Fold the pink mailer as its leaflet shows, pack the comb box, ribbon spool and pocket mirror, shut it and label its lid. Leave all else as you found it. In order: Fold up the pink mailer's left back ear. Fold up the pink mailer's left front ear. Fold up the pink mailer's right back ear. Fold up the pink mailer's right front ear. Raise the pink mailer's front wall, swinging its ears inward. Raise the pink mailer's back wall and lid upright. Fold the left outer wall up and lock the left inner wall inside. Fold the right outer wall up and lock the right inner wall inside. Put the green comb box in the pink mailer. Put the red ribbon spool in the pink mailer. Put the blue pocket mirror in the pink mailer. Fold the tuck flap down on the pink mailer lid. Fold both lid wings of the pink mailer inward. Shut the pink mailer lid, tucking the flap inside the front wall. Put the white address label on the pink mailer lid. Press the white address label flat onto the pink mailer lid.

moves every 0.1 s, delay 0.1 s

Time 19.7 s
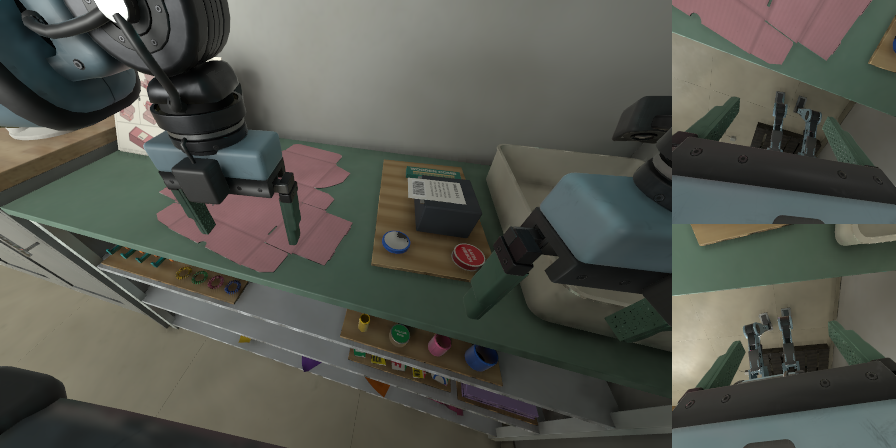C545 R546550272500600500599500484110e619509254 L471555302500600499599500485110e396512293

hold
R500498500e500505505 L500498500e501505503
R500492500e498511512 L500492500e503511508
R500485500e496511516 L500484500e505510509
R500479500501500500500e494507515 L500478500501500500500e506505508
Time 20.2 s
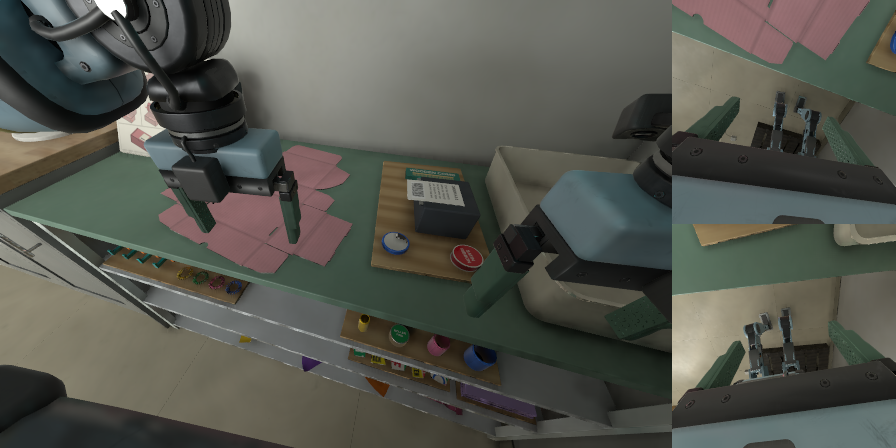C545 R546550272500600500599500484110e619514257 L471554303500600499599500485110e396517295

R500473500e492502514 L500473500e507501507
R500474499e492497511 L500474500e507496505
R500476500e493493507 L500476500e505491503
R500481500e495492504 L500480500e503490501
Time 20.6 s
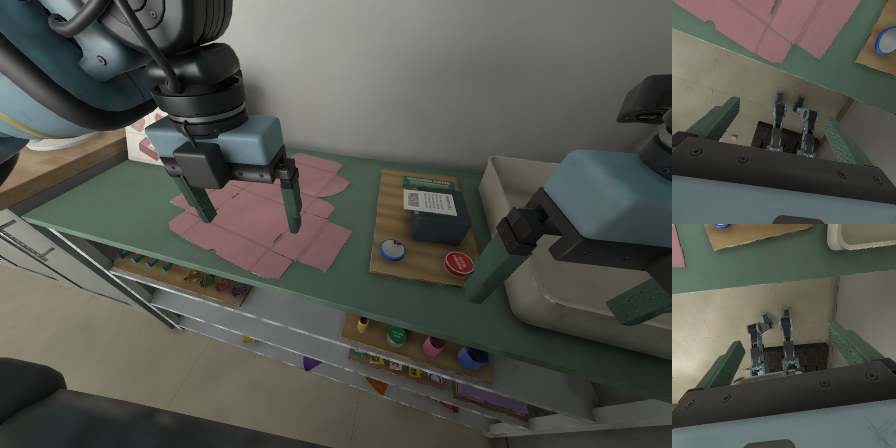C545 R546548274500600501599500484110e617524265 L471552305500600500599500485110e400526300

R500484500e496492503 L500483500e503492500
R500484500e495492503 L500484500500500499500e503493500
R501484500e496492502 L500484500e502492499
R500483500e496489500 L500483500e504490499
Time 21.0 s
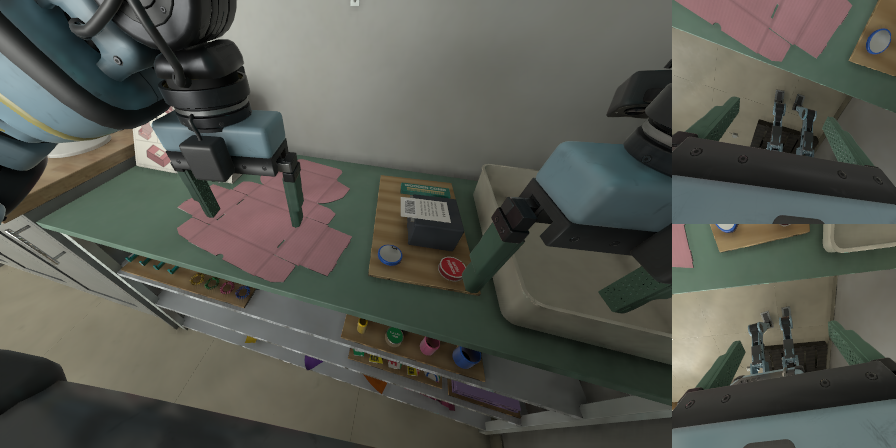C545 R546548277500600500599500484110e615528269 L471552308501600500599500485110e402530303

R500481500e497484498 L500481500e505488498
R500481500e499481495 L500482500e504489497
R500487500e501483493 L500488500e502489496
R500496501499500500500e501492495 L500496501499500501500e501493497
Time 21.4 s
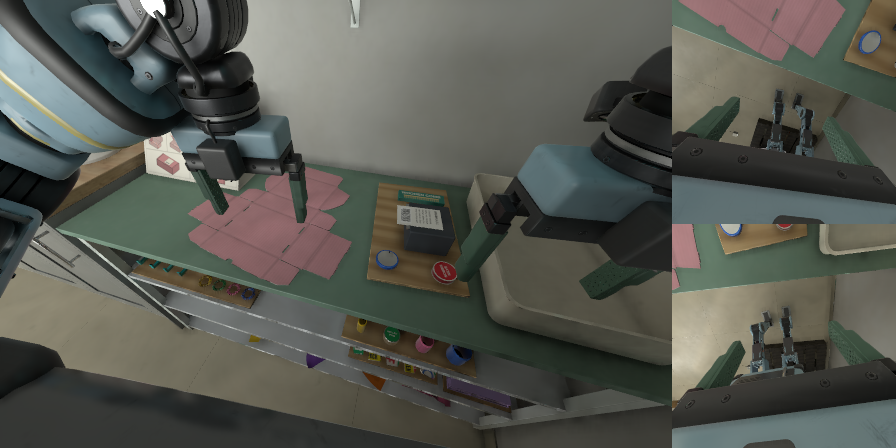C545 R547551282500600501599500484110e615533273 L472555312501600501599500485110e404536307

L500501501
hold
hold
hold
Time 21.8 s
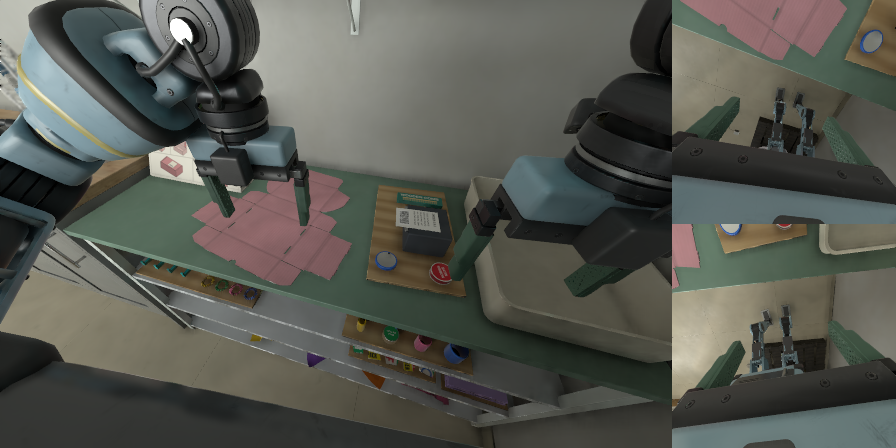C545 R547554283500600499599500484110e615534273 L472558314500600499599500485110e404538307

R500499500
B500501500
B500503499
L500500500 B501506498
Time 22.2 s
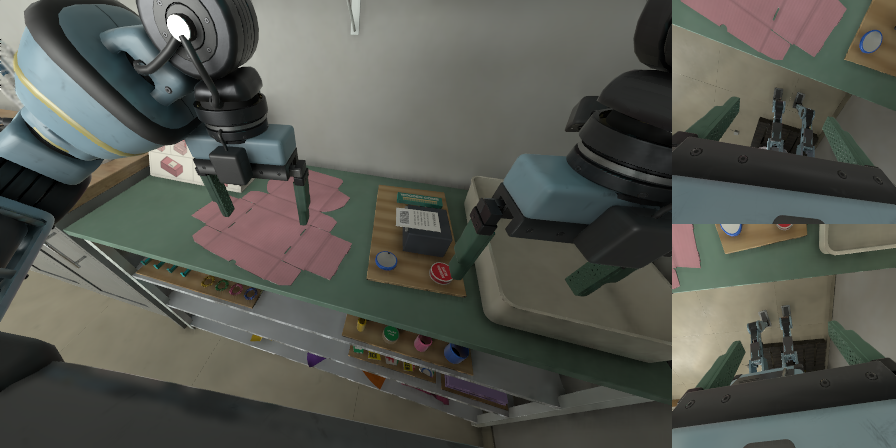C545 R547554283500600500599500484110e615533273 L472558314500600500599500485110e404537307

B501510497
B501513496
B502516496
B502519495
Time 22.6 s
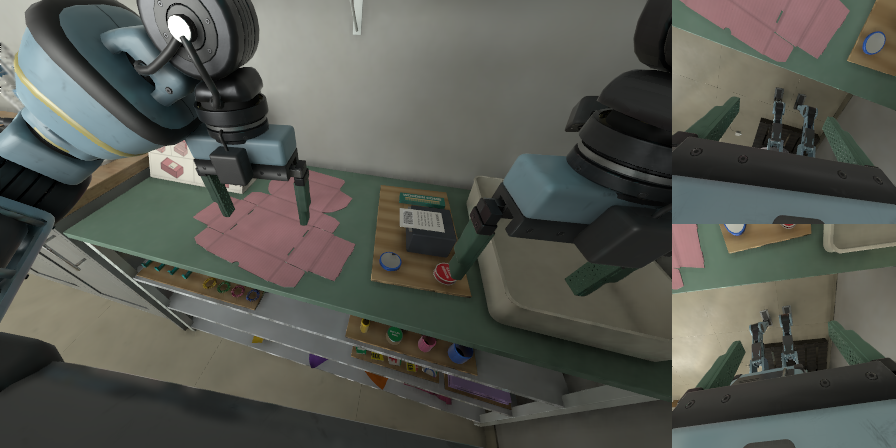C545 R547554283500600500599500484110e616534273 L472558314500600500599500485110e405537307

B502522494
B502524493
B503526492
B503529492
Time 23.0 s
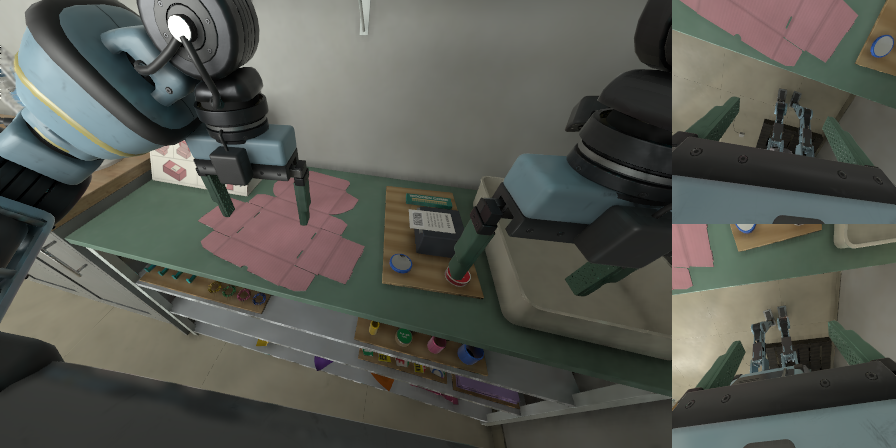C545 R547554283500600500599500484110e616533273 L472558314500600500599500485110e405537307

B503531491
B503533491
B504535490
B504536490
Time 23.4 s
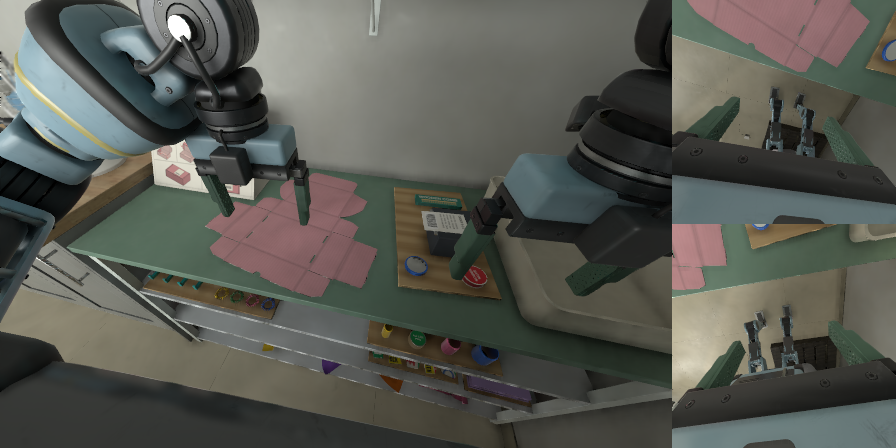C545 R547554283500600500599500484110e617533273 L472558314500600500599500485110e406537307

B504537490
B504538489
B504539489
B504539489
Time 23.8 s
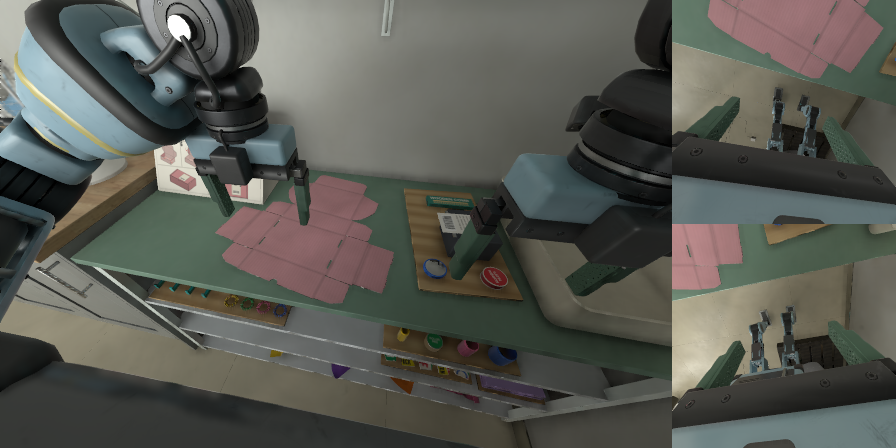C545 R547554283500600500599500484110e617533273 L472558314500600500599500485110e406537307

B504539489
B504539489
B504538489
B504537489
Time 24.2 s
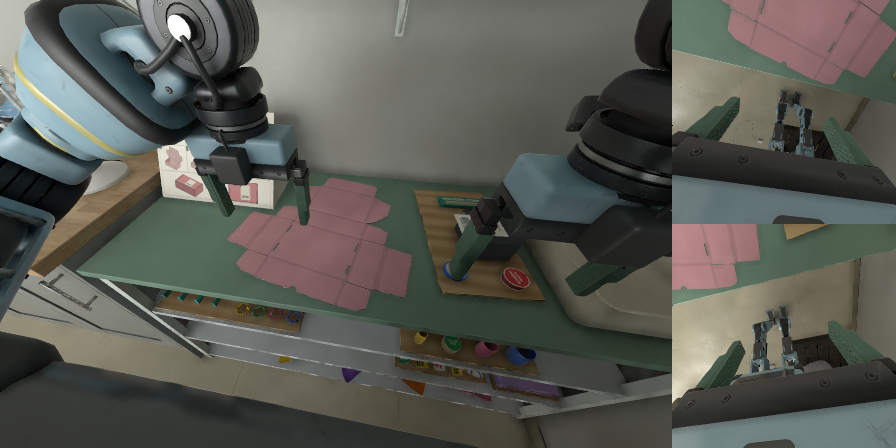C545 R547554283500600500599500484110e617533273 L472558314500600500599500485110e406537307

B504537489
B504536490
B504535491
B504533491
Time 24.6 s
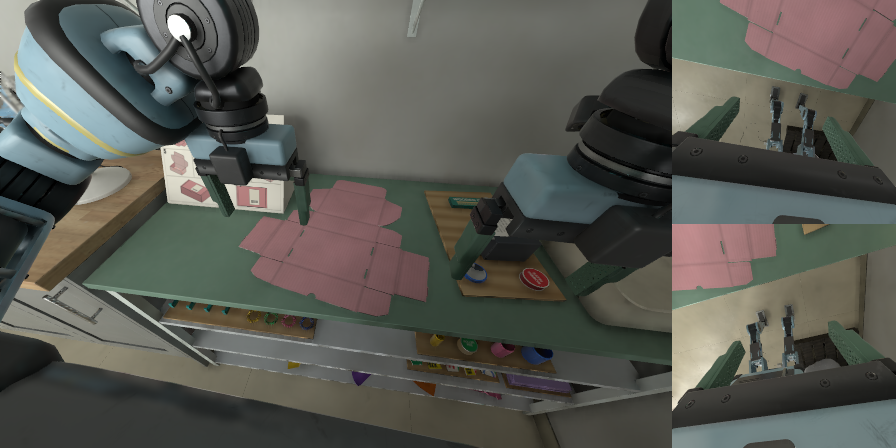C545 R547554283500600500599500484110e617533273 L472558314500600500599500485110e406537307

B503531491
B503528492
B503526493
B502524493
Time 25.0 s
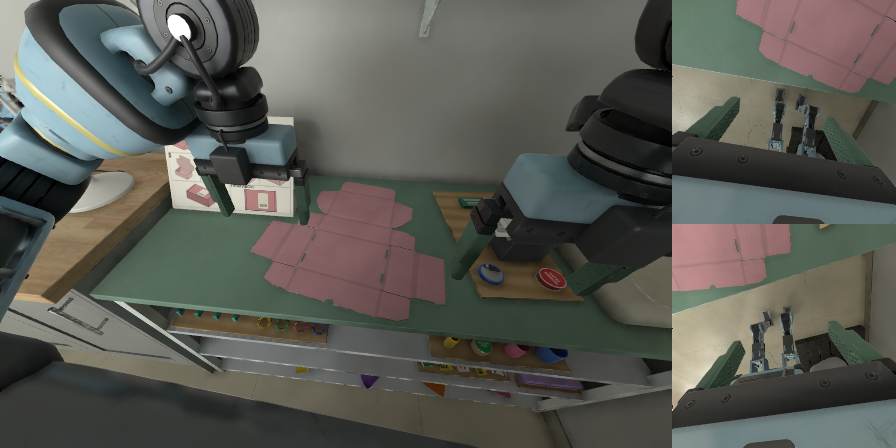C545 R547553283500600500599500484110e617533273 L472558314500600500599500485110e406537307

B502521494
B502518495
B502515495
B501512496
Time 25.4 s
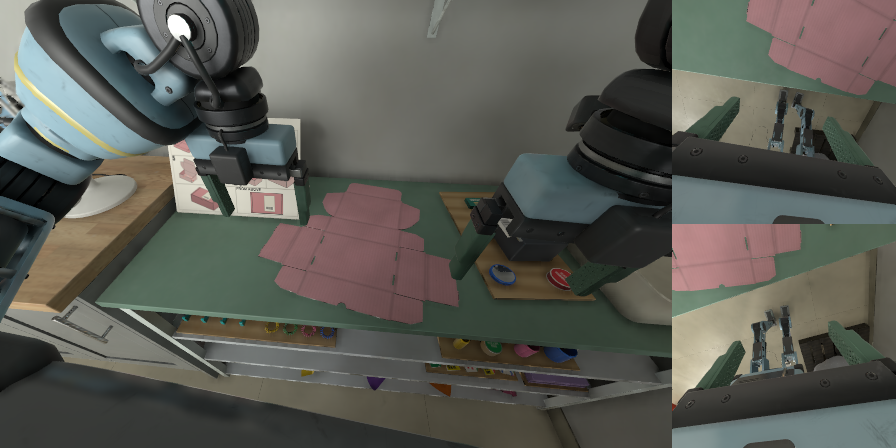C545 R547553283500600500599500484110e616533273 L472558314500600500599500485110e405537307

B501510497
B500507499
hold
hold
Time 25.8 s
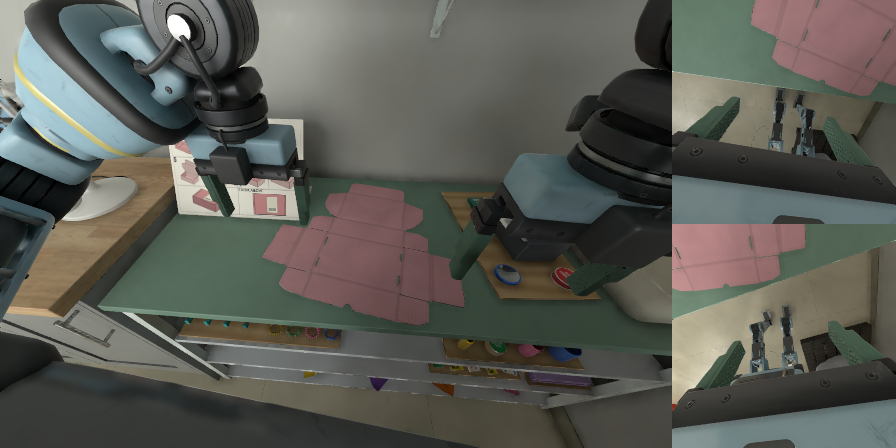C545 R547553283500600500599500484110e616533273 L472558314500600500599500485110e405537307

hold
hold
hold
hold
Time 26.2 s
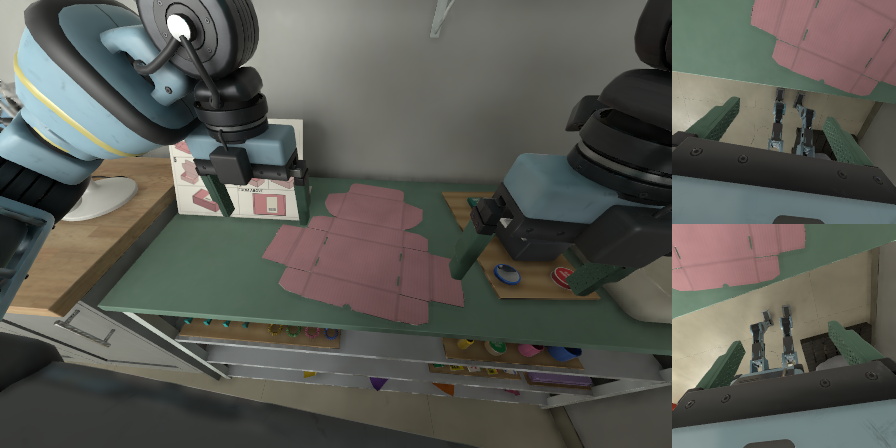C545 R547554283500600500599500484110e615533273 L472558314500600500599500485110e404537307

hold
R499501499499501501500
R496501498498503503500
R494502497498505504500
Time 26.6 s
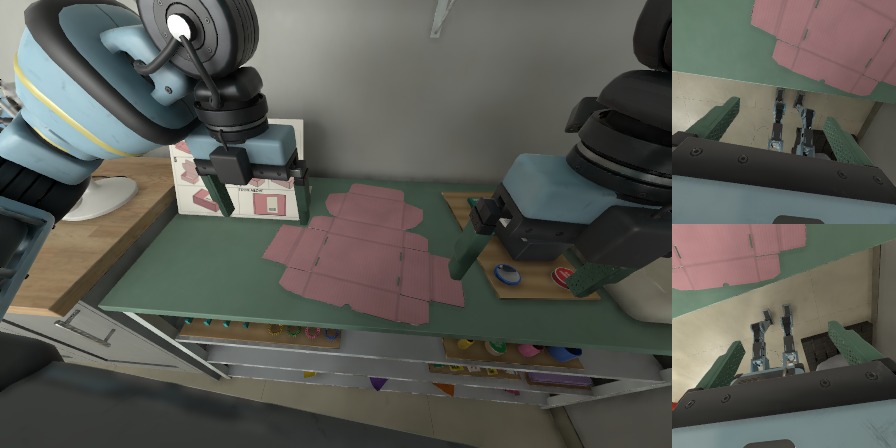C545 R547554283499600499598501483110e615534273 L472558314500600500599500485110e404537307

R492502496497507505500e505499496
R489503495495509507500e506499495
R487502494494511509500e506501495
R484502493492513510500e506501495
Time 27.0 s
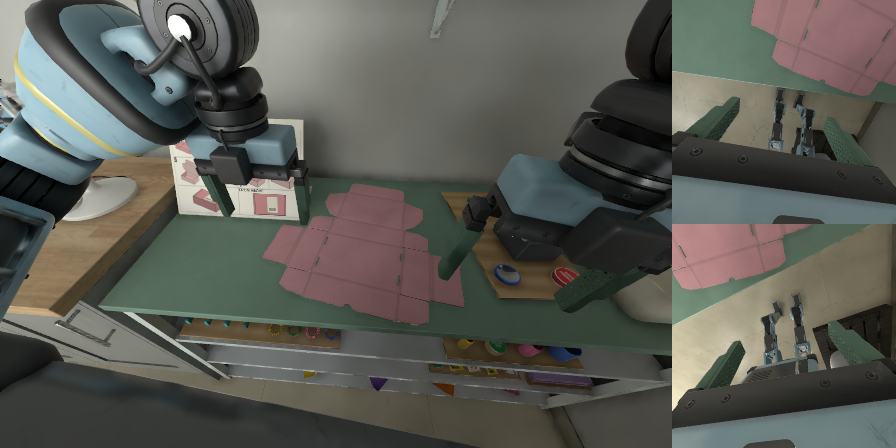C545 R543555281489599494595508471110e617534272 L472558314500600500599500485110e404537308

R482501492490516511500e506503495
R481499492489518512500e508503493
R479497492487519513500e507502493
R478495493485521514500e509502491
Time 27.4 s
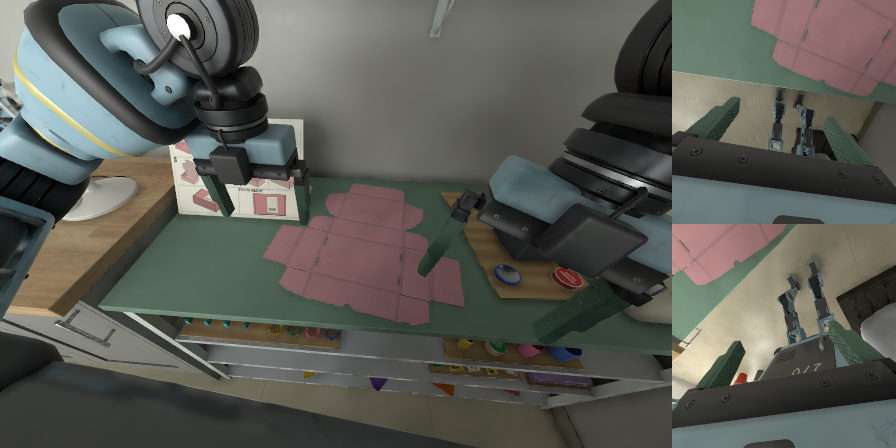C545 R535555278470594484583517446110e619534269 L472558314500600500599500485110e404537307

R477492494482524515500e509503490
R476489496480525515500e511503489
R476485499478526515500e509502490
R477482502475528515500e510503489
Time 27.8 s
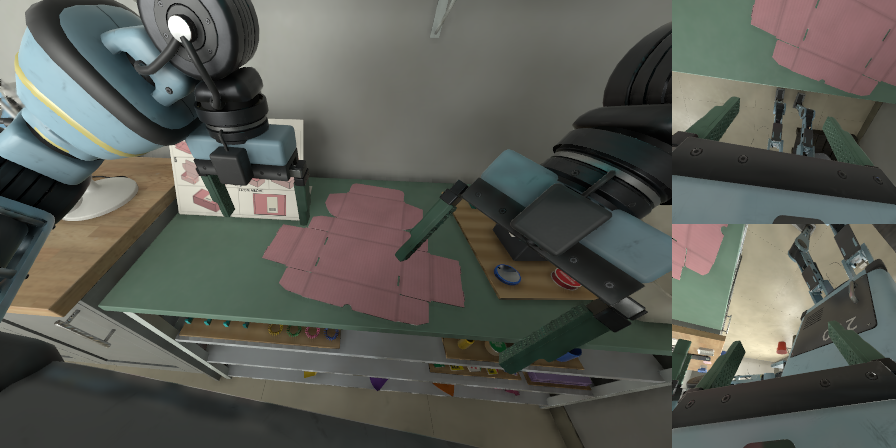C545 R525551276444579475554512417110e623535265 L472558314500600500599500485110e404537307

R479479506472529516500e510504488
R481476512470529517500e511505487
R484473518468529517500e510503487
R489472523465529518500e510503486
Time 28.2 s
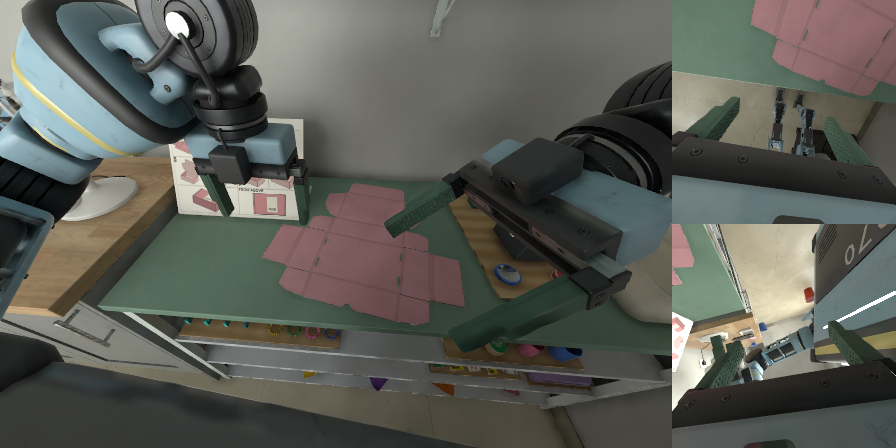C545 R516541279417551478513480403110e627536260 L472558314500600500599500485110e404537307

R494472529464529519500e511504485
R500473535463529519500
R507474540462528520500
R514478544461528522500
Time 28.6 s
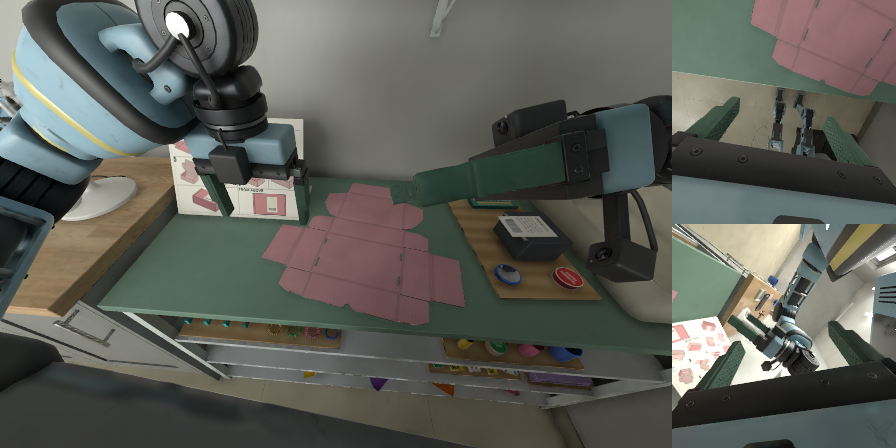C545 R514529293402519499487430429110e631537254 L472558314500600500599500485110e404537307

R521482547461527524500
R528486549462526525500
R535492550463526526500
R542497549465525527500
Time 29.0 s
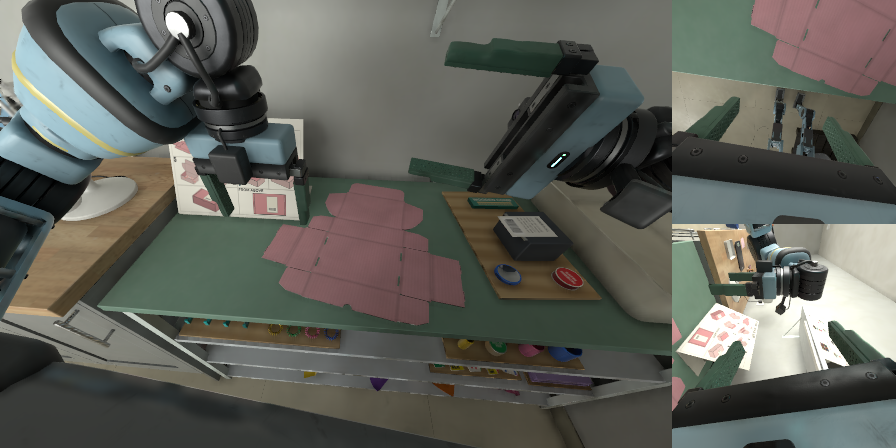C545 R524522314407494536501401484110e635539248 L472558314500600500599500485110e404537307

R547503546467524528500
R551509542469524528500
R554514537471524528500e506501485
R556518531474524528500e505499485
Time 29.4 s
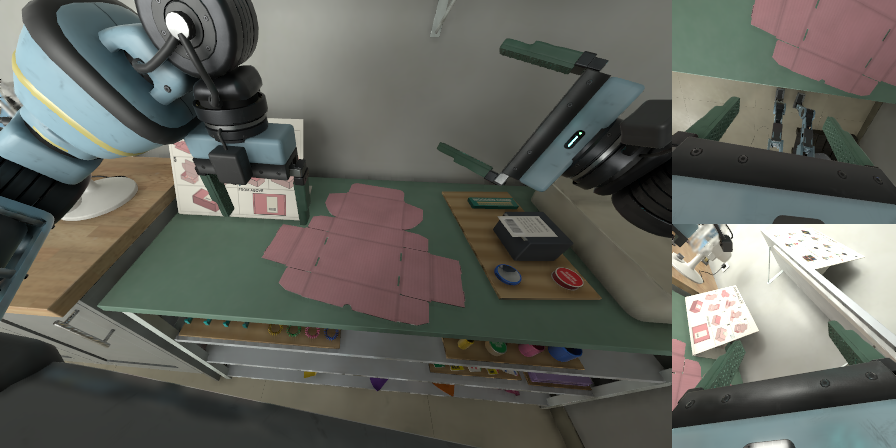C545 R545525333432486572543413525110e638541241 L472558314500600500599500485110e404537307

R555520525478523527500e505500486
R555524520480522526500e504502488
R554527515482522525500e503503490
R550525509485521523500e502502491
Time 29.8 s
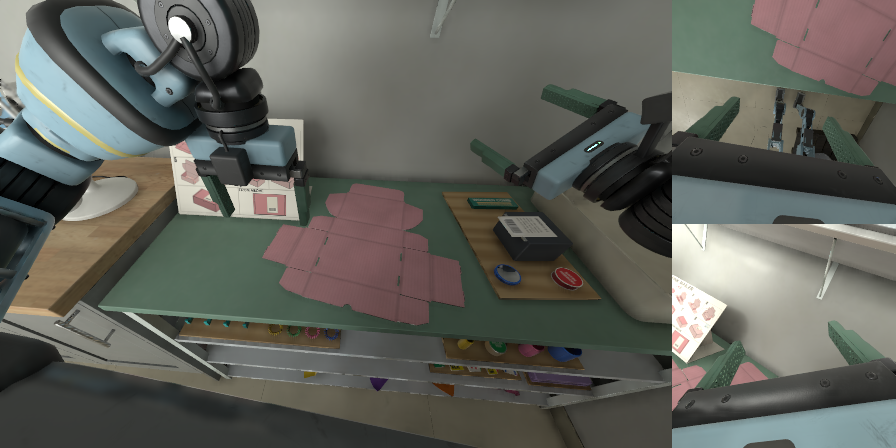C545 R570535343466494594582449526110e640541235 L472558314500600499599500485110e404537307

R547524505487519521500e503500489
R543524501489518518500
R539524499490517516500
R533521497492515514500
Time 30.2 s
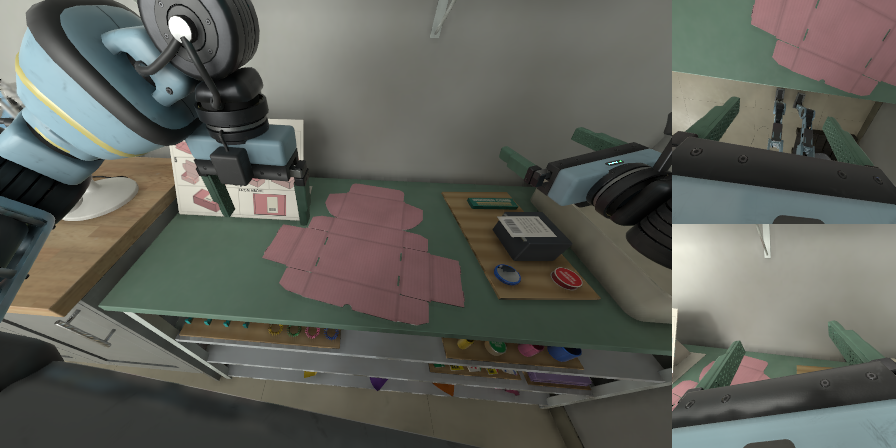C545 R590546345494506600598480507110e642543231 L472558314500600500599500485110e404537308

R528517496494513512500e501499495
R523515495495511510500
R517511496497509507500
R512508497498506505500
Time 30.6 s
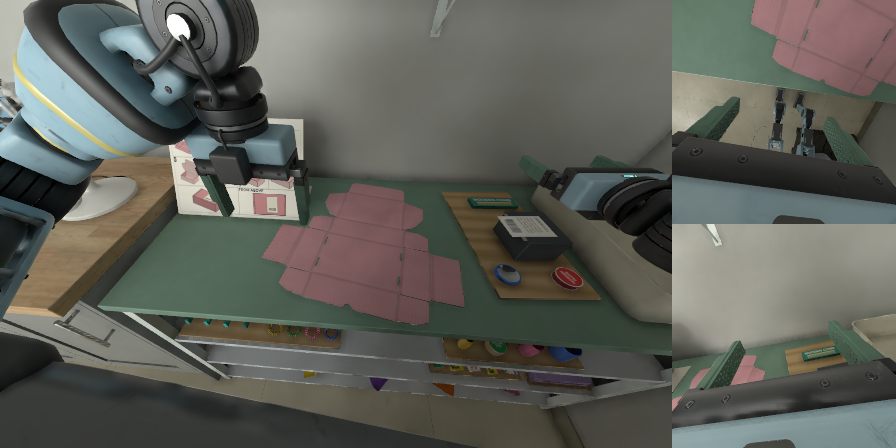C545 R601553343511515598599497489110e642543228 L472558314500600500599500485110e404537307

R507505498498504503500
R504502499
hold
R500500500
hold
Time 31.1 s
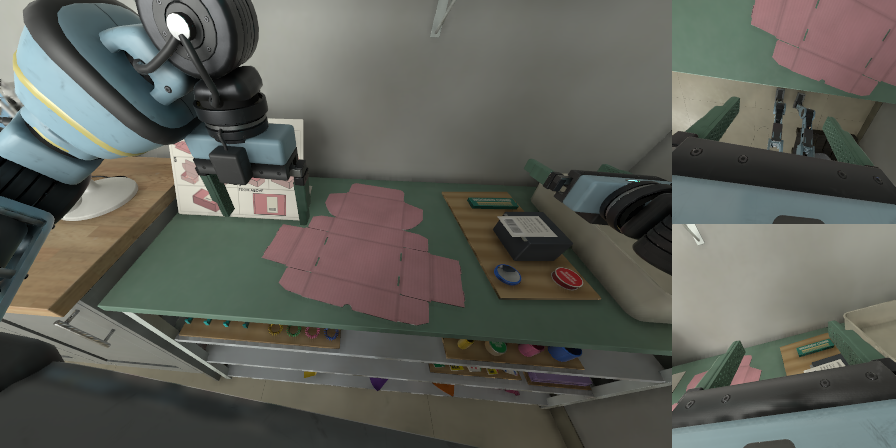C545 R604554342516518597599500484110e642543227 L472558314500600500599500485110e404537307

R498501500 L500501501500500500478
R483511502490500502500 L500511518e494495497
R463524503478501505500 L501524540500500500460e492487495
R450530504472502506500 L500532552500501500470e496483496
R448532503470502506500 L499534555500501500462e502487499
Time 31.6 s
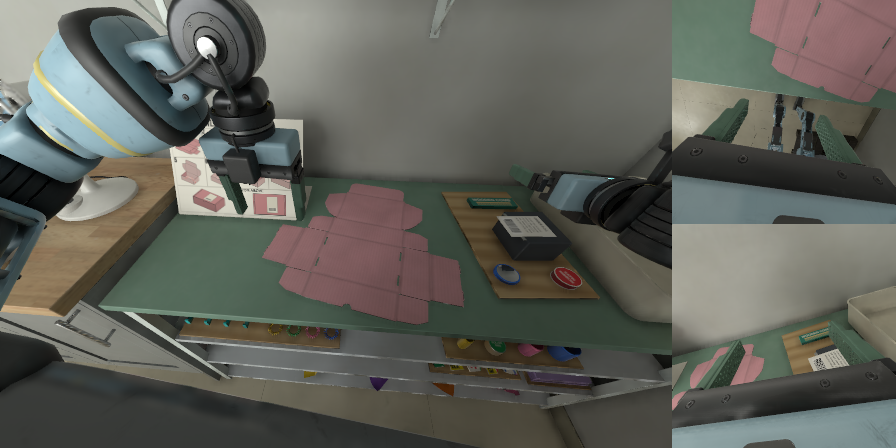C545 R597560343515533593599501483110e640541235 L473563322499600500599500485082e403535307

R449532501470502507500 L500533555e510499504
R449530499470502507500 L501532555501500499469
R449530499470502507500e463489550 L501534554
R448529499470502507500e459492547 L500534554501500500478
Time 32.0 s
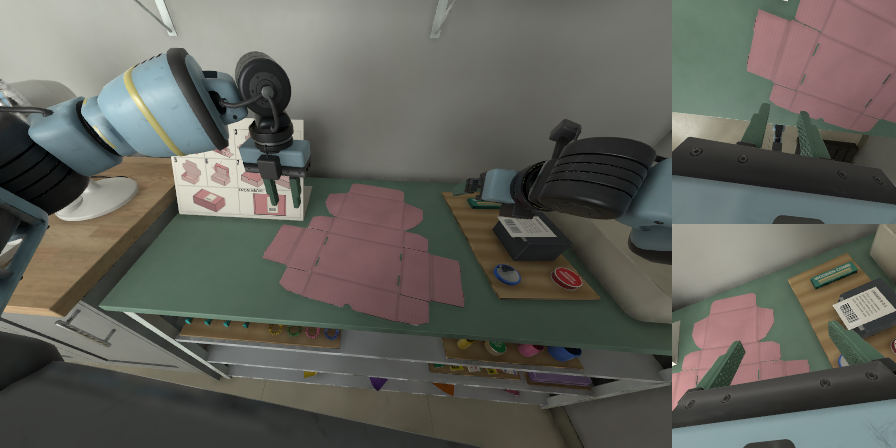C545 R575573344513571569598502479110e628536258 L472577345500600499599500484030e407534308

R448529498470502507500e456499544 L500537549
R449528497471501507500e454506540 L501540542501500499492
R452532496472501506500e452511536 L501544531
R456534498475501506500 L500546520
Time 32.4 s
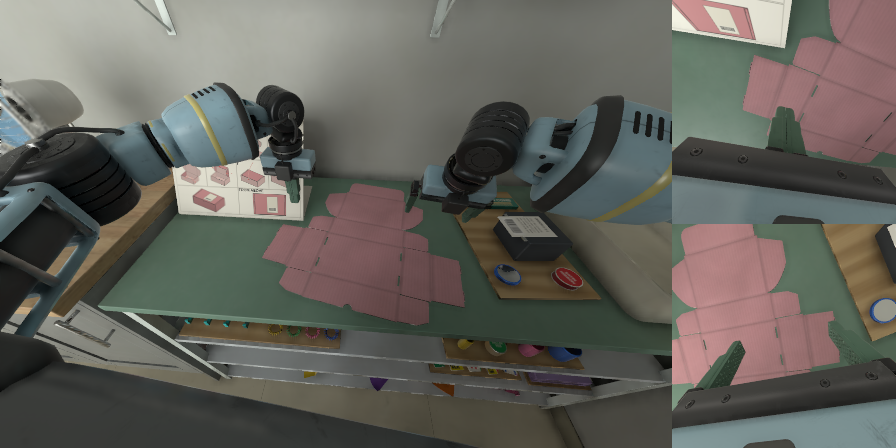C545 R552586342507595531597501475110e609535278 L472593366500600499599500484000e418541312

R466541498481501505500 L500548510
R479545499488501503500 L501546504
R491546500494501501500 L502529501
R497545500 L501512500
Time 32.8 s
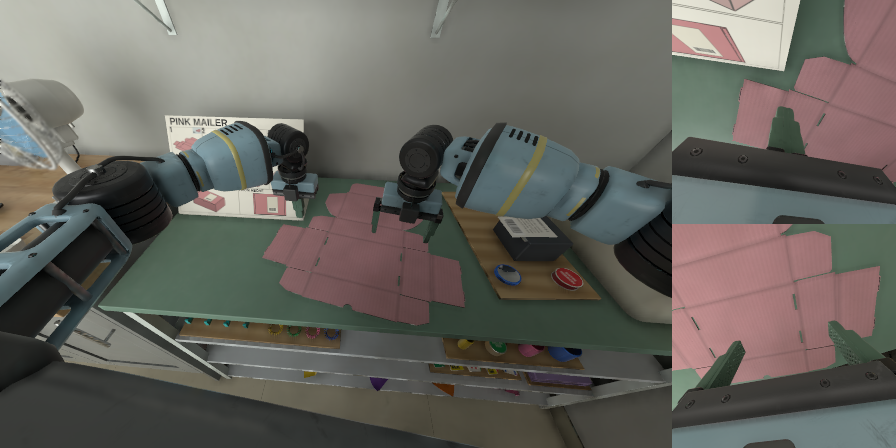C545 R537603341501600502596500474110e593544287 L472613372500600500599500484000e424551313

R499530500
R500511500
R500501501
Re501496500
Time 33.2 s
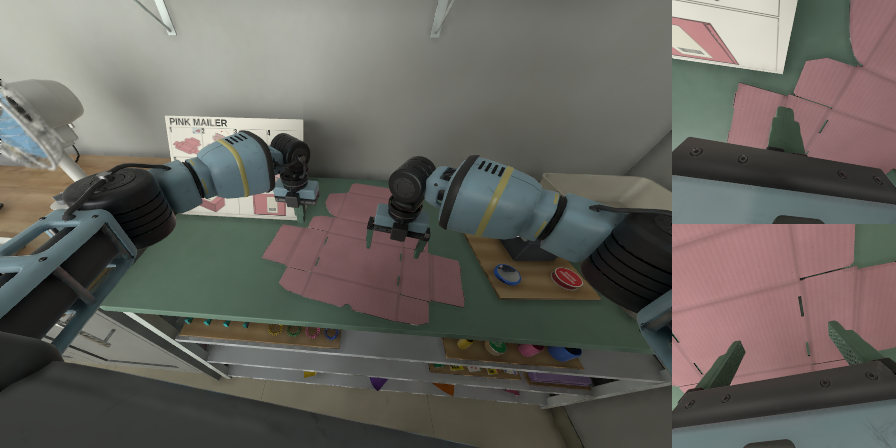C545 R536616341500600500596500473110e591552288 L472616372500600500599500484000e424553313

hold
hold
hold
hold
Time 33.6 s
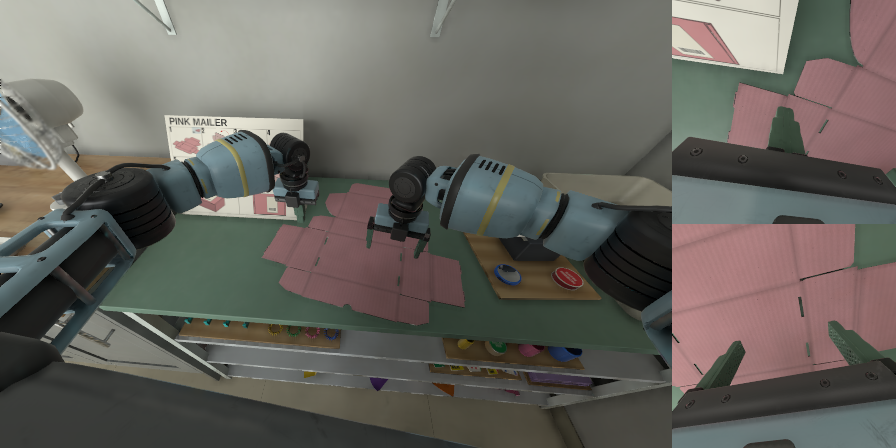C545 R536616341500600500596500473110e591550288 L472616372500600500599500484000e424553312

R504517498
R507532497500501500500
R505530497
R502516500
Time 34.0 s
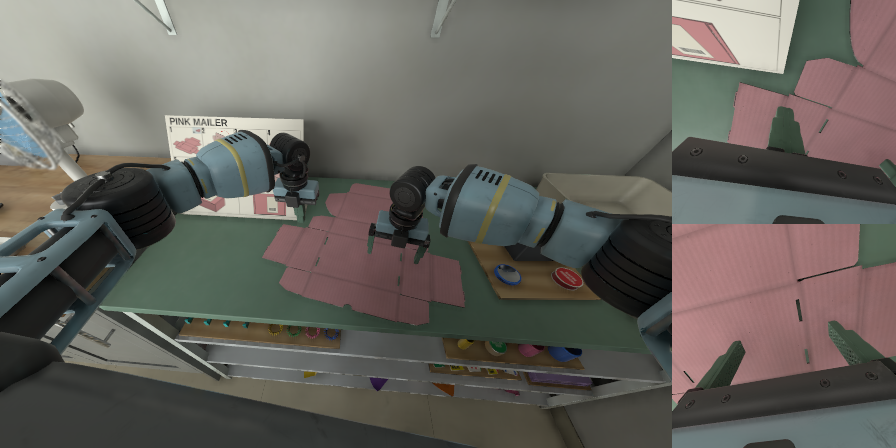C545 R538623341500600500596500473110e592554287 L472616372500600500599500484000e424553313

R500511500
R500511500
R502511498500498501500
R504511495500496501500 L500501501
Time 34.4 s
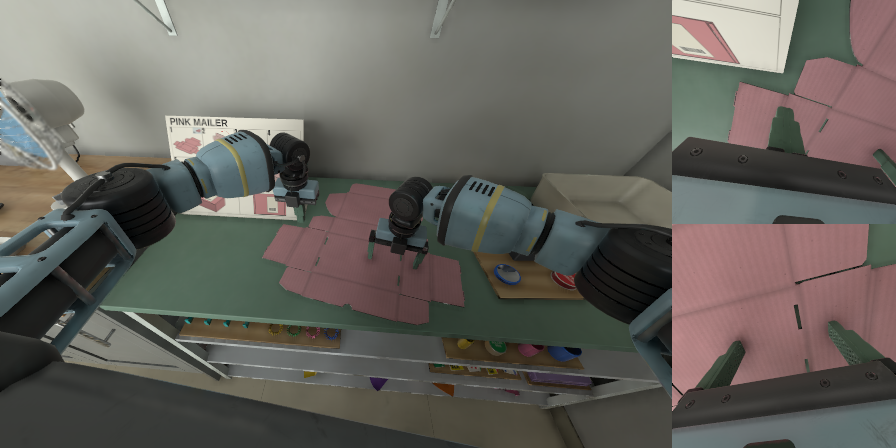C545 R538627341501600500596499472110e591557288 L472616372500600500599500484000e424553313

R507511492500493501500
R510512489499490501500
R511512489499491501500
R509512491499494501500
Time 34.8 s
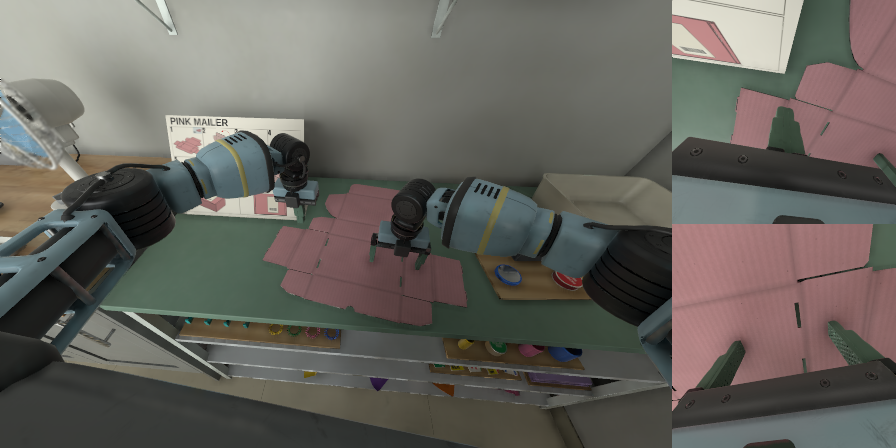C545 R540627339501600501598499481109e594556286 L472616372500600500599500484000e424553313

R505512495499499501500e505502497
R503512498499502501500
R502511499
hold
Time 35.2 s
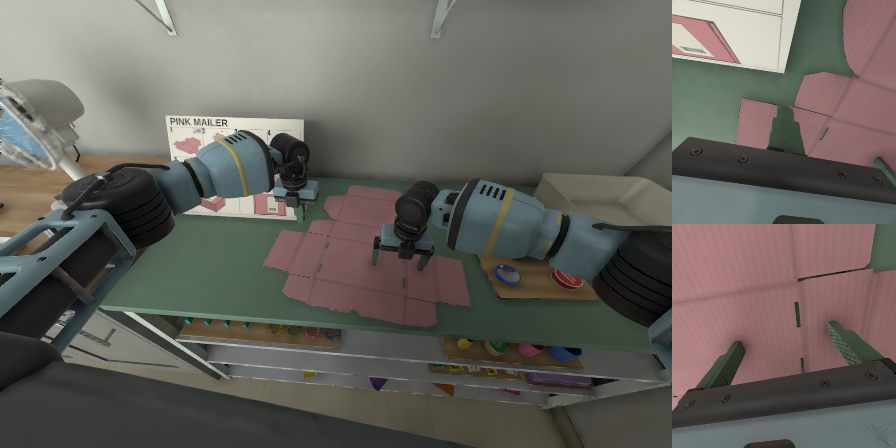C545 R541627338501600501599499486109e596556286 L472616372500600500599500484000e424553313

hold
L500508507500502500500
L500516512500504500500
L501521514500504500500
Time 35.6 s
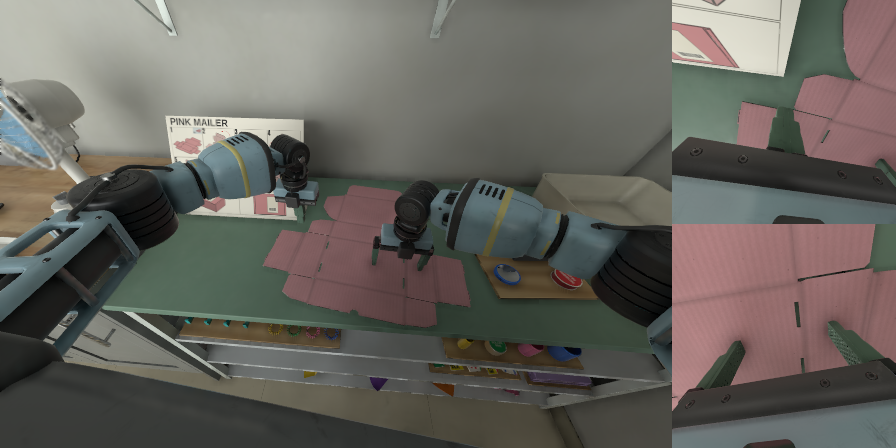C545 R541627338501600500599499485109e595556286 L471618374500600500598500482000e425553313

L501520513500504500500
L502519508
R502511499500502501500 L502516503
L501511501
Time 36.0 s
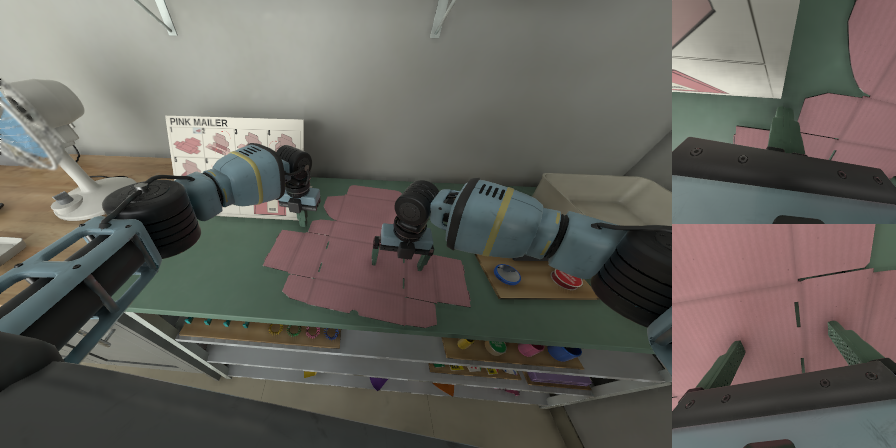C545 R541627338501600500599499485109e595556286 L472626377500600500597500477000e432558313

L501506501
hold
hold
R501513499499505501500 L505504500
R500515499499508501500 L509502499
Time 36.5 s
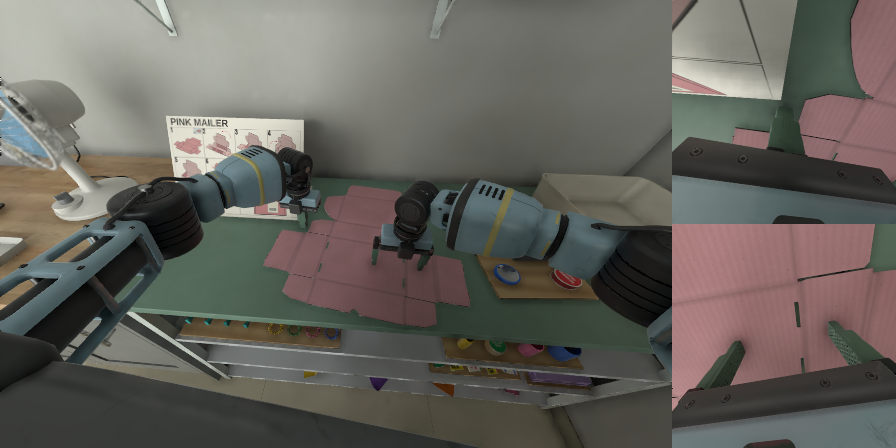C545 R541627338501600501599499485109e595556286 L472627378500600500597500477000e433559313

R500515499499508501500 L512501498
L511501498
L506498500
L503495501
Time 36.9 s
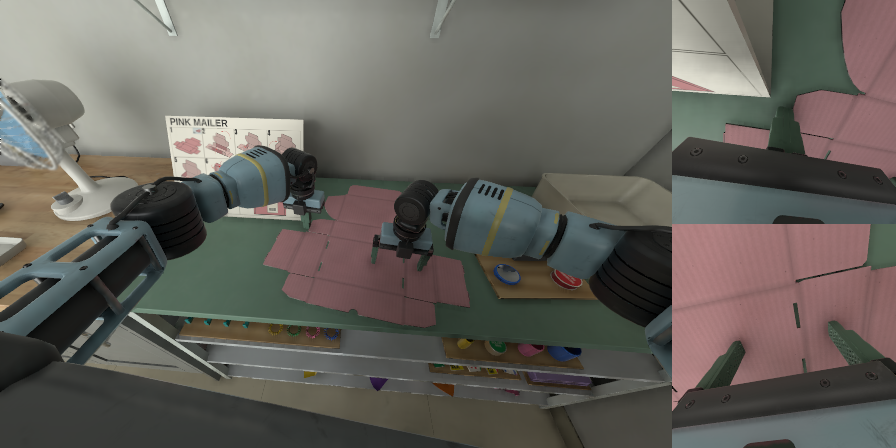C545 R540627338501600501598499480110e595556286 L475626377500600500597501477000e434558313

L504491500
L504488500
L506486500498500496500
L508485499498500492500
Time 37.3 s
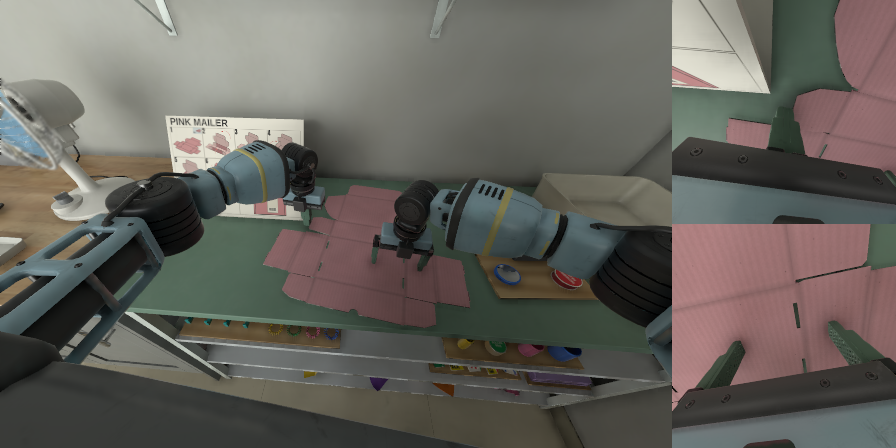C545 R541627338501600501598499480110e595556286 L475623377500600500597500477000e434557313

L510485498498500490500
L509487499497501490500
L498498501497501489500
L486509504497500488500
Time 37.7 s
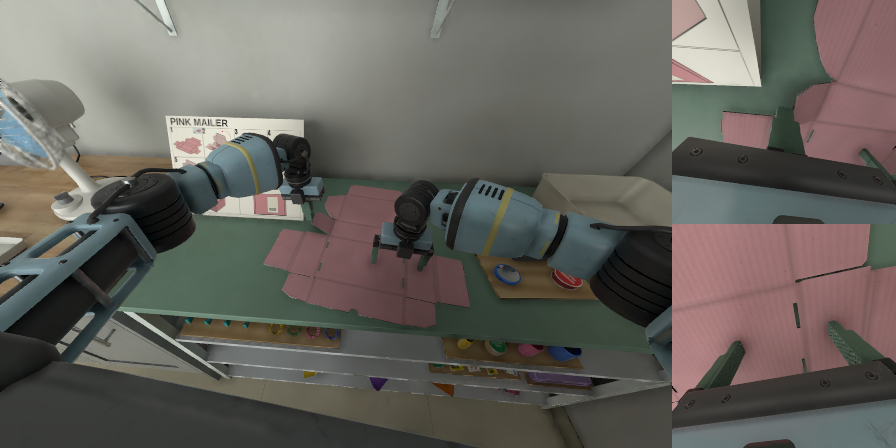C545 R541627338501600501598499480110e595556286 L478617376514599497596486477000e431555313

L486519505497500488500
L496523503497500488500
L504518500497500490500
L507507500498500494500
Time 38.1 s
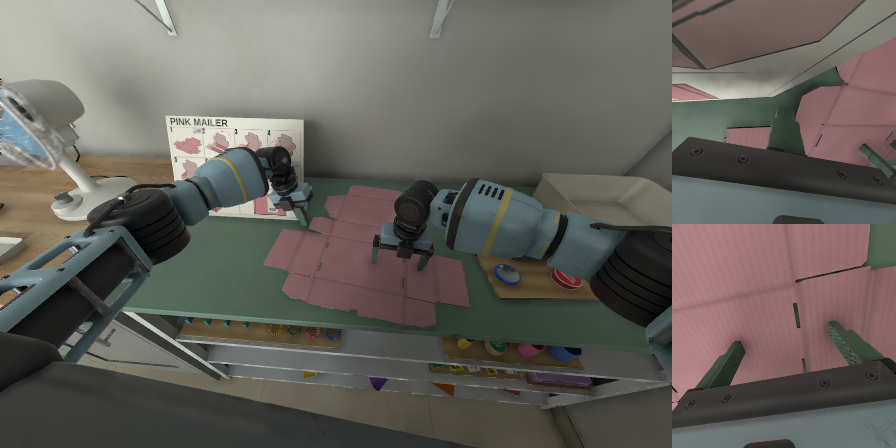C545 R541627338501600501598499480110e595556286 L474625377531595493592468478000e426561312

L509494500499500496500
L509485499
L512482498500500499500
L516483496
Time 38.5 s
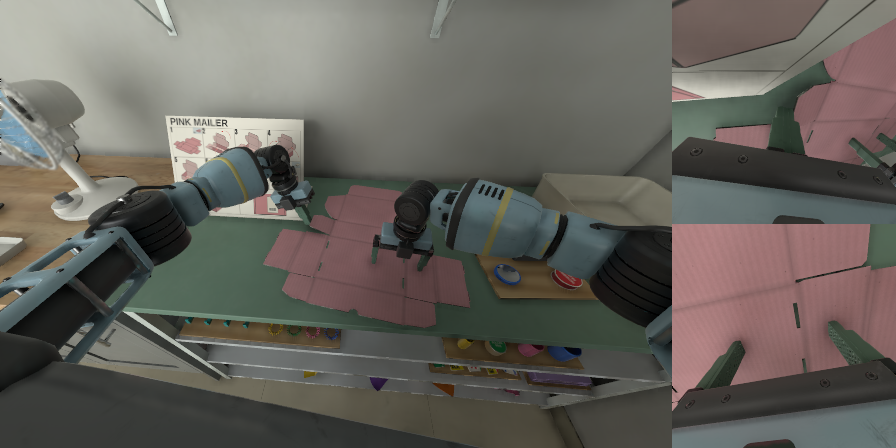C545 R541627338501600501598499480110e595556286 L477621376536593492590463478000e426562312

L525485494
L531487493
L535492493
L535498493
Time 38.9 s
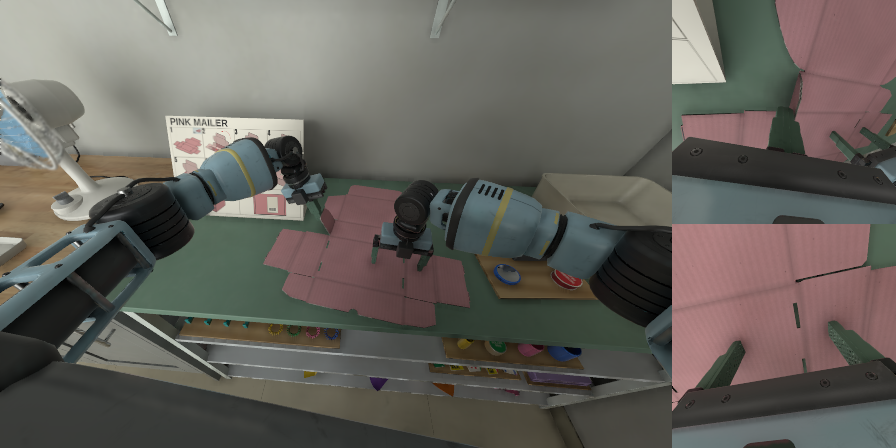C545 R541627338501600501598499480110e595556286 L488615374536593492590463478000e428559313

L533509493
L529519494
L522527495
L513525497
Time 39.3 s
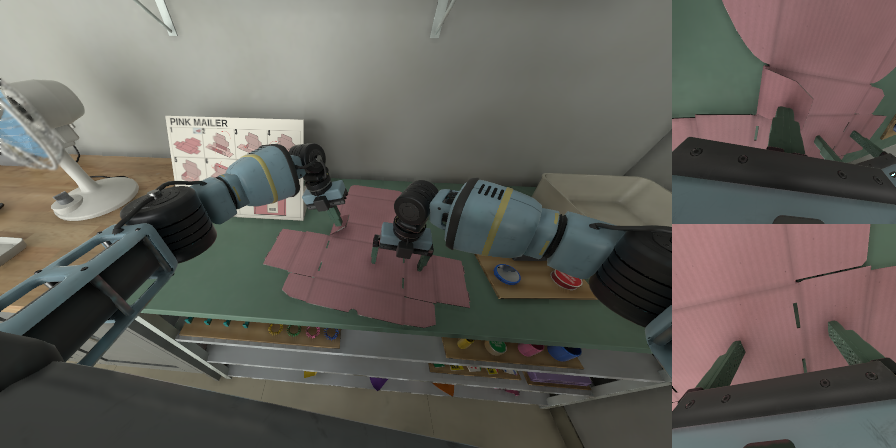C545 R540627338501600501598499480110e595556286 L501619370536593492590463478000e437560313

L502501494501500505500
L491474489503500511500
L479470480504500514500
L470482471503500515500e462478501
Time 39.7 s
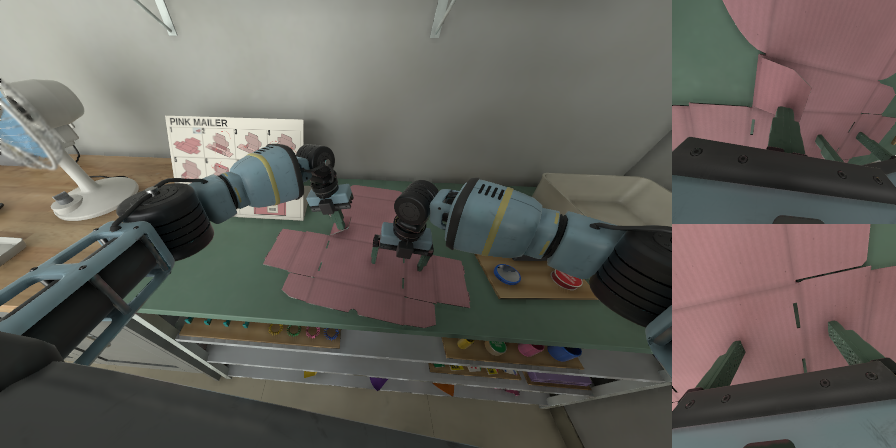C545 R540627338501600501598499480110e595556286 L501616366526596495594473477000e436559313

L463490465503500515500
L456494460503500515500
L451500456502500513500
L449504457501500507500
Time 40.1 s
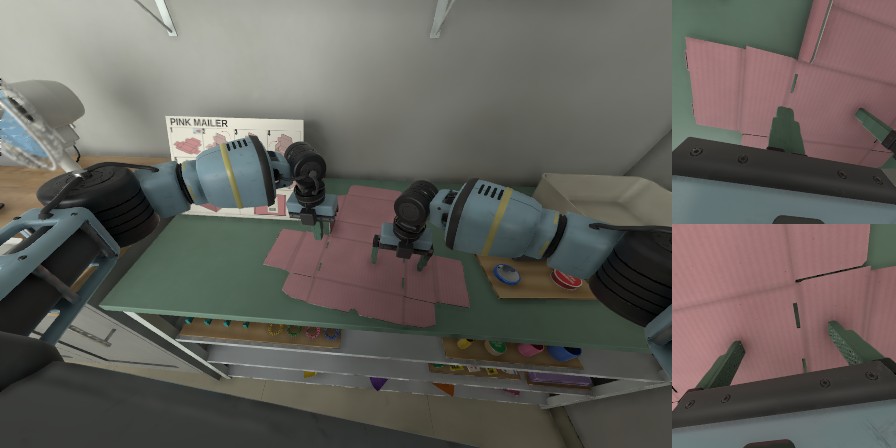C545 R541627338501600501598499480110e595556286 L484612349505600500597495477000e418551312

L449506459500500503500
L449508461
L458508467
L477505482
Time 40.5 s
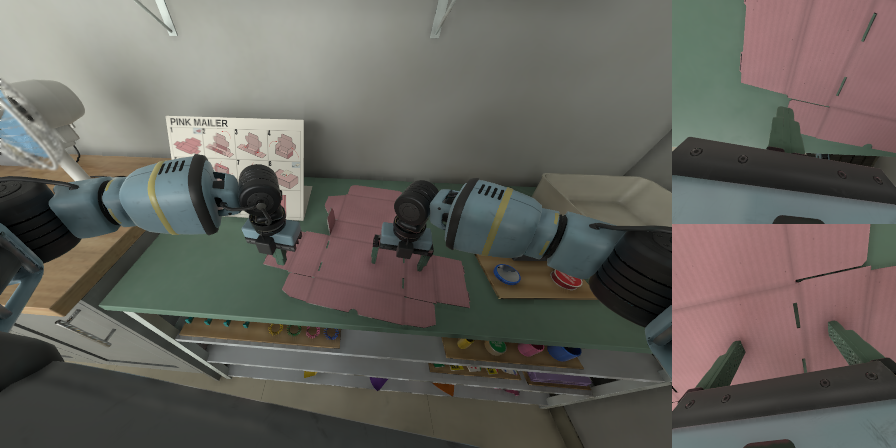C545 R541627338501600501598499480110e595556286 L462615331500600501597500477000e395551303

hold
hold
hold
hold
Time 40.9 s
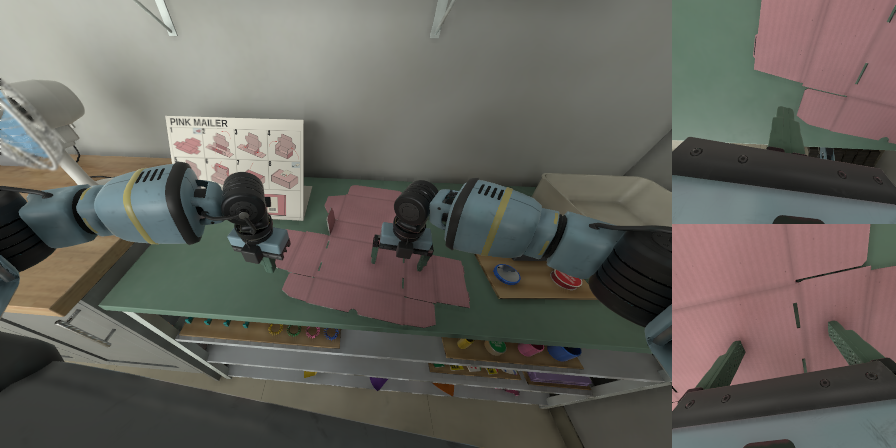C545 R540627338501600501598499480110e595556286 L459615328500600500597500477000e389551299

L500501502
L501501503
hold
hold
L500501501
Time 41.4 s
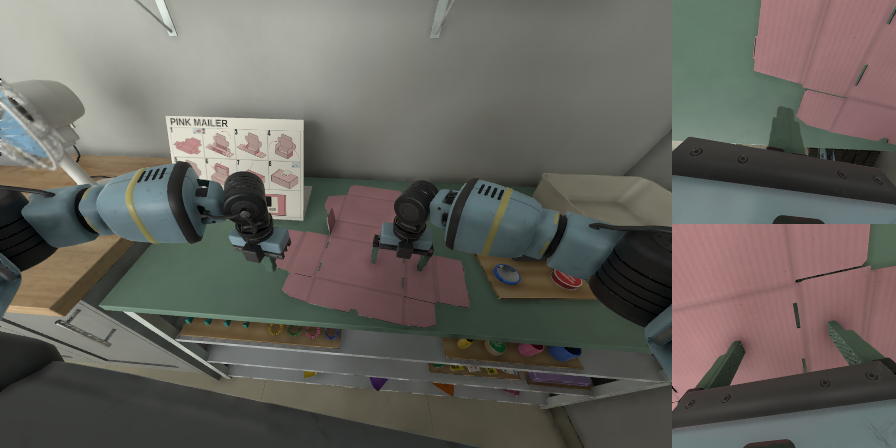C545 R541627338501600501598499480110e595556286 L459615328500600500597500477000e389551300

hold
L502508501
R501515498 L506524501
L508533501
L506526501
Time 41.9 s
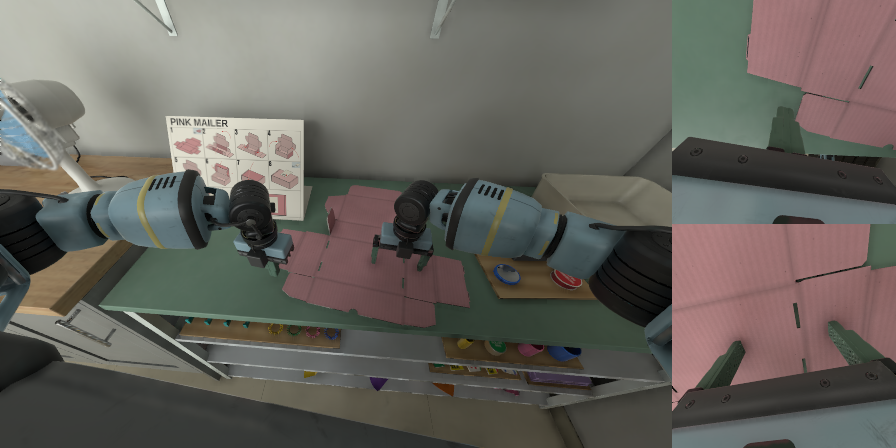C545 R541627339501600501598499480110e595556286 L461622328500600500597500477000e390553300

L504513501
L504505501e503500502
L506502500e504497503
L506500500
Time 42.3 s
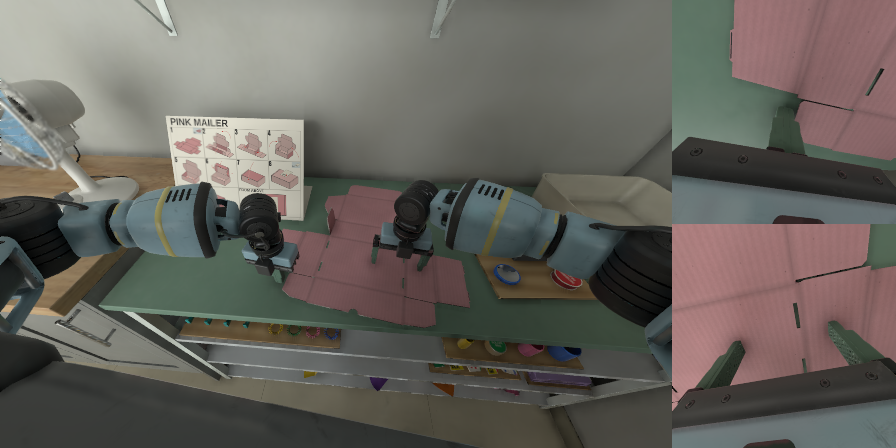C545 R541627339501600501598499480110e595556286 L463627328500600500597500477000e393556301

L506499500
L503497500
L503494501
L503491500
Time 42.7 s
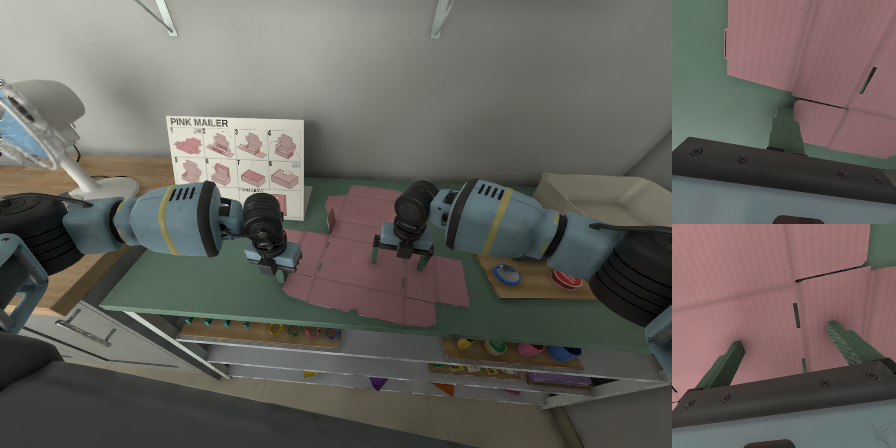C545 R541627338501600501598499480110e595556286 L464626328500600500597500477000e394556302

L504489500499500498500
L506487500498500495500
L508485499498500492500
L510485499498500490500
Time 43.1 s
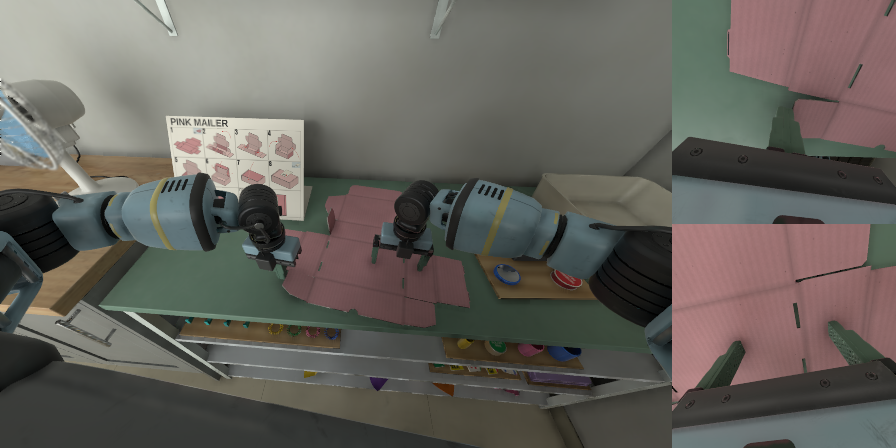C545 R541627339501600501598499480110e595556286 L465621328504600499597496477000e393554302

L505490500498500489500
L492502503497500489500
L485513505497500489500
L490522504497500487500
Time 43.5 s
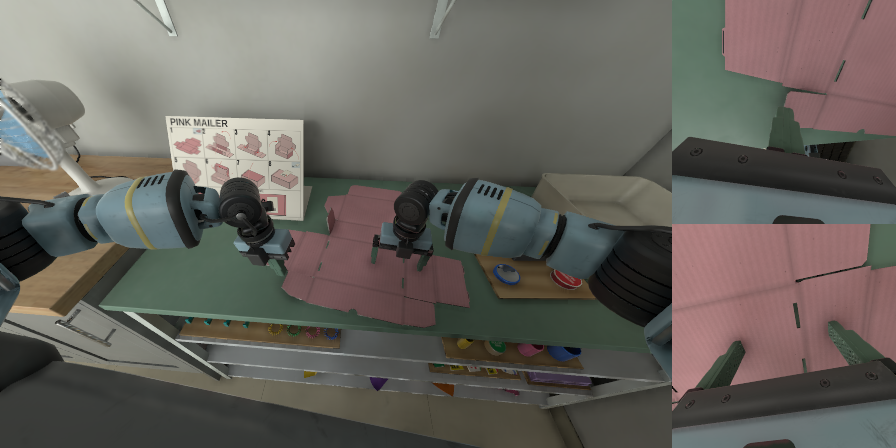C545 R540627339501600501598499480110e595556286 L464619328519598496595480478000e387554298

L499522502497500488500
L505514500498500492500
L508503499499500495500
L509492499499500496500
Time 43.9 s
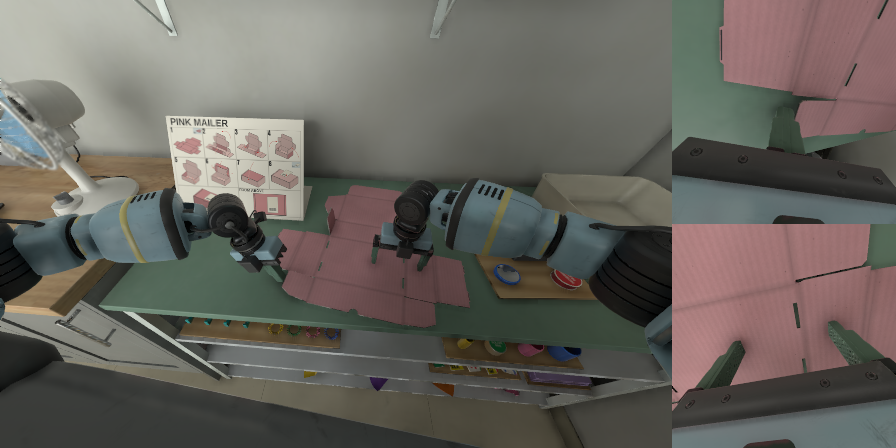C545 R541627338501600501598499480110e595556286 L464626328534594493591465479000e382560293

L510484499
L514482498
L520483496
L528485494e514494513
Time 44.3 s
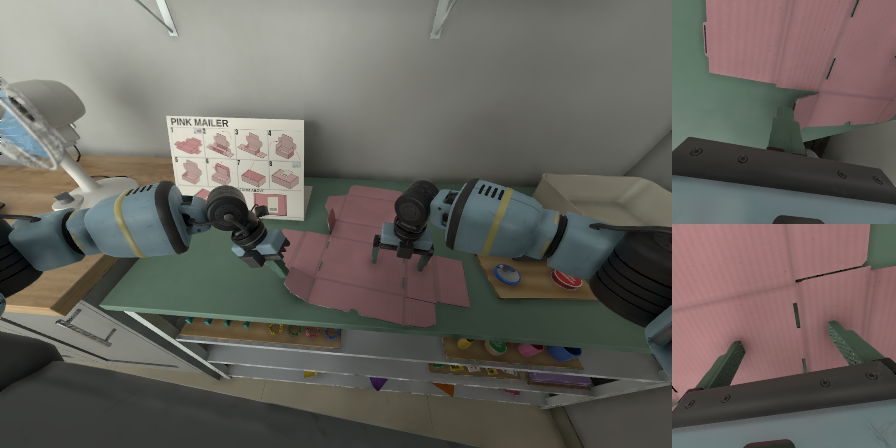C545 R541627339501600501598499480110e595556286 L468619327536593492591463479000e383558293

L532488493499500499500e518495515
L535494493
L534502493
L532511493
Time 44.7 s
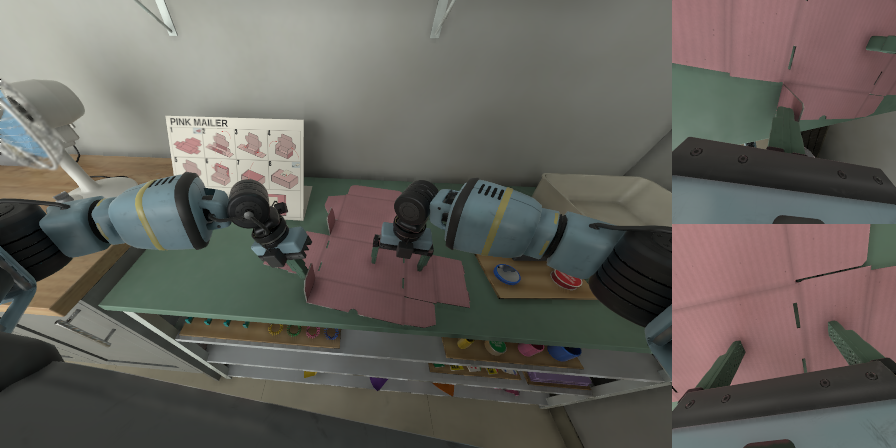C545 R541627338501600501598499480110e595556286 L482615324537593491590462479000e390557300

L527521495
L520527497
L512519501501500502500
L504493508502500507500
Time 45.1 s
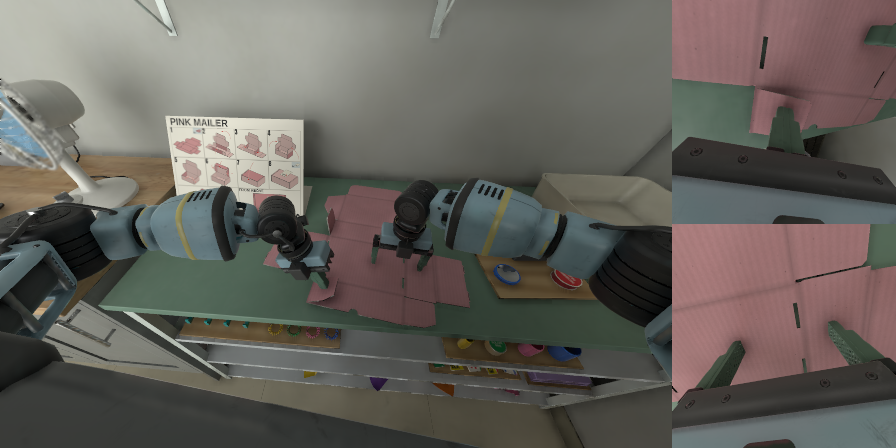C545 R541627338501600501598499480110e595556286 L492623321536593491590463479000e399562304

R501510498 L500473520503500512518
R501497498 L502472534504500517500
R504483499499503501485 L504482540504500519534
R512472505 L505491538504500517500e544480514
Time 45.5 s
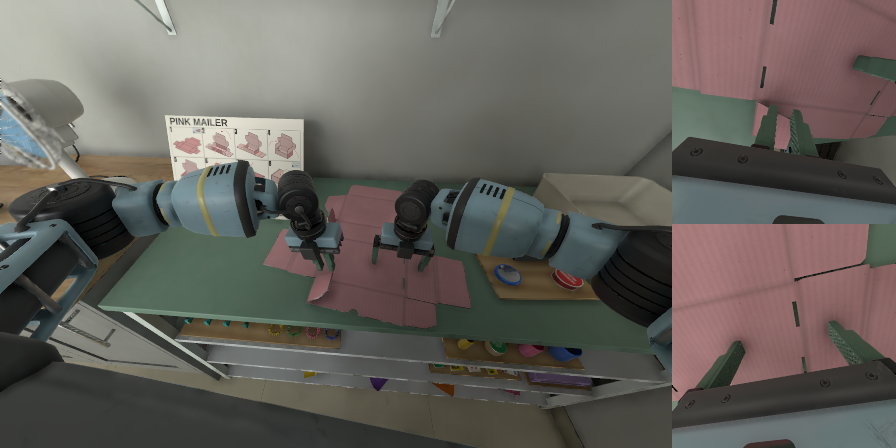C545 R541625337501600500598499479110e595556285 L493614331517598496596483477025e409555308

R520475509500501501462 L505500532503500513532
R527488512 L504507524502500508500
R532497515500500500467 L503512517501500504532
R533500516e509496494 L502513513
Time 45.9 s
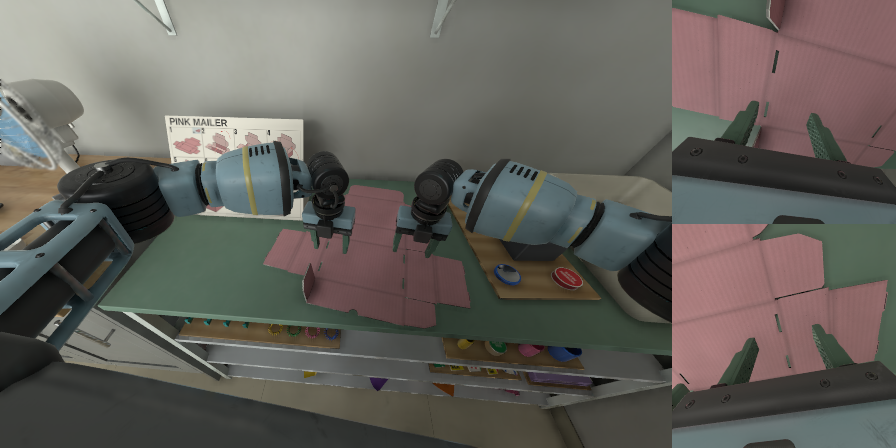C545 R550617342500600500597500477064e600551284 L495614344500600500597500477071e425550313

R533499515500500500466 L503513511500500500532
R533499515 L503513511
R533501515500500500466 L503515510
R533500515 L502517506
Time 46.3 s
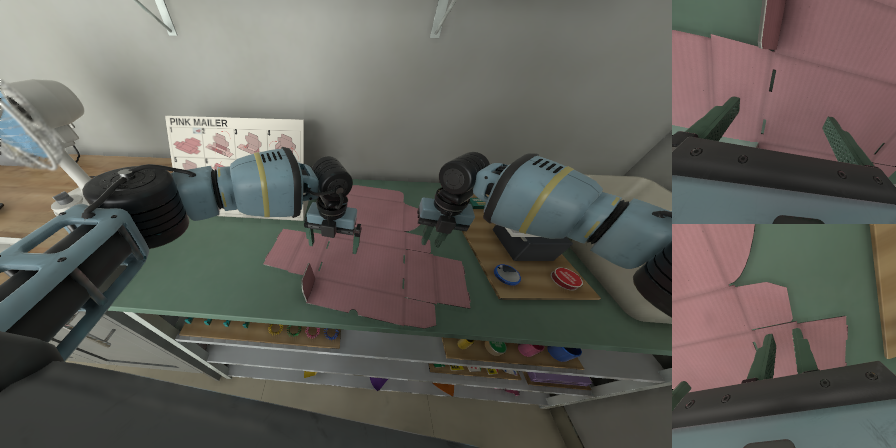C545 R565617349500600500597500477016e603551283 L496620350500600500597500477110e429552313

R528500512 L501520501
R515500507 L499521499
L500518499
L500512500
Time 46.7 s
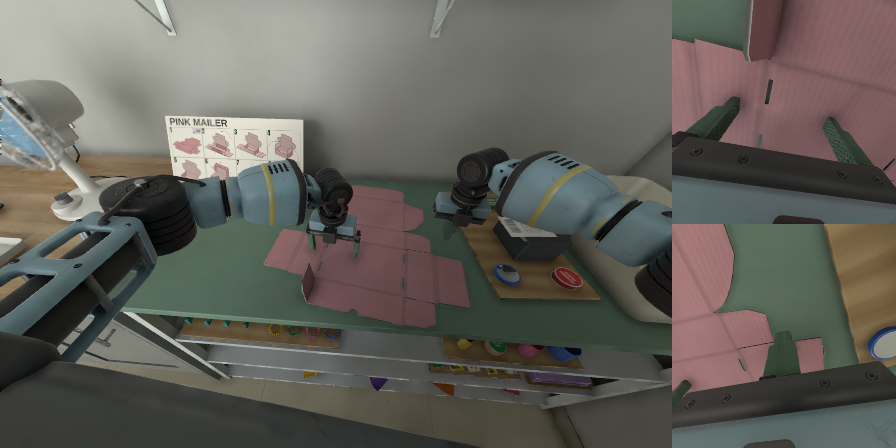C545 R574616353500600500597500477000e603551282 L496626351499600500597501477110e431556313

hold
hold
hold
hold
hold
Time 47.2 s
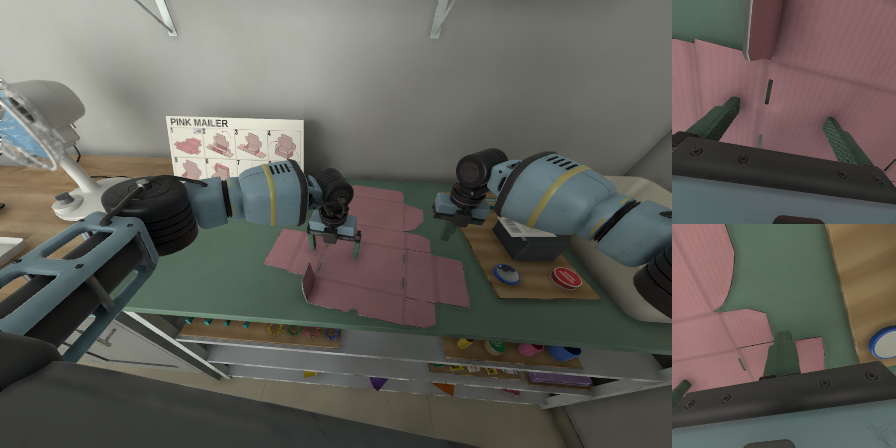C545 R574617353500600500597500477000e603551283 L496626351499600500597501477110e432556314

R501501503
hold
hold
hold
R497519502 L499513499
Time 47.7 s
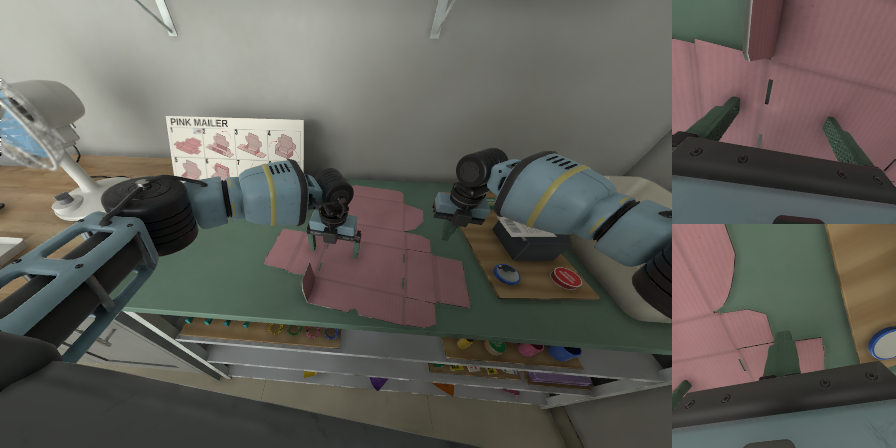C545 R574617354500600500597500477000e603551283 L496626351499600500597501477110e432556314

R495534502e493514502 L499514499
R495532501e494512502
R497516502
R496507502
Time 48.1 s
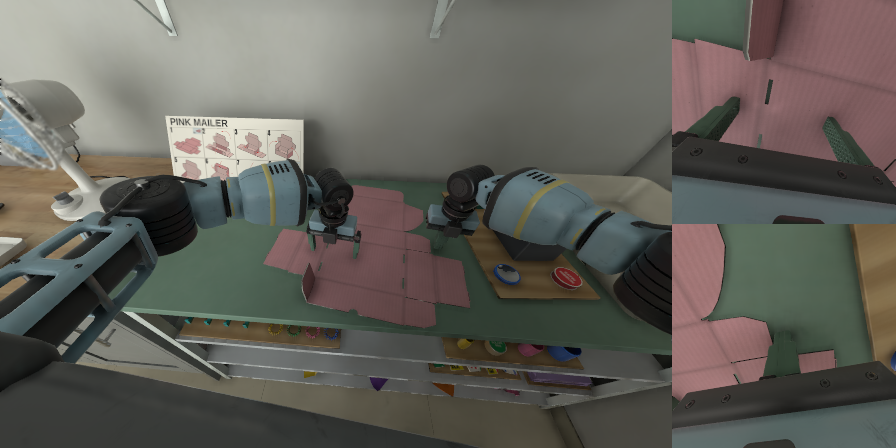C545 R573627353500600500597500478000e601555284 L496626351499600501597501477110e432556313

R496502503
R494502503
R494501503 L499514499499500499500
R495499502
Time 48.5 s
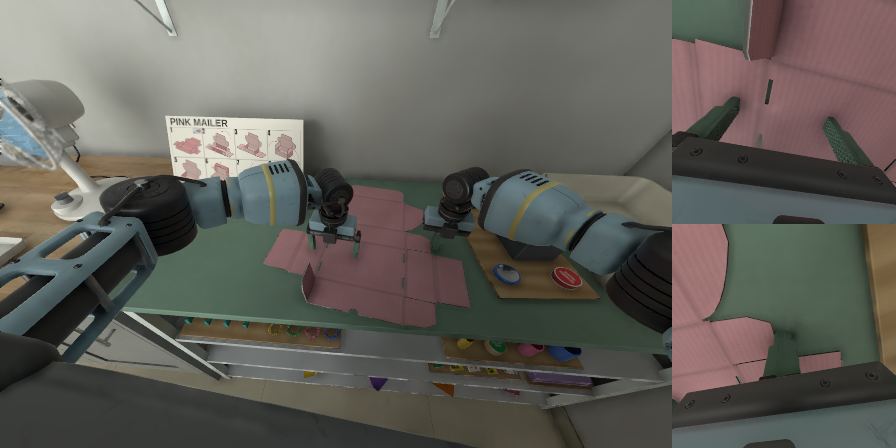C545 R571628354500600500597500477000e599556284 L496626351499600501597501477110e432556314

R497495502
R496491502
R496489502
R494487503501500505500
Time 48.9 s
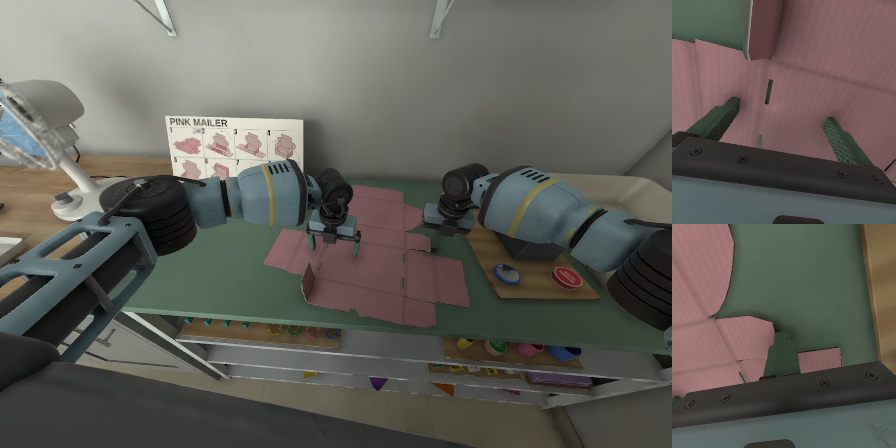C545 R570625354501600500597499477000e599555284 L496626351499600501597501477110e431556313

R492485503502500508500
R490485504503500510500
R491488504502499510500
R502498501502499511500
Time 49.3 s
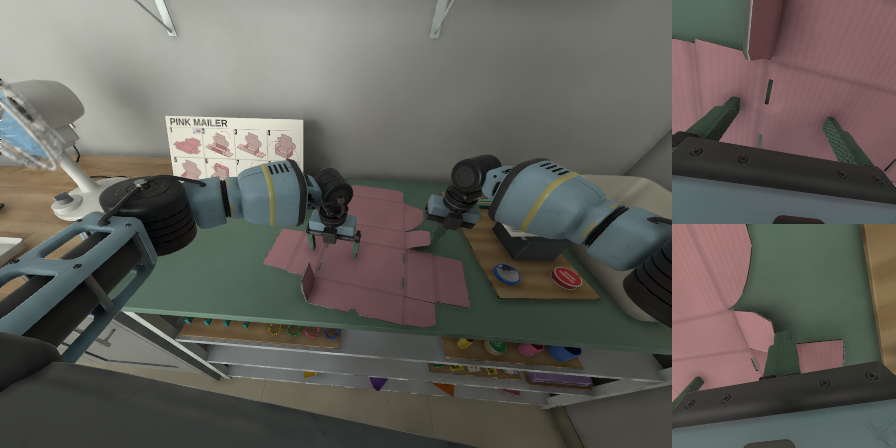C545 R568619355490599503597510477000e602554283 L496626351499600501597501477110e431556314

R514510498503500512500
R514520499503501512500
R505523501503500512500
R496517503502500510500
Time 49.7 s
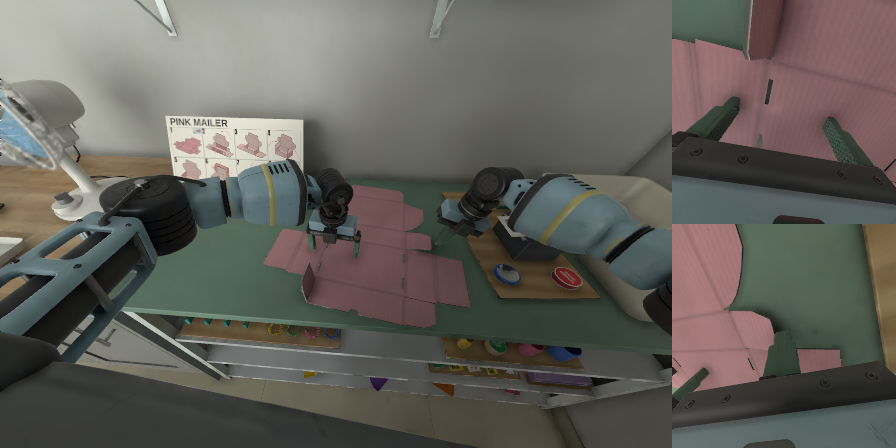C545 R571624354473596506594528478000e608558278 L496626351499600501597501477110e431556314

R493507504502500507500
R491495504501500504500e500496500
R492486503500500502500
R488482503
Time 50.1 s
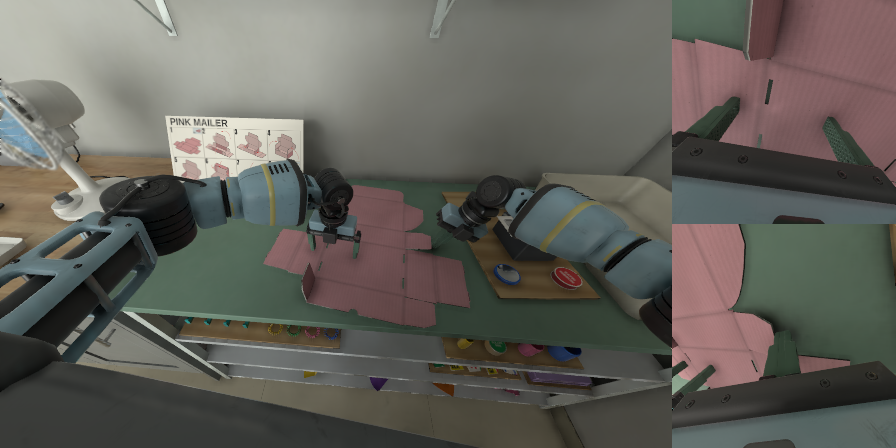C545 R569625354464593509590537479000e609562277 L496626351499600501597501477110e432556314

R483484504
R474485506
R468487509
R466492510
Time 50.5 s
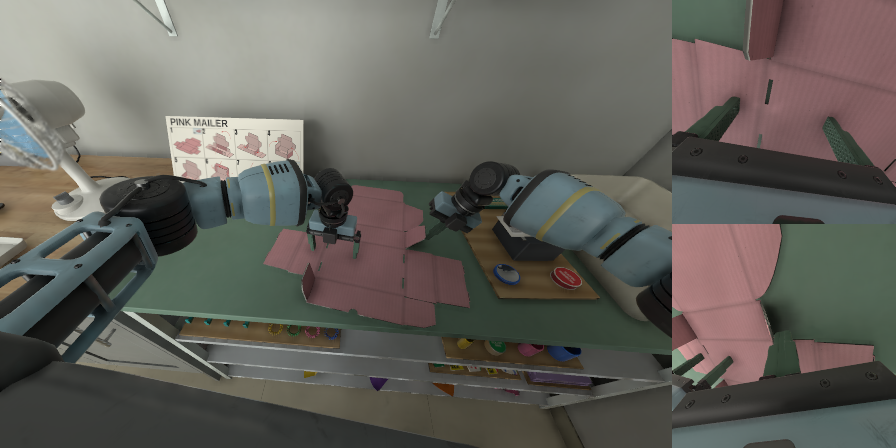C545 R561617356464593509590537479000e607558279 L496626351499600501597501477110e432556314

R466499510
R467509509
R472519508
R479527506e481510507
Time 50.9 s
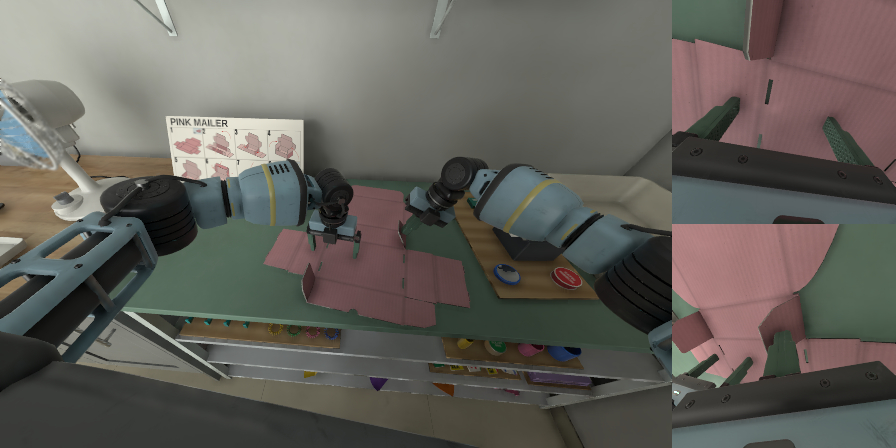C545 R546618360464593509590537479000e598559284 L496626351499600501597501477110e432556314

R486526504e486508505
R496500496499500495500
R503474486497500489500
R510471469496500485500
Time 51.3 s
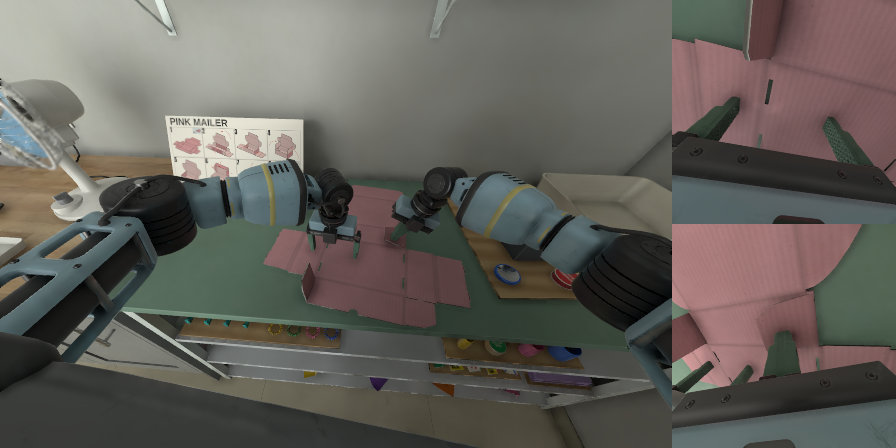C545 R542621358469595508592532479000e593560286 L496626351499600501597501477110e432556313

R514483453495500483500
R519491444496500483500e531480485
R522496439496500485500e533482481
R525502438496500490500e535490476
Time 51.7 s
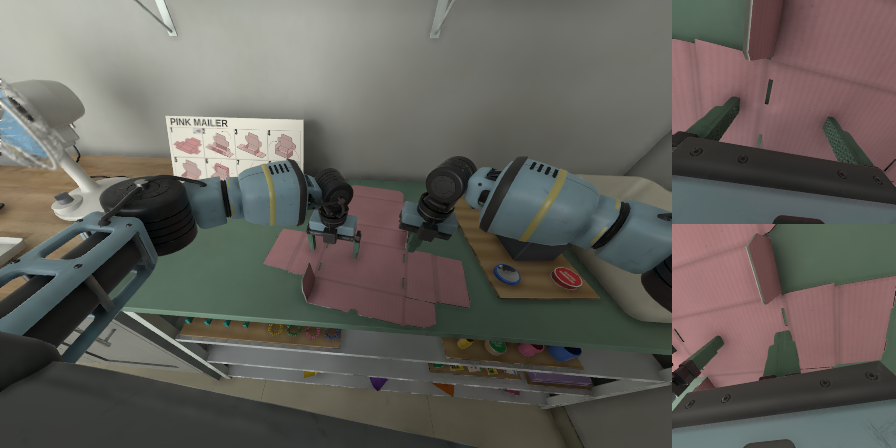C545 R548613338493600503597508478000e604550282 L496626351499600501597501477110e432556313

R526506439497500495500e539497469
R527508440e539500464
R526509442499500499500
R519507460
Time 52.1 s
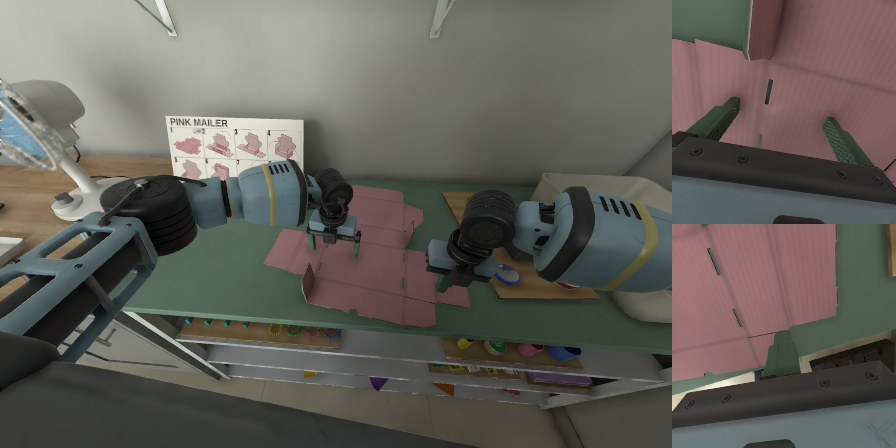C545 R560615311500600501597500477000e620547270 L496626351499600501597501477110e432557314

R508504484
hold
hold
R496519503
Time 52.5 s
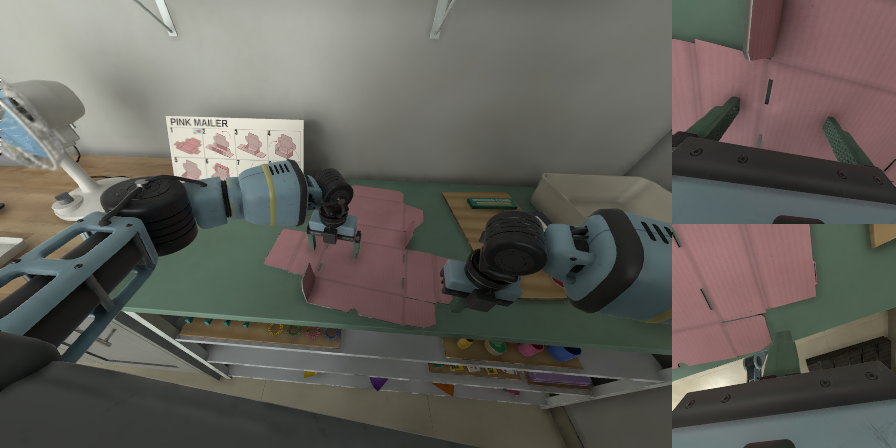C545 R563617303500600501597500477000e627548262 L496626351499600501597501477110e432556313

R493535504 L499514498
R494531504
R496516504
R497506503
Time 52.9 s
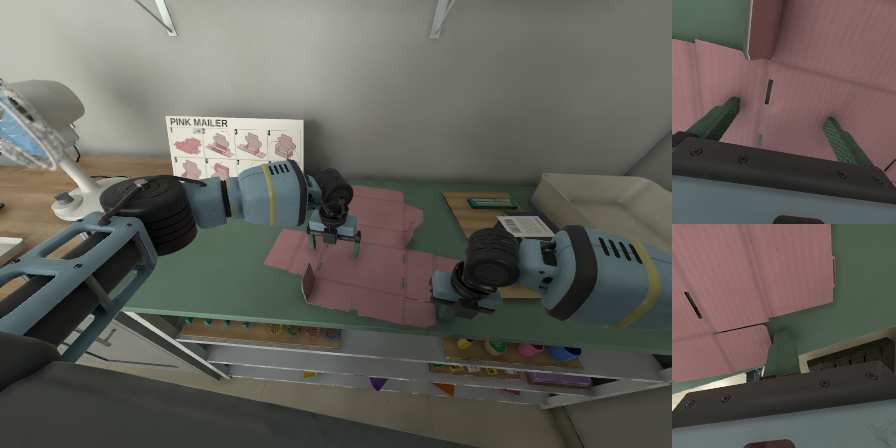C545 R561627304500600500597500477000e624553264 L496626351499600501597501477110e432556313

R496503502
R493503502
R492503503 L499514498
R494500502
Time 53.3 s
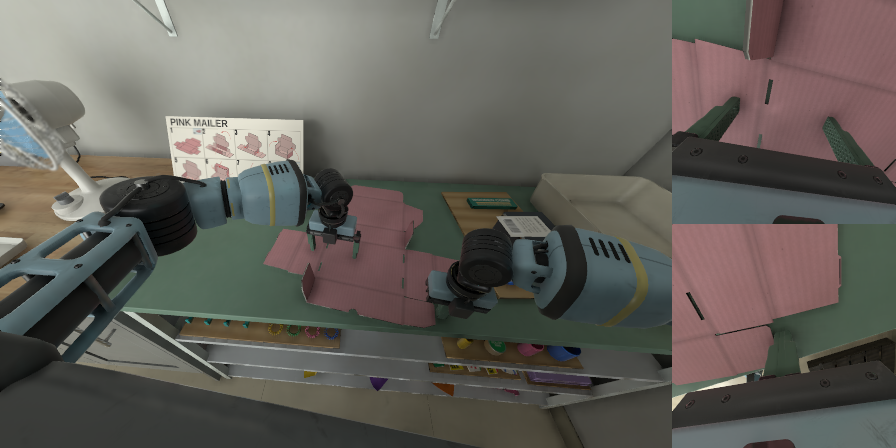C545 R559628305501600500597499477000e623554266 L496626351499600501597501477110e431556314

R496497502
R497492502e500493501
R496488502500500502500
R494486502501500505500
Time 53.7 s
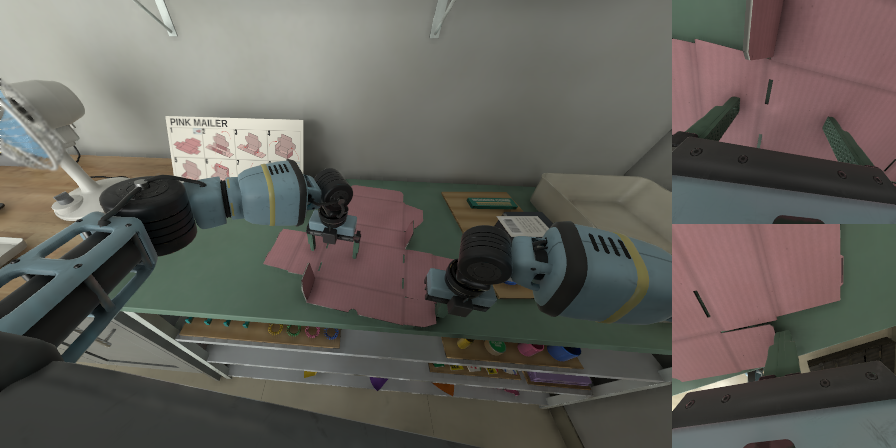C545 R558625305501600500597499477000e622553266 L496626351499600501597501477110e431556314

R492486503502500508500
R490485503502500510500
R491488503502499510500
R502498501503499511500
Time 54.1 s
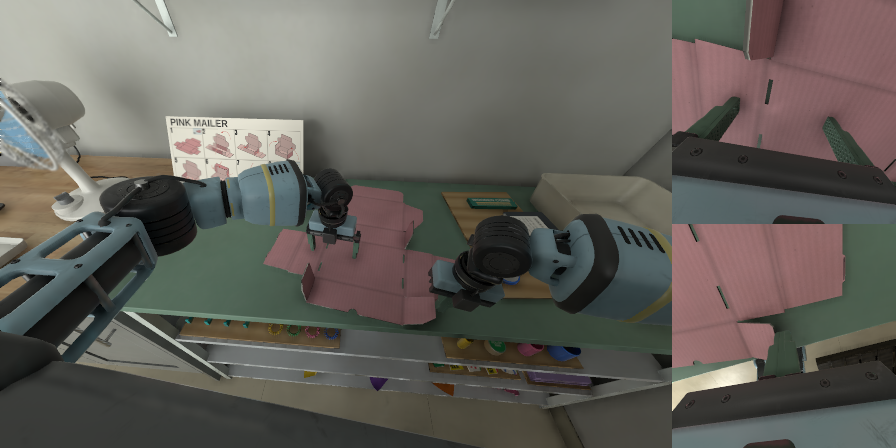C545 R556619305490600502597510477000e625551264 L496627351499600501597501477110e431557314

R514510498503500512500
R513519499503500513500
R504523501503500513500
R497517503502500510500
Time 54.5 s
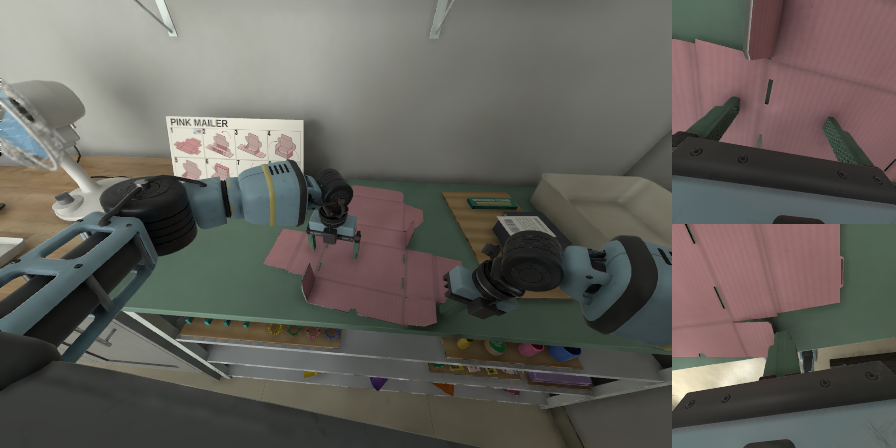C545 R560624305473596506594528479000e632555253 L496626351499600501597501477110e431556314

R493506503502500506500
R492494503501500503500
R490486503500500502500
R488482504500500502500e498491507
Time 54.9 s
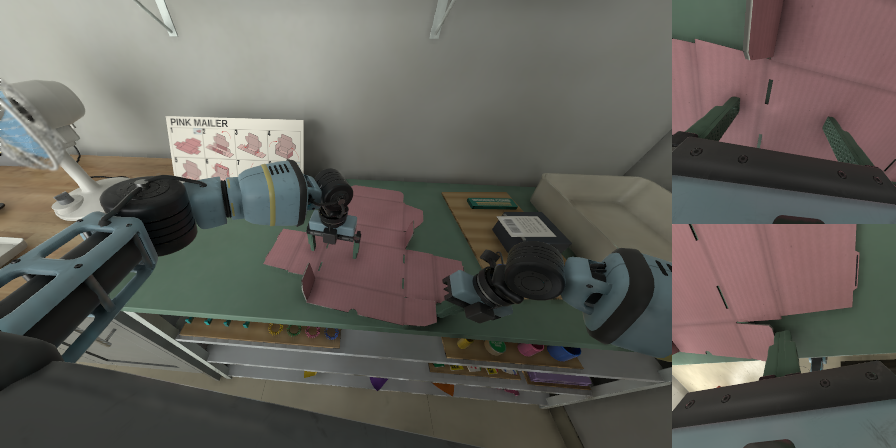C545 R557625305465593508591536479000e633557251 L496626351499600501597501477110e432556314

R483483505
R474485507
R468487509
R466491509
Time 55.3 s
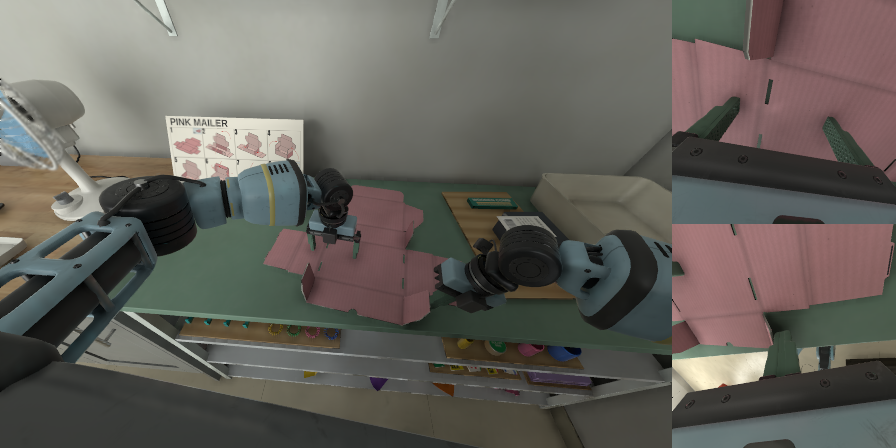C545 R549617307464593509590537479000e631554255 L496626351499600501597501477110e432556313

R465498509
R468509509
R472519508e479509521
R479526507
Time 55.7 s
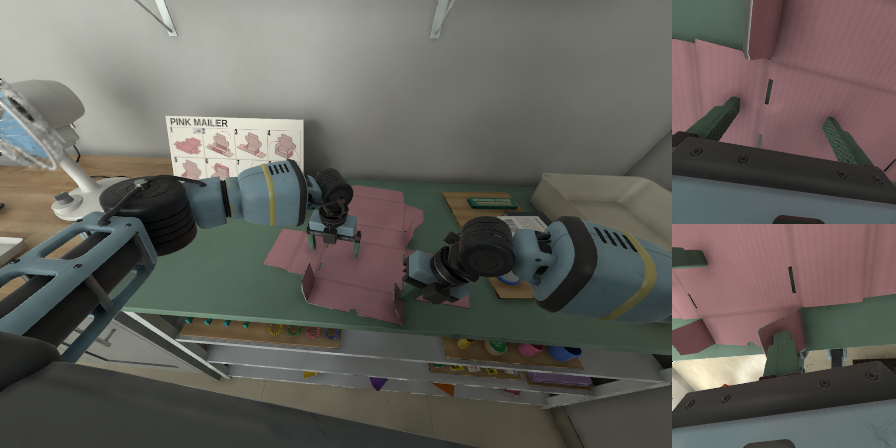C545 R535618310464593508590537479000e622556266 L496626351499600501597501477110e432556313

R486524505500500499500
R495501502499500495500
R501474500498499492510
R502465500499491491500
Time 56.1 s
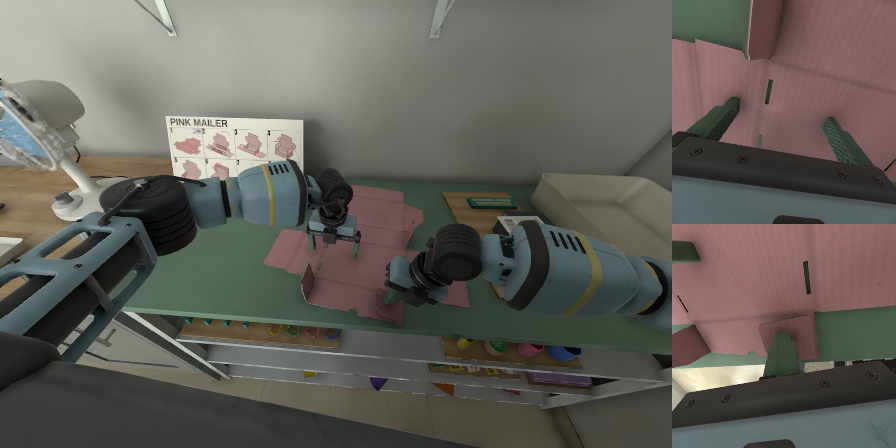C545 R530622311468595508592533479000e616559272 L496626351499600501597501477110e431556313

R503469499501482491514
R504477499502475493500e495479507
R504482499502471495512
R505484500503470495500
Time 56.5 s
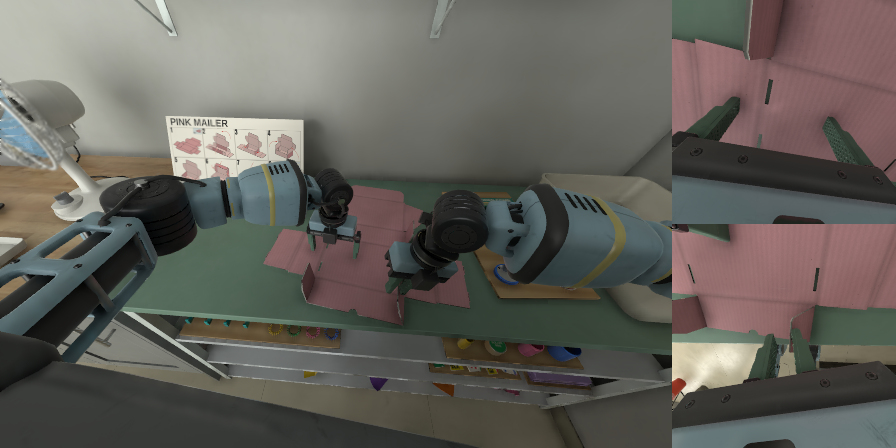C545 R532609310478598502597522508028e613549276 L496626351499600501597501477110e432556313

R505486500503469495514 L499514498499500499500
R506492499503469494500 L498515498502500500500
R507497499503469495515 L498516498504500500500
R508500499503469495500e497494502 L498517498505500501500
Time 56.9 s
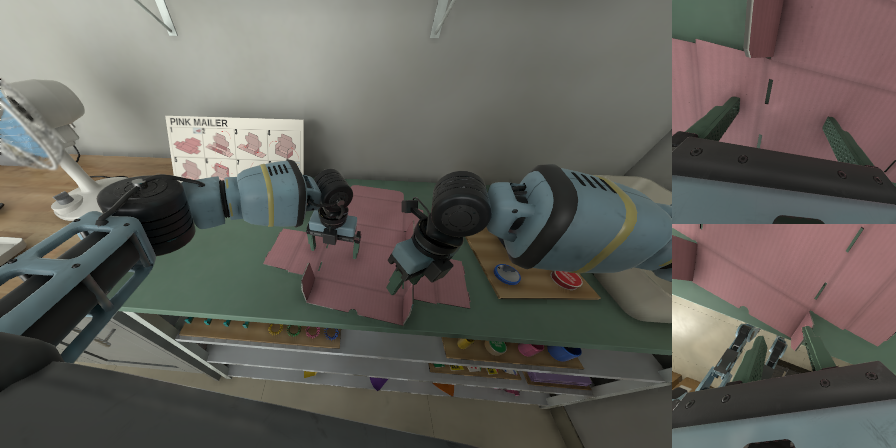C545 R534604310486599498585513552054e612545277 L496626351500600504597501477110e431556313

R509501499503470495515e498493501 L497518498506500502500
R509501499503470495500e498495501 L497519499506500503500
R509502499503470495515e498496501 L496520499506500504500
R509502499503469495500
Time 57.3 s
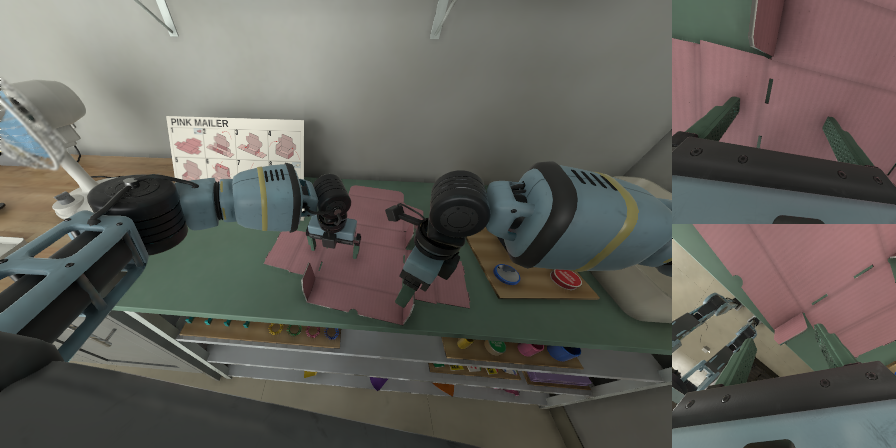C545 R538604309494600498553505584083e611543278 L496626351501599513597502477110e428556314

R508501500503471495500
R505501501502482497500
hold
hold
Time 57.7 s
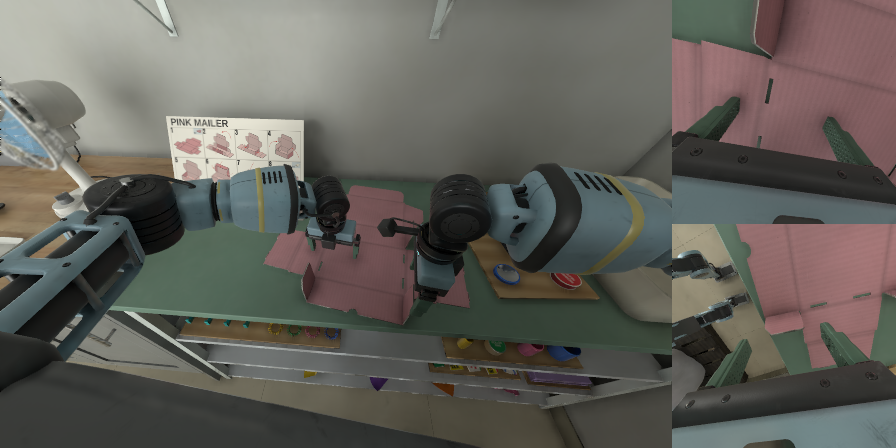C545 R540604308500600501522499598091e611542278 L496626351502599515597501477110e427556314

hold
hold
hold
R501501503
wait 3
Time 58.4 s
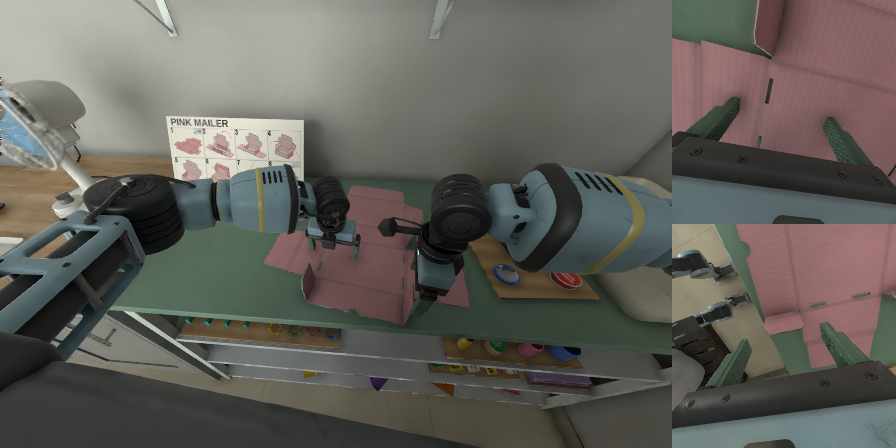C545 R540604308500600501523500597091e611542278 L496626351502599515597501477110e427556313

R500514502
R500526502 L495521498
R500531502
R500530502
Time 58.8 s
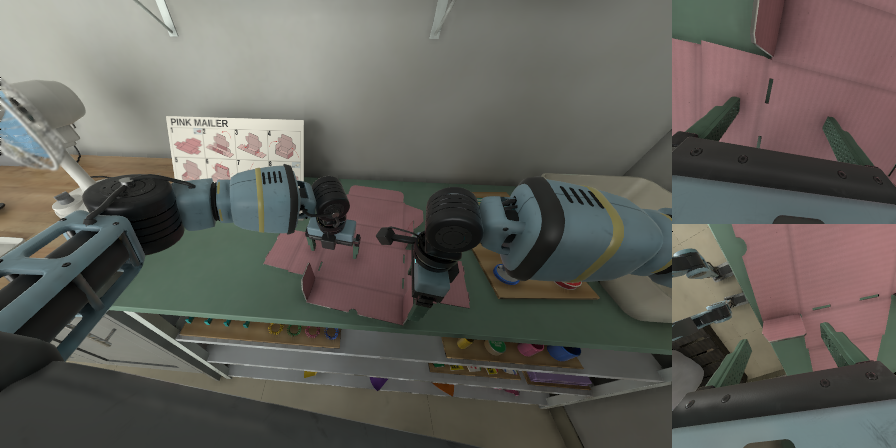C545 R540611308500600500523500597091e611545278 L496626351502599515597501477110e427556313

R501531501e496512502 L495521499500500506500
R501528503
R501515507
R502501510
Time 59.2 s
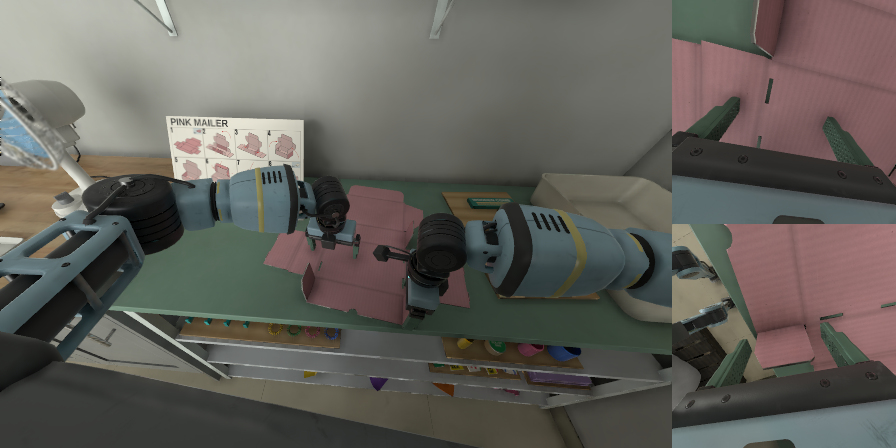C545 R540623308500600500523500597091e610550278 L496626351502599515597501477110e427555313

R502491511
R502486511
R503482513
R504480517500500500493
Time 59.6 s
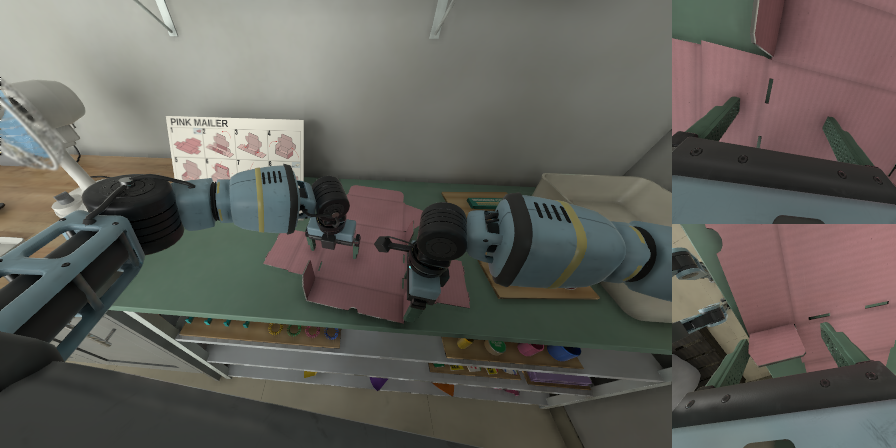C545 R541618312500600500522500597092e610549279 L496626351502599515597501477110e427555314

R505481521
R506483526501501500487 L495521498
R506487528
R507494529501500499489
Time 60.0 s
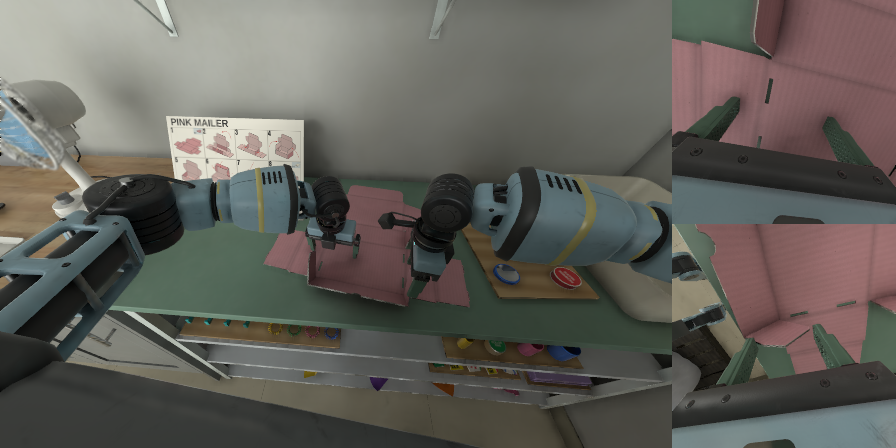C545 R543610320499600500523501597073e609545280 L496626351502599515597501477110e427556314

R507499529
R507504528e491499506 L495521498502500506500
R506508524 L495520499510500504500
R505510520 L494519499519501502500
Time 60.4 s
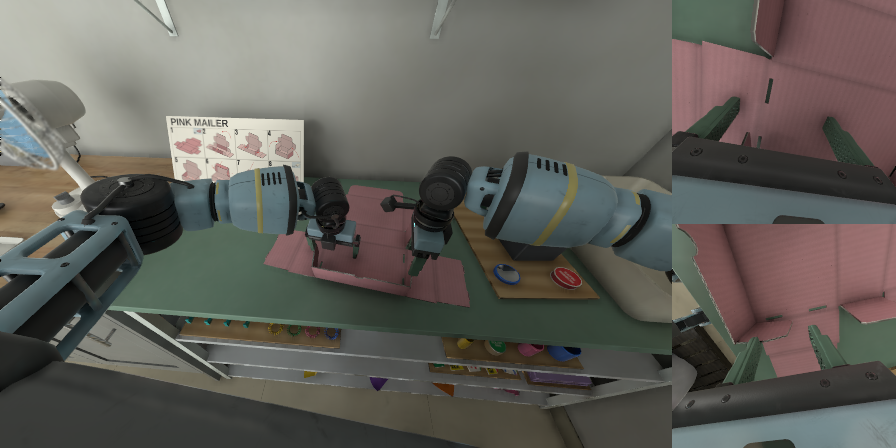C545 R545609330500600500522500597062e605545282 L496626351503598519597502477109e427555313

R503508513 L494519498522501501500
R502506506500500500497 L494519498519501501500
R501504503 L495520498510500503500
L495520499502500505500
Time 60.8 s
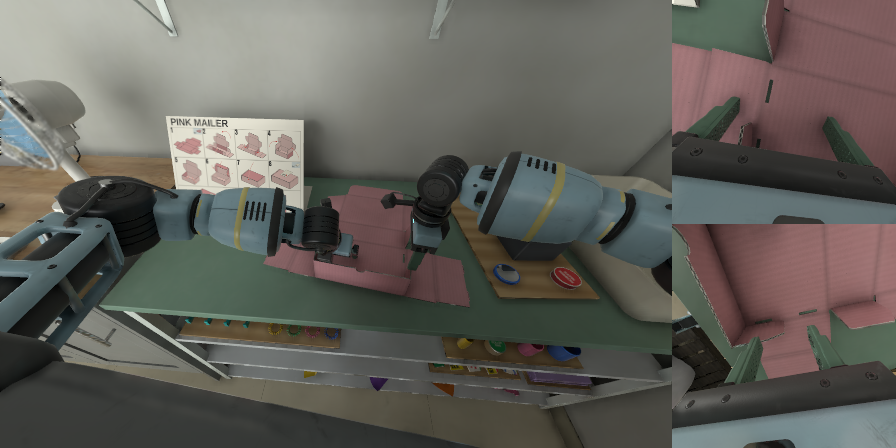C545 R546611333500600499522501597059e603546283 L496625351509587548597502477109e419556312

hold
hold
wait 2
R504491514501500500508
R507480526501500500520
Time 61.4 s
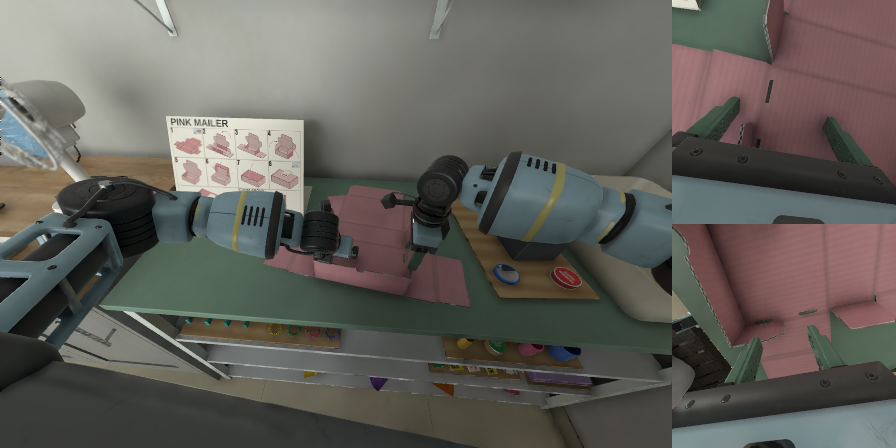C545 R546611334500600499522501598059e603546283 L496625351510587549597502477109e419556312

R509483537
R510493544500500500516
R510498546e470499514
R510501544e466499514
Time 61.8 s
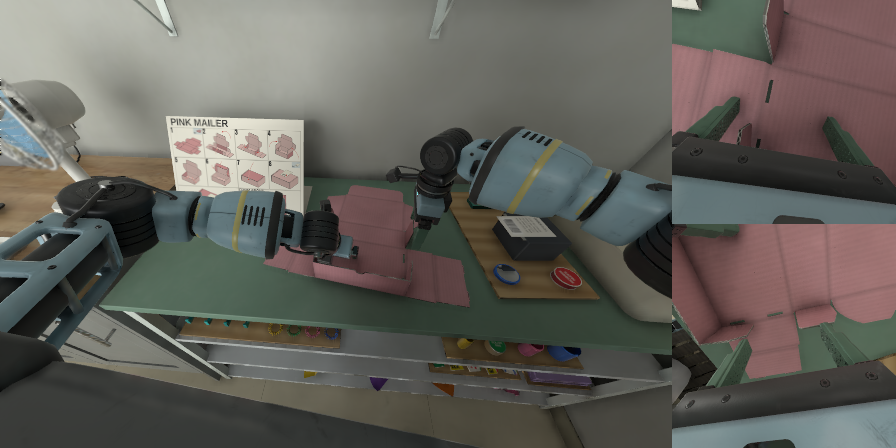C545 R550604350499600500522500597090e597544287 L496625351510587548597502477109e419556312

R507511531
R503524513
R501531504
R500532502
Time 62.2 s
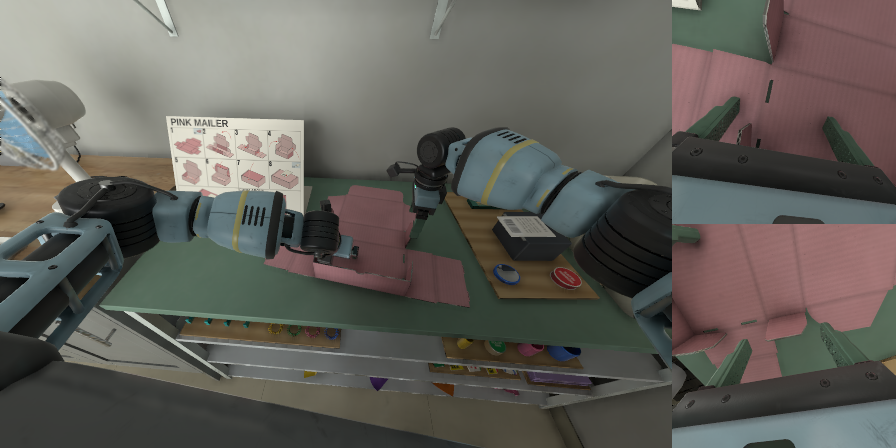C545 R553610360499600500522500597090e586546291 L496626351510587548597502477109e419556312

R500531502
R500530502
R499520499
R498505494
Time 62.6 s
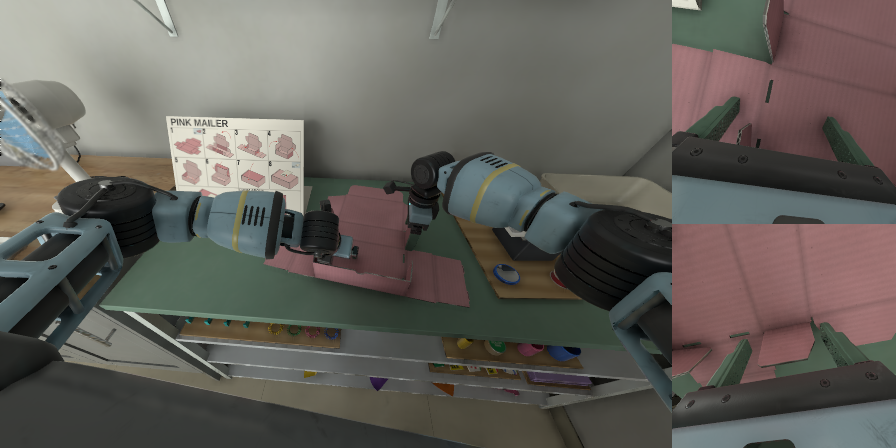C545 R552623359500600500522500598090e585553291 L496626351510587548597502477109e419556312

R499493492
R499486493
R497484491e512486497
R496483486498500500503
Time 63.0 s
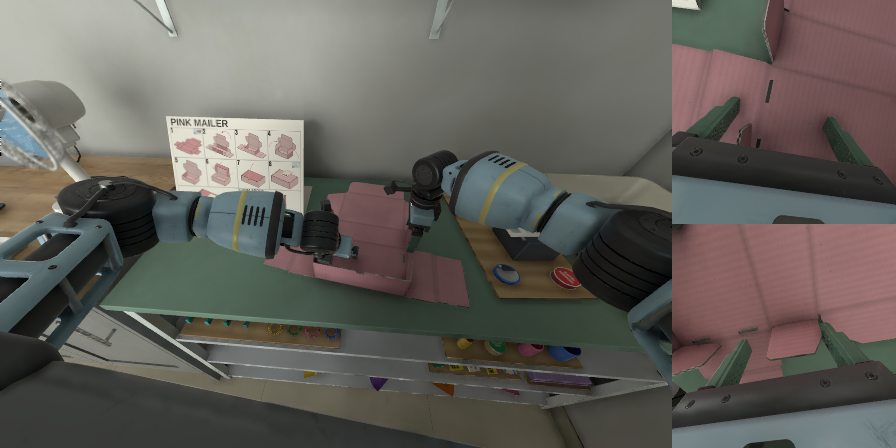C545 R552618356500600501522499597091e589552289 L496626351510587548597502477109e419556312

R495482479495500501500
R493481474491500502503
R492486469489500502500
R491494466489499502489
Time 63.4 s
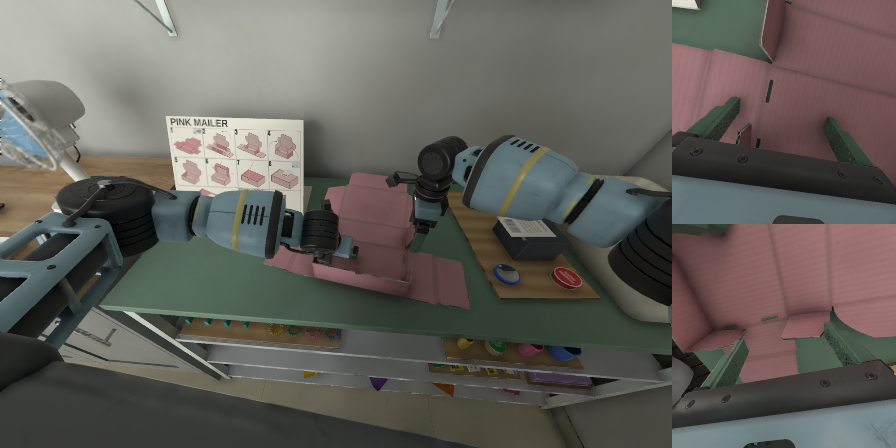C545 R550608348499600496523504597100e594546288 L496625350510587548597502477109e419556312

R492503468493499501500
R493511474499500500486
R496517484501500499500
R499520492501500500487e505505497
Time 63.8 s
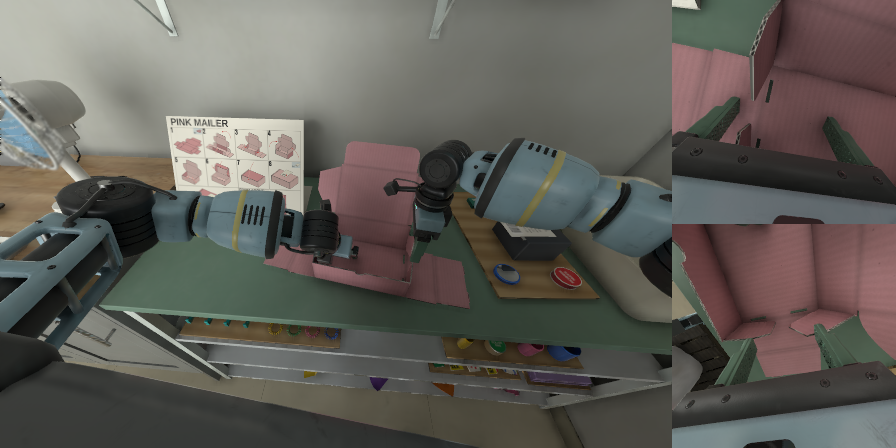C545 R547607336498600495523505597076e601545285 L496625351510587548597502477109e419556312

R500522496499500500500
R501522498499500500495
R501522499
R502519501498500500500
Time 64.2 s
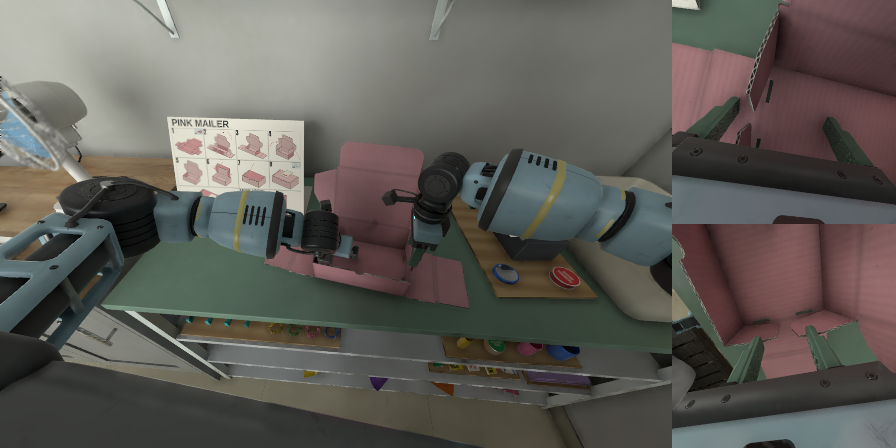C544 R546610335499600500523500597055e603546284 L496626351510587548597502477110e419556313

hold
R503517504497500500500
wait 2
R502517501495500500492
R501517499494500501484
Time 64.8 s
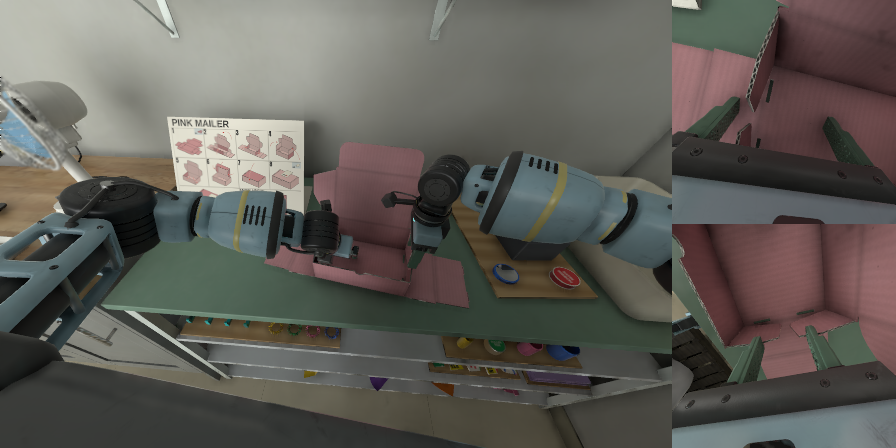C544 R546610334500600501523499597055e604546284 L496626351510587548597502477110e419556313

R501515499491500502500
R501512499490500502500
R501512500493500501500
hold
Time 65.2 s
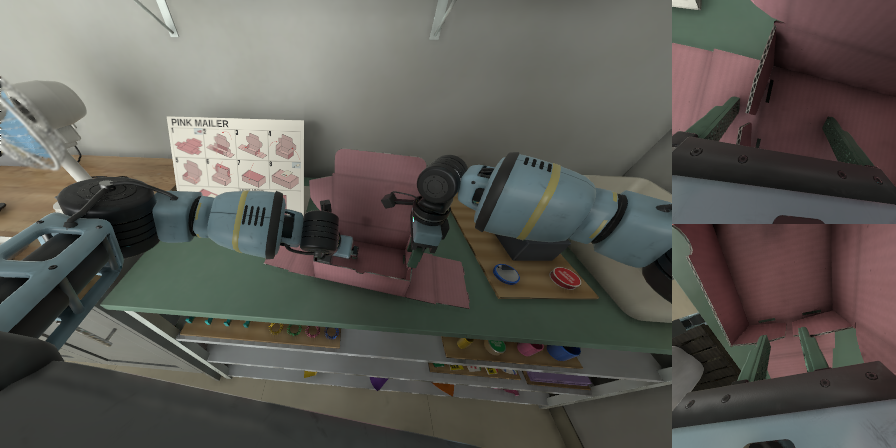C545 R546612333498600492522508597038e602547284 L496626351510587548597502477110e419556313

hold
hold
R502514502 L496510499497500504500
R502515502 L496499499495500503500
L496485496494500501500
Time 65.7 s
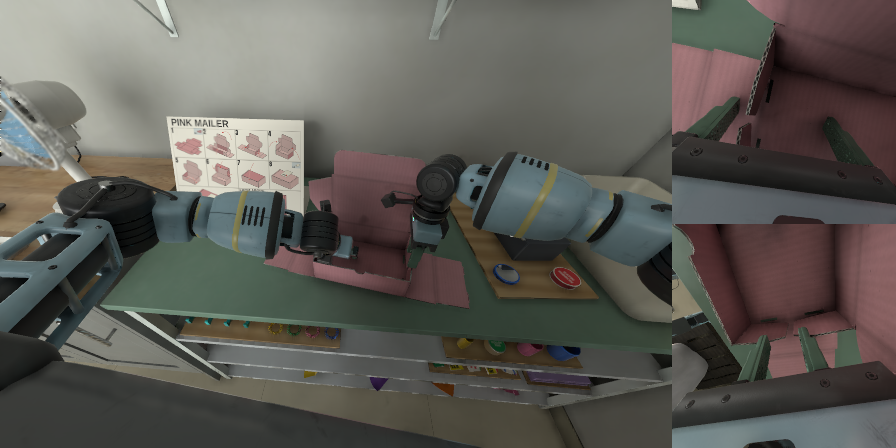C545 R546612332497599490522510597038e602547284 L496626351510587548597502477110e419556312

L498470494494500500490
L495462486493500501500
L490460482491500503469
L480470492488500504500
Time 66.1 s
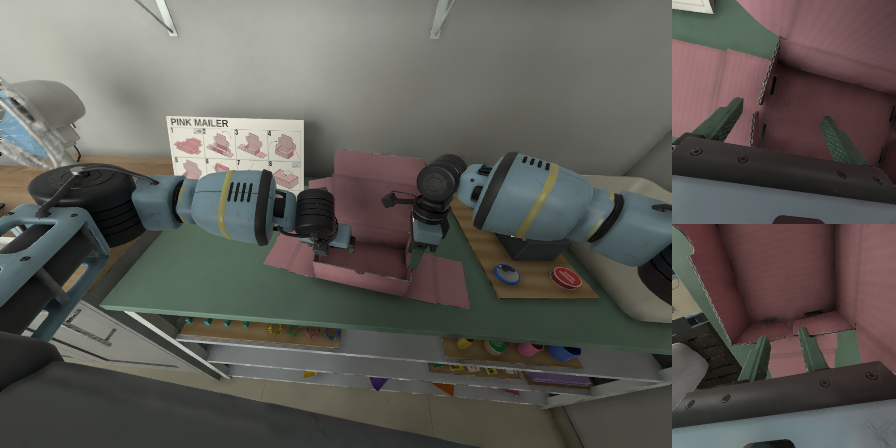C545 R546612332497599490522511597038e602547284 L494614346510591539597500477100e415549312

L471484504485500504470
L465494513483500504500
L464499517484500504470
L463503519485500504500
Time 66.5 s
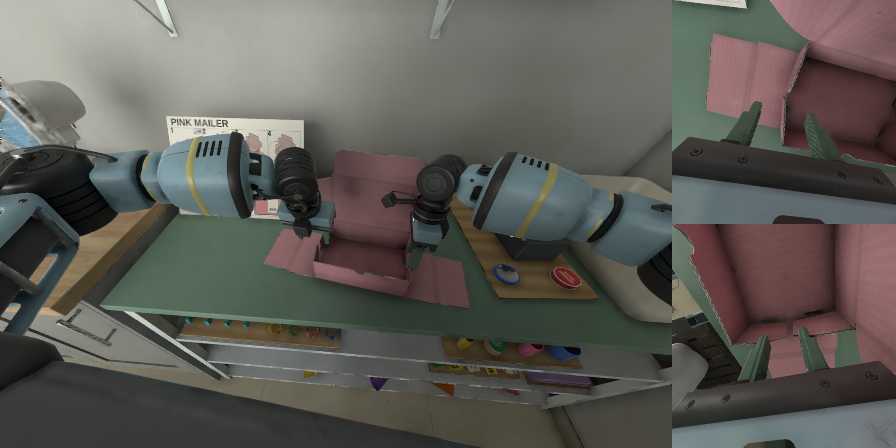C545 R546612332497599490522511597038e602547284 L483604345505598520597500477056e409543310

L461507519487500503474
L457515518491500502500
L452523516495500502480e479507491
L451529515e477508489
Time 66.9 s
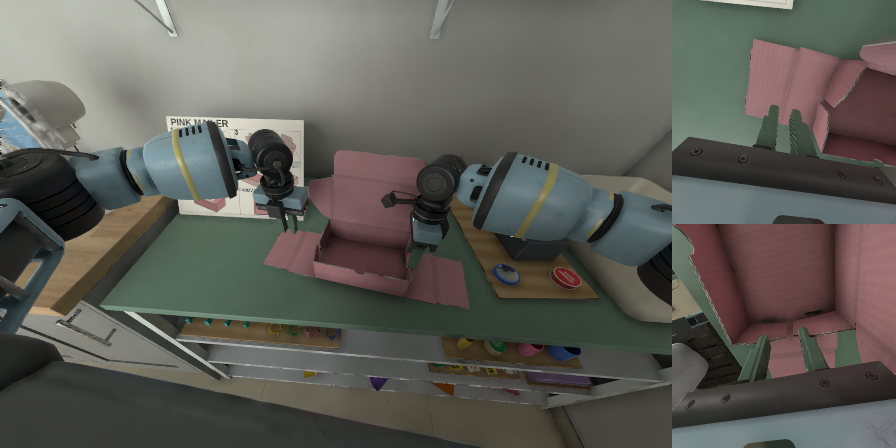C545 R546612332497599490522511597038e602547284 L465607353501600502597499477016e403545308

L455528514
L472519509
L490508504
hold
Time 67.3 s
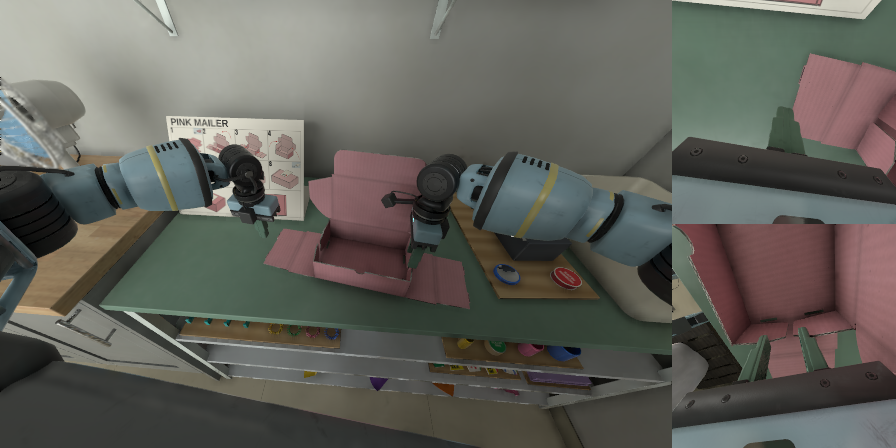C545 R546612332497599490522511597038e602547284 L447617357500600500597500477000e395548304

hold
hold
hold
L502502502
hold
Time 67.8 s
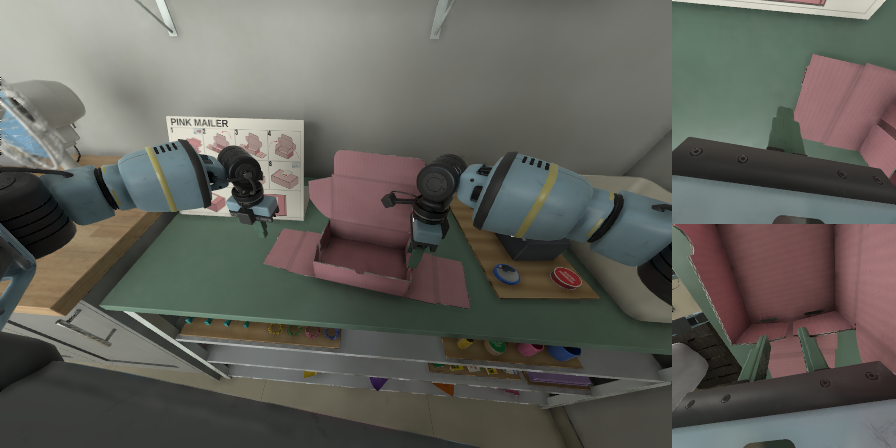C545 R546612332497599490522511597038e602547284 L447617357500600500597500477000e395548304

hold
hold
L501519502
L502533502
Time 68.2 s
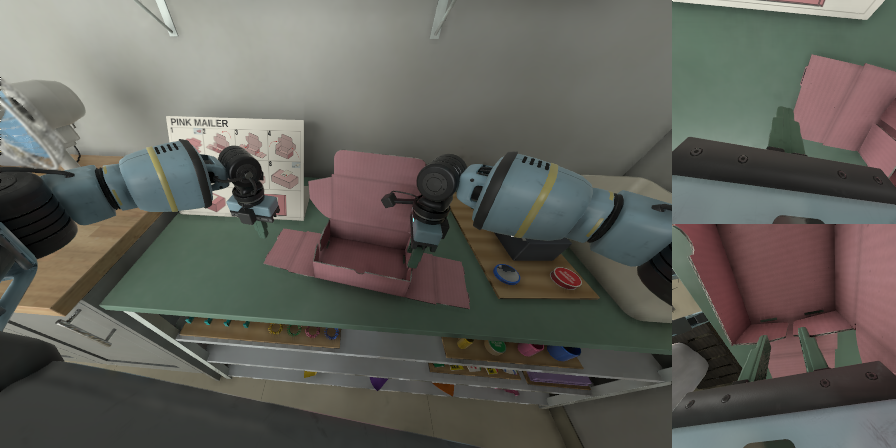C545 R546612332497599490522511597038e602547284 L447617357500600501597500477000e395548304

L502529501
L503514502
L504506501
L505503500
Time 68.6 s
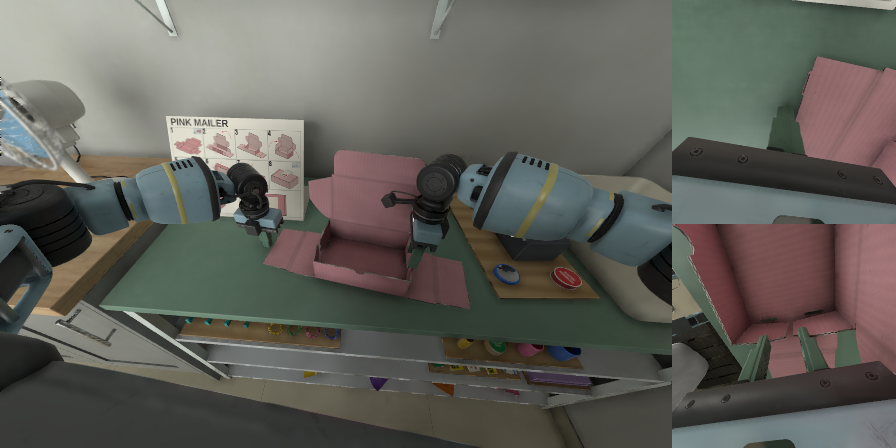C545 R546612332497599490522511597037e602547284 L448627357500600500597500477000e397553304

L506502500
L506501500
L505499501
L504496501
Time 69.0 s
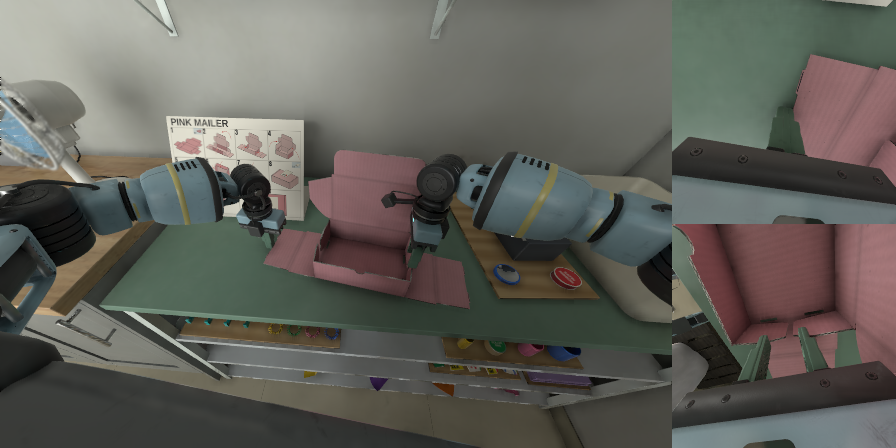C545 R546612332497599490522511597037e602547284 L450627357499600500597501477000e398553305

L505491501
L506486500
L509481500
L512477499
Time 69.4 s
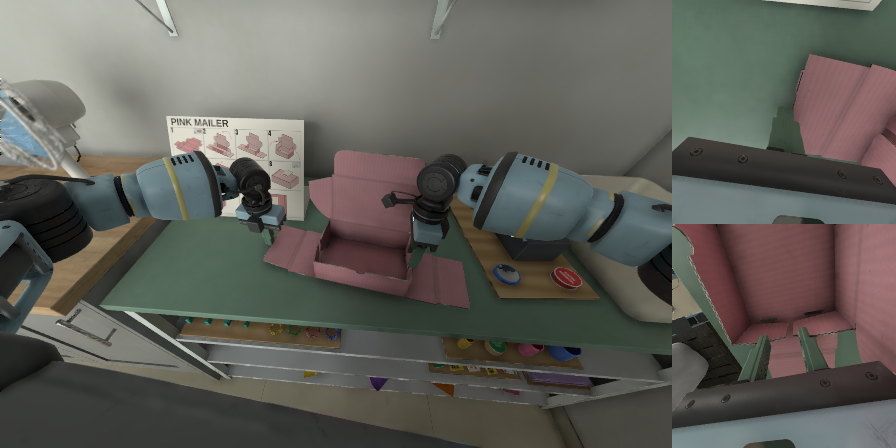C545 R546612332497599490522511597037e602547284 L451622356499600500597501477000e398551305

L515477498
L513482499
L497496503
L481511507
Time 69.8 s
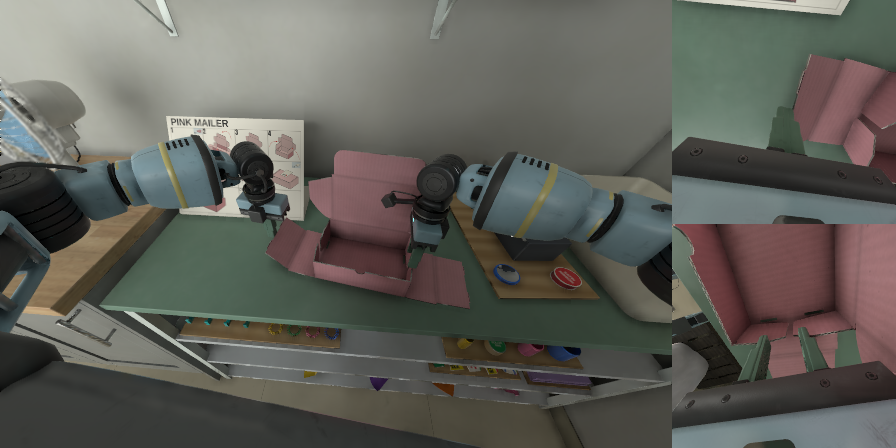C545 R546612332497599490522511597037e602547284 L454613356499600500597501477000e399548306

L481528507e492509495
L491537504e499512499
L503527501
L508509500
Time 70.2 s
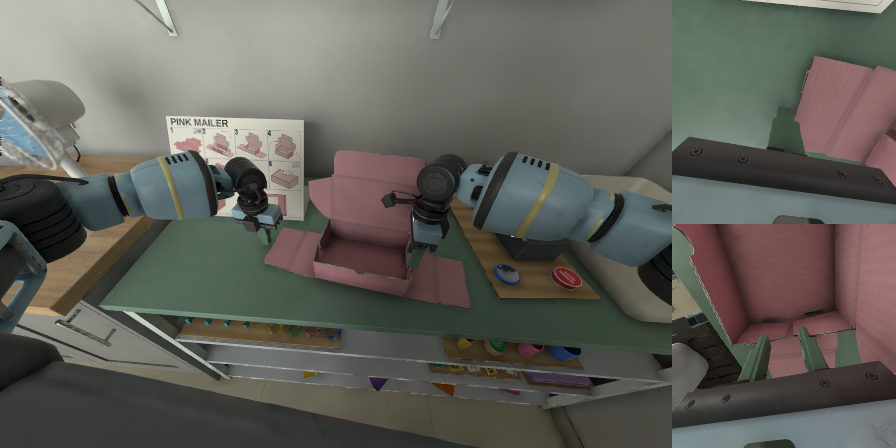C545 R546611332497599490522511597037e602547284 L448625356500600500597500477000e396551304

L508494501
L506487500
L508480500
L512476499500500499500
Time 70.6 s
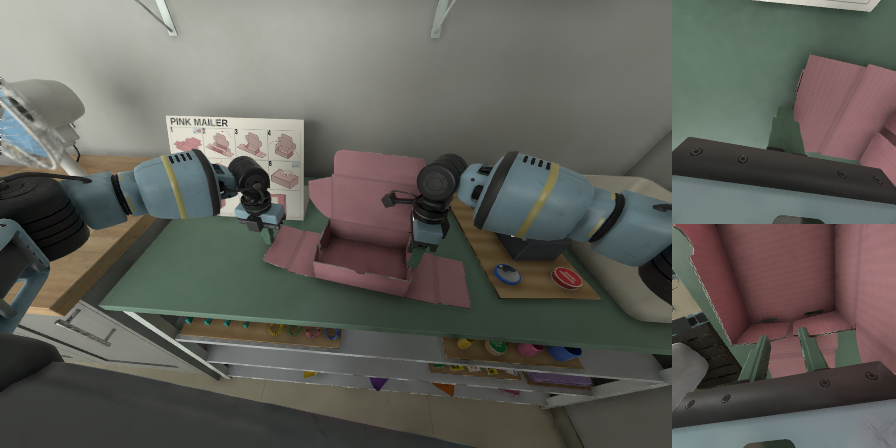C545 R546611332497599490522511597037e602547284 L451621356499600500597501477000e398550305

L517474497499500496500
L521472496498500494511
L526472495497501491500
L529473494497501490500
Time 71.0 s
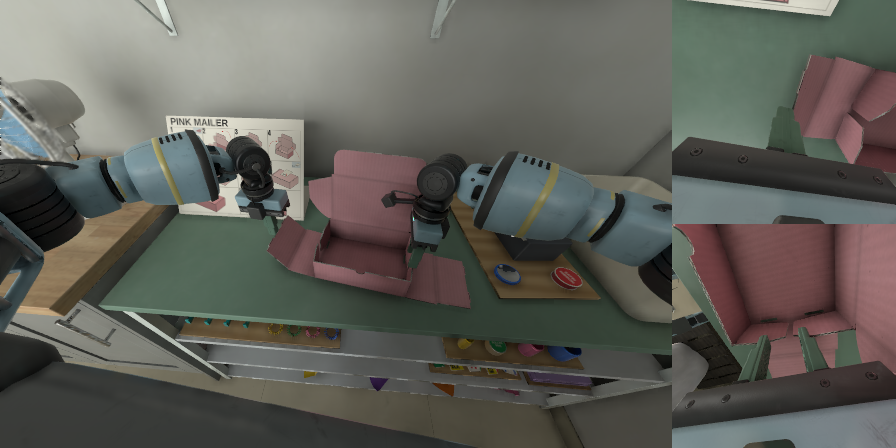C545 R546611332497599490522511597037e602547284 L457609355505600499597495477005e398546305

L520484497498500493500
hold
L501501502
hold
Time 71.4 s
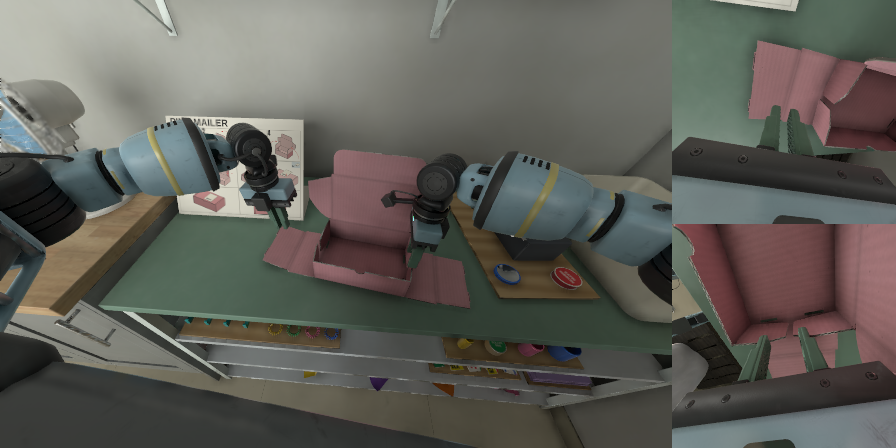C545 R546611332497599490522511597037e602547284 L464603353514599497596486477011e399545306

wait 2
L484510506499500497496
L469520510498500493489
L465526510498500492500
L472527509498500492500
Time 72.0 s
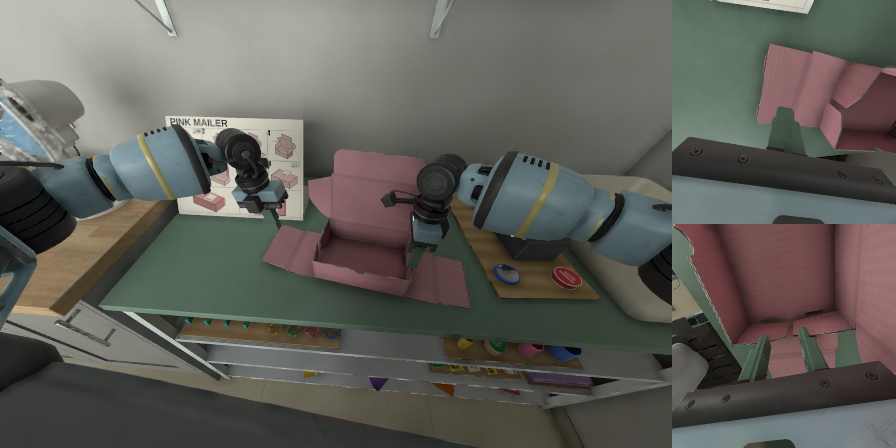C545 R546611332497599490522511597037e602547284 L457607355519598496596481478000e394548303

L482530507498500491500e490514492
L489533505498500492500
L496529503498500495500
L502523502499500497500
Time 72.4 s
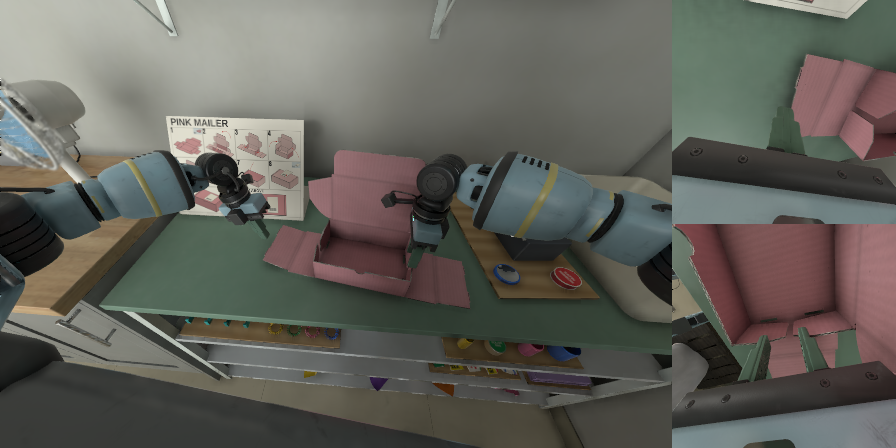C545 R546612332497599490522511597037e602547284 L448620357531595493592469478000e389554299

L507512501
L507504500
L508501499
L508501499
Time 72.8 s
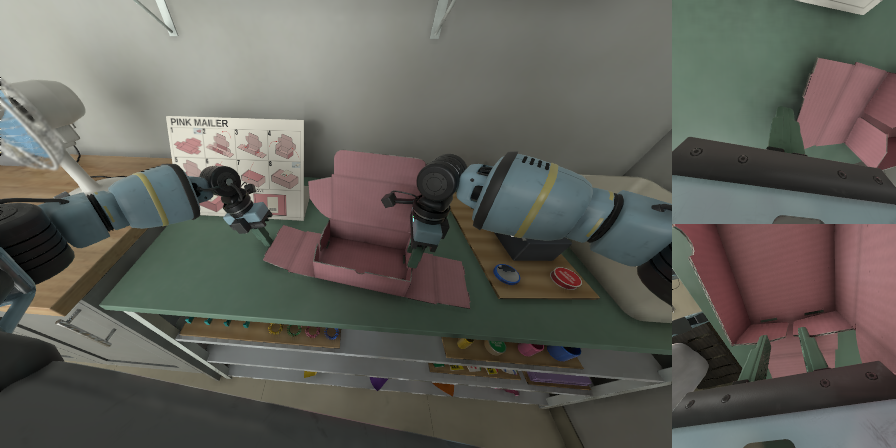C545 R546612332497599490522511597037e602547284 L450625357533594493591466478000e390558299

L509497500
L510492499
L514486498
L517482497500500501500
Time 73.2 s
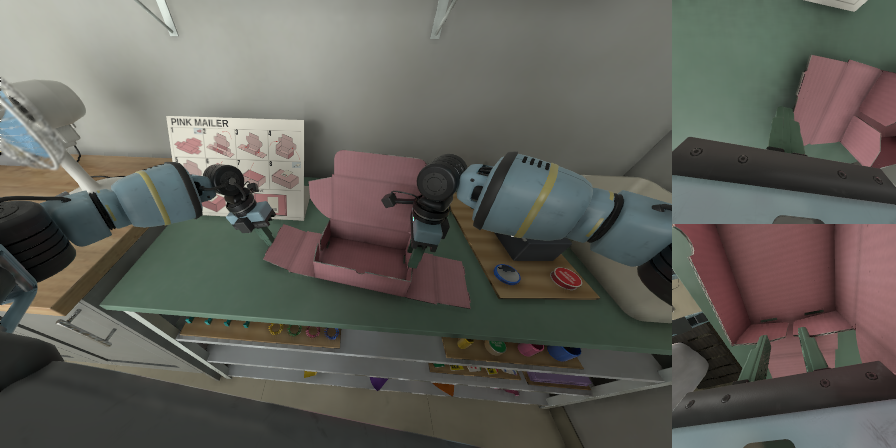C545 R546612332497599490522511597037e602547284 L452623356533594493592466478000e391557300

L520480497500500504500
L520480497501500506500
L519479497502500507500
L517480497502500508500
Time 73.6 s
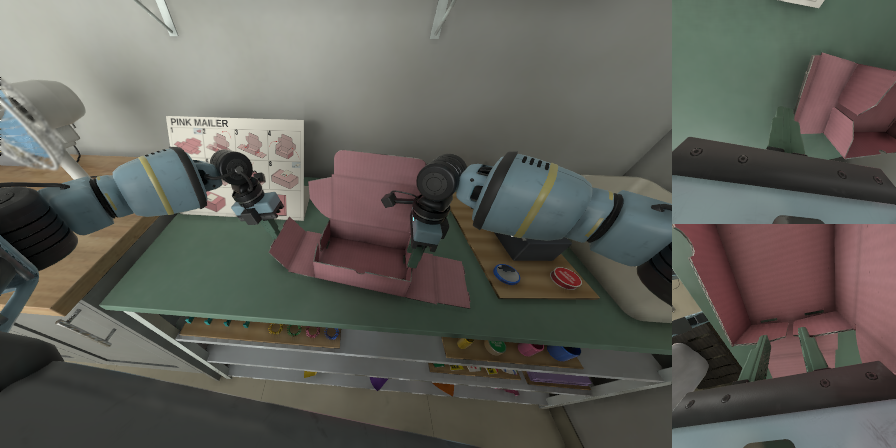C545 R546612332497599490522511597037e602547284 L459614354528596494593472478000e393552302

L512488499
L505496501500500502500
hold
hold
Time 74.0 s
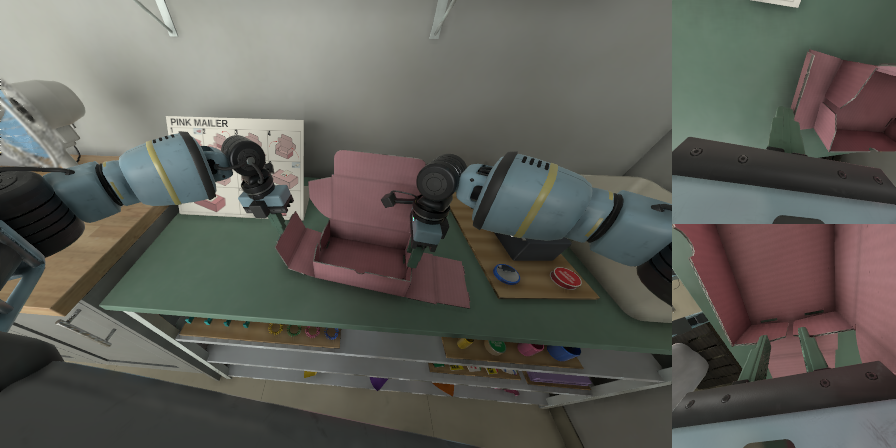C545 R546612332497599490522511597037e602547284 L463608353520598496595479478000e396549304

hold
L508497500499500497526
L514494499498500494540e501497501
L513495499498500493540
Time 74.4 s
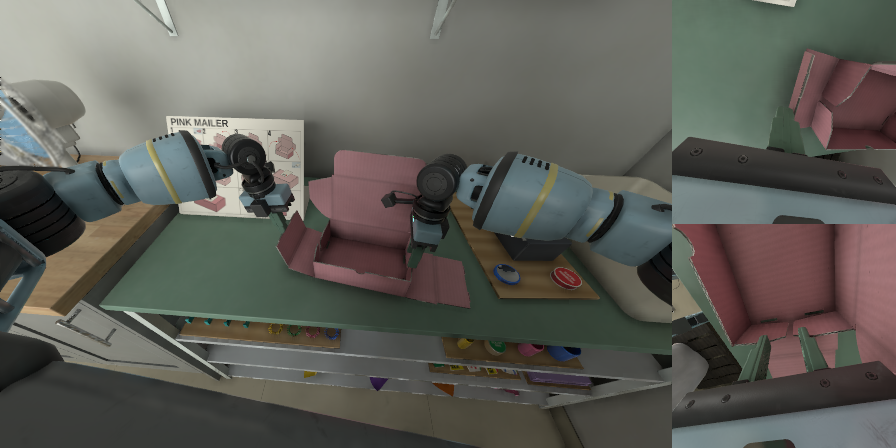C545 R546612332497599490522511597037e602547284 L465607353523597495595476478004e397549304

L509498500498500494540
L504499501499500496500
hold
L501501502
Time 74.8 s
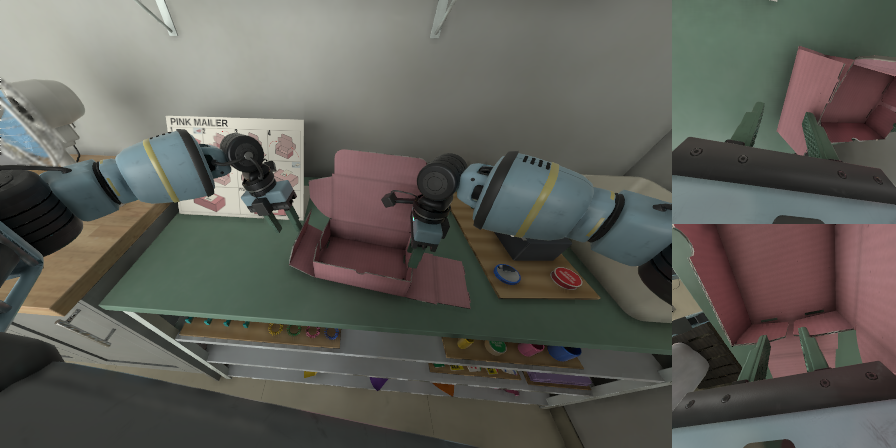C545 R546611332497599489522511597038e602547284 L468605352530595493593469478051e396548304

hold
L503503501499500499513
L509505500498500493500
L515508498496500486500
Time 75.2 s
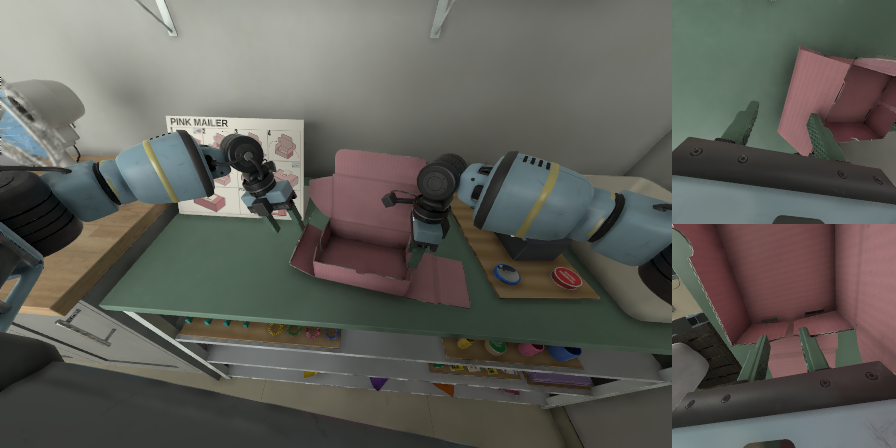C545 R546611332497599489522511597039e602547284 L468606352532594493592467478064e396549304

L517510498496500485503
L518510498496500486500
L519510498497500489497
L519509497498500492494
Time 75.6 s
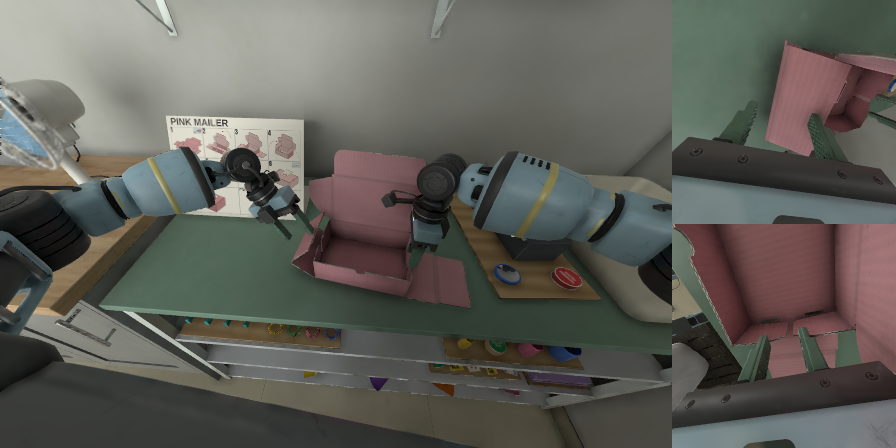C545 R546611332497599490522511597038e602547284 L476609350551585488583448481067e395555303

L519505497500500498494
L519501497501500504494
L519499497501500508495
L521500496501500509494
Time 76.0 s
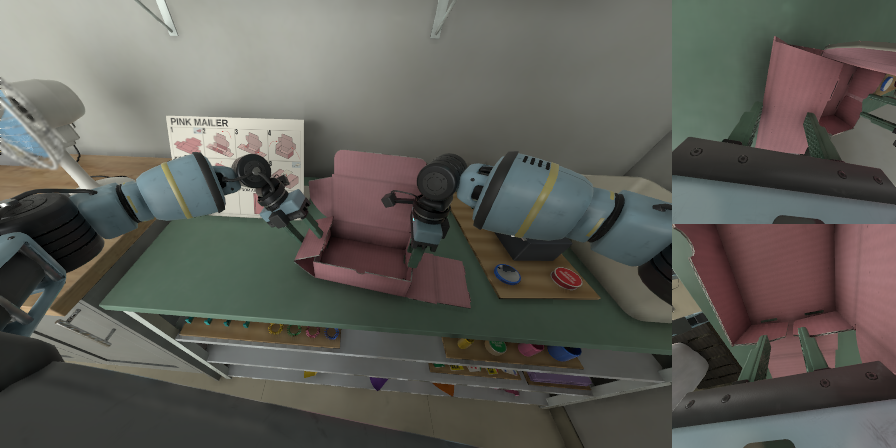C545 R546611332497599490522511597038e602547284 L483610349551585489583448480053e398557304

L522505496502500509494
L520509496502501508500
L513511498
R502515501 L506513500499500502500
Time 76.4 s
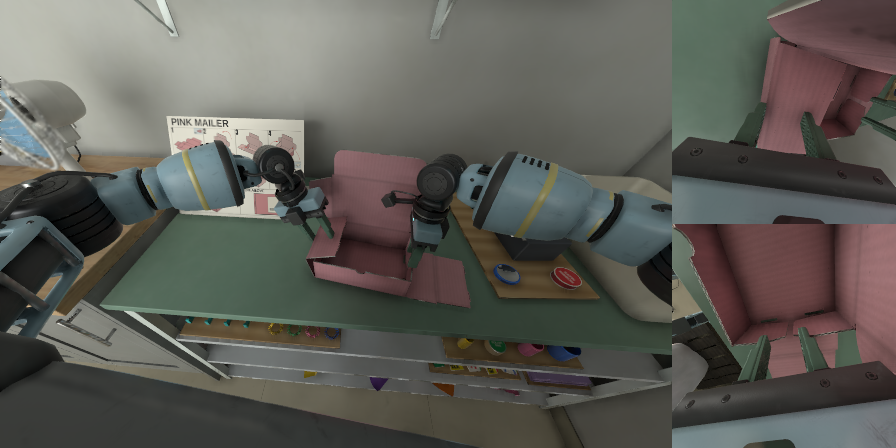C545 R546611332497599490522510597038e602547284 L490607347540591491589459479046e405553309

hold
hold
L502514501502500509500
L502514500505500519500e524484509
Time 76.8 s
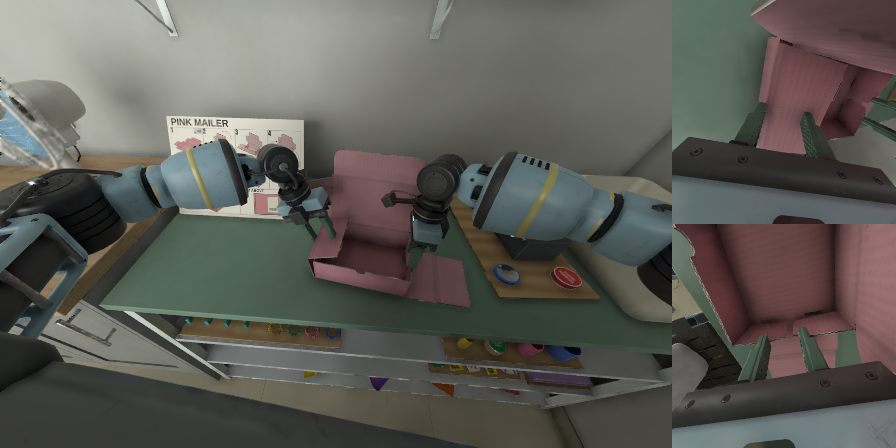C545 R546611332497599490522511597037e602547284 L490607347538592491590461479046e407552309

L503513500506500524500
L501511501505500525500
L500508501505500524500
L499505501505500522523
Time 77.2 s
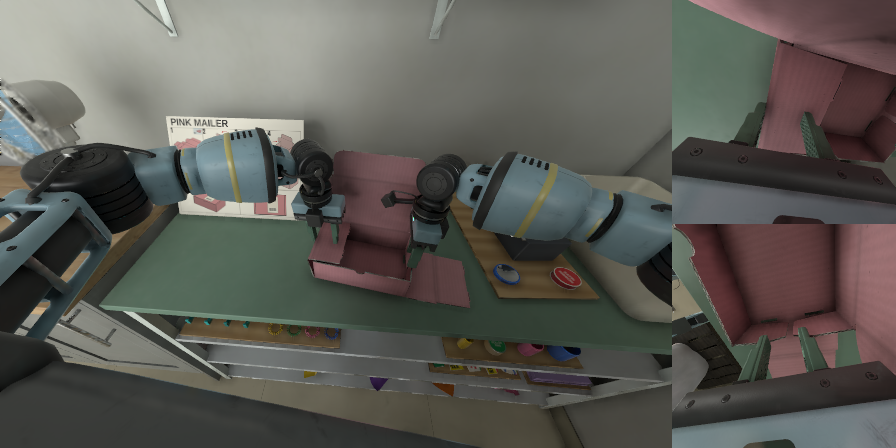C545 R546612332497599490522511597037e602547284 L491609347504600499597496477047e420544313

L494504502504500515500
L491504504501500505516
L493510504499499495500
L498516503497499489494
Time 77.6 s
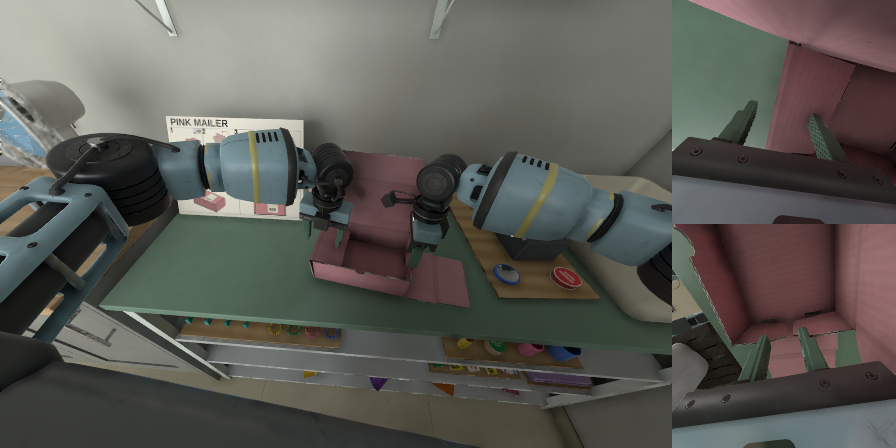C545 R546612332497599490522511597037e602547284 L489610347489599503597512477066e428541314

L504516501496500487500
L509513500496500487494
L507513501498500494500
L500515502500500502494
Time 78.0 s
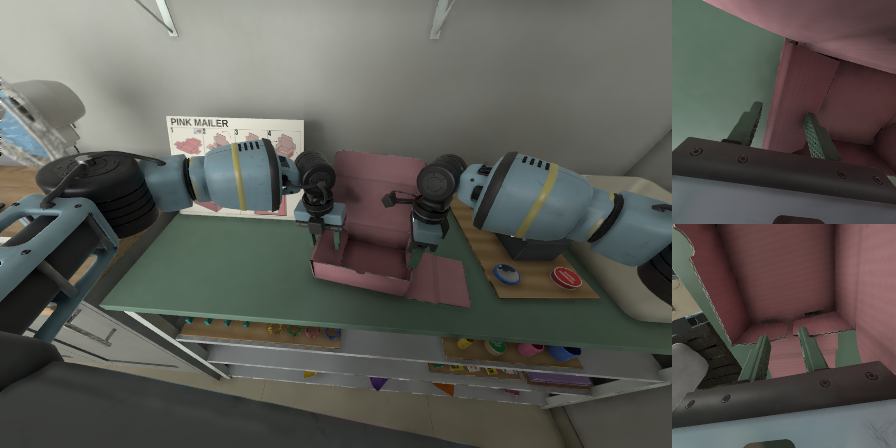C545 R546612332497599490522511597037e602547284 L491615347507600498597492477056e421547313

L499512502501500504500
L498506502501500503494
L499503502500500501500
L499502502499500500494
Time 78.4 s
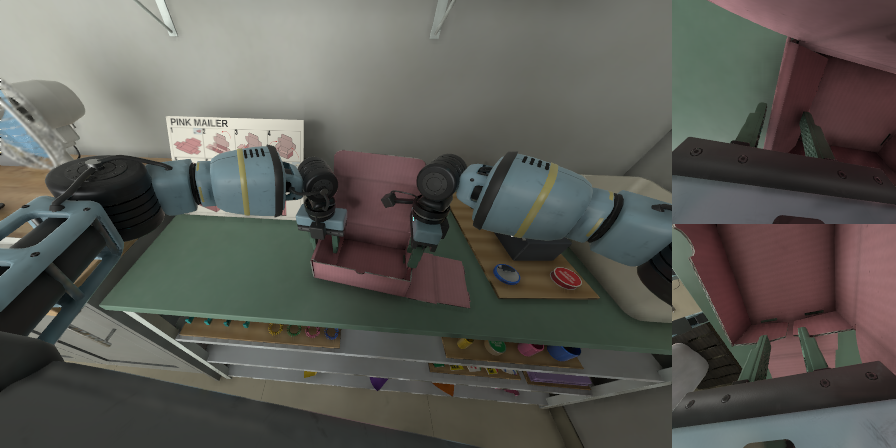C545 R546612332497599490522511597037e602547284 L491618347504600500597496477044e422548313

hold
L499501502500500501494
hold
L500503503500500502500
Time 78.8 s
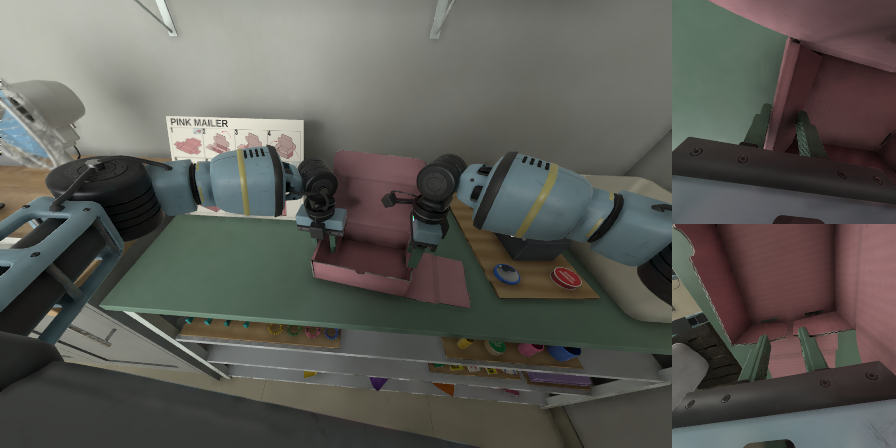C545 R546612332497599490522511597037e602547284 L491618347504600499597496477033e422548313

L499511504501500507500
L498517505503500512494
L498513504502500510500
L497505503501500505494
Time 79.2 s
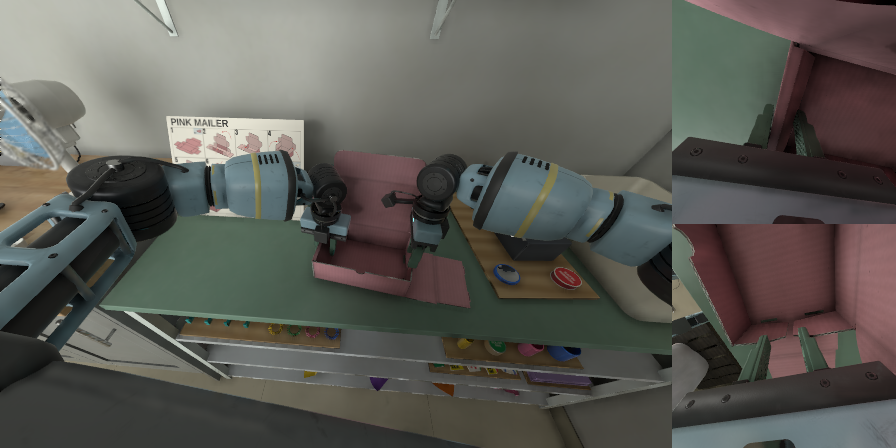C545 R546612332497599490522511597037e602547284 L490622348493600502597508477029e427549314

L496503503500499500500
L496503503499499499500
L496502503499500498494
L496502503499500498500
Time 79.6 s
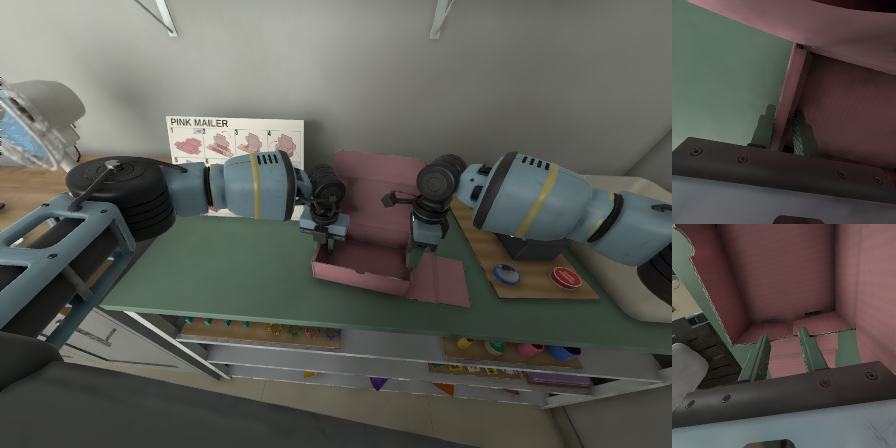C545 R546612332497599490522511597037e602547284 L490621348495600501597505477021e427549314

L496502503499500498494
L496501503499500497500
L496501503500499498494
L497500503500499499500
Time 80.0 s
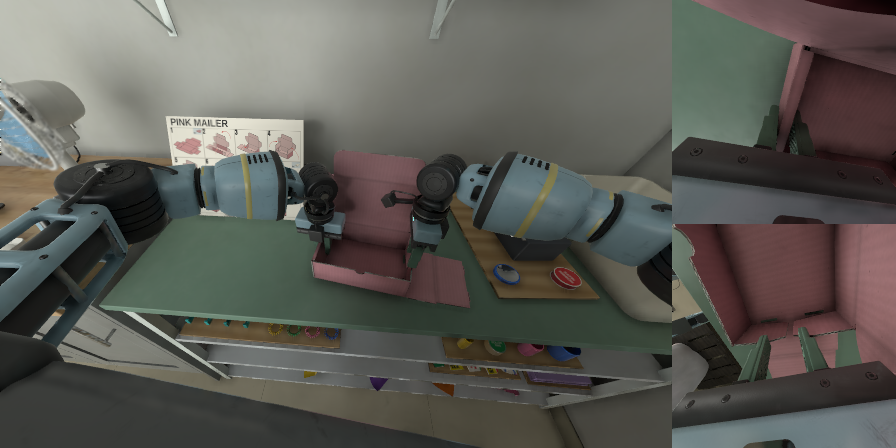C545 R546612332497599490522511597037e602547284 L489621348501600500597499477013e423550313

L498500503500500501497
L498500503500500502500
L498500503500500501497
L498500503500499501497
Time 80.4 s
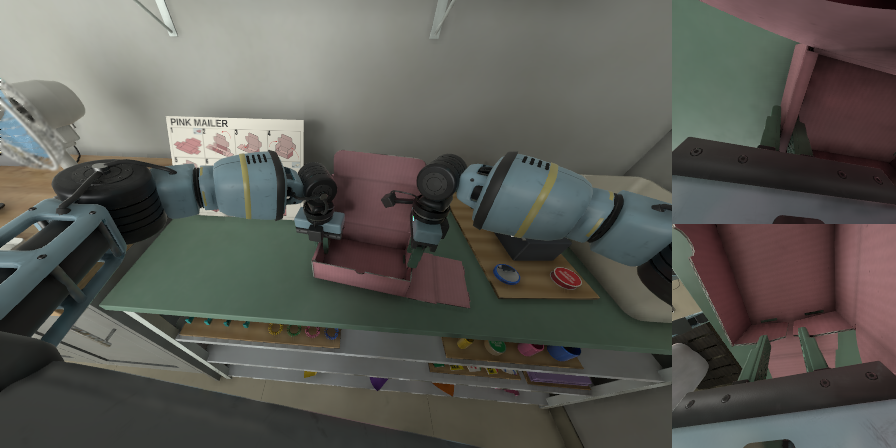C545 R546612332497599490522511597037e602547284 L489621348501600500597499477009e423550313

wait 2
L499500503499500499497
L499501503
L499504502
L499507502
L500510502500499500500
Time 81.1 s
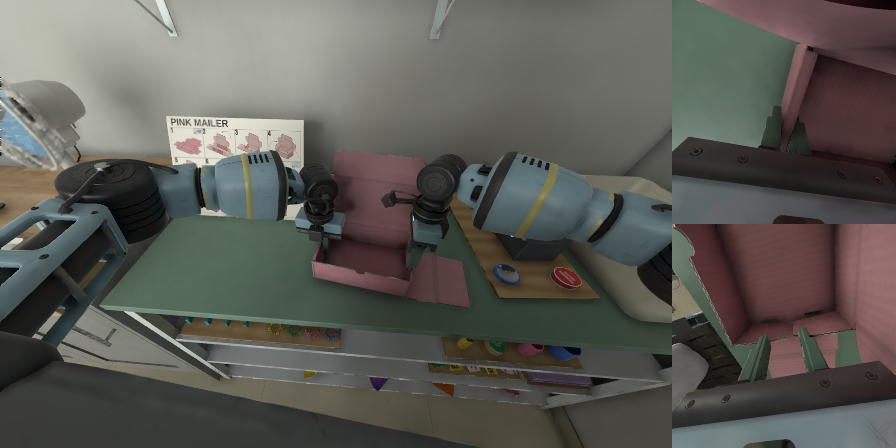C545 R546612332497599490522511597037e602547284 L489621348499600500597501476009e423550314

L500513502
L500517502
L500519502
L500520502499500500504
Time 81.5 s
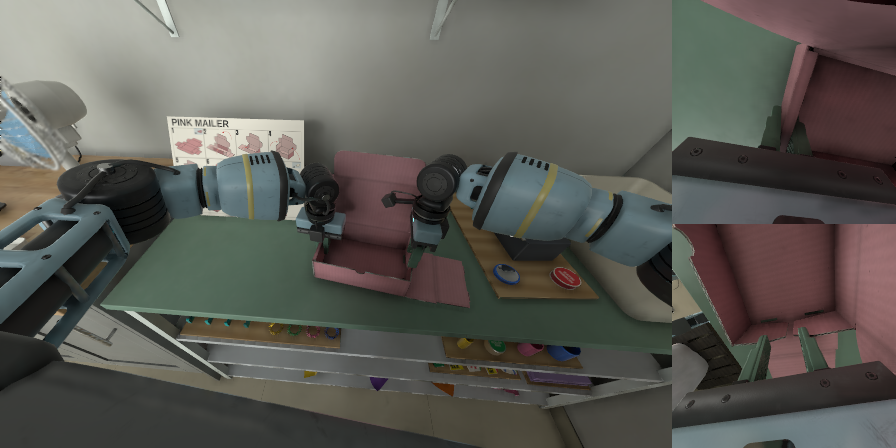C545 R546612333497599490522510597038e602548285 L489622349499600501597501477009e424550314

hold
hold
hold
hold
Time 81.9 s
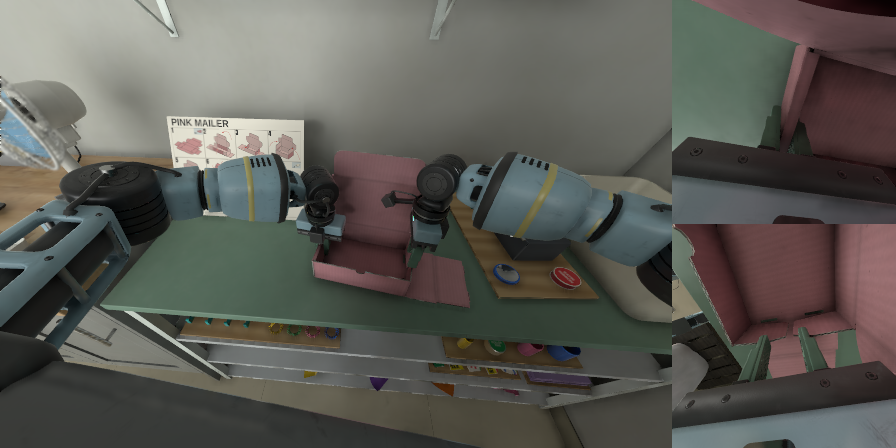C545 R546612333497599490522511597037e602548285 L489623349499600501597501476009e424551314

hold
R501504502499500500514 L500511500
R502494500499502499513 L499509500
R508486492500511499500 L499508500
R515482484501520499493e524486485
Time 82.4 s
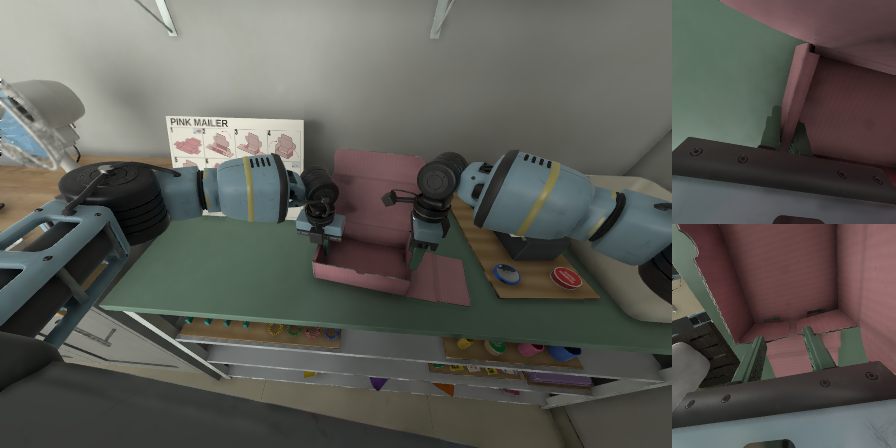C545 R546610331498599489524511597050e602547284 L489623348499600501597501477009e423550313

R521487483501526499500e526487482
R523495487501529498492
R523500491500530498500
R522503493500531499492
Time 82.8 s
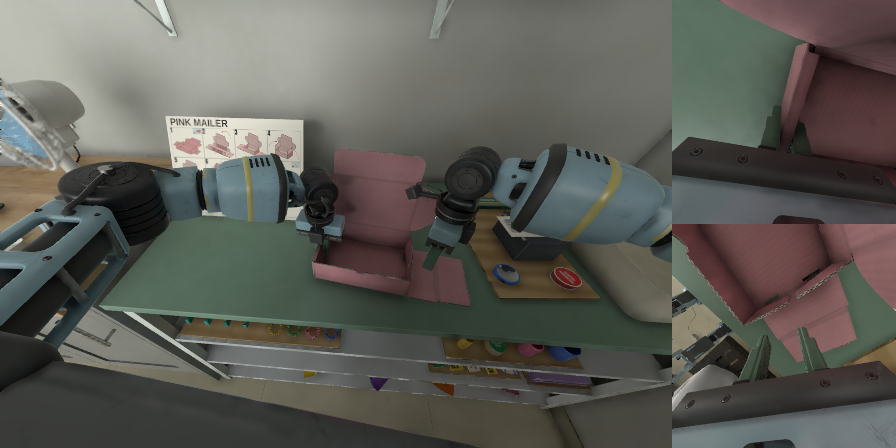C545 R554604325497600493557508582035e612542277 L489623348499600501597501477009e423551313

R523504495500531499500
R523504496501530498491
R525507497501530498500e515499485
R528511498500530498491e514500485
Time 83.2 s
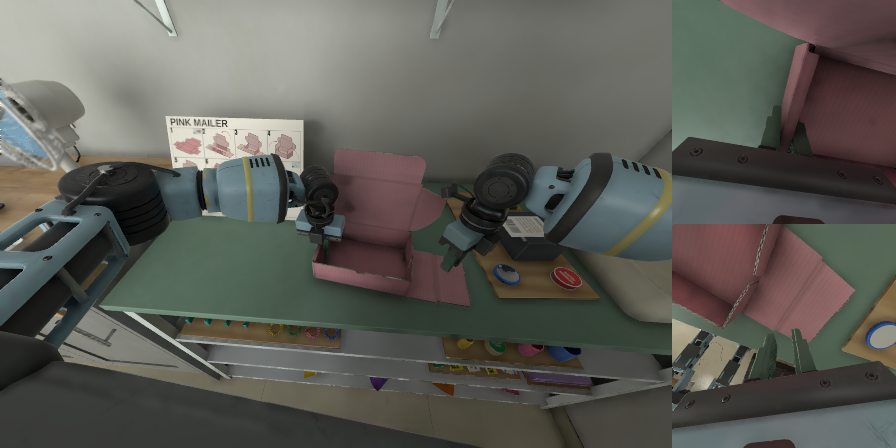C545 R564605322496600496587505548018e620543270 L489623348499600501597501477009e423551313

R532517501500530498500e513505485
R535522505501531498491e513508484
R536525505501530498500e511510486
R534524505501528498500e509509488
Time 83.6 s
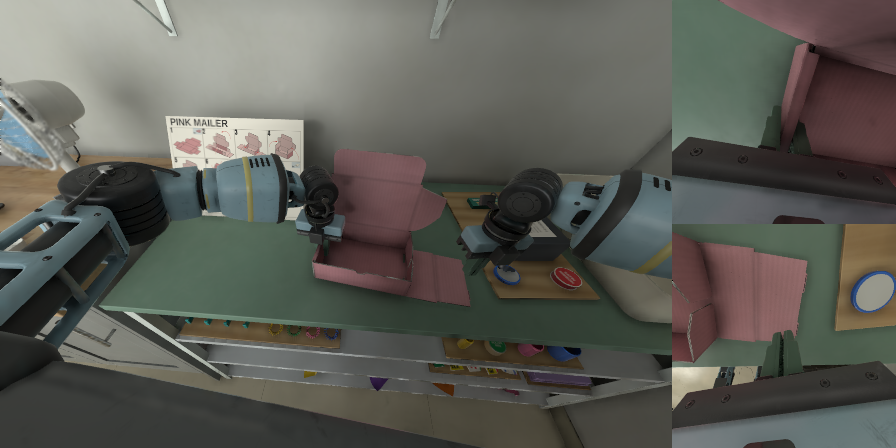C545 R578612322498600499600502504000e626544263 L489623348499600501597501477009e423551313

R521515503501517499500
R507506501500506500500
hold
hold
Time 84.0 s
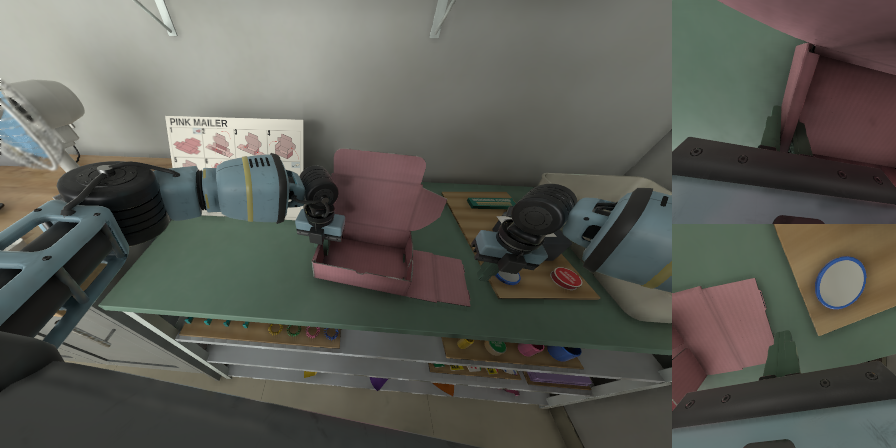C545 R587618323500600500597500477000e628547259 L489623348499600501597501477009e423550313

hold
hold
R499500500
hold
hold
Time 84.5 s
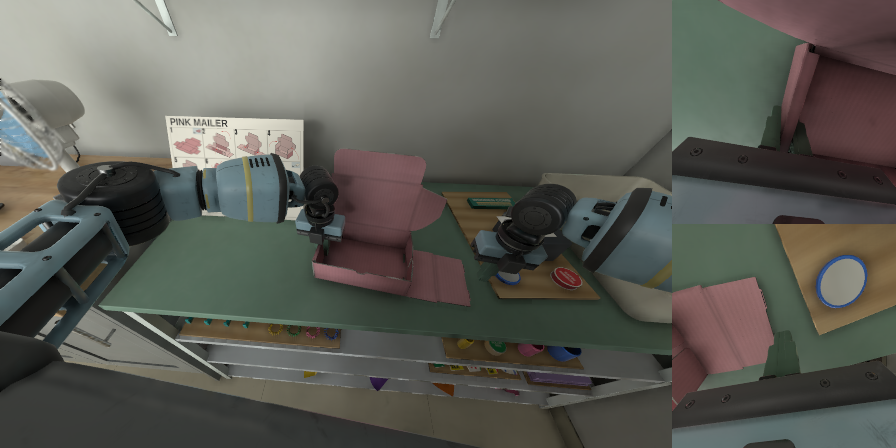C545 R587618322500600500597500477000e628547260 L489623348499600501597501477009e423550313

R500501501
hold
R500504501
R499518502
R498530503
R498526503
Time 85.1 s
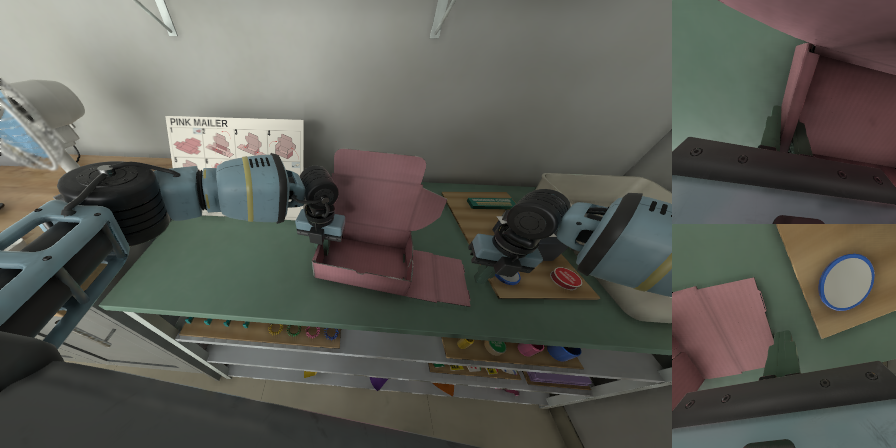C545 R587623323500600500597500477000e628548260 L489623348499600501597501477009e423550313

R498514503
R497506502
R495503501
R493502502
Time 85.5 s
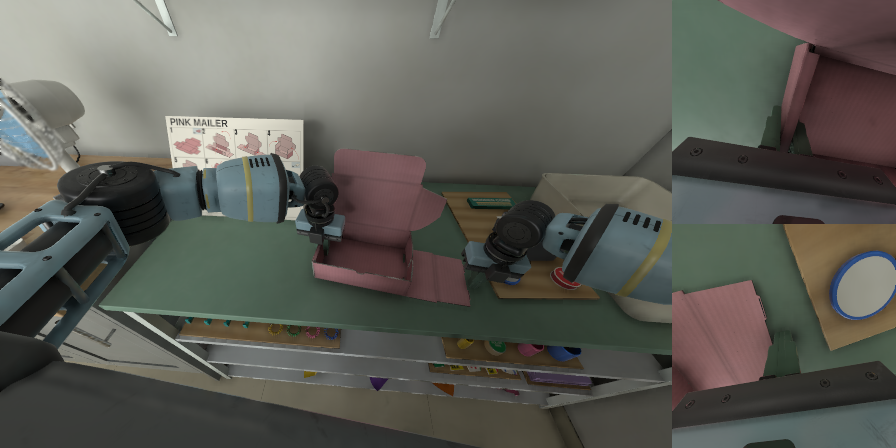C545 R586628324500600500597500477000e627552262 L489623348499600501597501477009e423551313

R492502502
R494500502
R496497501
R496491501
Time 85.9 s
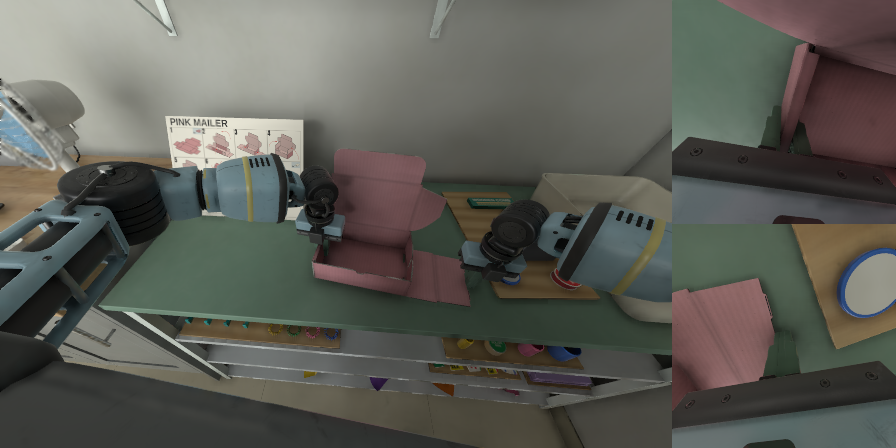C545 R584628324501600500597499477000e626552263 L489623348499600501597501477009e423550313

R494485502
R491480503e499487503
R488476503e498486504
R485476504
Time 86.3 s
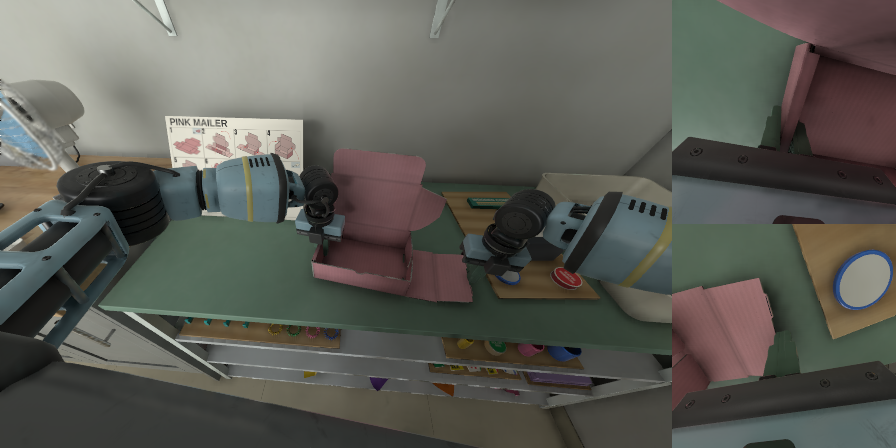C545 R582620324501600500597499477000e626548263 L488623348499600501597501477009e423550313

R487481504501499502500
R504494500503499510500
R521509496504500519500
R521527496505500523500
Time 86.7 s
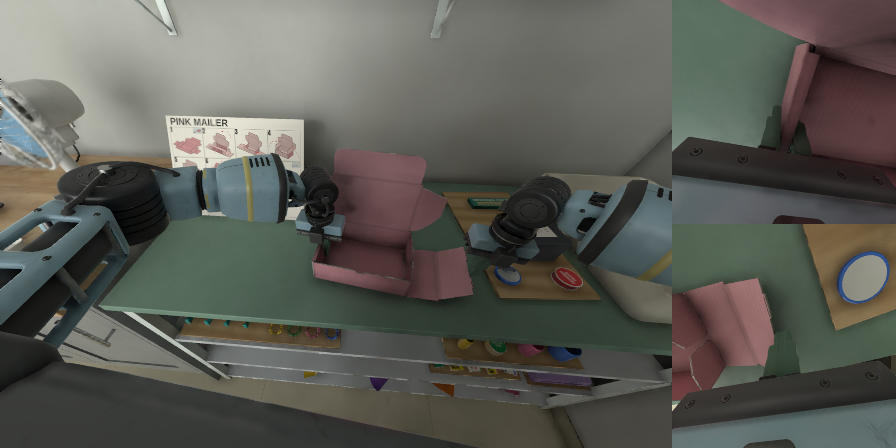C545 R582615324491600502597509478000e627546261 L489623348500600501597501477009e424550313

R509536500505500521500
R496526503503500513500
R487508505502500505500
R486496504
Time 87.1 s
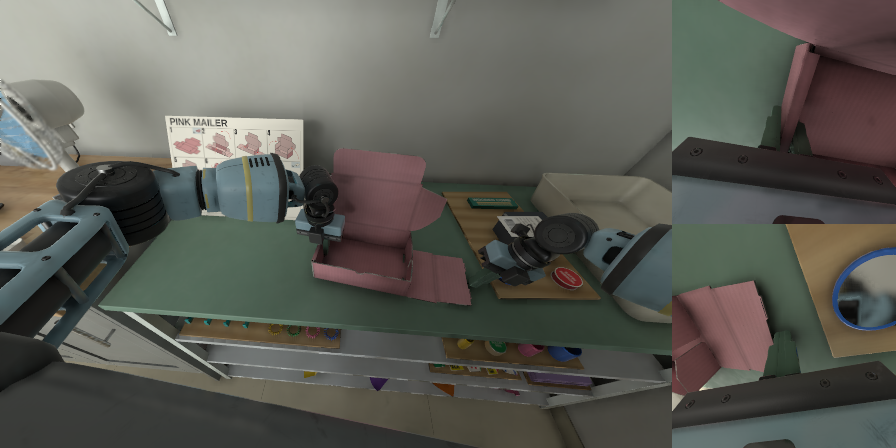C545 R584626324467594508592534479000e633555251 L488623348499600501597501477009e423550313

R488491503500500500500
R485485504e497491508
R481481504499499499500 Le502500500
R478479504499499497500
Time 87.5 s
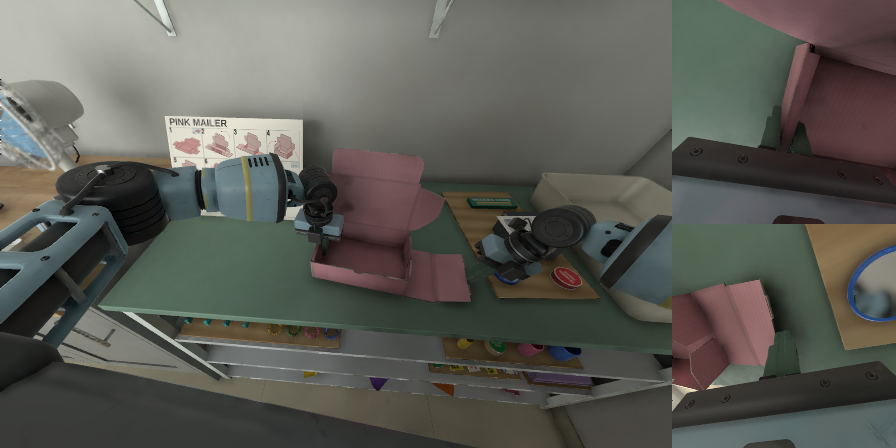C545 R581621325468594508592533478000e632553253 L487623348498600501597502477009e423550313

R476479505499499495500
R476481504498499493500
R479483504497500492500
R487489502
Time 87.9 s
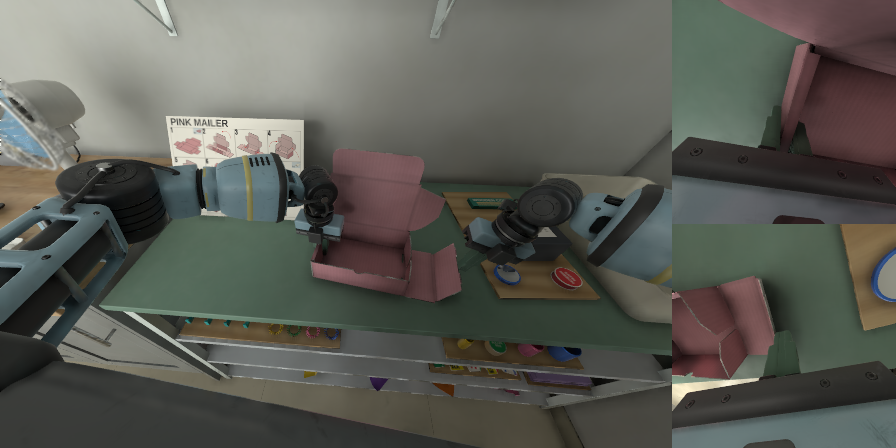C545 R573611326477597506595524478000e629548259 L488623348499600501597502477009e424550313

hold
hold
hold
hold
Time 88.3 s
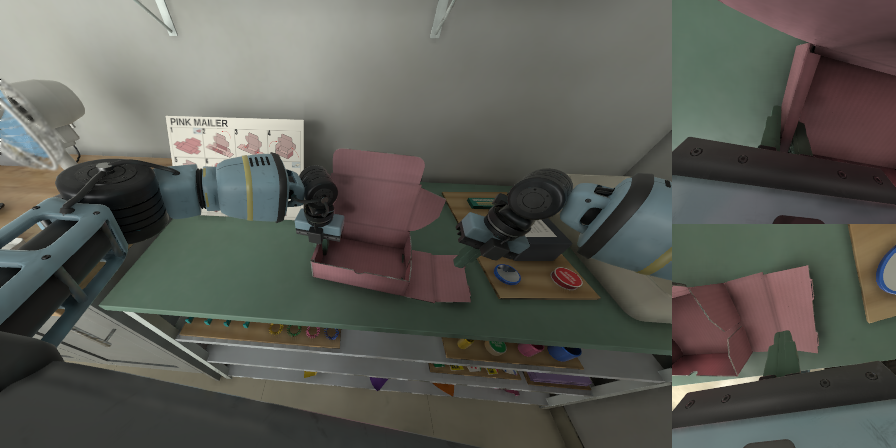C545 R571609327480598505595521477000e627546262 L488623348499600501597502477009e423550313

hold
hold
R502500501
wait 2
R500501501
hold
R511504498500500501500
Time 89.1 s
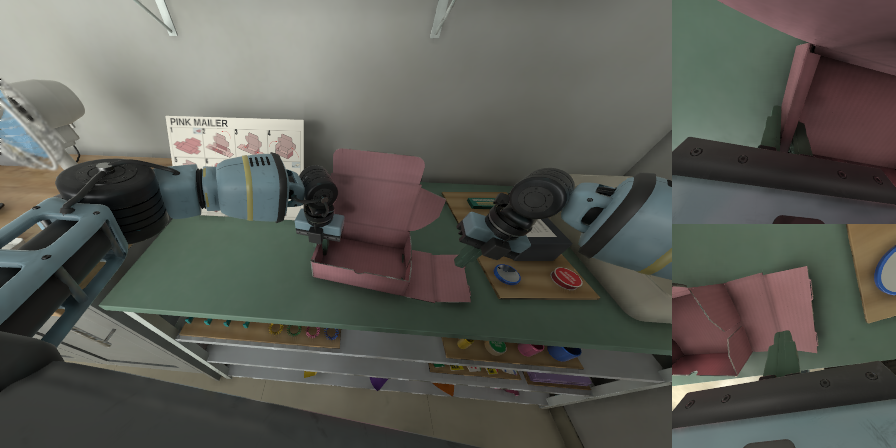C545 R571609327480598505595521477000e627546262 L488623348499600501597502477009e424550313

R531509493501500504500
R538518492502500507500
R530530494502500508500
R515534498502500508500
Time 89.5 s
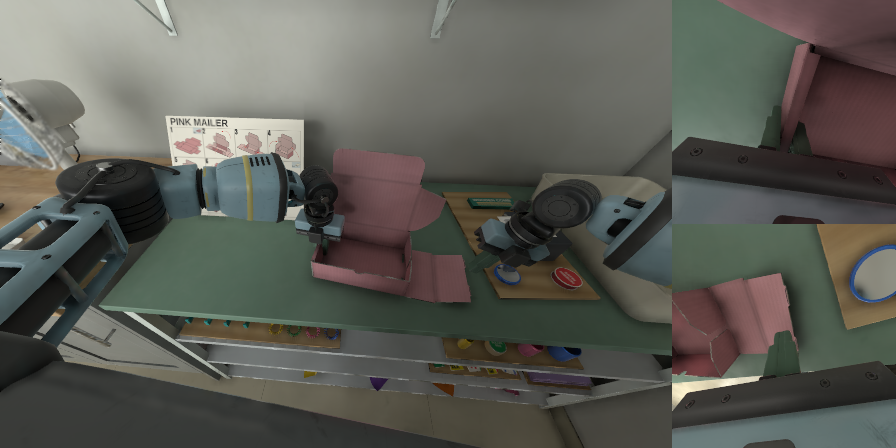C545 R581613324474596506594527478000e632549254 L488623348499600501597502477009e424550313

R503531501502500506500
R494520503501500504500e498507503
R486509504
R482497505500500499500
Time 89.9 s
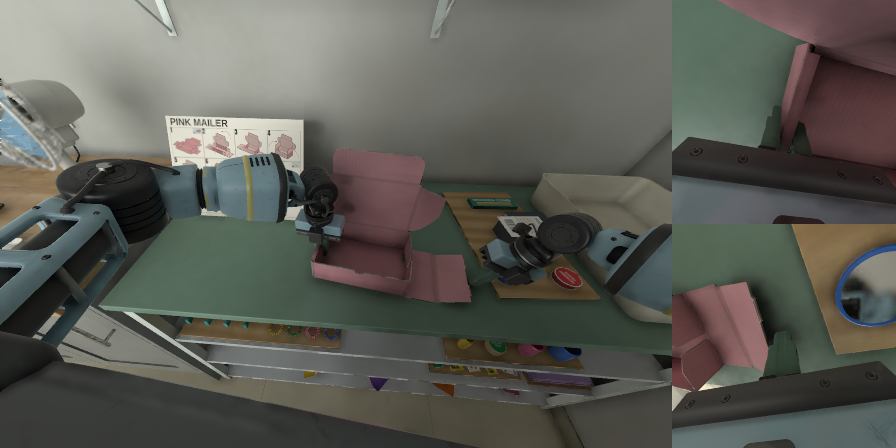C545 R584625323465593508591536479000e633554251 L488623348499600501597502477009e423549313

R482487505500500498500
R480482505499499497500
R478482505498499494500
R481481505498500492500
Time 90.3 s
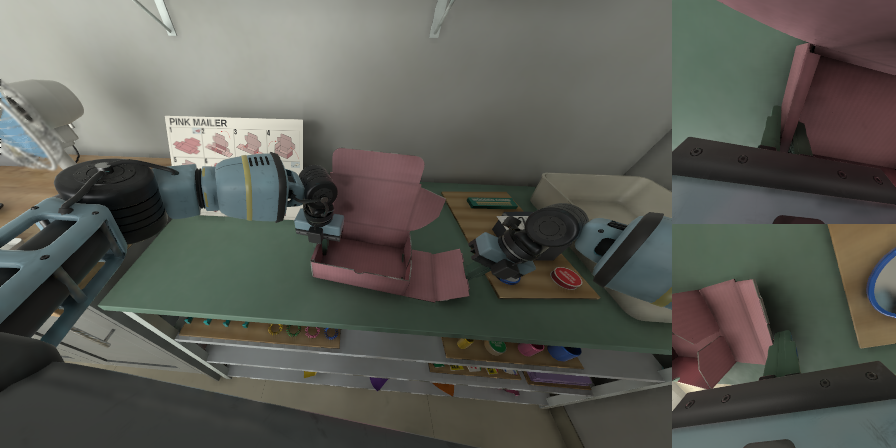C545 R576621325468594508592533479000e631553255 L488623348499600501597502477009e423549313

R484482504498500491500
R488487503498500493500
hold
R499499501499500499500
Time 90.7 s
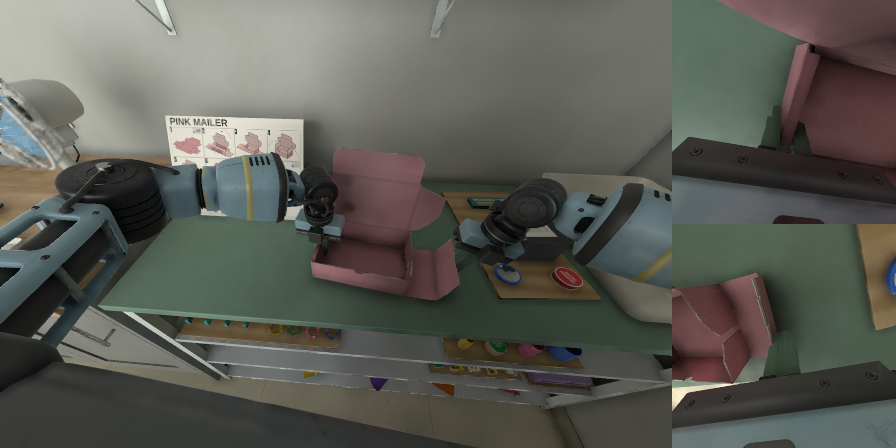C545 R570613327479598506595522478000e627548262 L488623348499600501597502477009e424549313

R500501500
hold
hold
hold
R495495502501500506521
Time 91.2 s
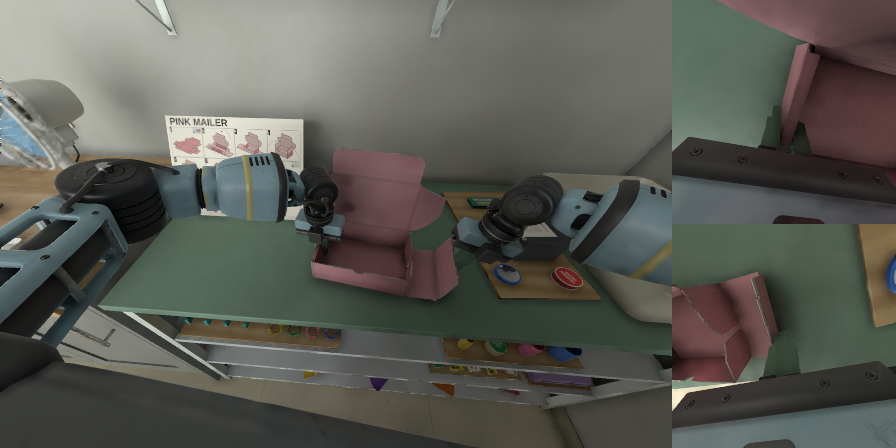C545 R570613327480598505595521478000e626548262 L488623348499600501597502477009e423549313

R490490503503500512540e506500492
R491491503504500514539
R493497503503500514540
R492502503503500516529
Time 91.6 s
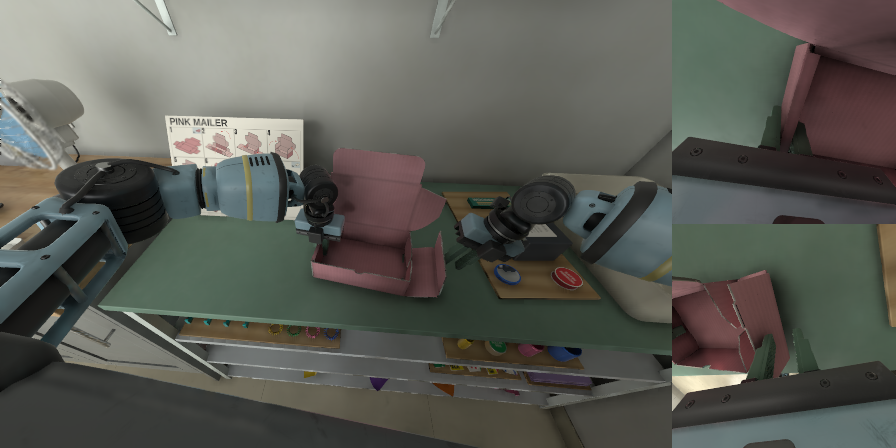C545 R567610327467594508591534479031e628548260 L488623348499600501597502477009e423549313

R490505504504500517500
R493504503503500511500
R498502502501500504500
hold
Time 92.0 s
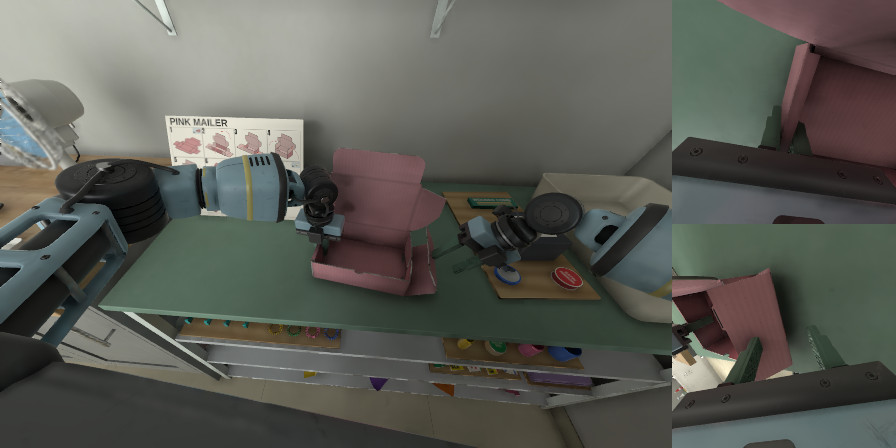C545 R563611328448584512582554481060e630554255 L488623348499600501597502477009e423549313

hold
R490504503502500507506
R481507505503500513503
R479508506502500511500
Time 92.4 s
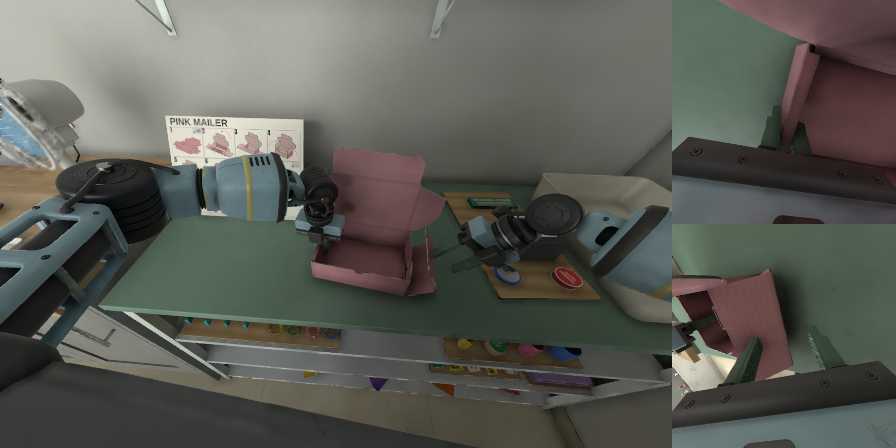C545 R562611329444581514579558482066e631555255 L488623348499600501597502477009e424549313

R479506506501500505495
R480503506500500498500
R480500505498500492495e488489519
R481497505496500487500e485482524
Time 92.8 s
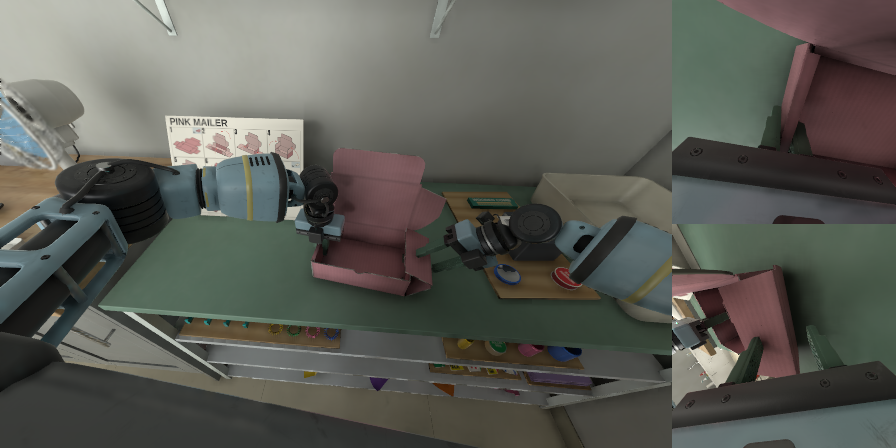C545 R553613331437576515574565483058e628559258 L488623348499600501597502477009e423549313

R483497504495500484493e481480527
R484499504495500482500
R485500505496500481495
R488509503495500477500
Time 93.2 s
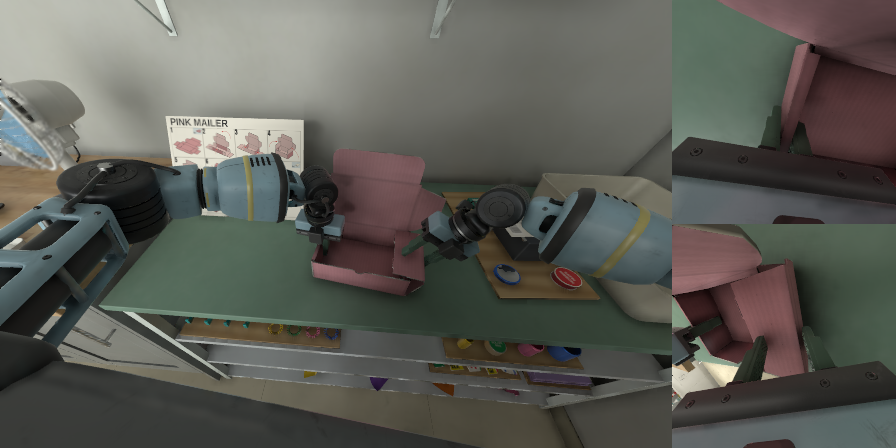C545 R545612332455589510586546480047e620551269 L488623348499600501597502477009e424550313

R493517502493500473491
R499519501494500476500
R503518501496500483500
R503512500498500491500
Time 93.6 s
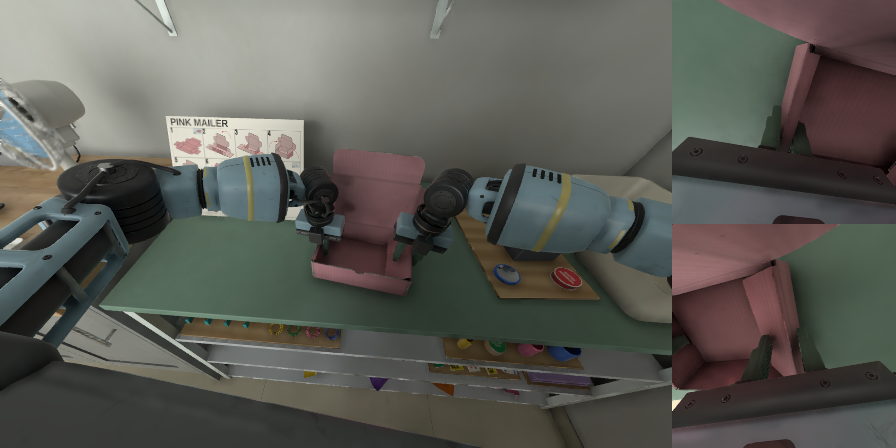C545 R542616333489599503597511477033e605546282 L488623348499600501597501477009e424550313

R502506500
hold
hold
hold
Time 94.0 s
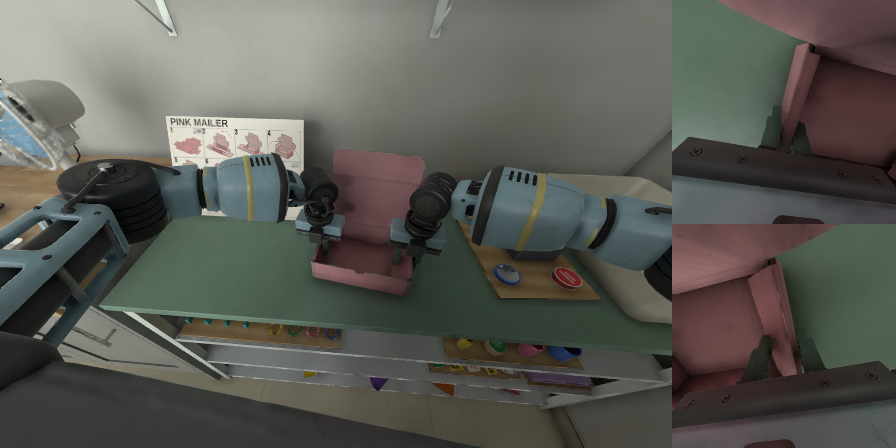C545 R543619333497600501597503477033e602546284 L488623348499600501597502477009e424550313

R501510501498500494500e488498507
R501517501496500488494
R501512500497500490500
R503505500499500495494
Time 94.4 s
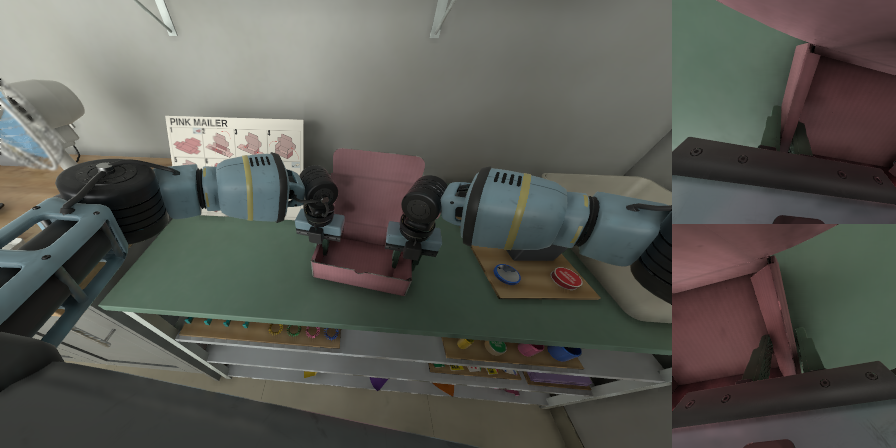C545 R543622333505600498597494477029e597545286 L488623348499600501597502477009e424550313

R503503500500500499500
R503502500501500502494
R503502500501500503500
R504502500501500503494
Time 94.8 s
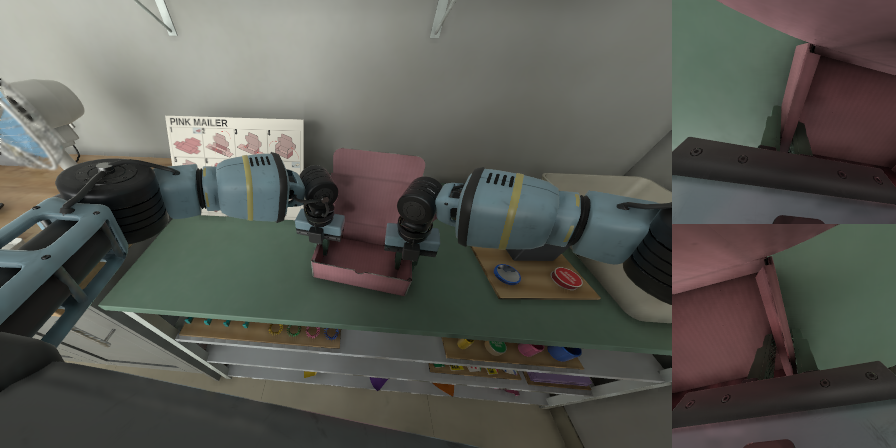C545 R544622333507600499597493477022e597545286 L488623348499600501597502477009e424549313

R504501499500500504500
R504501500500500503494
R504501500501500503500
R503500500501500502494
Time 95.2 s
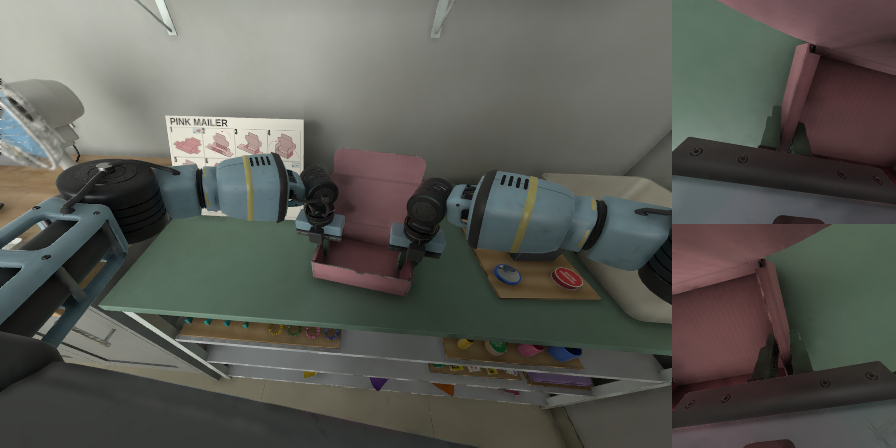C545 R544622333500600500597500477016e601546284 L488623348499600501597501477009e424550313

R502500500500500500500
R501499501499500499495
hold
hold
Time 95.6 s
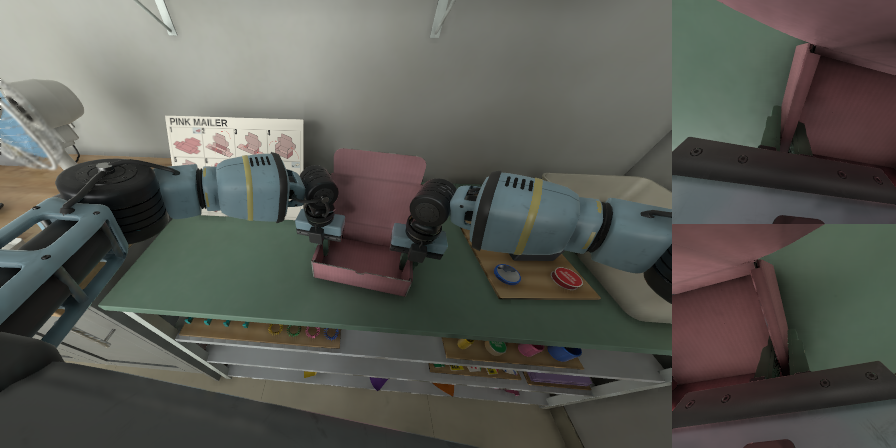C545 R545622332499600500597501477011e602546284 L488623348499600501597501477009e424550313

hold
R500500501500499500497
R500500501500499500497
R500500501500500500497
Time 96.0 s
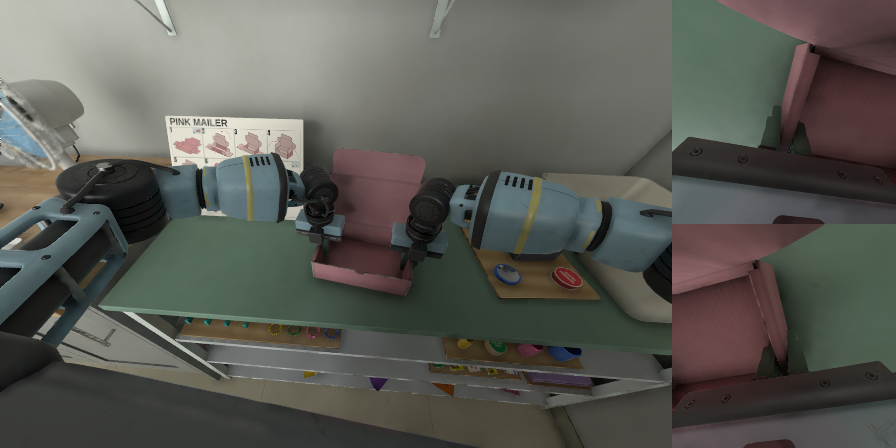C545 R545622332500600500597500477010e601546284 L488623348499600501597501477009e424550313

hold
R499500501500500500497
hold
R499500501
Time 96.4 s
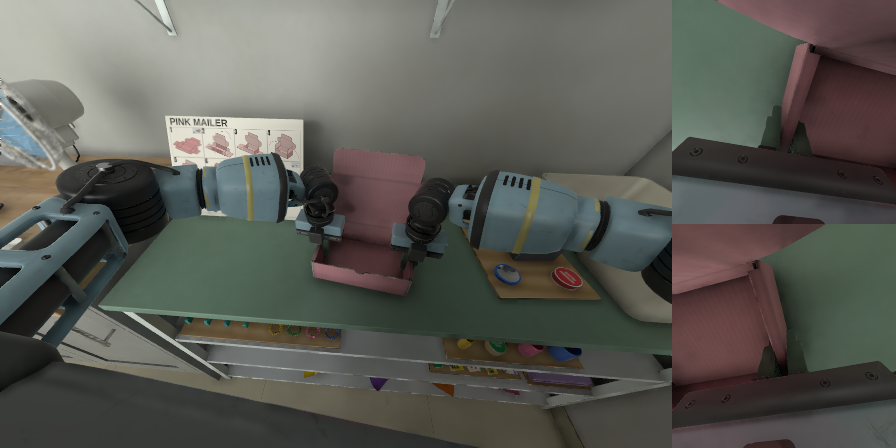C545 R545622332501600500597499477009e601546284 L488623348499600501597501477009e423550313

hold
hold
hold
hold
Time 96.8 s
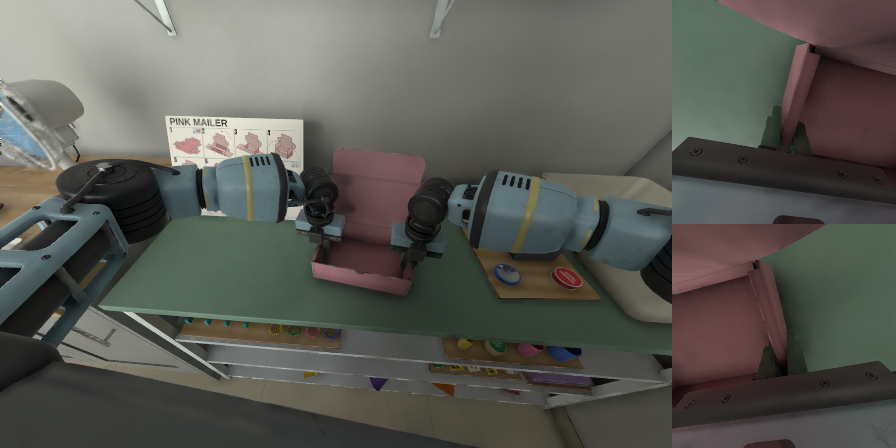C545 R545622332501600500597499477008e601546284 L488623348499600501597501477009e423550313

hold
hold
hold
R499504501
R500507501
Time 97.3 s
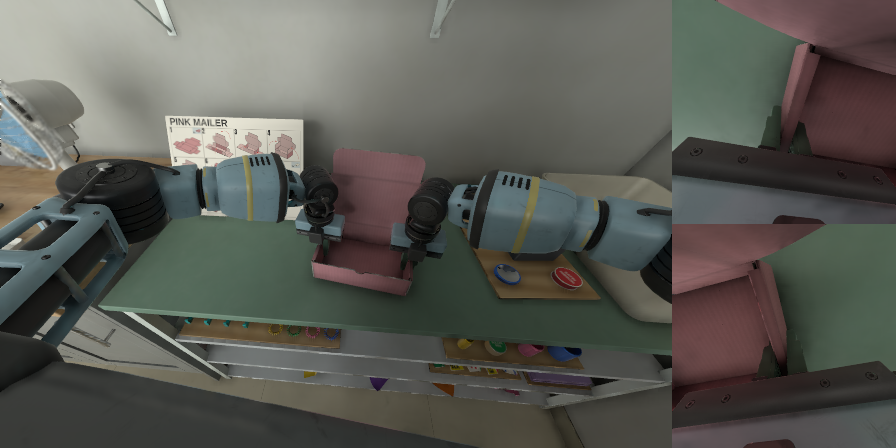C545 R545622332501600500597499477008e601546284 L488623348499600501597501477009e423550313

R500509501
R500512501
R500516501
R501518500
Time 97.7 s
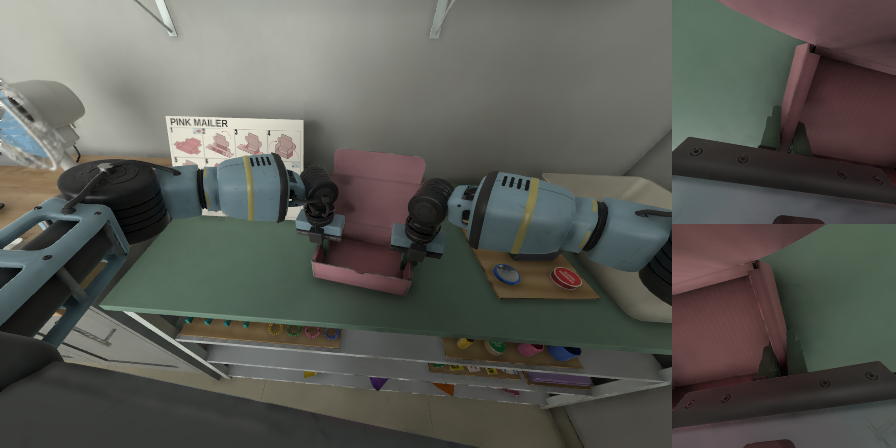C545 R545622333501600500597499477008e601547284 L488623348499600501597501477009e424550314

R501518500
hold
R500516500499499500504
hold
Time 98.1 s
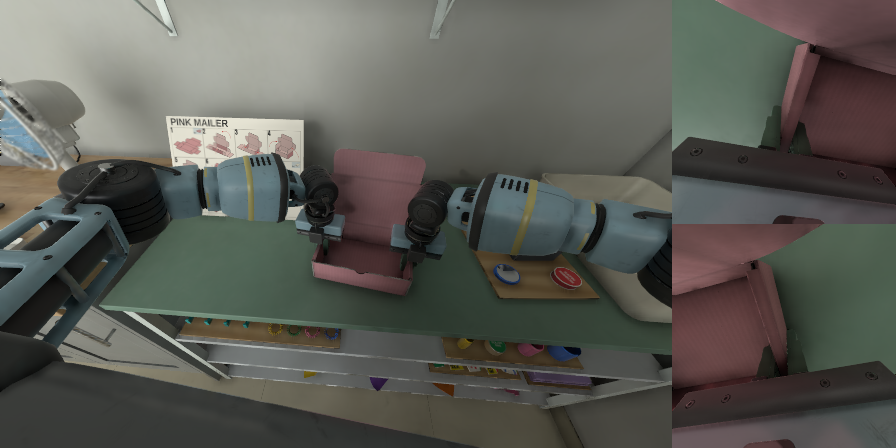C545 R545623333501600501597499477009e601547285 L488623349499600501597501477009e424550314

hold
hold
hold
R500515500
R500517500
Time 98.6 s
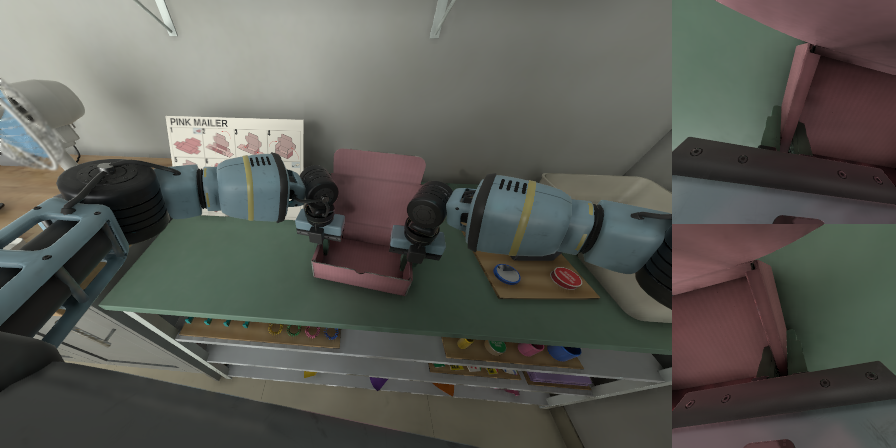C545 R545624333501600500597499477009e601548285 L488623348499600501597501477009e424550314

hold
R500515500
hold
hold
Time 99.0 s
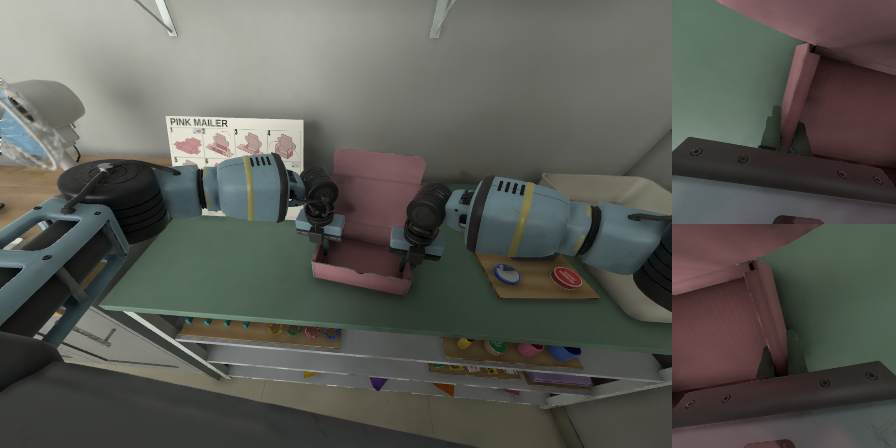C545 R545625333501600500597499477009e600548285 L488623348499600501597501477009e424550314

R500515499
R500516499
hold
hold
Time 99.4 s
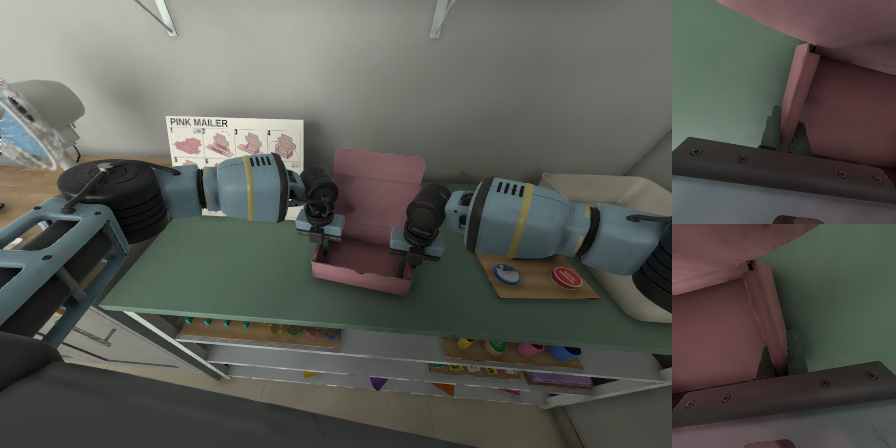C545 R545626333501600500597499477009e600549285 L488623348499600501597501477009e424550314

hold
R500508500504500500506
R500502501509500499500e507494496
R500499503515499498500
R500497505519499497500
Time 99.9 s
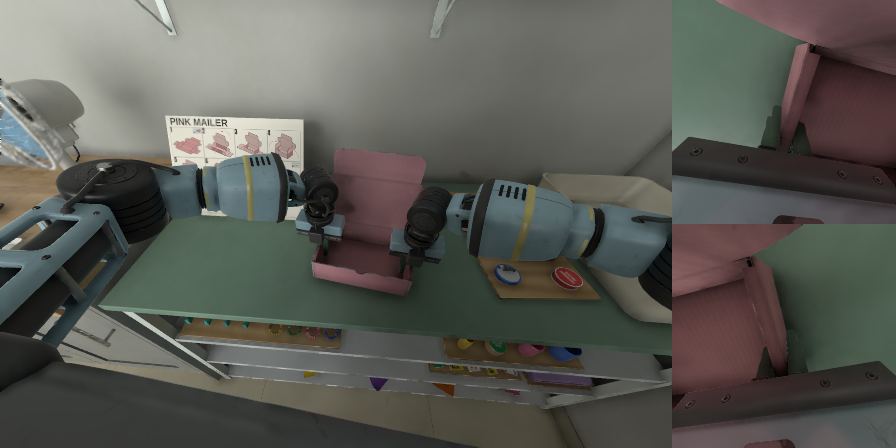C545 R545626333503600506597499477009e601547284 L488623348499600501597501477009e424550313

R501496506520500496500
R502495508521500496500
R502495508522500496500
R502496507520500497506
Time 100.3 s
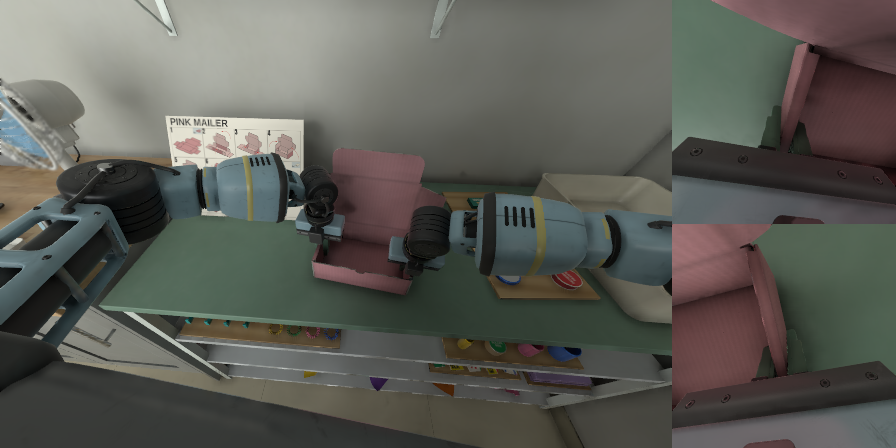C545 R546625335509594533597498477009e604546282 L489623348499600501597501477009e424550313

R501500505513500499500e502502499
R501503504
R501505503
R500507502
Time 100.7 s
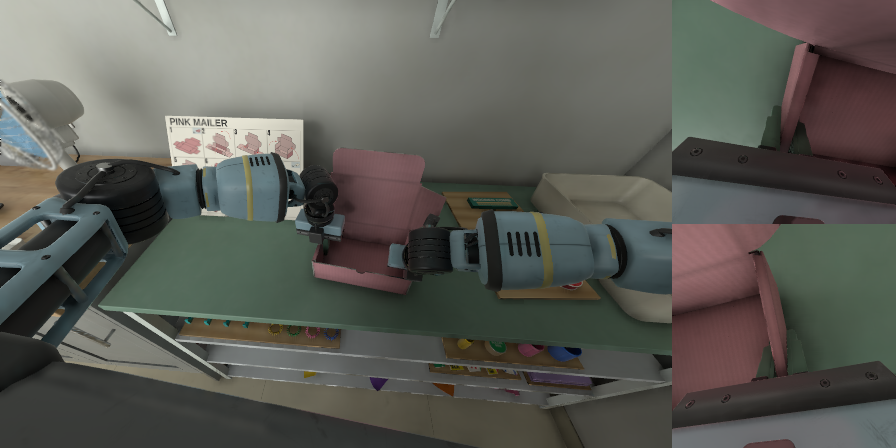C545 R546624336511587548597500478009e605546282 L488623348499600501597501478009e423550313

R501511502
R501515501
R501516501
hold
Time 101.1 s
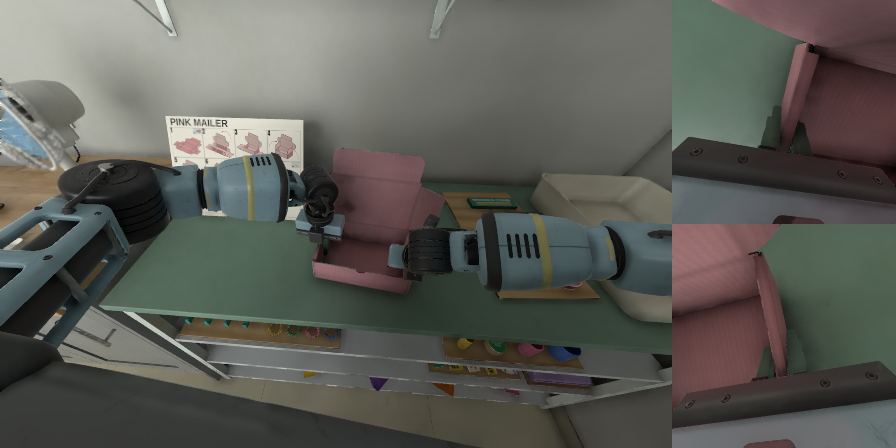C545 R546624337511587549597500478009e605546282 L488623349499600501597501478009e424550314

hold
hold
hold
hold
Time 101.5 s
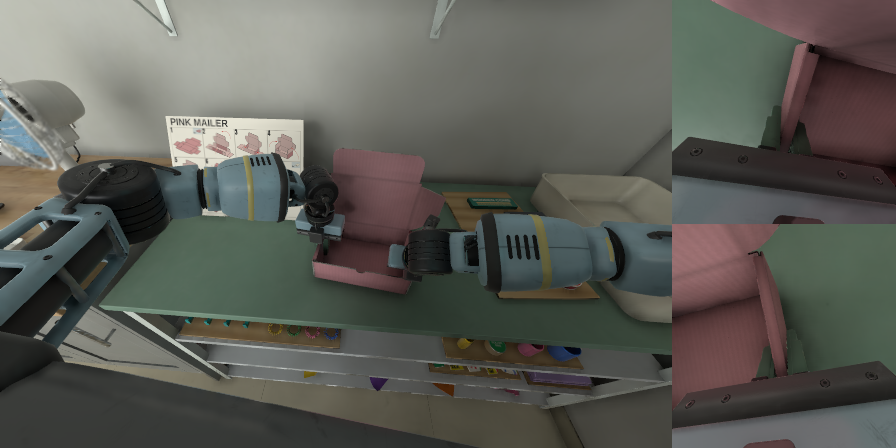C545 R546624337511586549597500477009e605547282 L488623349499600501597501478009e424550314

hold
hold
hold
hold
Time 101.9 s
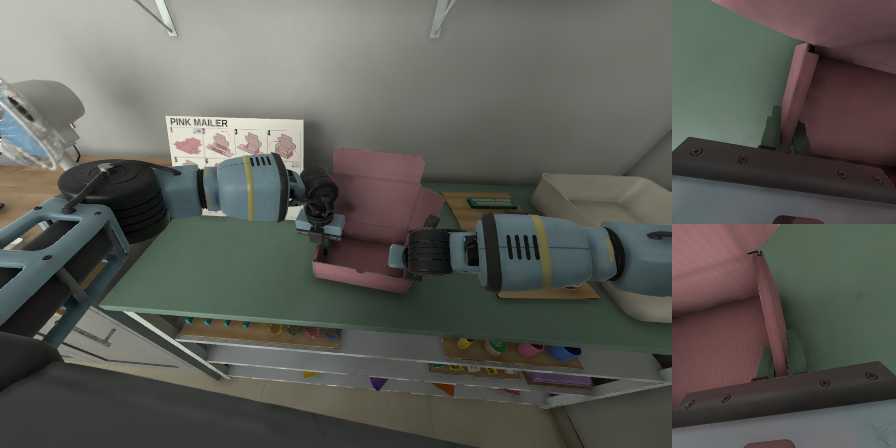C545 R546624337511586549597500477009e605547282 L488623349499600501597501478009e424550314

hold
hold
hold
R500516501
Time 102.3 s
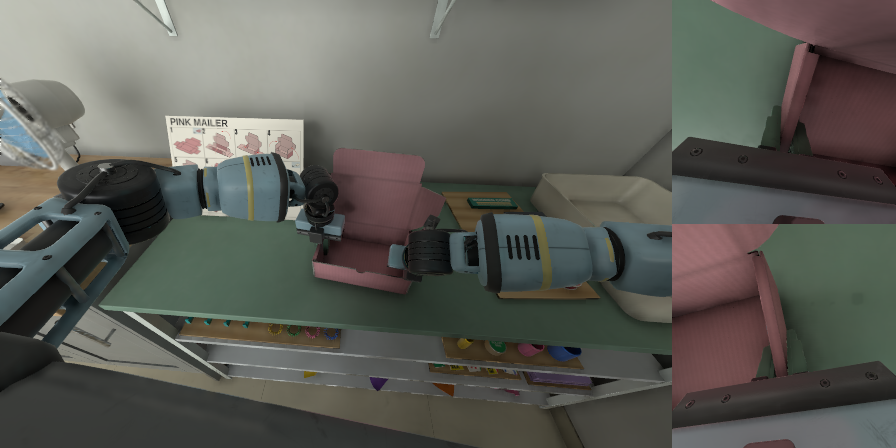C545 R546624337511586549597500477009e605547282 L488623349499600501597501478009e424550314

R500517501
R500518501
R500518501
hold
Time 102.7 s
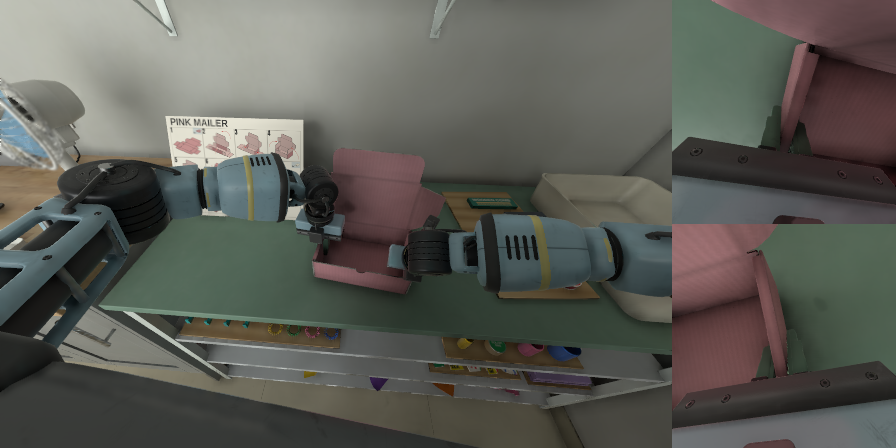C545 R546625337512586549597500477009e605547282 L488623349499600501597501478009e424550314

hold
hold
hold
R501507500502500500513
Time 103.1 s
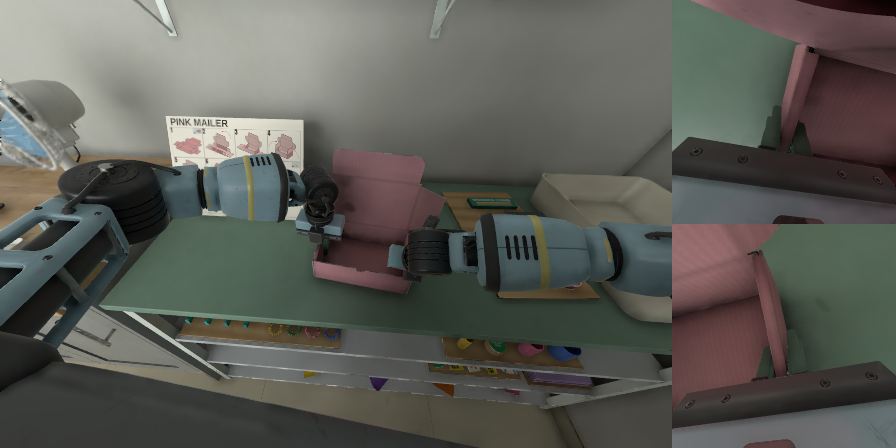C545 R546625337512586549597500477009e605547282 L488623349499600501597501478009e424550314

R500494499501500500519
R500475496497500500500e505481497
R500459492493500502506e506470495
R505455489490500503500e511470490
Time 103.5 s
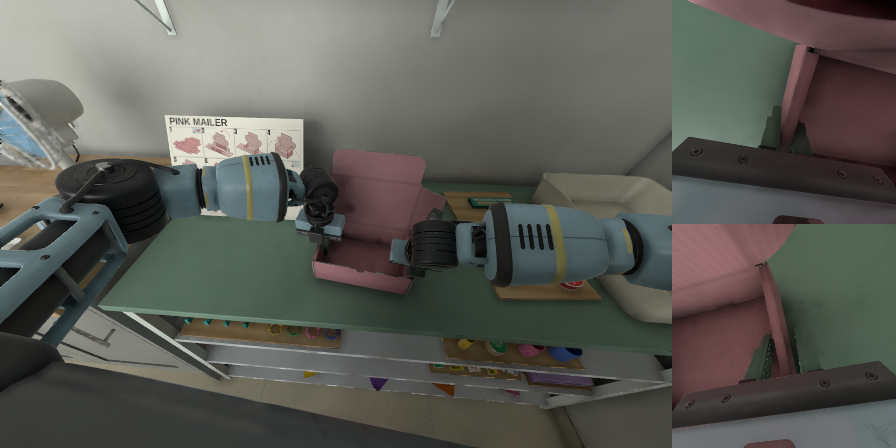C545 R546617335511588546597500477034e606544281 L488623348499600501597501478009e423549313

R513458487489499502503e517474485
R527464486489499502500e523480479 L500502500
R538471484490500502503e530487472 L501498501500500500500
R543473484491500502500e531488468 L506494506500499500500
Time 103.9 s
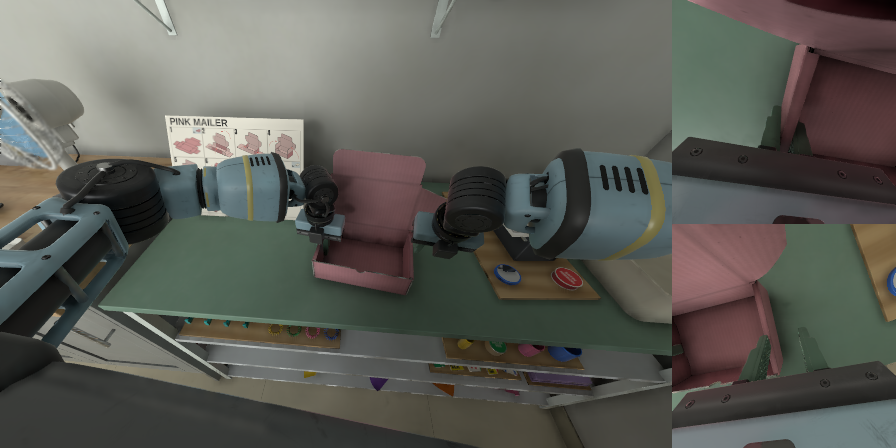C545 R555600329507595532597500478040e613532274 L489623348499600501597501477009e424549313

R544474484492500502504e527489468 L511492511500498500500
R544474484492500502500 L516495515500497500500
R541477485492500502500 L518499516500497499500
R526486491 L513501510
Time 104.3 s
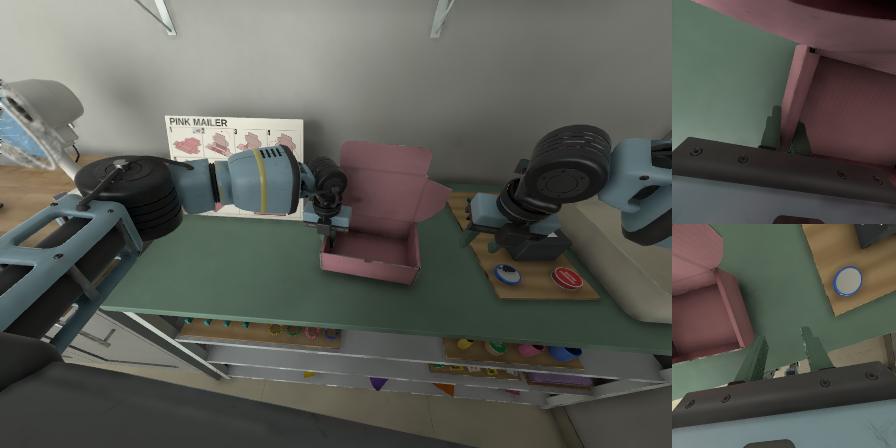C545 R573587322504598520597501478044e626528260 L494620353498600501598502481009e429549314

R508496497498500500500
hold
hold
hold
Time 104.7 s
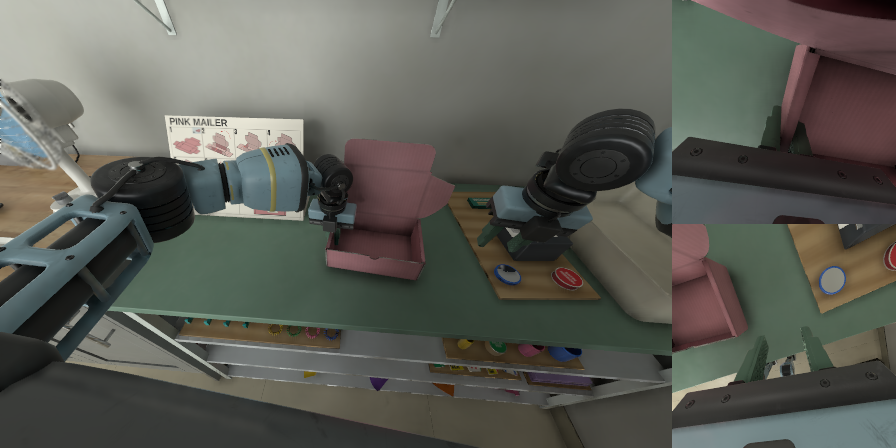C545 R578585321503598517597500478044e629527255 L496620355499600501598501481009e434549314

hold
R501502500 L500500499
hold
R500502499 L500500499
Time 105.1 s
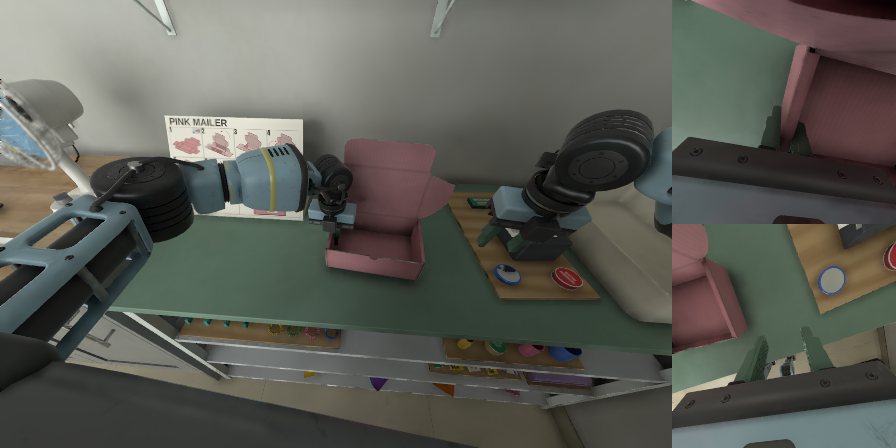C545 R578585321504598517597500478044e629527255 L496620355499600501598501481009e433549314

hold
R500501500
hold
B500499501
B499496504
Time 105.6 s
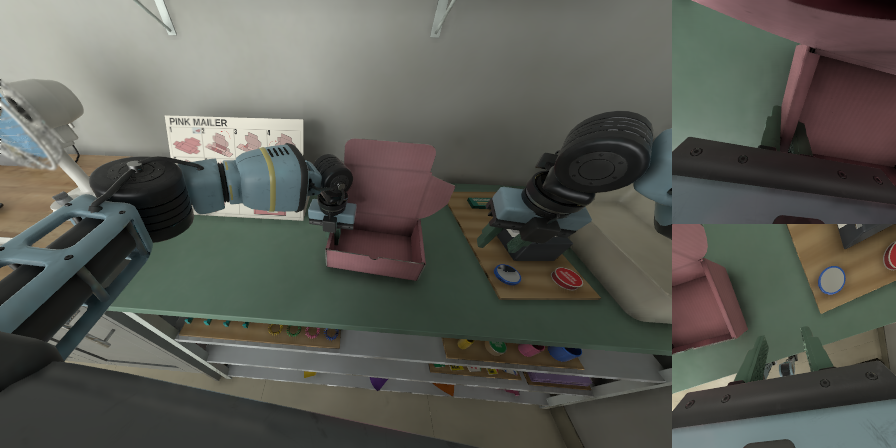C545 R578585321504598517597500478044e629528255 L496620355499600501598501481009e433549314

B498492509
B498488515
B497484520
B496480524
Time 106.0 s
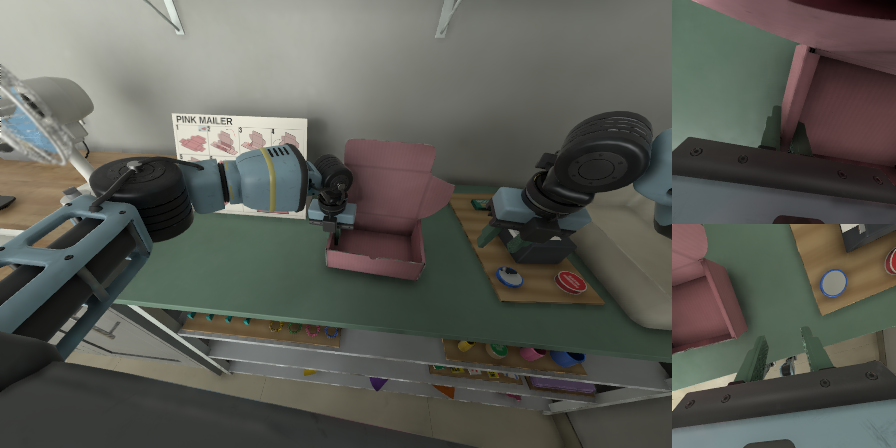C545 R578585321504598517597500478044e629528255 L496620355499600501598501481009e433549315

B496476527
B495473531
B495470535
B494468538
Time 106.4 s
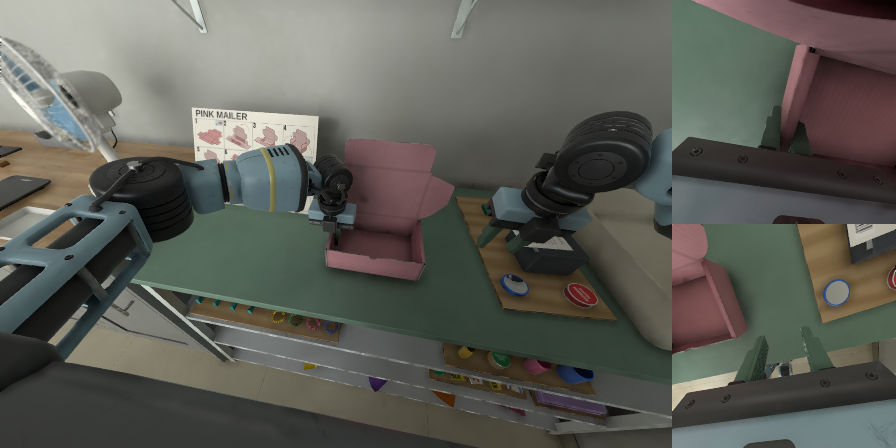C545 R578586321504598517597500478044e628528254 L496620355499600501598501481009e433549315

B494466541
L500500500 B494464543
B494463544
B494462545
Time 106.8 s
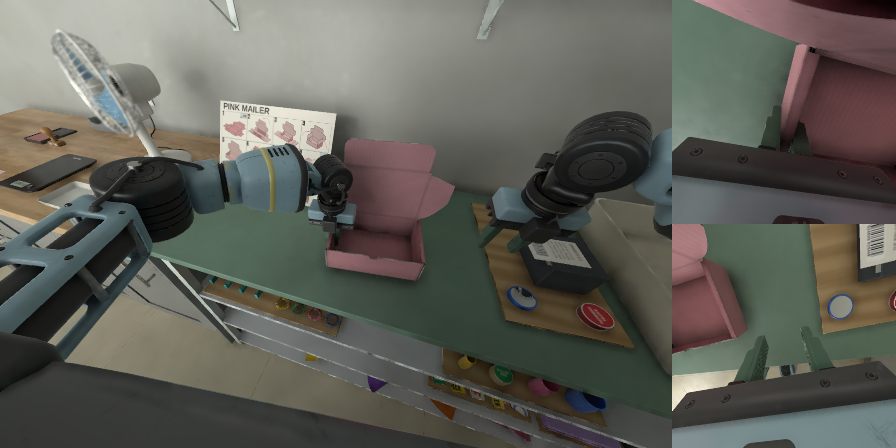C545 R578585321504598517597500478044e628528254 L496620355499600501598501481009e433549316

B494462545
B494462545
B494463544
B494464543
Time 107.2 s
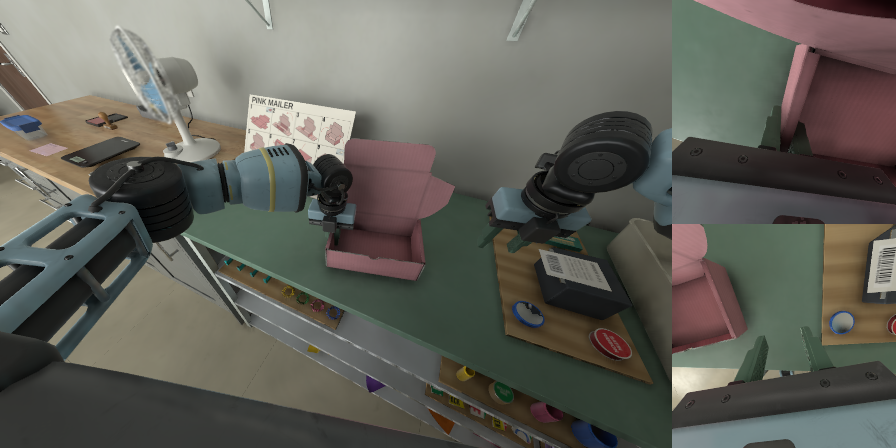C545 R578586321504598517597500478044e628528254 L496620355499600501598501481009e433549316

B494465541
B494467539
B495470536
B495472533
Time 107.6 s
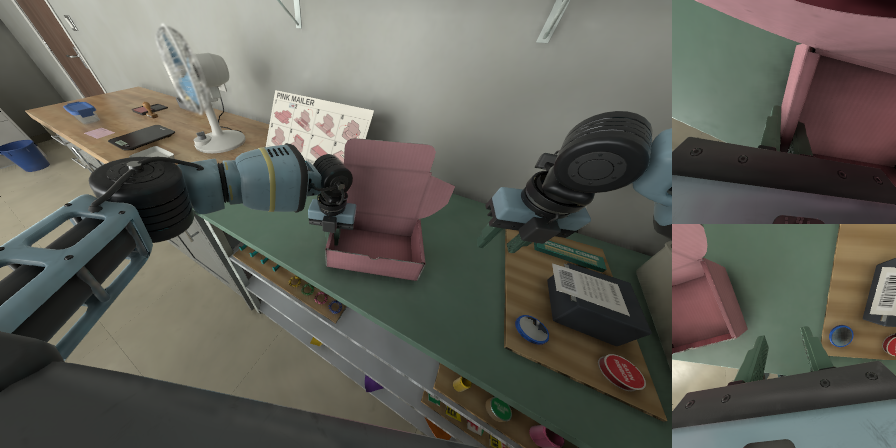C545 R578586321504598517597500478044e628528254 L495620355499600501598501481009e433549315

B495475530
B496479526
B497483521
B498487516
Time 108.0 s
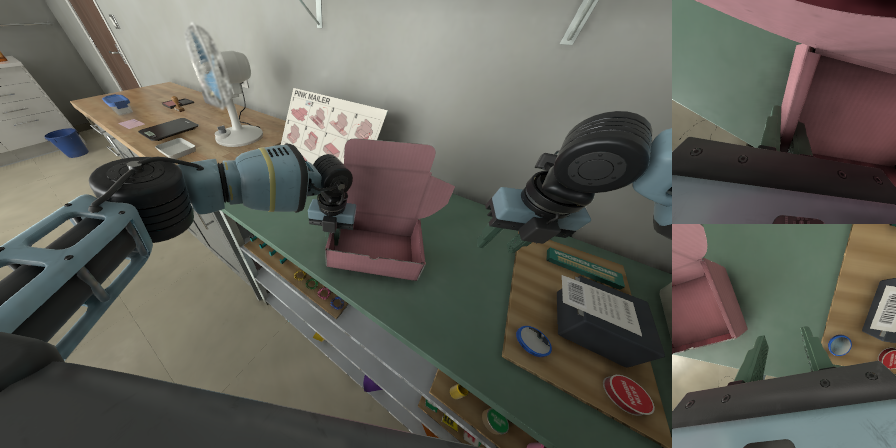C545 R578586321504598517597500478044e628528255 L495620355499600501598501481009e433549315

B498491511
B499494506
hold
hold
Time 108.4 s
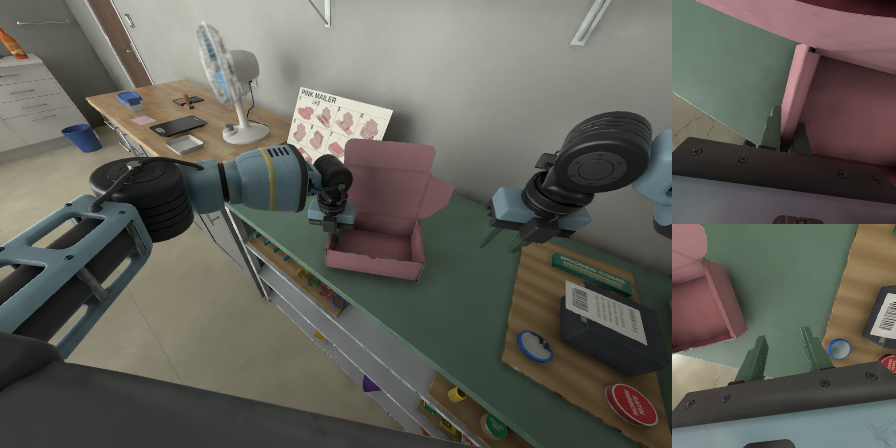C545 R578586321504598517597500478044e629528255 L495620355499600501598501481009e433549314

hold
hold
hold
R529502503499489499503 L500505498
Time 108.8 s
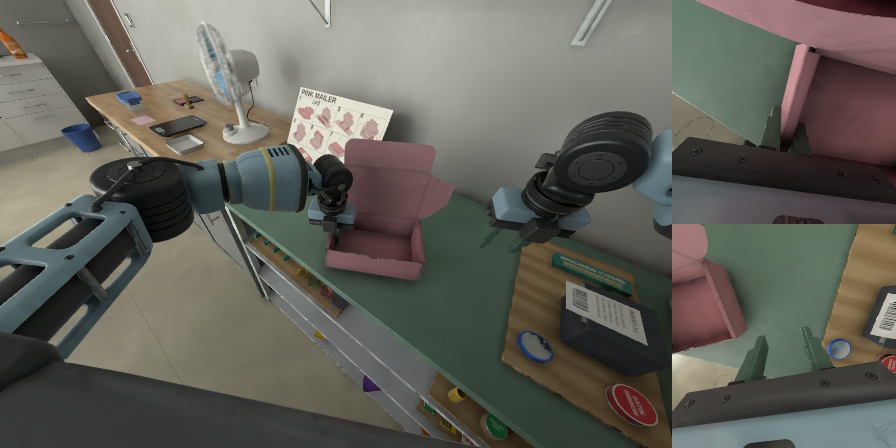C545 R578586321504598517597500478044e629528255 L496620355499600501598501481009e433549314

R557504506497478498507 L499509497500499500513
R569505507496474499500 L500504498499499500500
R568505507496473498504e511508481 L500491500499499499520
R567504507497473498500e507505487 L498470500
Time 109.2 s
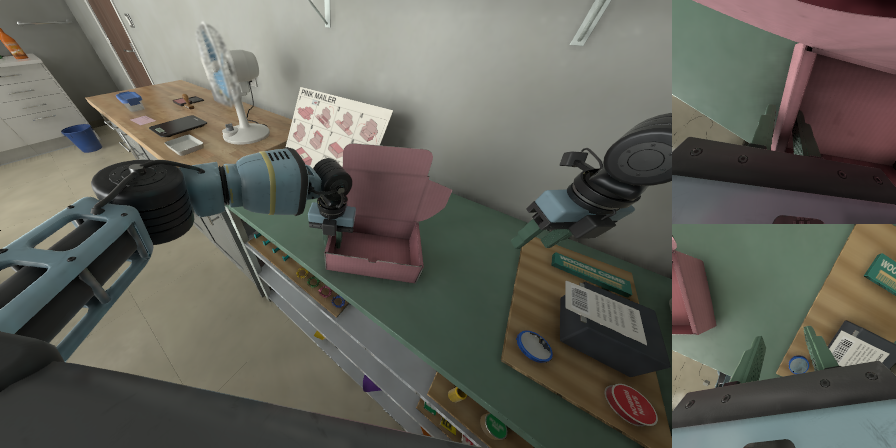C545 R601587323500599513600499508055e634532248 L495622354499600500598501482029e433550314

R566504507497473498503e503503495 L494452500501500499506
R568504507497472497500 L480447502503500499500
R567505507497473497504 L464454503505500500504
R563505507497474497500 L454463504506500499500
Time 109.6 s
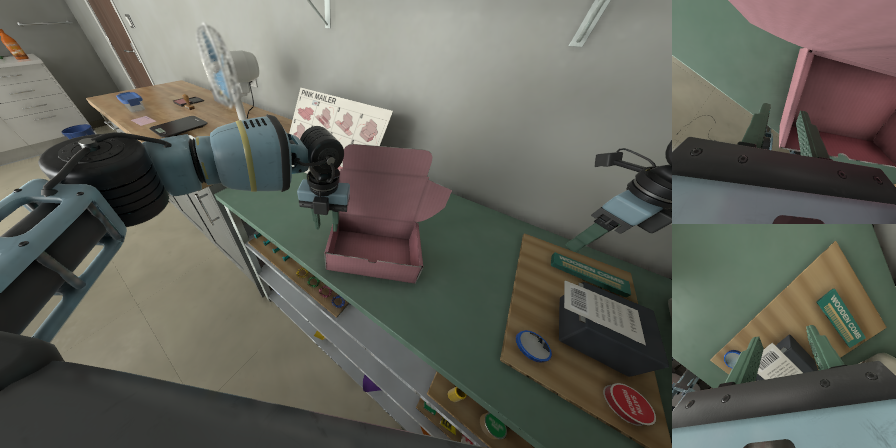C545 R630590326498600507588498547062e636534245 L489603355501600503599500483040e426541314

R559505507497476497500 L452468504506500499504
R551511506497479497500 L451472503506500499500
R543520505498483498500 L452472503507500499500
R533529505498487498500 L460476503506500499500
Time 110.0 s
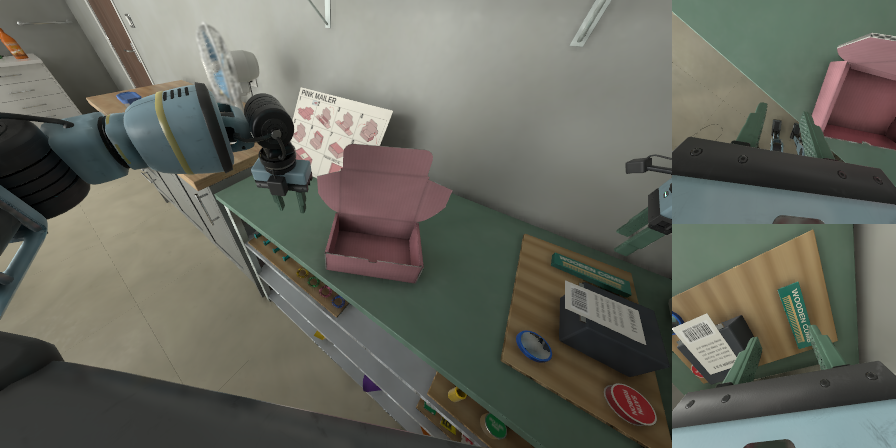C545 R655593328498600501568500574062e632537253 L469589356503599513598500483044e406534308

R519537504499492498503 L479488502
R508537503500496498500e495515510
R503522502e498506504 Le500497501
L501499500
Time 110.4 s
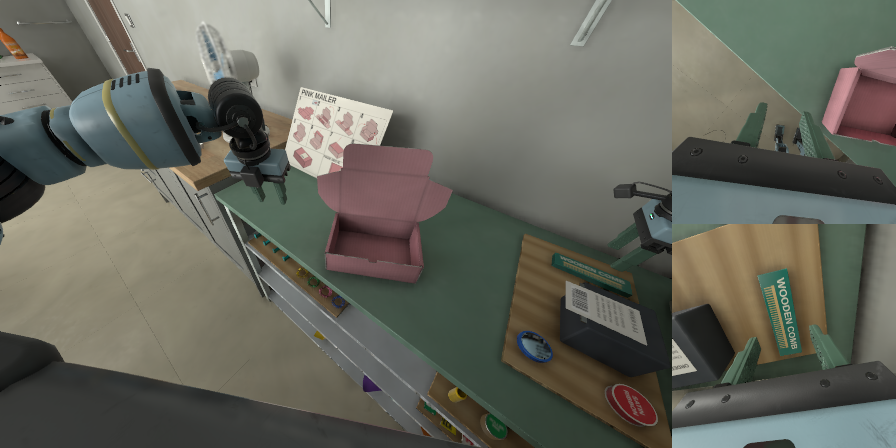C545 R662607329500600500560501580065e627544260 L461584356503599517598499483044e396532303

hold
hold
hold
hold
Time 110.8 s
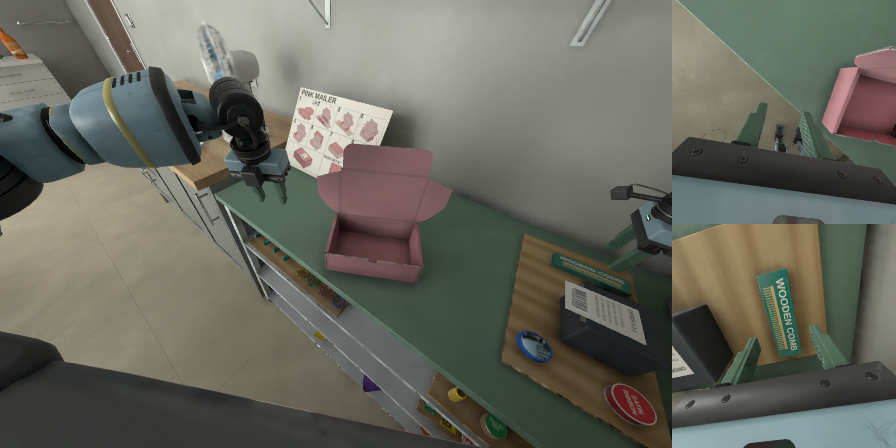C545 R662608329500600500560500580065e627544261 L461584356503599517599500483044e397531303

R500500500
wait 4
R499499500 L499500500
hold
hold
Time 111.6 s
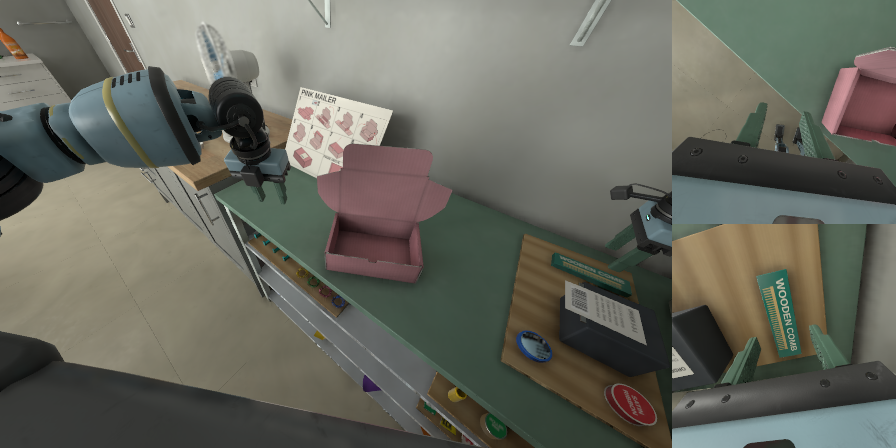C545 R662607329500600500560500580065e627544260 L461584356503599517599500483044e396531303

hold
R499514500
R498528500500501500497
R498532499 L500500501
R499528500500501500500
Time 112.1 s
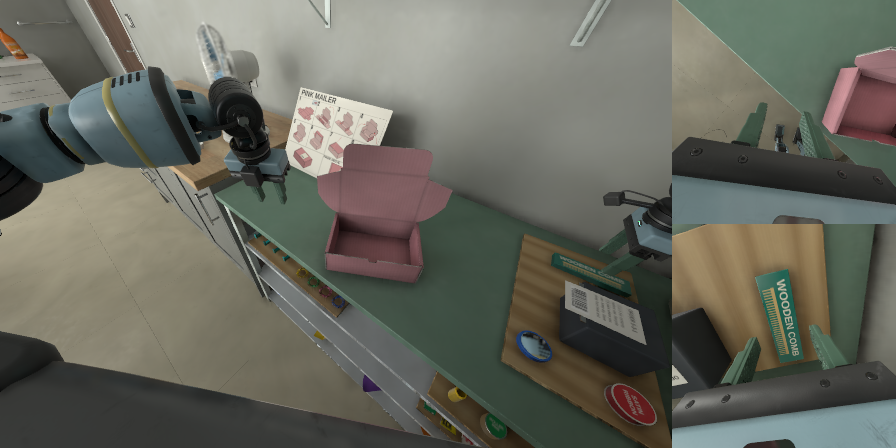C545 R661613329500600500560500580065e627547261 L461584356503599517599500483044e396531303

R499524500500501500497
R499520500
R501511500
R501504500
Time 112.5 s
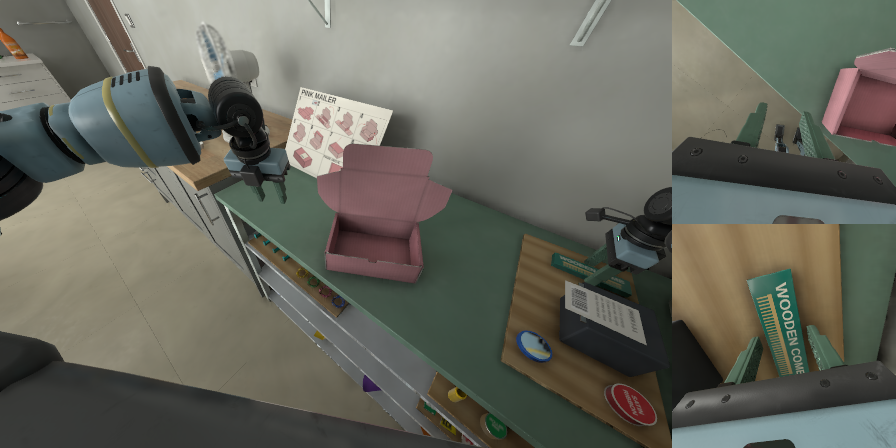C545 R661624329500600500561500579059e626552262 L460584356503599517599500483044e396531303

hold
R500500500500500500497
R500500500500500500496
R500500500500500500497
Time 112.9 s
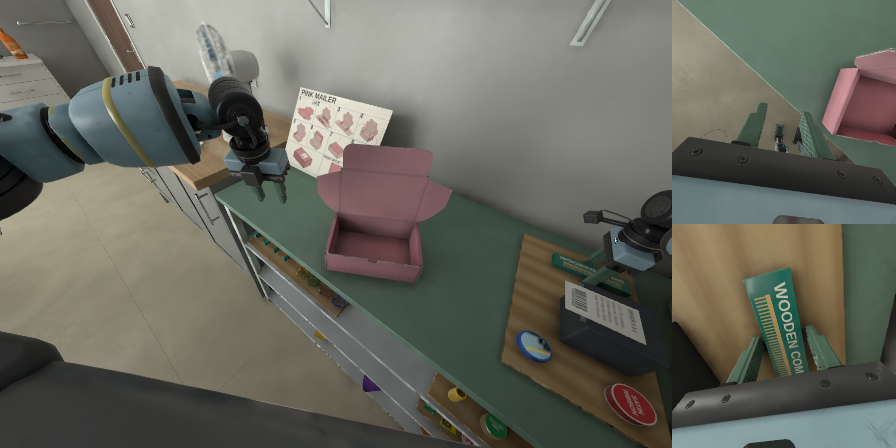C545 R661625329500600500561500579056e625553263 L460584356503599517599500483044e396531303

hold
R500500500500500500497
hold
R500500500500500500497
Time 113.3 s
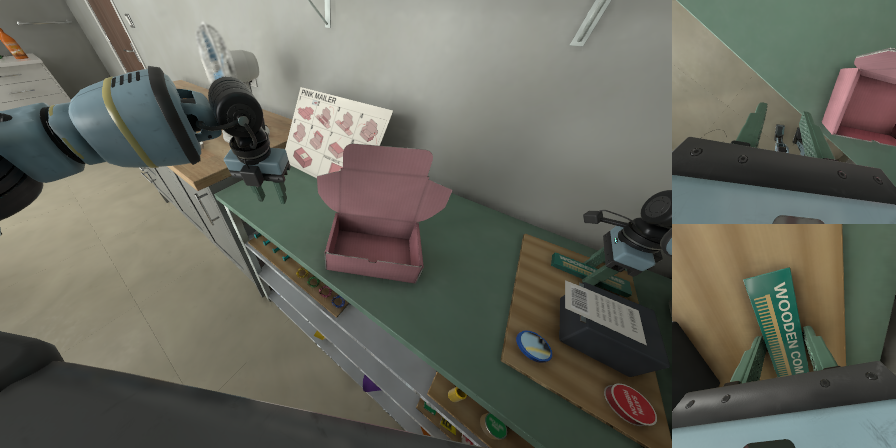C545 R661625329500600500561500579050e625553263 L460584356503599517599500483044e396531303

hold
R500500500500500500497
hold
R500500500500500500497
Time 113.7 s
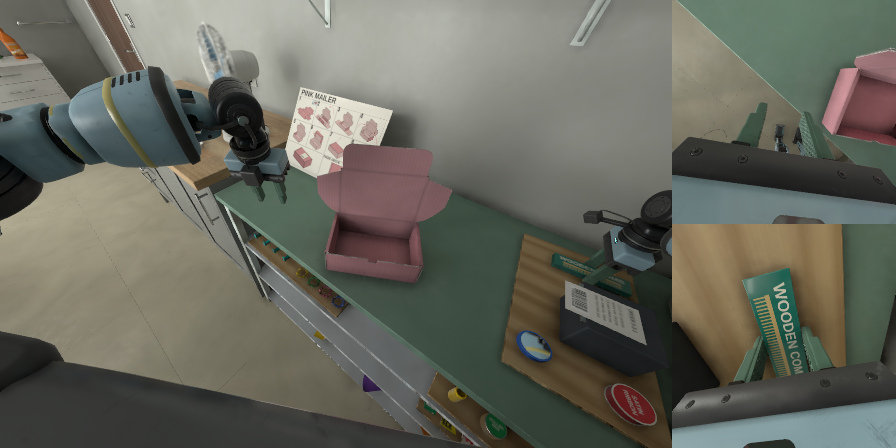C545 R661625329500600500561500579045e625553263 L460584356503599517599500483044e396531303

hold
R500497500
R500486500
R500473500
R500461499
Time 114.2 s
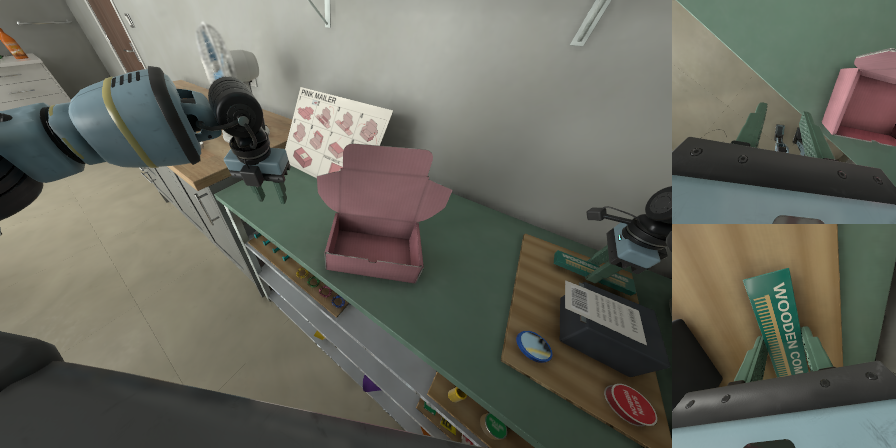C545 R661621329500600500561500579044e626552262 L460584356503599517599500483044e396531303

R499453499e507476493
R499450500e504475496
R500454499e501477498
R500472499
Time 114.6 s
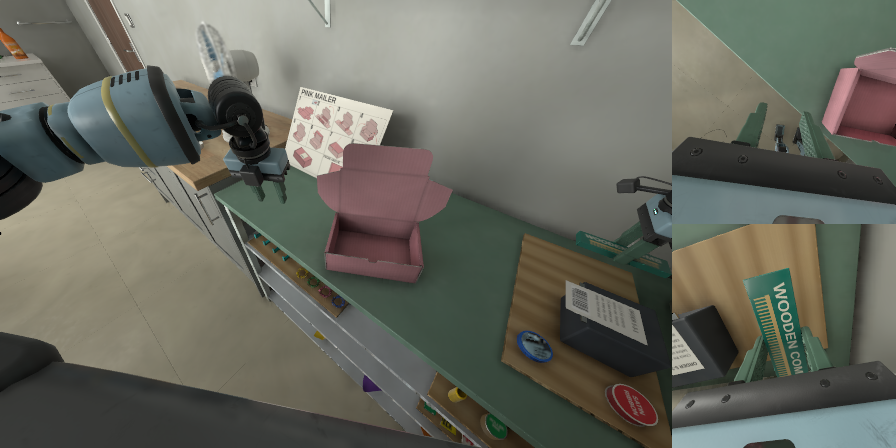C545 R661601329500600500561500579044e628542259 L460584356503599517599500483044e396531303

R500490500
hold
hold
R479500500500497500500
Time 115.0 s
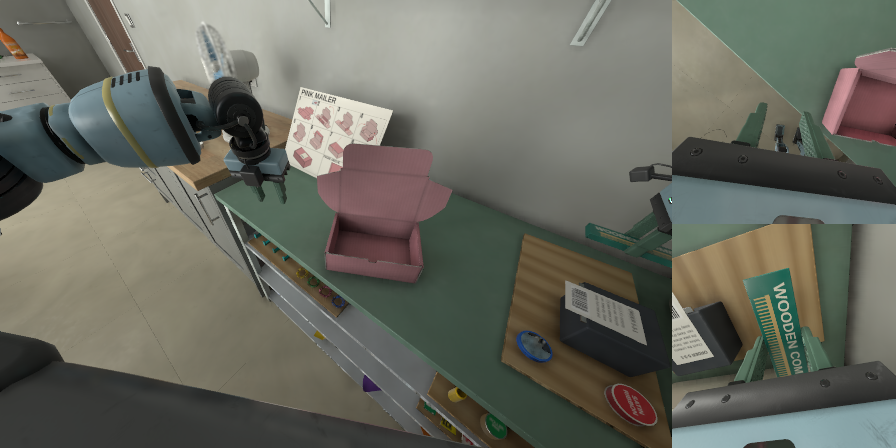C545 R661596329500600500561500579044e628538259 L460584356503599517599500483044e396531303

R459500500500495500500e513502481
R449498499500494500500e511502483
R443499499500493500500e507499489
R437499500500492501500e503497495
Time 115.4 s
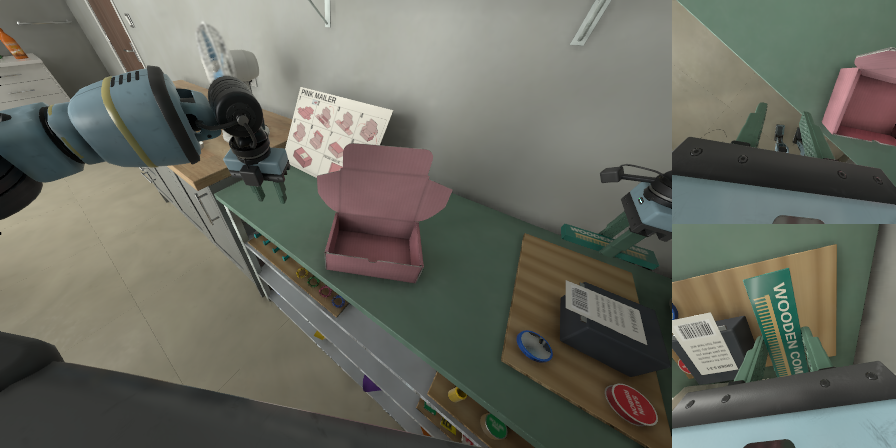C545 R644596329501600500555500584044e632539253 L460584356503599517599500483044e396531303

R434501500499492501500e499498501
R434499501500492501500e496497506
R434500500500492501500e493496511
R434500500500492500500
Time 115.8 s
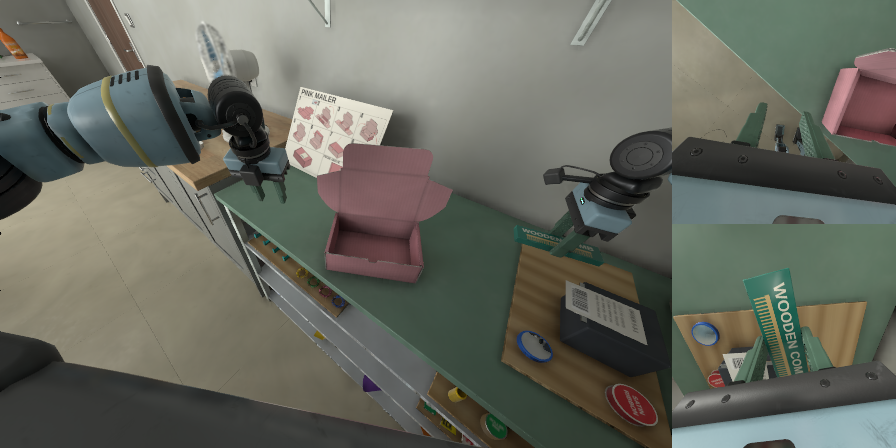C545 R615596329500600500544500590044e632537253 L460584356503599517599500483044e396531303

R435501500499492500500
R435501501499492501500
R436502502500493501500e480498526
R437502504500494500500e476496528
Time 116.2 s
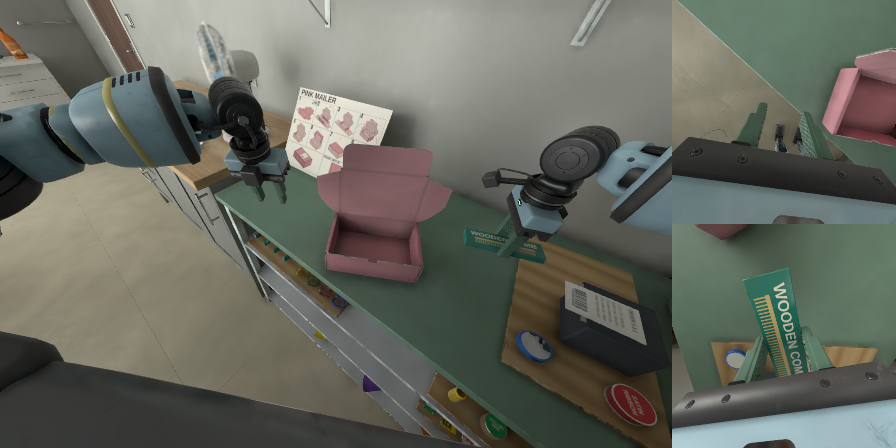C545 R587596329500600500534500594044e627537261 L460584356503599517599500483044e396531303

R438503507500494500500e471499531
R439505510500494501500e467501531
R440508513500495501500e463503531
R442509515500496500500e458503531
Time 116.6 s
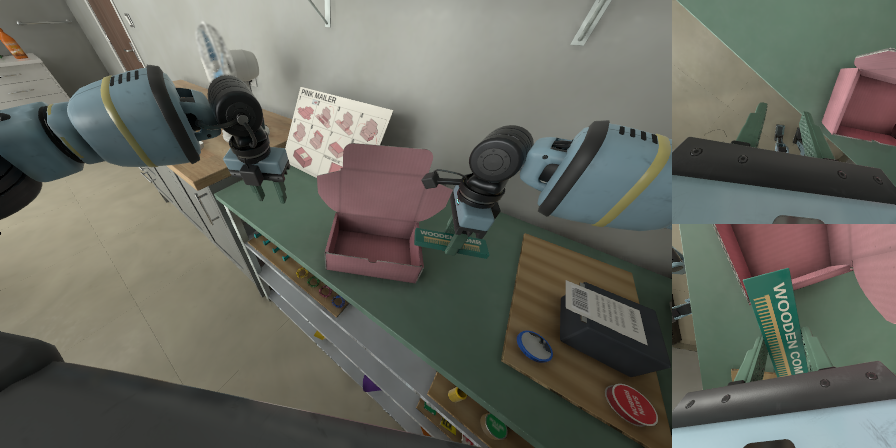C545 R560598333500600500525500597044e614536274 L460584356503598517599500483044e396531303

R443511515500497500500e455506529
R444510516500497500500e453507525
R447513516500497500500e451508522
R454520514
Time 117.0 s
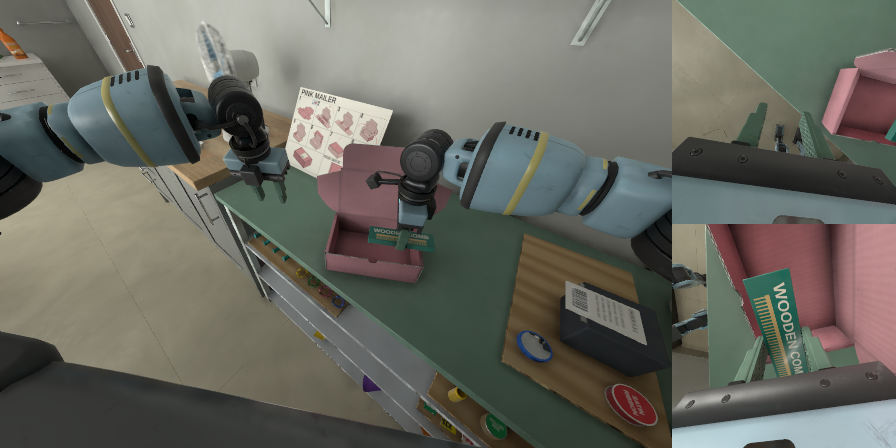C545 R535603340500600499520500598044e595538287 L460584356503599517599500483044e396531303

R469530510501499501500
R483537505501499501500
R495538503
R500533501
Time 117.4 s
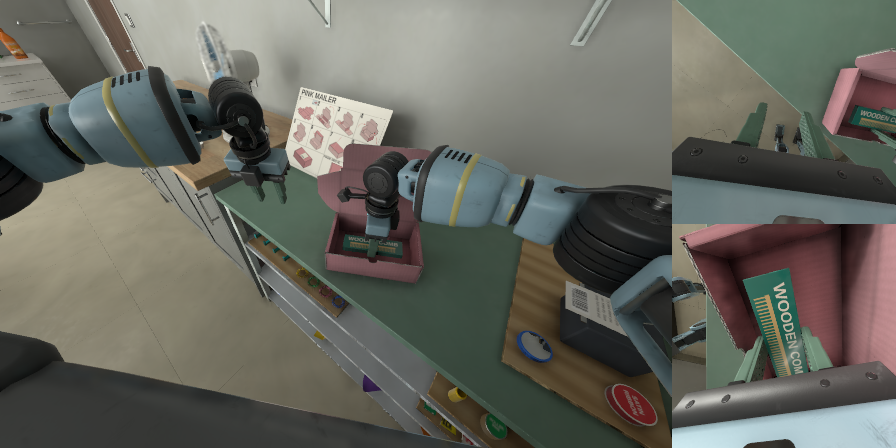C545 R523616343500600500518500598044e580546292 L460584356503599517599500483044e396531303

R501524500
R500514500e497504501
R500507500
R500503500500500500513
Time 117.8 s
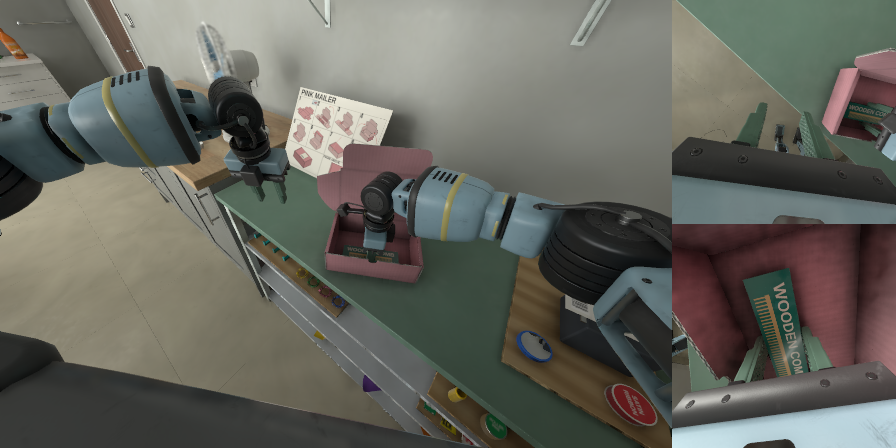C545 R523626343500600500518500598044e578552292 L460584356503599517599500483044e396531303

R500501500
hold
hold
R500493500
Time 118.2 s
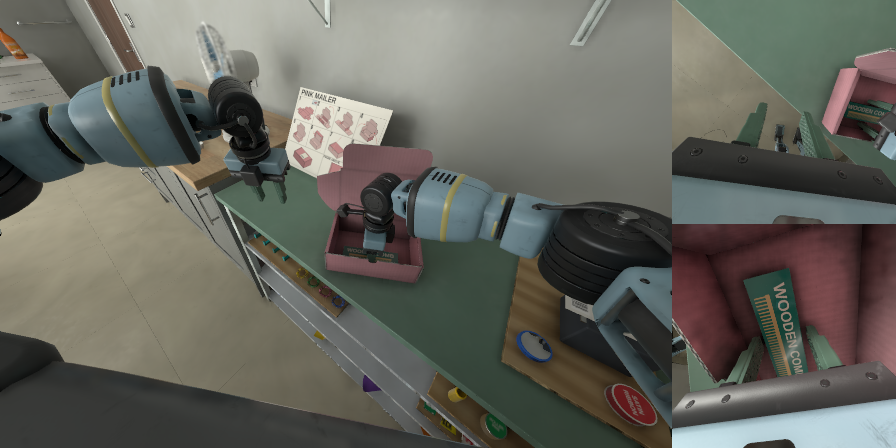C545 R523626343500600500518500598057e578552292 L460584356503599517599500483044e396531303

R500479500
R501463500
R503450498500501500503
R513448495500503500507e516470496
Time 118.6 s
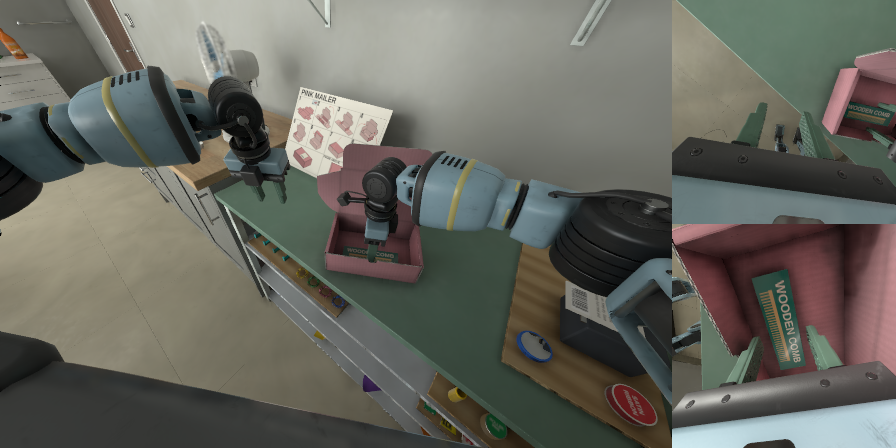C545 R523615343500600500518500598058e580548292 L460584356503599517599500483044e396531303

R533460490501509499500e533473489
R550474486501514499504e546481482
R559486483501516500500e553491476
R562490482502517500505e553493471
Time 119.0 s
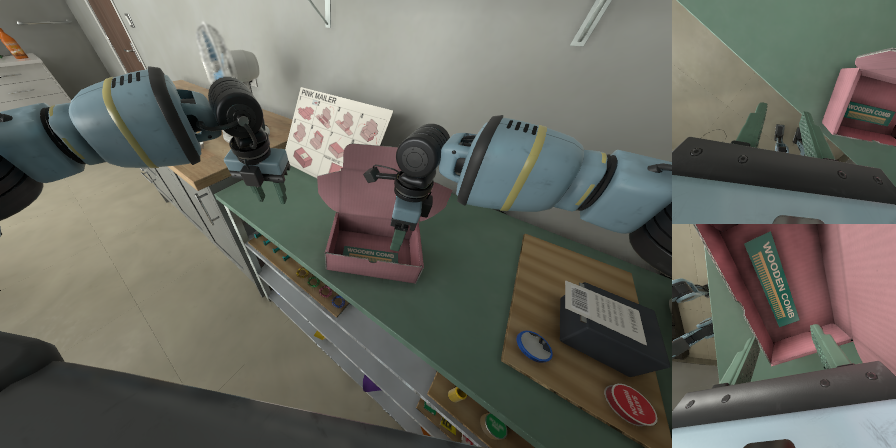C545 R539599339501600502533498594068e593537287 L460584356503599517599500483044e396531303

R562493480502519499500e550495467
R559492478502521499500e547496463
R557495472502524499500e543496460
R553497468502528499503e540497457
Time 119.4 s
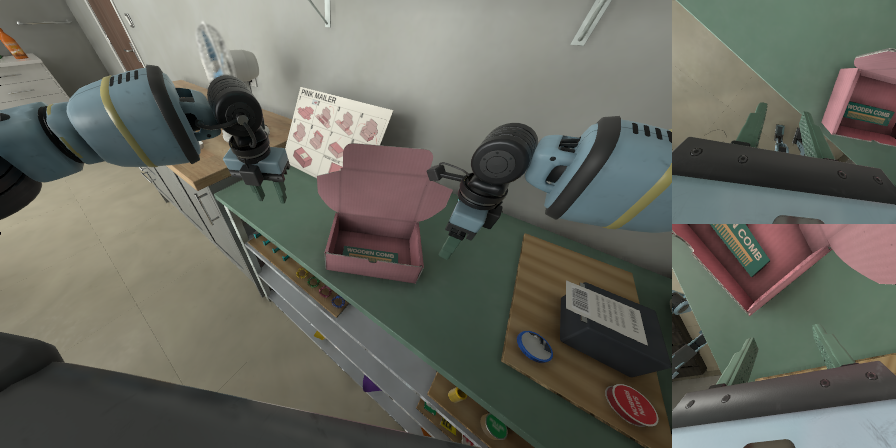C545 R566595329503600506560494580073e615534273 L460584356503599517599500483044e396531303

R545497466503530499500
R539500464503531499500
R535499465503531499500
R532500464503531499500
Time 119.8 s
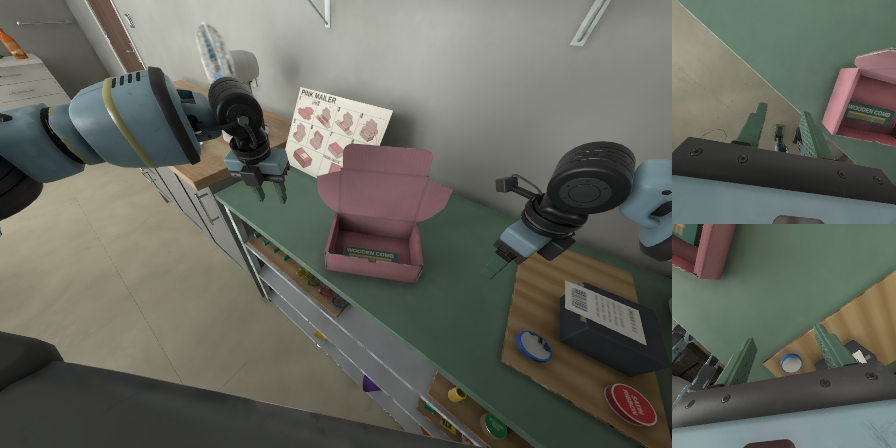C545 R585595314507599509589490545076e631534254 L460584356503599517599500483044e396531303

R532501463503531499500
R532501463503530499500
R532500463503531500500
R531500464504531500500
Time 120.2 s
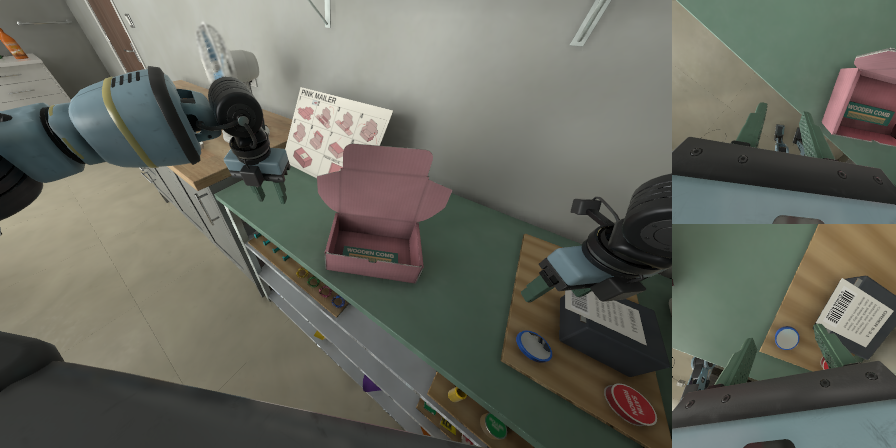C545 R599595298513599510599487500076e640537235 L460584356503599517599500483044e396531303

R531501463503531499500
R532501463503531499500
R532500463503531499500
R531501463503530499500
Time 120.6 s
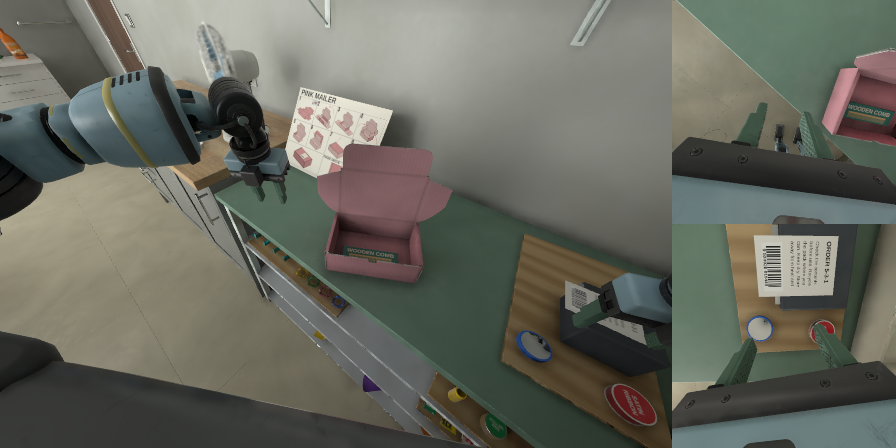C545 R613595282518598508588487454076e644542215 L460584356503599517599500483044e396531303

R531505463503530499500
R528514467503527499500e493512459
R519528478502518500500e495512472 Le500502500
R510532489501510500500
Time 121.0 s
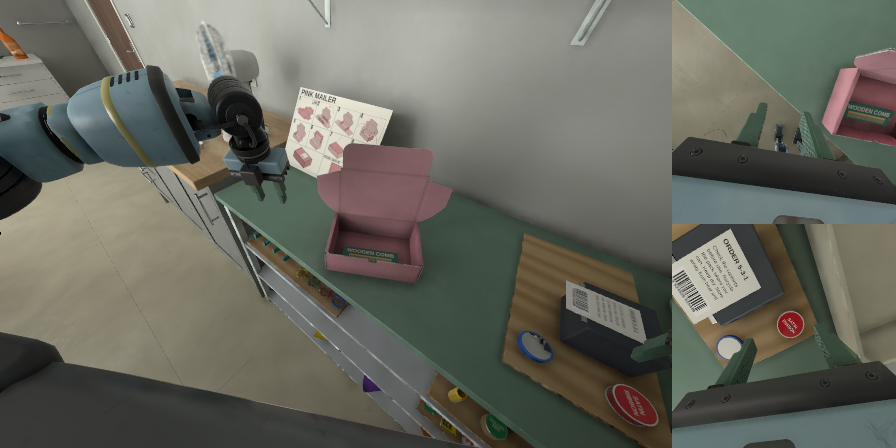C545 R625598267522597504561489421076e642545194 L460583356503599517598500483044e396531303

R504518497
hold
hold
hold
hold
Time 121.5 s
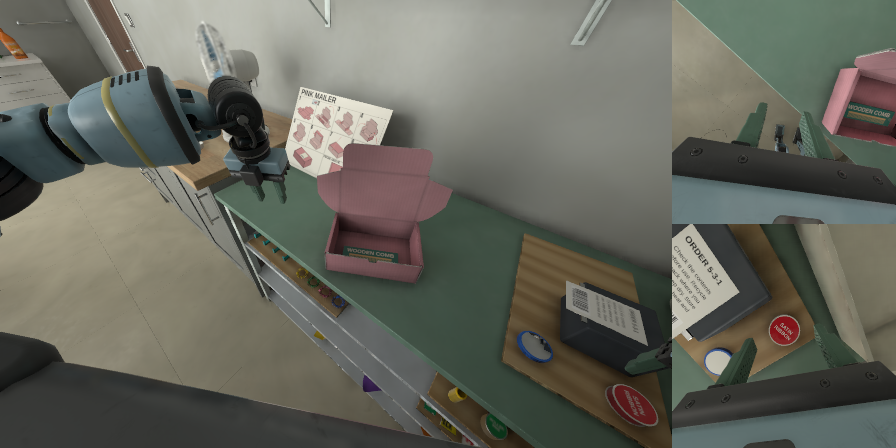C545 R627606265523597504557490418076e641548191 L460584356503599517599500483044e396531303

R500514499
R499528498500500500497
R499532498
R500528498500500500497
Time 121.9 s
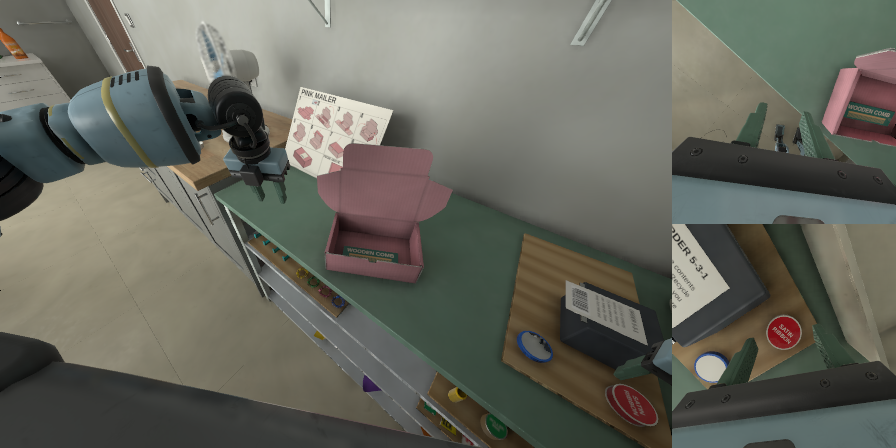C545 R627613264523597503557490418073e642548191 L460584356503599517599500483044e396531303

R500524499
R500519500
R500511501
hold
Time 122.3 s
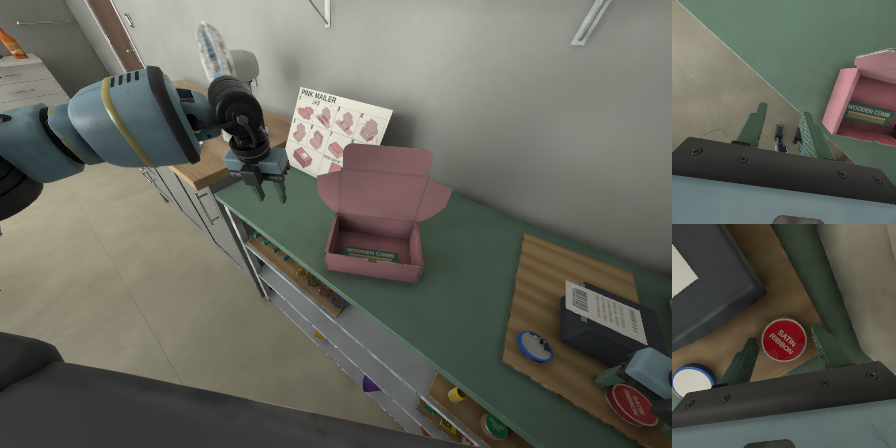C545 R627623264523597503557490418070e642547193 L460584356503599517599500483044e396531303

hold
R500500500500500500497
hold
R500500500500500500497
hold
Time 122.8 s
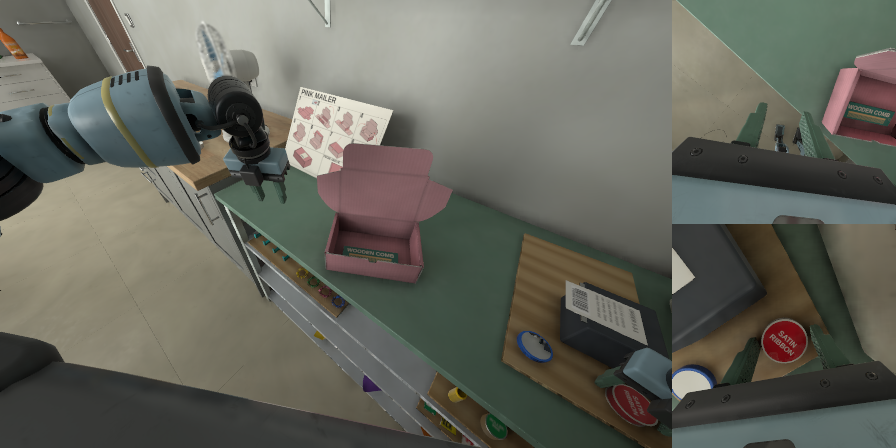C545 R627623264523597504557490418067e642547194 L460584356503599517599500483044e396531303

R500500500500500500497
hold
R500500500500500500497
hold
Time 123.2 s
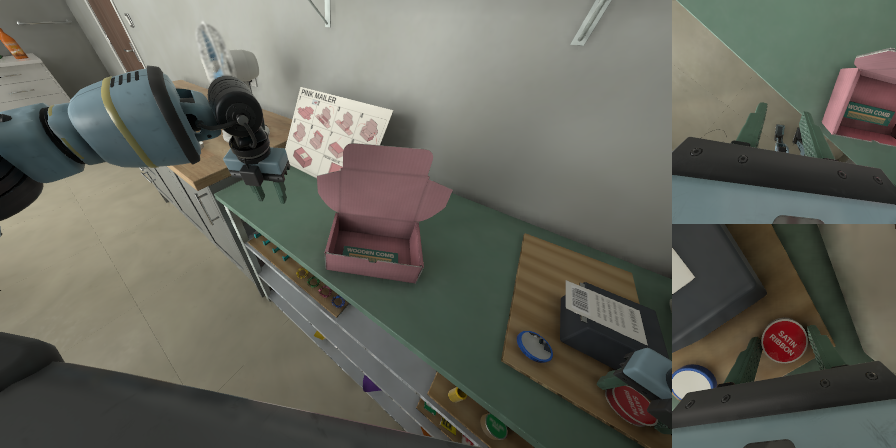C545 R627623264522597504557490418061e642547194 L460584356503599517599500483044e396531303

R500500500500500500497
hold
R500500500500500500497
hold
R500498500
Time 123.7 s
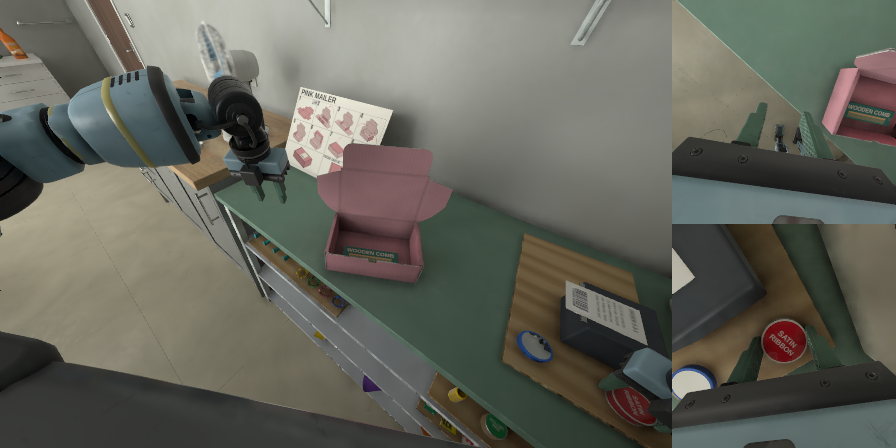C545 R627623264522597504557490418056e642547194 L460584356503599517599500483044e396531303

R500487500
R500473499
R500461499e497502491
R499453500e498503493
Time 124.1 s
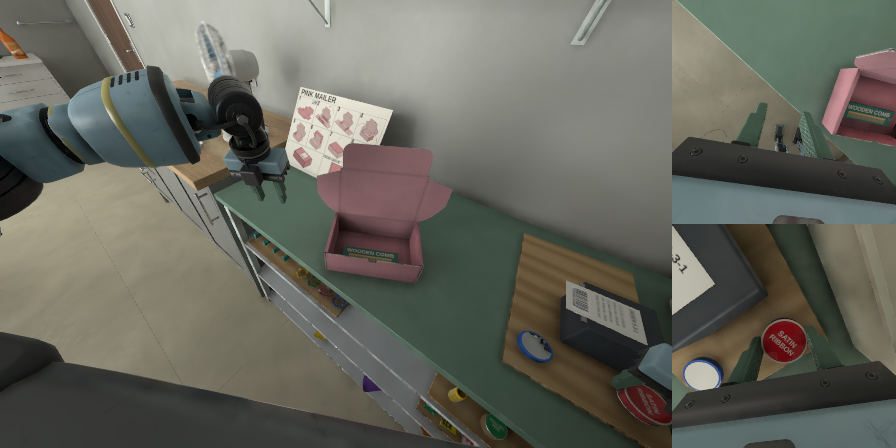C545 R627615264522597504557490418056e642547192 L460584356503599517599500483044e396531303

R500450500e499502497
R500454500
R500472499
hold
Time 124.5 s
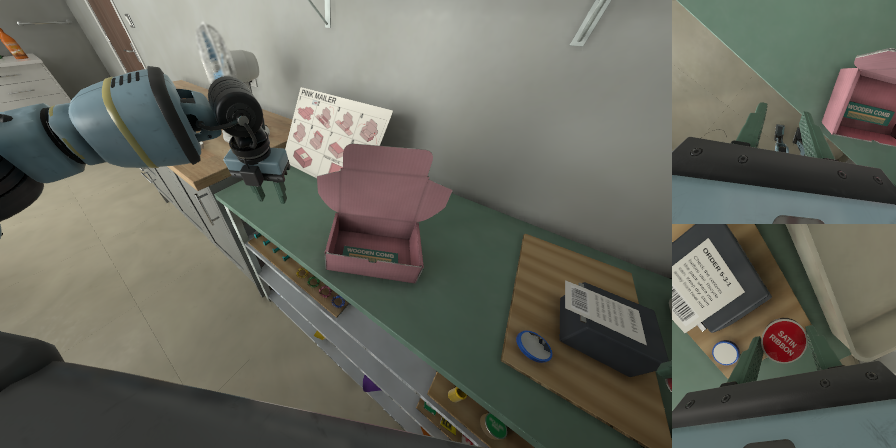C545 R627595264523597504557490418056e641548190 L460584356503599517599500483044e396532303

hold
hold
hold
R482500523500494500500
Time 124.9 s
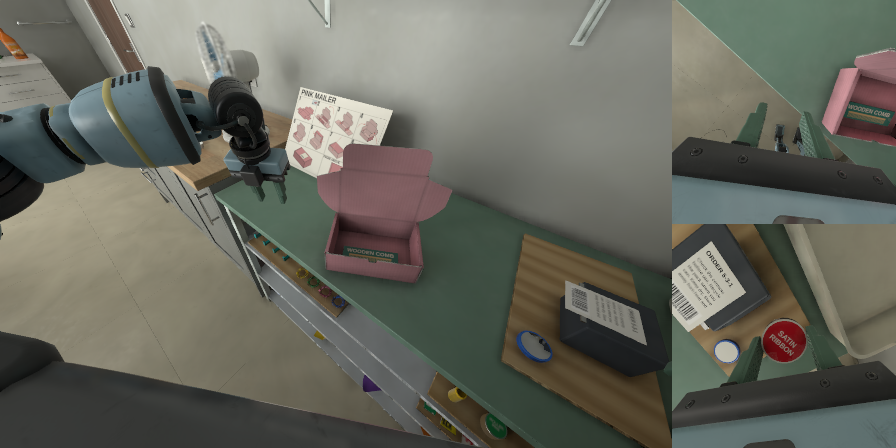C545 R627595264523597504557490418056e641548190 L460584356503599517599500483044e396532303

R463499546501488501500
R455500556501485502500
R455500555501485502500
R455499553501485502500e494483567
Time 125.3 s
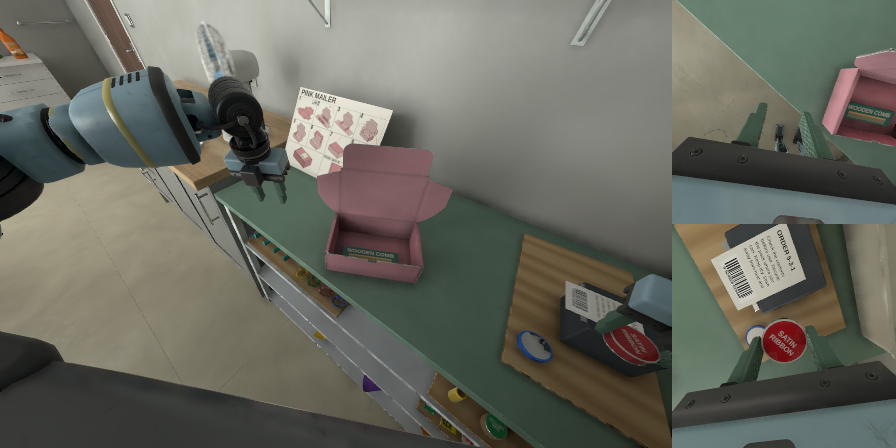C545 R612595283520598508570492429056e644542210 L460584356503599517599500483044e396531303

R456499553502486502500e486484566
R456499554502486502500e481487563
R456500554502485502500e477490558
R455500553502485502500
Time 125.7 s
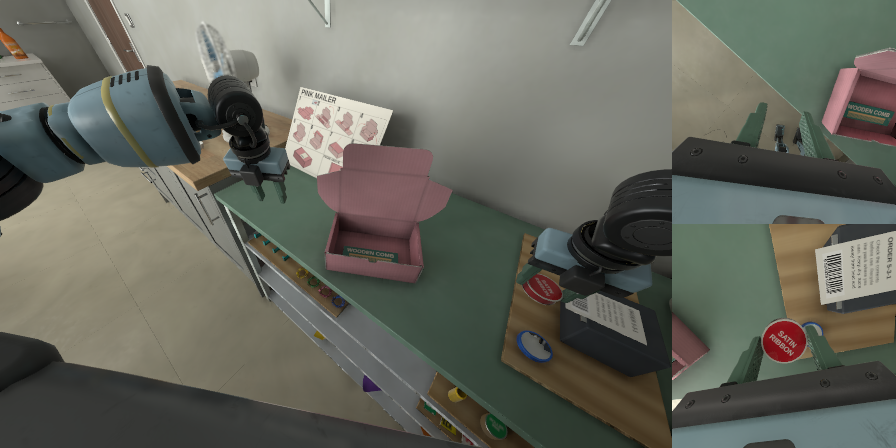C545 R592595306515598513584495446056e638536239 L460584356503599517599500483044e396531303

R454500551501486502500
R452501548501488502500
R450503545502489501500
R448505540502491501500e460501542
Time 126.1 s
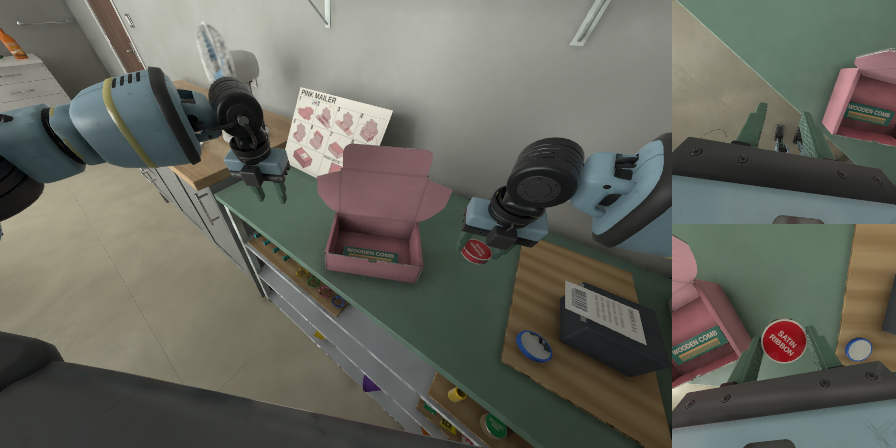C545 R572595327510598517593497463056e625534263 L460584356503599517599500483044e396532303

R447506536501493501500e456500539
R446507533501495501500e454503535
R444507531501495501500e452507531
R445509529501495501500e449509528
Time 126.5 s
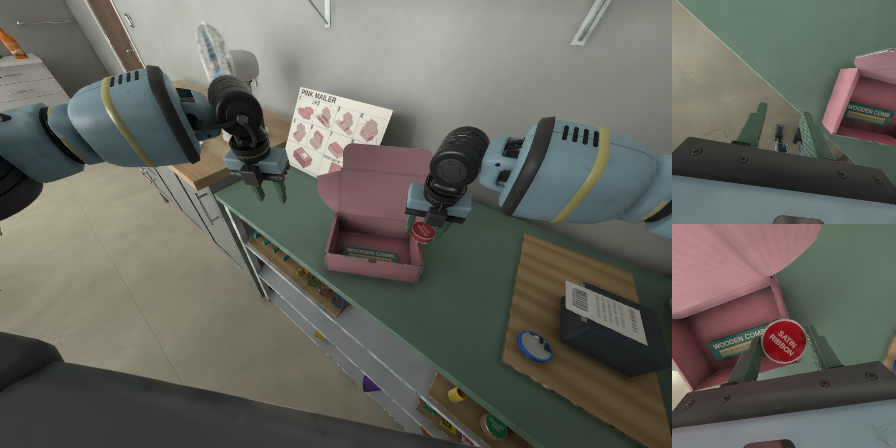C545 R548598343507598519596499473056e605535280 L460584356503599517599500483044e396531303

R445509529501496501500e446509524
R446510529501496500500e442510520
R449514528501496500500e442513515
R461524521501497501500e454518509
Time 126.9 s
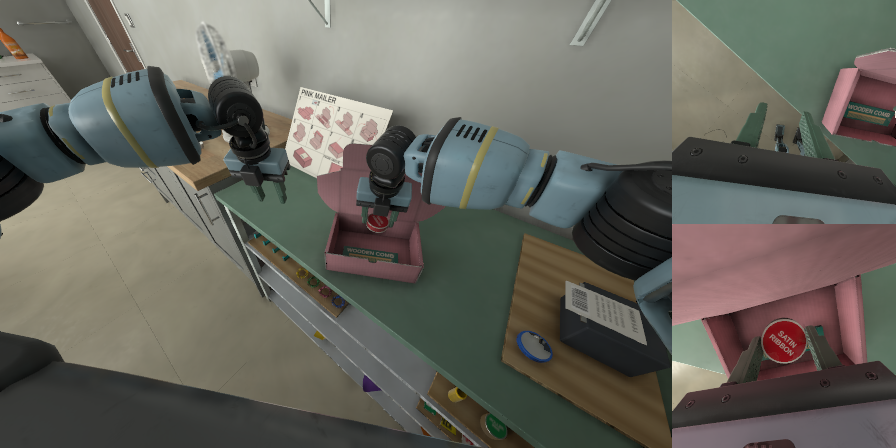C545 R524603355505598519598499479056e581539291 L460584356503599517599500483044e396531303

R475534514501498501500e467522504
R490539508
R499539503
R502530501
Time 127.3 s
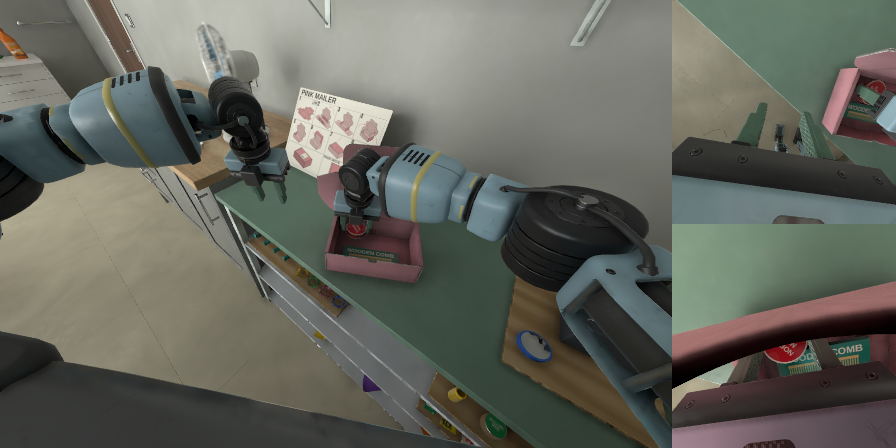C545 R514617360503598520598500482056e565548294 L460584356503599517599500483044e396532303

R501519501
R501510501
R501505500500500500512
hold
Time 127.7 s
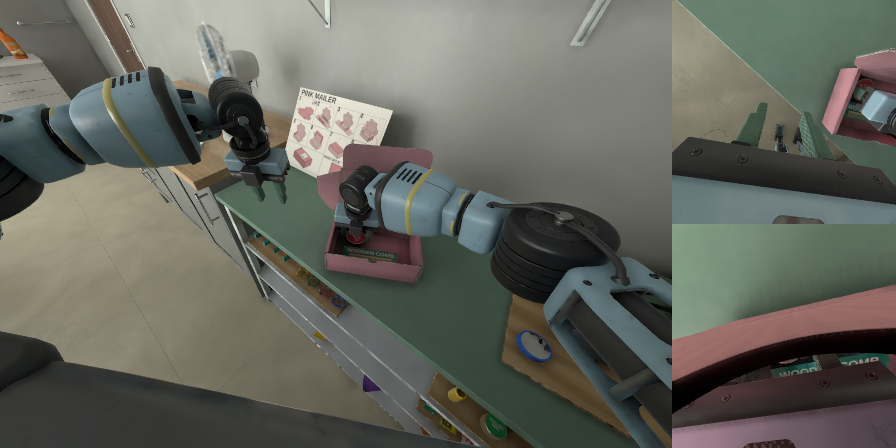C545 R514625360503598520598500482056e564554294 L460584356503599517599500483044e396532303

R500500500
hold
R500497500
R500484499
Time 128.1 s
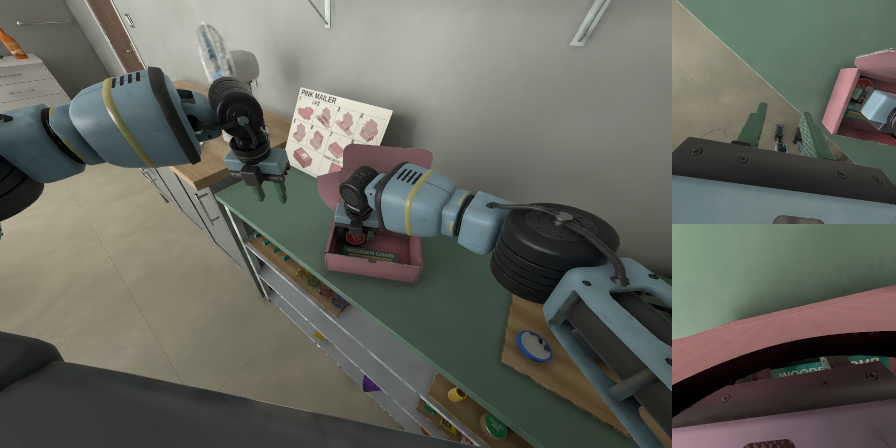C545 R514625360503598520598500482068e563554294 L460584356503599517599500483044e396532303

R501468499
R502452499500500500503e509471501
R507447496500500500504e514467500
R524457487e534472496
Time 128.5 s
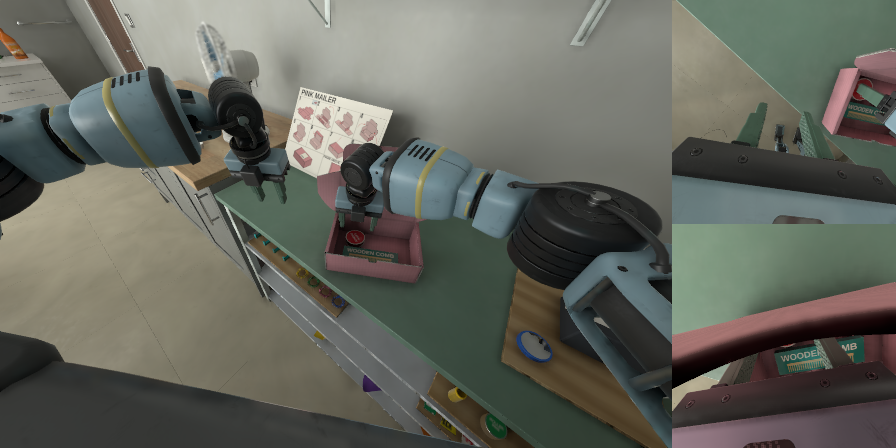C545 R515609360503598521598501482072e566546294 L460584356503599517599500483044e396532303

R543473478500501500500e552480491
R554486473500502500500e561487484
R557492471500502500503e562493478
R558496470e559496474
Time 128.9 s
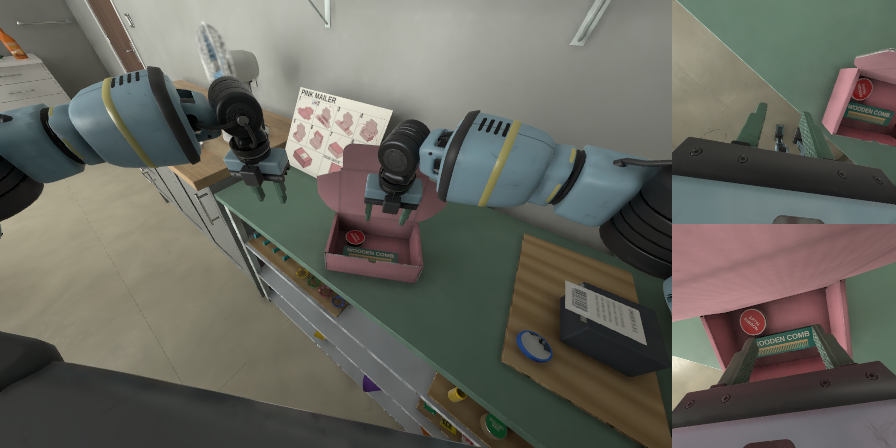C545 R533598350504598521598501480075e586537290 L460584356503599517598500483044e396532303

R557497470499502500500e554495470
R558498468
R557497467499502500503
R554499462499504499500
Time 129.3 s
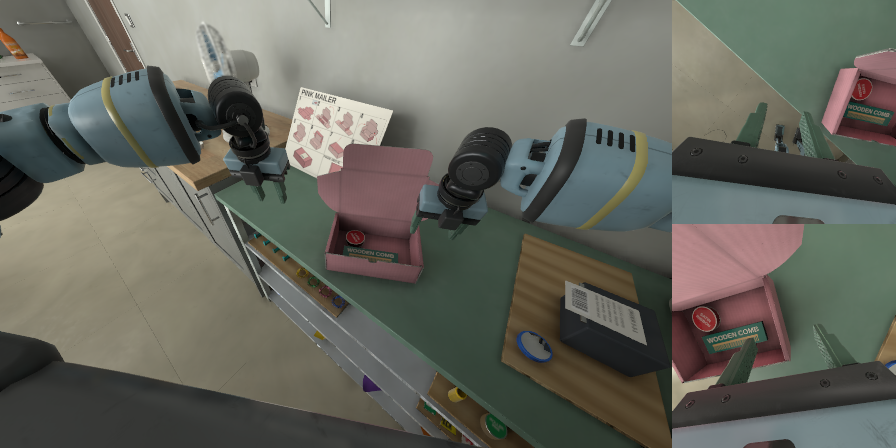C545 R558596337504598521598501478078e611535276 L460584356503599517598500483044e396531303

R549498459500505499500e542500454
R545499455500505500500e538499450
R543500451499506500500
R540501448499507500500
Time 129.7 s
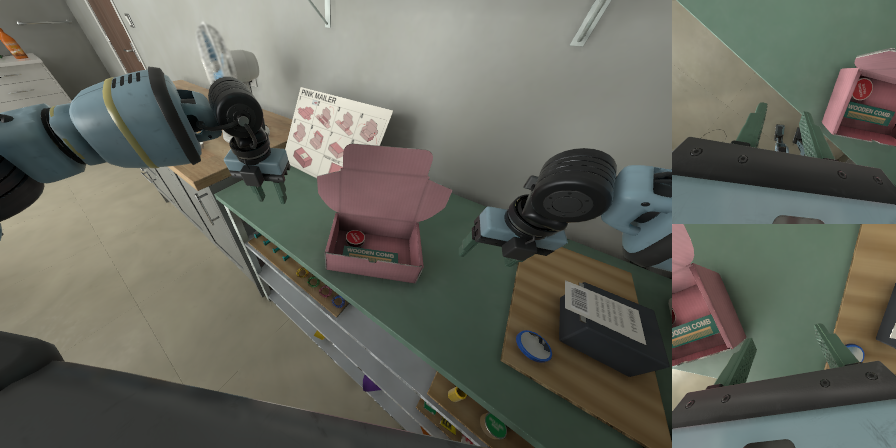C545 R579596319506598521596501471078e630536256 L461584356503598517599500483044e396532303

R537503447499508500500
R535505449499508500500
R532510453499507500500
R522524467500505500500
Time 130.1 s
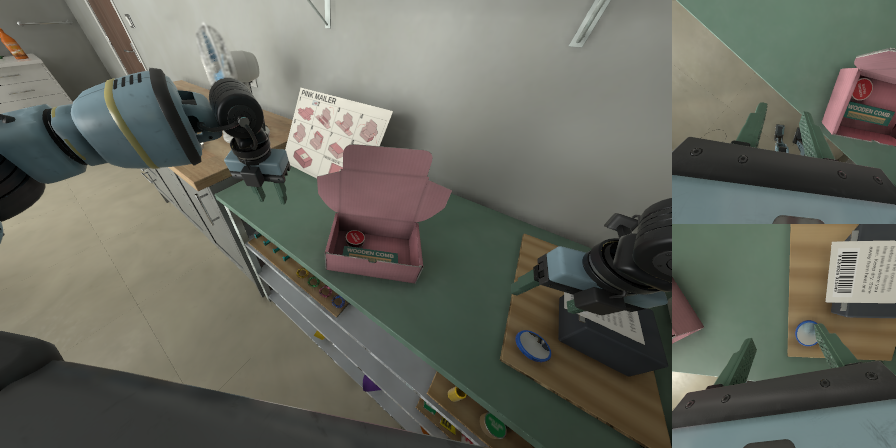C545 R595597296508598519592501460078e641539231 L460584357503599517599500483044e396532303

R512533482500503499500
R505524493
R501508499
R500501500
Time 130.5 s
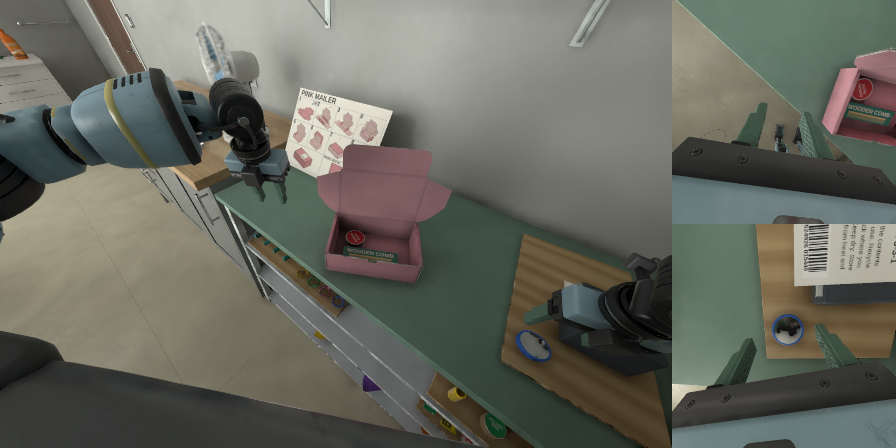C545 R600607289509598519590500457078e644544219 L460584356503599517599500483044e396532303

hold
R500502500
R500514499 L500500500
R500527497500500500497
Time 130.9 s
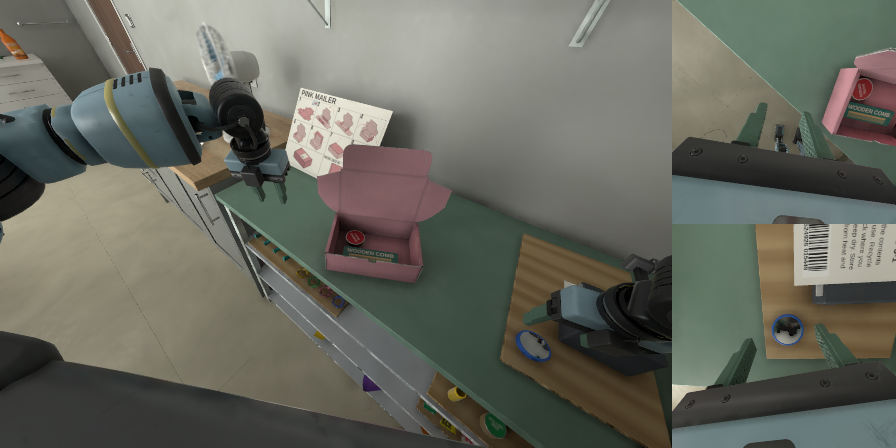C545 R600608289509598519590500457078e644544219 L460584357503599517599500483044e396532303

R500531497
R500527498500500500497
R500524499
R500520501
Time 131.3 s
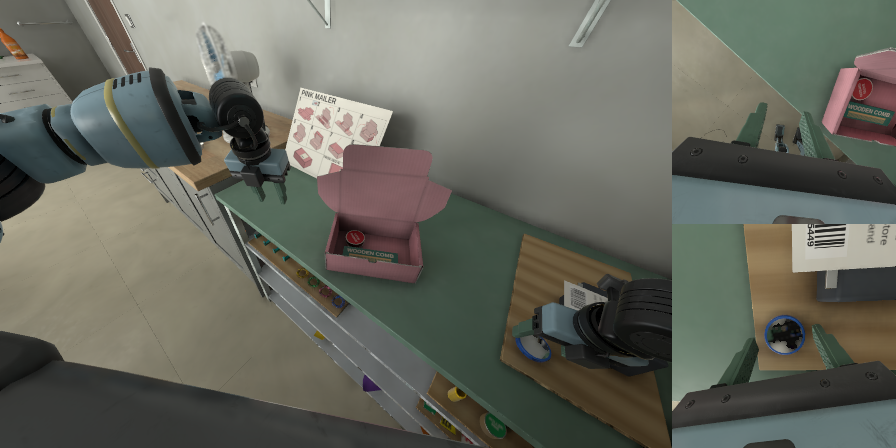C545 R600621288509598519590500457071e643547220 L460584356503599517599500483044e396532303

R499511501
hold
R500500499
R501500499500500500497
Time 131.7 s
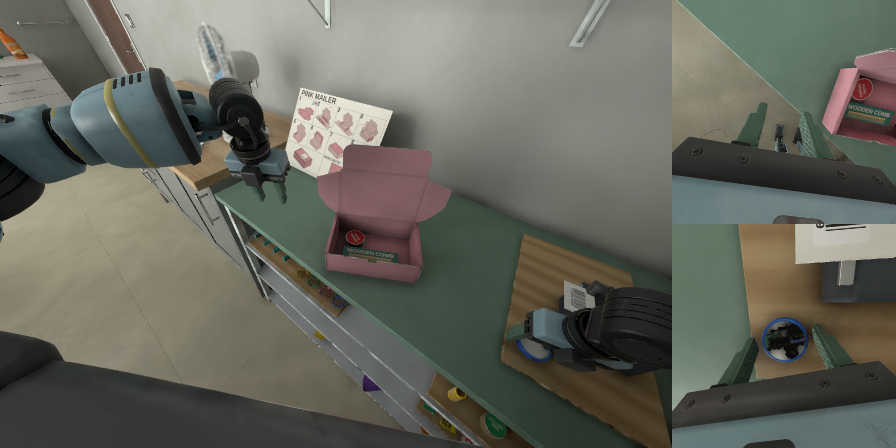C545 R600625288509598519590500457071e643548222 L460584356503599517599500483044e396532303

R500500500
R500500501500500500497
R500500500500500500497
R500500500
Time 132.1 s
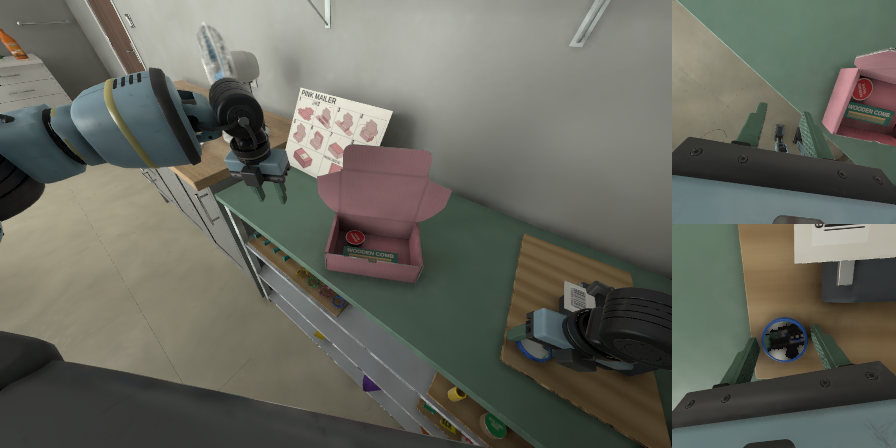C545 R600625288509598519590500457065e643548221 L460584356503599517599500483044e396532303

R500500500500500500497
hold
R500500500500500500497
hold
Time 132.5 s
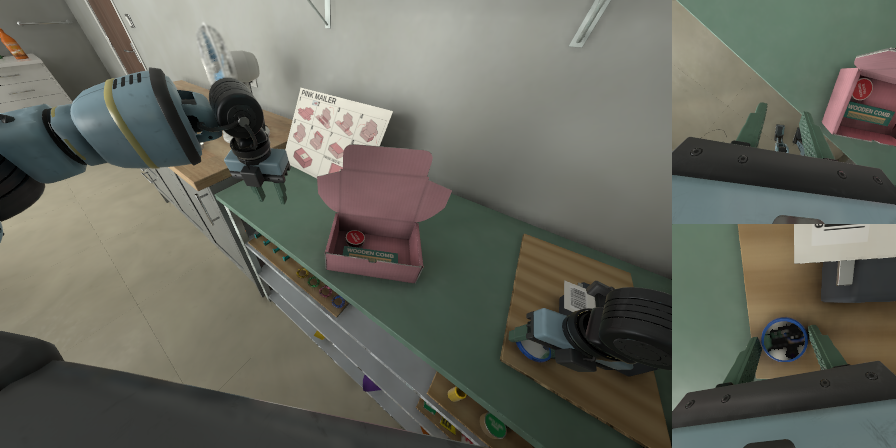C545 R600625288509598519590500457059e643548221 L460584356503599517599500483044e396532303

R500500500500500500497
hold
R500500500500500500497
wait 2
R500498500
R500486500
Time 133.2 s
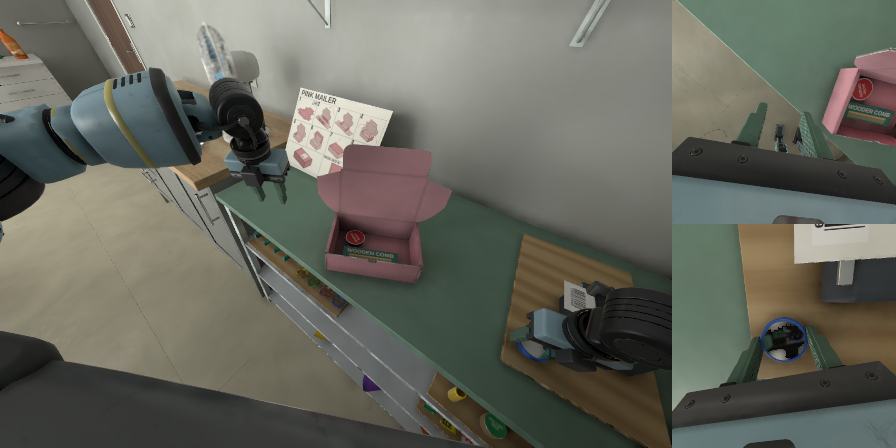C545 R600625288509598519590500457057e643548221 L460584356503599517599500483044e396532303

R500472500
R500461499
R500454499
R500451499
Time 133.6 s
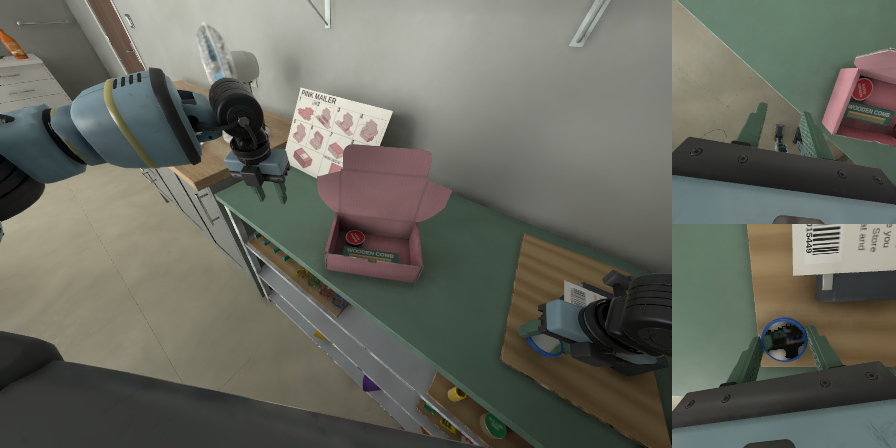C545 R600614288509598519590500457057e644546219 L460584356503599517599500483044e396532303

R500454500e501488498
R500471500e500491500
hold
R500500500
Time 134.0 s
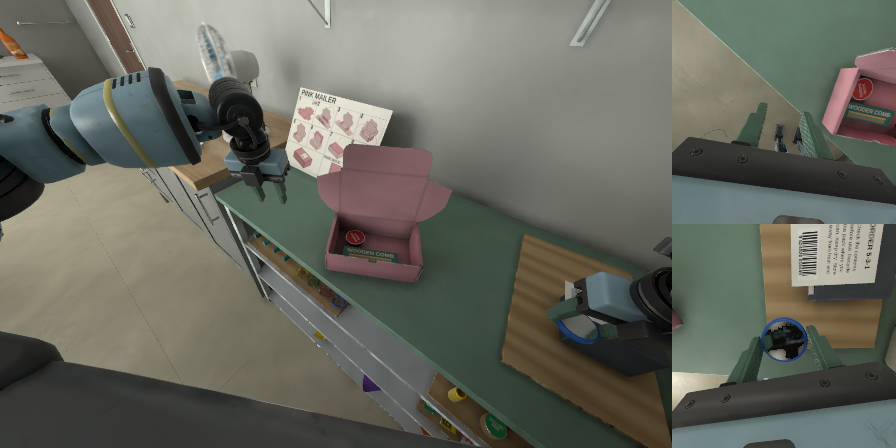C545 R600596287509598519590500457057e644541217 L460584356503599517599500483044e396532303

hold
R497500504
R485500523500497500500
R472499543500494500500
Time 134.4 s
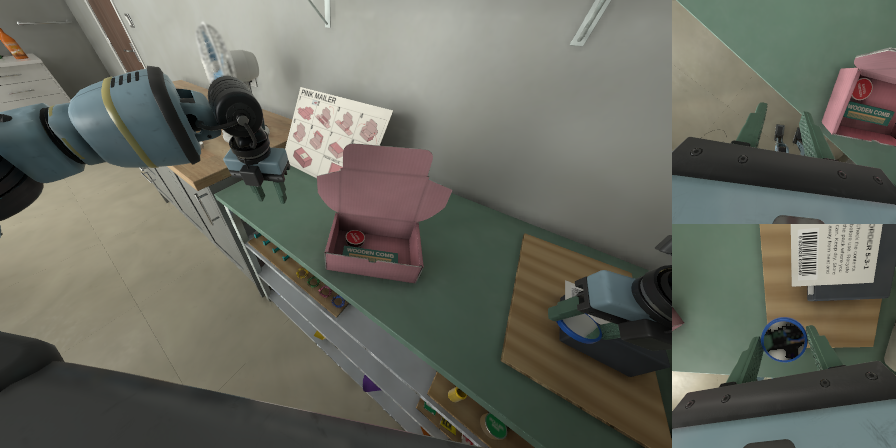C545 R600595288509598519590500457057e644541218 L460584356503599517599500483044e396532303

R466499553500492500500e484486563
R465500554500492500500
R465500553501493500500
R464501551501493501500
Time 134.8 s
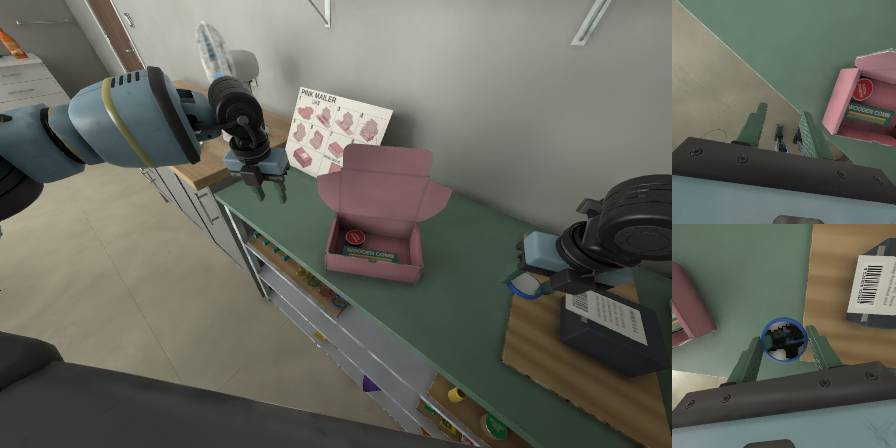C545 R586595308507598519594500467057e637536243 L460584356503599517599500483044e396531303

R462502549500494501500
R460504546500495500500e464499547
R458506543501496500500e460498544
R456508540501496500500
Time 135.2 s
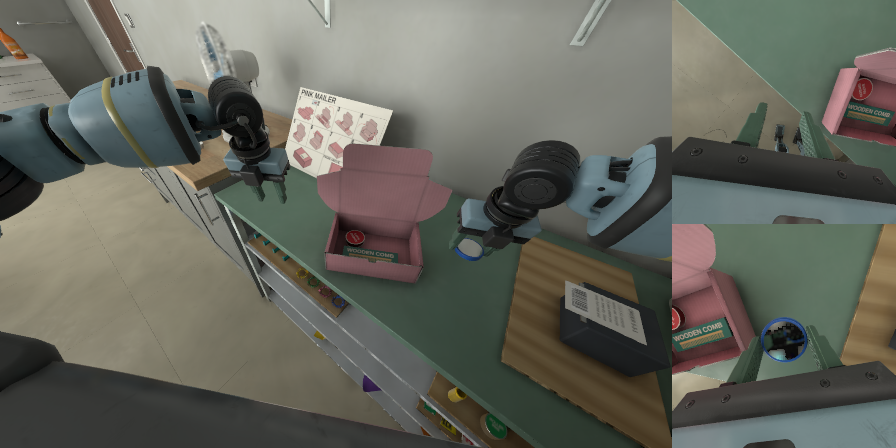C545 R570597330505598519597500475057e623535266 L460584356503599517599500483044e396531303

R455510538501497500500
R455512536501498500500
R457515533500498500500
R462520529500498500500
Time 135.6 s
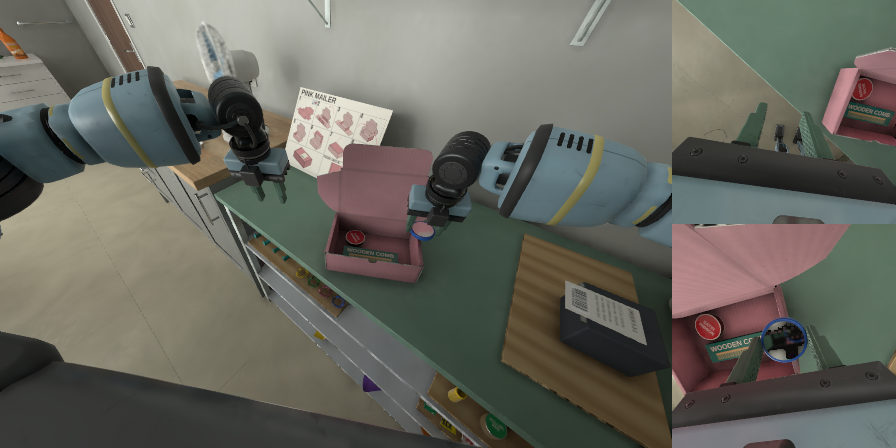C545 R550601346504598520598500480057e603538282 L460584356503599517599500483044e396531303

R474529520e468515515
R486536512e481517507
R496537506e490519503
R499533502e495518501
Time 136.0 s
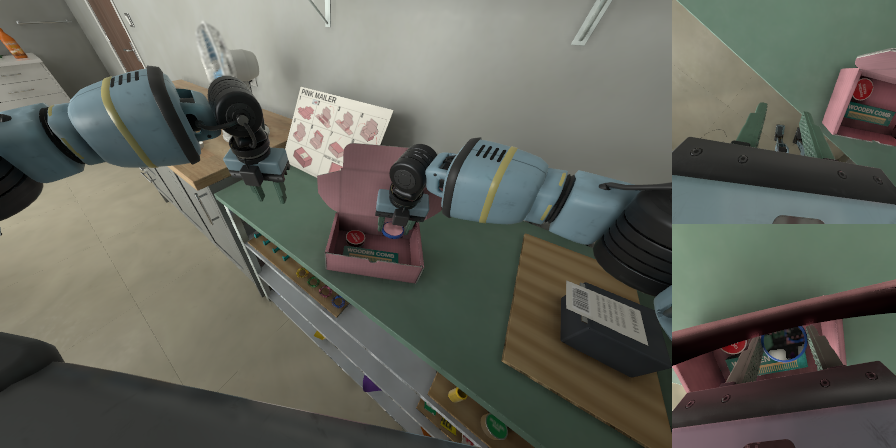C545 R538613355504598520598500481057e588545289 L460584356503599517599500483044e396531303

R501526500e498514500
R500517500e499509499
R500508501
R500504500501500500513
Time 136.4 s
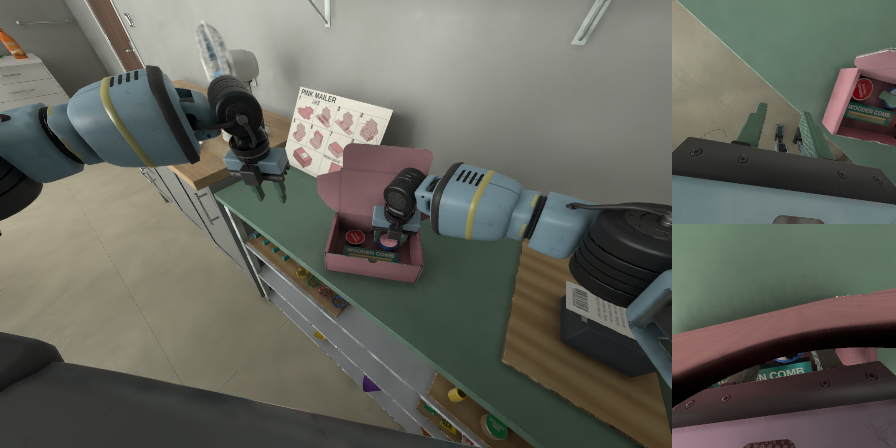C545 R537624356504598520598500482057e586551290 L460583356503599517599500483044e396531303

hold
hold
hold
R501497500
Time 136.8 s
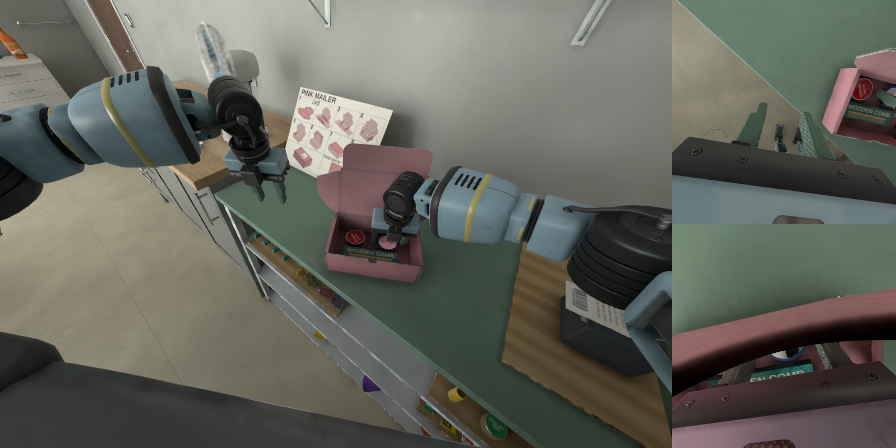C545 R537625356504598521598500482070e586551290 L460584356503599517599500483044e396531303

R501483500
R500466499
R502451498e508473498
R508445495499499500497e513470495
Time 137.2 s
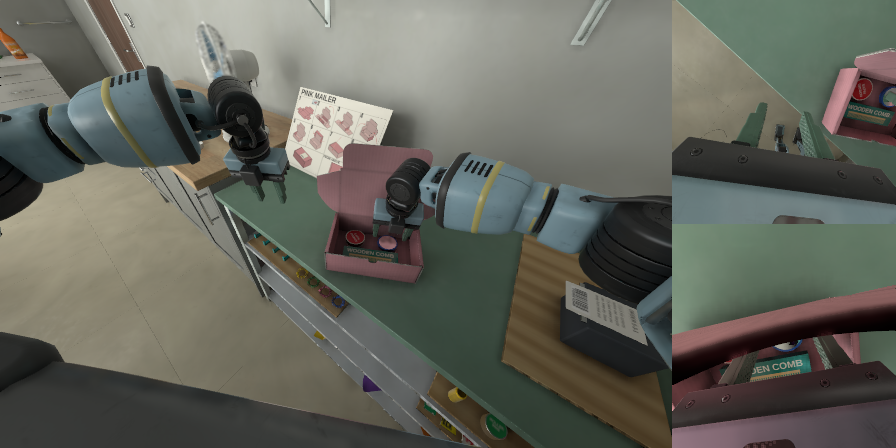C545 R538615356504598521598500482070e588548289 L460584356503599517599500483044e396531303

R524451488e527474488
R541465480499500500497e540480480
R551475476e546486474
R554480474498500500497e545489470
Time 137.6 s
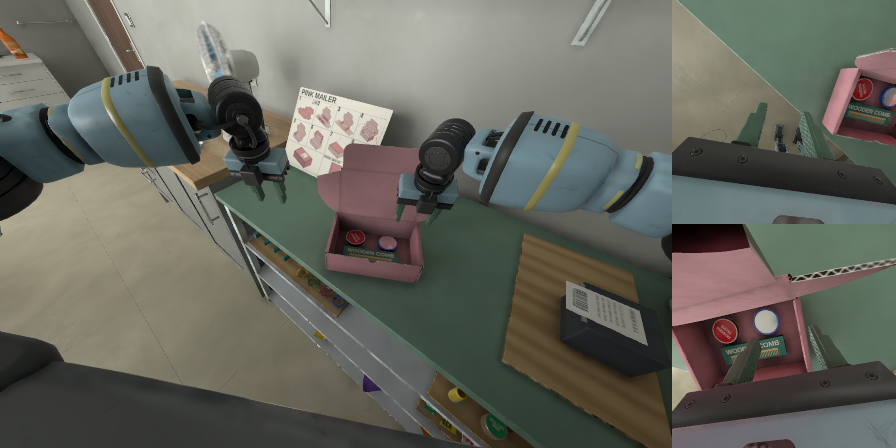C545 R550596350503598521598500482064e599537284 L460584356503599517598500483044e396532303

R554483473e543493467
R554482474499500500497e541493463
R555484473498500500500e537495462
R551484475498500500497e531496464
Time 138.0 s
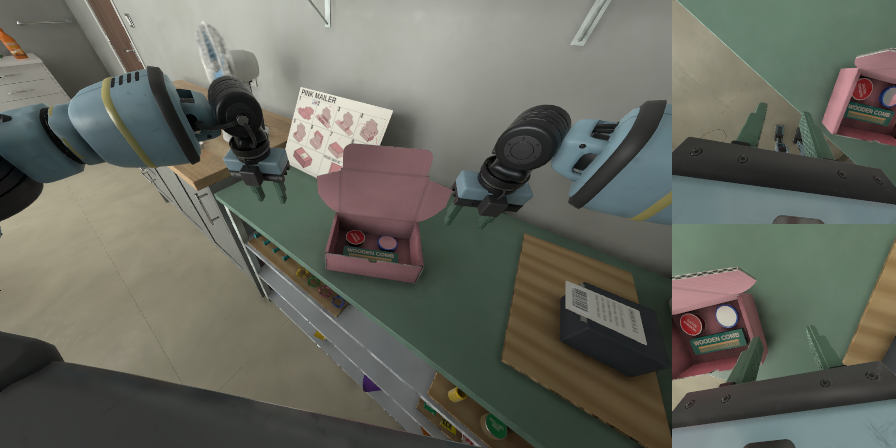C545 R574588338503598519598500482058e619533270 L460584356503599517599500483044e396532303

R532491485
R510497495499500500497
hold
R499500501500500500497
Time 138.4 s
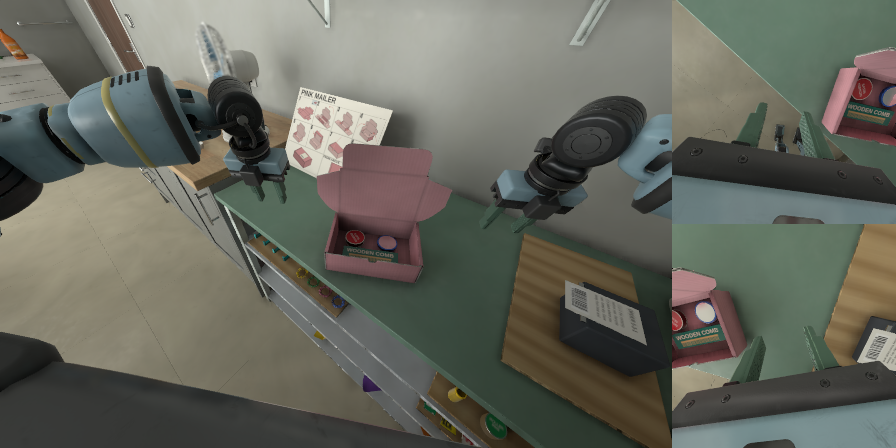C545 R585585333503599517598500482052e627532259 L460584356503599517599500483044e396532303

hold
R500500501499501501495 L501499500500498500500
R496497505493507509500 L505498503497491498500
R491495508487513519500 L509496507493483495500
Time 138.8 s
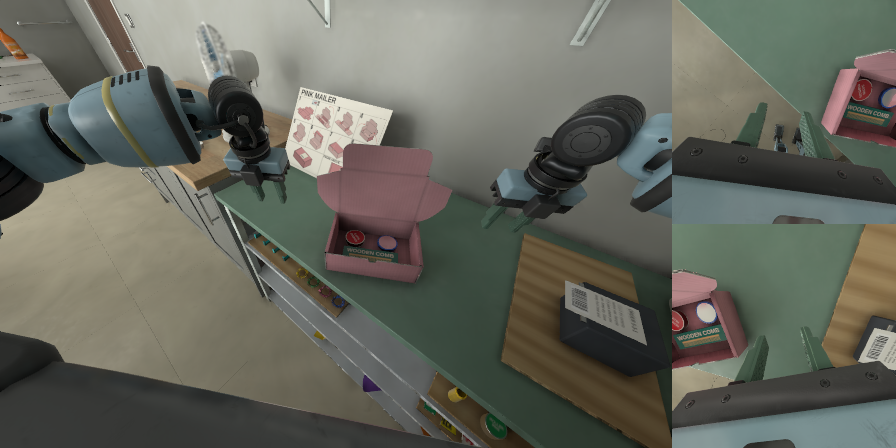C545 R585585333501599515598502480044e627532260 L461583356503599516599499486044e396531303

R489493511485516523500 L511495509491479494500
R489492511484517523500 L512494510491478494500
R489491511484516523500 L512494509491478494500
R489491511484516524500 L511494509491478494500
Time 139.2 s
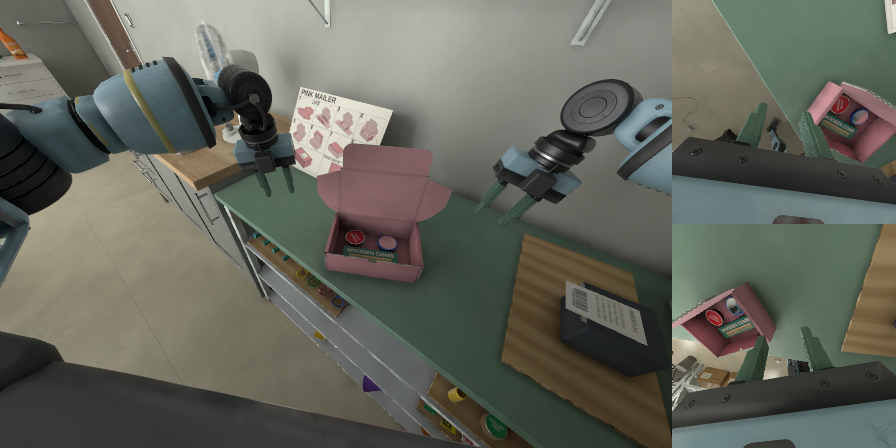C545 R580581337469595496585525454044e622535266 L465581360508599506598491518044e403531306

R489490512485516524500 L511494509491478495500
R490490513485516523500 L512494509492478495500e516496505
R491489513484516523500 L513494509492478494500
R490488514484517523500 L512493510492478494500
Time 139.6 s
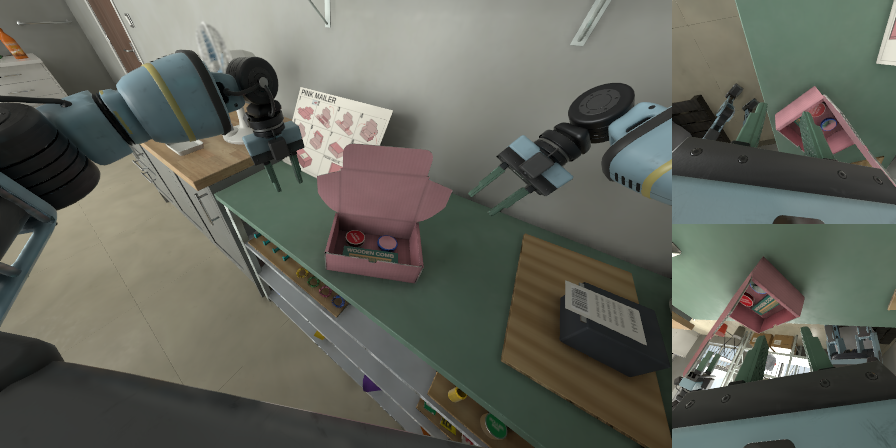C545 R575577343436576487559537428044e617540272 L470578364516599497585487551044e410532309

R491489514484517523500 L511495510491478494500
R492488515485516523500 L512493510492478494500
R492488516485516523500 L512493510492478495500
R492487516484516523500e494525502 L512493510492478494503
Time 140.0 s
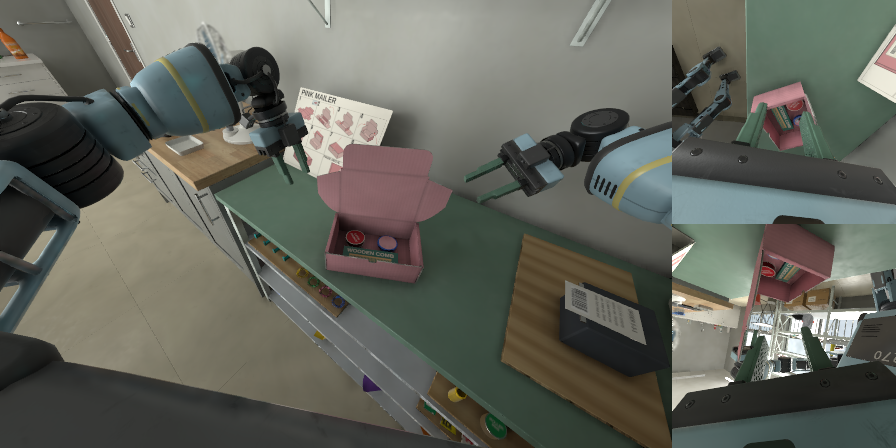C545 R571572349412547492525532409044e611547277 L476576369527596492562489577044e416532311

R494487516484516523500e498531498 L512494511491478494500
R493488517484516523500e500533494 L512496511491479494500
R488488517485515523500e500534492 L514501508493482495500
R481490517487514520497e497535491 L515509506495485496497
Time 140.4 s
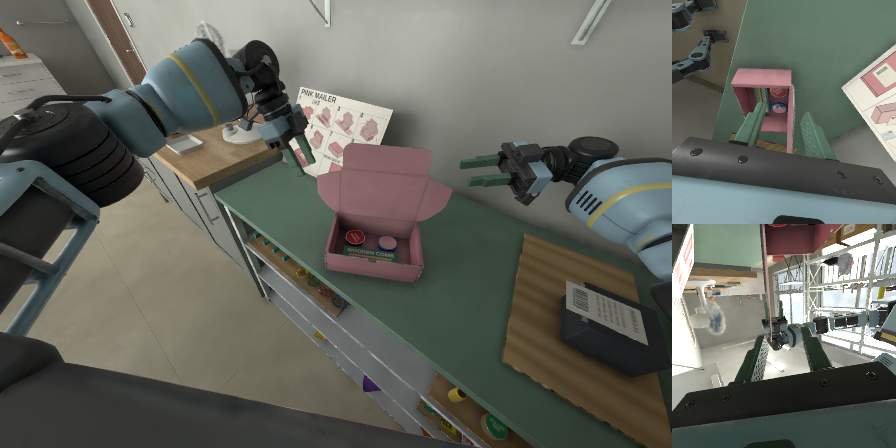C545 R568566356401514508494512401044e610558276 L481573373538592491533496594047e422532312

R474494513492509512500e492529496 L515515504496489497500
R469497510497504505500e489518501 L514518502497492498500
R467499508 L513522500
R469500506500500500495 L511521499500499500495
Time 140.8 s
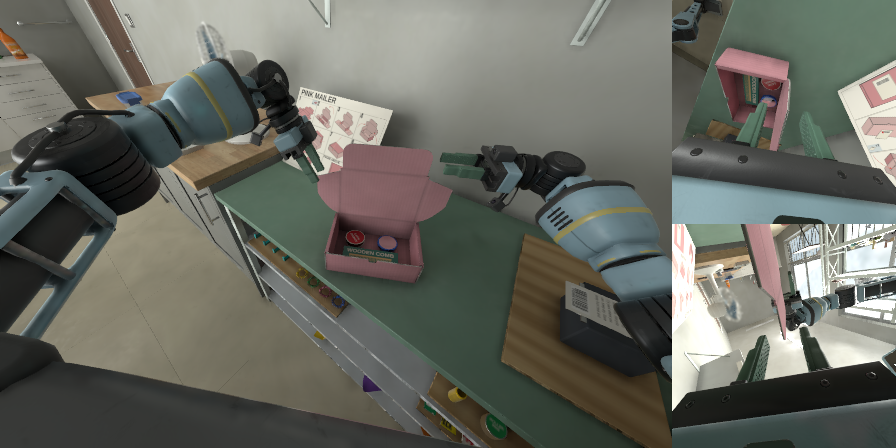C545 R556564362402500518482500402041e607570275 L487580375543590492518500598044e425536313

R481500503 L506513499
R493500501500500500495 L502504499500500500495
hold
R501500500500500500495 L500500500500500500495
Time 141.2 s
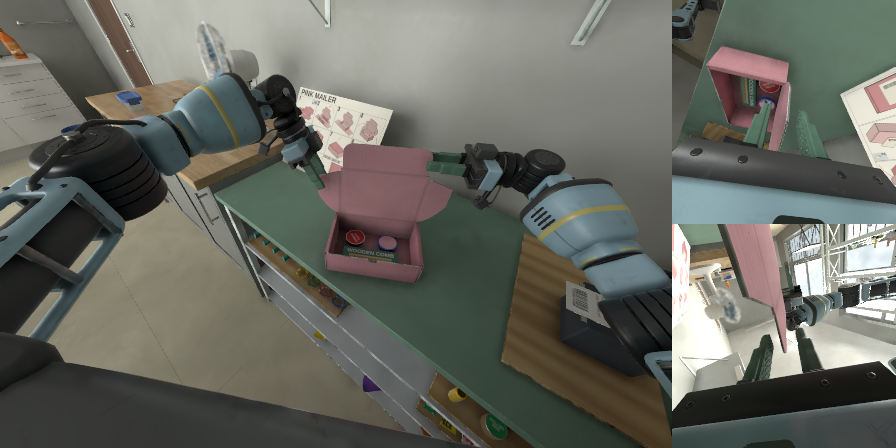C545 R549564363402500518482500402031e604572277 L490584374543590492518500598034e427539313

R501501500
R500500500501500500495 L500500500500500500495
hold
R500500500500500500495 L500500500500500500495
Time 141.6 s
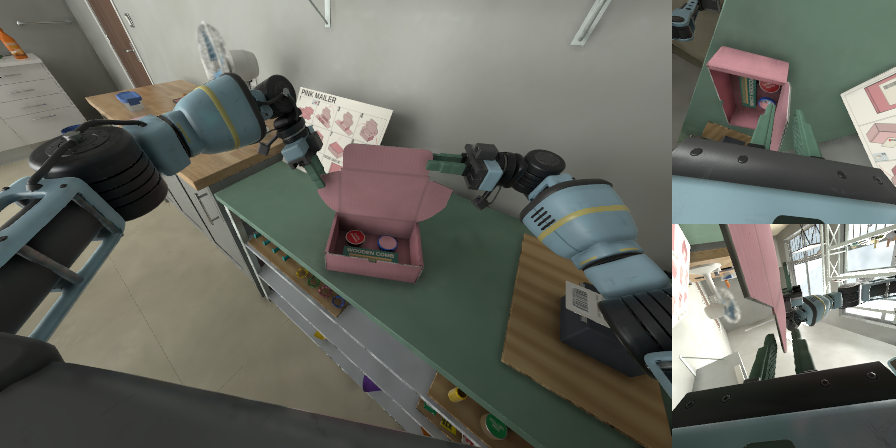C545 R549564363402500518482500402021e604572276 L490584374543590492518500598024e427539313

hold
R500500500500500500495 L500500500500500500495
hold
R500500500500500500497 L500500500500500500496
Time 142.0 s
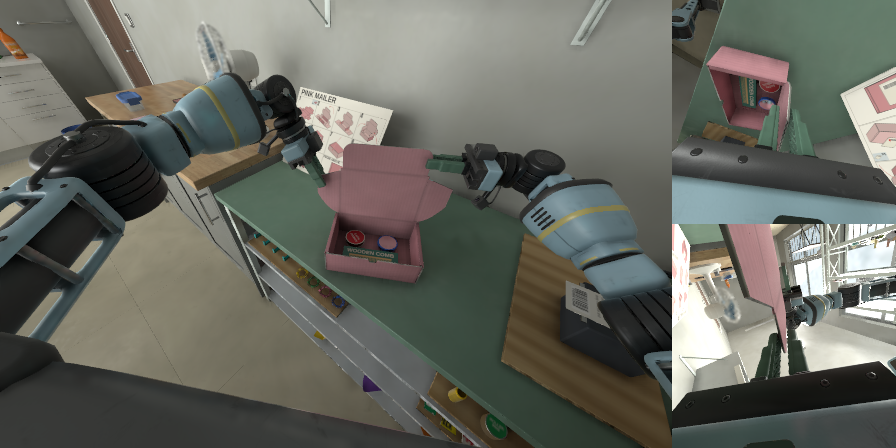C545 R549564363402500518482500402011e604572277 L490584374543590492518500598014e427539313

hold
R500500500500500500497 L500500500500500500497
hold
L500500500500500500497
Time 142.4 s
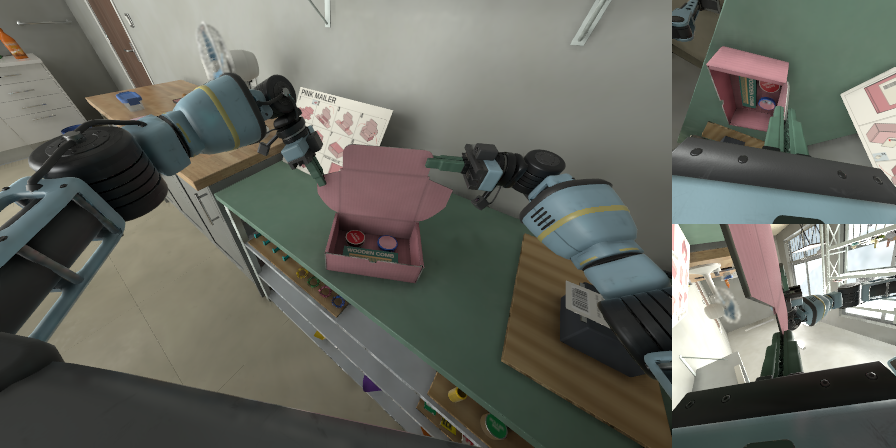C545 R549564363402500518482500402002e604572277 L490584374543590492518500598003e427539313

hold
hold
R499501496513500497505
R499502493526501495500
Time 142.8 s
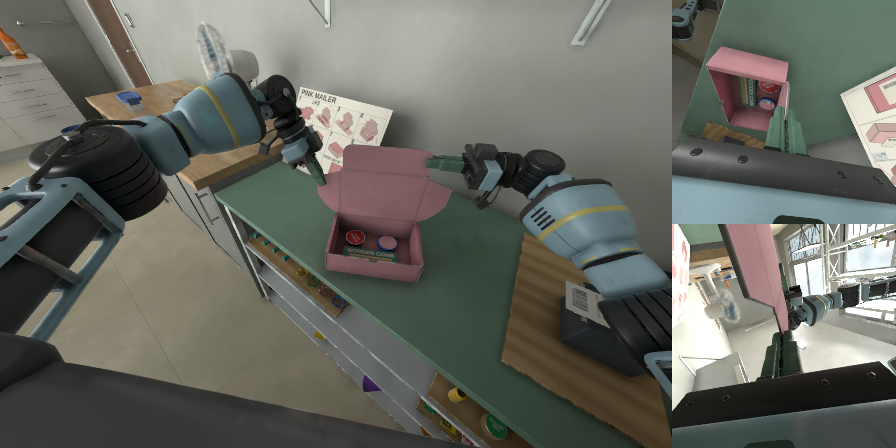C545 R549564363402500518482502402002e604572277 L490584375543590492518500598002e427539313

R499503491530501494500 L500500499500500500505
R499504492531501494500
R499505493531501493500
R499506494532501493500
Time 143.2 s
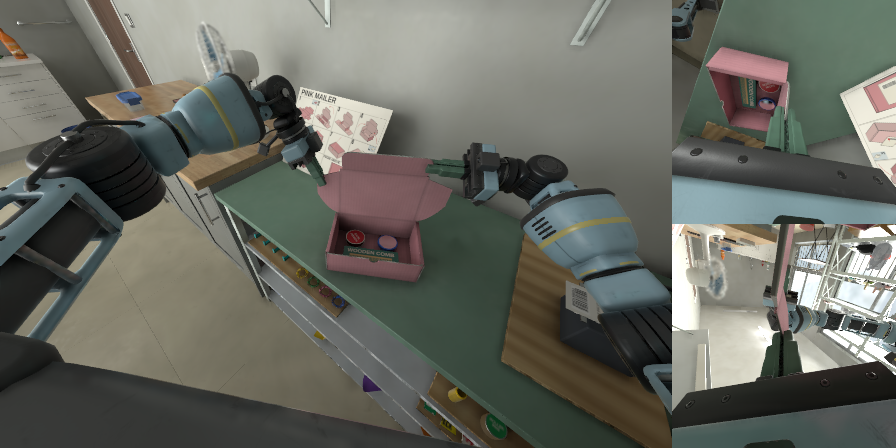C545 R548565359402499518484546413002e605576274 L490584375543590493518499598002e426539313

R499506494531501494500e502508494
R499507495531501494500
R499507496531501494500
R499508497532501494500
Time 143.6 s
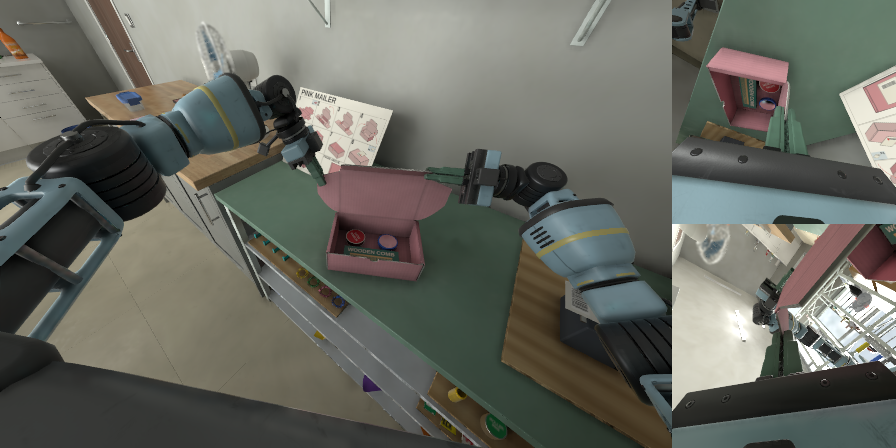C545 R548568356402500517490581442002e605580271 L490585375543590493518499598002e426539313

R499508497532502494500
R499508498532502494500
R499507499532501494500
R500508500532501494500e497505499
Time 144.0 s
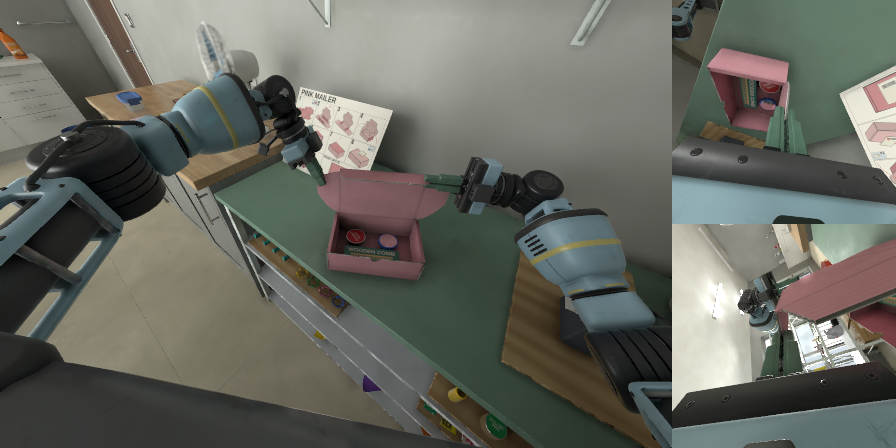C545 R548572355402500517497599485002e603585270 L490584375544590493517499598002e426539313

R500508502531501494500
R500508503531501494500
R500507503532501495500
R500508504532502495500
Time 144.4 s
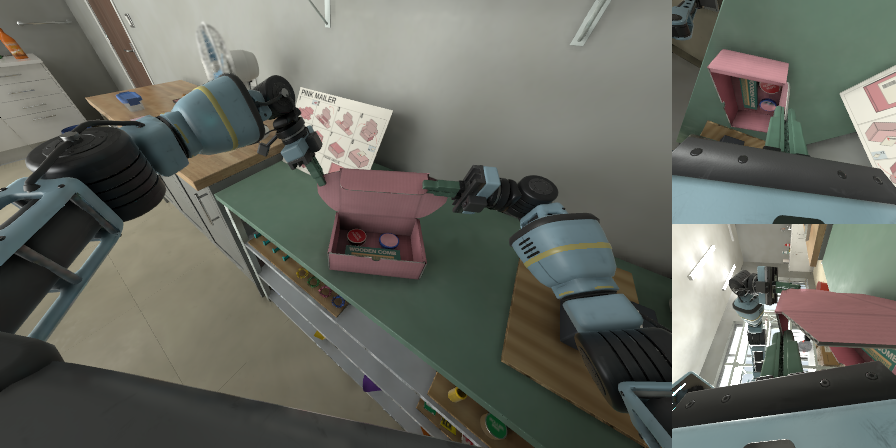C545 R548575355401501517506595531002e601587270 L490584375544590493518499598002e426539313

R500507505531502495500
R501505504527501495515
R500498500507501499500
R499492494484500503522
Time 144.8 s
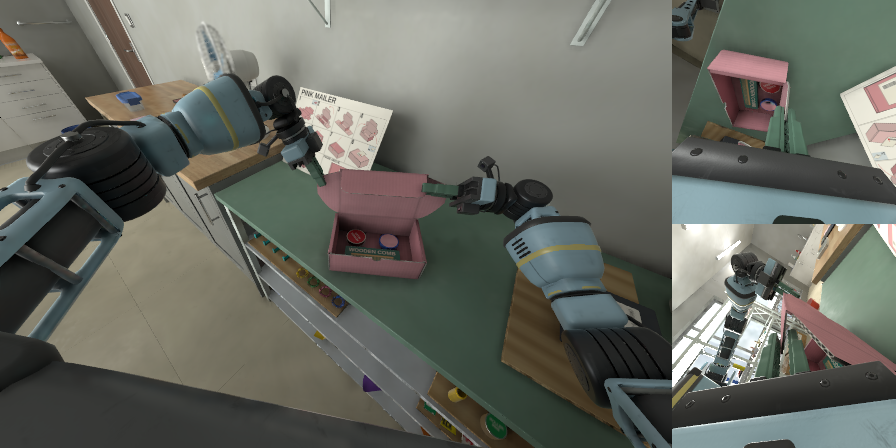C545 R548577357402500518512575565017e598588271 L490585374543590493518500598002e426539313

R502488492473500505500e514497493
R509486492473500505507
R522489492482500503500
R533494492492499502507
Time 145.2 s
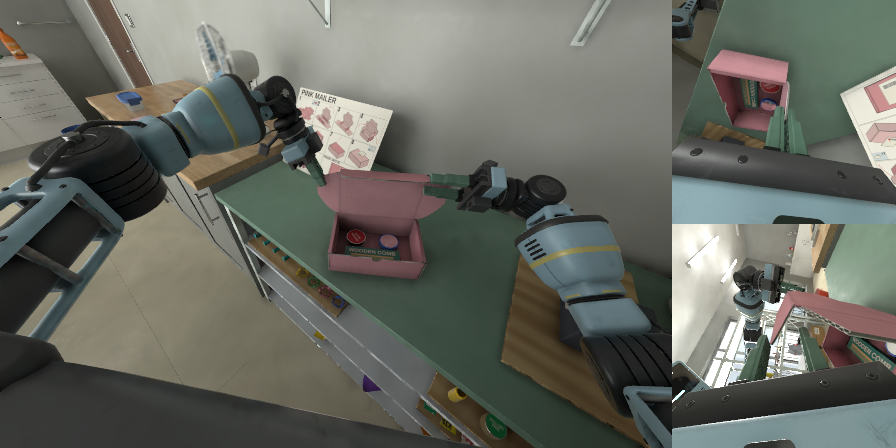C545 R551573354402500519506594535038e602587268 L490585375543590492518500598002e426539313

R544497491498499500500
R548499491501499498500
R535500495508494490500
R515501500515489481500
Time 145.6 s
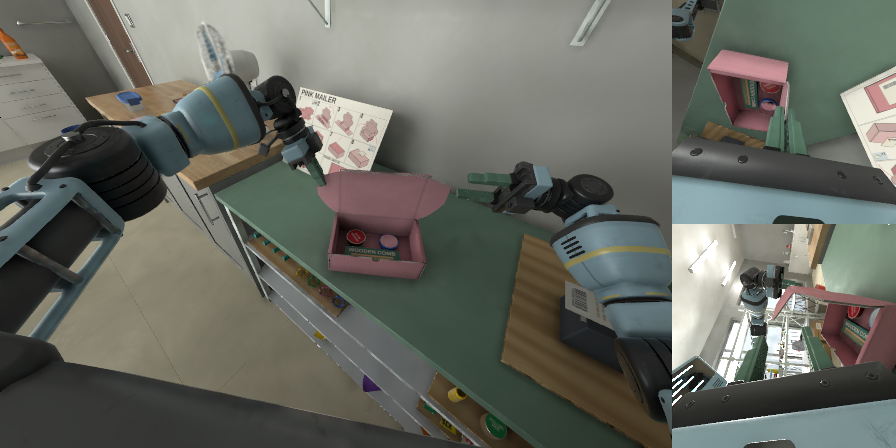C545 R569572350401503517508594533045e609583266 L490585375543590492518500598002e426539313

R501501504518486477500
R497502505519486476500
R498501505519486476500
R499501505519486476500
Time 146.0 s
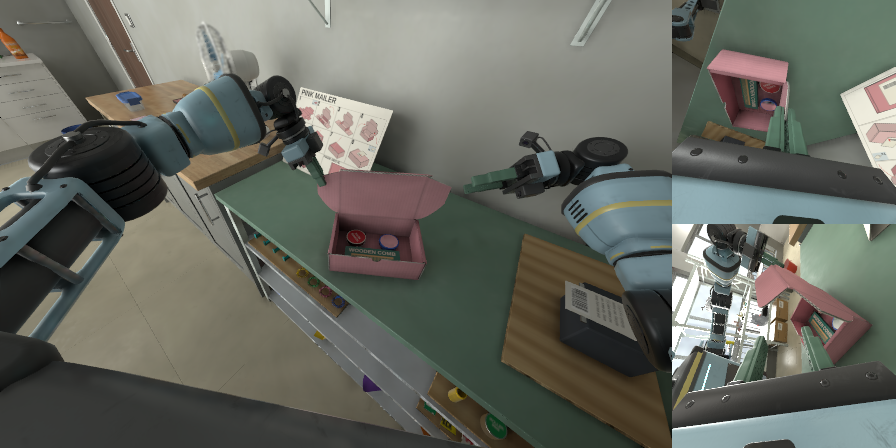C545 R571572352406533501527575560045e607568276 L490585375543590492518500598002e426539313

R499501506519487476500
R499501507519487476500
R501500507518486476500
R501500508518486476500
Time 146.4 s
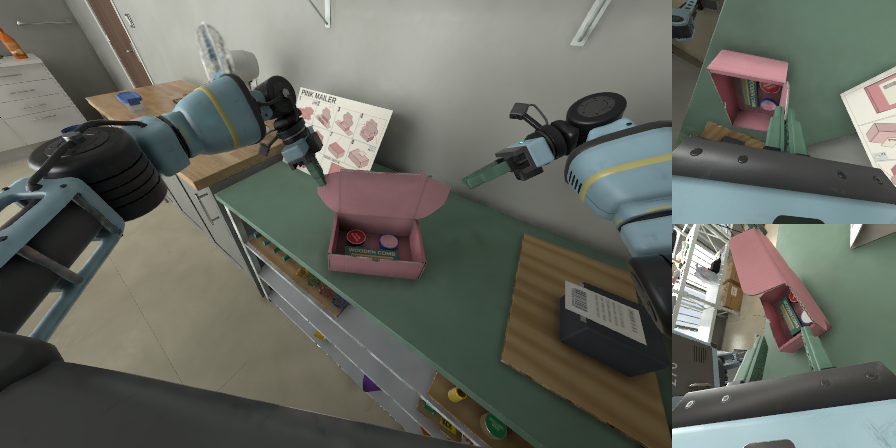C545 R571572354423564497533543584045e603556281 L490585375543590492518500598002e426539313

R501500509519487476500e501486501
R500502509518487478500e504490499
R496512508514490482500e502501499
R489523508510493487496e499511499
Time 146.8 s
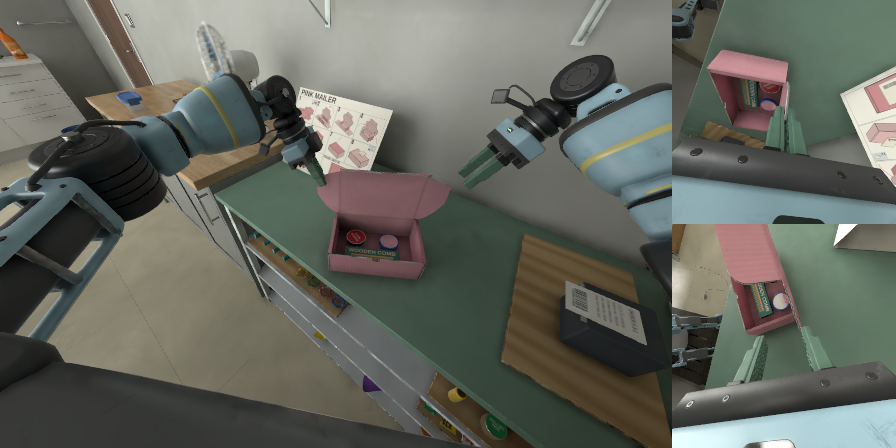C545 R571573358450586504523509597045e602549283 L490584374543590492518500598002e426539313

R486529506506496494500
R486529504502499498495
R492518501500500500495
R497505500
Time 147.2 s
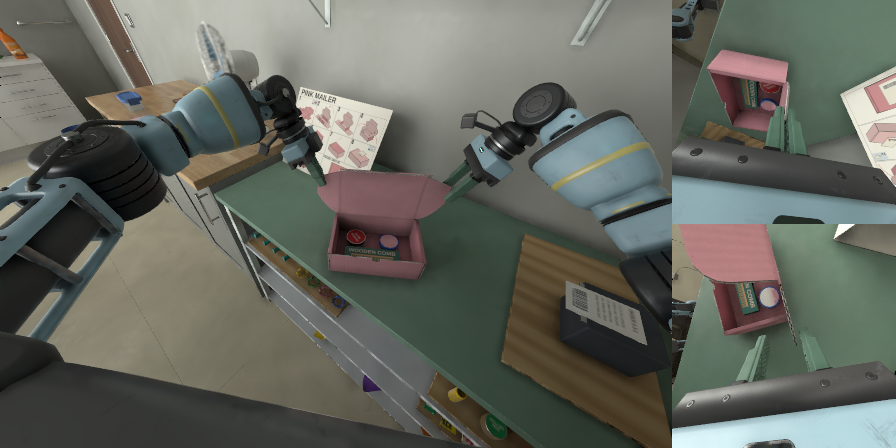C545 R565585360457590508518500598036e602556282 L490585374543590492518500598002e426539313

R500500500500500500495
hold
R500500500500500500495
hold
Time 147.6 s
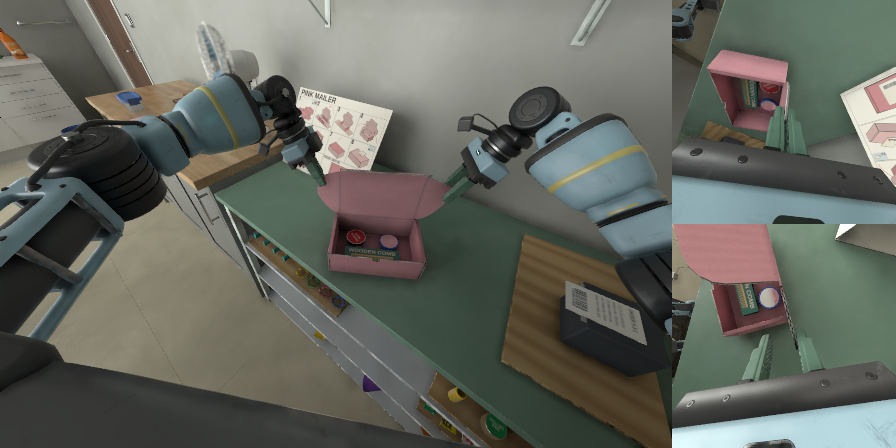C545 R565585360457590508518500598026e601556282 L490585374543590492518500598002e426539313

R500500500500500500495
hold
R500500500500500500495
hold
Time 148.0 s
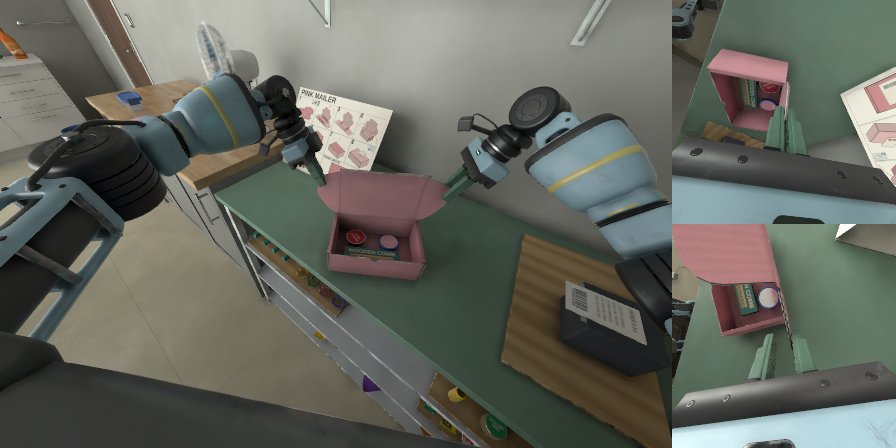C545 R565585360457590508518500598016e601556282 L490585374543590492518500598002e426539313

R500500500500500500495
hold
R500500500500500500497
hold
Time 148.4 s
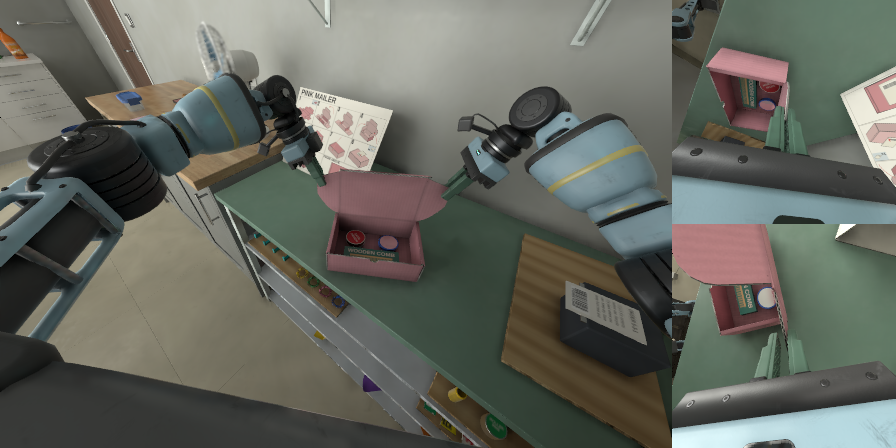C545 R565585360457590508518500598007e601556282 L490585374543590492518500598002e426539313

R500500500500500500497
hold
hold
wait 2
R498500495500514500500 L500500495500487500500
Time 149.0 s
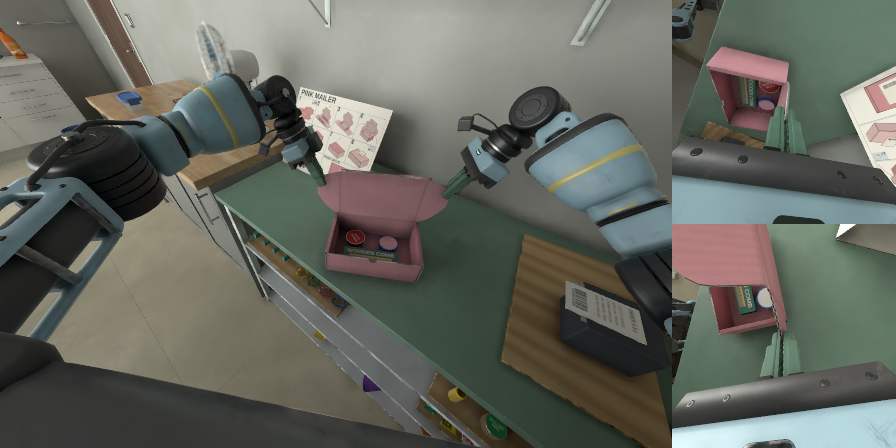C545 R565585360457590508518500598002e601556283 L490585374543590492518500598002e426539313

R496500491500527500500 L500499490500474500500
R494500488500531501500 L501499486499469500500
R493500489500531501500 L502499487499469500500e475484492
R492500491500531500500 L504500488499469500500e483482493
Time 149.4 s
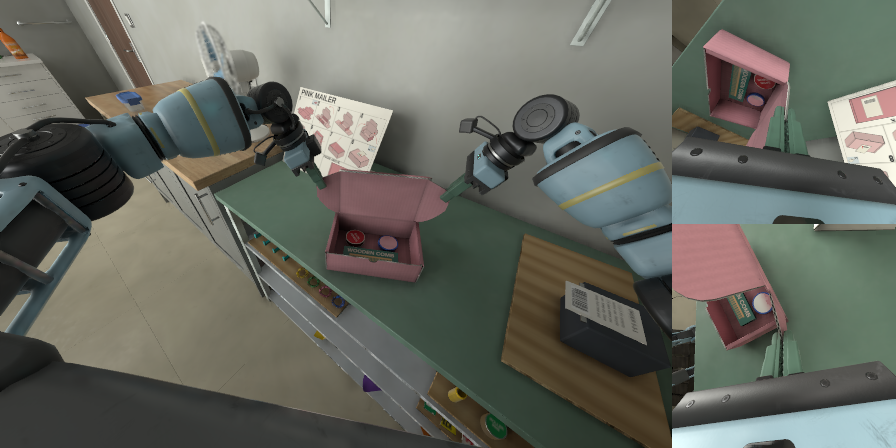C545 R564585357462590521548500588002e608562277 L490585371543590506487499599002e415537311

R491500491500531500500 L506500488499468500500
R490501492500532501500 L507500489499468500500
R489500494500532501500 L508499490499469500500
R488501495499531501500e494500505 L509500491499469500500
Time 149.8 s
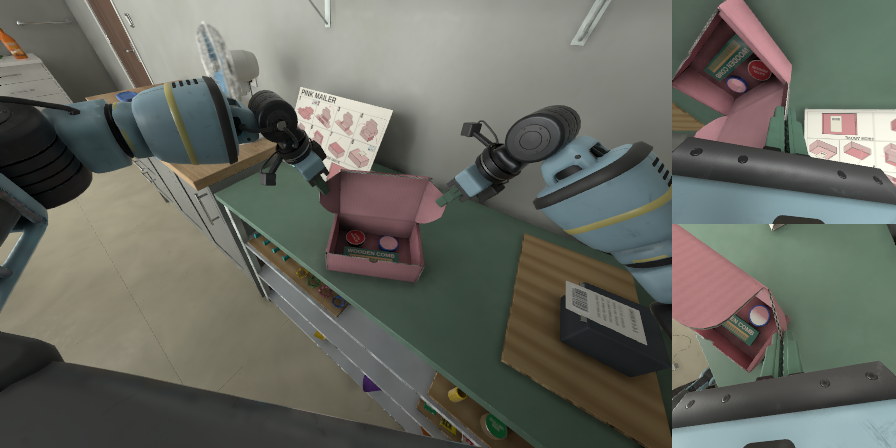C545 R561585353475590537583500556002e612565273 L491585366536590526443499582002e409529308

R488501496499531500500 L510500492499468499500
R487502497501531500500 L512501492501468499500
R487503497503531501500 L512501492502469498500
R487503497504531501500 L512502492503470497500
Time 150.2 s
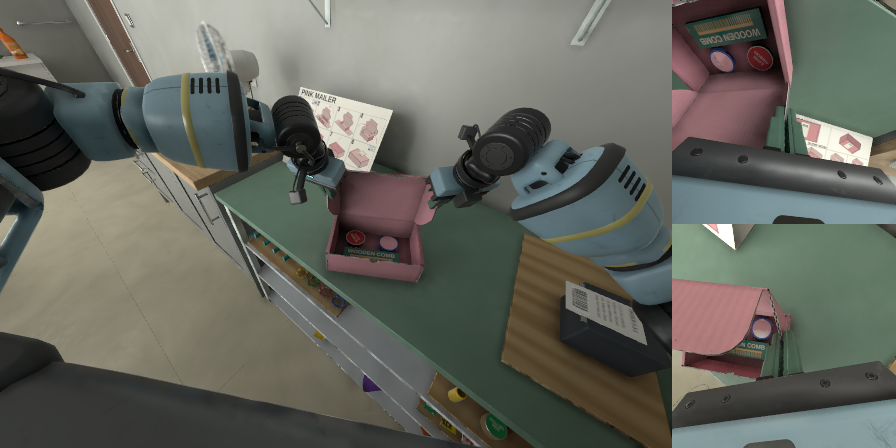C545 R556585351495589545599499512002e608566276 L495585362520589540411499546002e416522309

R487504496505529501500 L511503492505471497500
R491509493511518500500 L506507490511481496500e516493501
R495513488518507498500 L501512487518492495500
R497516485521502496500 L498514485521498495500
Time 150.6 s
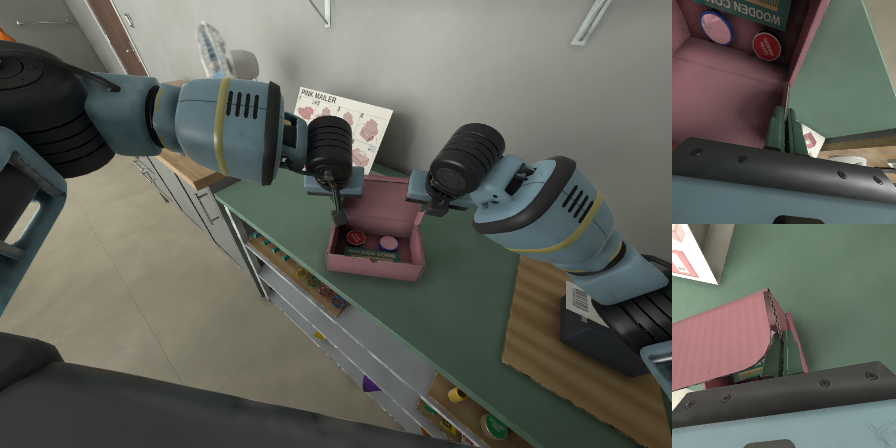C545 R551586348514583554596501473002e602569278 L499586358506583555400501510002e425519309

R497516486521500496500e514518481 L497515486521499495500
R498517488521500495500e512517481 L498516488521500495500
R499519490521500495500e509519481 L499517489521500495500
R499520490521500495500e506521481 L499518490521500494500
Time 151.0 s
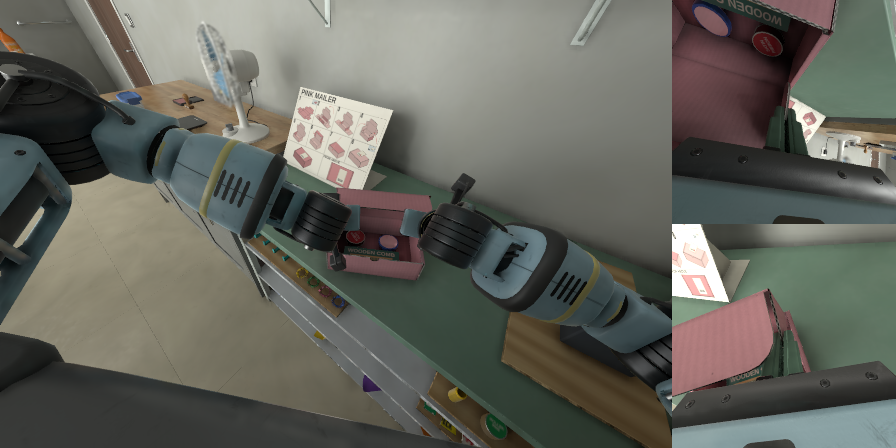C545 R549593342519561577596505472002e608578271 L498592352509560579400504509002e426523311

R499518491520500496500e504520483 L499516490519500494500
R499511495512500497500 L500510493512500496500e510516504
Le505504501
R501500501500501499500
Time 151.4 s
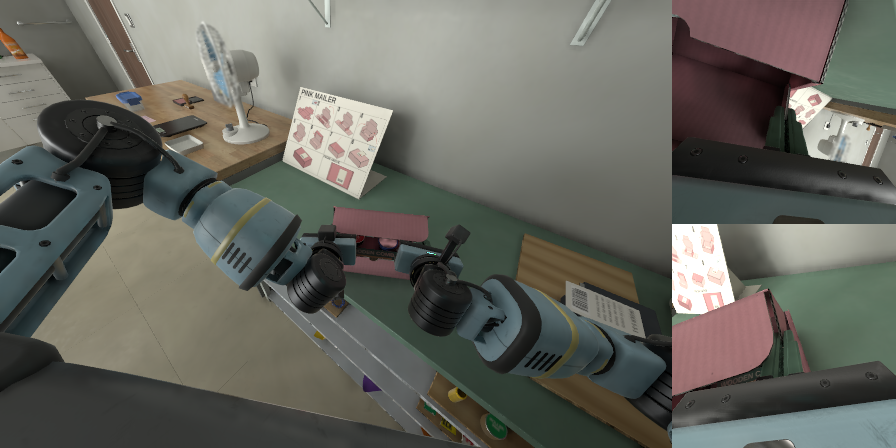C545 R548599338521537591596508475002e610585264 L497599348511536592401506510002e432533313

hold
R501501501500500499513
R501501500
R500500498500500498500
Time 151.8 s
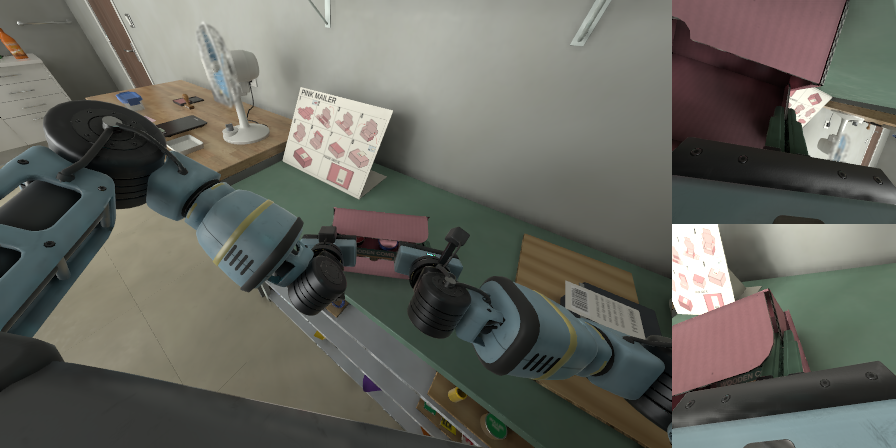C545 R548599338521536591597508475002e610585264 L498599348511536593401506510002e432533313

R498497489
R496493481499499499515
R499490478496494499500
R506491480493488499509
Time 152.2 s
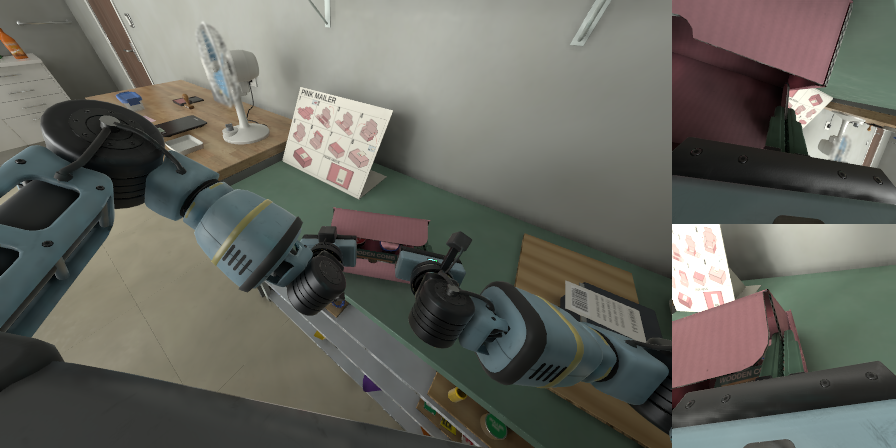C545 R548598334521536591597506476010e610586263 L498599348513537592401507511002e432533313

R515493486488481498500e542468476
R520495491484475497503e548455468
R520494493484473497500e543453464
R518493494484474497506
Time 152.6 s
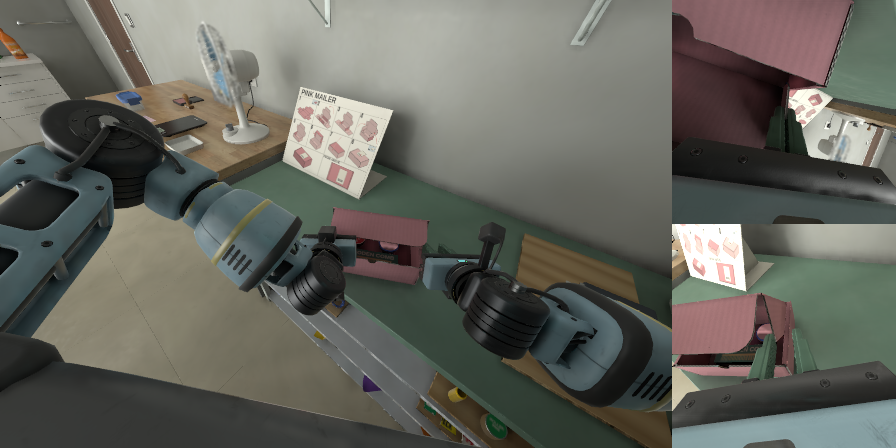C545 R553595327498551586600500502022e626573253 L498599348512537592401507510002e432533313

R513489498484476497500
R507483502485477498500
R503481505485477498507
R503479505485475497500e496487512
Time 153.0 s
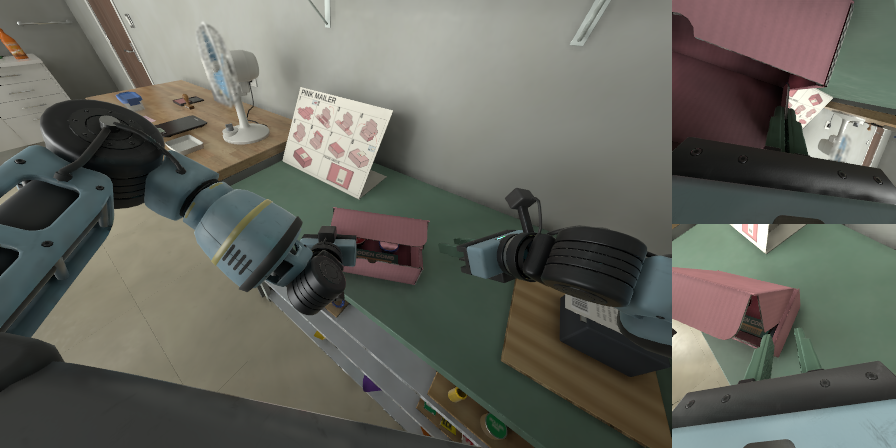C545 R559590326473570566593501538028e636557244 L498599348512536592401507510002e432533313

R501478505484474497508
R500478504483473497500
R496479506483472497520
R485486510483472497500
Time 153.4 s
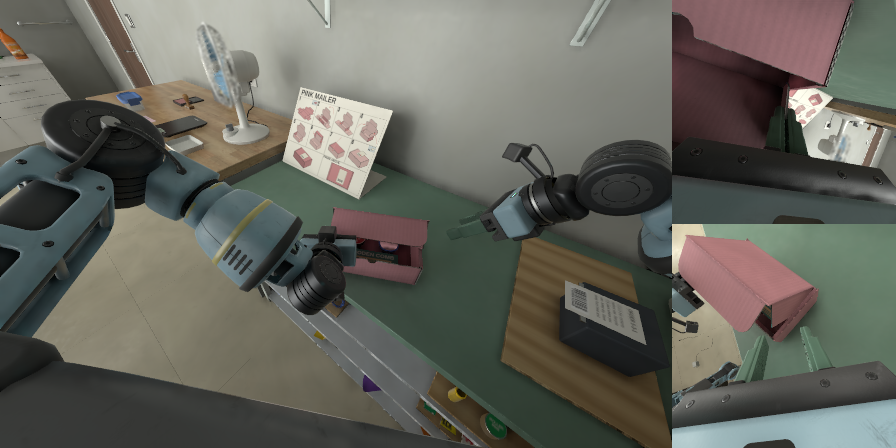C545 R560581329457584534573510568043e632552253 L498599348512536592401507510002e432533313

R473493515483473496530
R466498518484474496500
R463503519486476497519
R465509518488480497500
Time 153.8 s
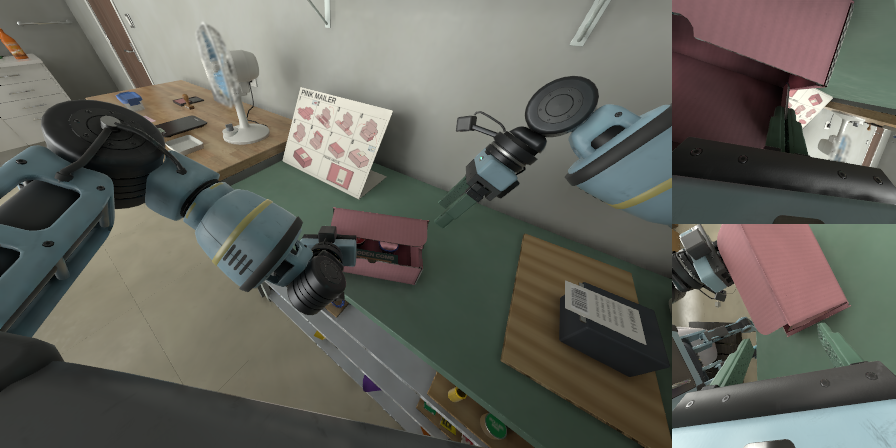C545 R550577335455589493540528587087e613548275 L498599348512537592401507510002e432533313

R468514515490484497497
R473519512493489498500
R479521509496494499500
R488520505499497499500
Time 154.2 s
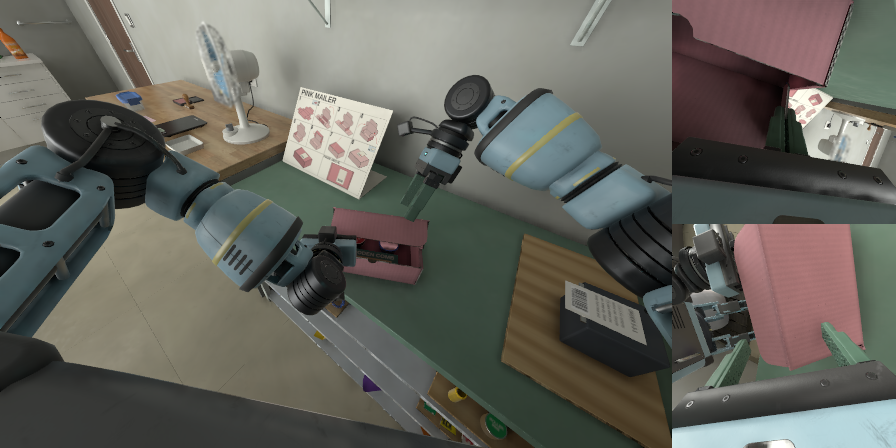C545 R536582341463587468519541589093e588546289 L498599348512536592401507510002e432533313

R495517502500499499500
R499510501
hold
hold
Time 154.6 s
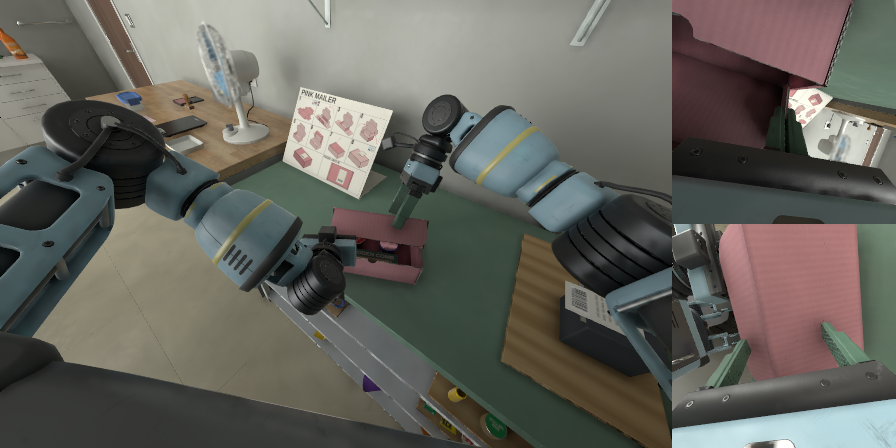C545 R533589342465587465516542589093e583549291 L498599348512536592401507510002e432533313

L500500500501501500513
L501500501501503500500e502492499
L501499500500504501500e505485498
Re502497500 L500495491500503501500e503486498
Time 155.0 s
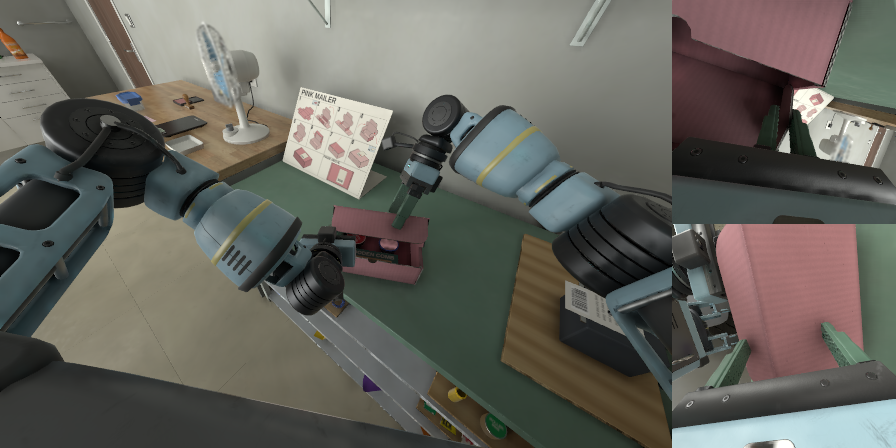C545 R533589342465587466517542589093e583549291 L498599348514536592401507512015e432532313

L496492481e498491499
L489490479498500500500e493490497
R500502500501500500495 L481491484496500501500
R500505499505501499500 L470491494492500502500
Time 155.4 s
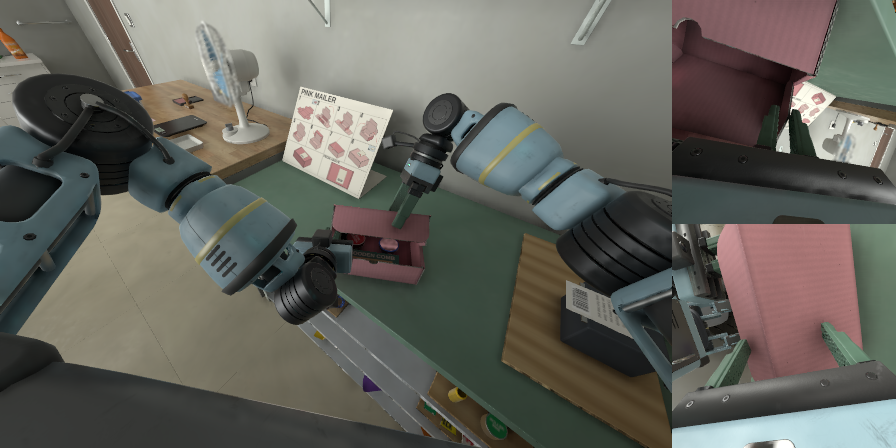C545 R533588342465587465517542589093e583548291 L496596342516537591401506515015e432526312

R501510496509502497492 L459493502488500503494e449478486
R501509495512502496500 L452489510487500503500
R501510495513501496491 L448487514485500504485e427484468
R501510497514501496500 L447485517484500504500e423502463
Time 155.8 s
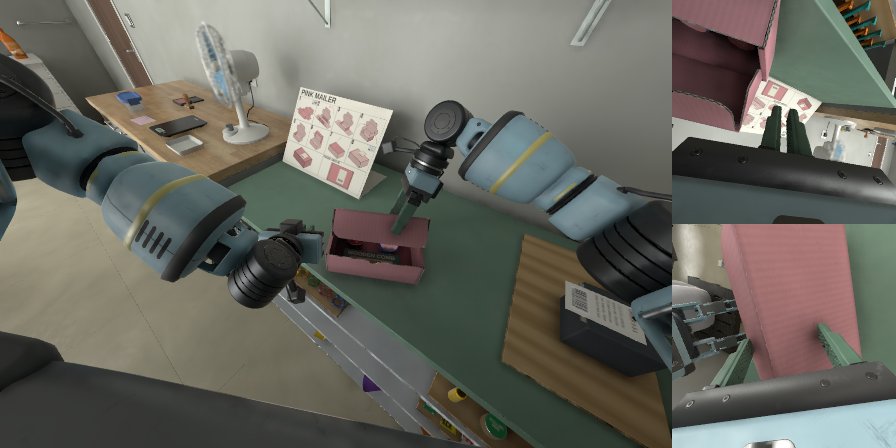C545 R533591341467592477519530593083e591550288 L479592342514551585401505514008e411517306

R501511499515501496492 L450485517485500503500e432515463
R501510502516500496500 L468489512491500502500e461511476
R501514501514500496494 L489499504
R501511501512500497500
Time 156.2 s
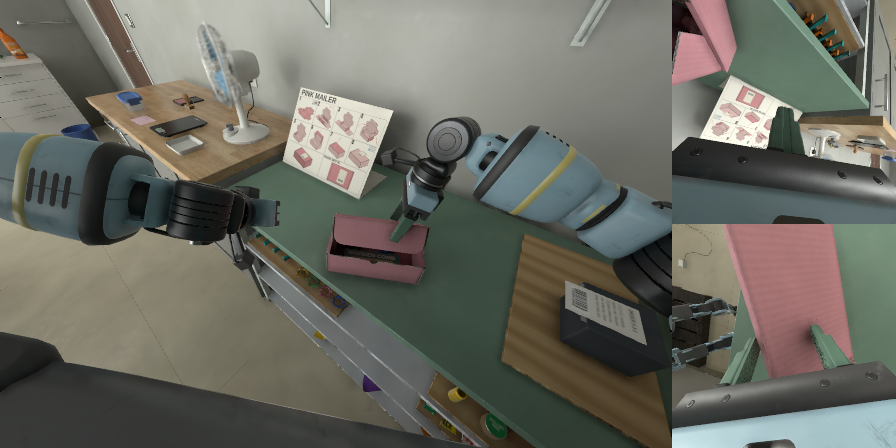C545 R533595340473596499521507597067e600551284 L460586348512568572401504513000e385520292

R501510500508500498500
R500509499506500499500
R499509498505500499500
R499509497503500499500
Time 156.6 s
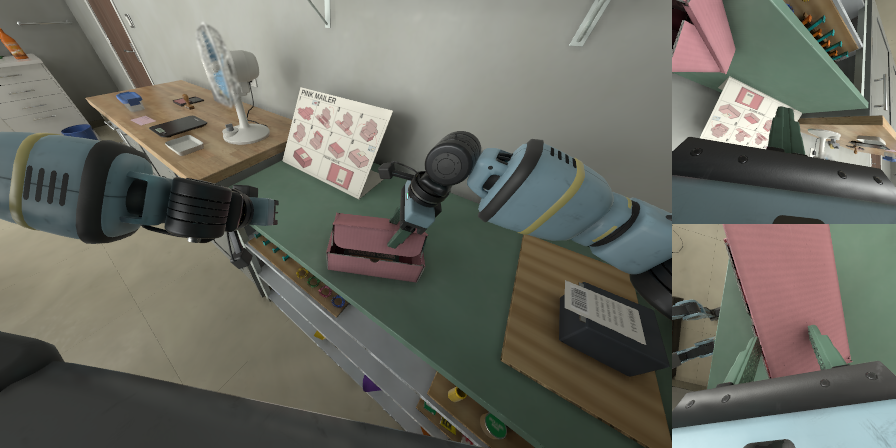C545 R533599340476596513521492597062e604553282 L460586348512568572401503513000e384520292

R499509497501500499503
R499509497
R499508496497500501530
R498507491492500502500
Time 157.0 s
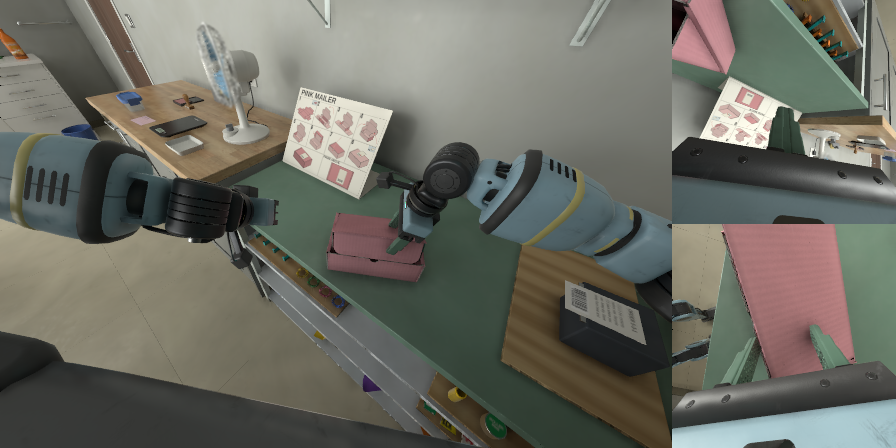C545 R533601339477596517521487597066e605554281 L460586348512568572401503513000e384520292

R497506487489500502500
R497510489491500501500
R498514493
R500514496
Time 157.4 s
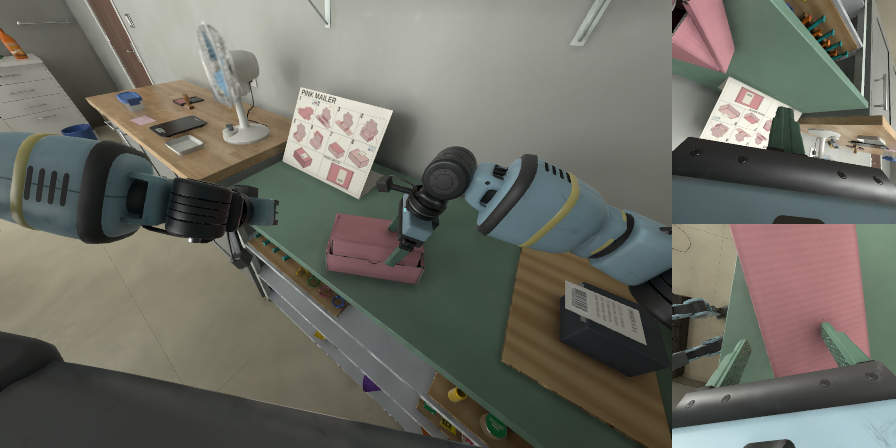C545 R532604335475596508521498598092e604556281 L460586348512568572401503513000e384520292

R500511498
R500509500
R500509500
hold
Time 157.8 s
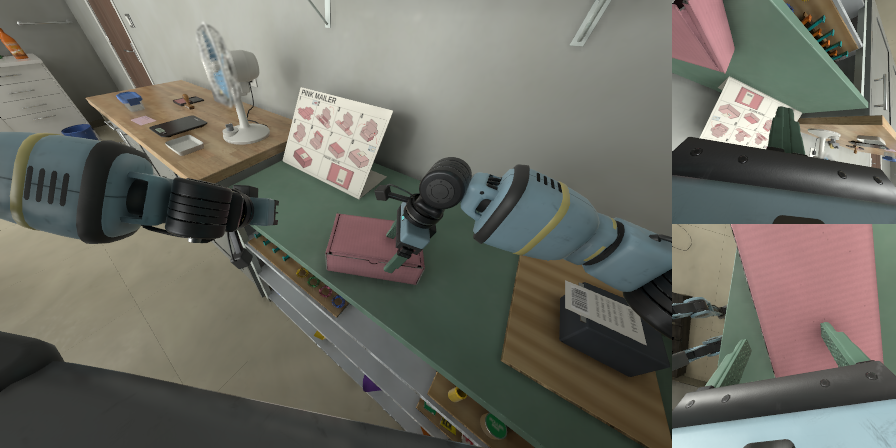C545 R532608334475596507521499598092e604558280 L460586348512568572401503513000e384520292

hold
R500502500
hold
R501499500499500500496
R504482499498502499500e502487501
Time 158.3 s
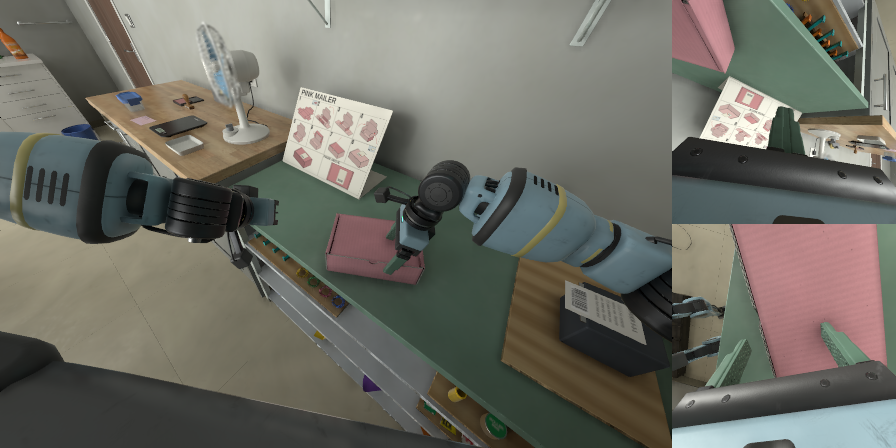C545 R531609334475597507521499598092e604559280 L460586348512568572401503513000e384520292

R510463497497506498481e505476501
R523463493495516494500
R536476488492524490476
R543484487491528489500
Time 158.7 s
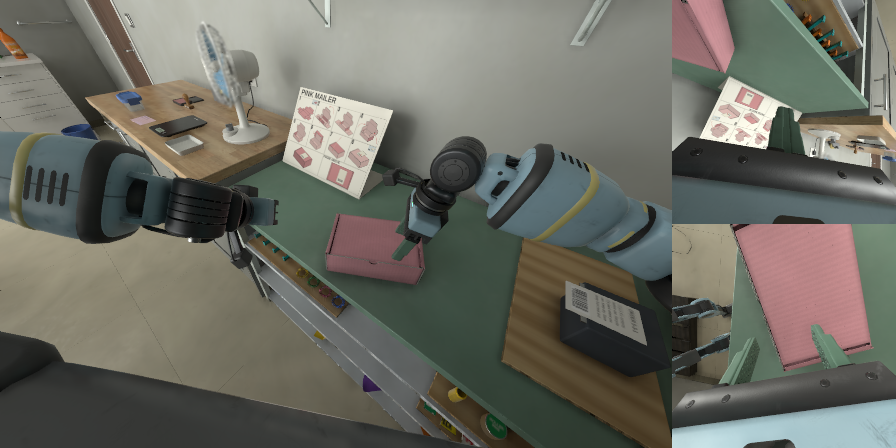C545 R537598332480598505533502594069e607551280 L460586348512568572401503513000e384520292

R543489486491529489482
R543492486492529488500
R544493486494529487500e514487489
R543495486496529486500e514488488
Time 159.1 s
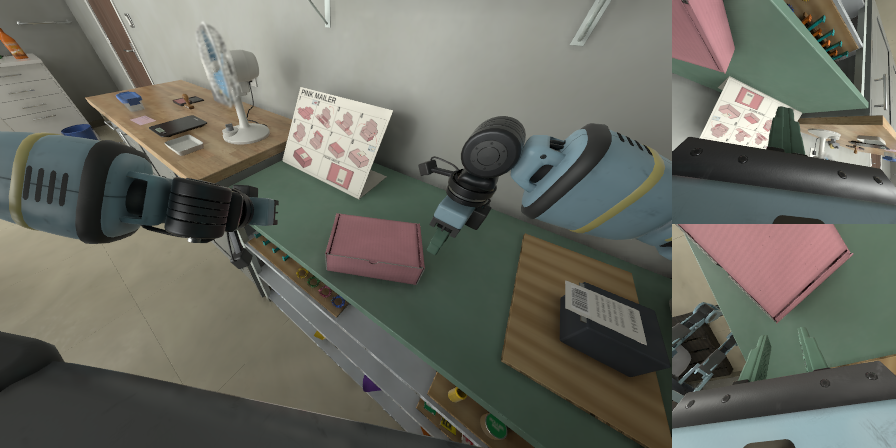C545 R556592326498600498570503571037e613545275 L460586348512568572401503513000e384520291

R543497487498529486500e513489488
R543498487499528485500e512483487
R543499486499528485500e511479487
R543499486501529485500e510479487
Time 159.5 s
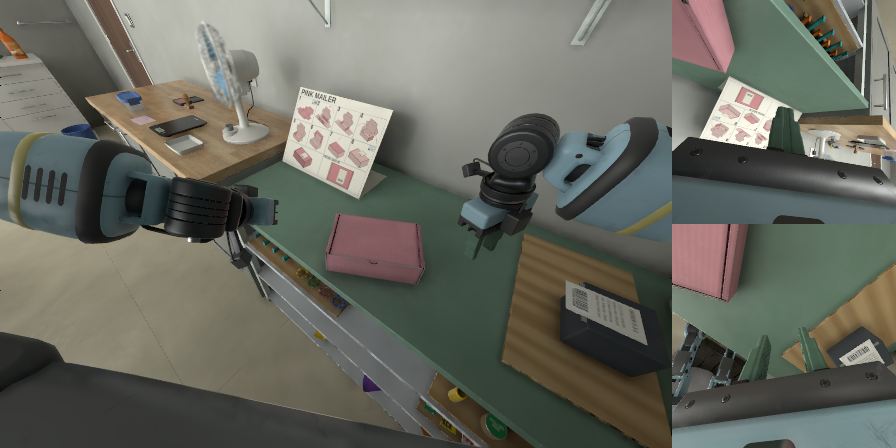C545 R575590320517598491593487535037e619539270 L460586348512568572401503513000e384520291

R543502486502528484500e509481487
R543502487505527483500e509486487
R543505487506526483500e508486487
R543507487507526483500e507492489
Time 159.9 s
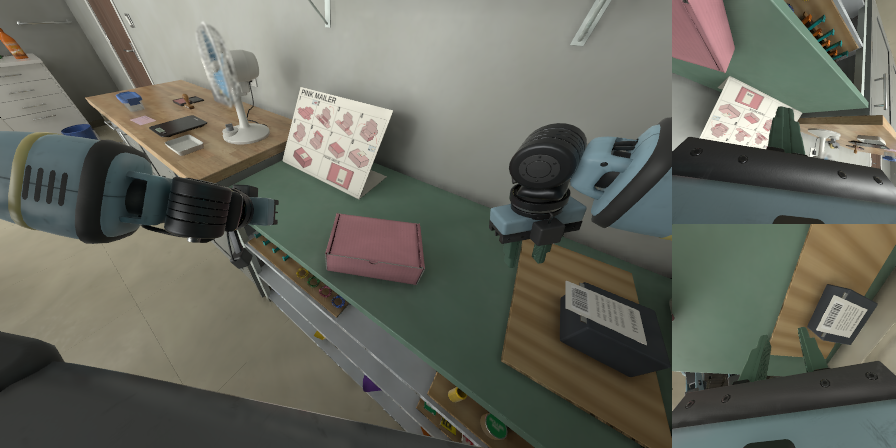C545 R594590314535592484593463494037e624531264 L460586348512568572401503513000e384520291

R541508488507525483500e507500491
R533523489505521486500e505510496
R524532492504515490500
R513522496502508494500
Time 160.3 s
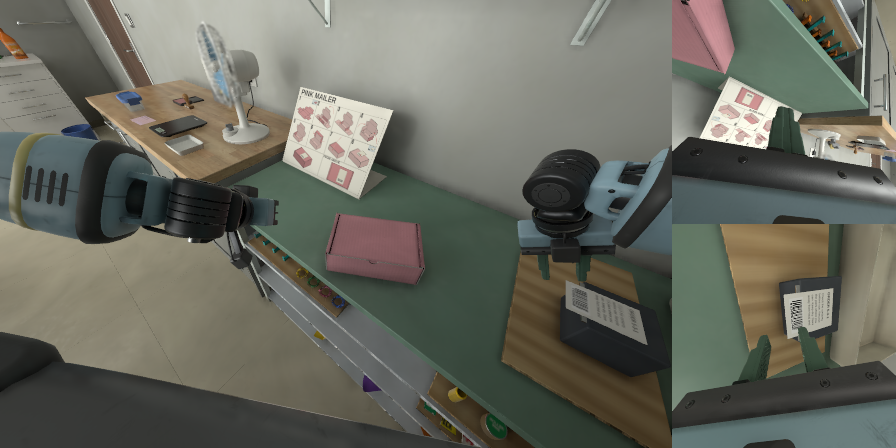C545 R611596309550584477573445459037e627531260 L460586348512568572401503513000e384520292

R504509499
hold
hold
R499500500
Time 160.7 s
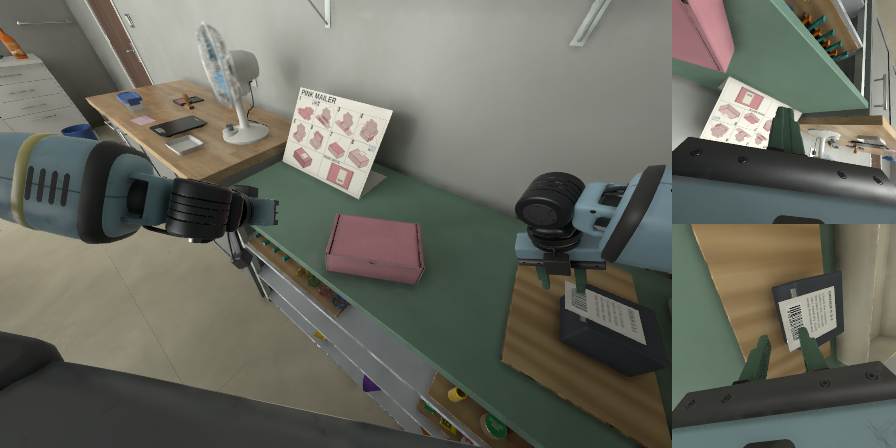C545 R614602308553581475566442452037e627534260 L460587348512568572401503513000e384520292

hold
hold
R499500500
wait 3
R505508494
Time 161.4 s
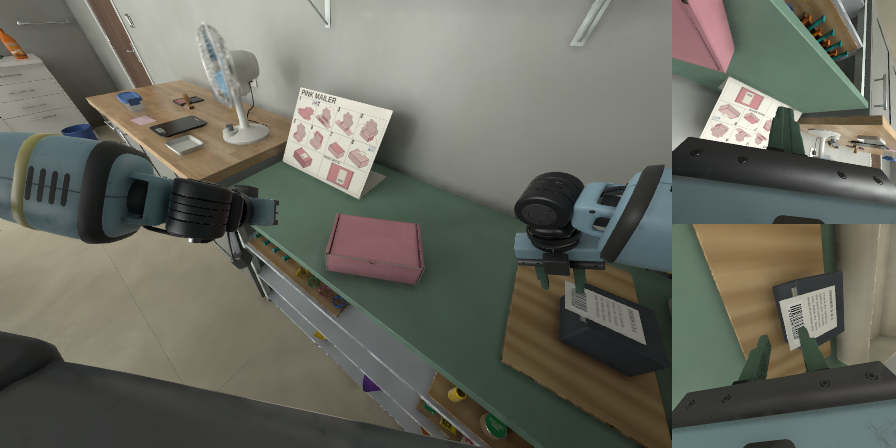C545 R614602308553581475567442453037e627534260 L460587348512568572401503513000e384520292

R511515489
R517512488
R519503490501500500495
R513495494
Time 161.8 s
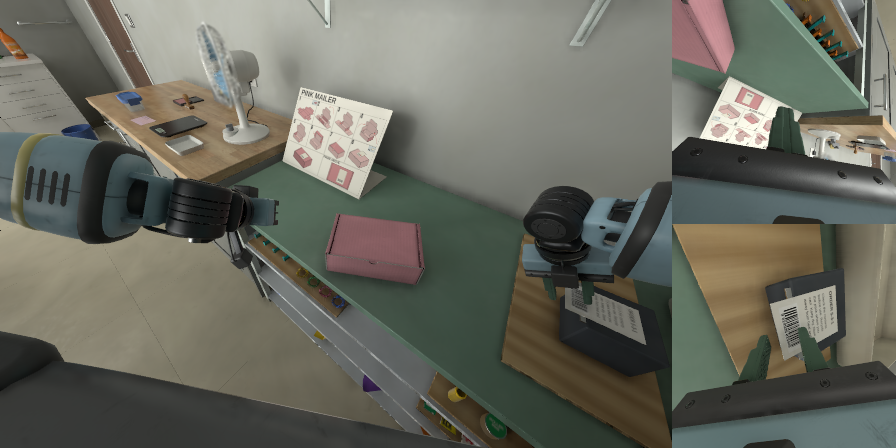C545 R619607304553581475567442453037e630536257 L460587348512568572401503513000e384520292

R505490498500500500495
R501488500500500500495
R501489499500500500495
R500493499500500500495
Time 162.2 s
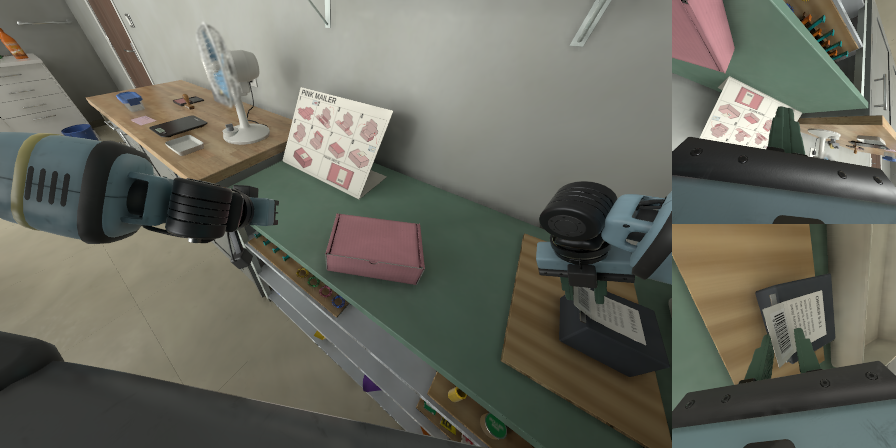C545 R622602302552582476567443452025e632535253 L460587348512568572401503513000e384520292

R500497500500500500495
R500500500500500500495
R500500500500500500495
R500500500500500500495
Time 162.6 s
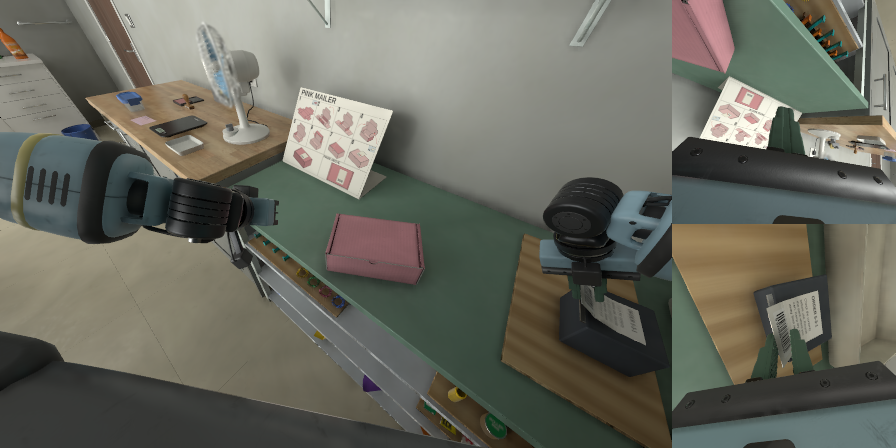C545 R622601302552582476567443452015e632535252 L460587348512568572401503513000e384520292

R500500500500500500495
R500500500500500500497
R500500500500500500497
hold
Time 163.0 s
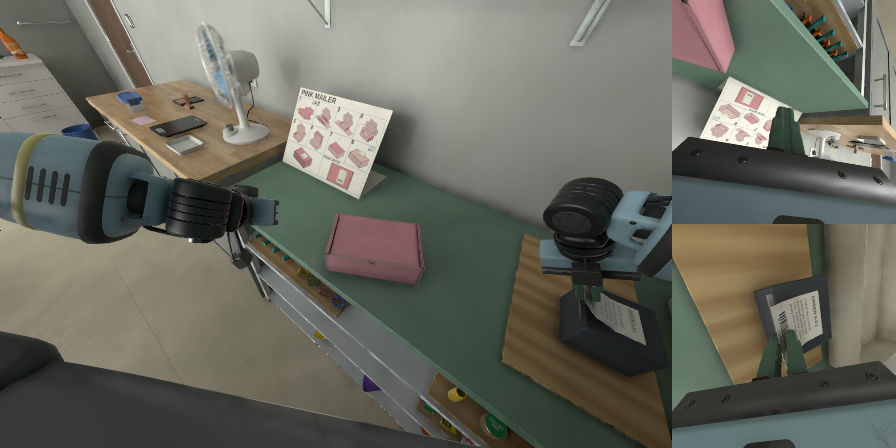C545 R622601302552582476567443452004e632535252 L460587348512568572401503513000e384520292

R500500501500500500497
hold
R500500500
hold
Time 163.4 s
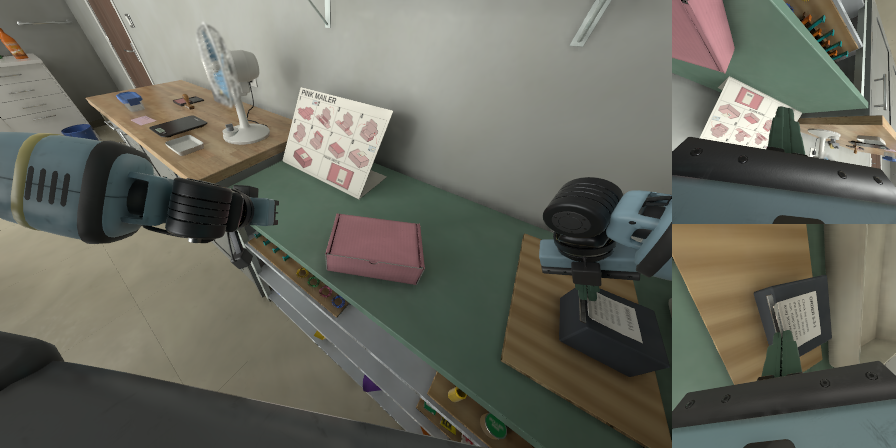C545 R622601302552582476567443452000e632535253 L460587348512568572401503513000e384520292

hold
R500489499499500499500e499492500
R500476499498500497500
R498464501494500492500e489480512
R494458503490499486500e477467524
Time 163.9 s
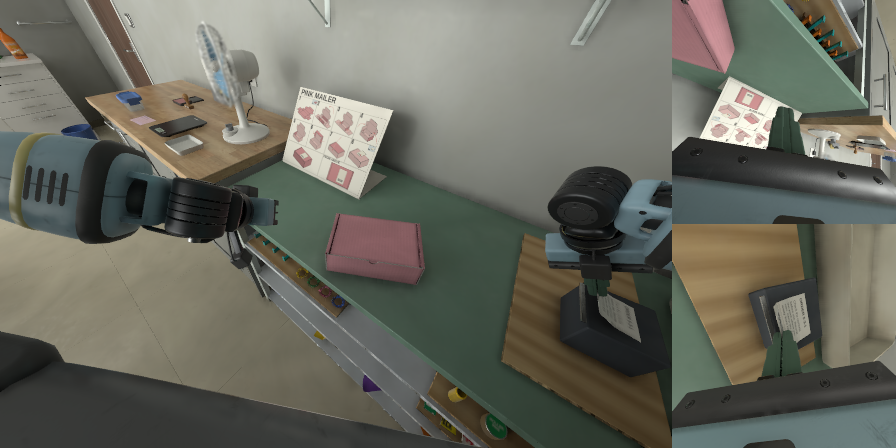C545 R622594302555579474565440454000e632532253 L460586348512568572401503513000e384520292

R484458508490492482500e468462528
R473465514493484483500e464464528
R463482518497477487500e466477526
R457493521500471491500e468482522
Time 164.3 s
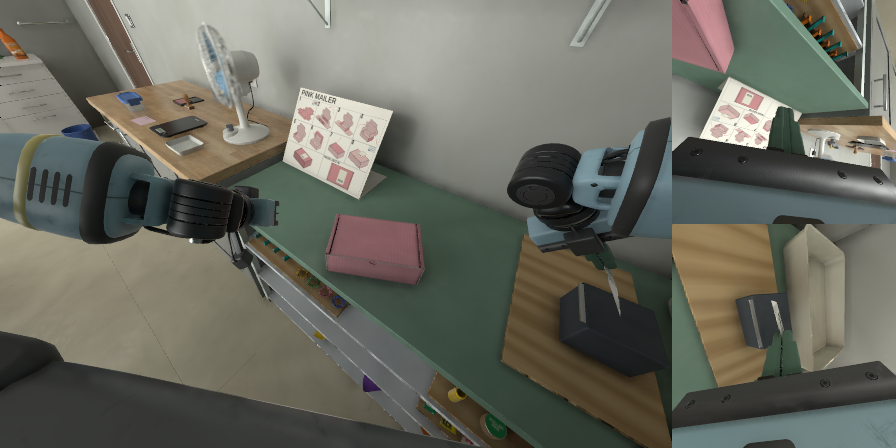C545 R613578307577560477554421472000e619517263 L460587348512568572401503513000e385520292

R454500522502469494500e467481519
R453501522502469495500e468484517
R452502522502469495500e471491516
R451502523502468495500e472495515
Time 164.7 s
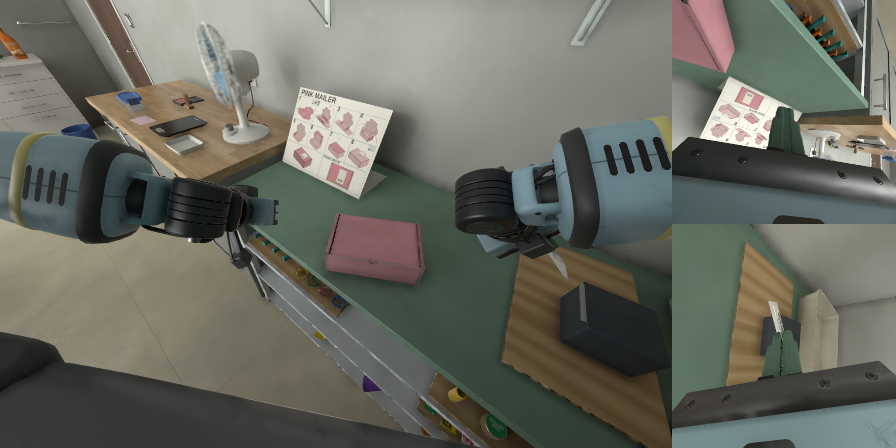C545 R593578316584552516553416496000e605509272 L460586348512568572401503513000e384520292

R451502522502468495500e473495513
R450502522503468495500e474495511
R449500522503469495500e477498510
R448502521502469494500e482503510
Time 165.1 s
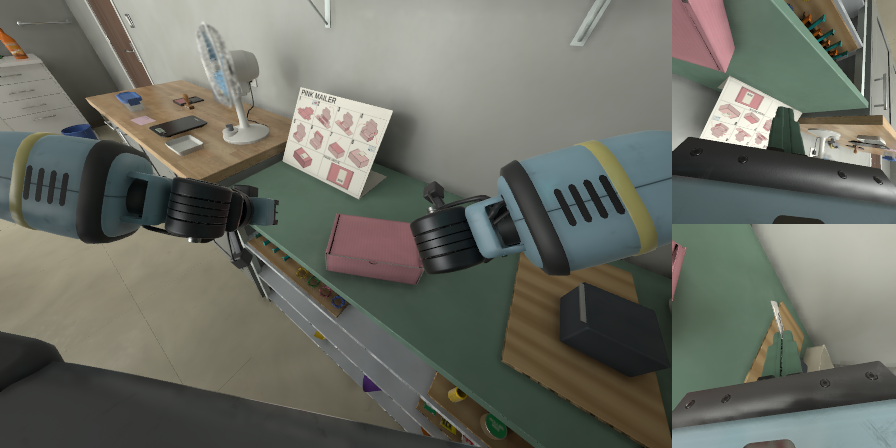C545 R571578326570545556543411516000e593507278 L460586348512568572401503513000e384520291

R447501521502468495500e484500507
R447502520502468495500e483497505 L500500500
R447501519503468495500e484497504
R447504518502469495500e493507506
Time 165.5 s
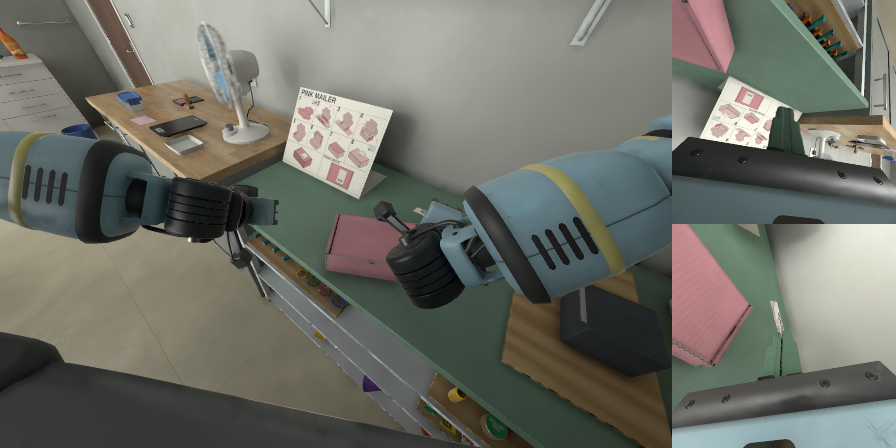C545 R547579335539538584525408530000e585507281 L460586348512568572401503513000e384520291

R455513516502473495500e501522510
R465523512502479496500e506533513
R481517507501488498500e507526509
Re505510502
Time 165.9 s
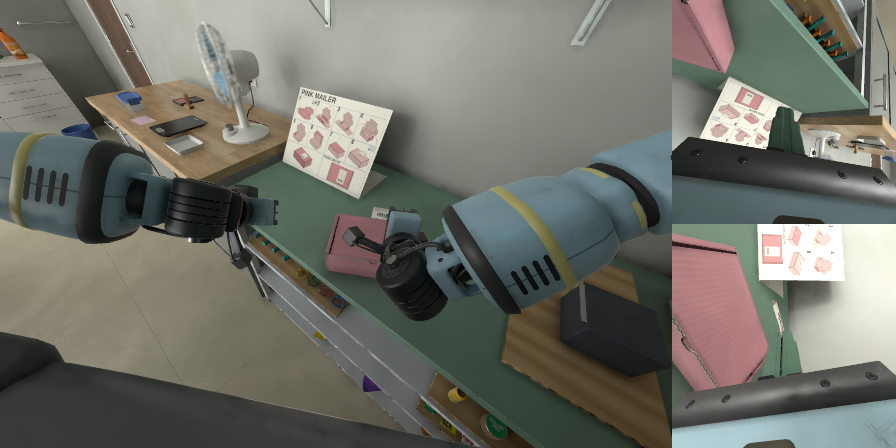C545 R529586340509534594507406534000e583515285 L460586348512568572401503513000e384520291

hold
hold
hold
hold
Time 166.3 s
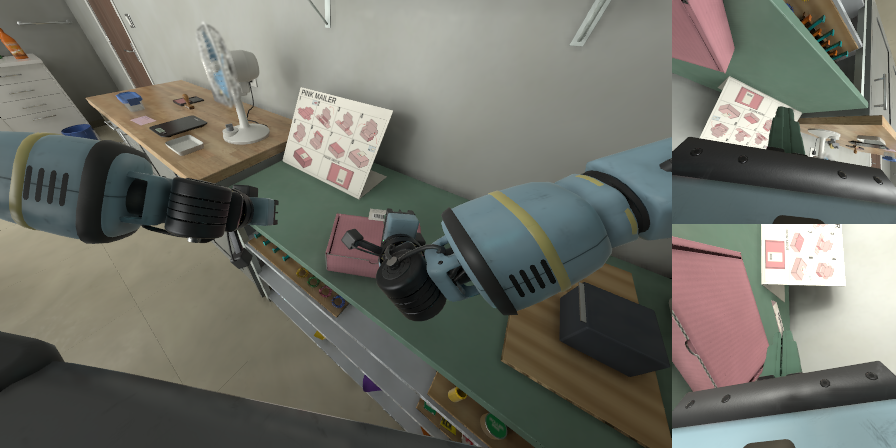C545 R529586341508534594506406534000e584517286 L460586348512568572401503513000e384520292

R501500501
R501500501
hold
hold
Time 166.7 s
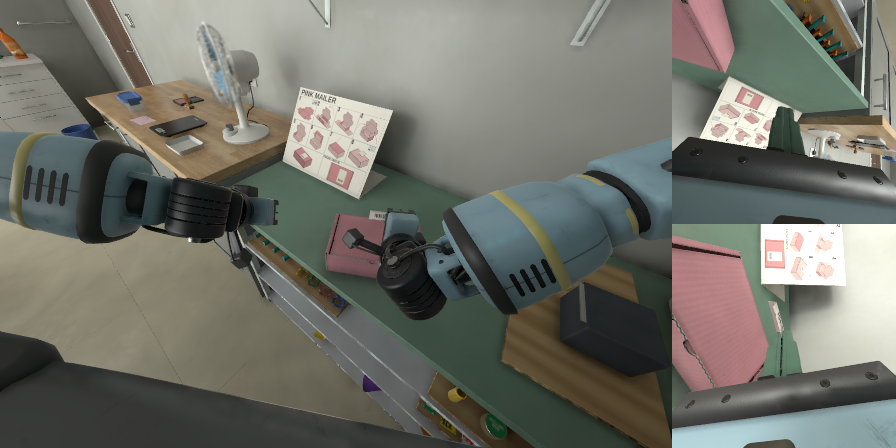C545 R529586341508534594506406534000e584517286 L460586348512568572401503513000e384520292

L530501505494503494500e511509513
L561502509489506487500e529508525
L573503510486508484500e539504527
R502502501 L574500510486508484500e540502524
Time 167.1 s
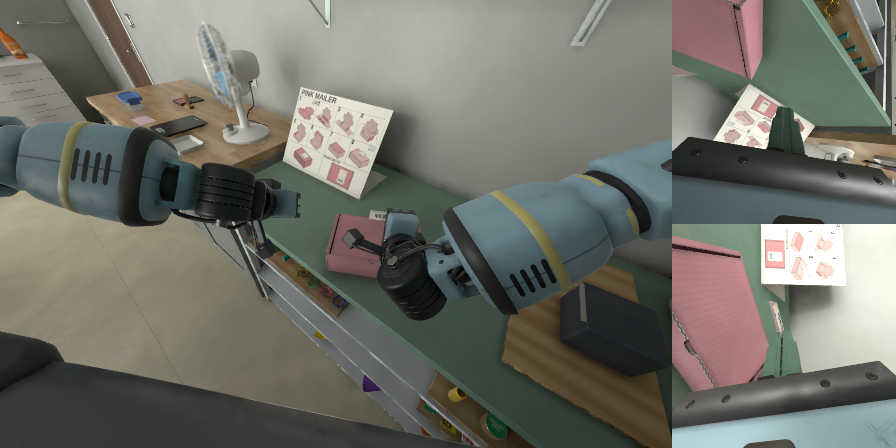C545 R529586341508534594506406534000e585517286 L476587351524573564403517517000e390522297

R502514500 L573500509487507484500
R502526500e508532507 L572499509487507484500e544511521
R502527498e511538506 L572500510487508484500e544512518
R501522494e508531504 L570501510487508484500e545518516
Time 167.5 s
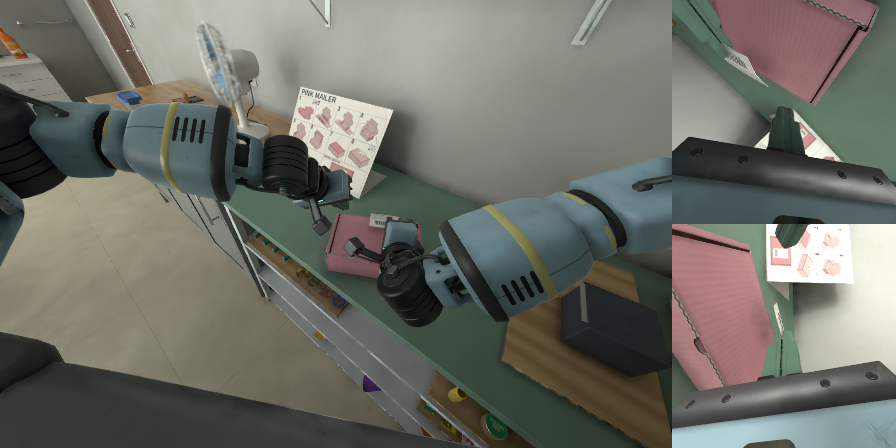C545 R530593341508534594506406534000e586524288 L508587355548576545412543521000e409525307

R499518492e502522503 L559509508489506486500e539526513
R498516492 L544518506492505489500e532530510
R498514495 L524527503496503494500
R499514496 L508533500498501498500
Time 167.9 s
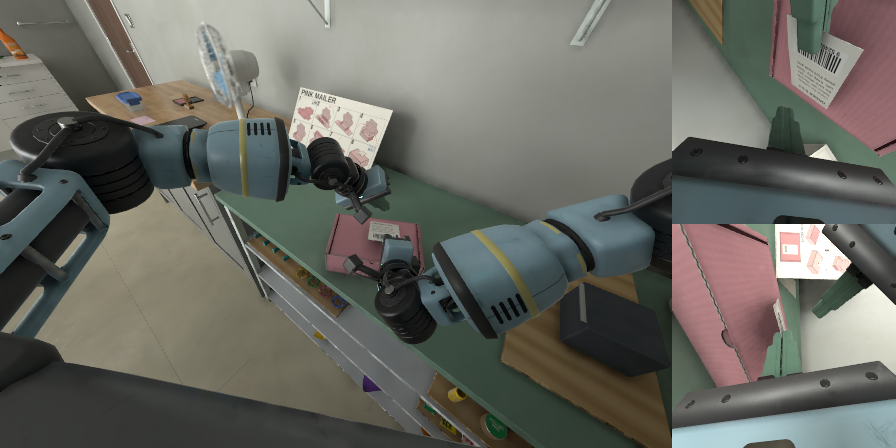C545 R530601338508534594507406534000e587534289 L530592359564571529423560521000e426535313

R499507498 L501527500
L500521500
L500516500
L500513500
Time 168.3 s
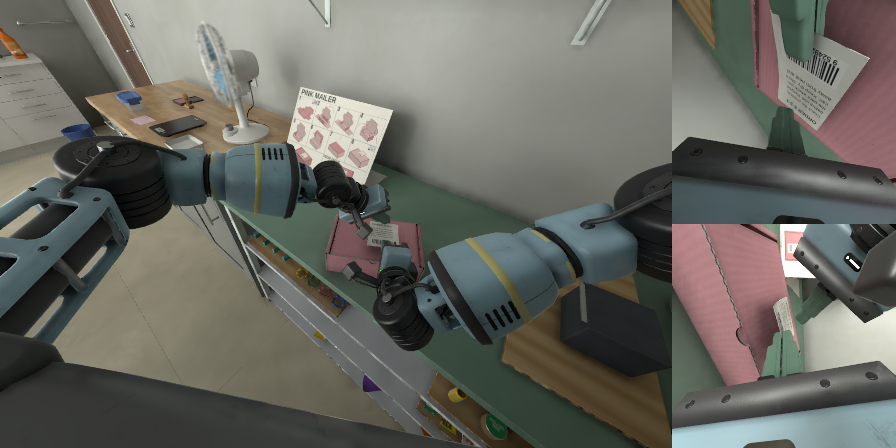C545 R529603337508534594506406533000e587537290 L531603358565571528424561521000e429542314

L499507500
hold
L500500500
hold
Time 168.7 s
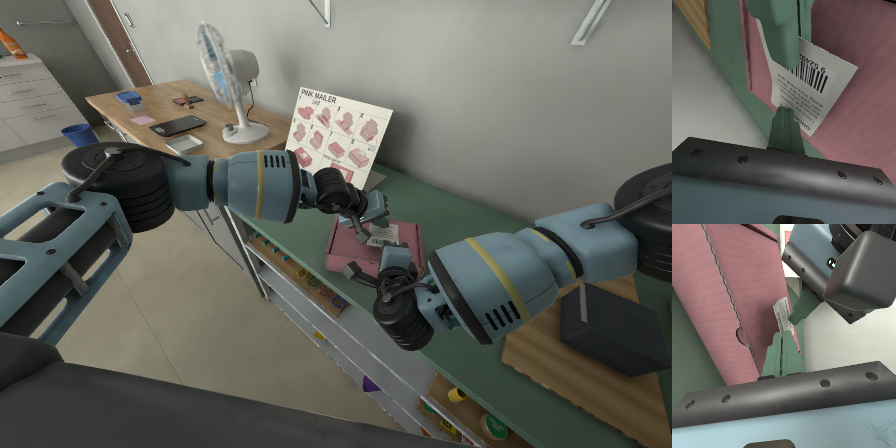C545 R529603337508534594506406534000e587537290 L531606358565571528424561521000e429544314

hold
L500502500
L500504500
hold
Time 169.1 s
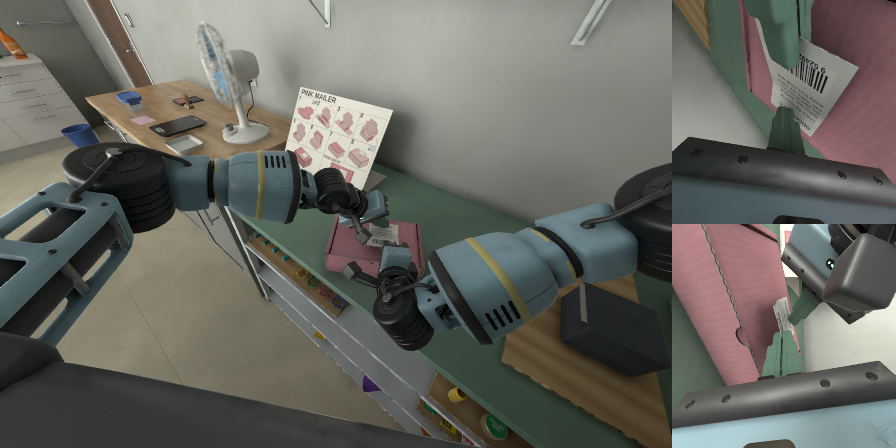C545 R529603337508534594507406534000e587537290 L531606358565571528424561521000e429544314

hold
hold
R500500500500500500512
hold
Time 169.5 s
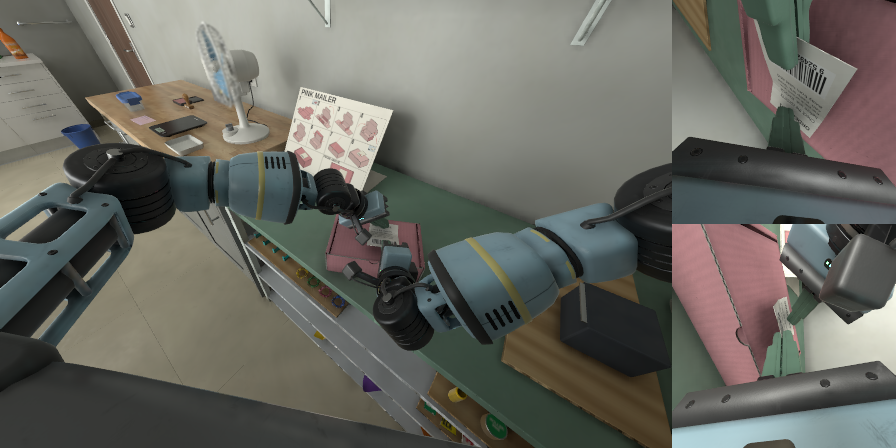C545 R529603337508534594507406534001e587537290 L531606358565571529424561521000e429545314

hold
hold
R500498495
R499495486
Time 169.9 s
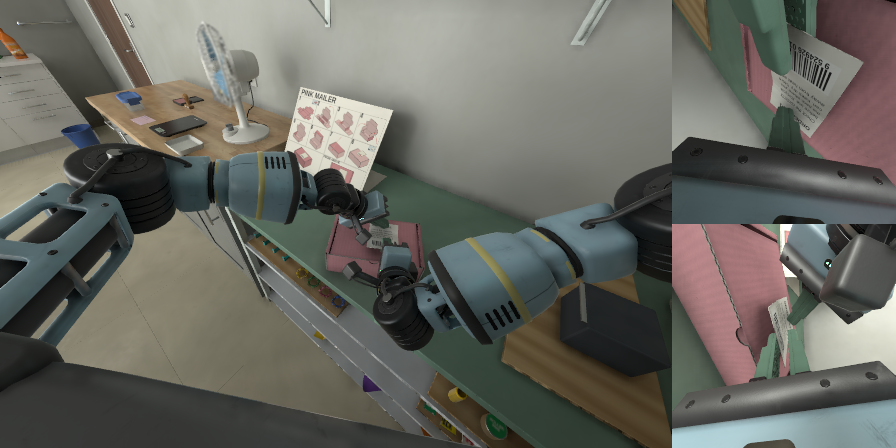C545 R529603337508534594507406533012e587537290 L531606358565571528424561521000e429545314

R499492479e499494500
R499491479
R508488480
R525481482499500500500
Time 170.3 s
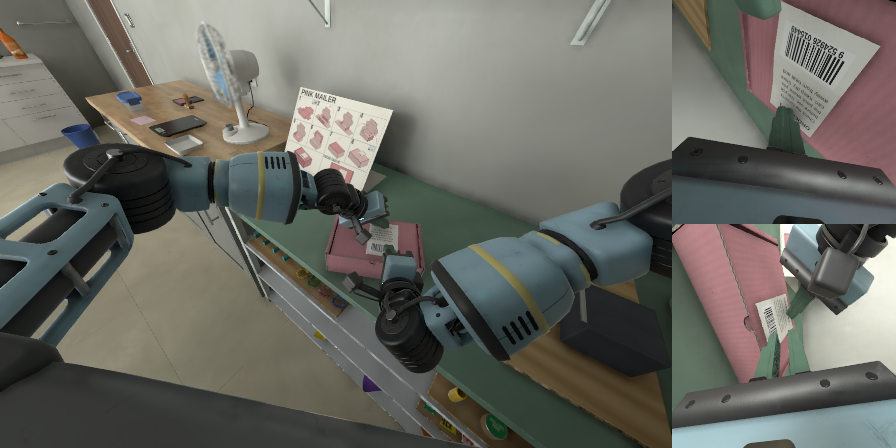C545 R529600329507534594507406534012e586536290 L531606358565571528424561521000e429545314

R540477486494501500500e543470476 L499497499
R547479489486502501500 L499489496
R548483491479503502500e562472451 L498486490
R546486491474504502500e557477445 L495492481e496494500
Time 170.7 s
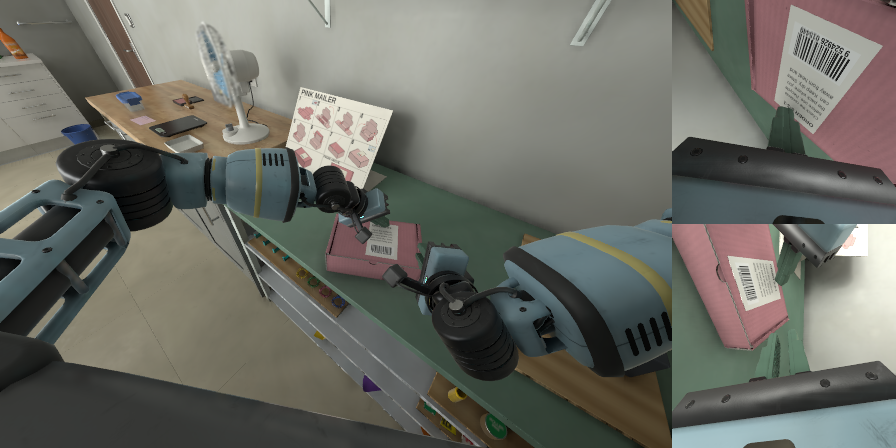C545 R547591323509547588508412547012e604525279 L531604357565571529424561521000e428543313

R545486492472504503500e547482445 L496499480e491493499
R544485493471504503500e540496450 L497507486e495498500
R534490493477503503500e527507466 L498513492500500500500
R516494497489501502500 L500511496
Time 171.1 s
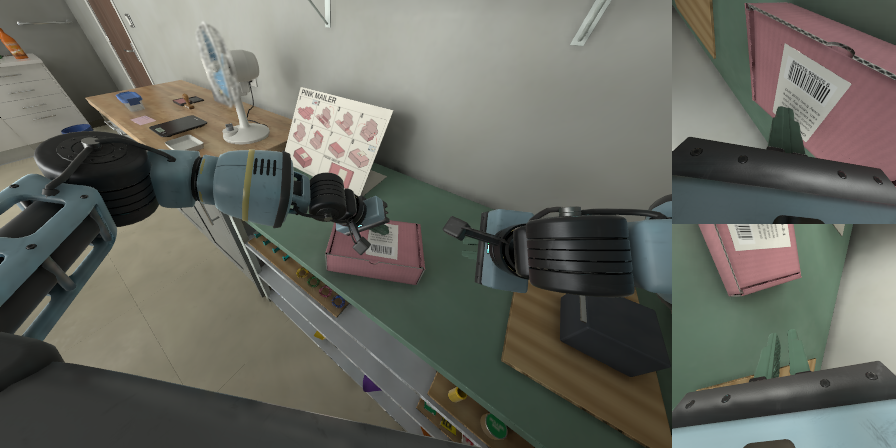C545 R566585320511578561515438577012e625518257 L529604350565571529424561521000e425541313

R503500499 L499510498
L499505499
L499497498
L499487496
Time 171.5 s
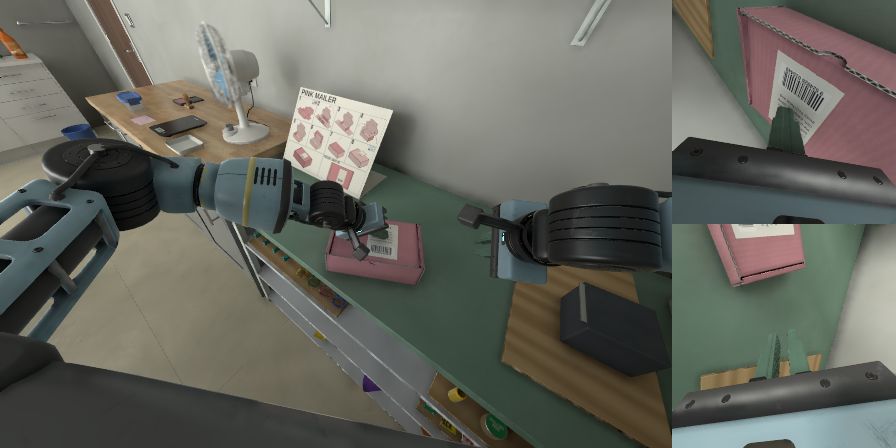C545 R568584319511582557516442580012e629520252 L529607349565570529424561521000e425543313

L498482490
L495488480e490492498
L495498478e490499498
L497508484e495506499
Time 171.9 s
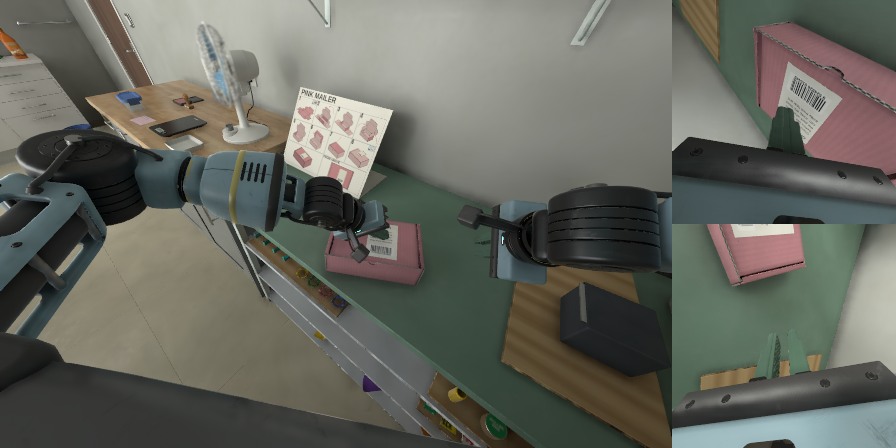C545 R568584319511582557516442580012e628520253 L528602343565571529424561521000e422540313

L499514492e498510500
L499516496e499511500
L500512498e500508500
hold
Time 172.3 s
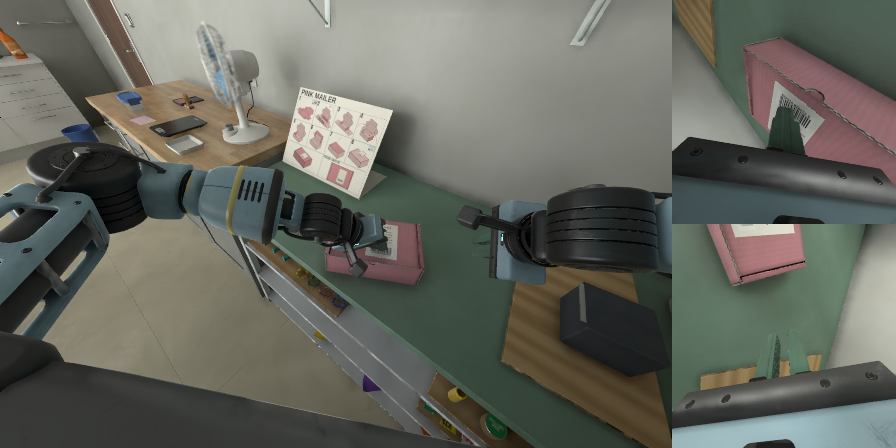C545 R568585319511582557516442580012e628520253 L527607340565571529424561521000e420544312

hold
hold
R500500500500500500515 L499487499
R500500500500500500530 L495473499500500500522
L478468501e478476494
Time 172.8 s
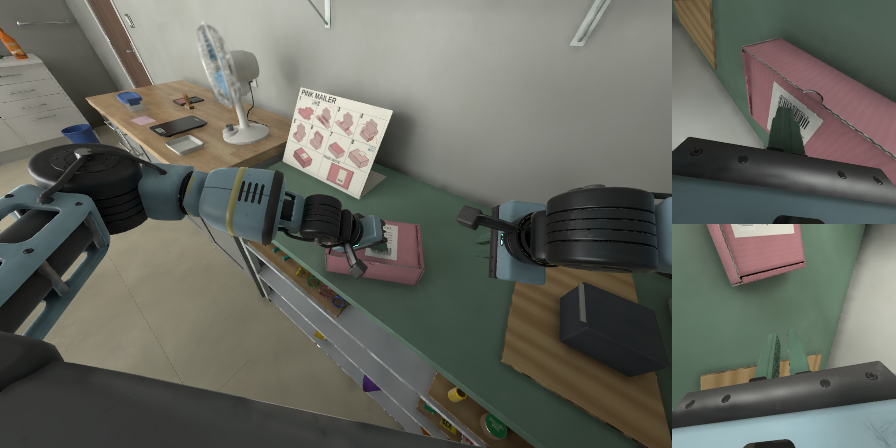C545 R568585319511582556516443580016e628520253 L527606339565571529424561521000e420543312

R500500500500500500527 L460472503500500500540e462475488
L447476506500500500527e453479482
R499499500500500500517 L442480507500500500534e450485477
R500500500 L440483507e448490472
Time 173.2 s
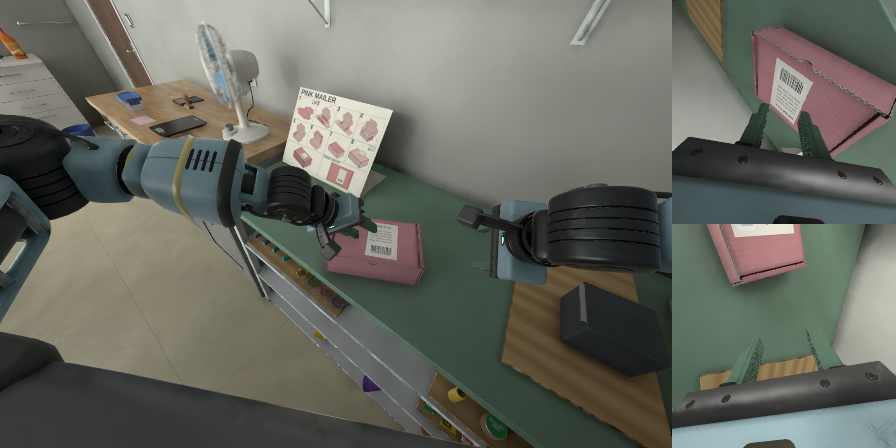C545 R568584319511582557516442580057e628520253 L512593341565570529424561521044e405533307

R501500500500500500517 L440483507500500501529e450495469
L441483507e454499467
L445485506e460504468
L466489504500501500500e476503479
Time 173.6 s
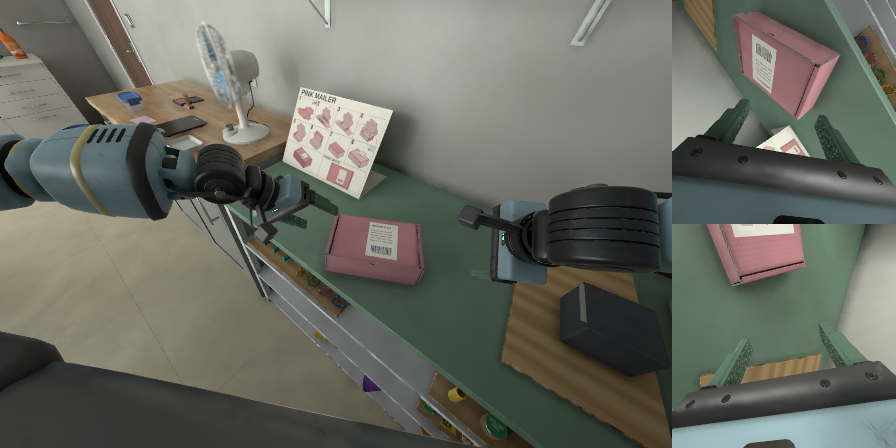C545 R568585319511582556516443580088e629520252 L486586343564571529424561520087e384531294

L488497501
hold
hold
hold
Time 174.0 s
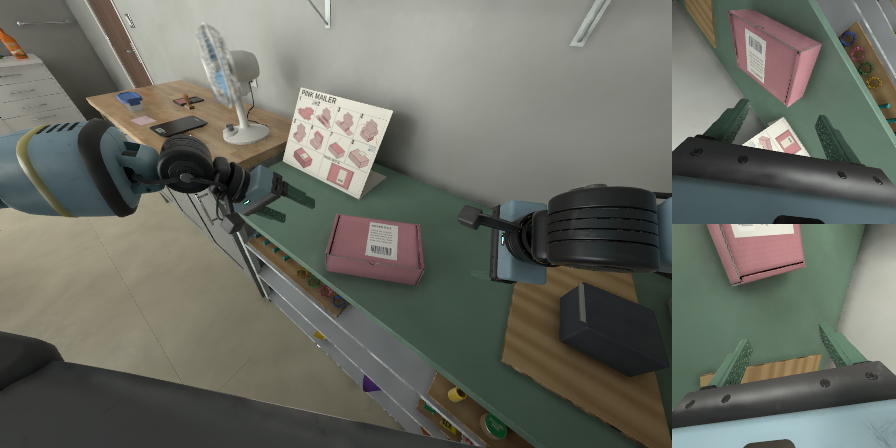C545 R568585319511582556516443580088e628520253 L477583344565571529424561521087e377532289

hold
R499499499
R498499499
hold
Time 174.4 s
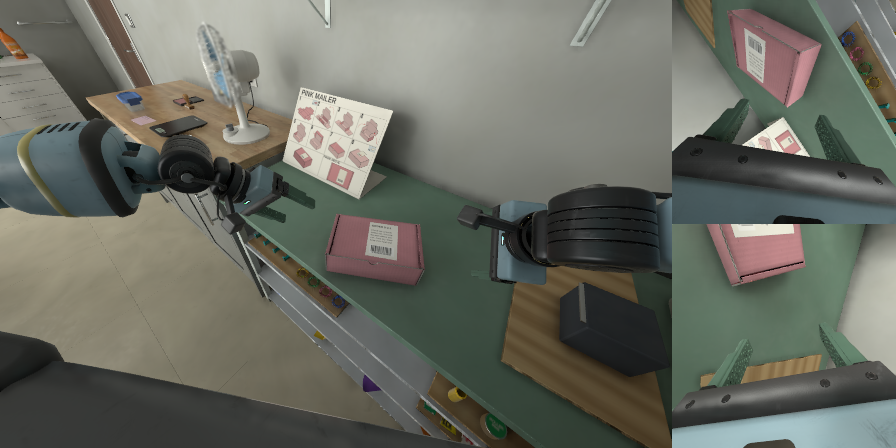C545 R568584319511582556516443580088e629520253 L477583344565571529424561521087e377532289

hold
hold
hold
hold
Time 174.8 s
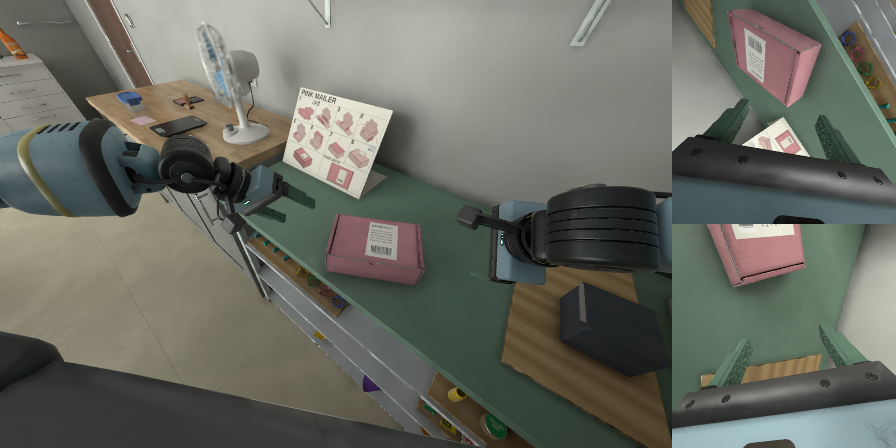C545 R568584319511582557516442580088e628519253 L477583344565571529424561521087e377532289

hold
hold
hold
hold
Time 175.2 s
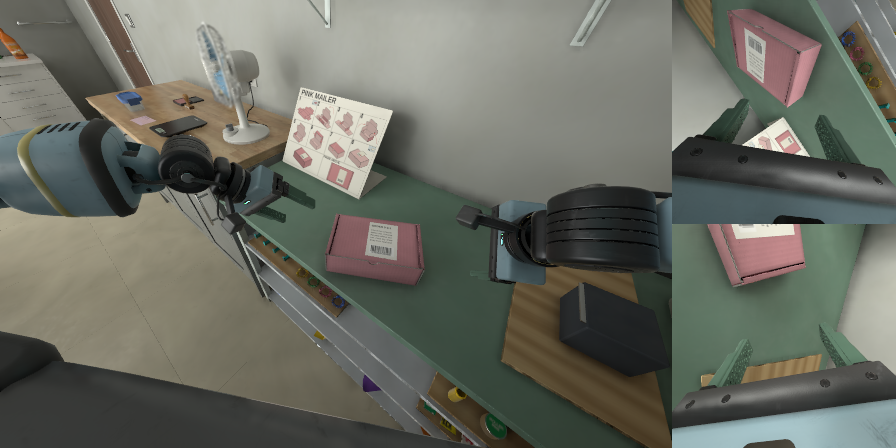C545 R568584319511582557516443580088e628520253 L477583344565571529424561521087e377532289

done
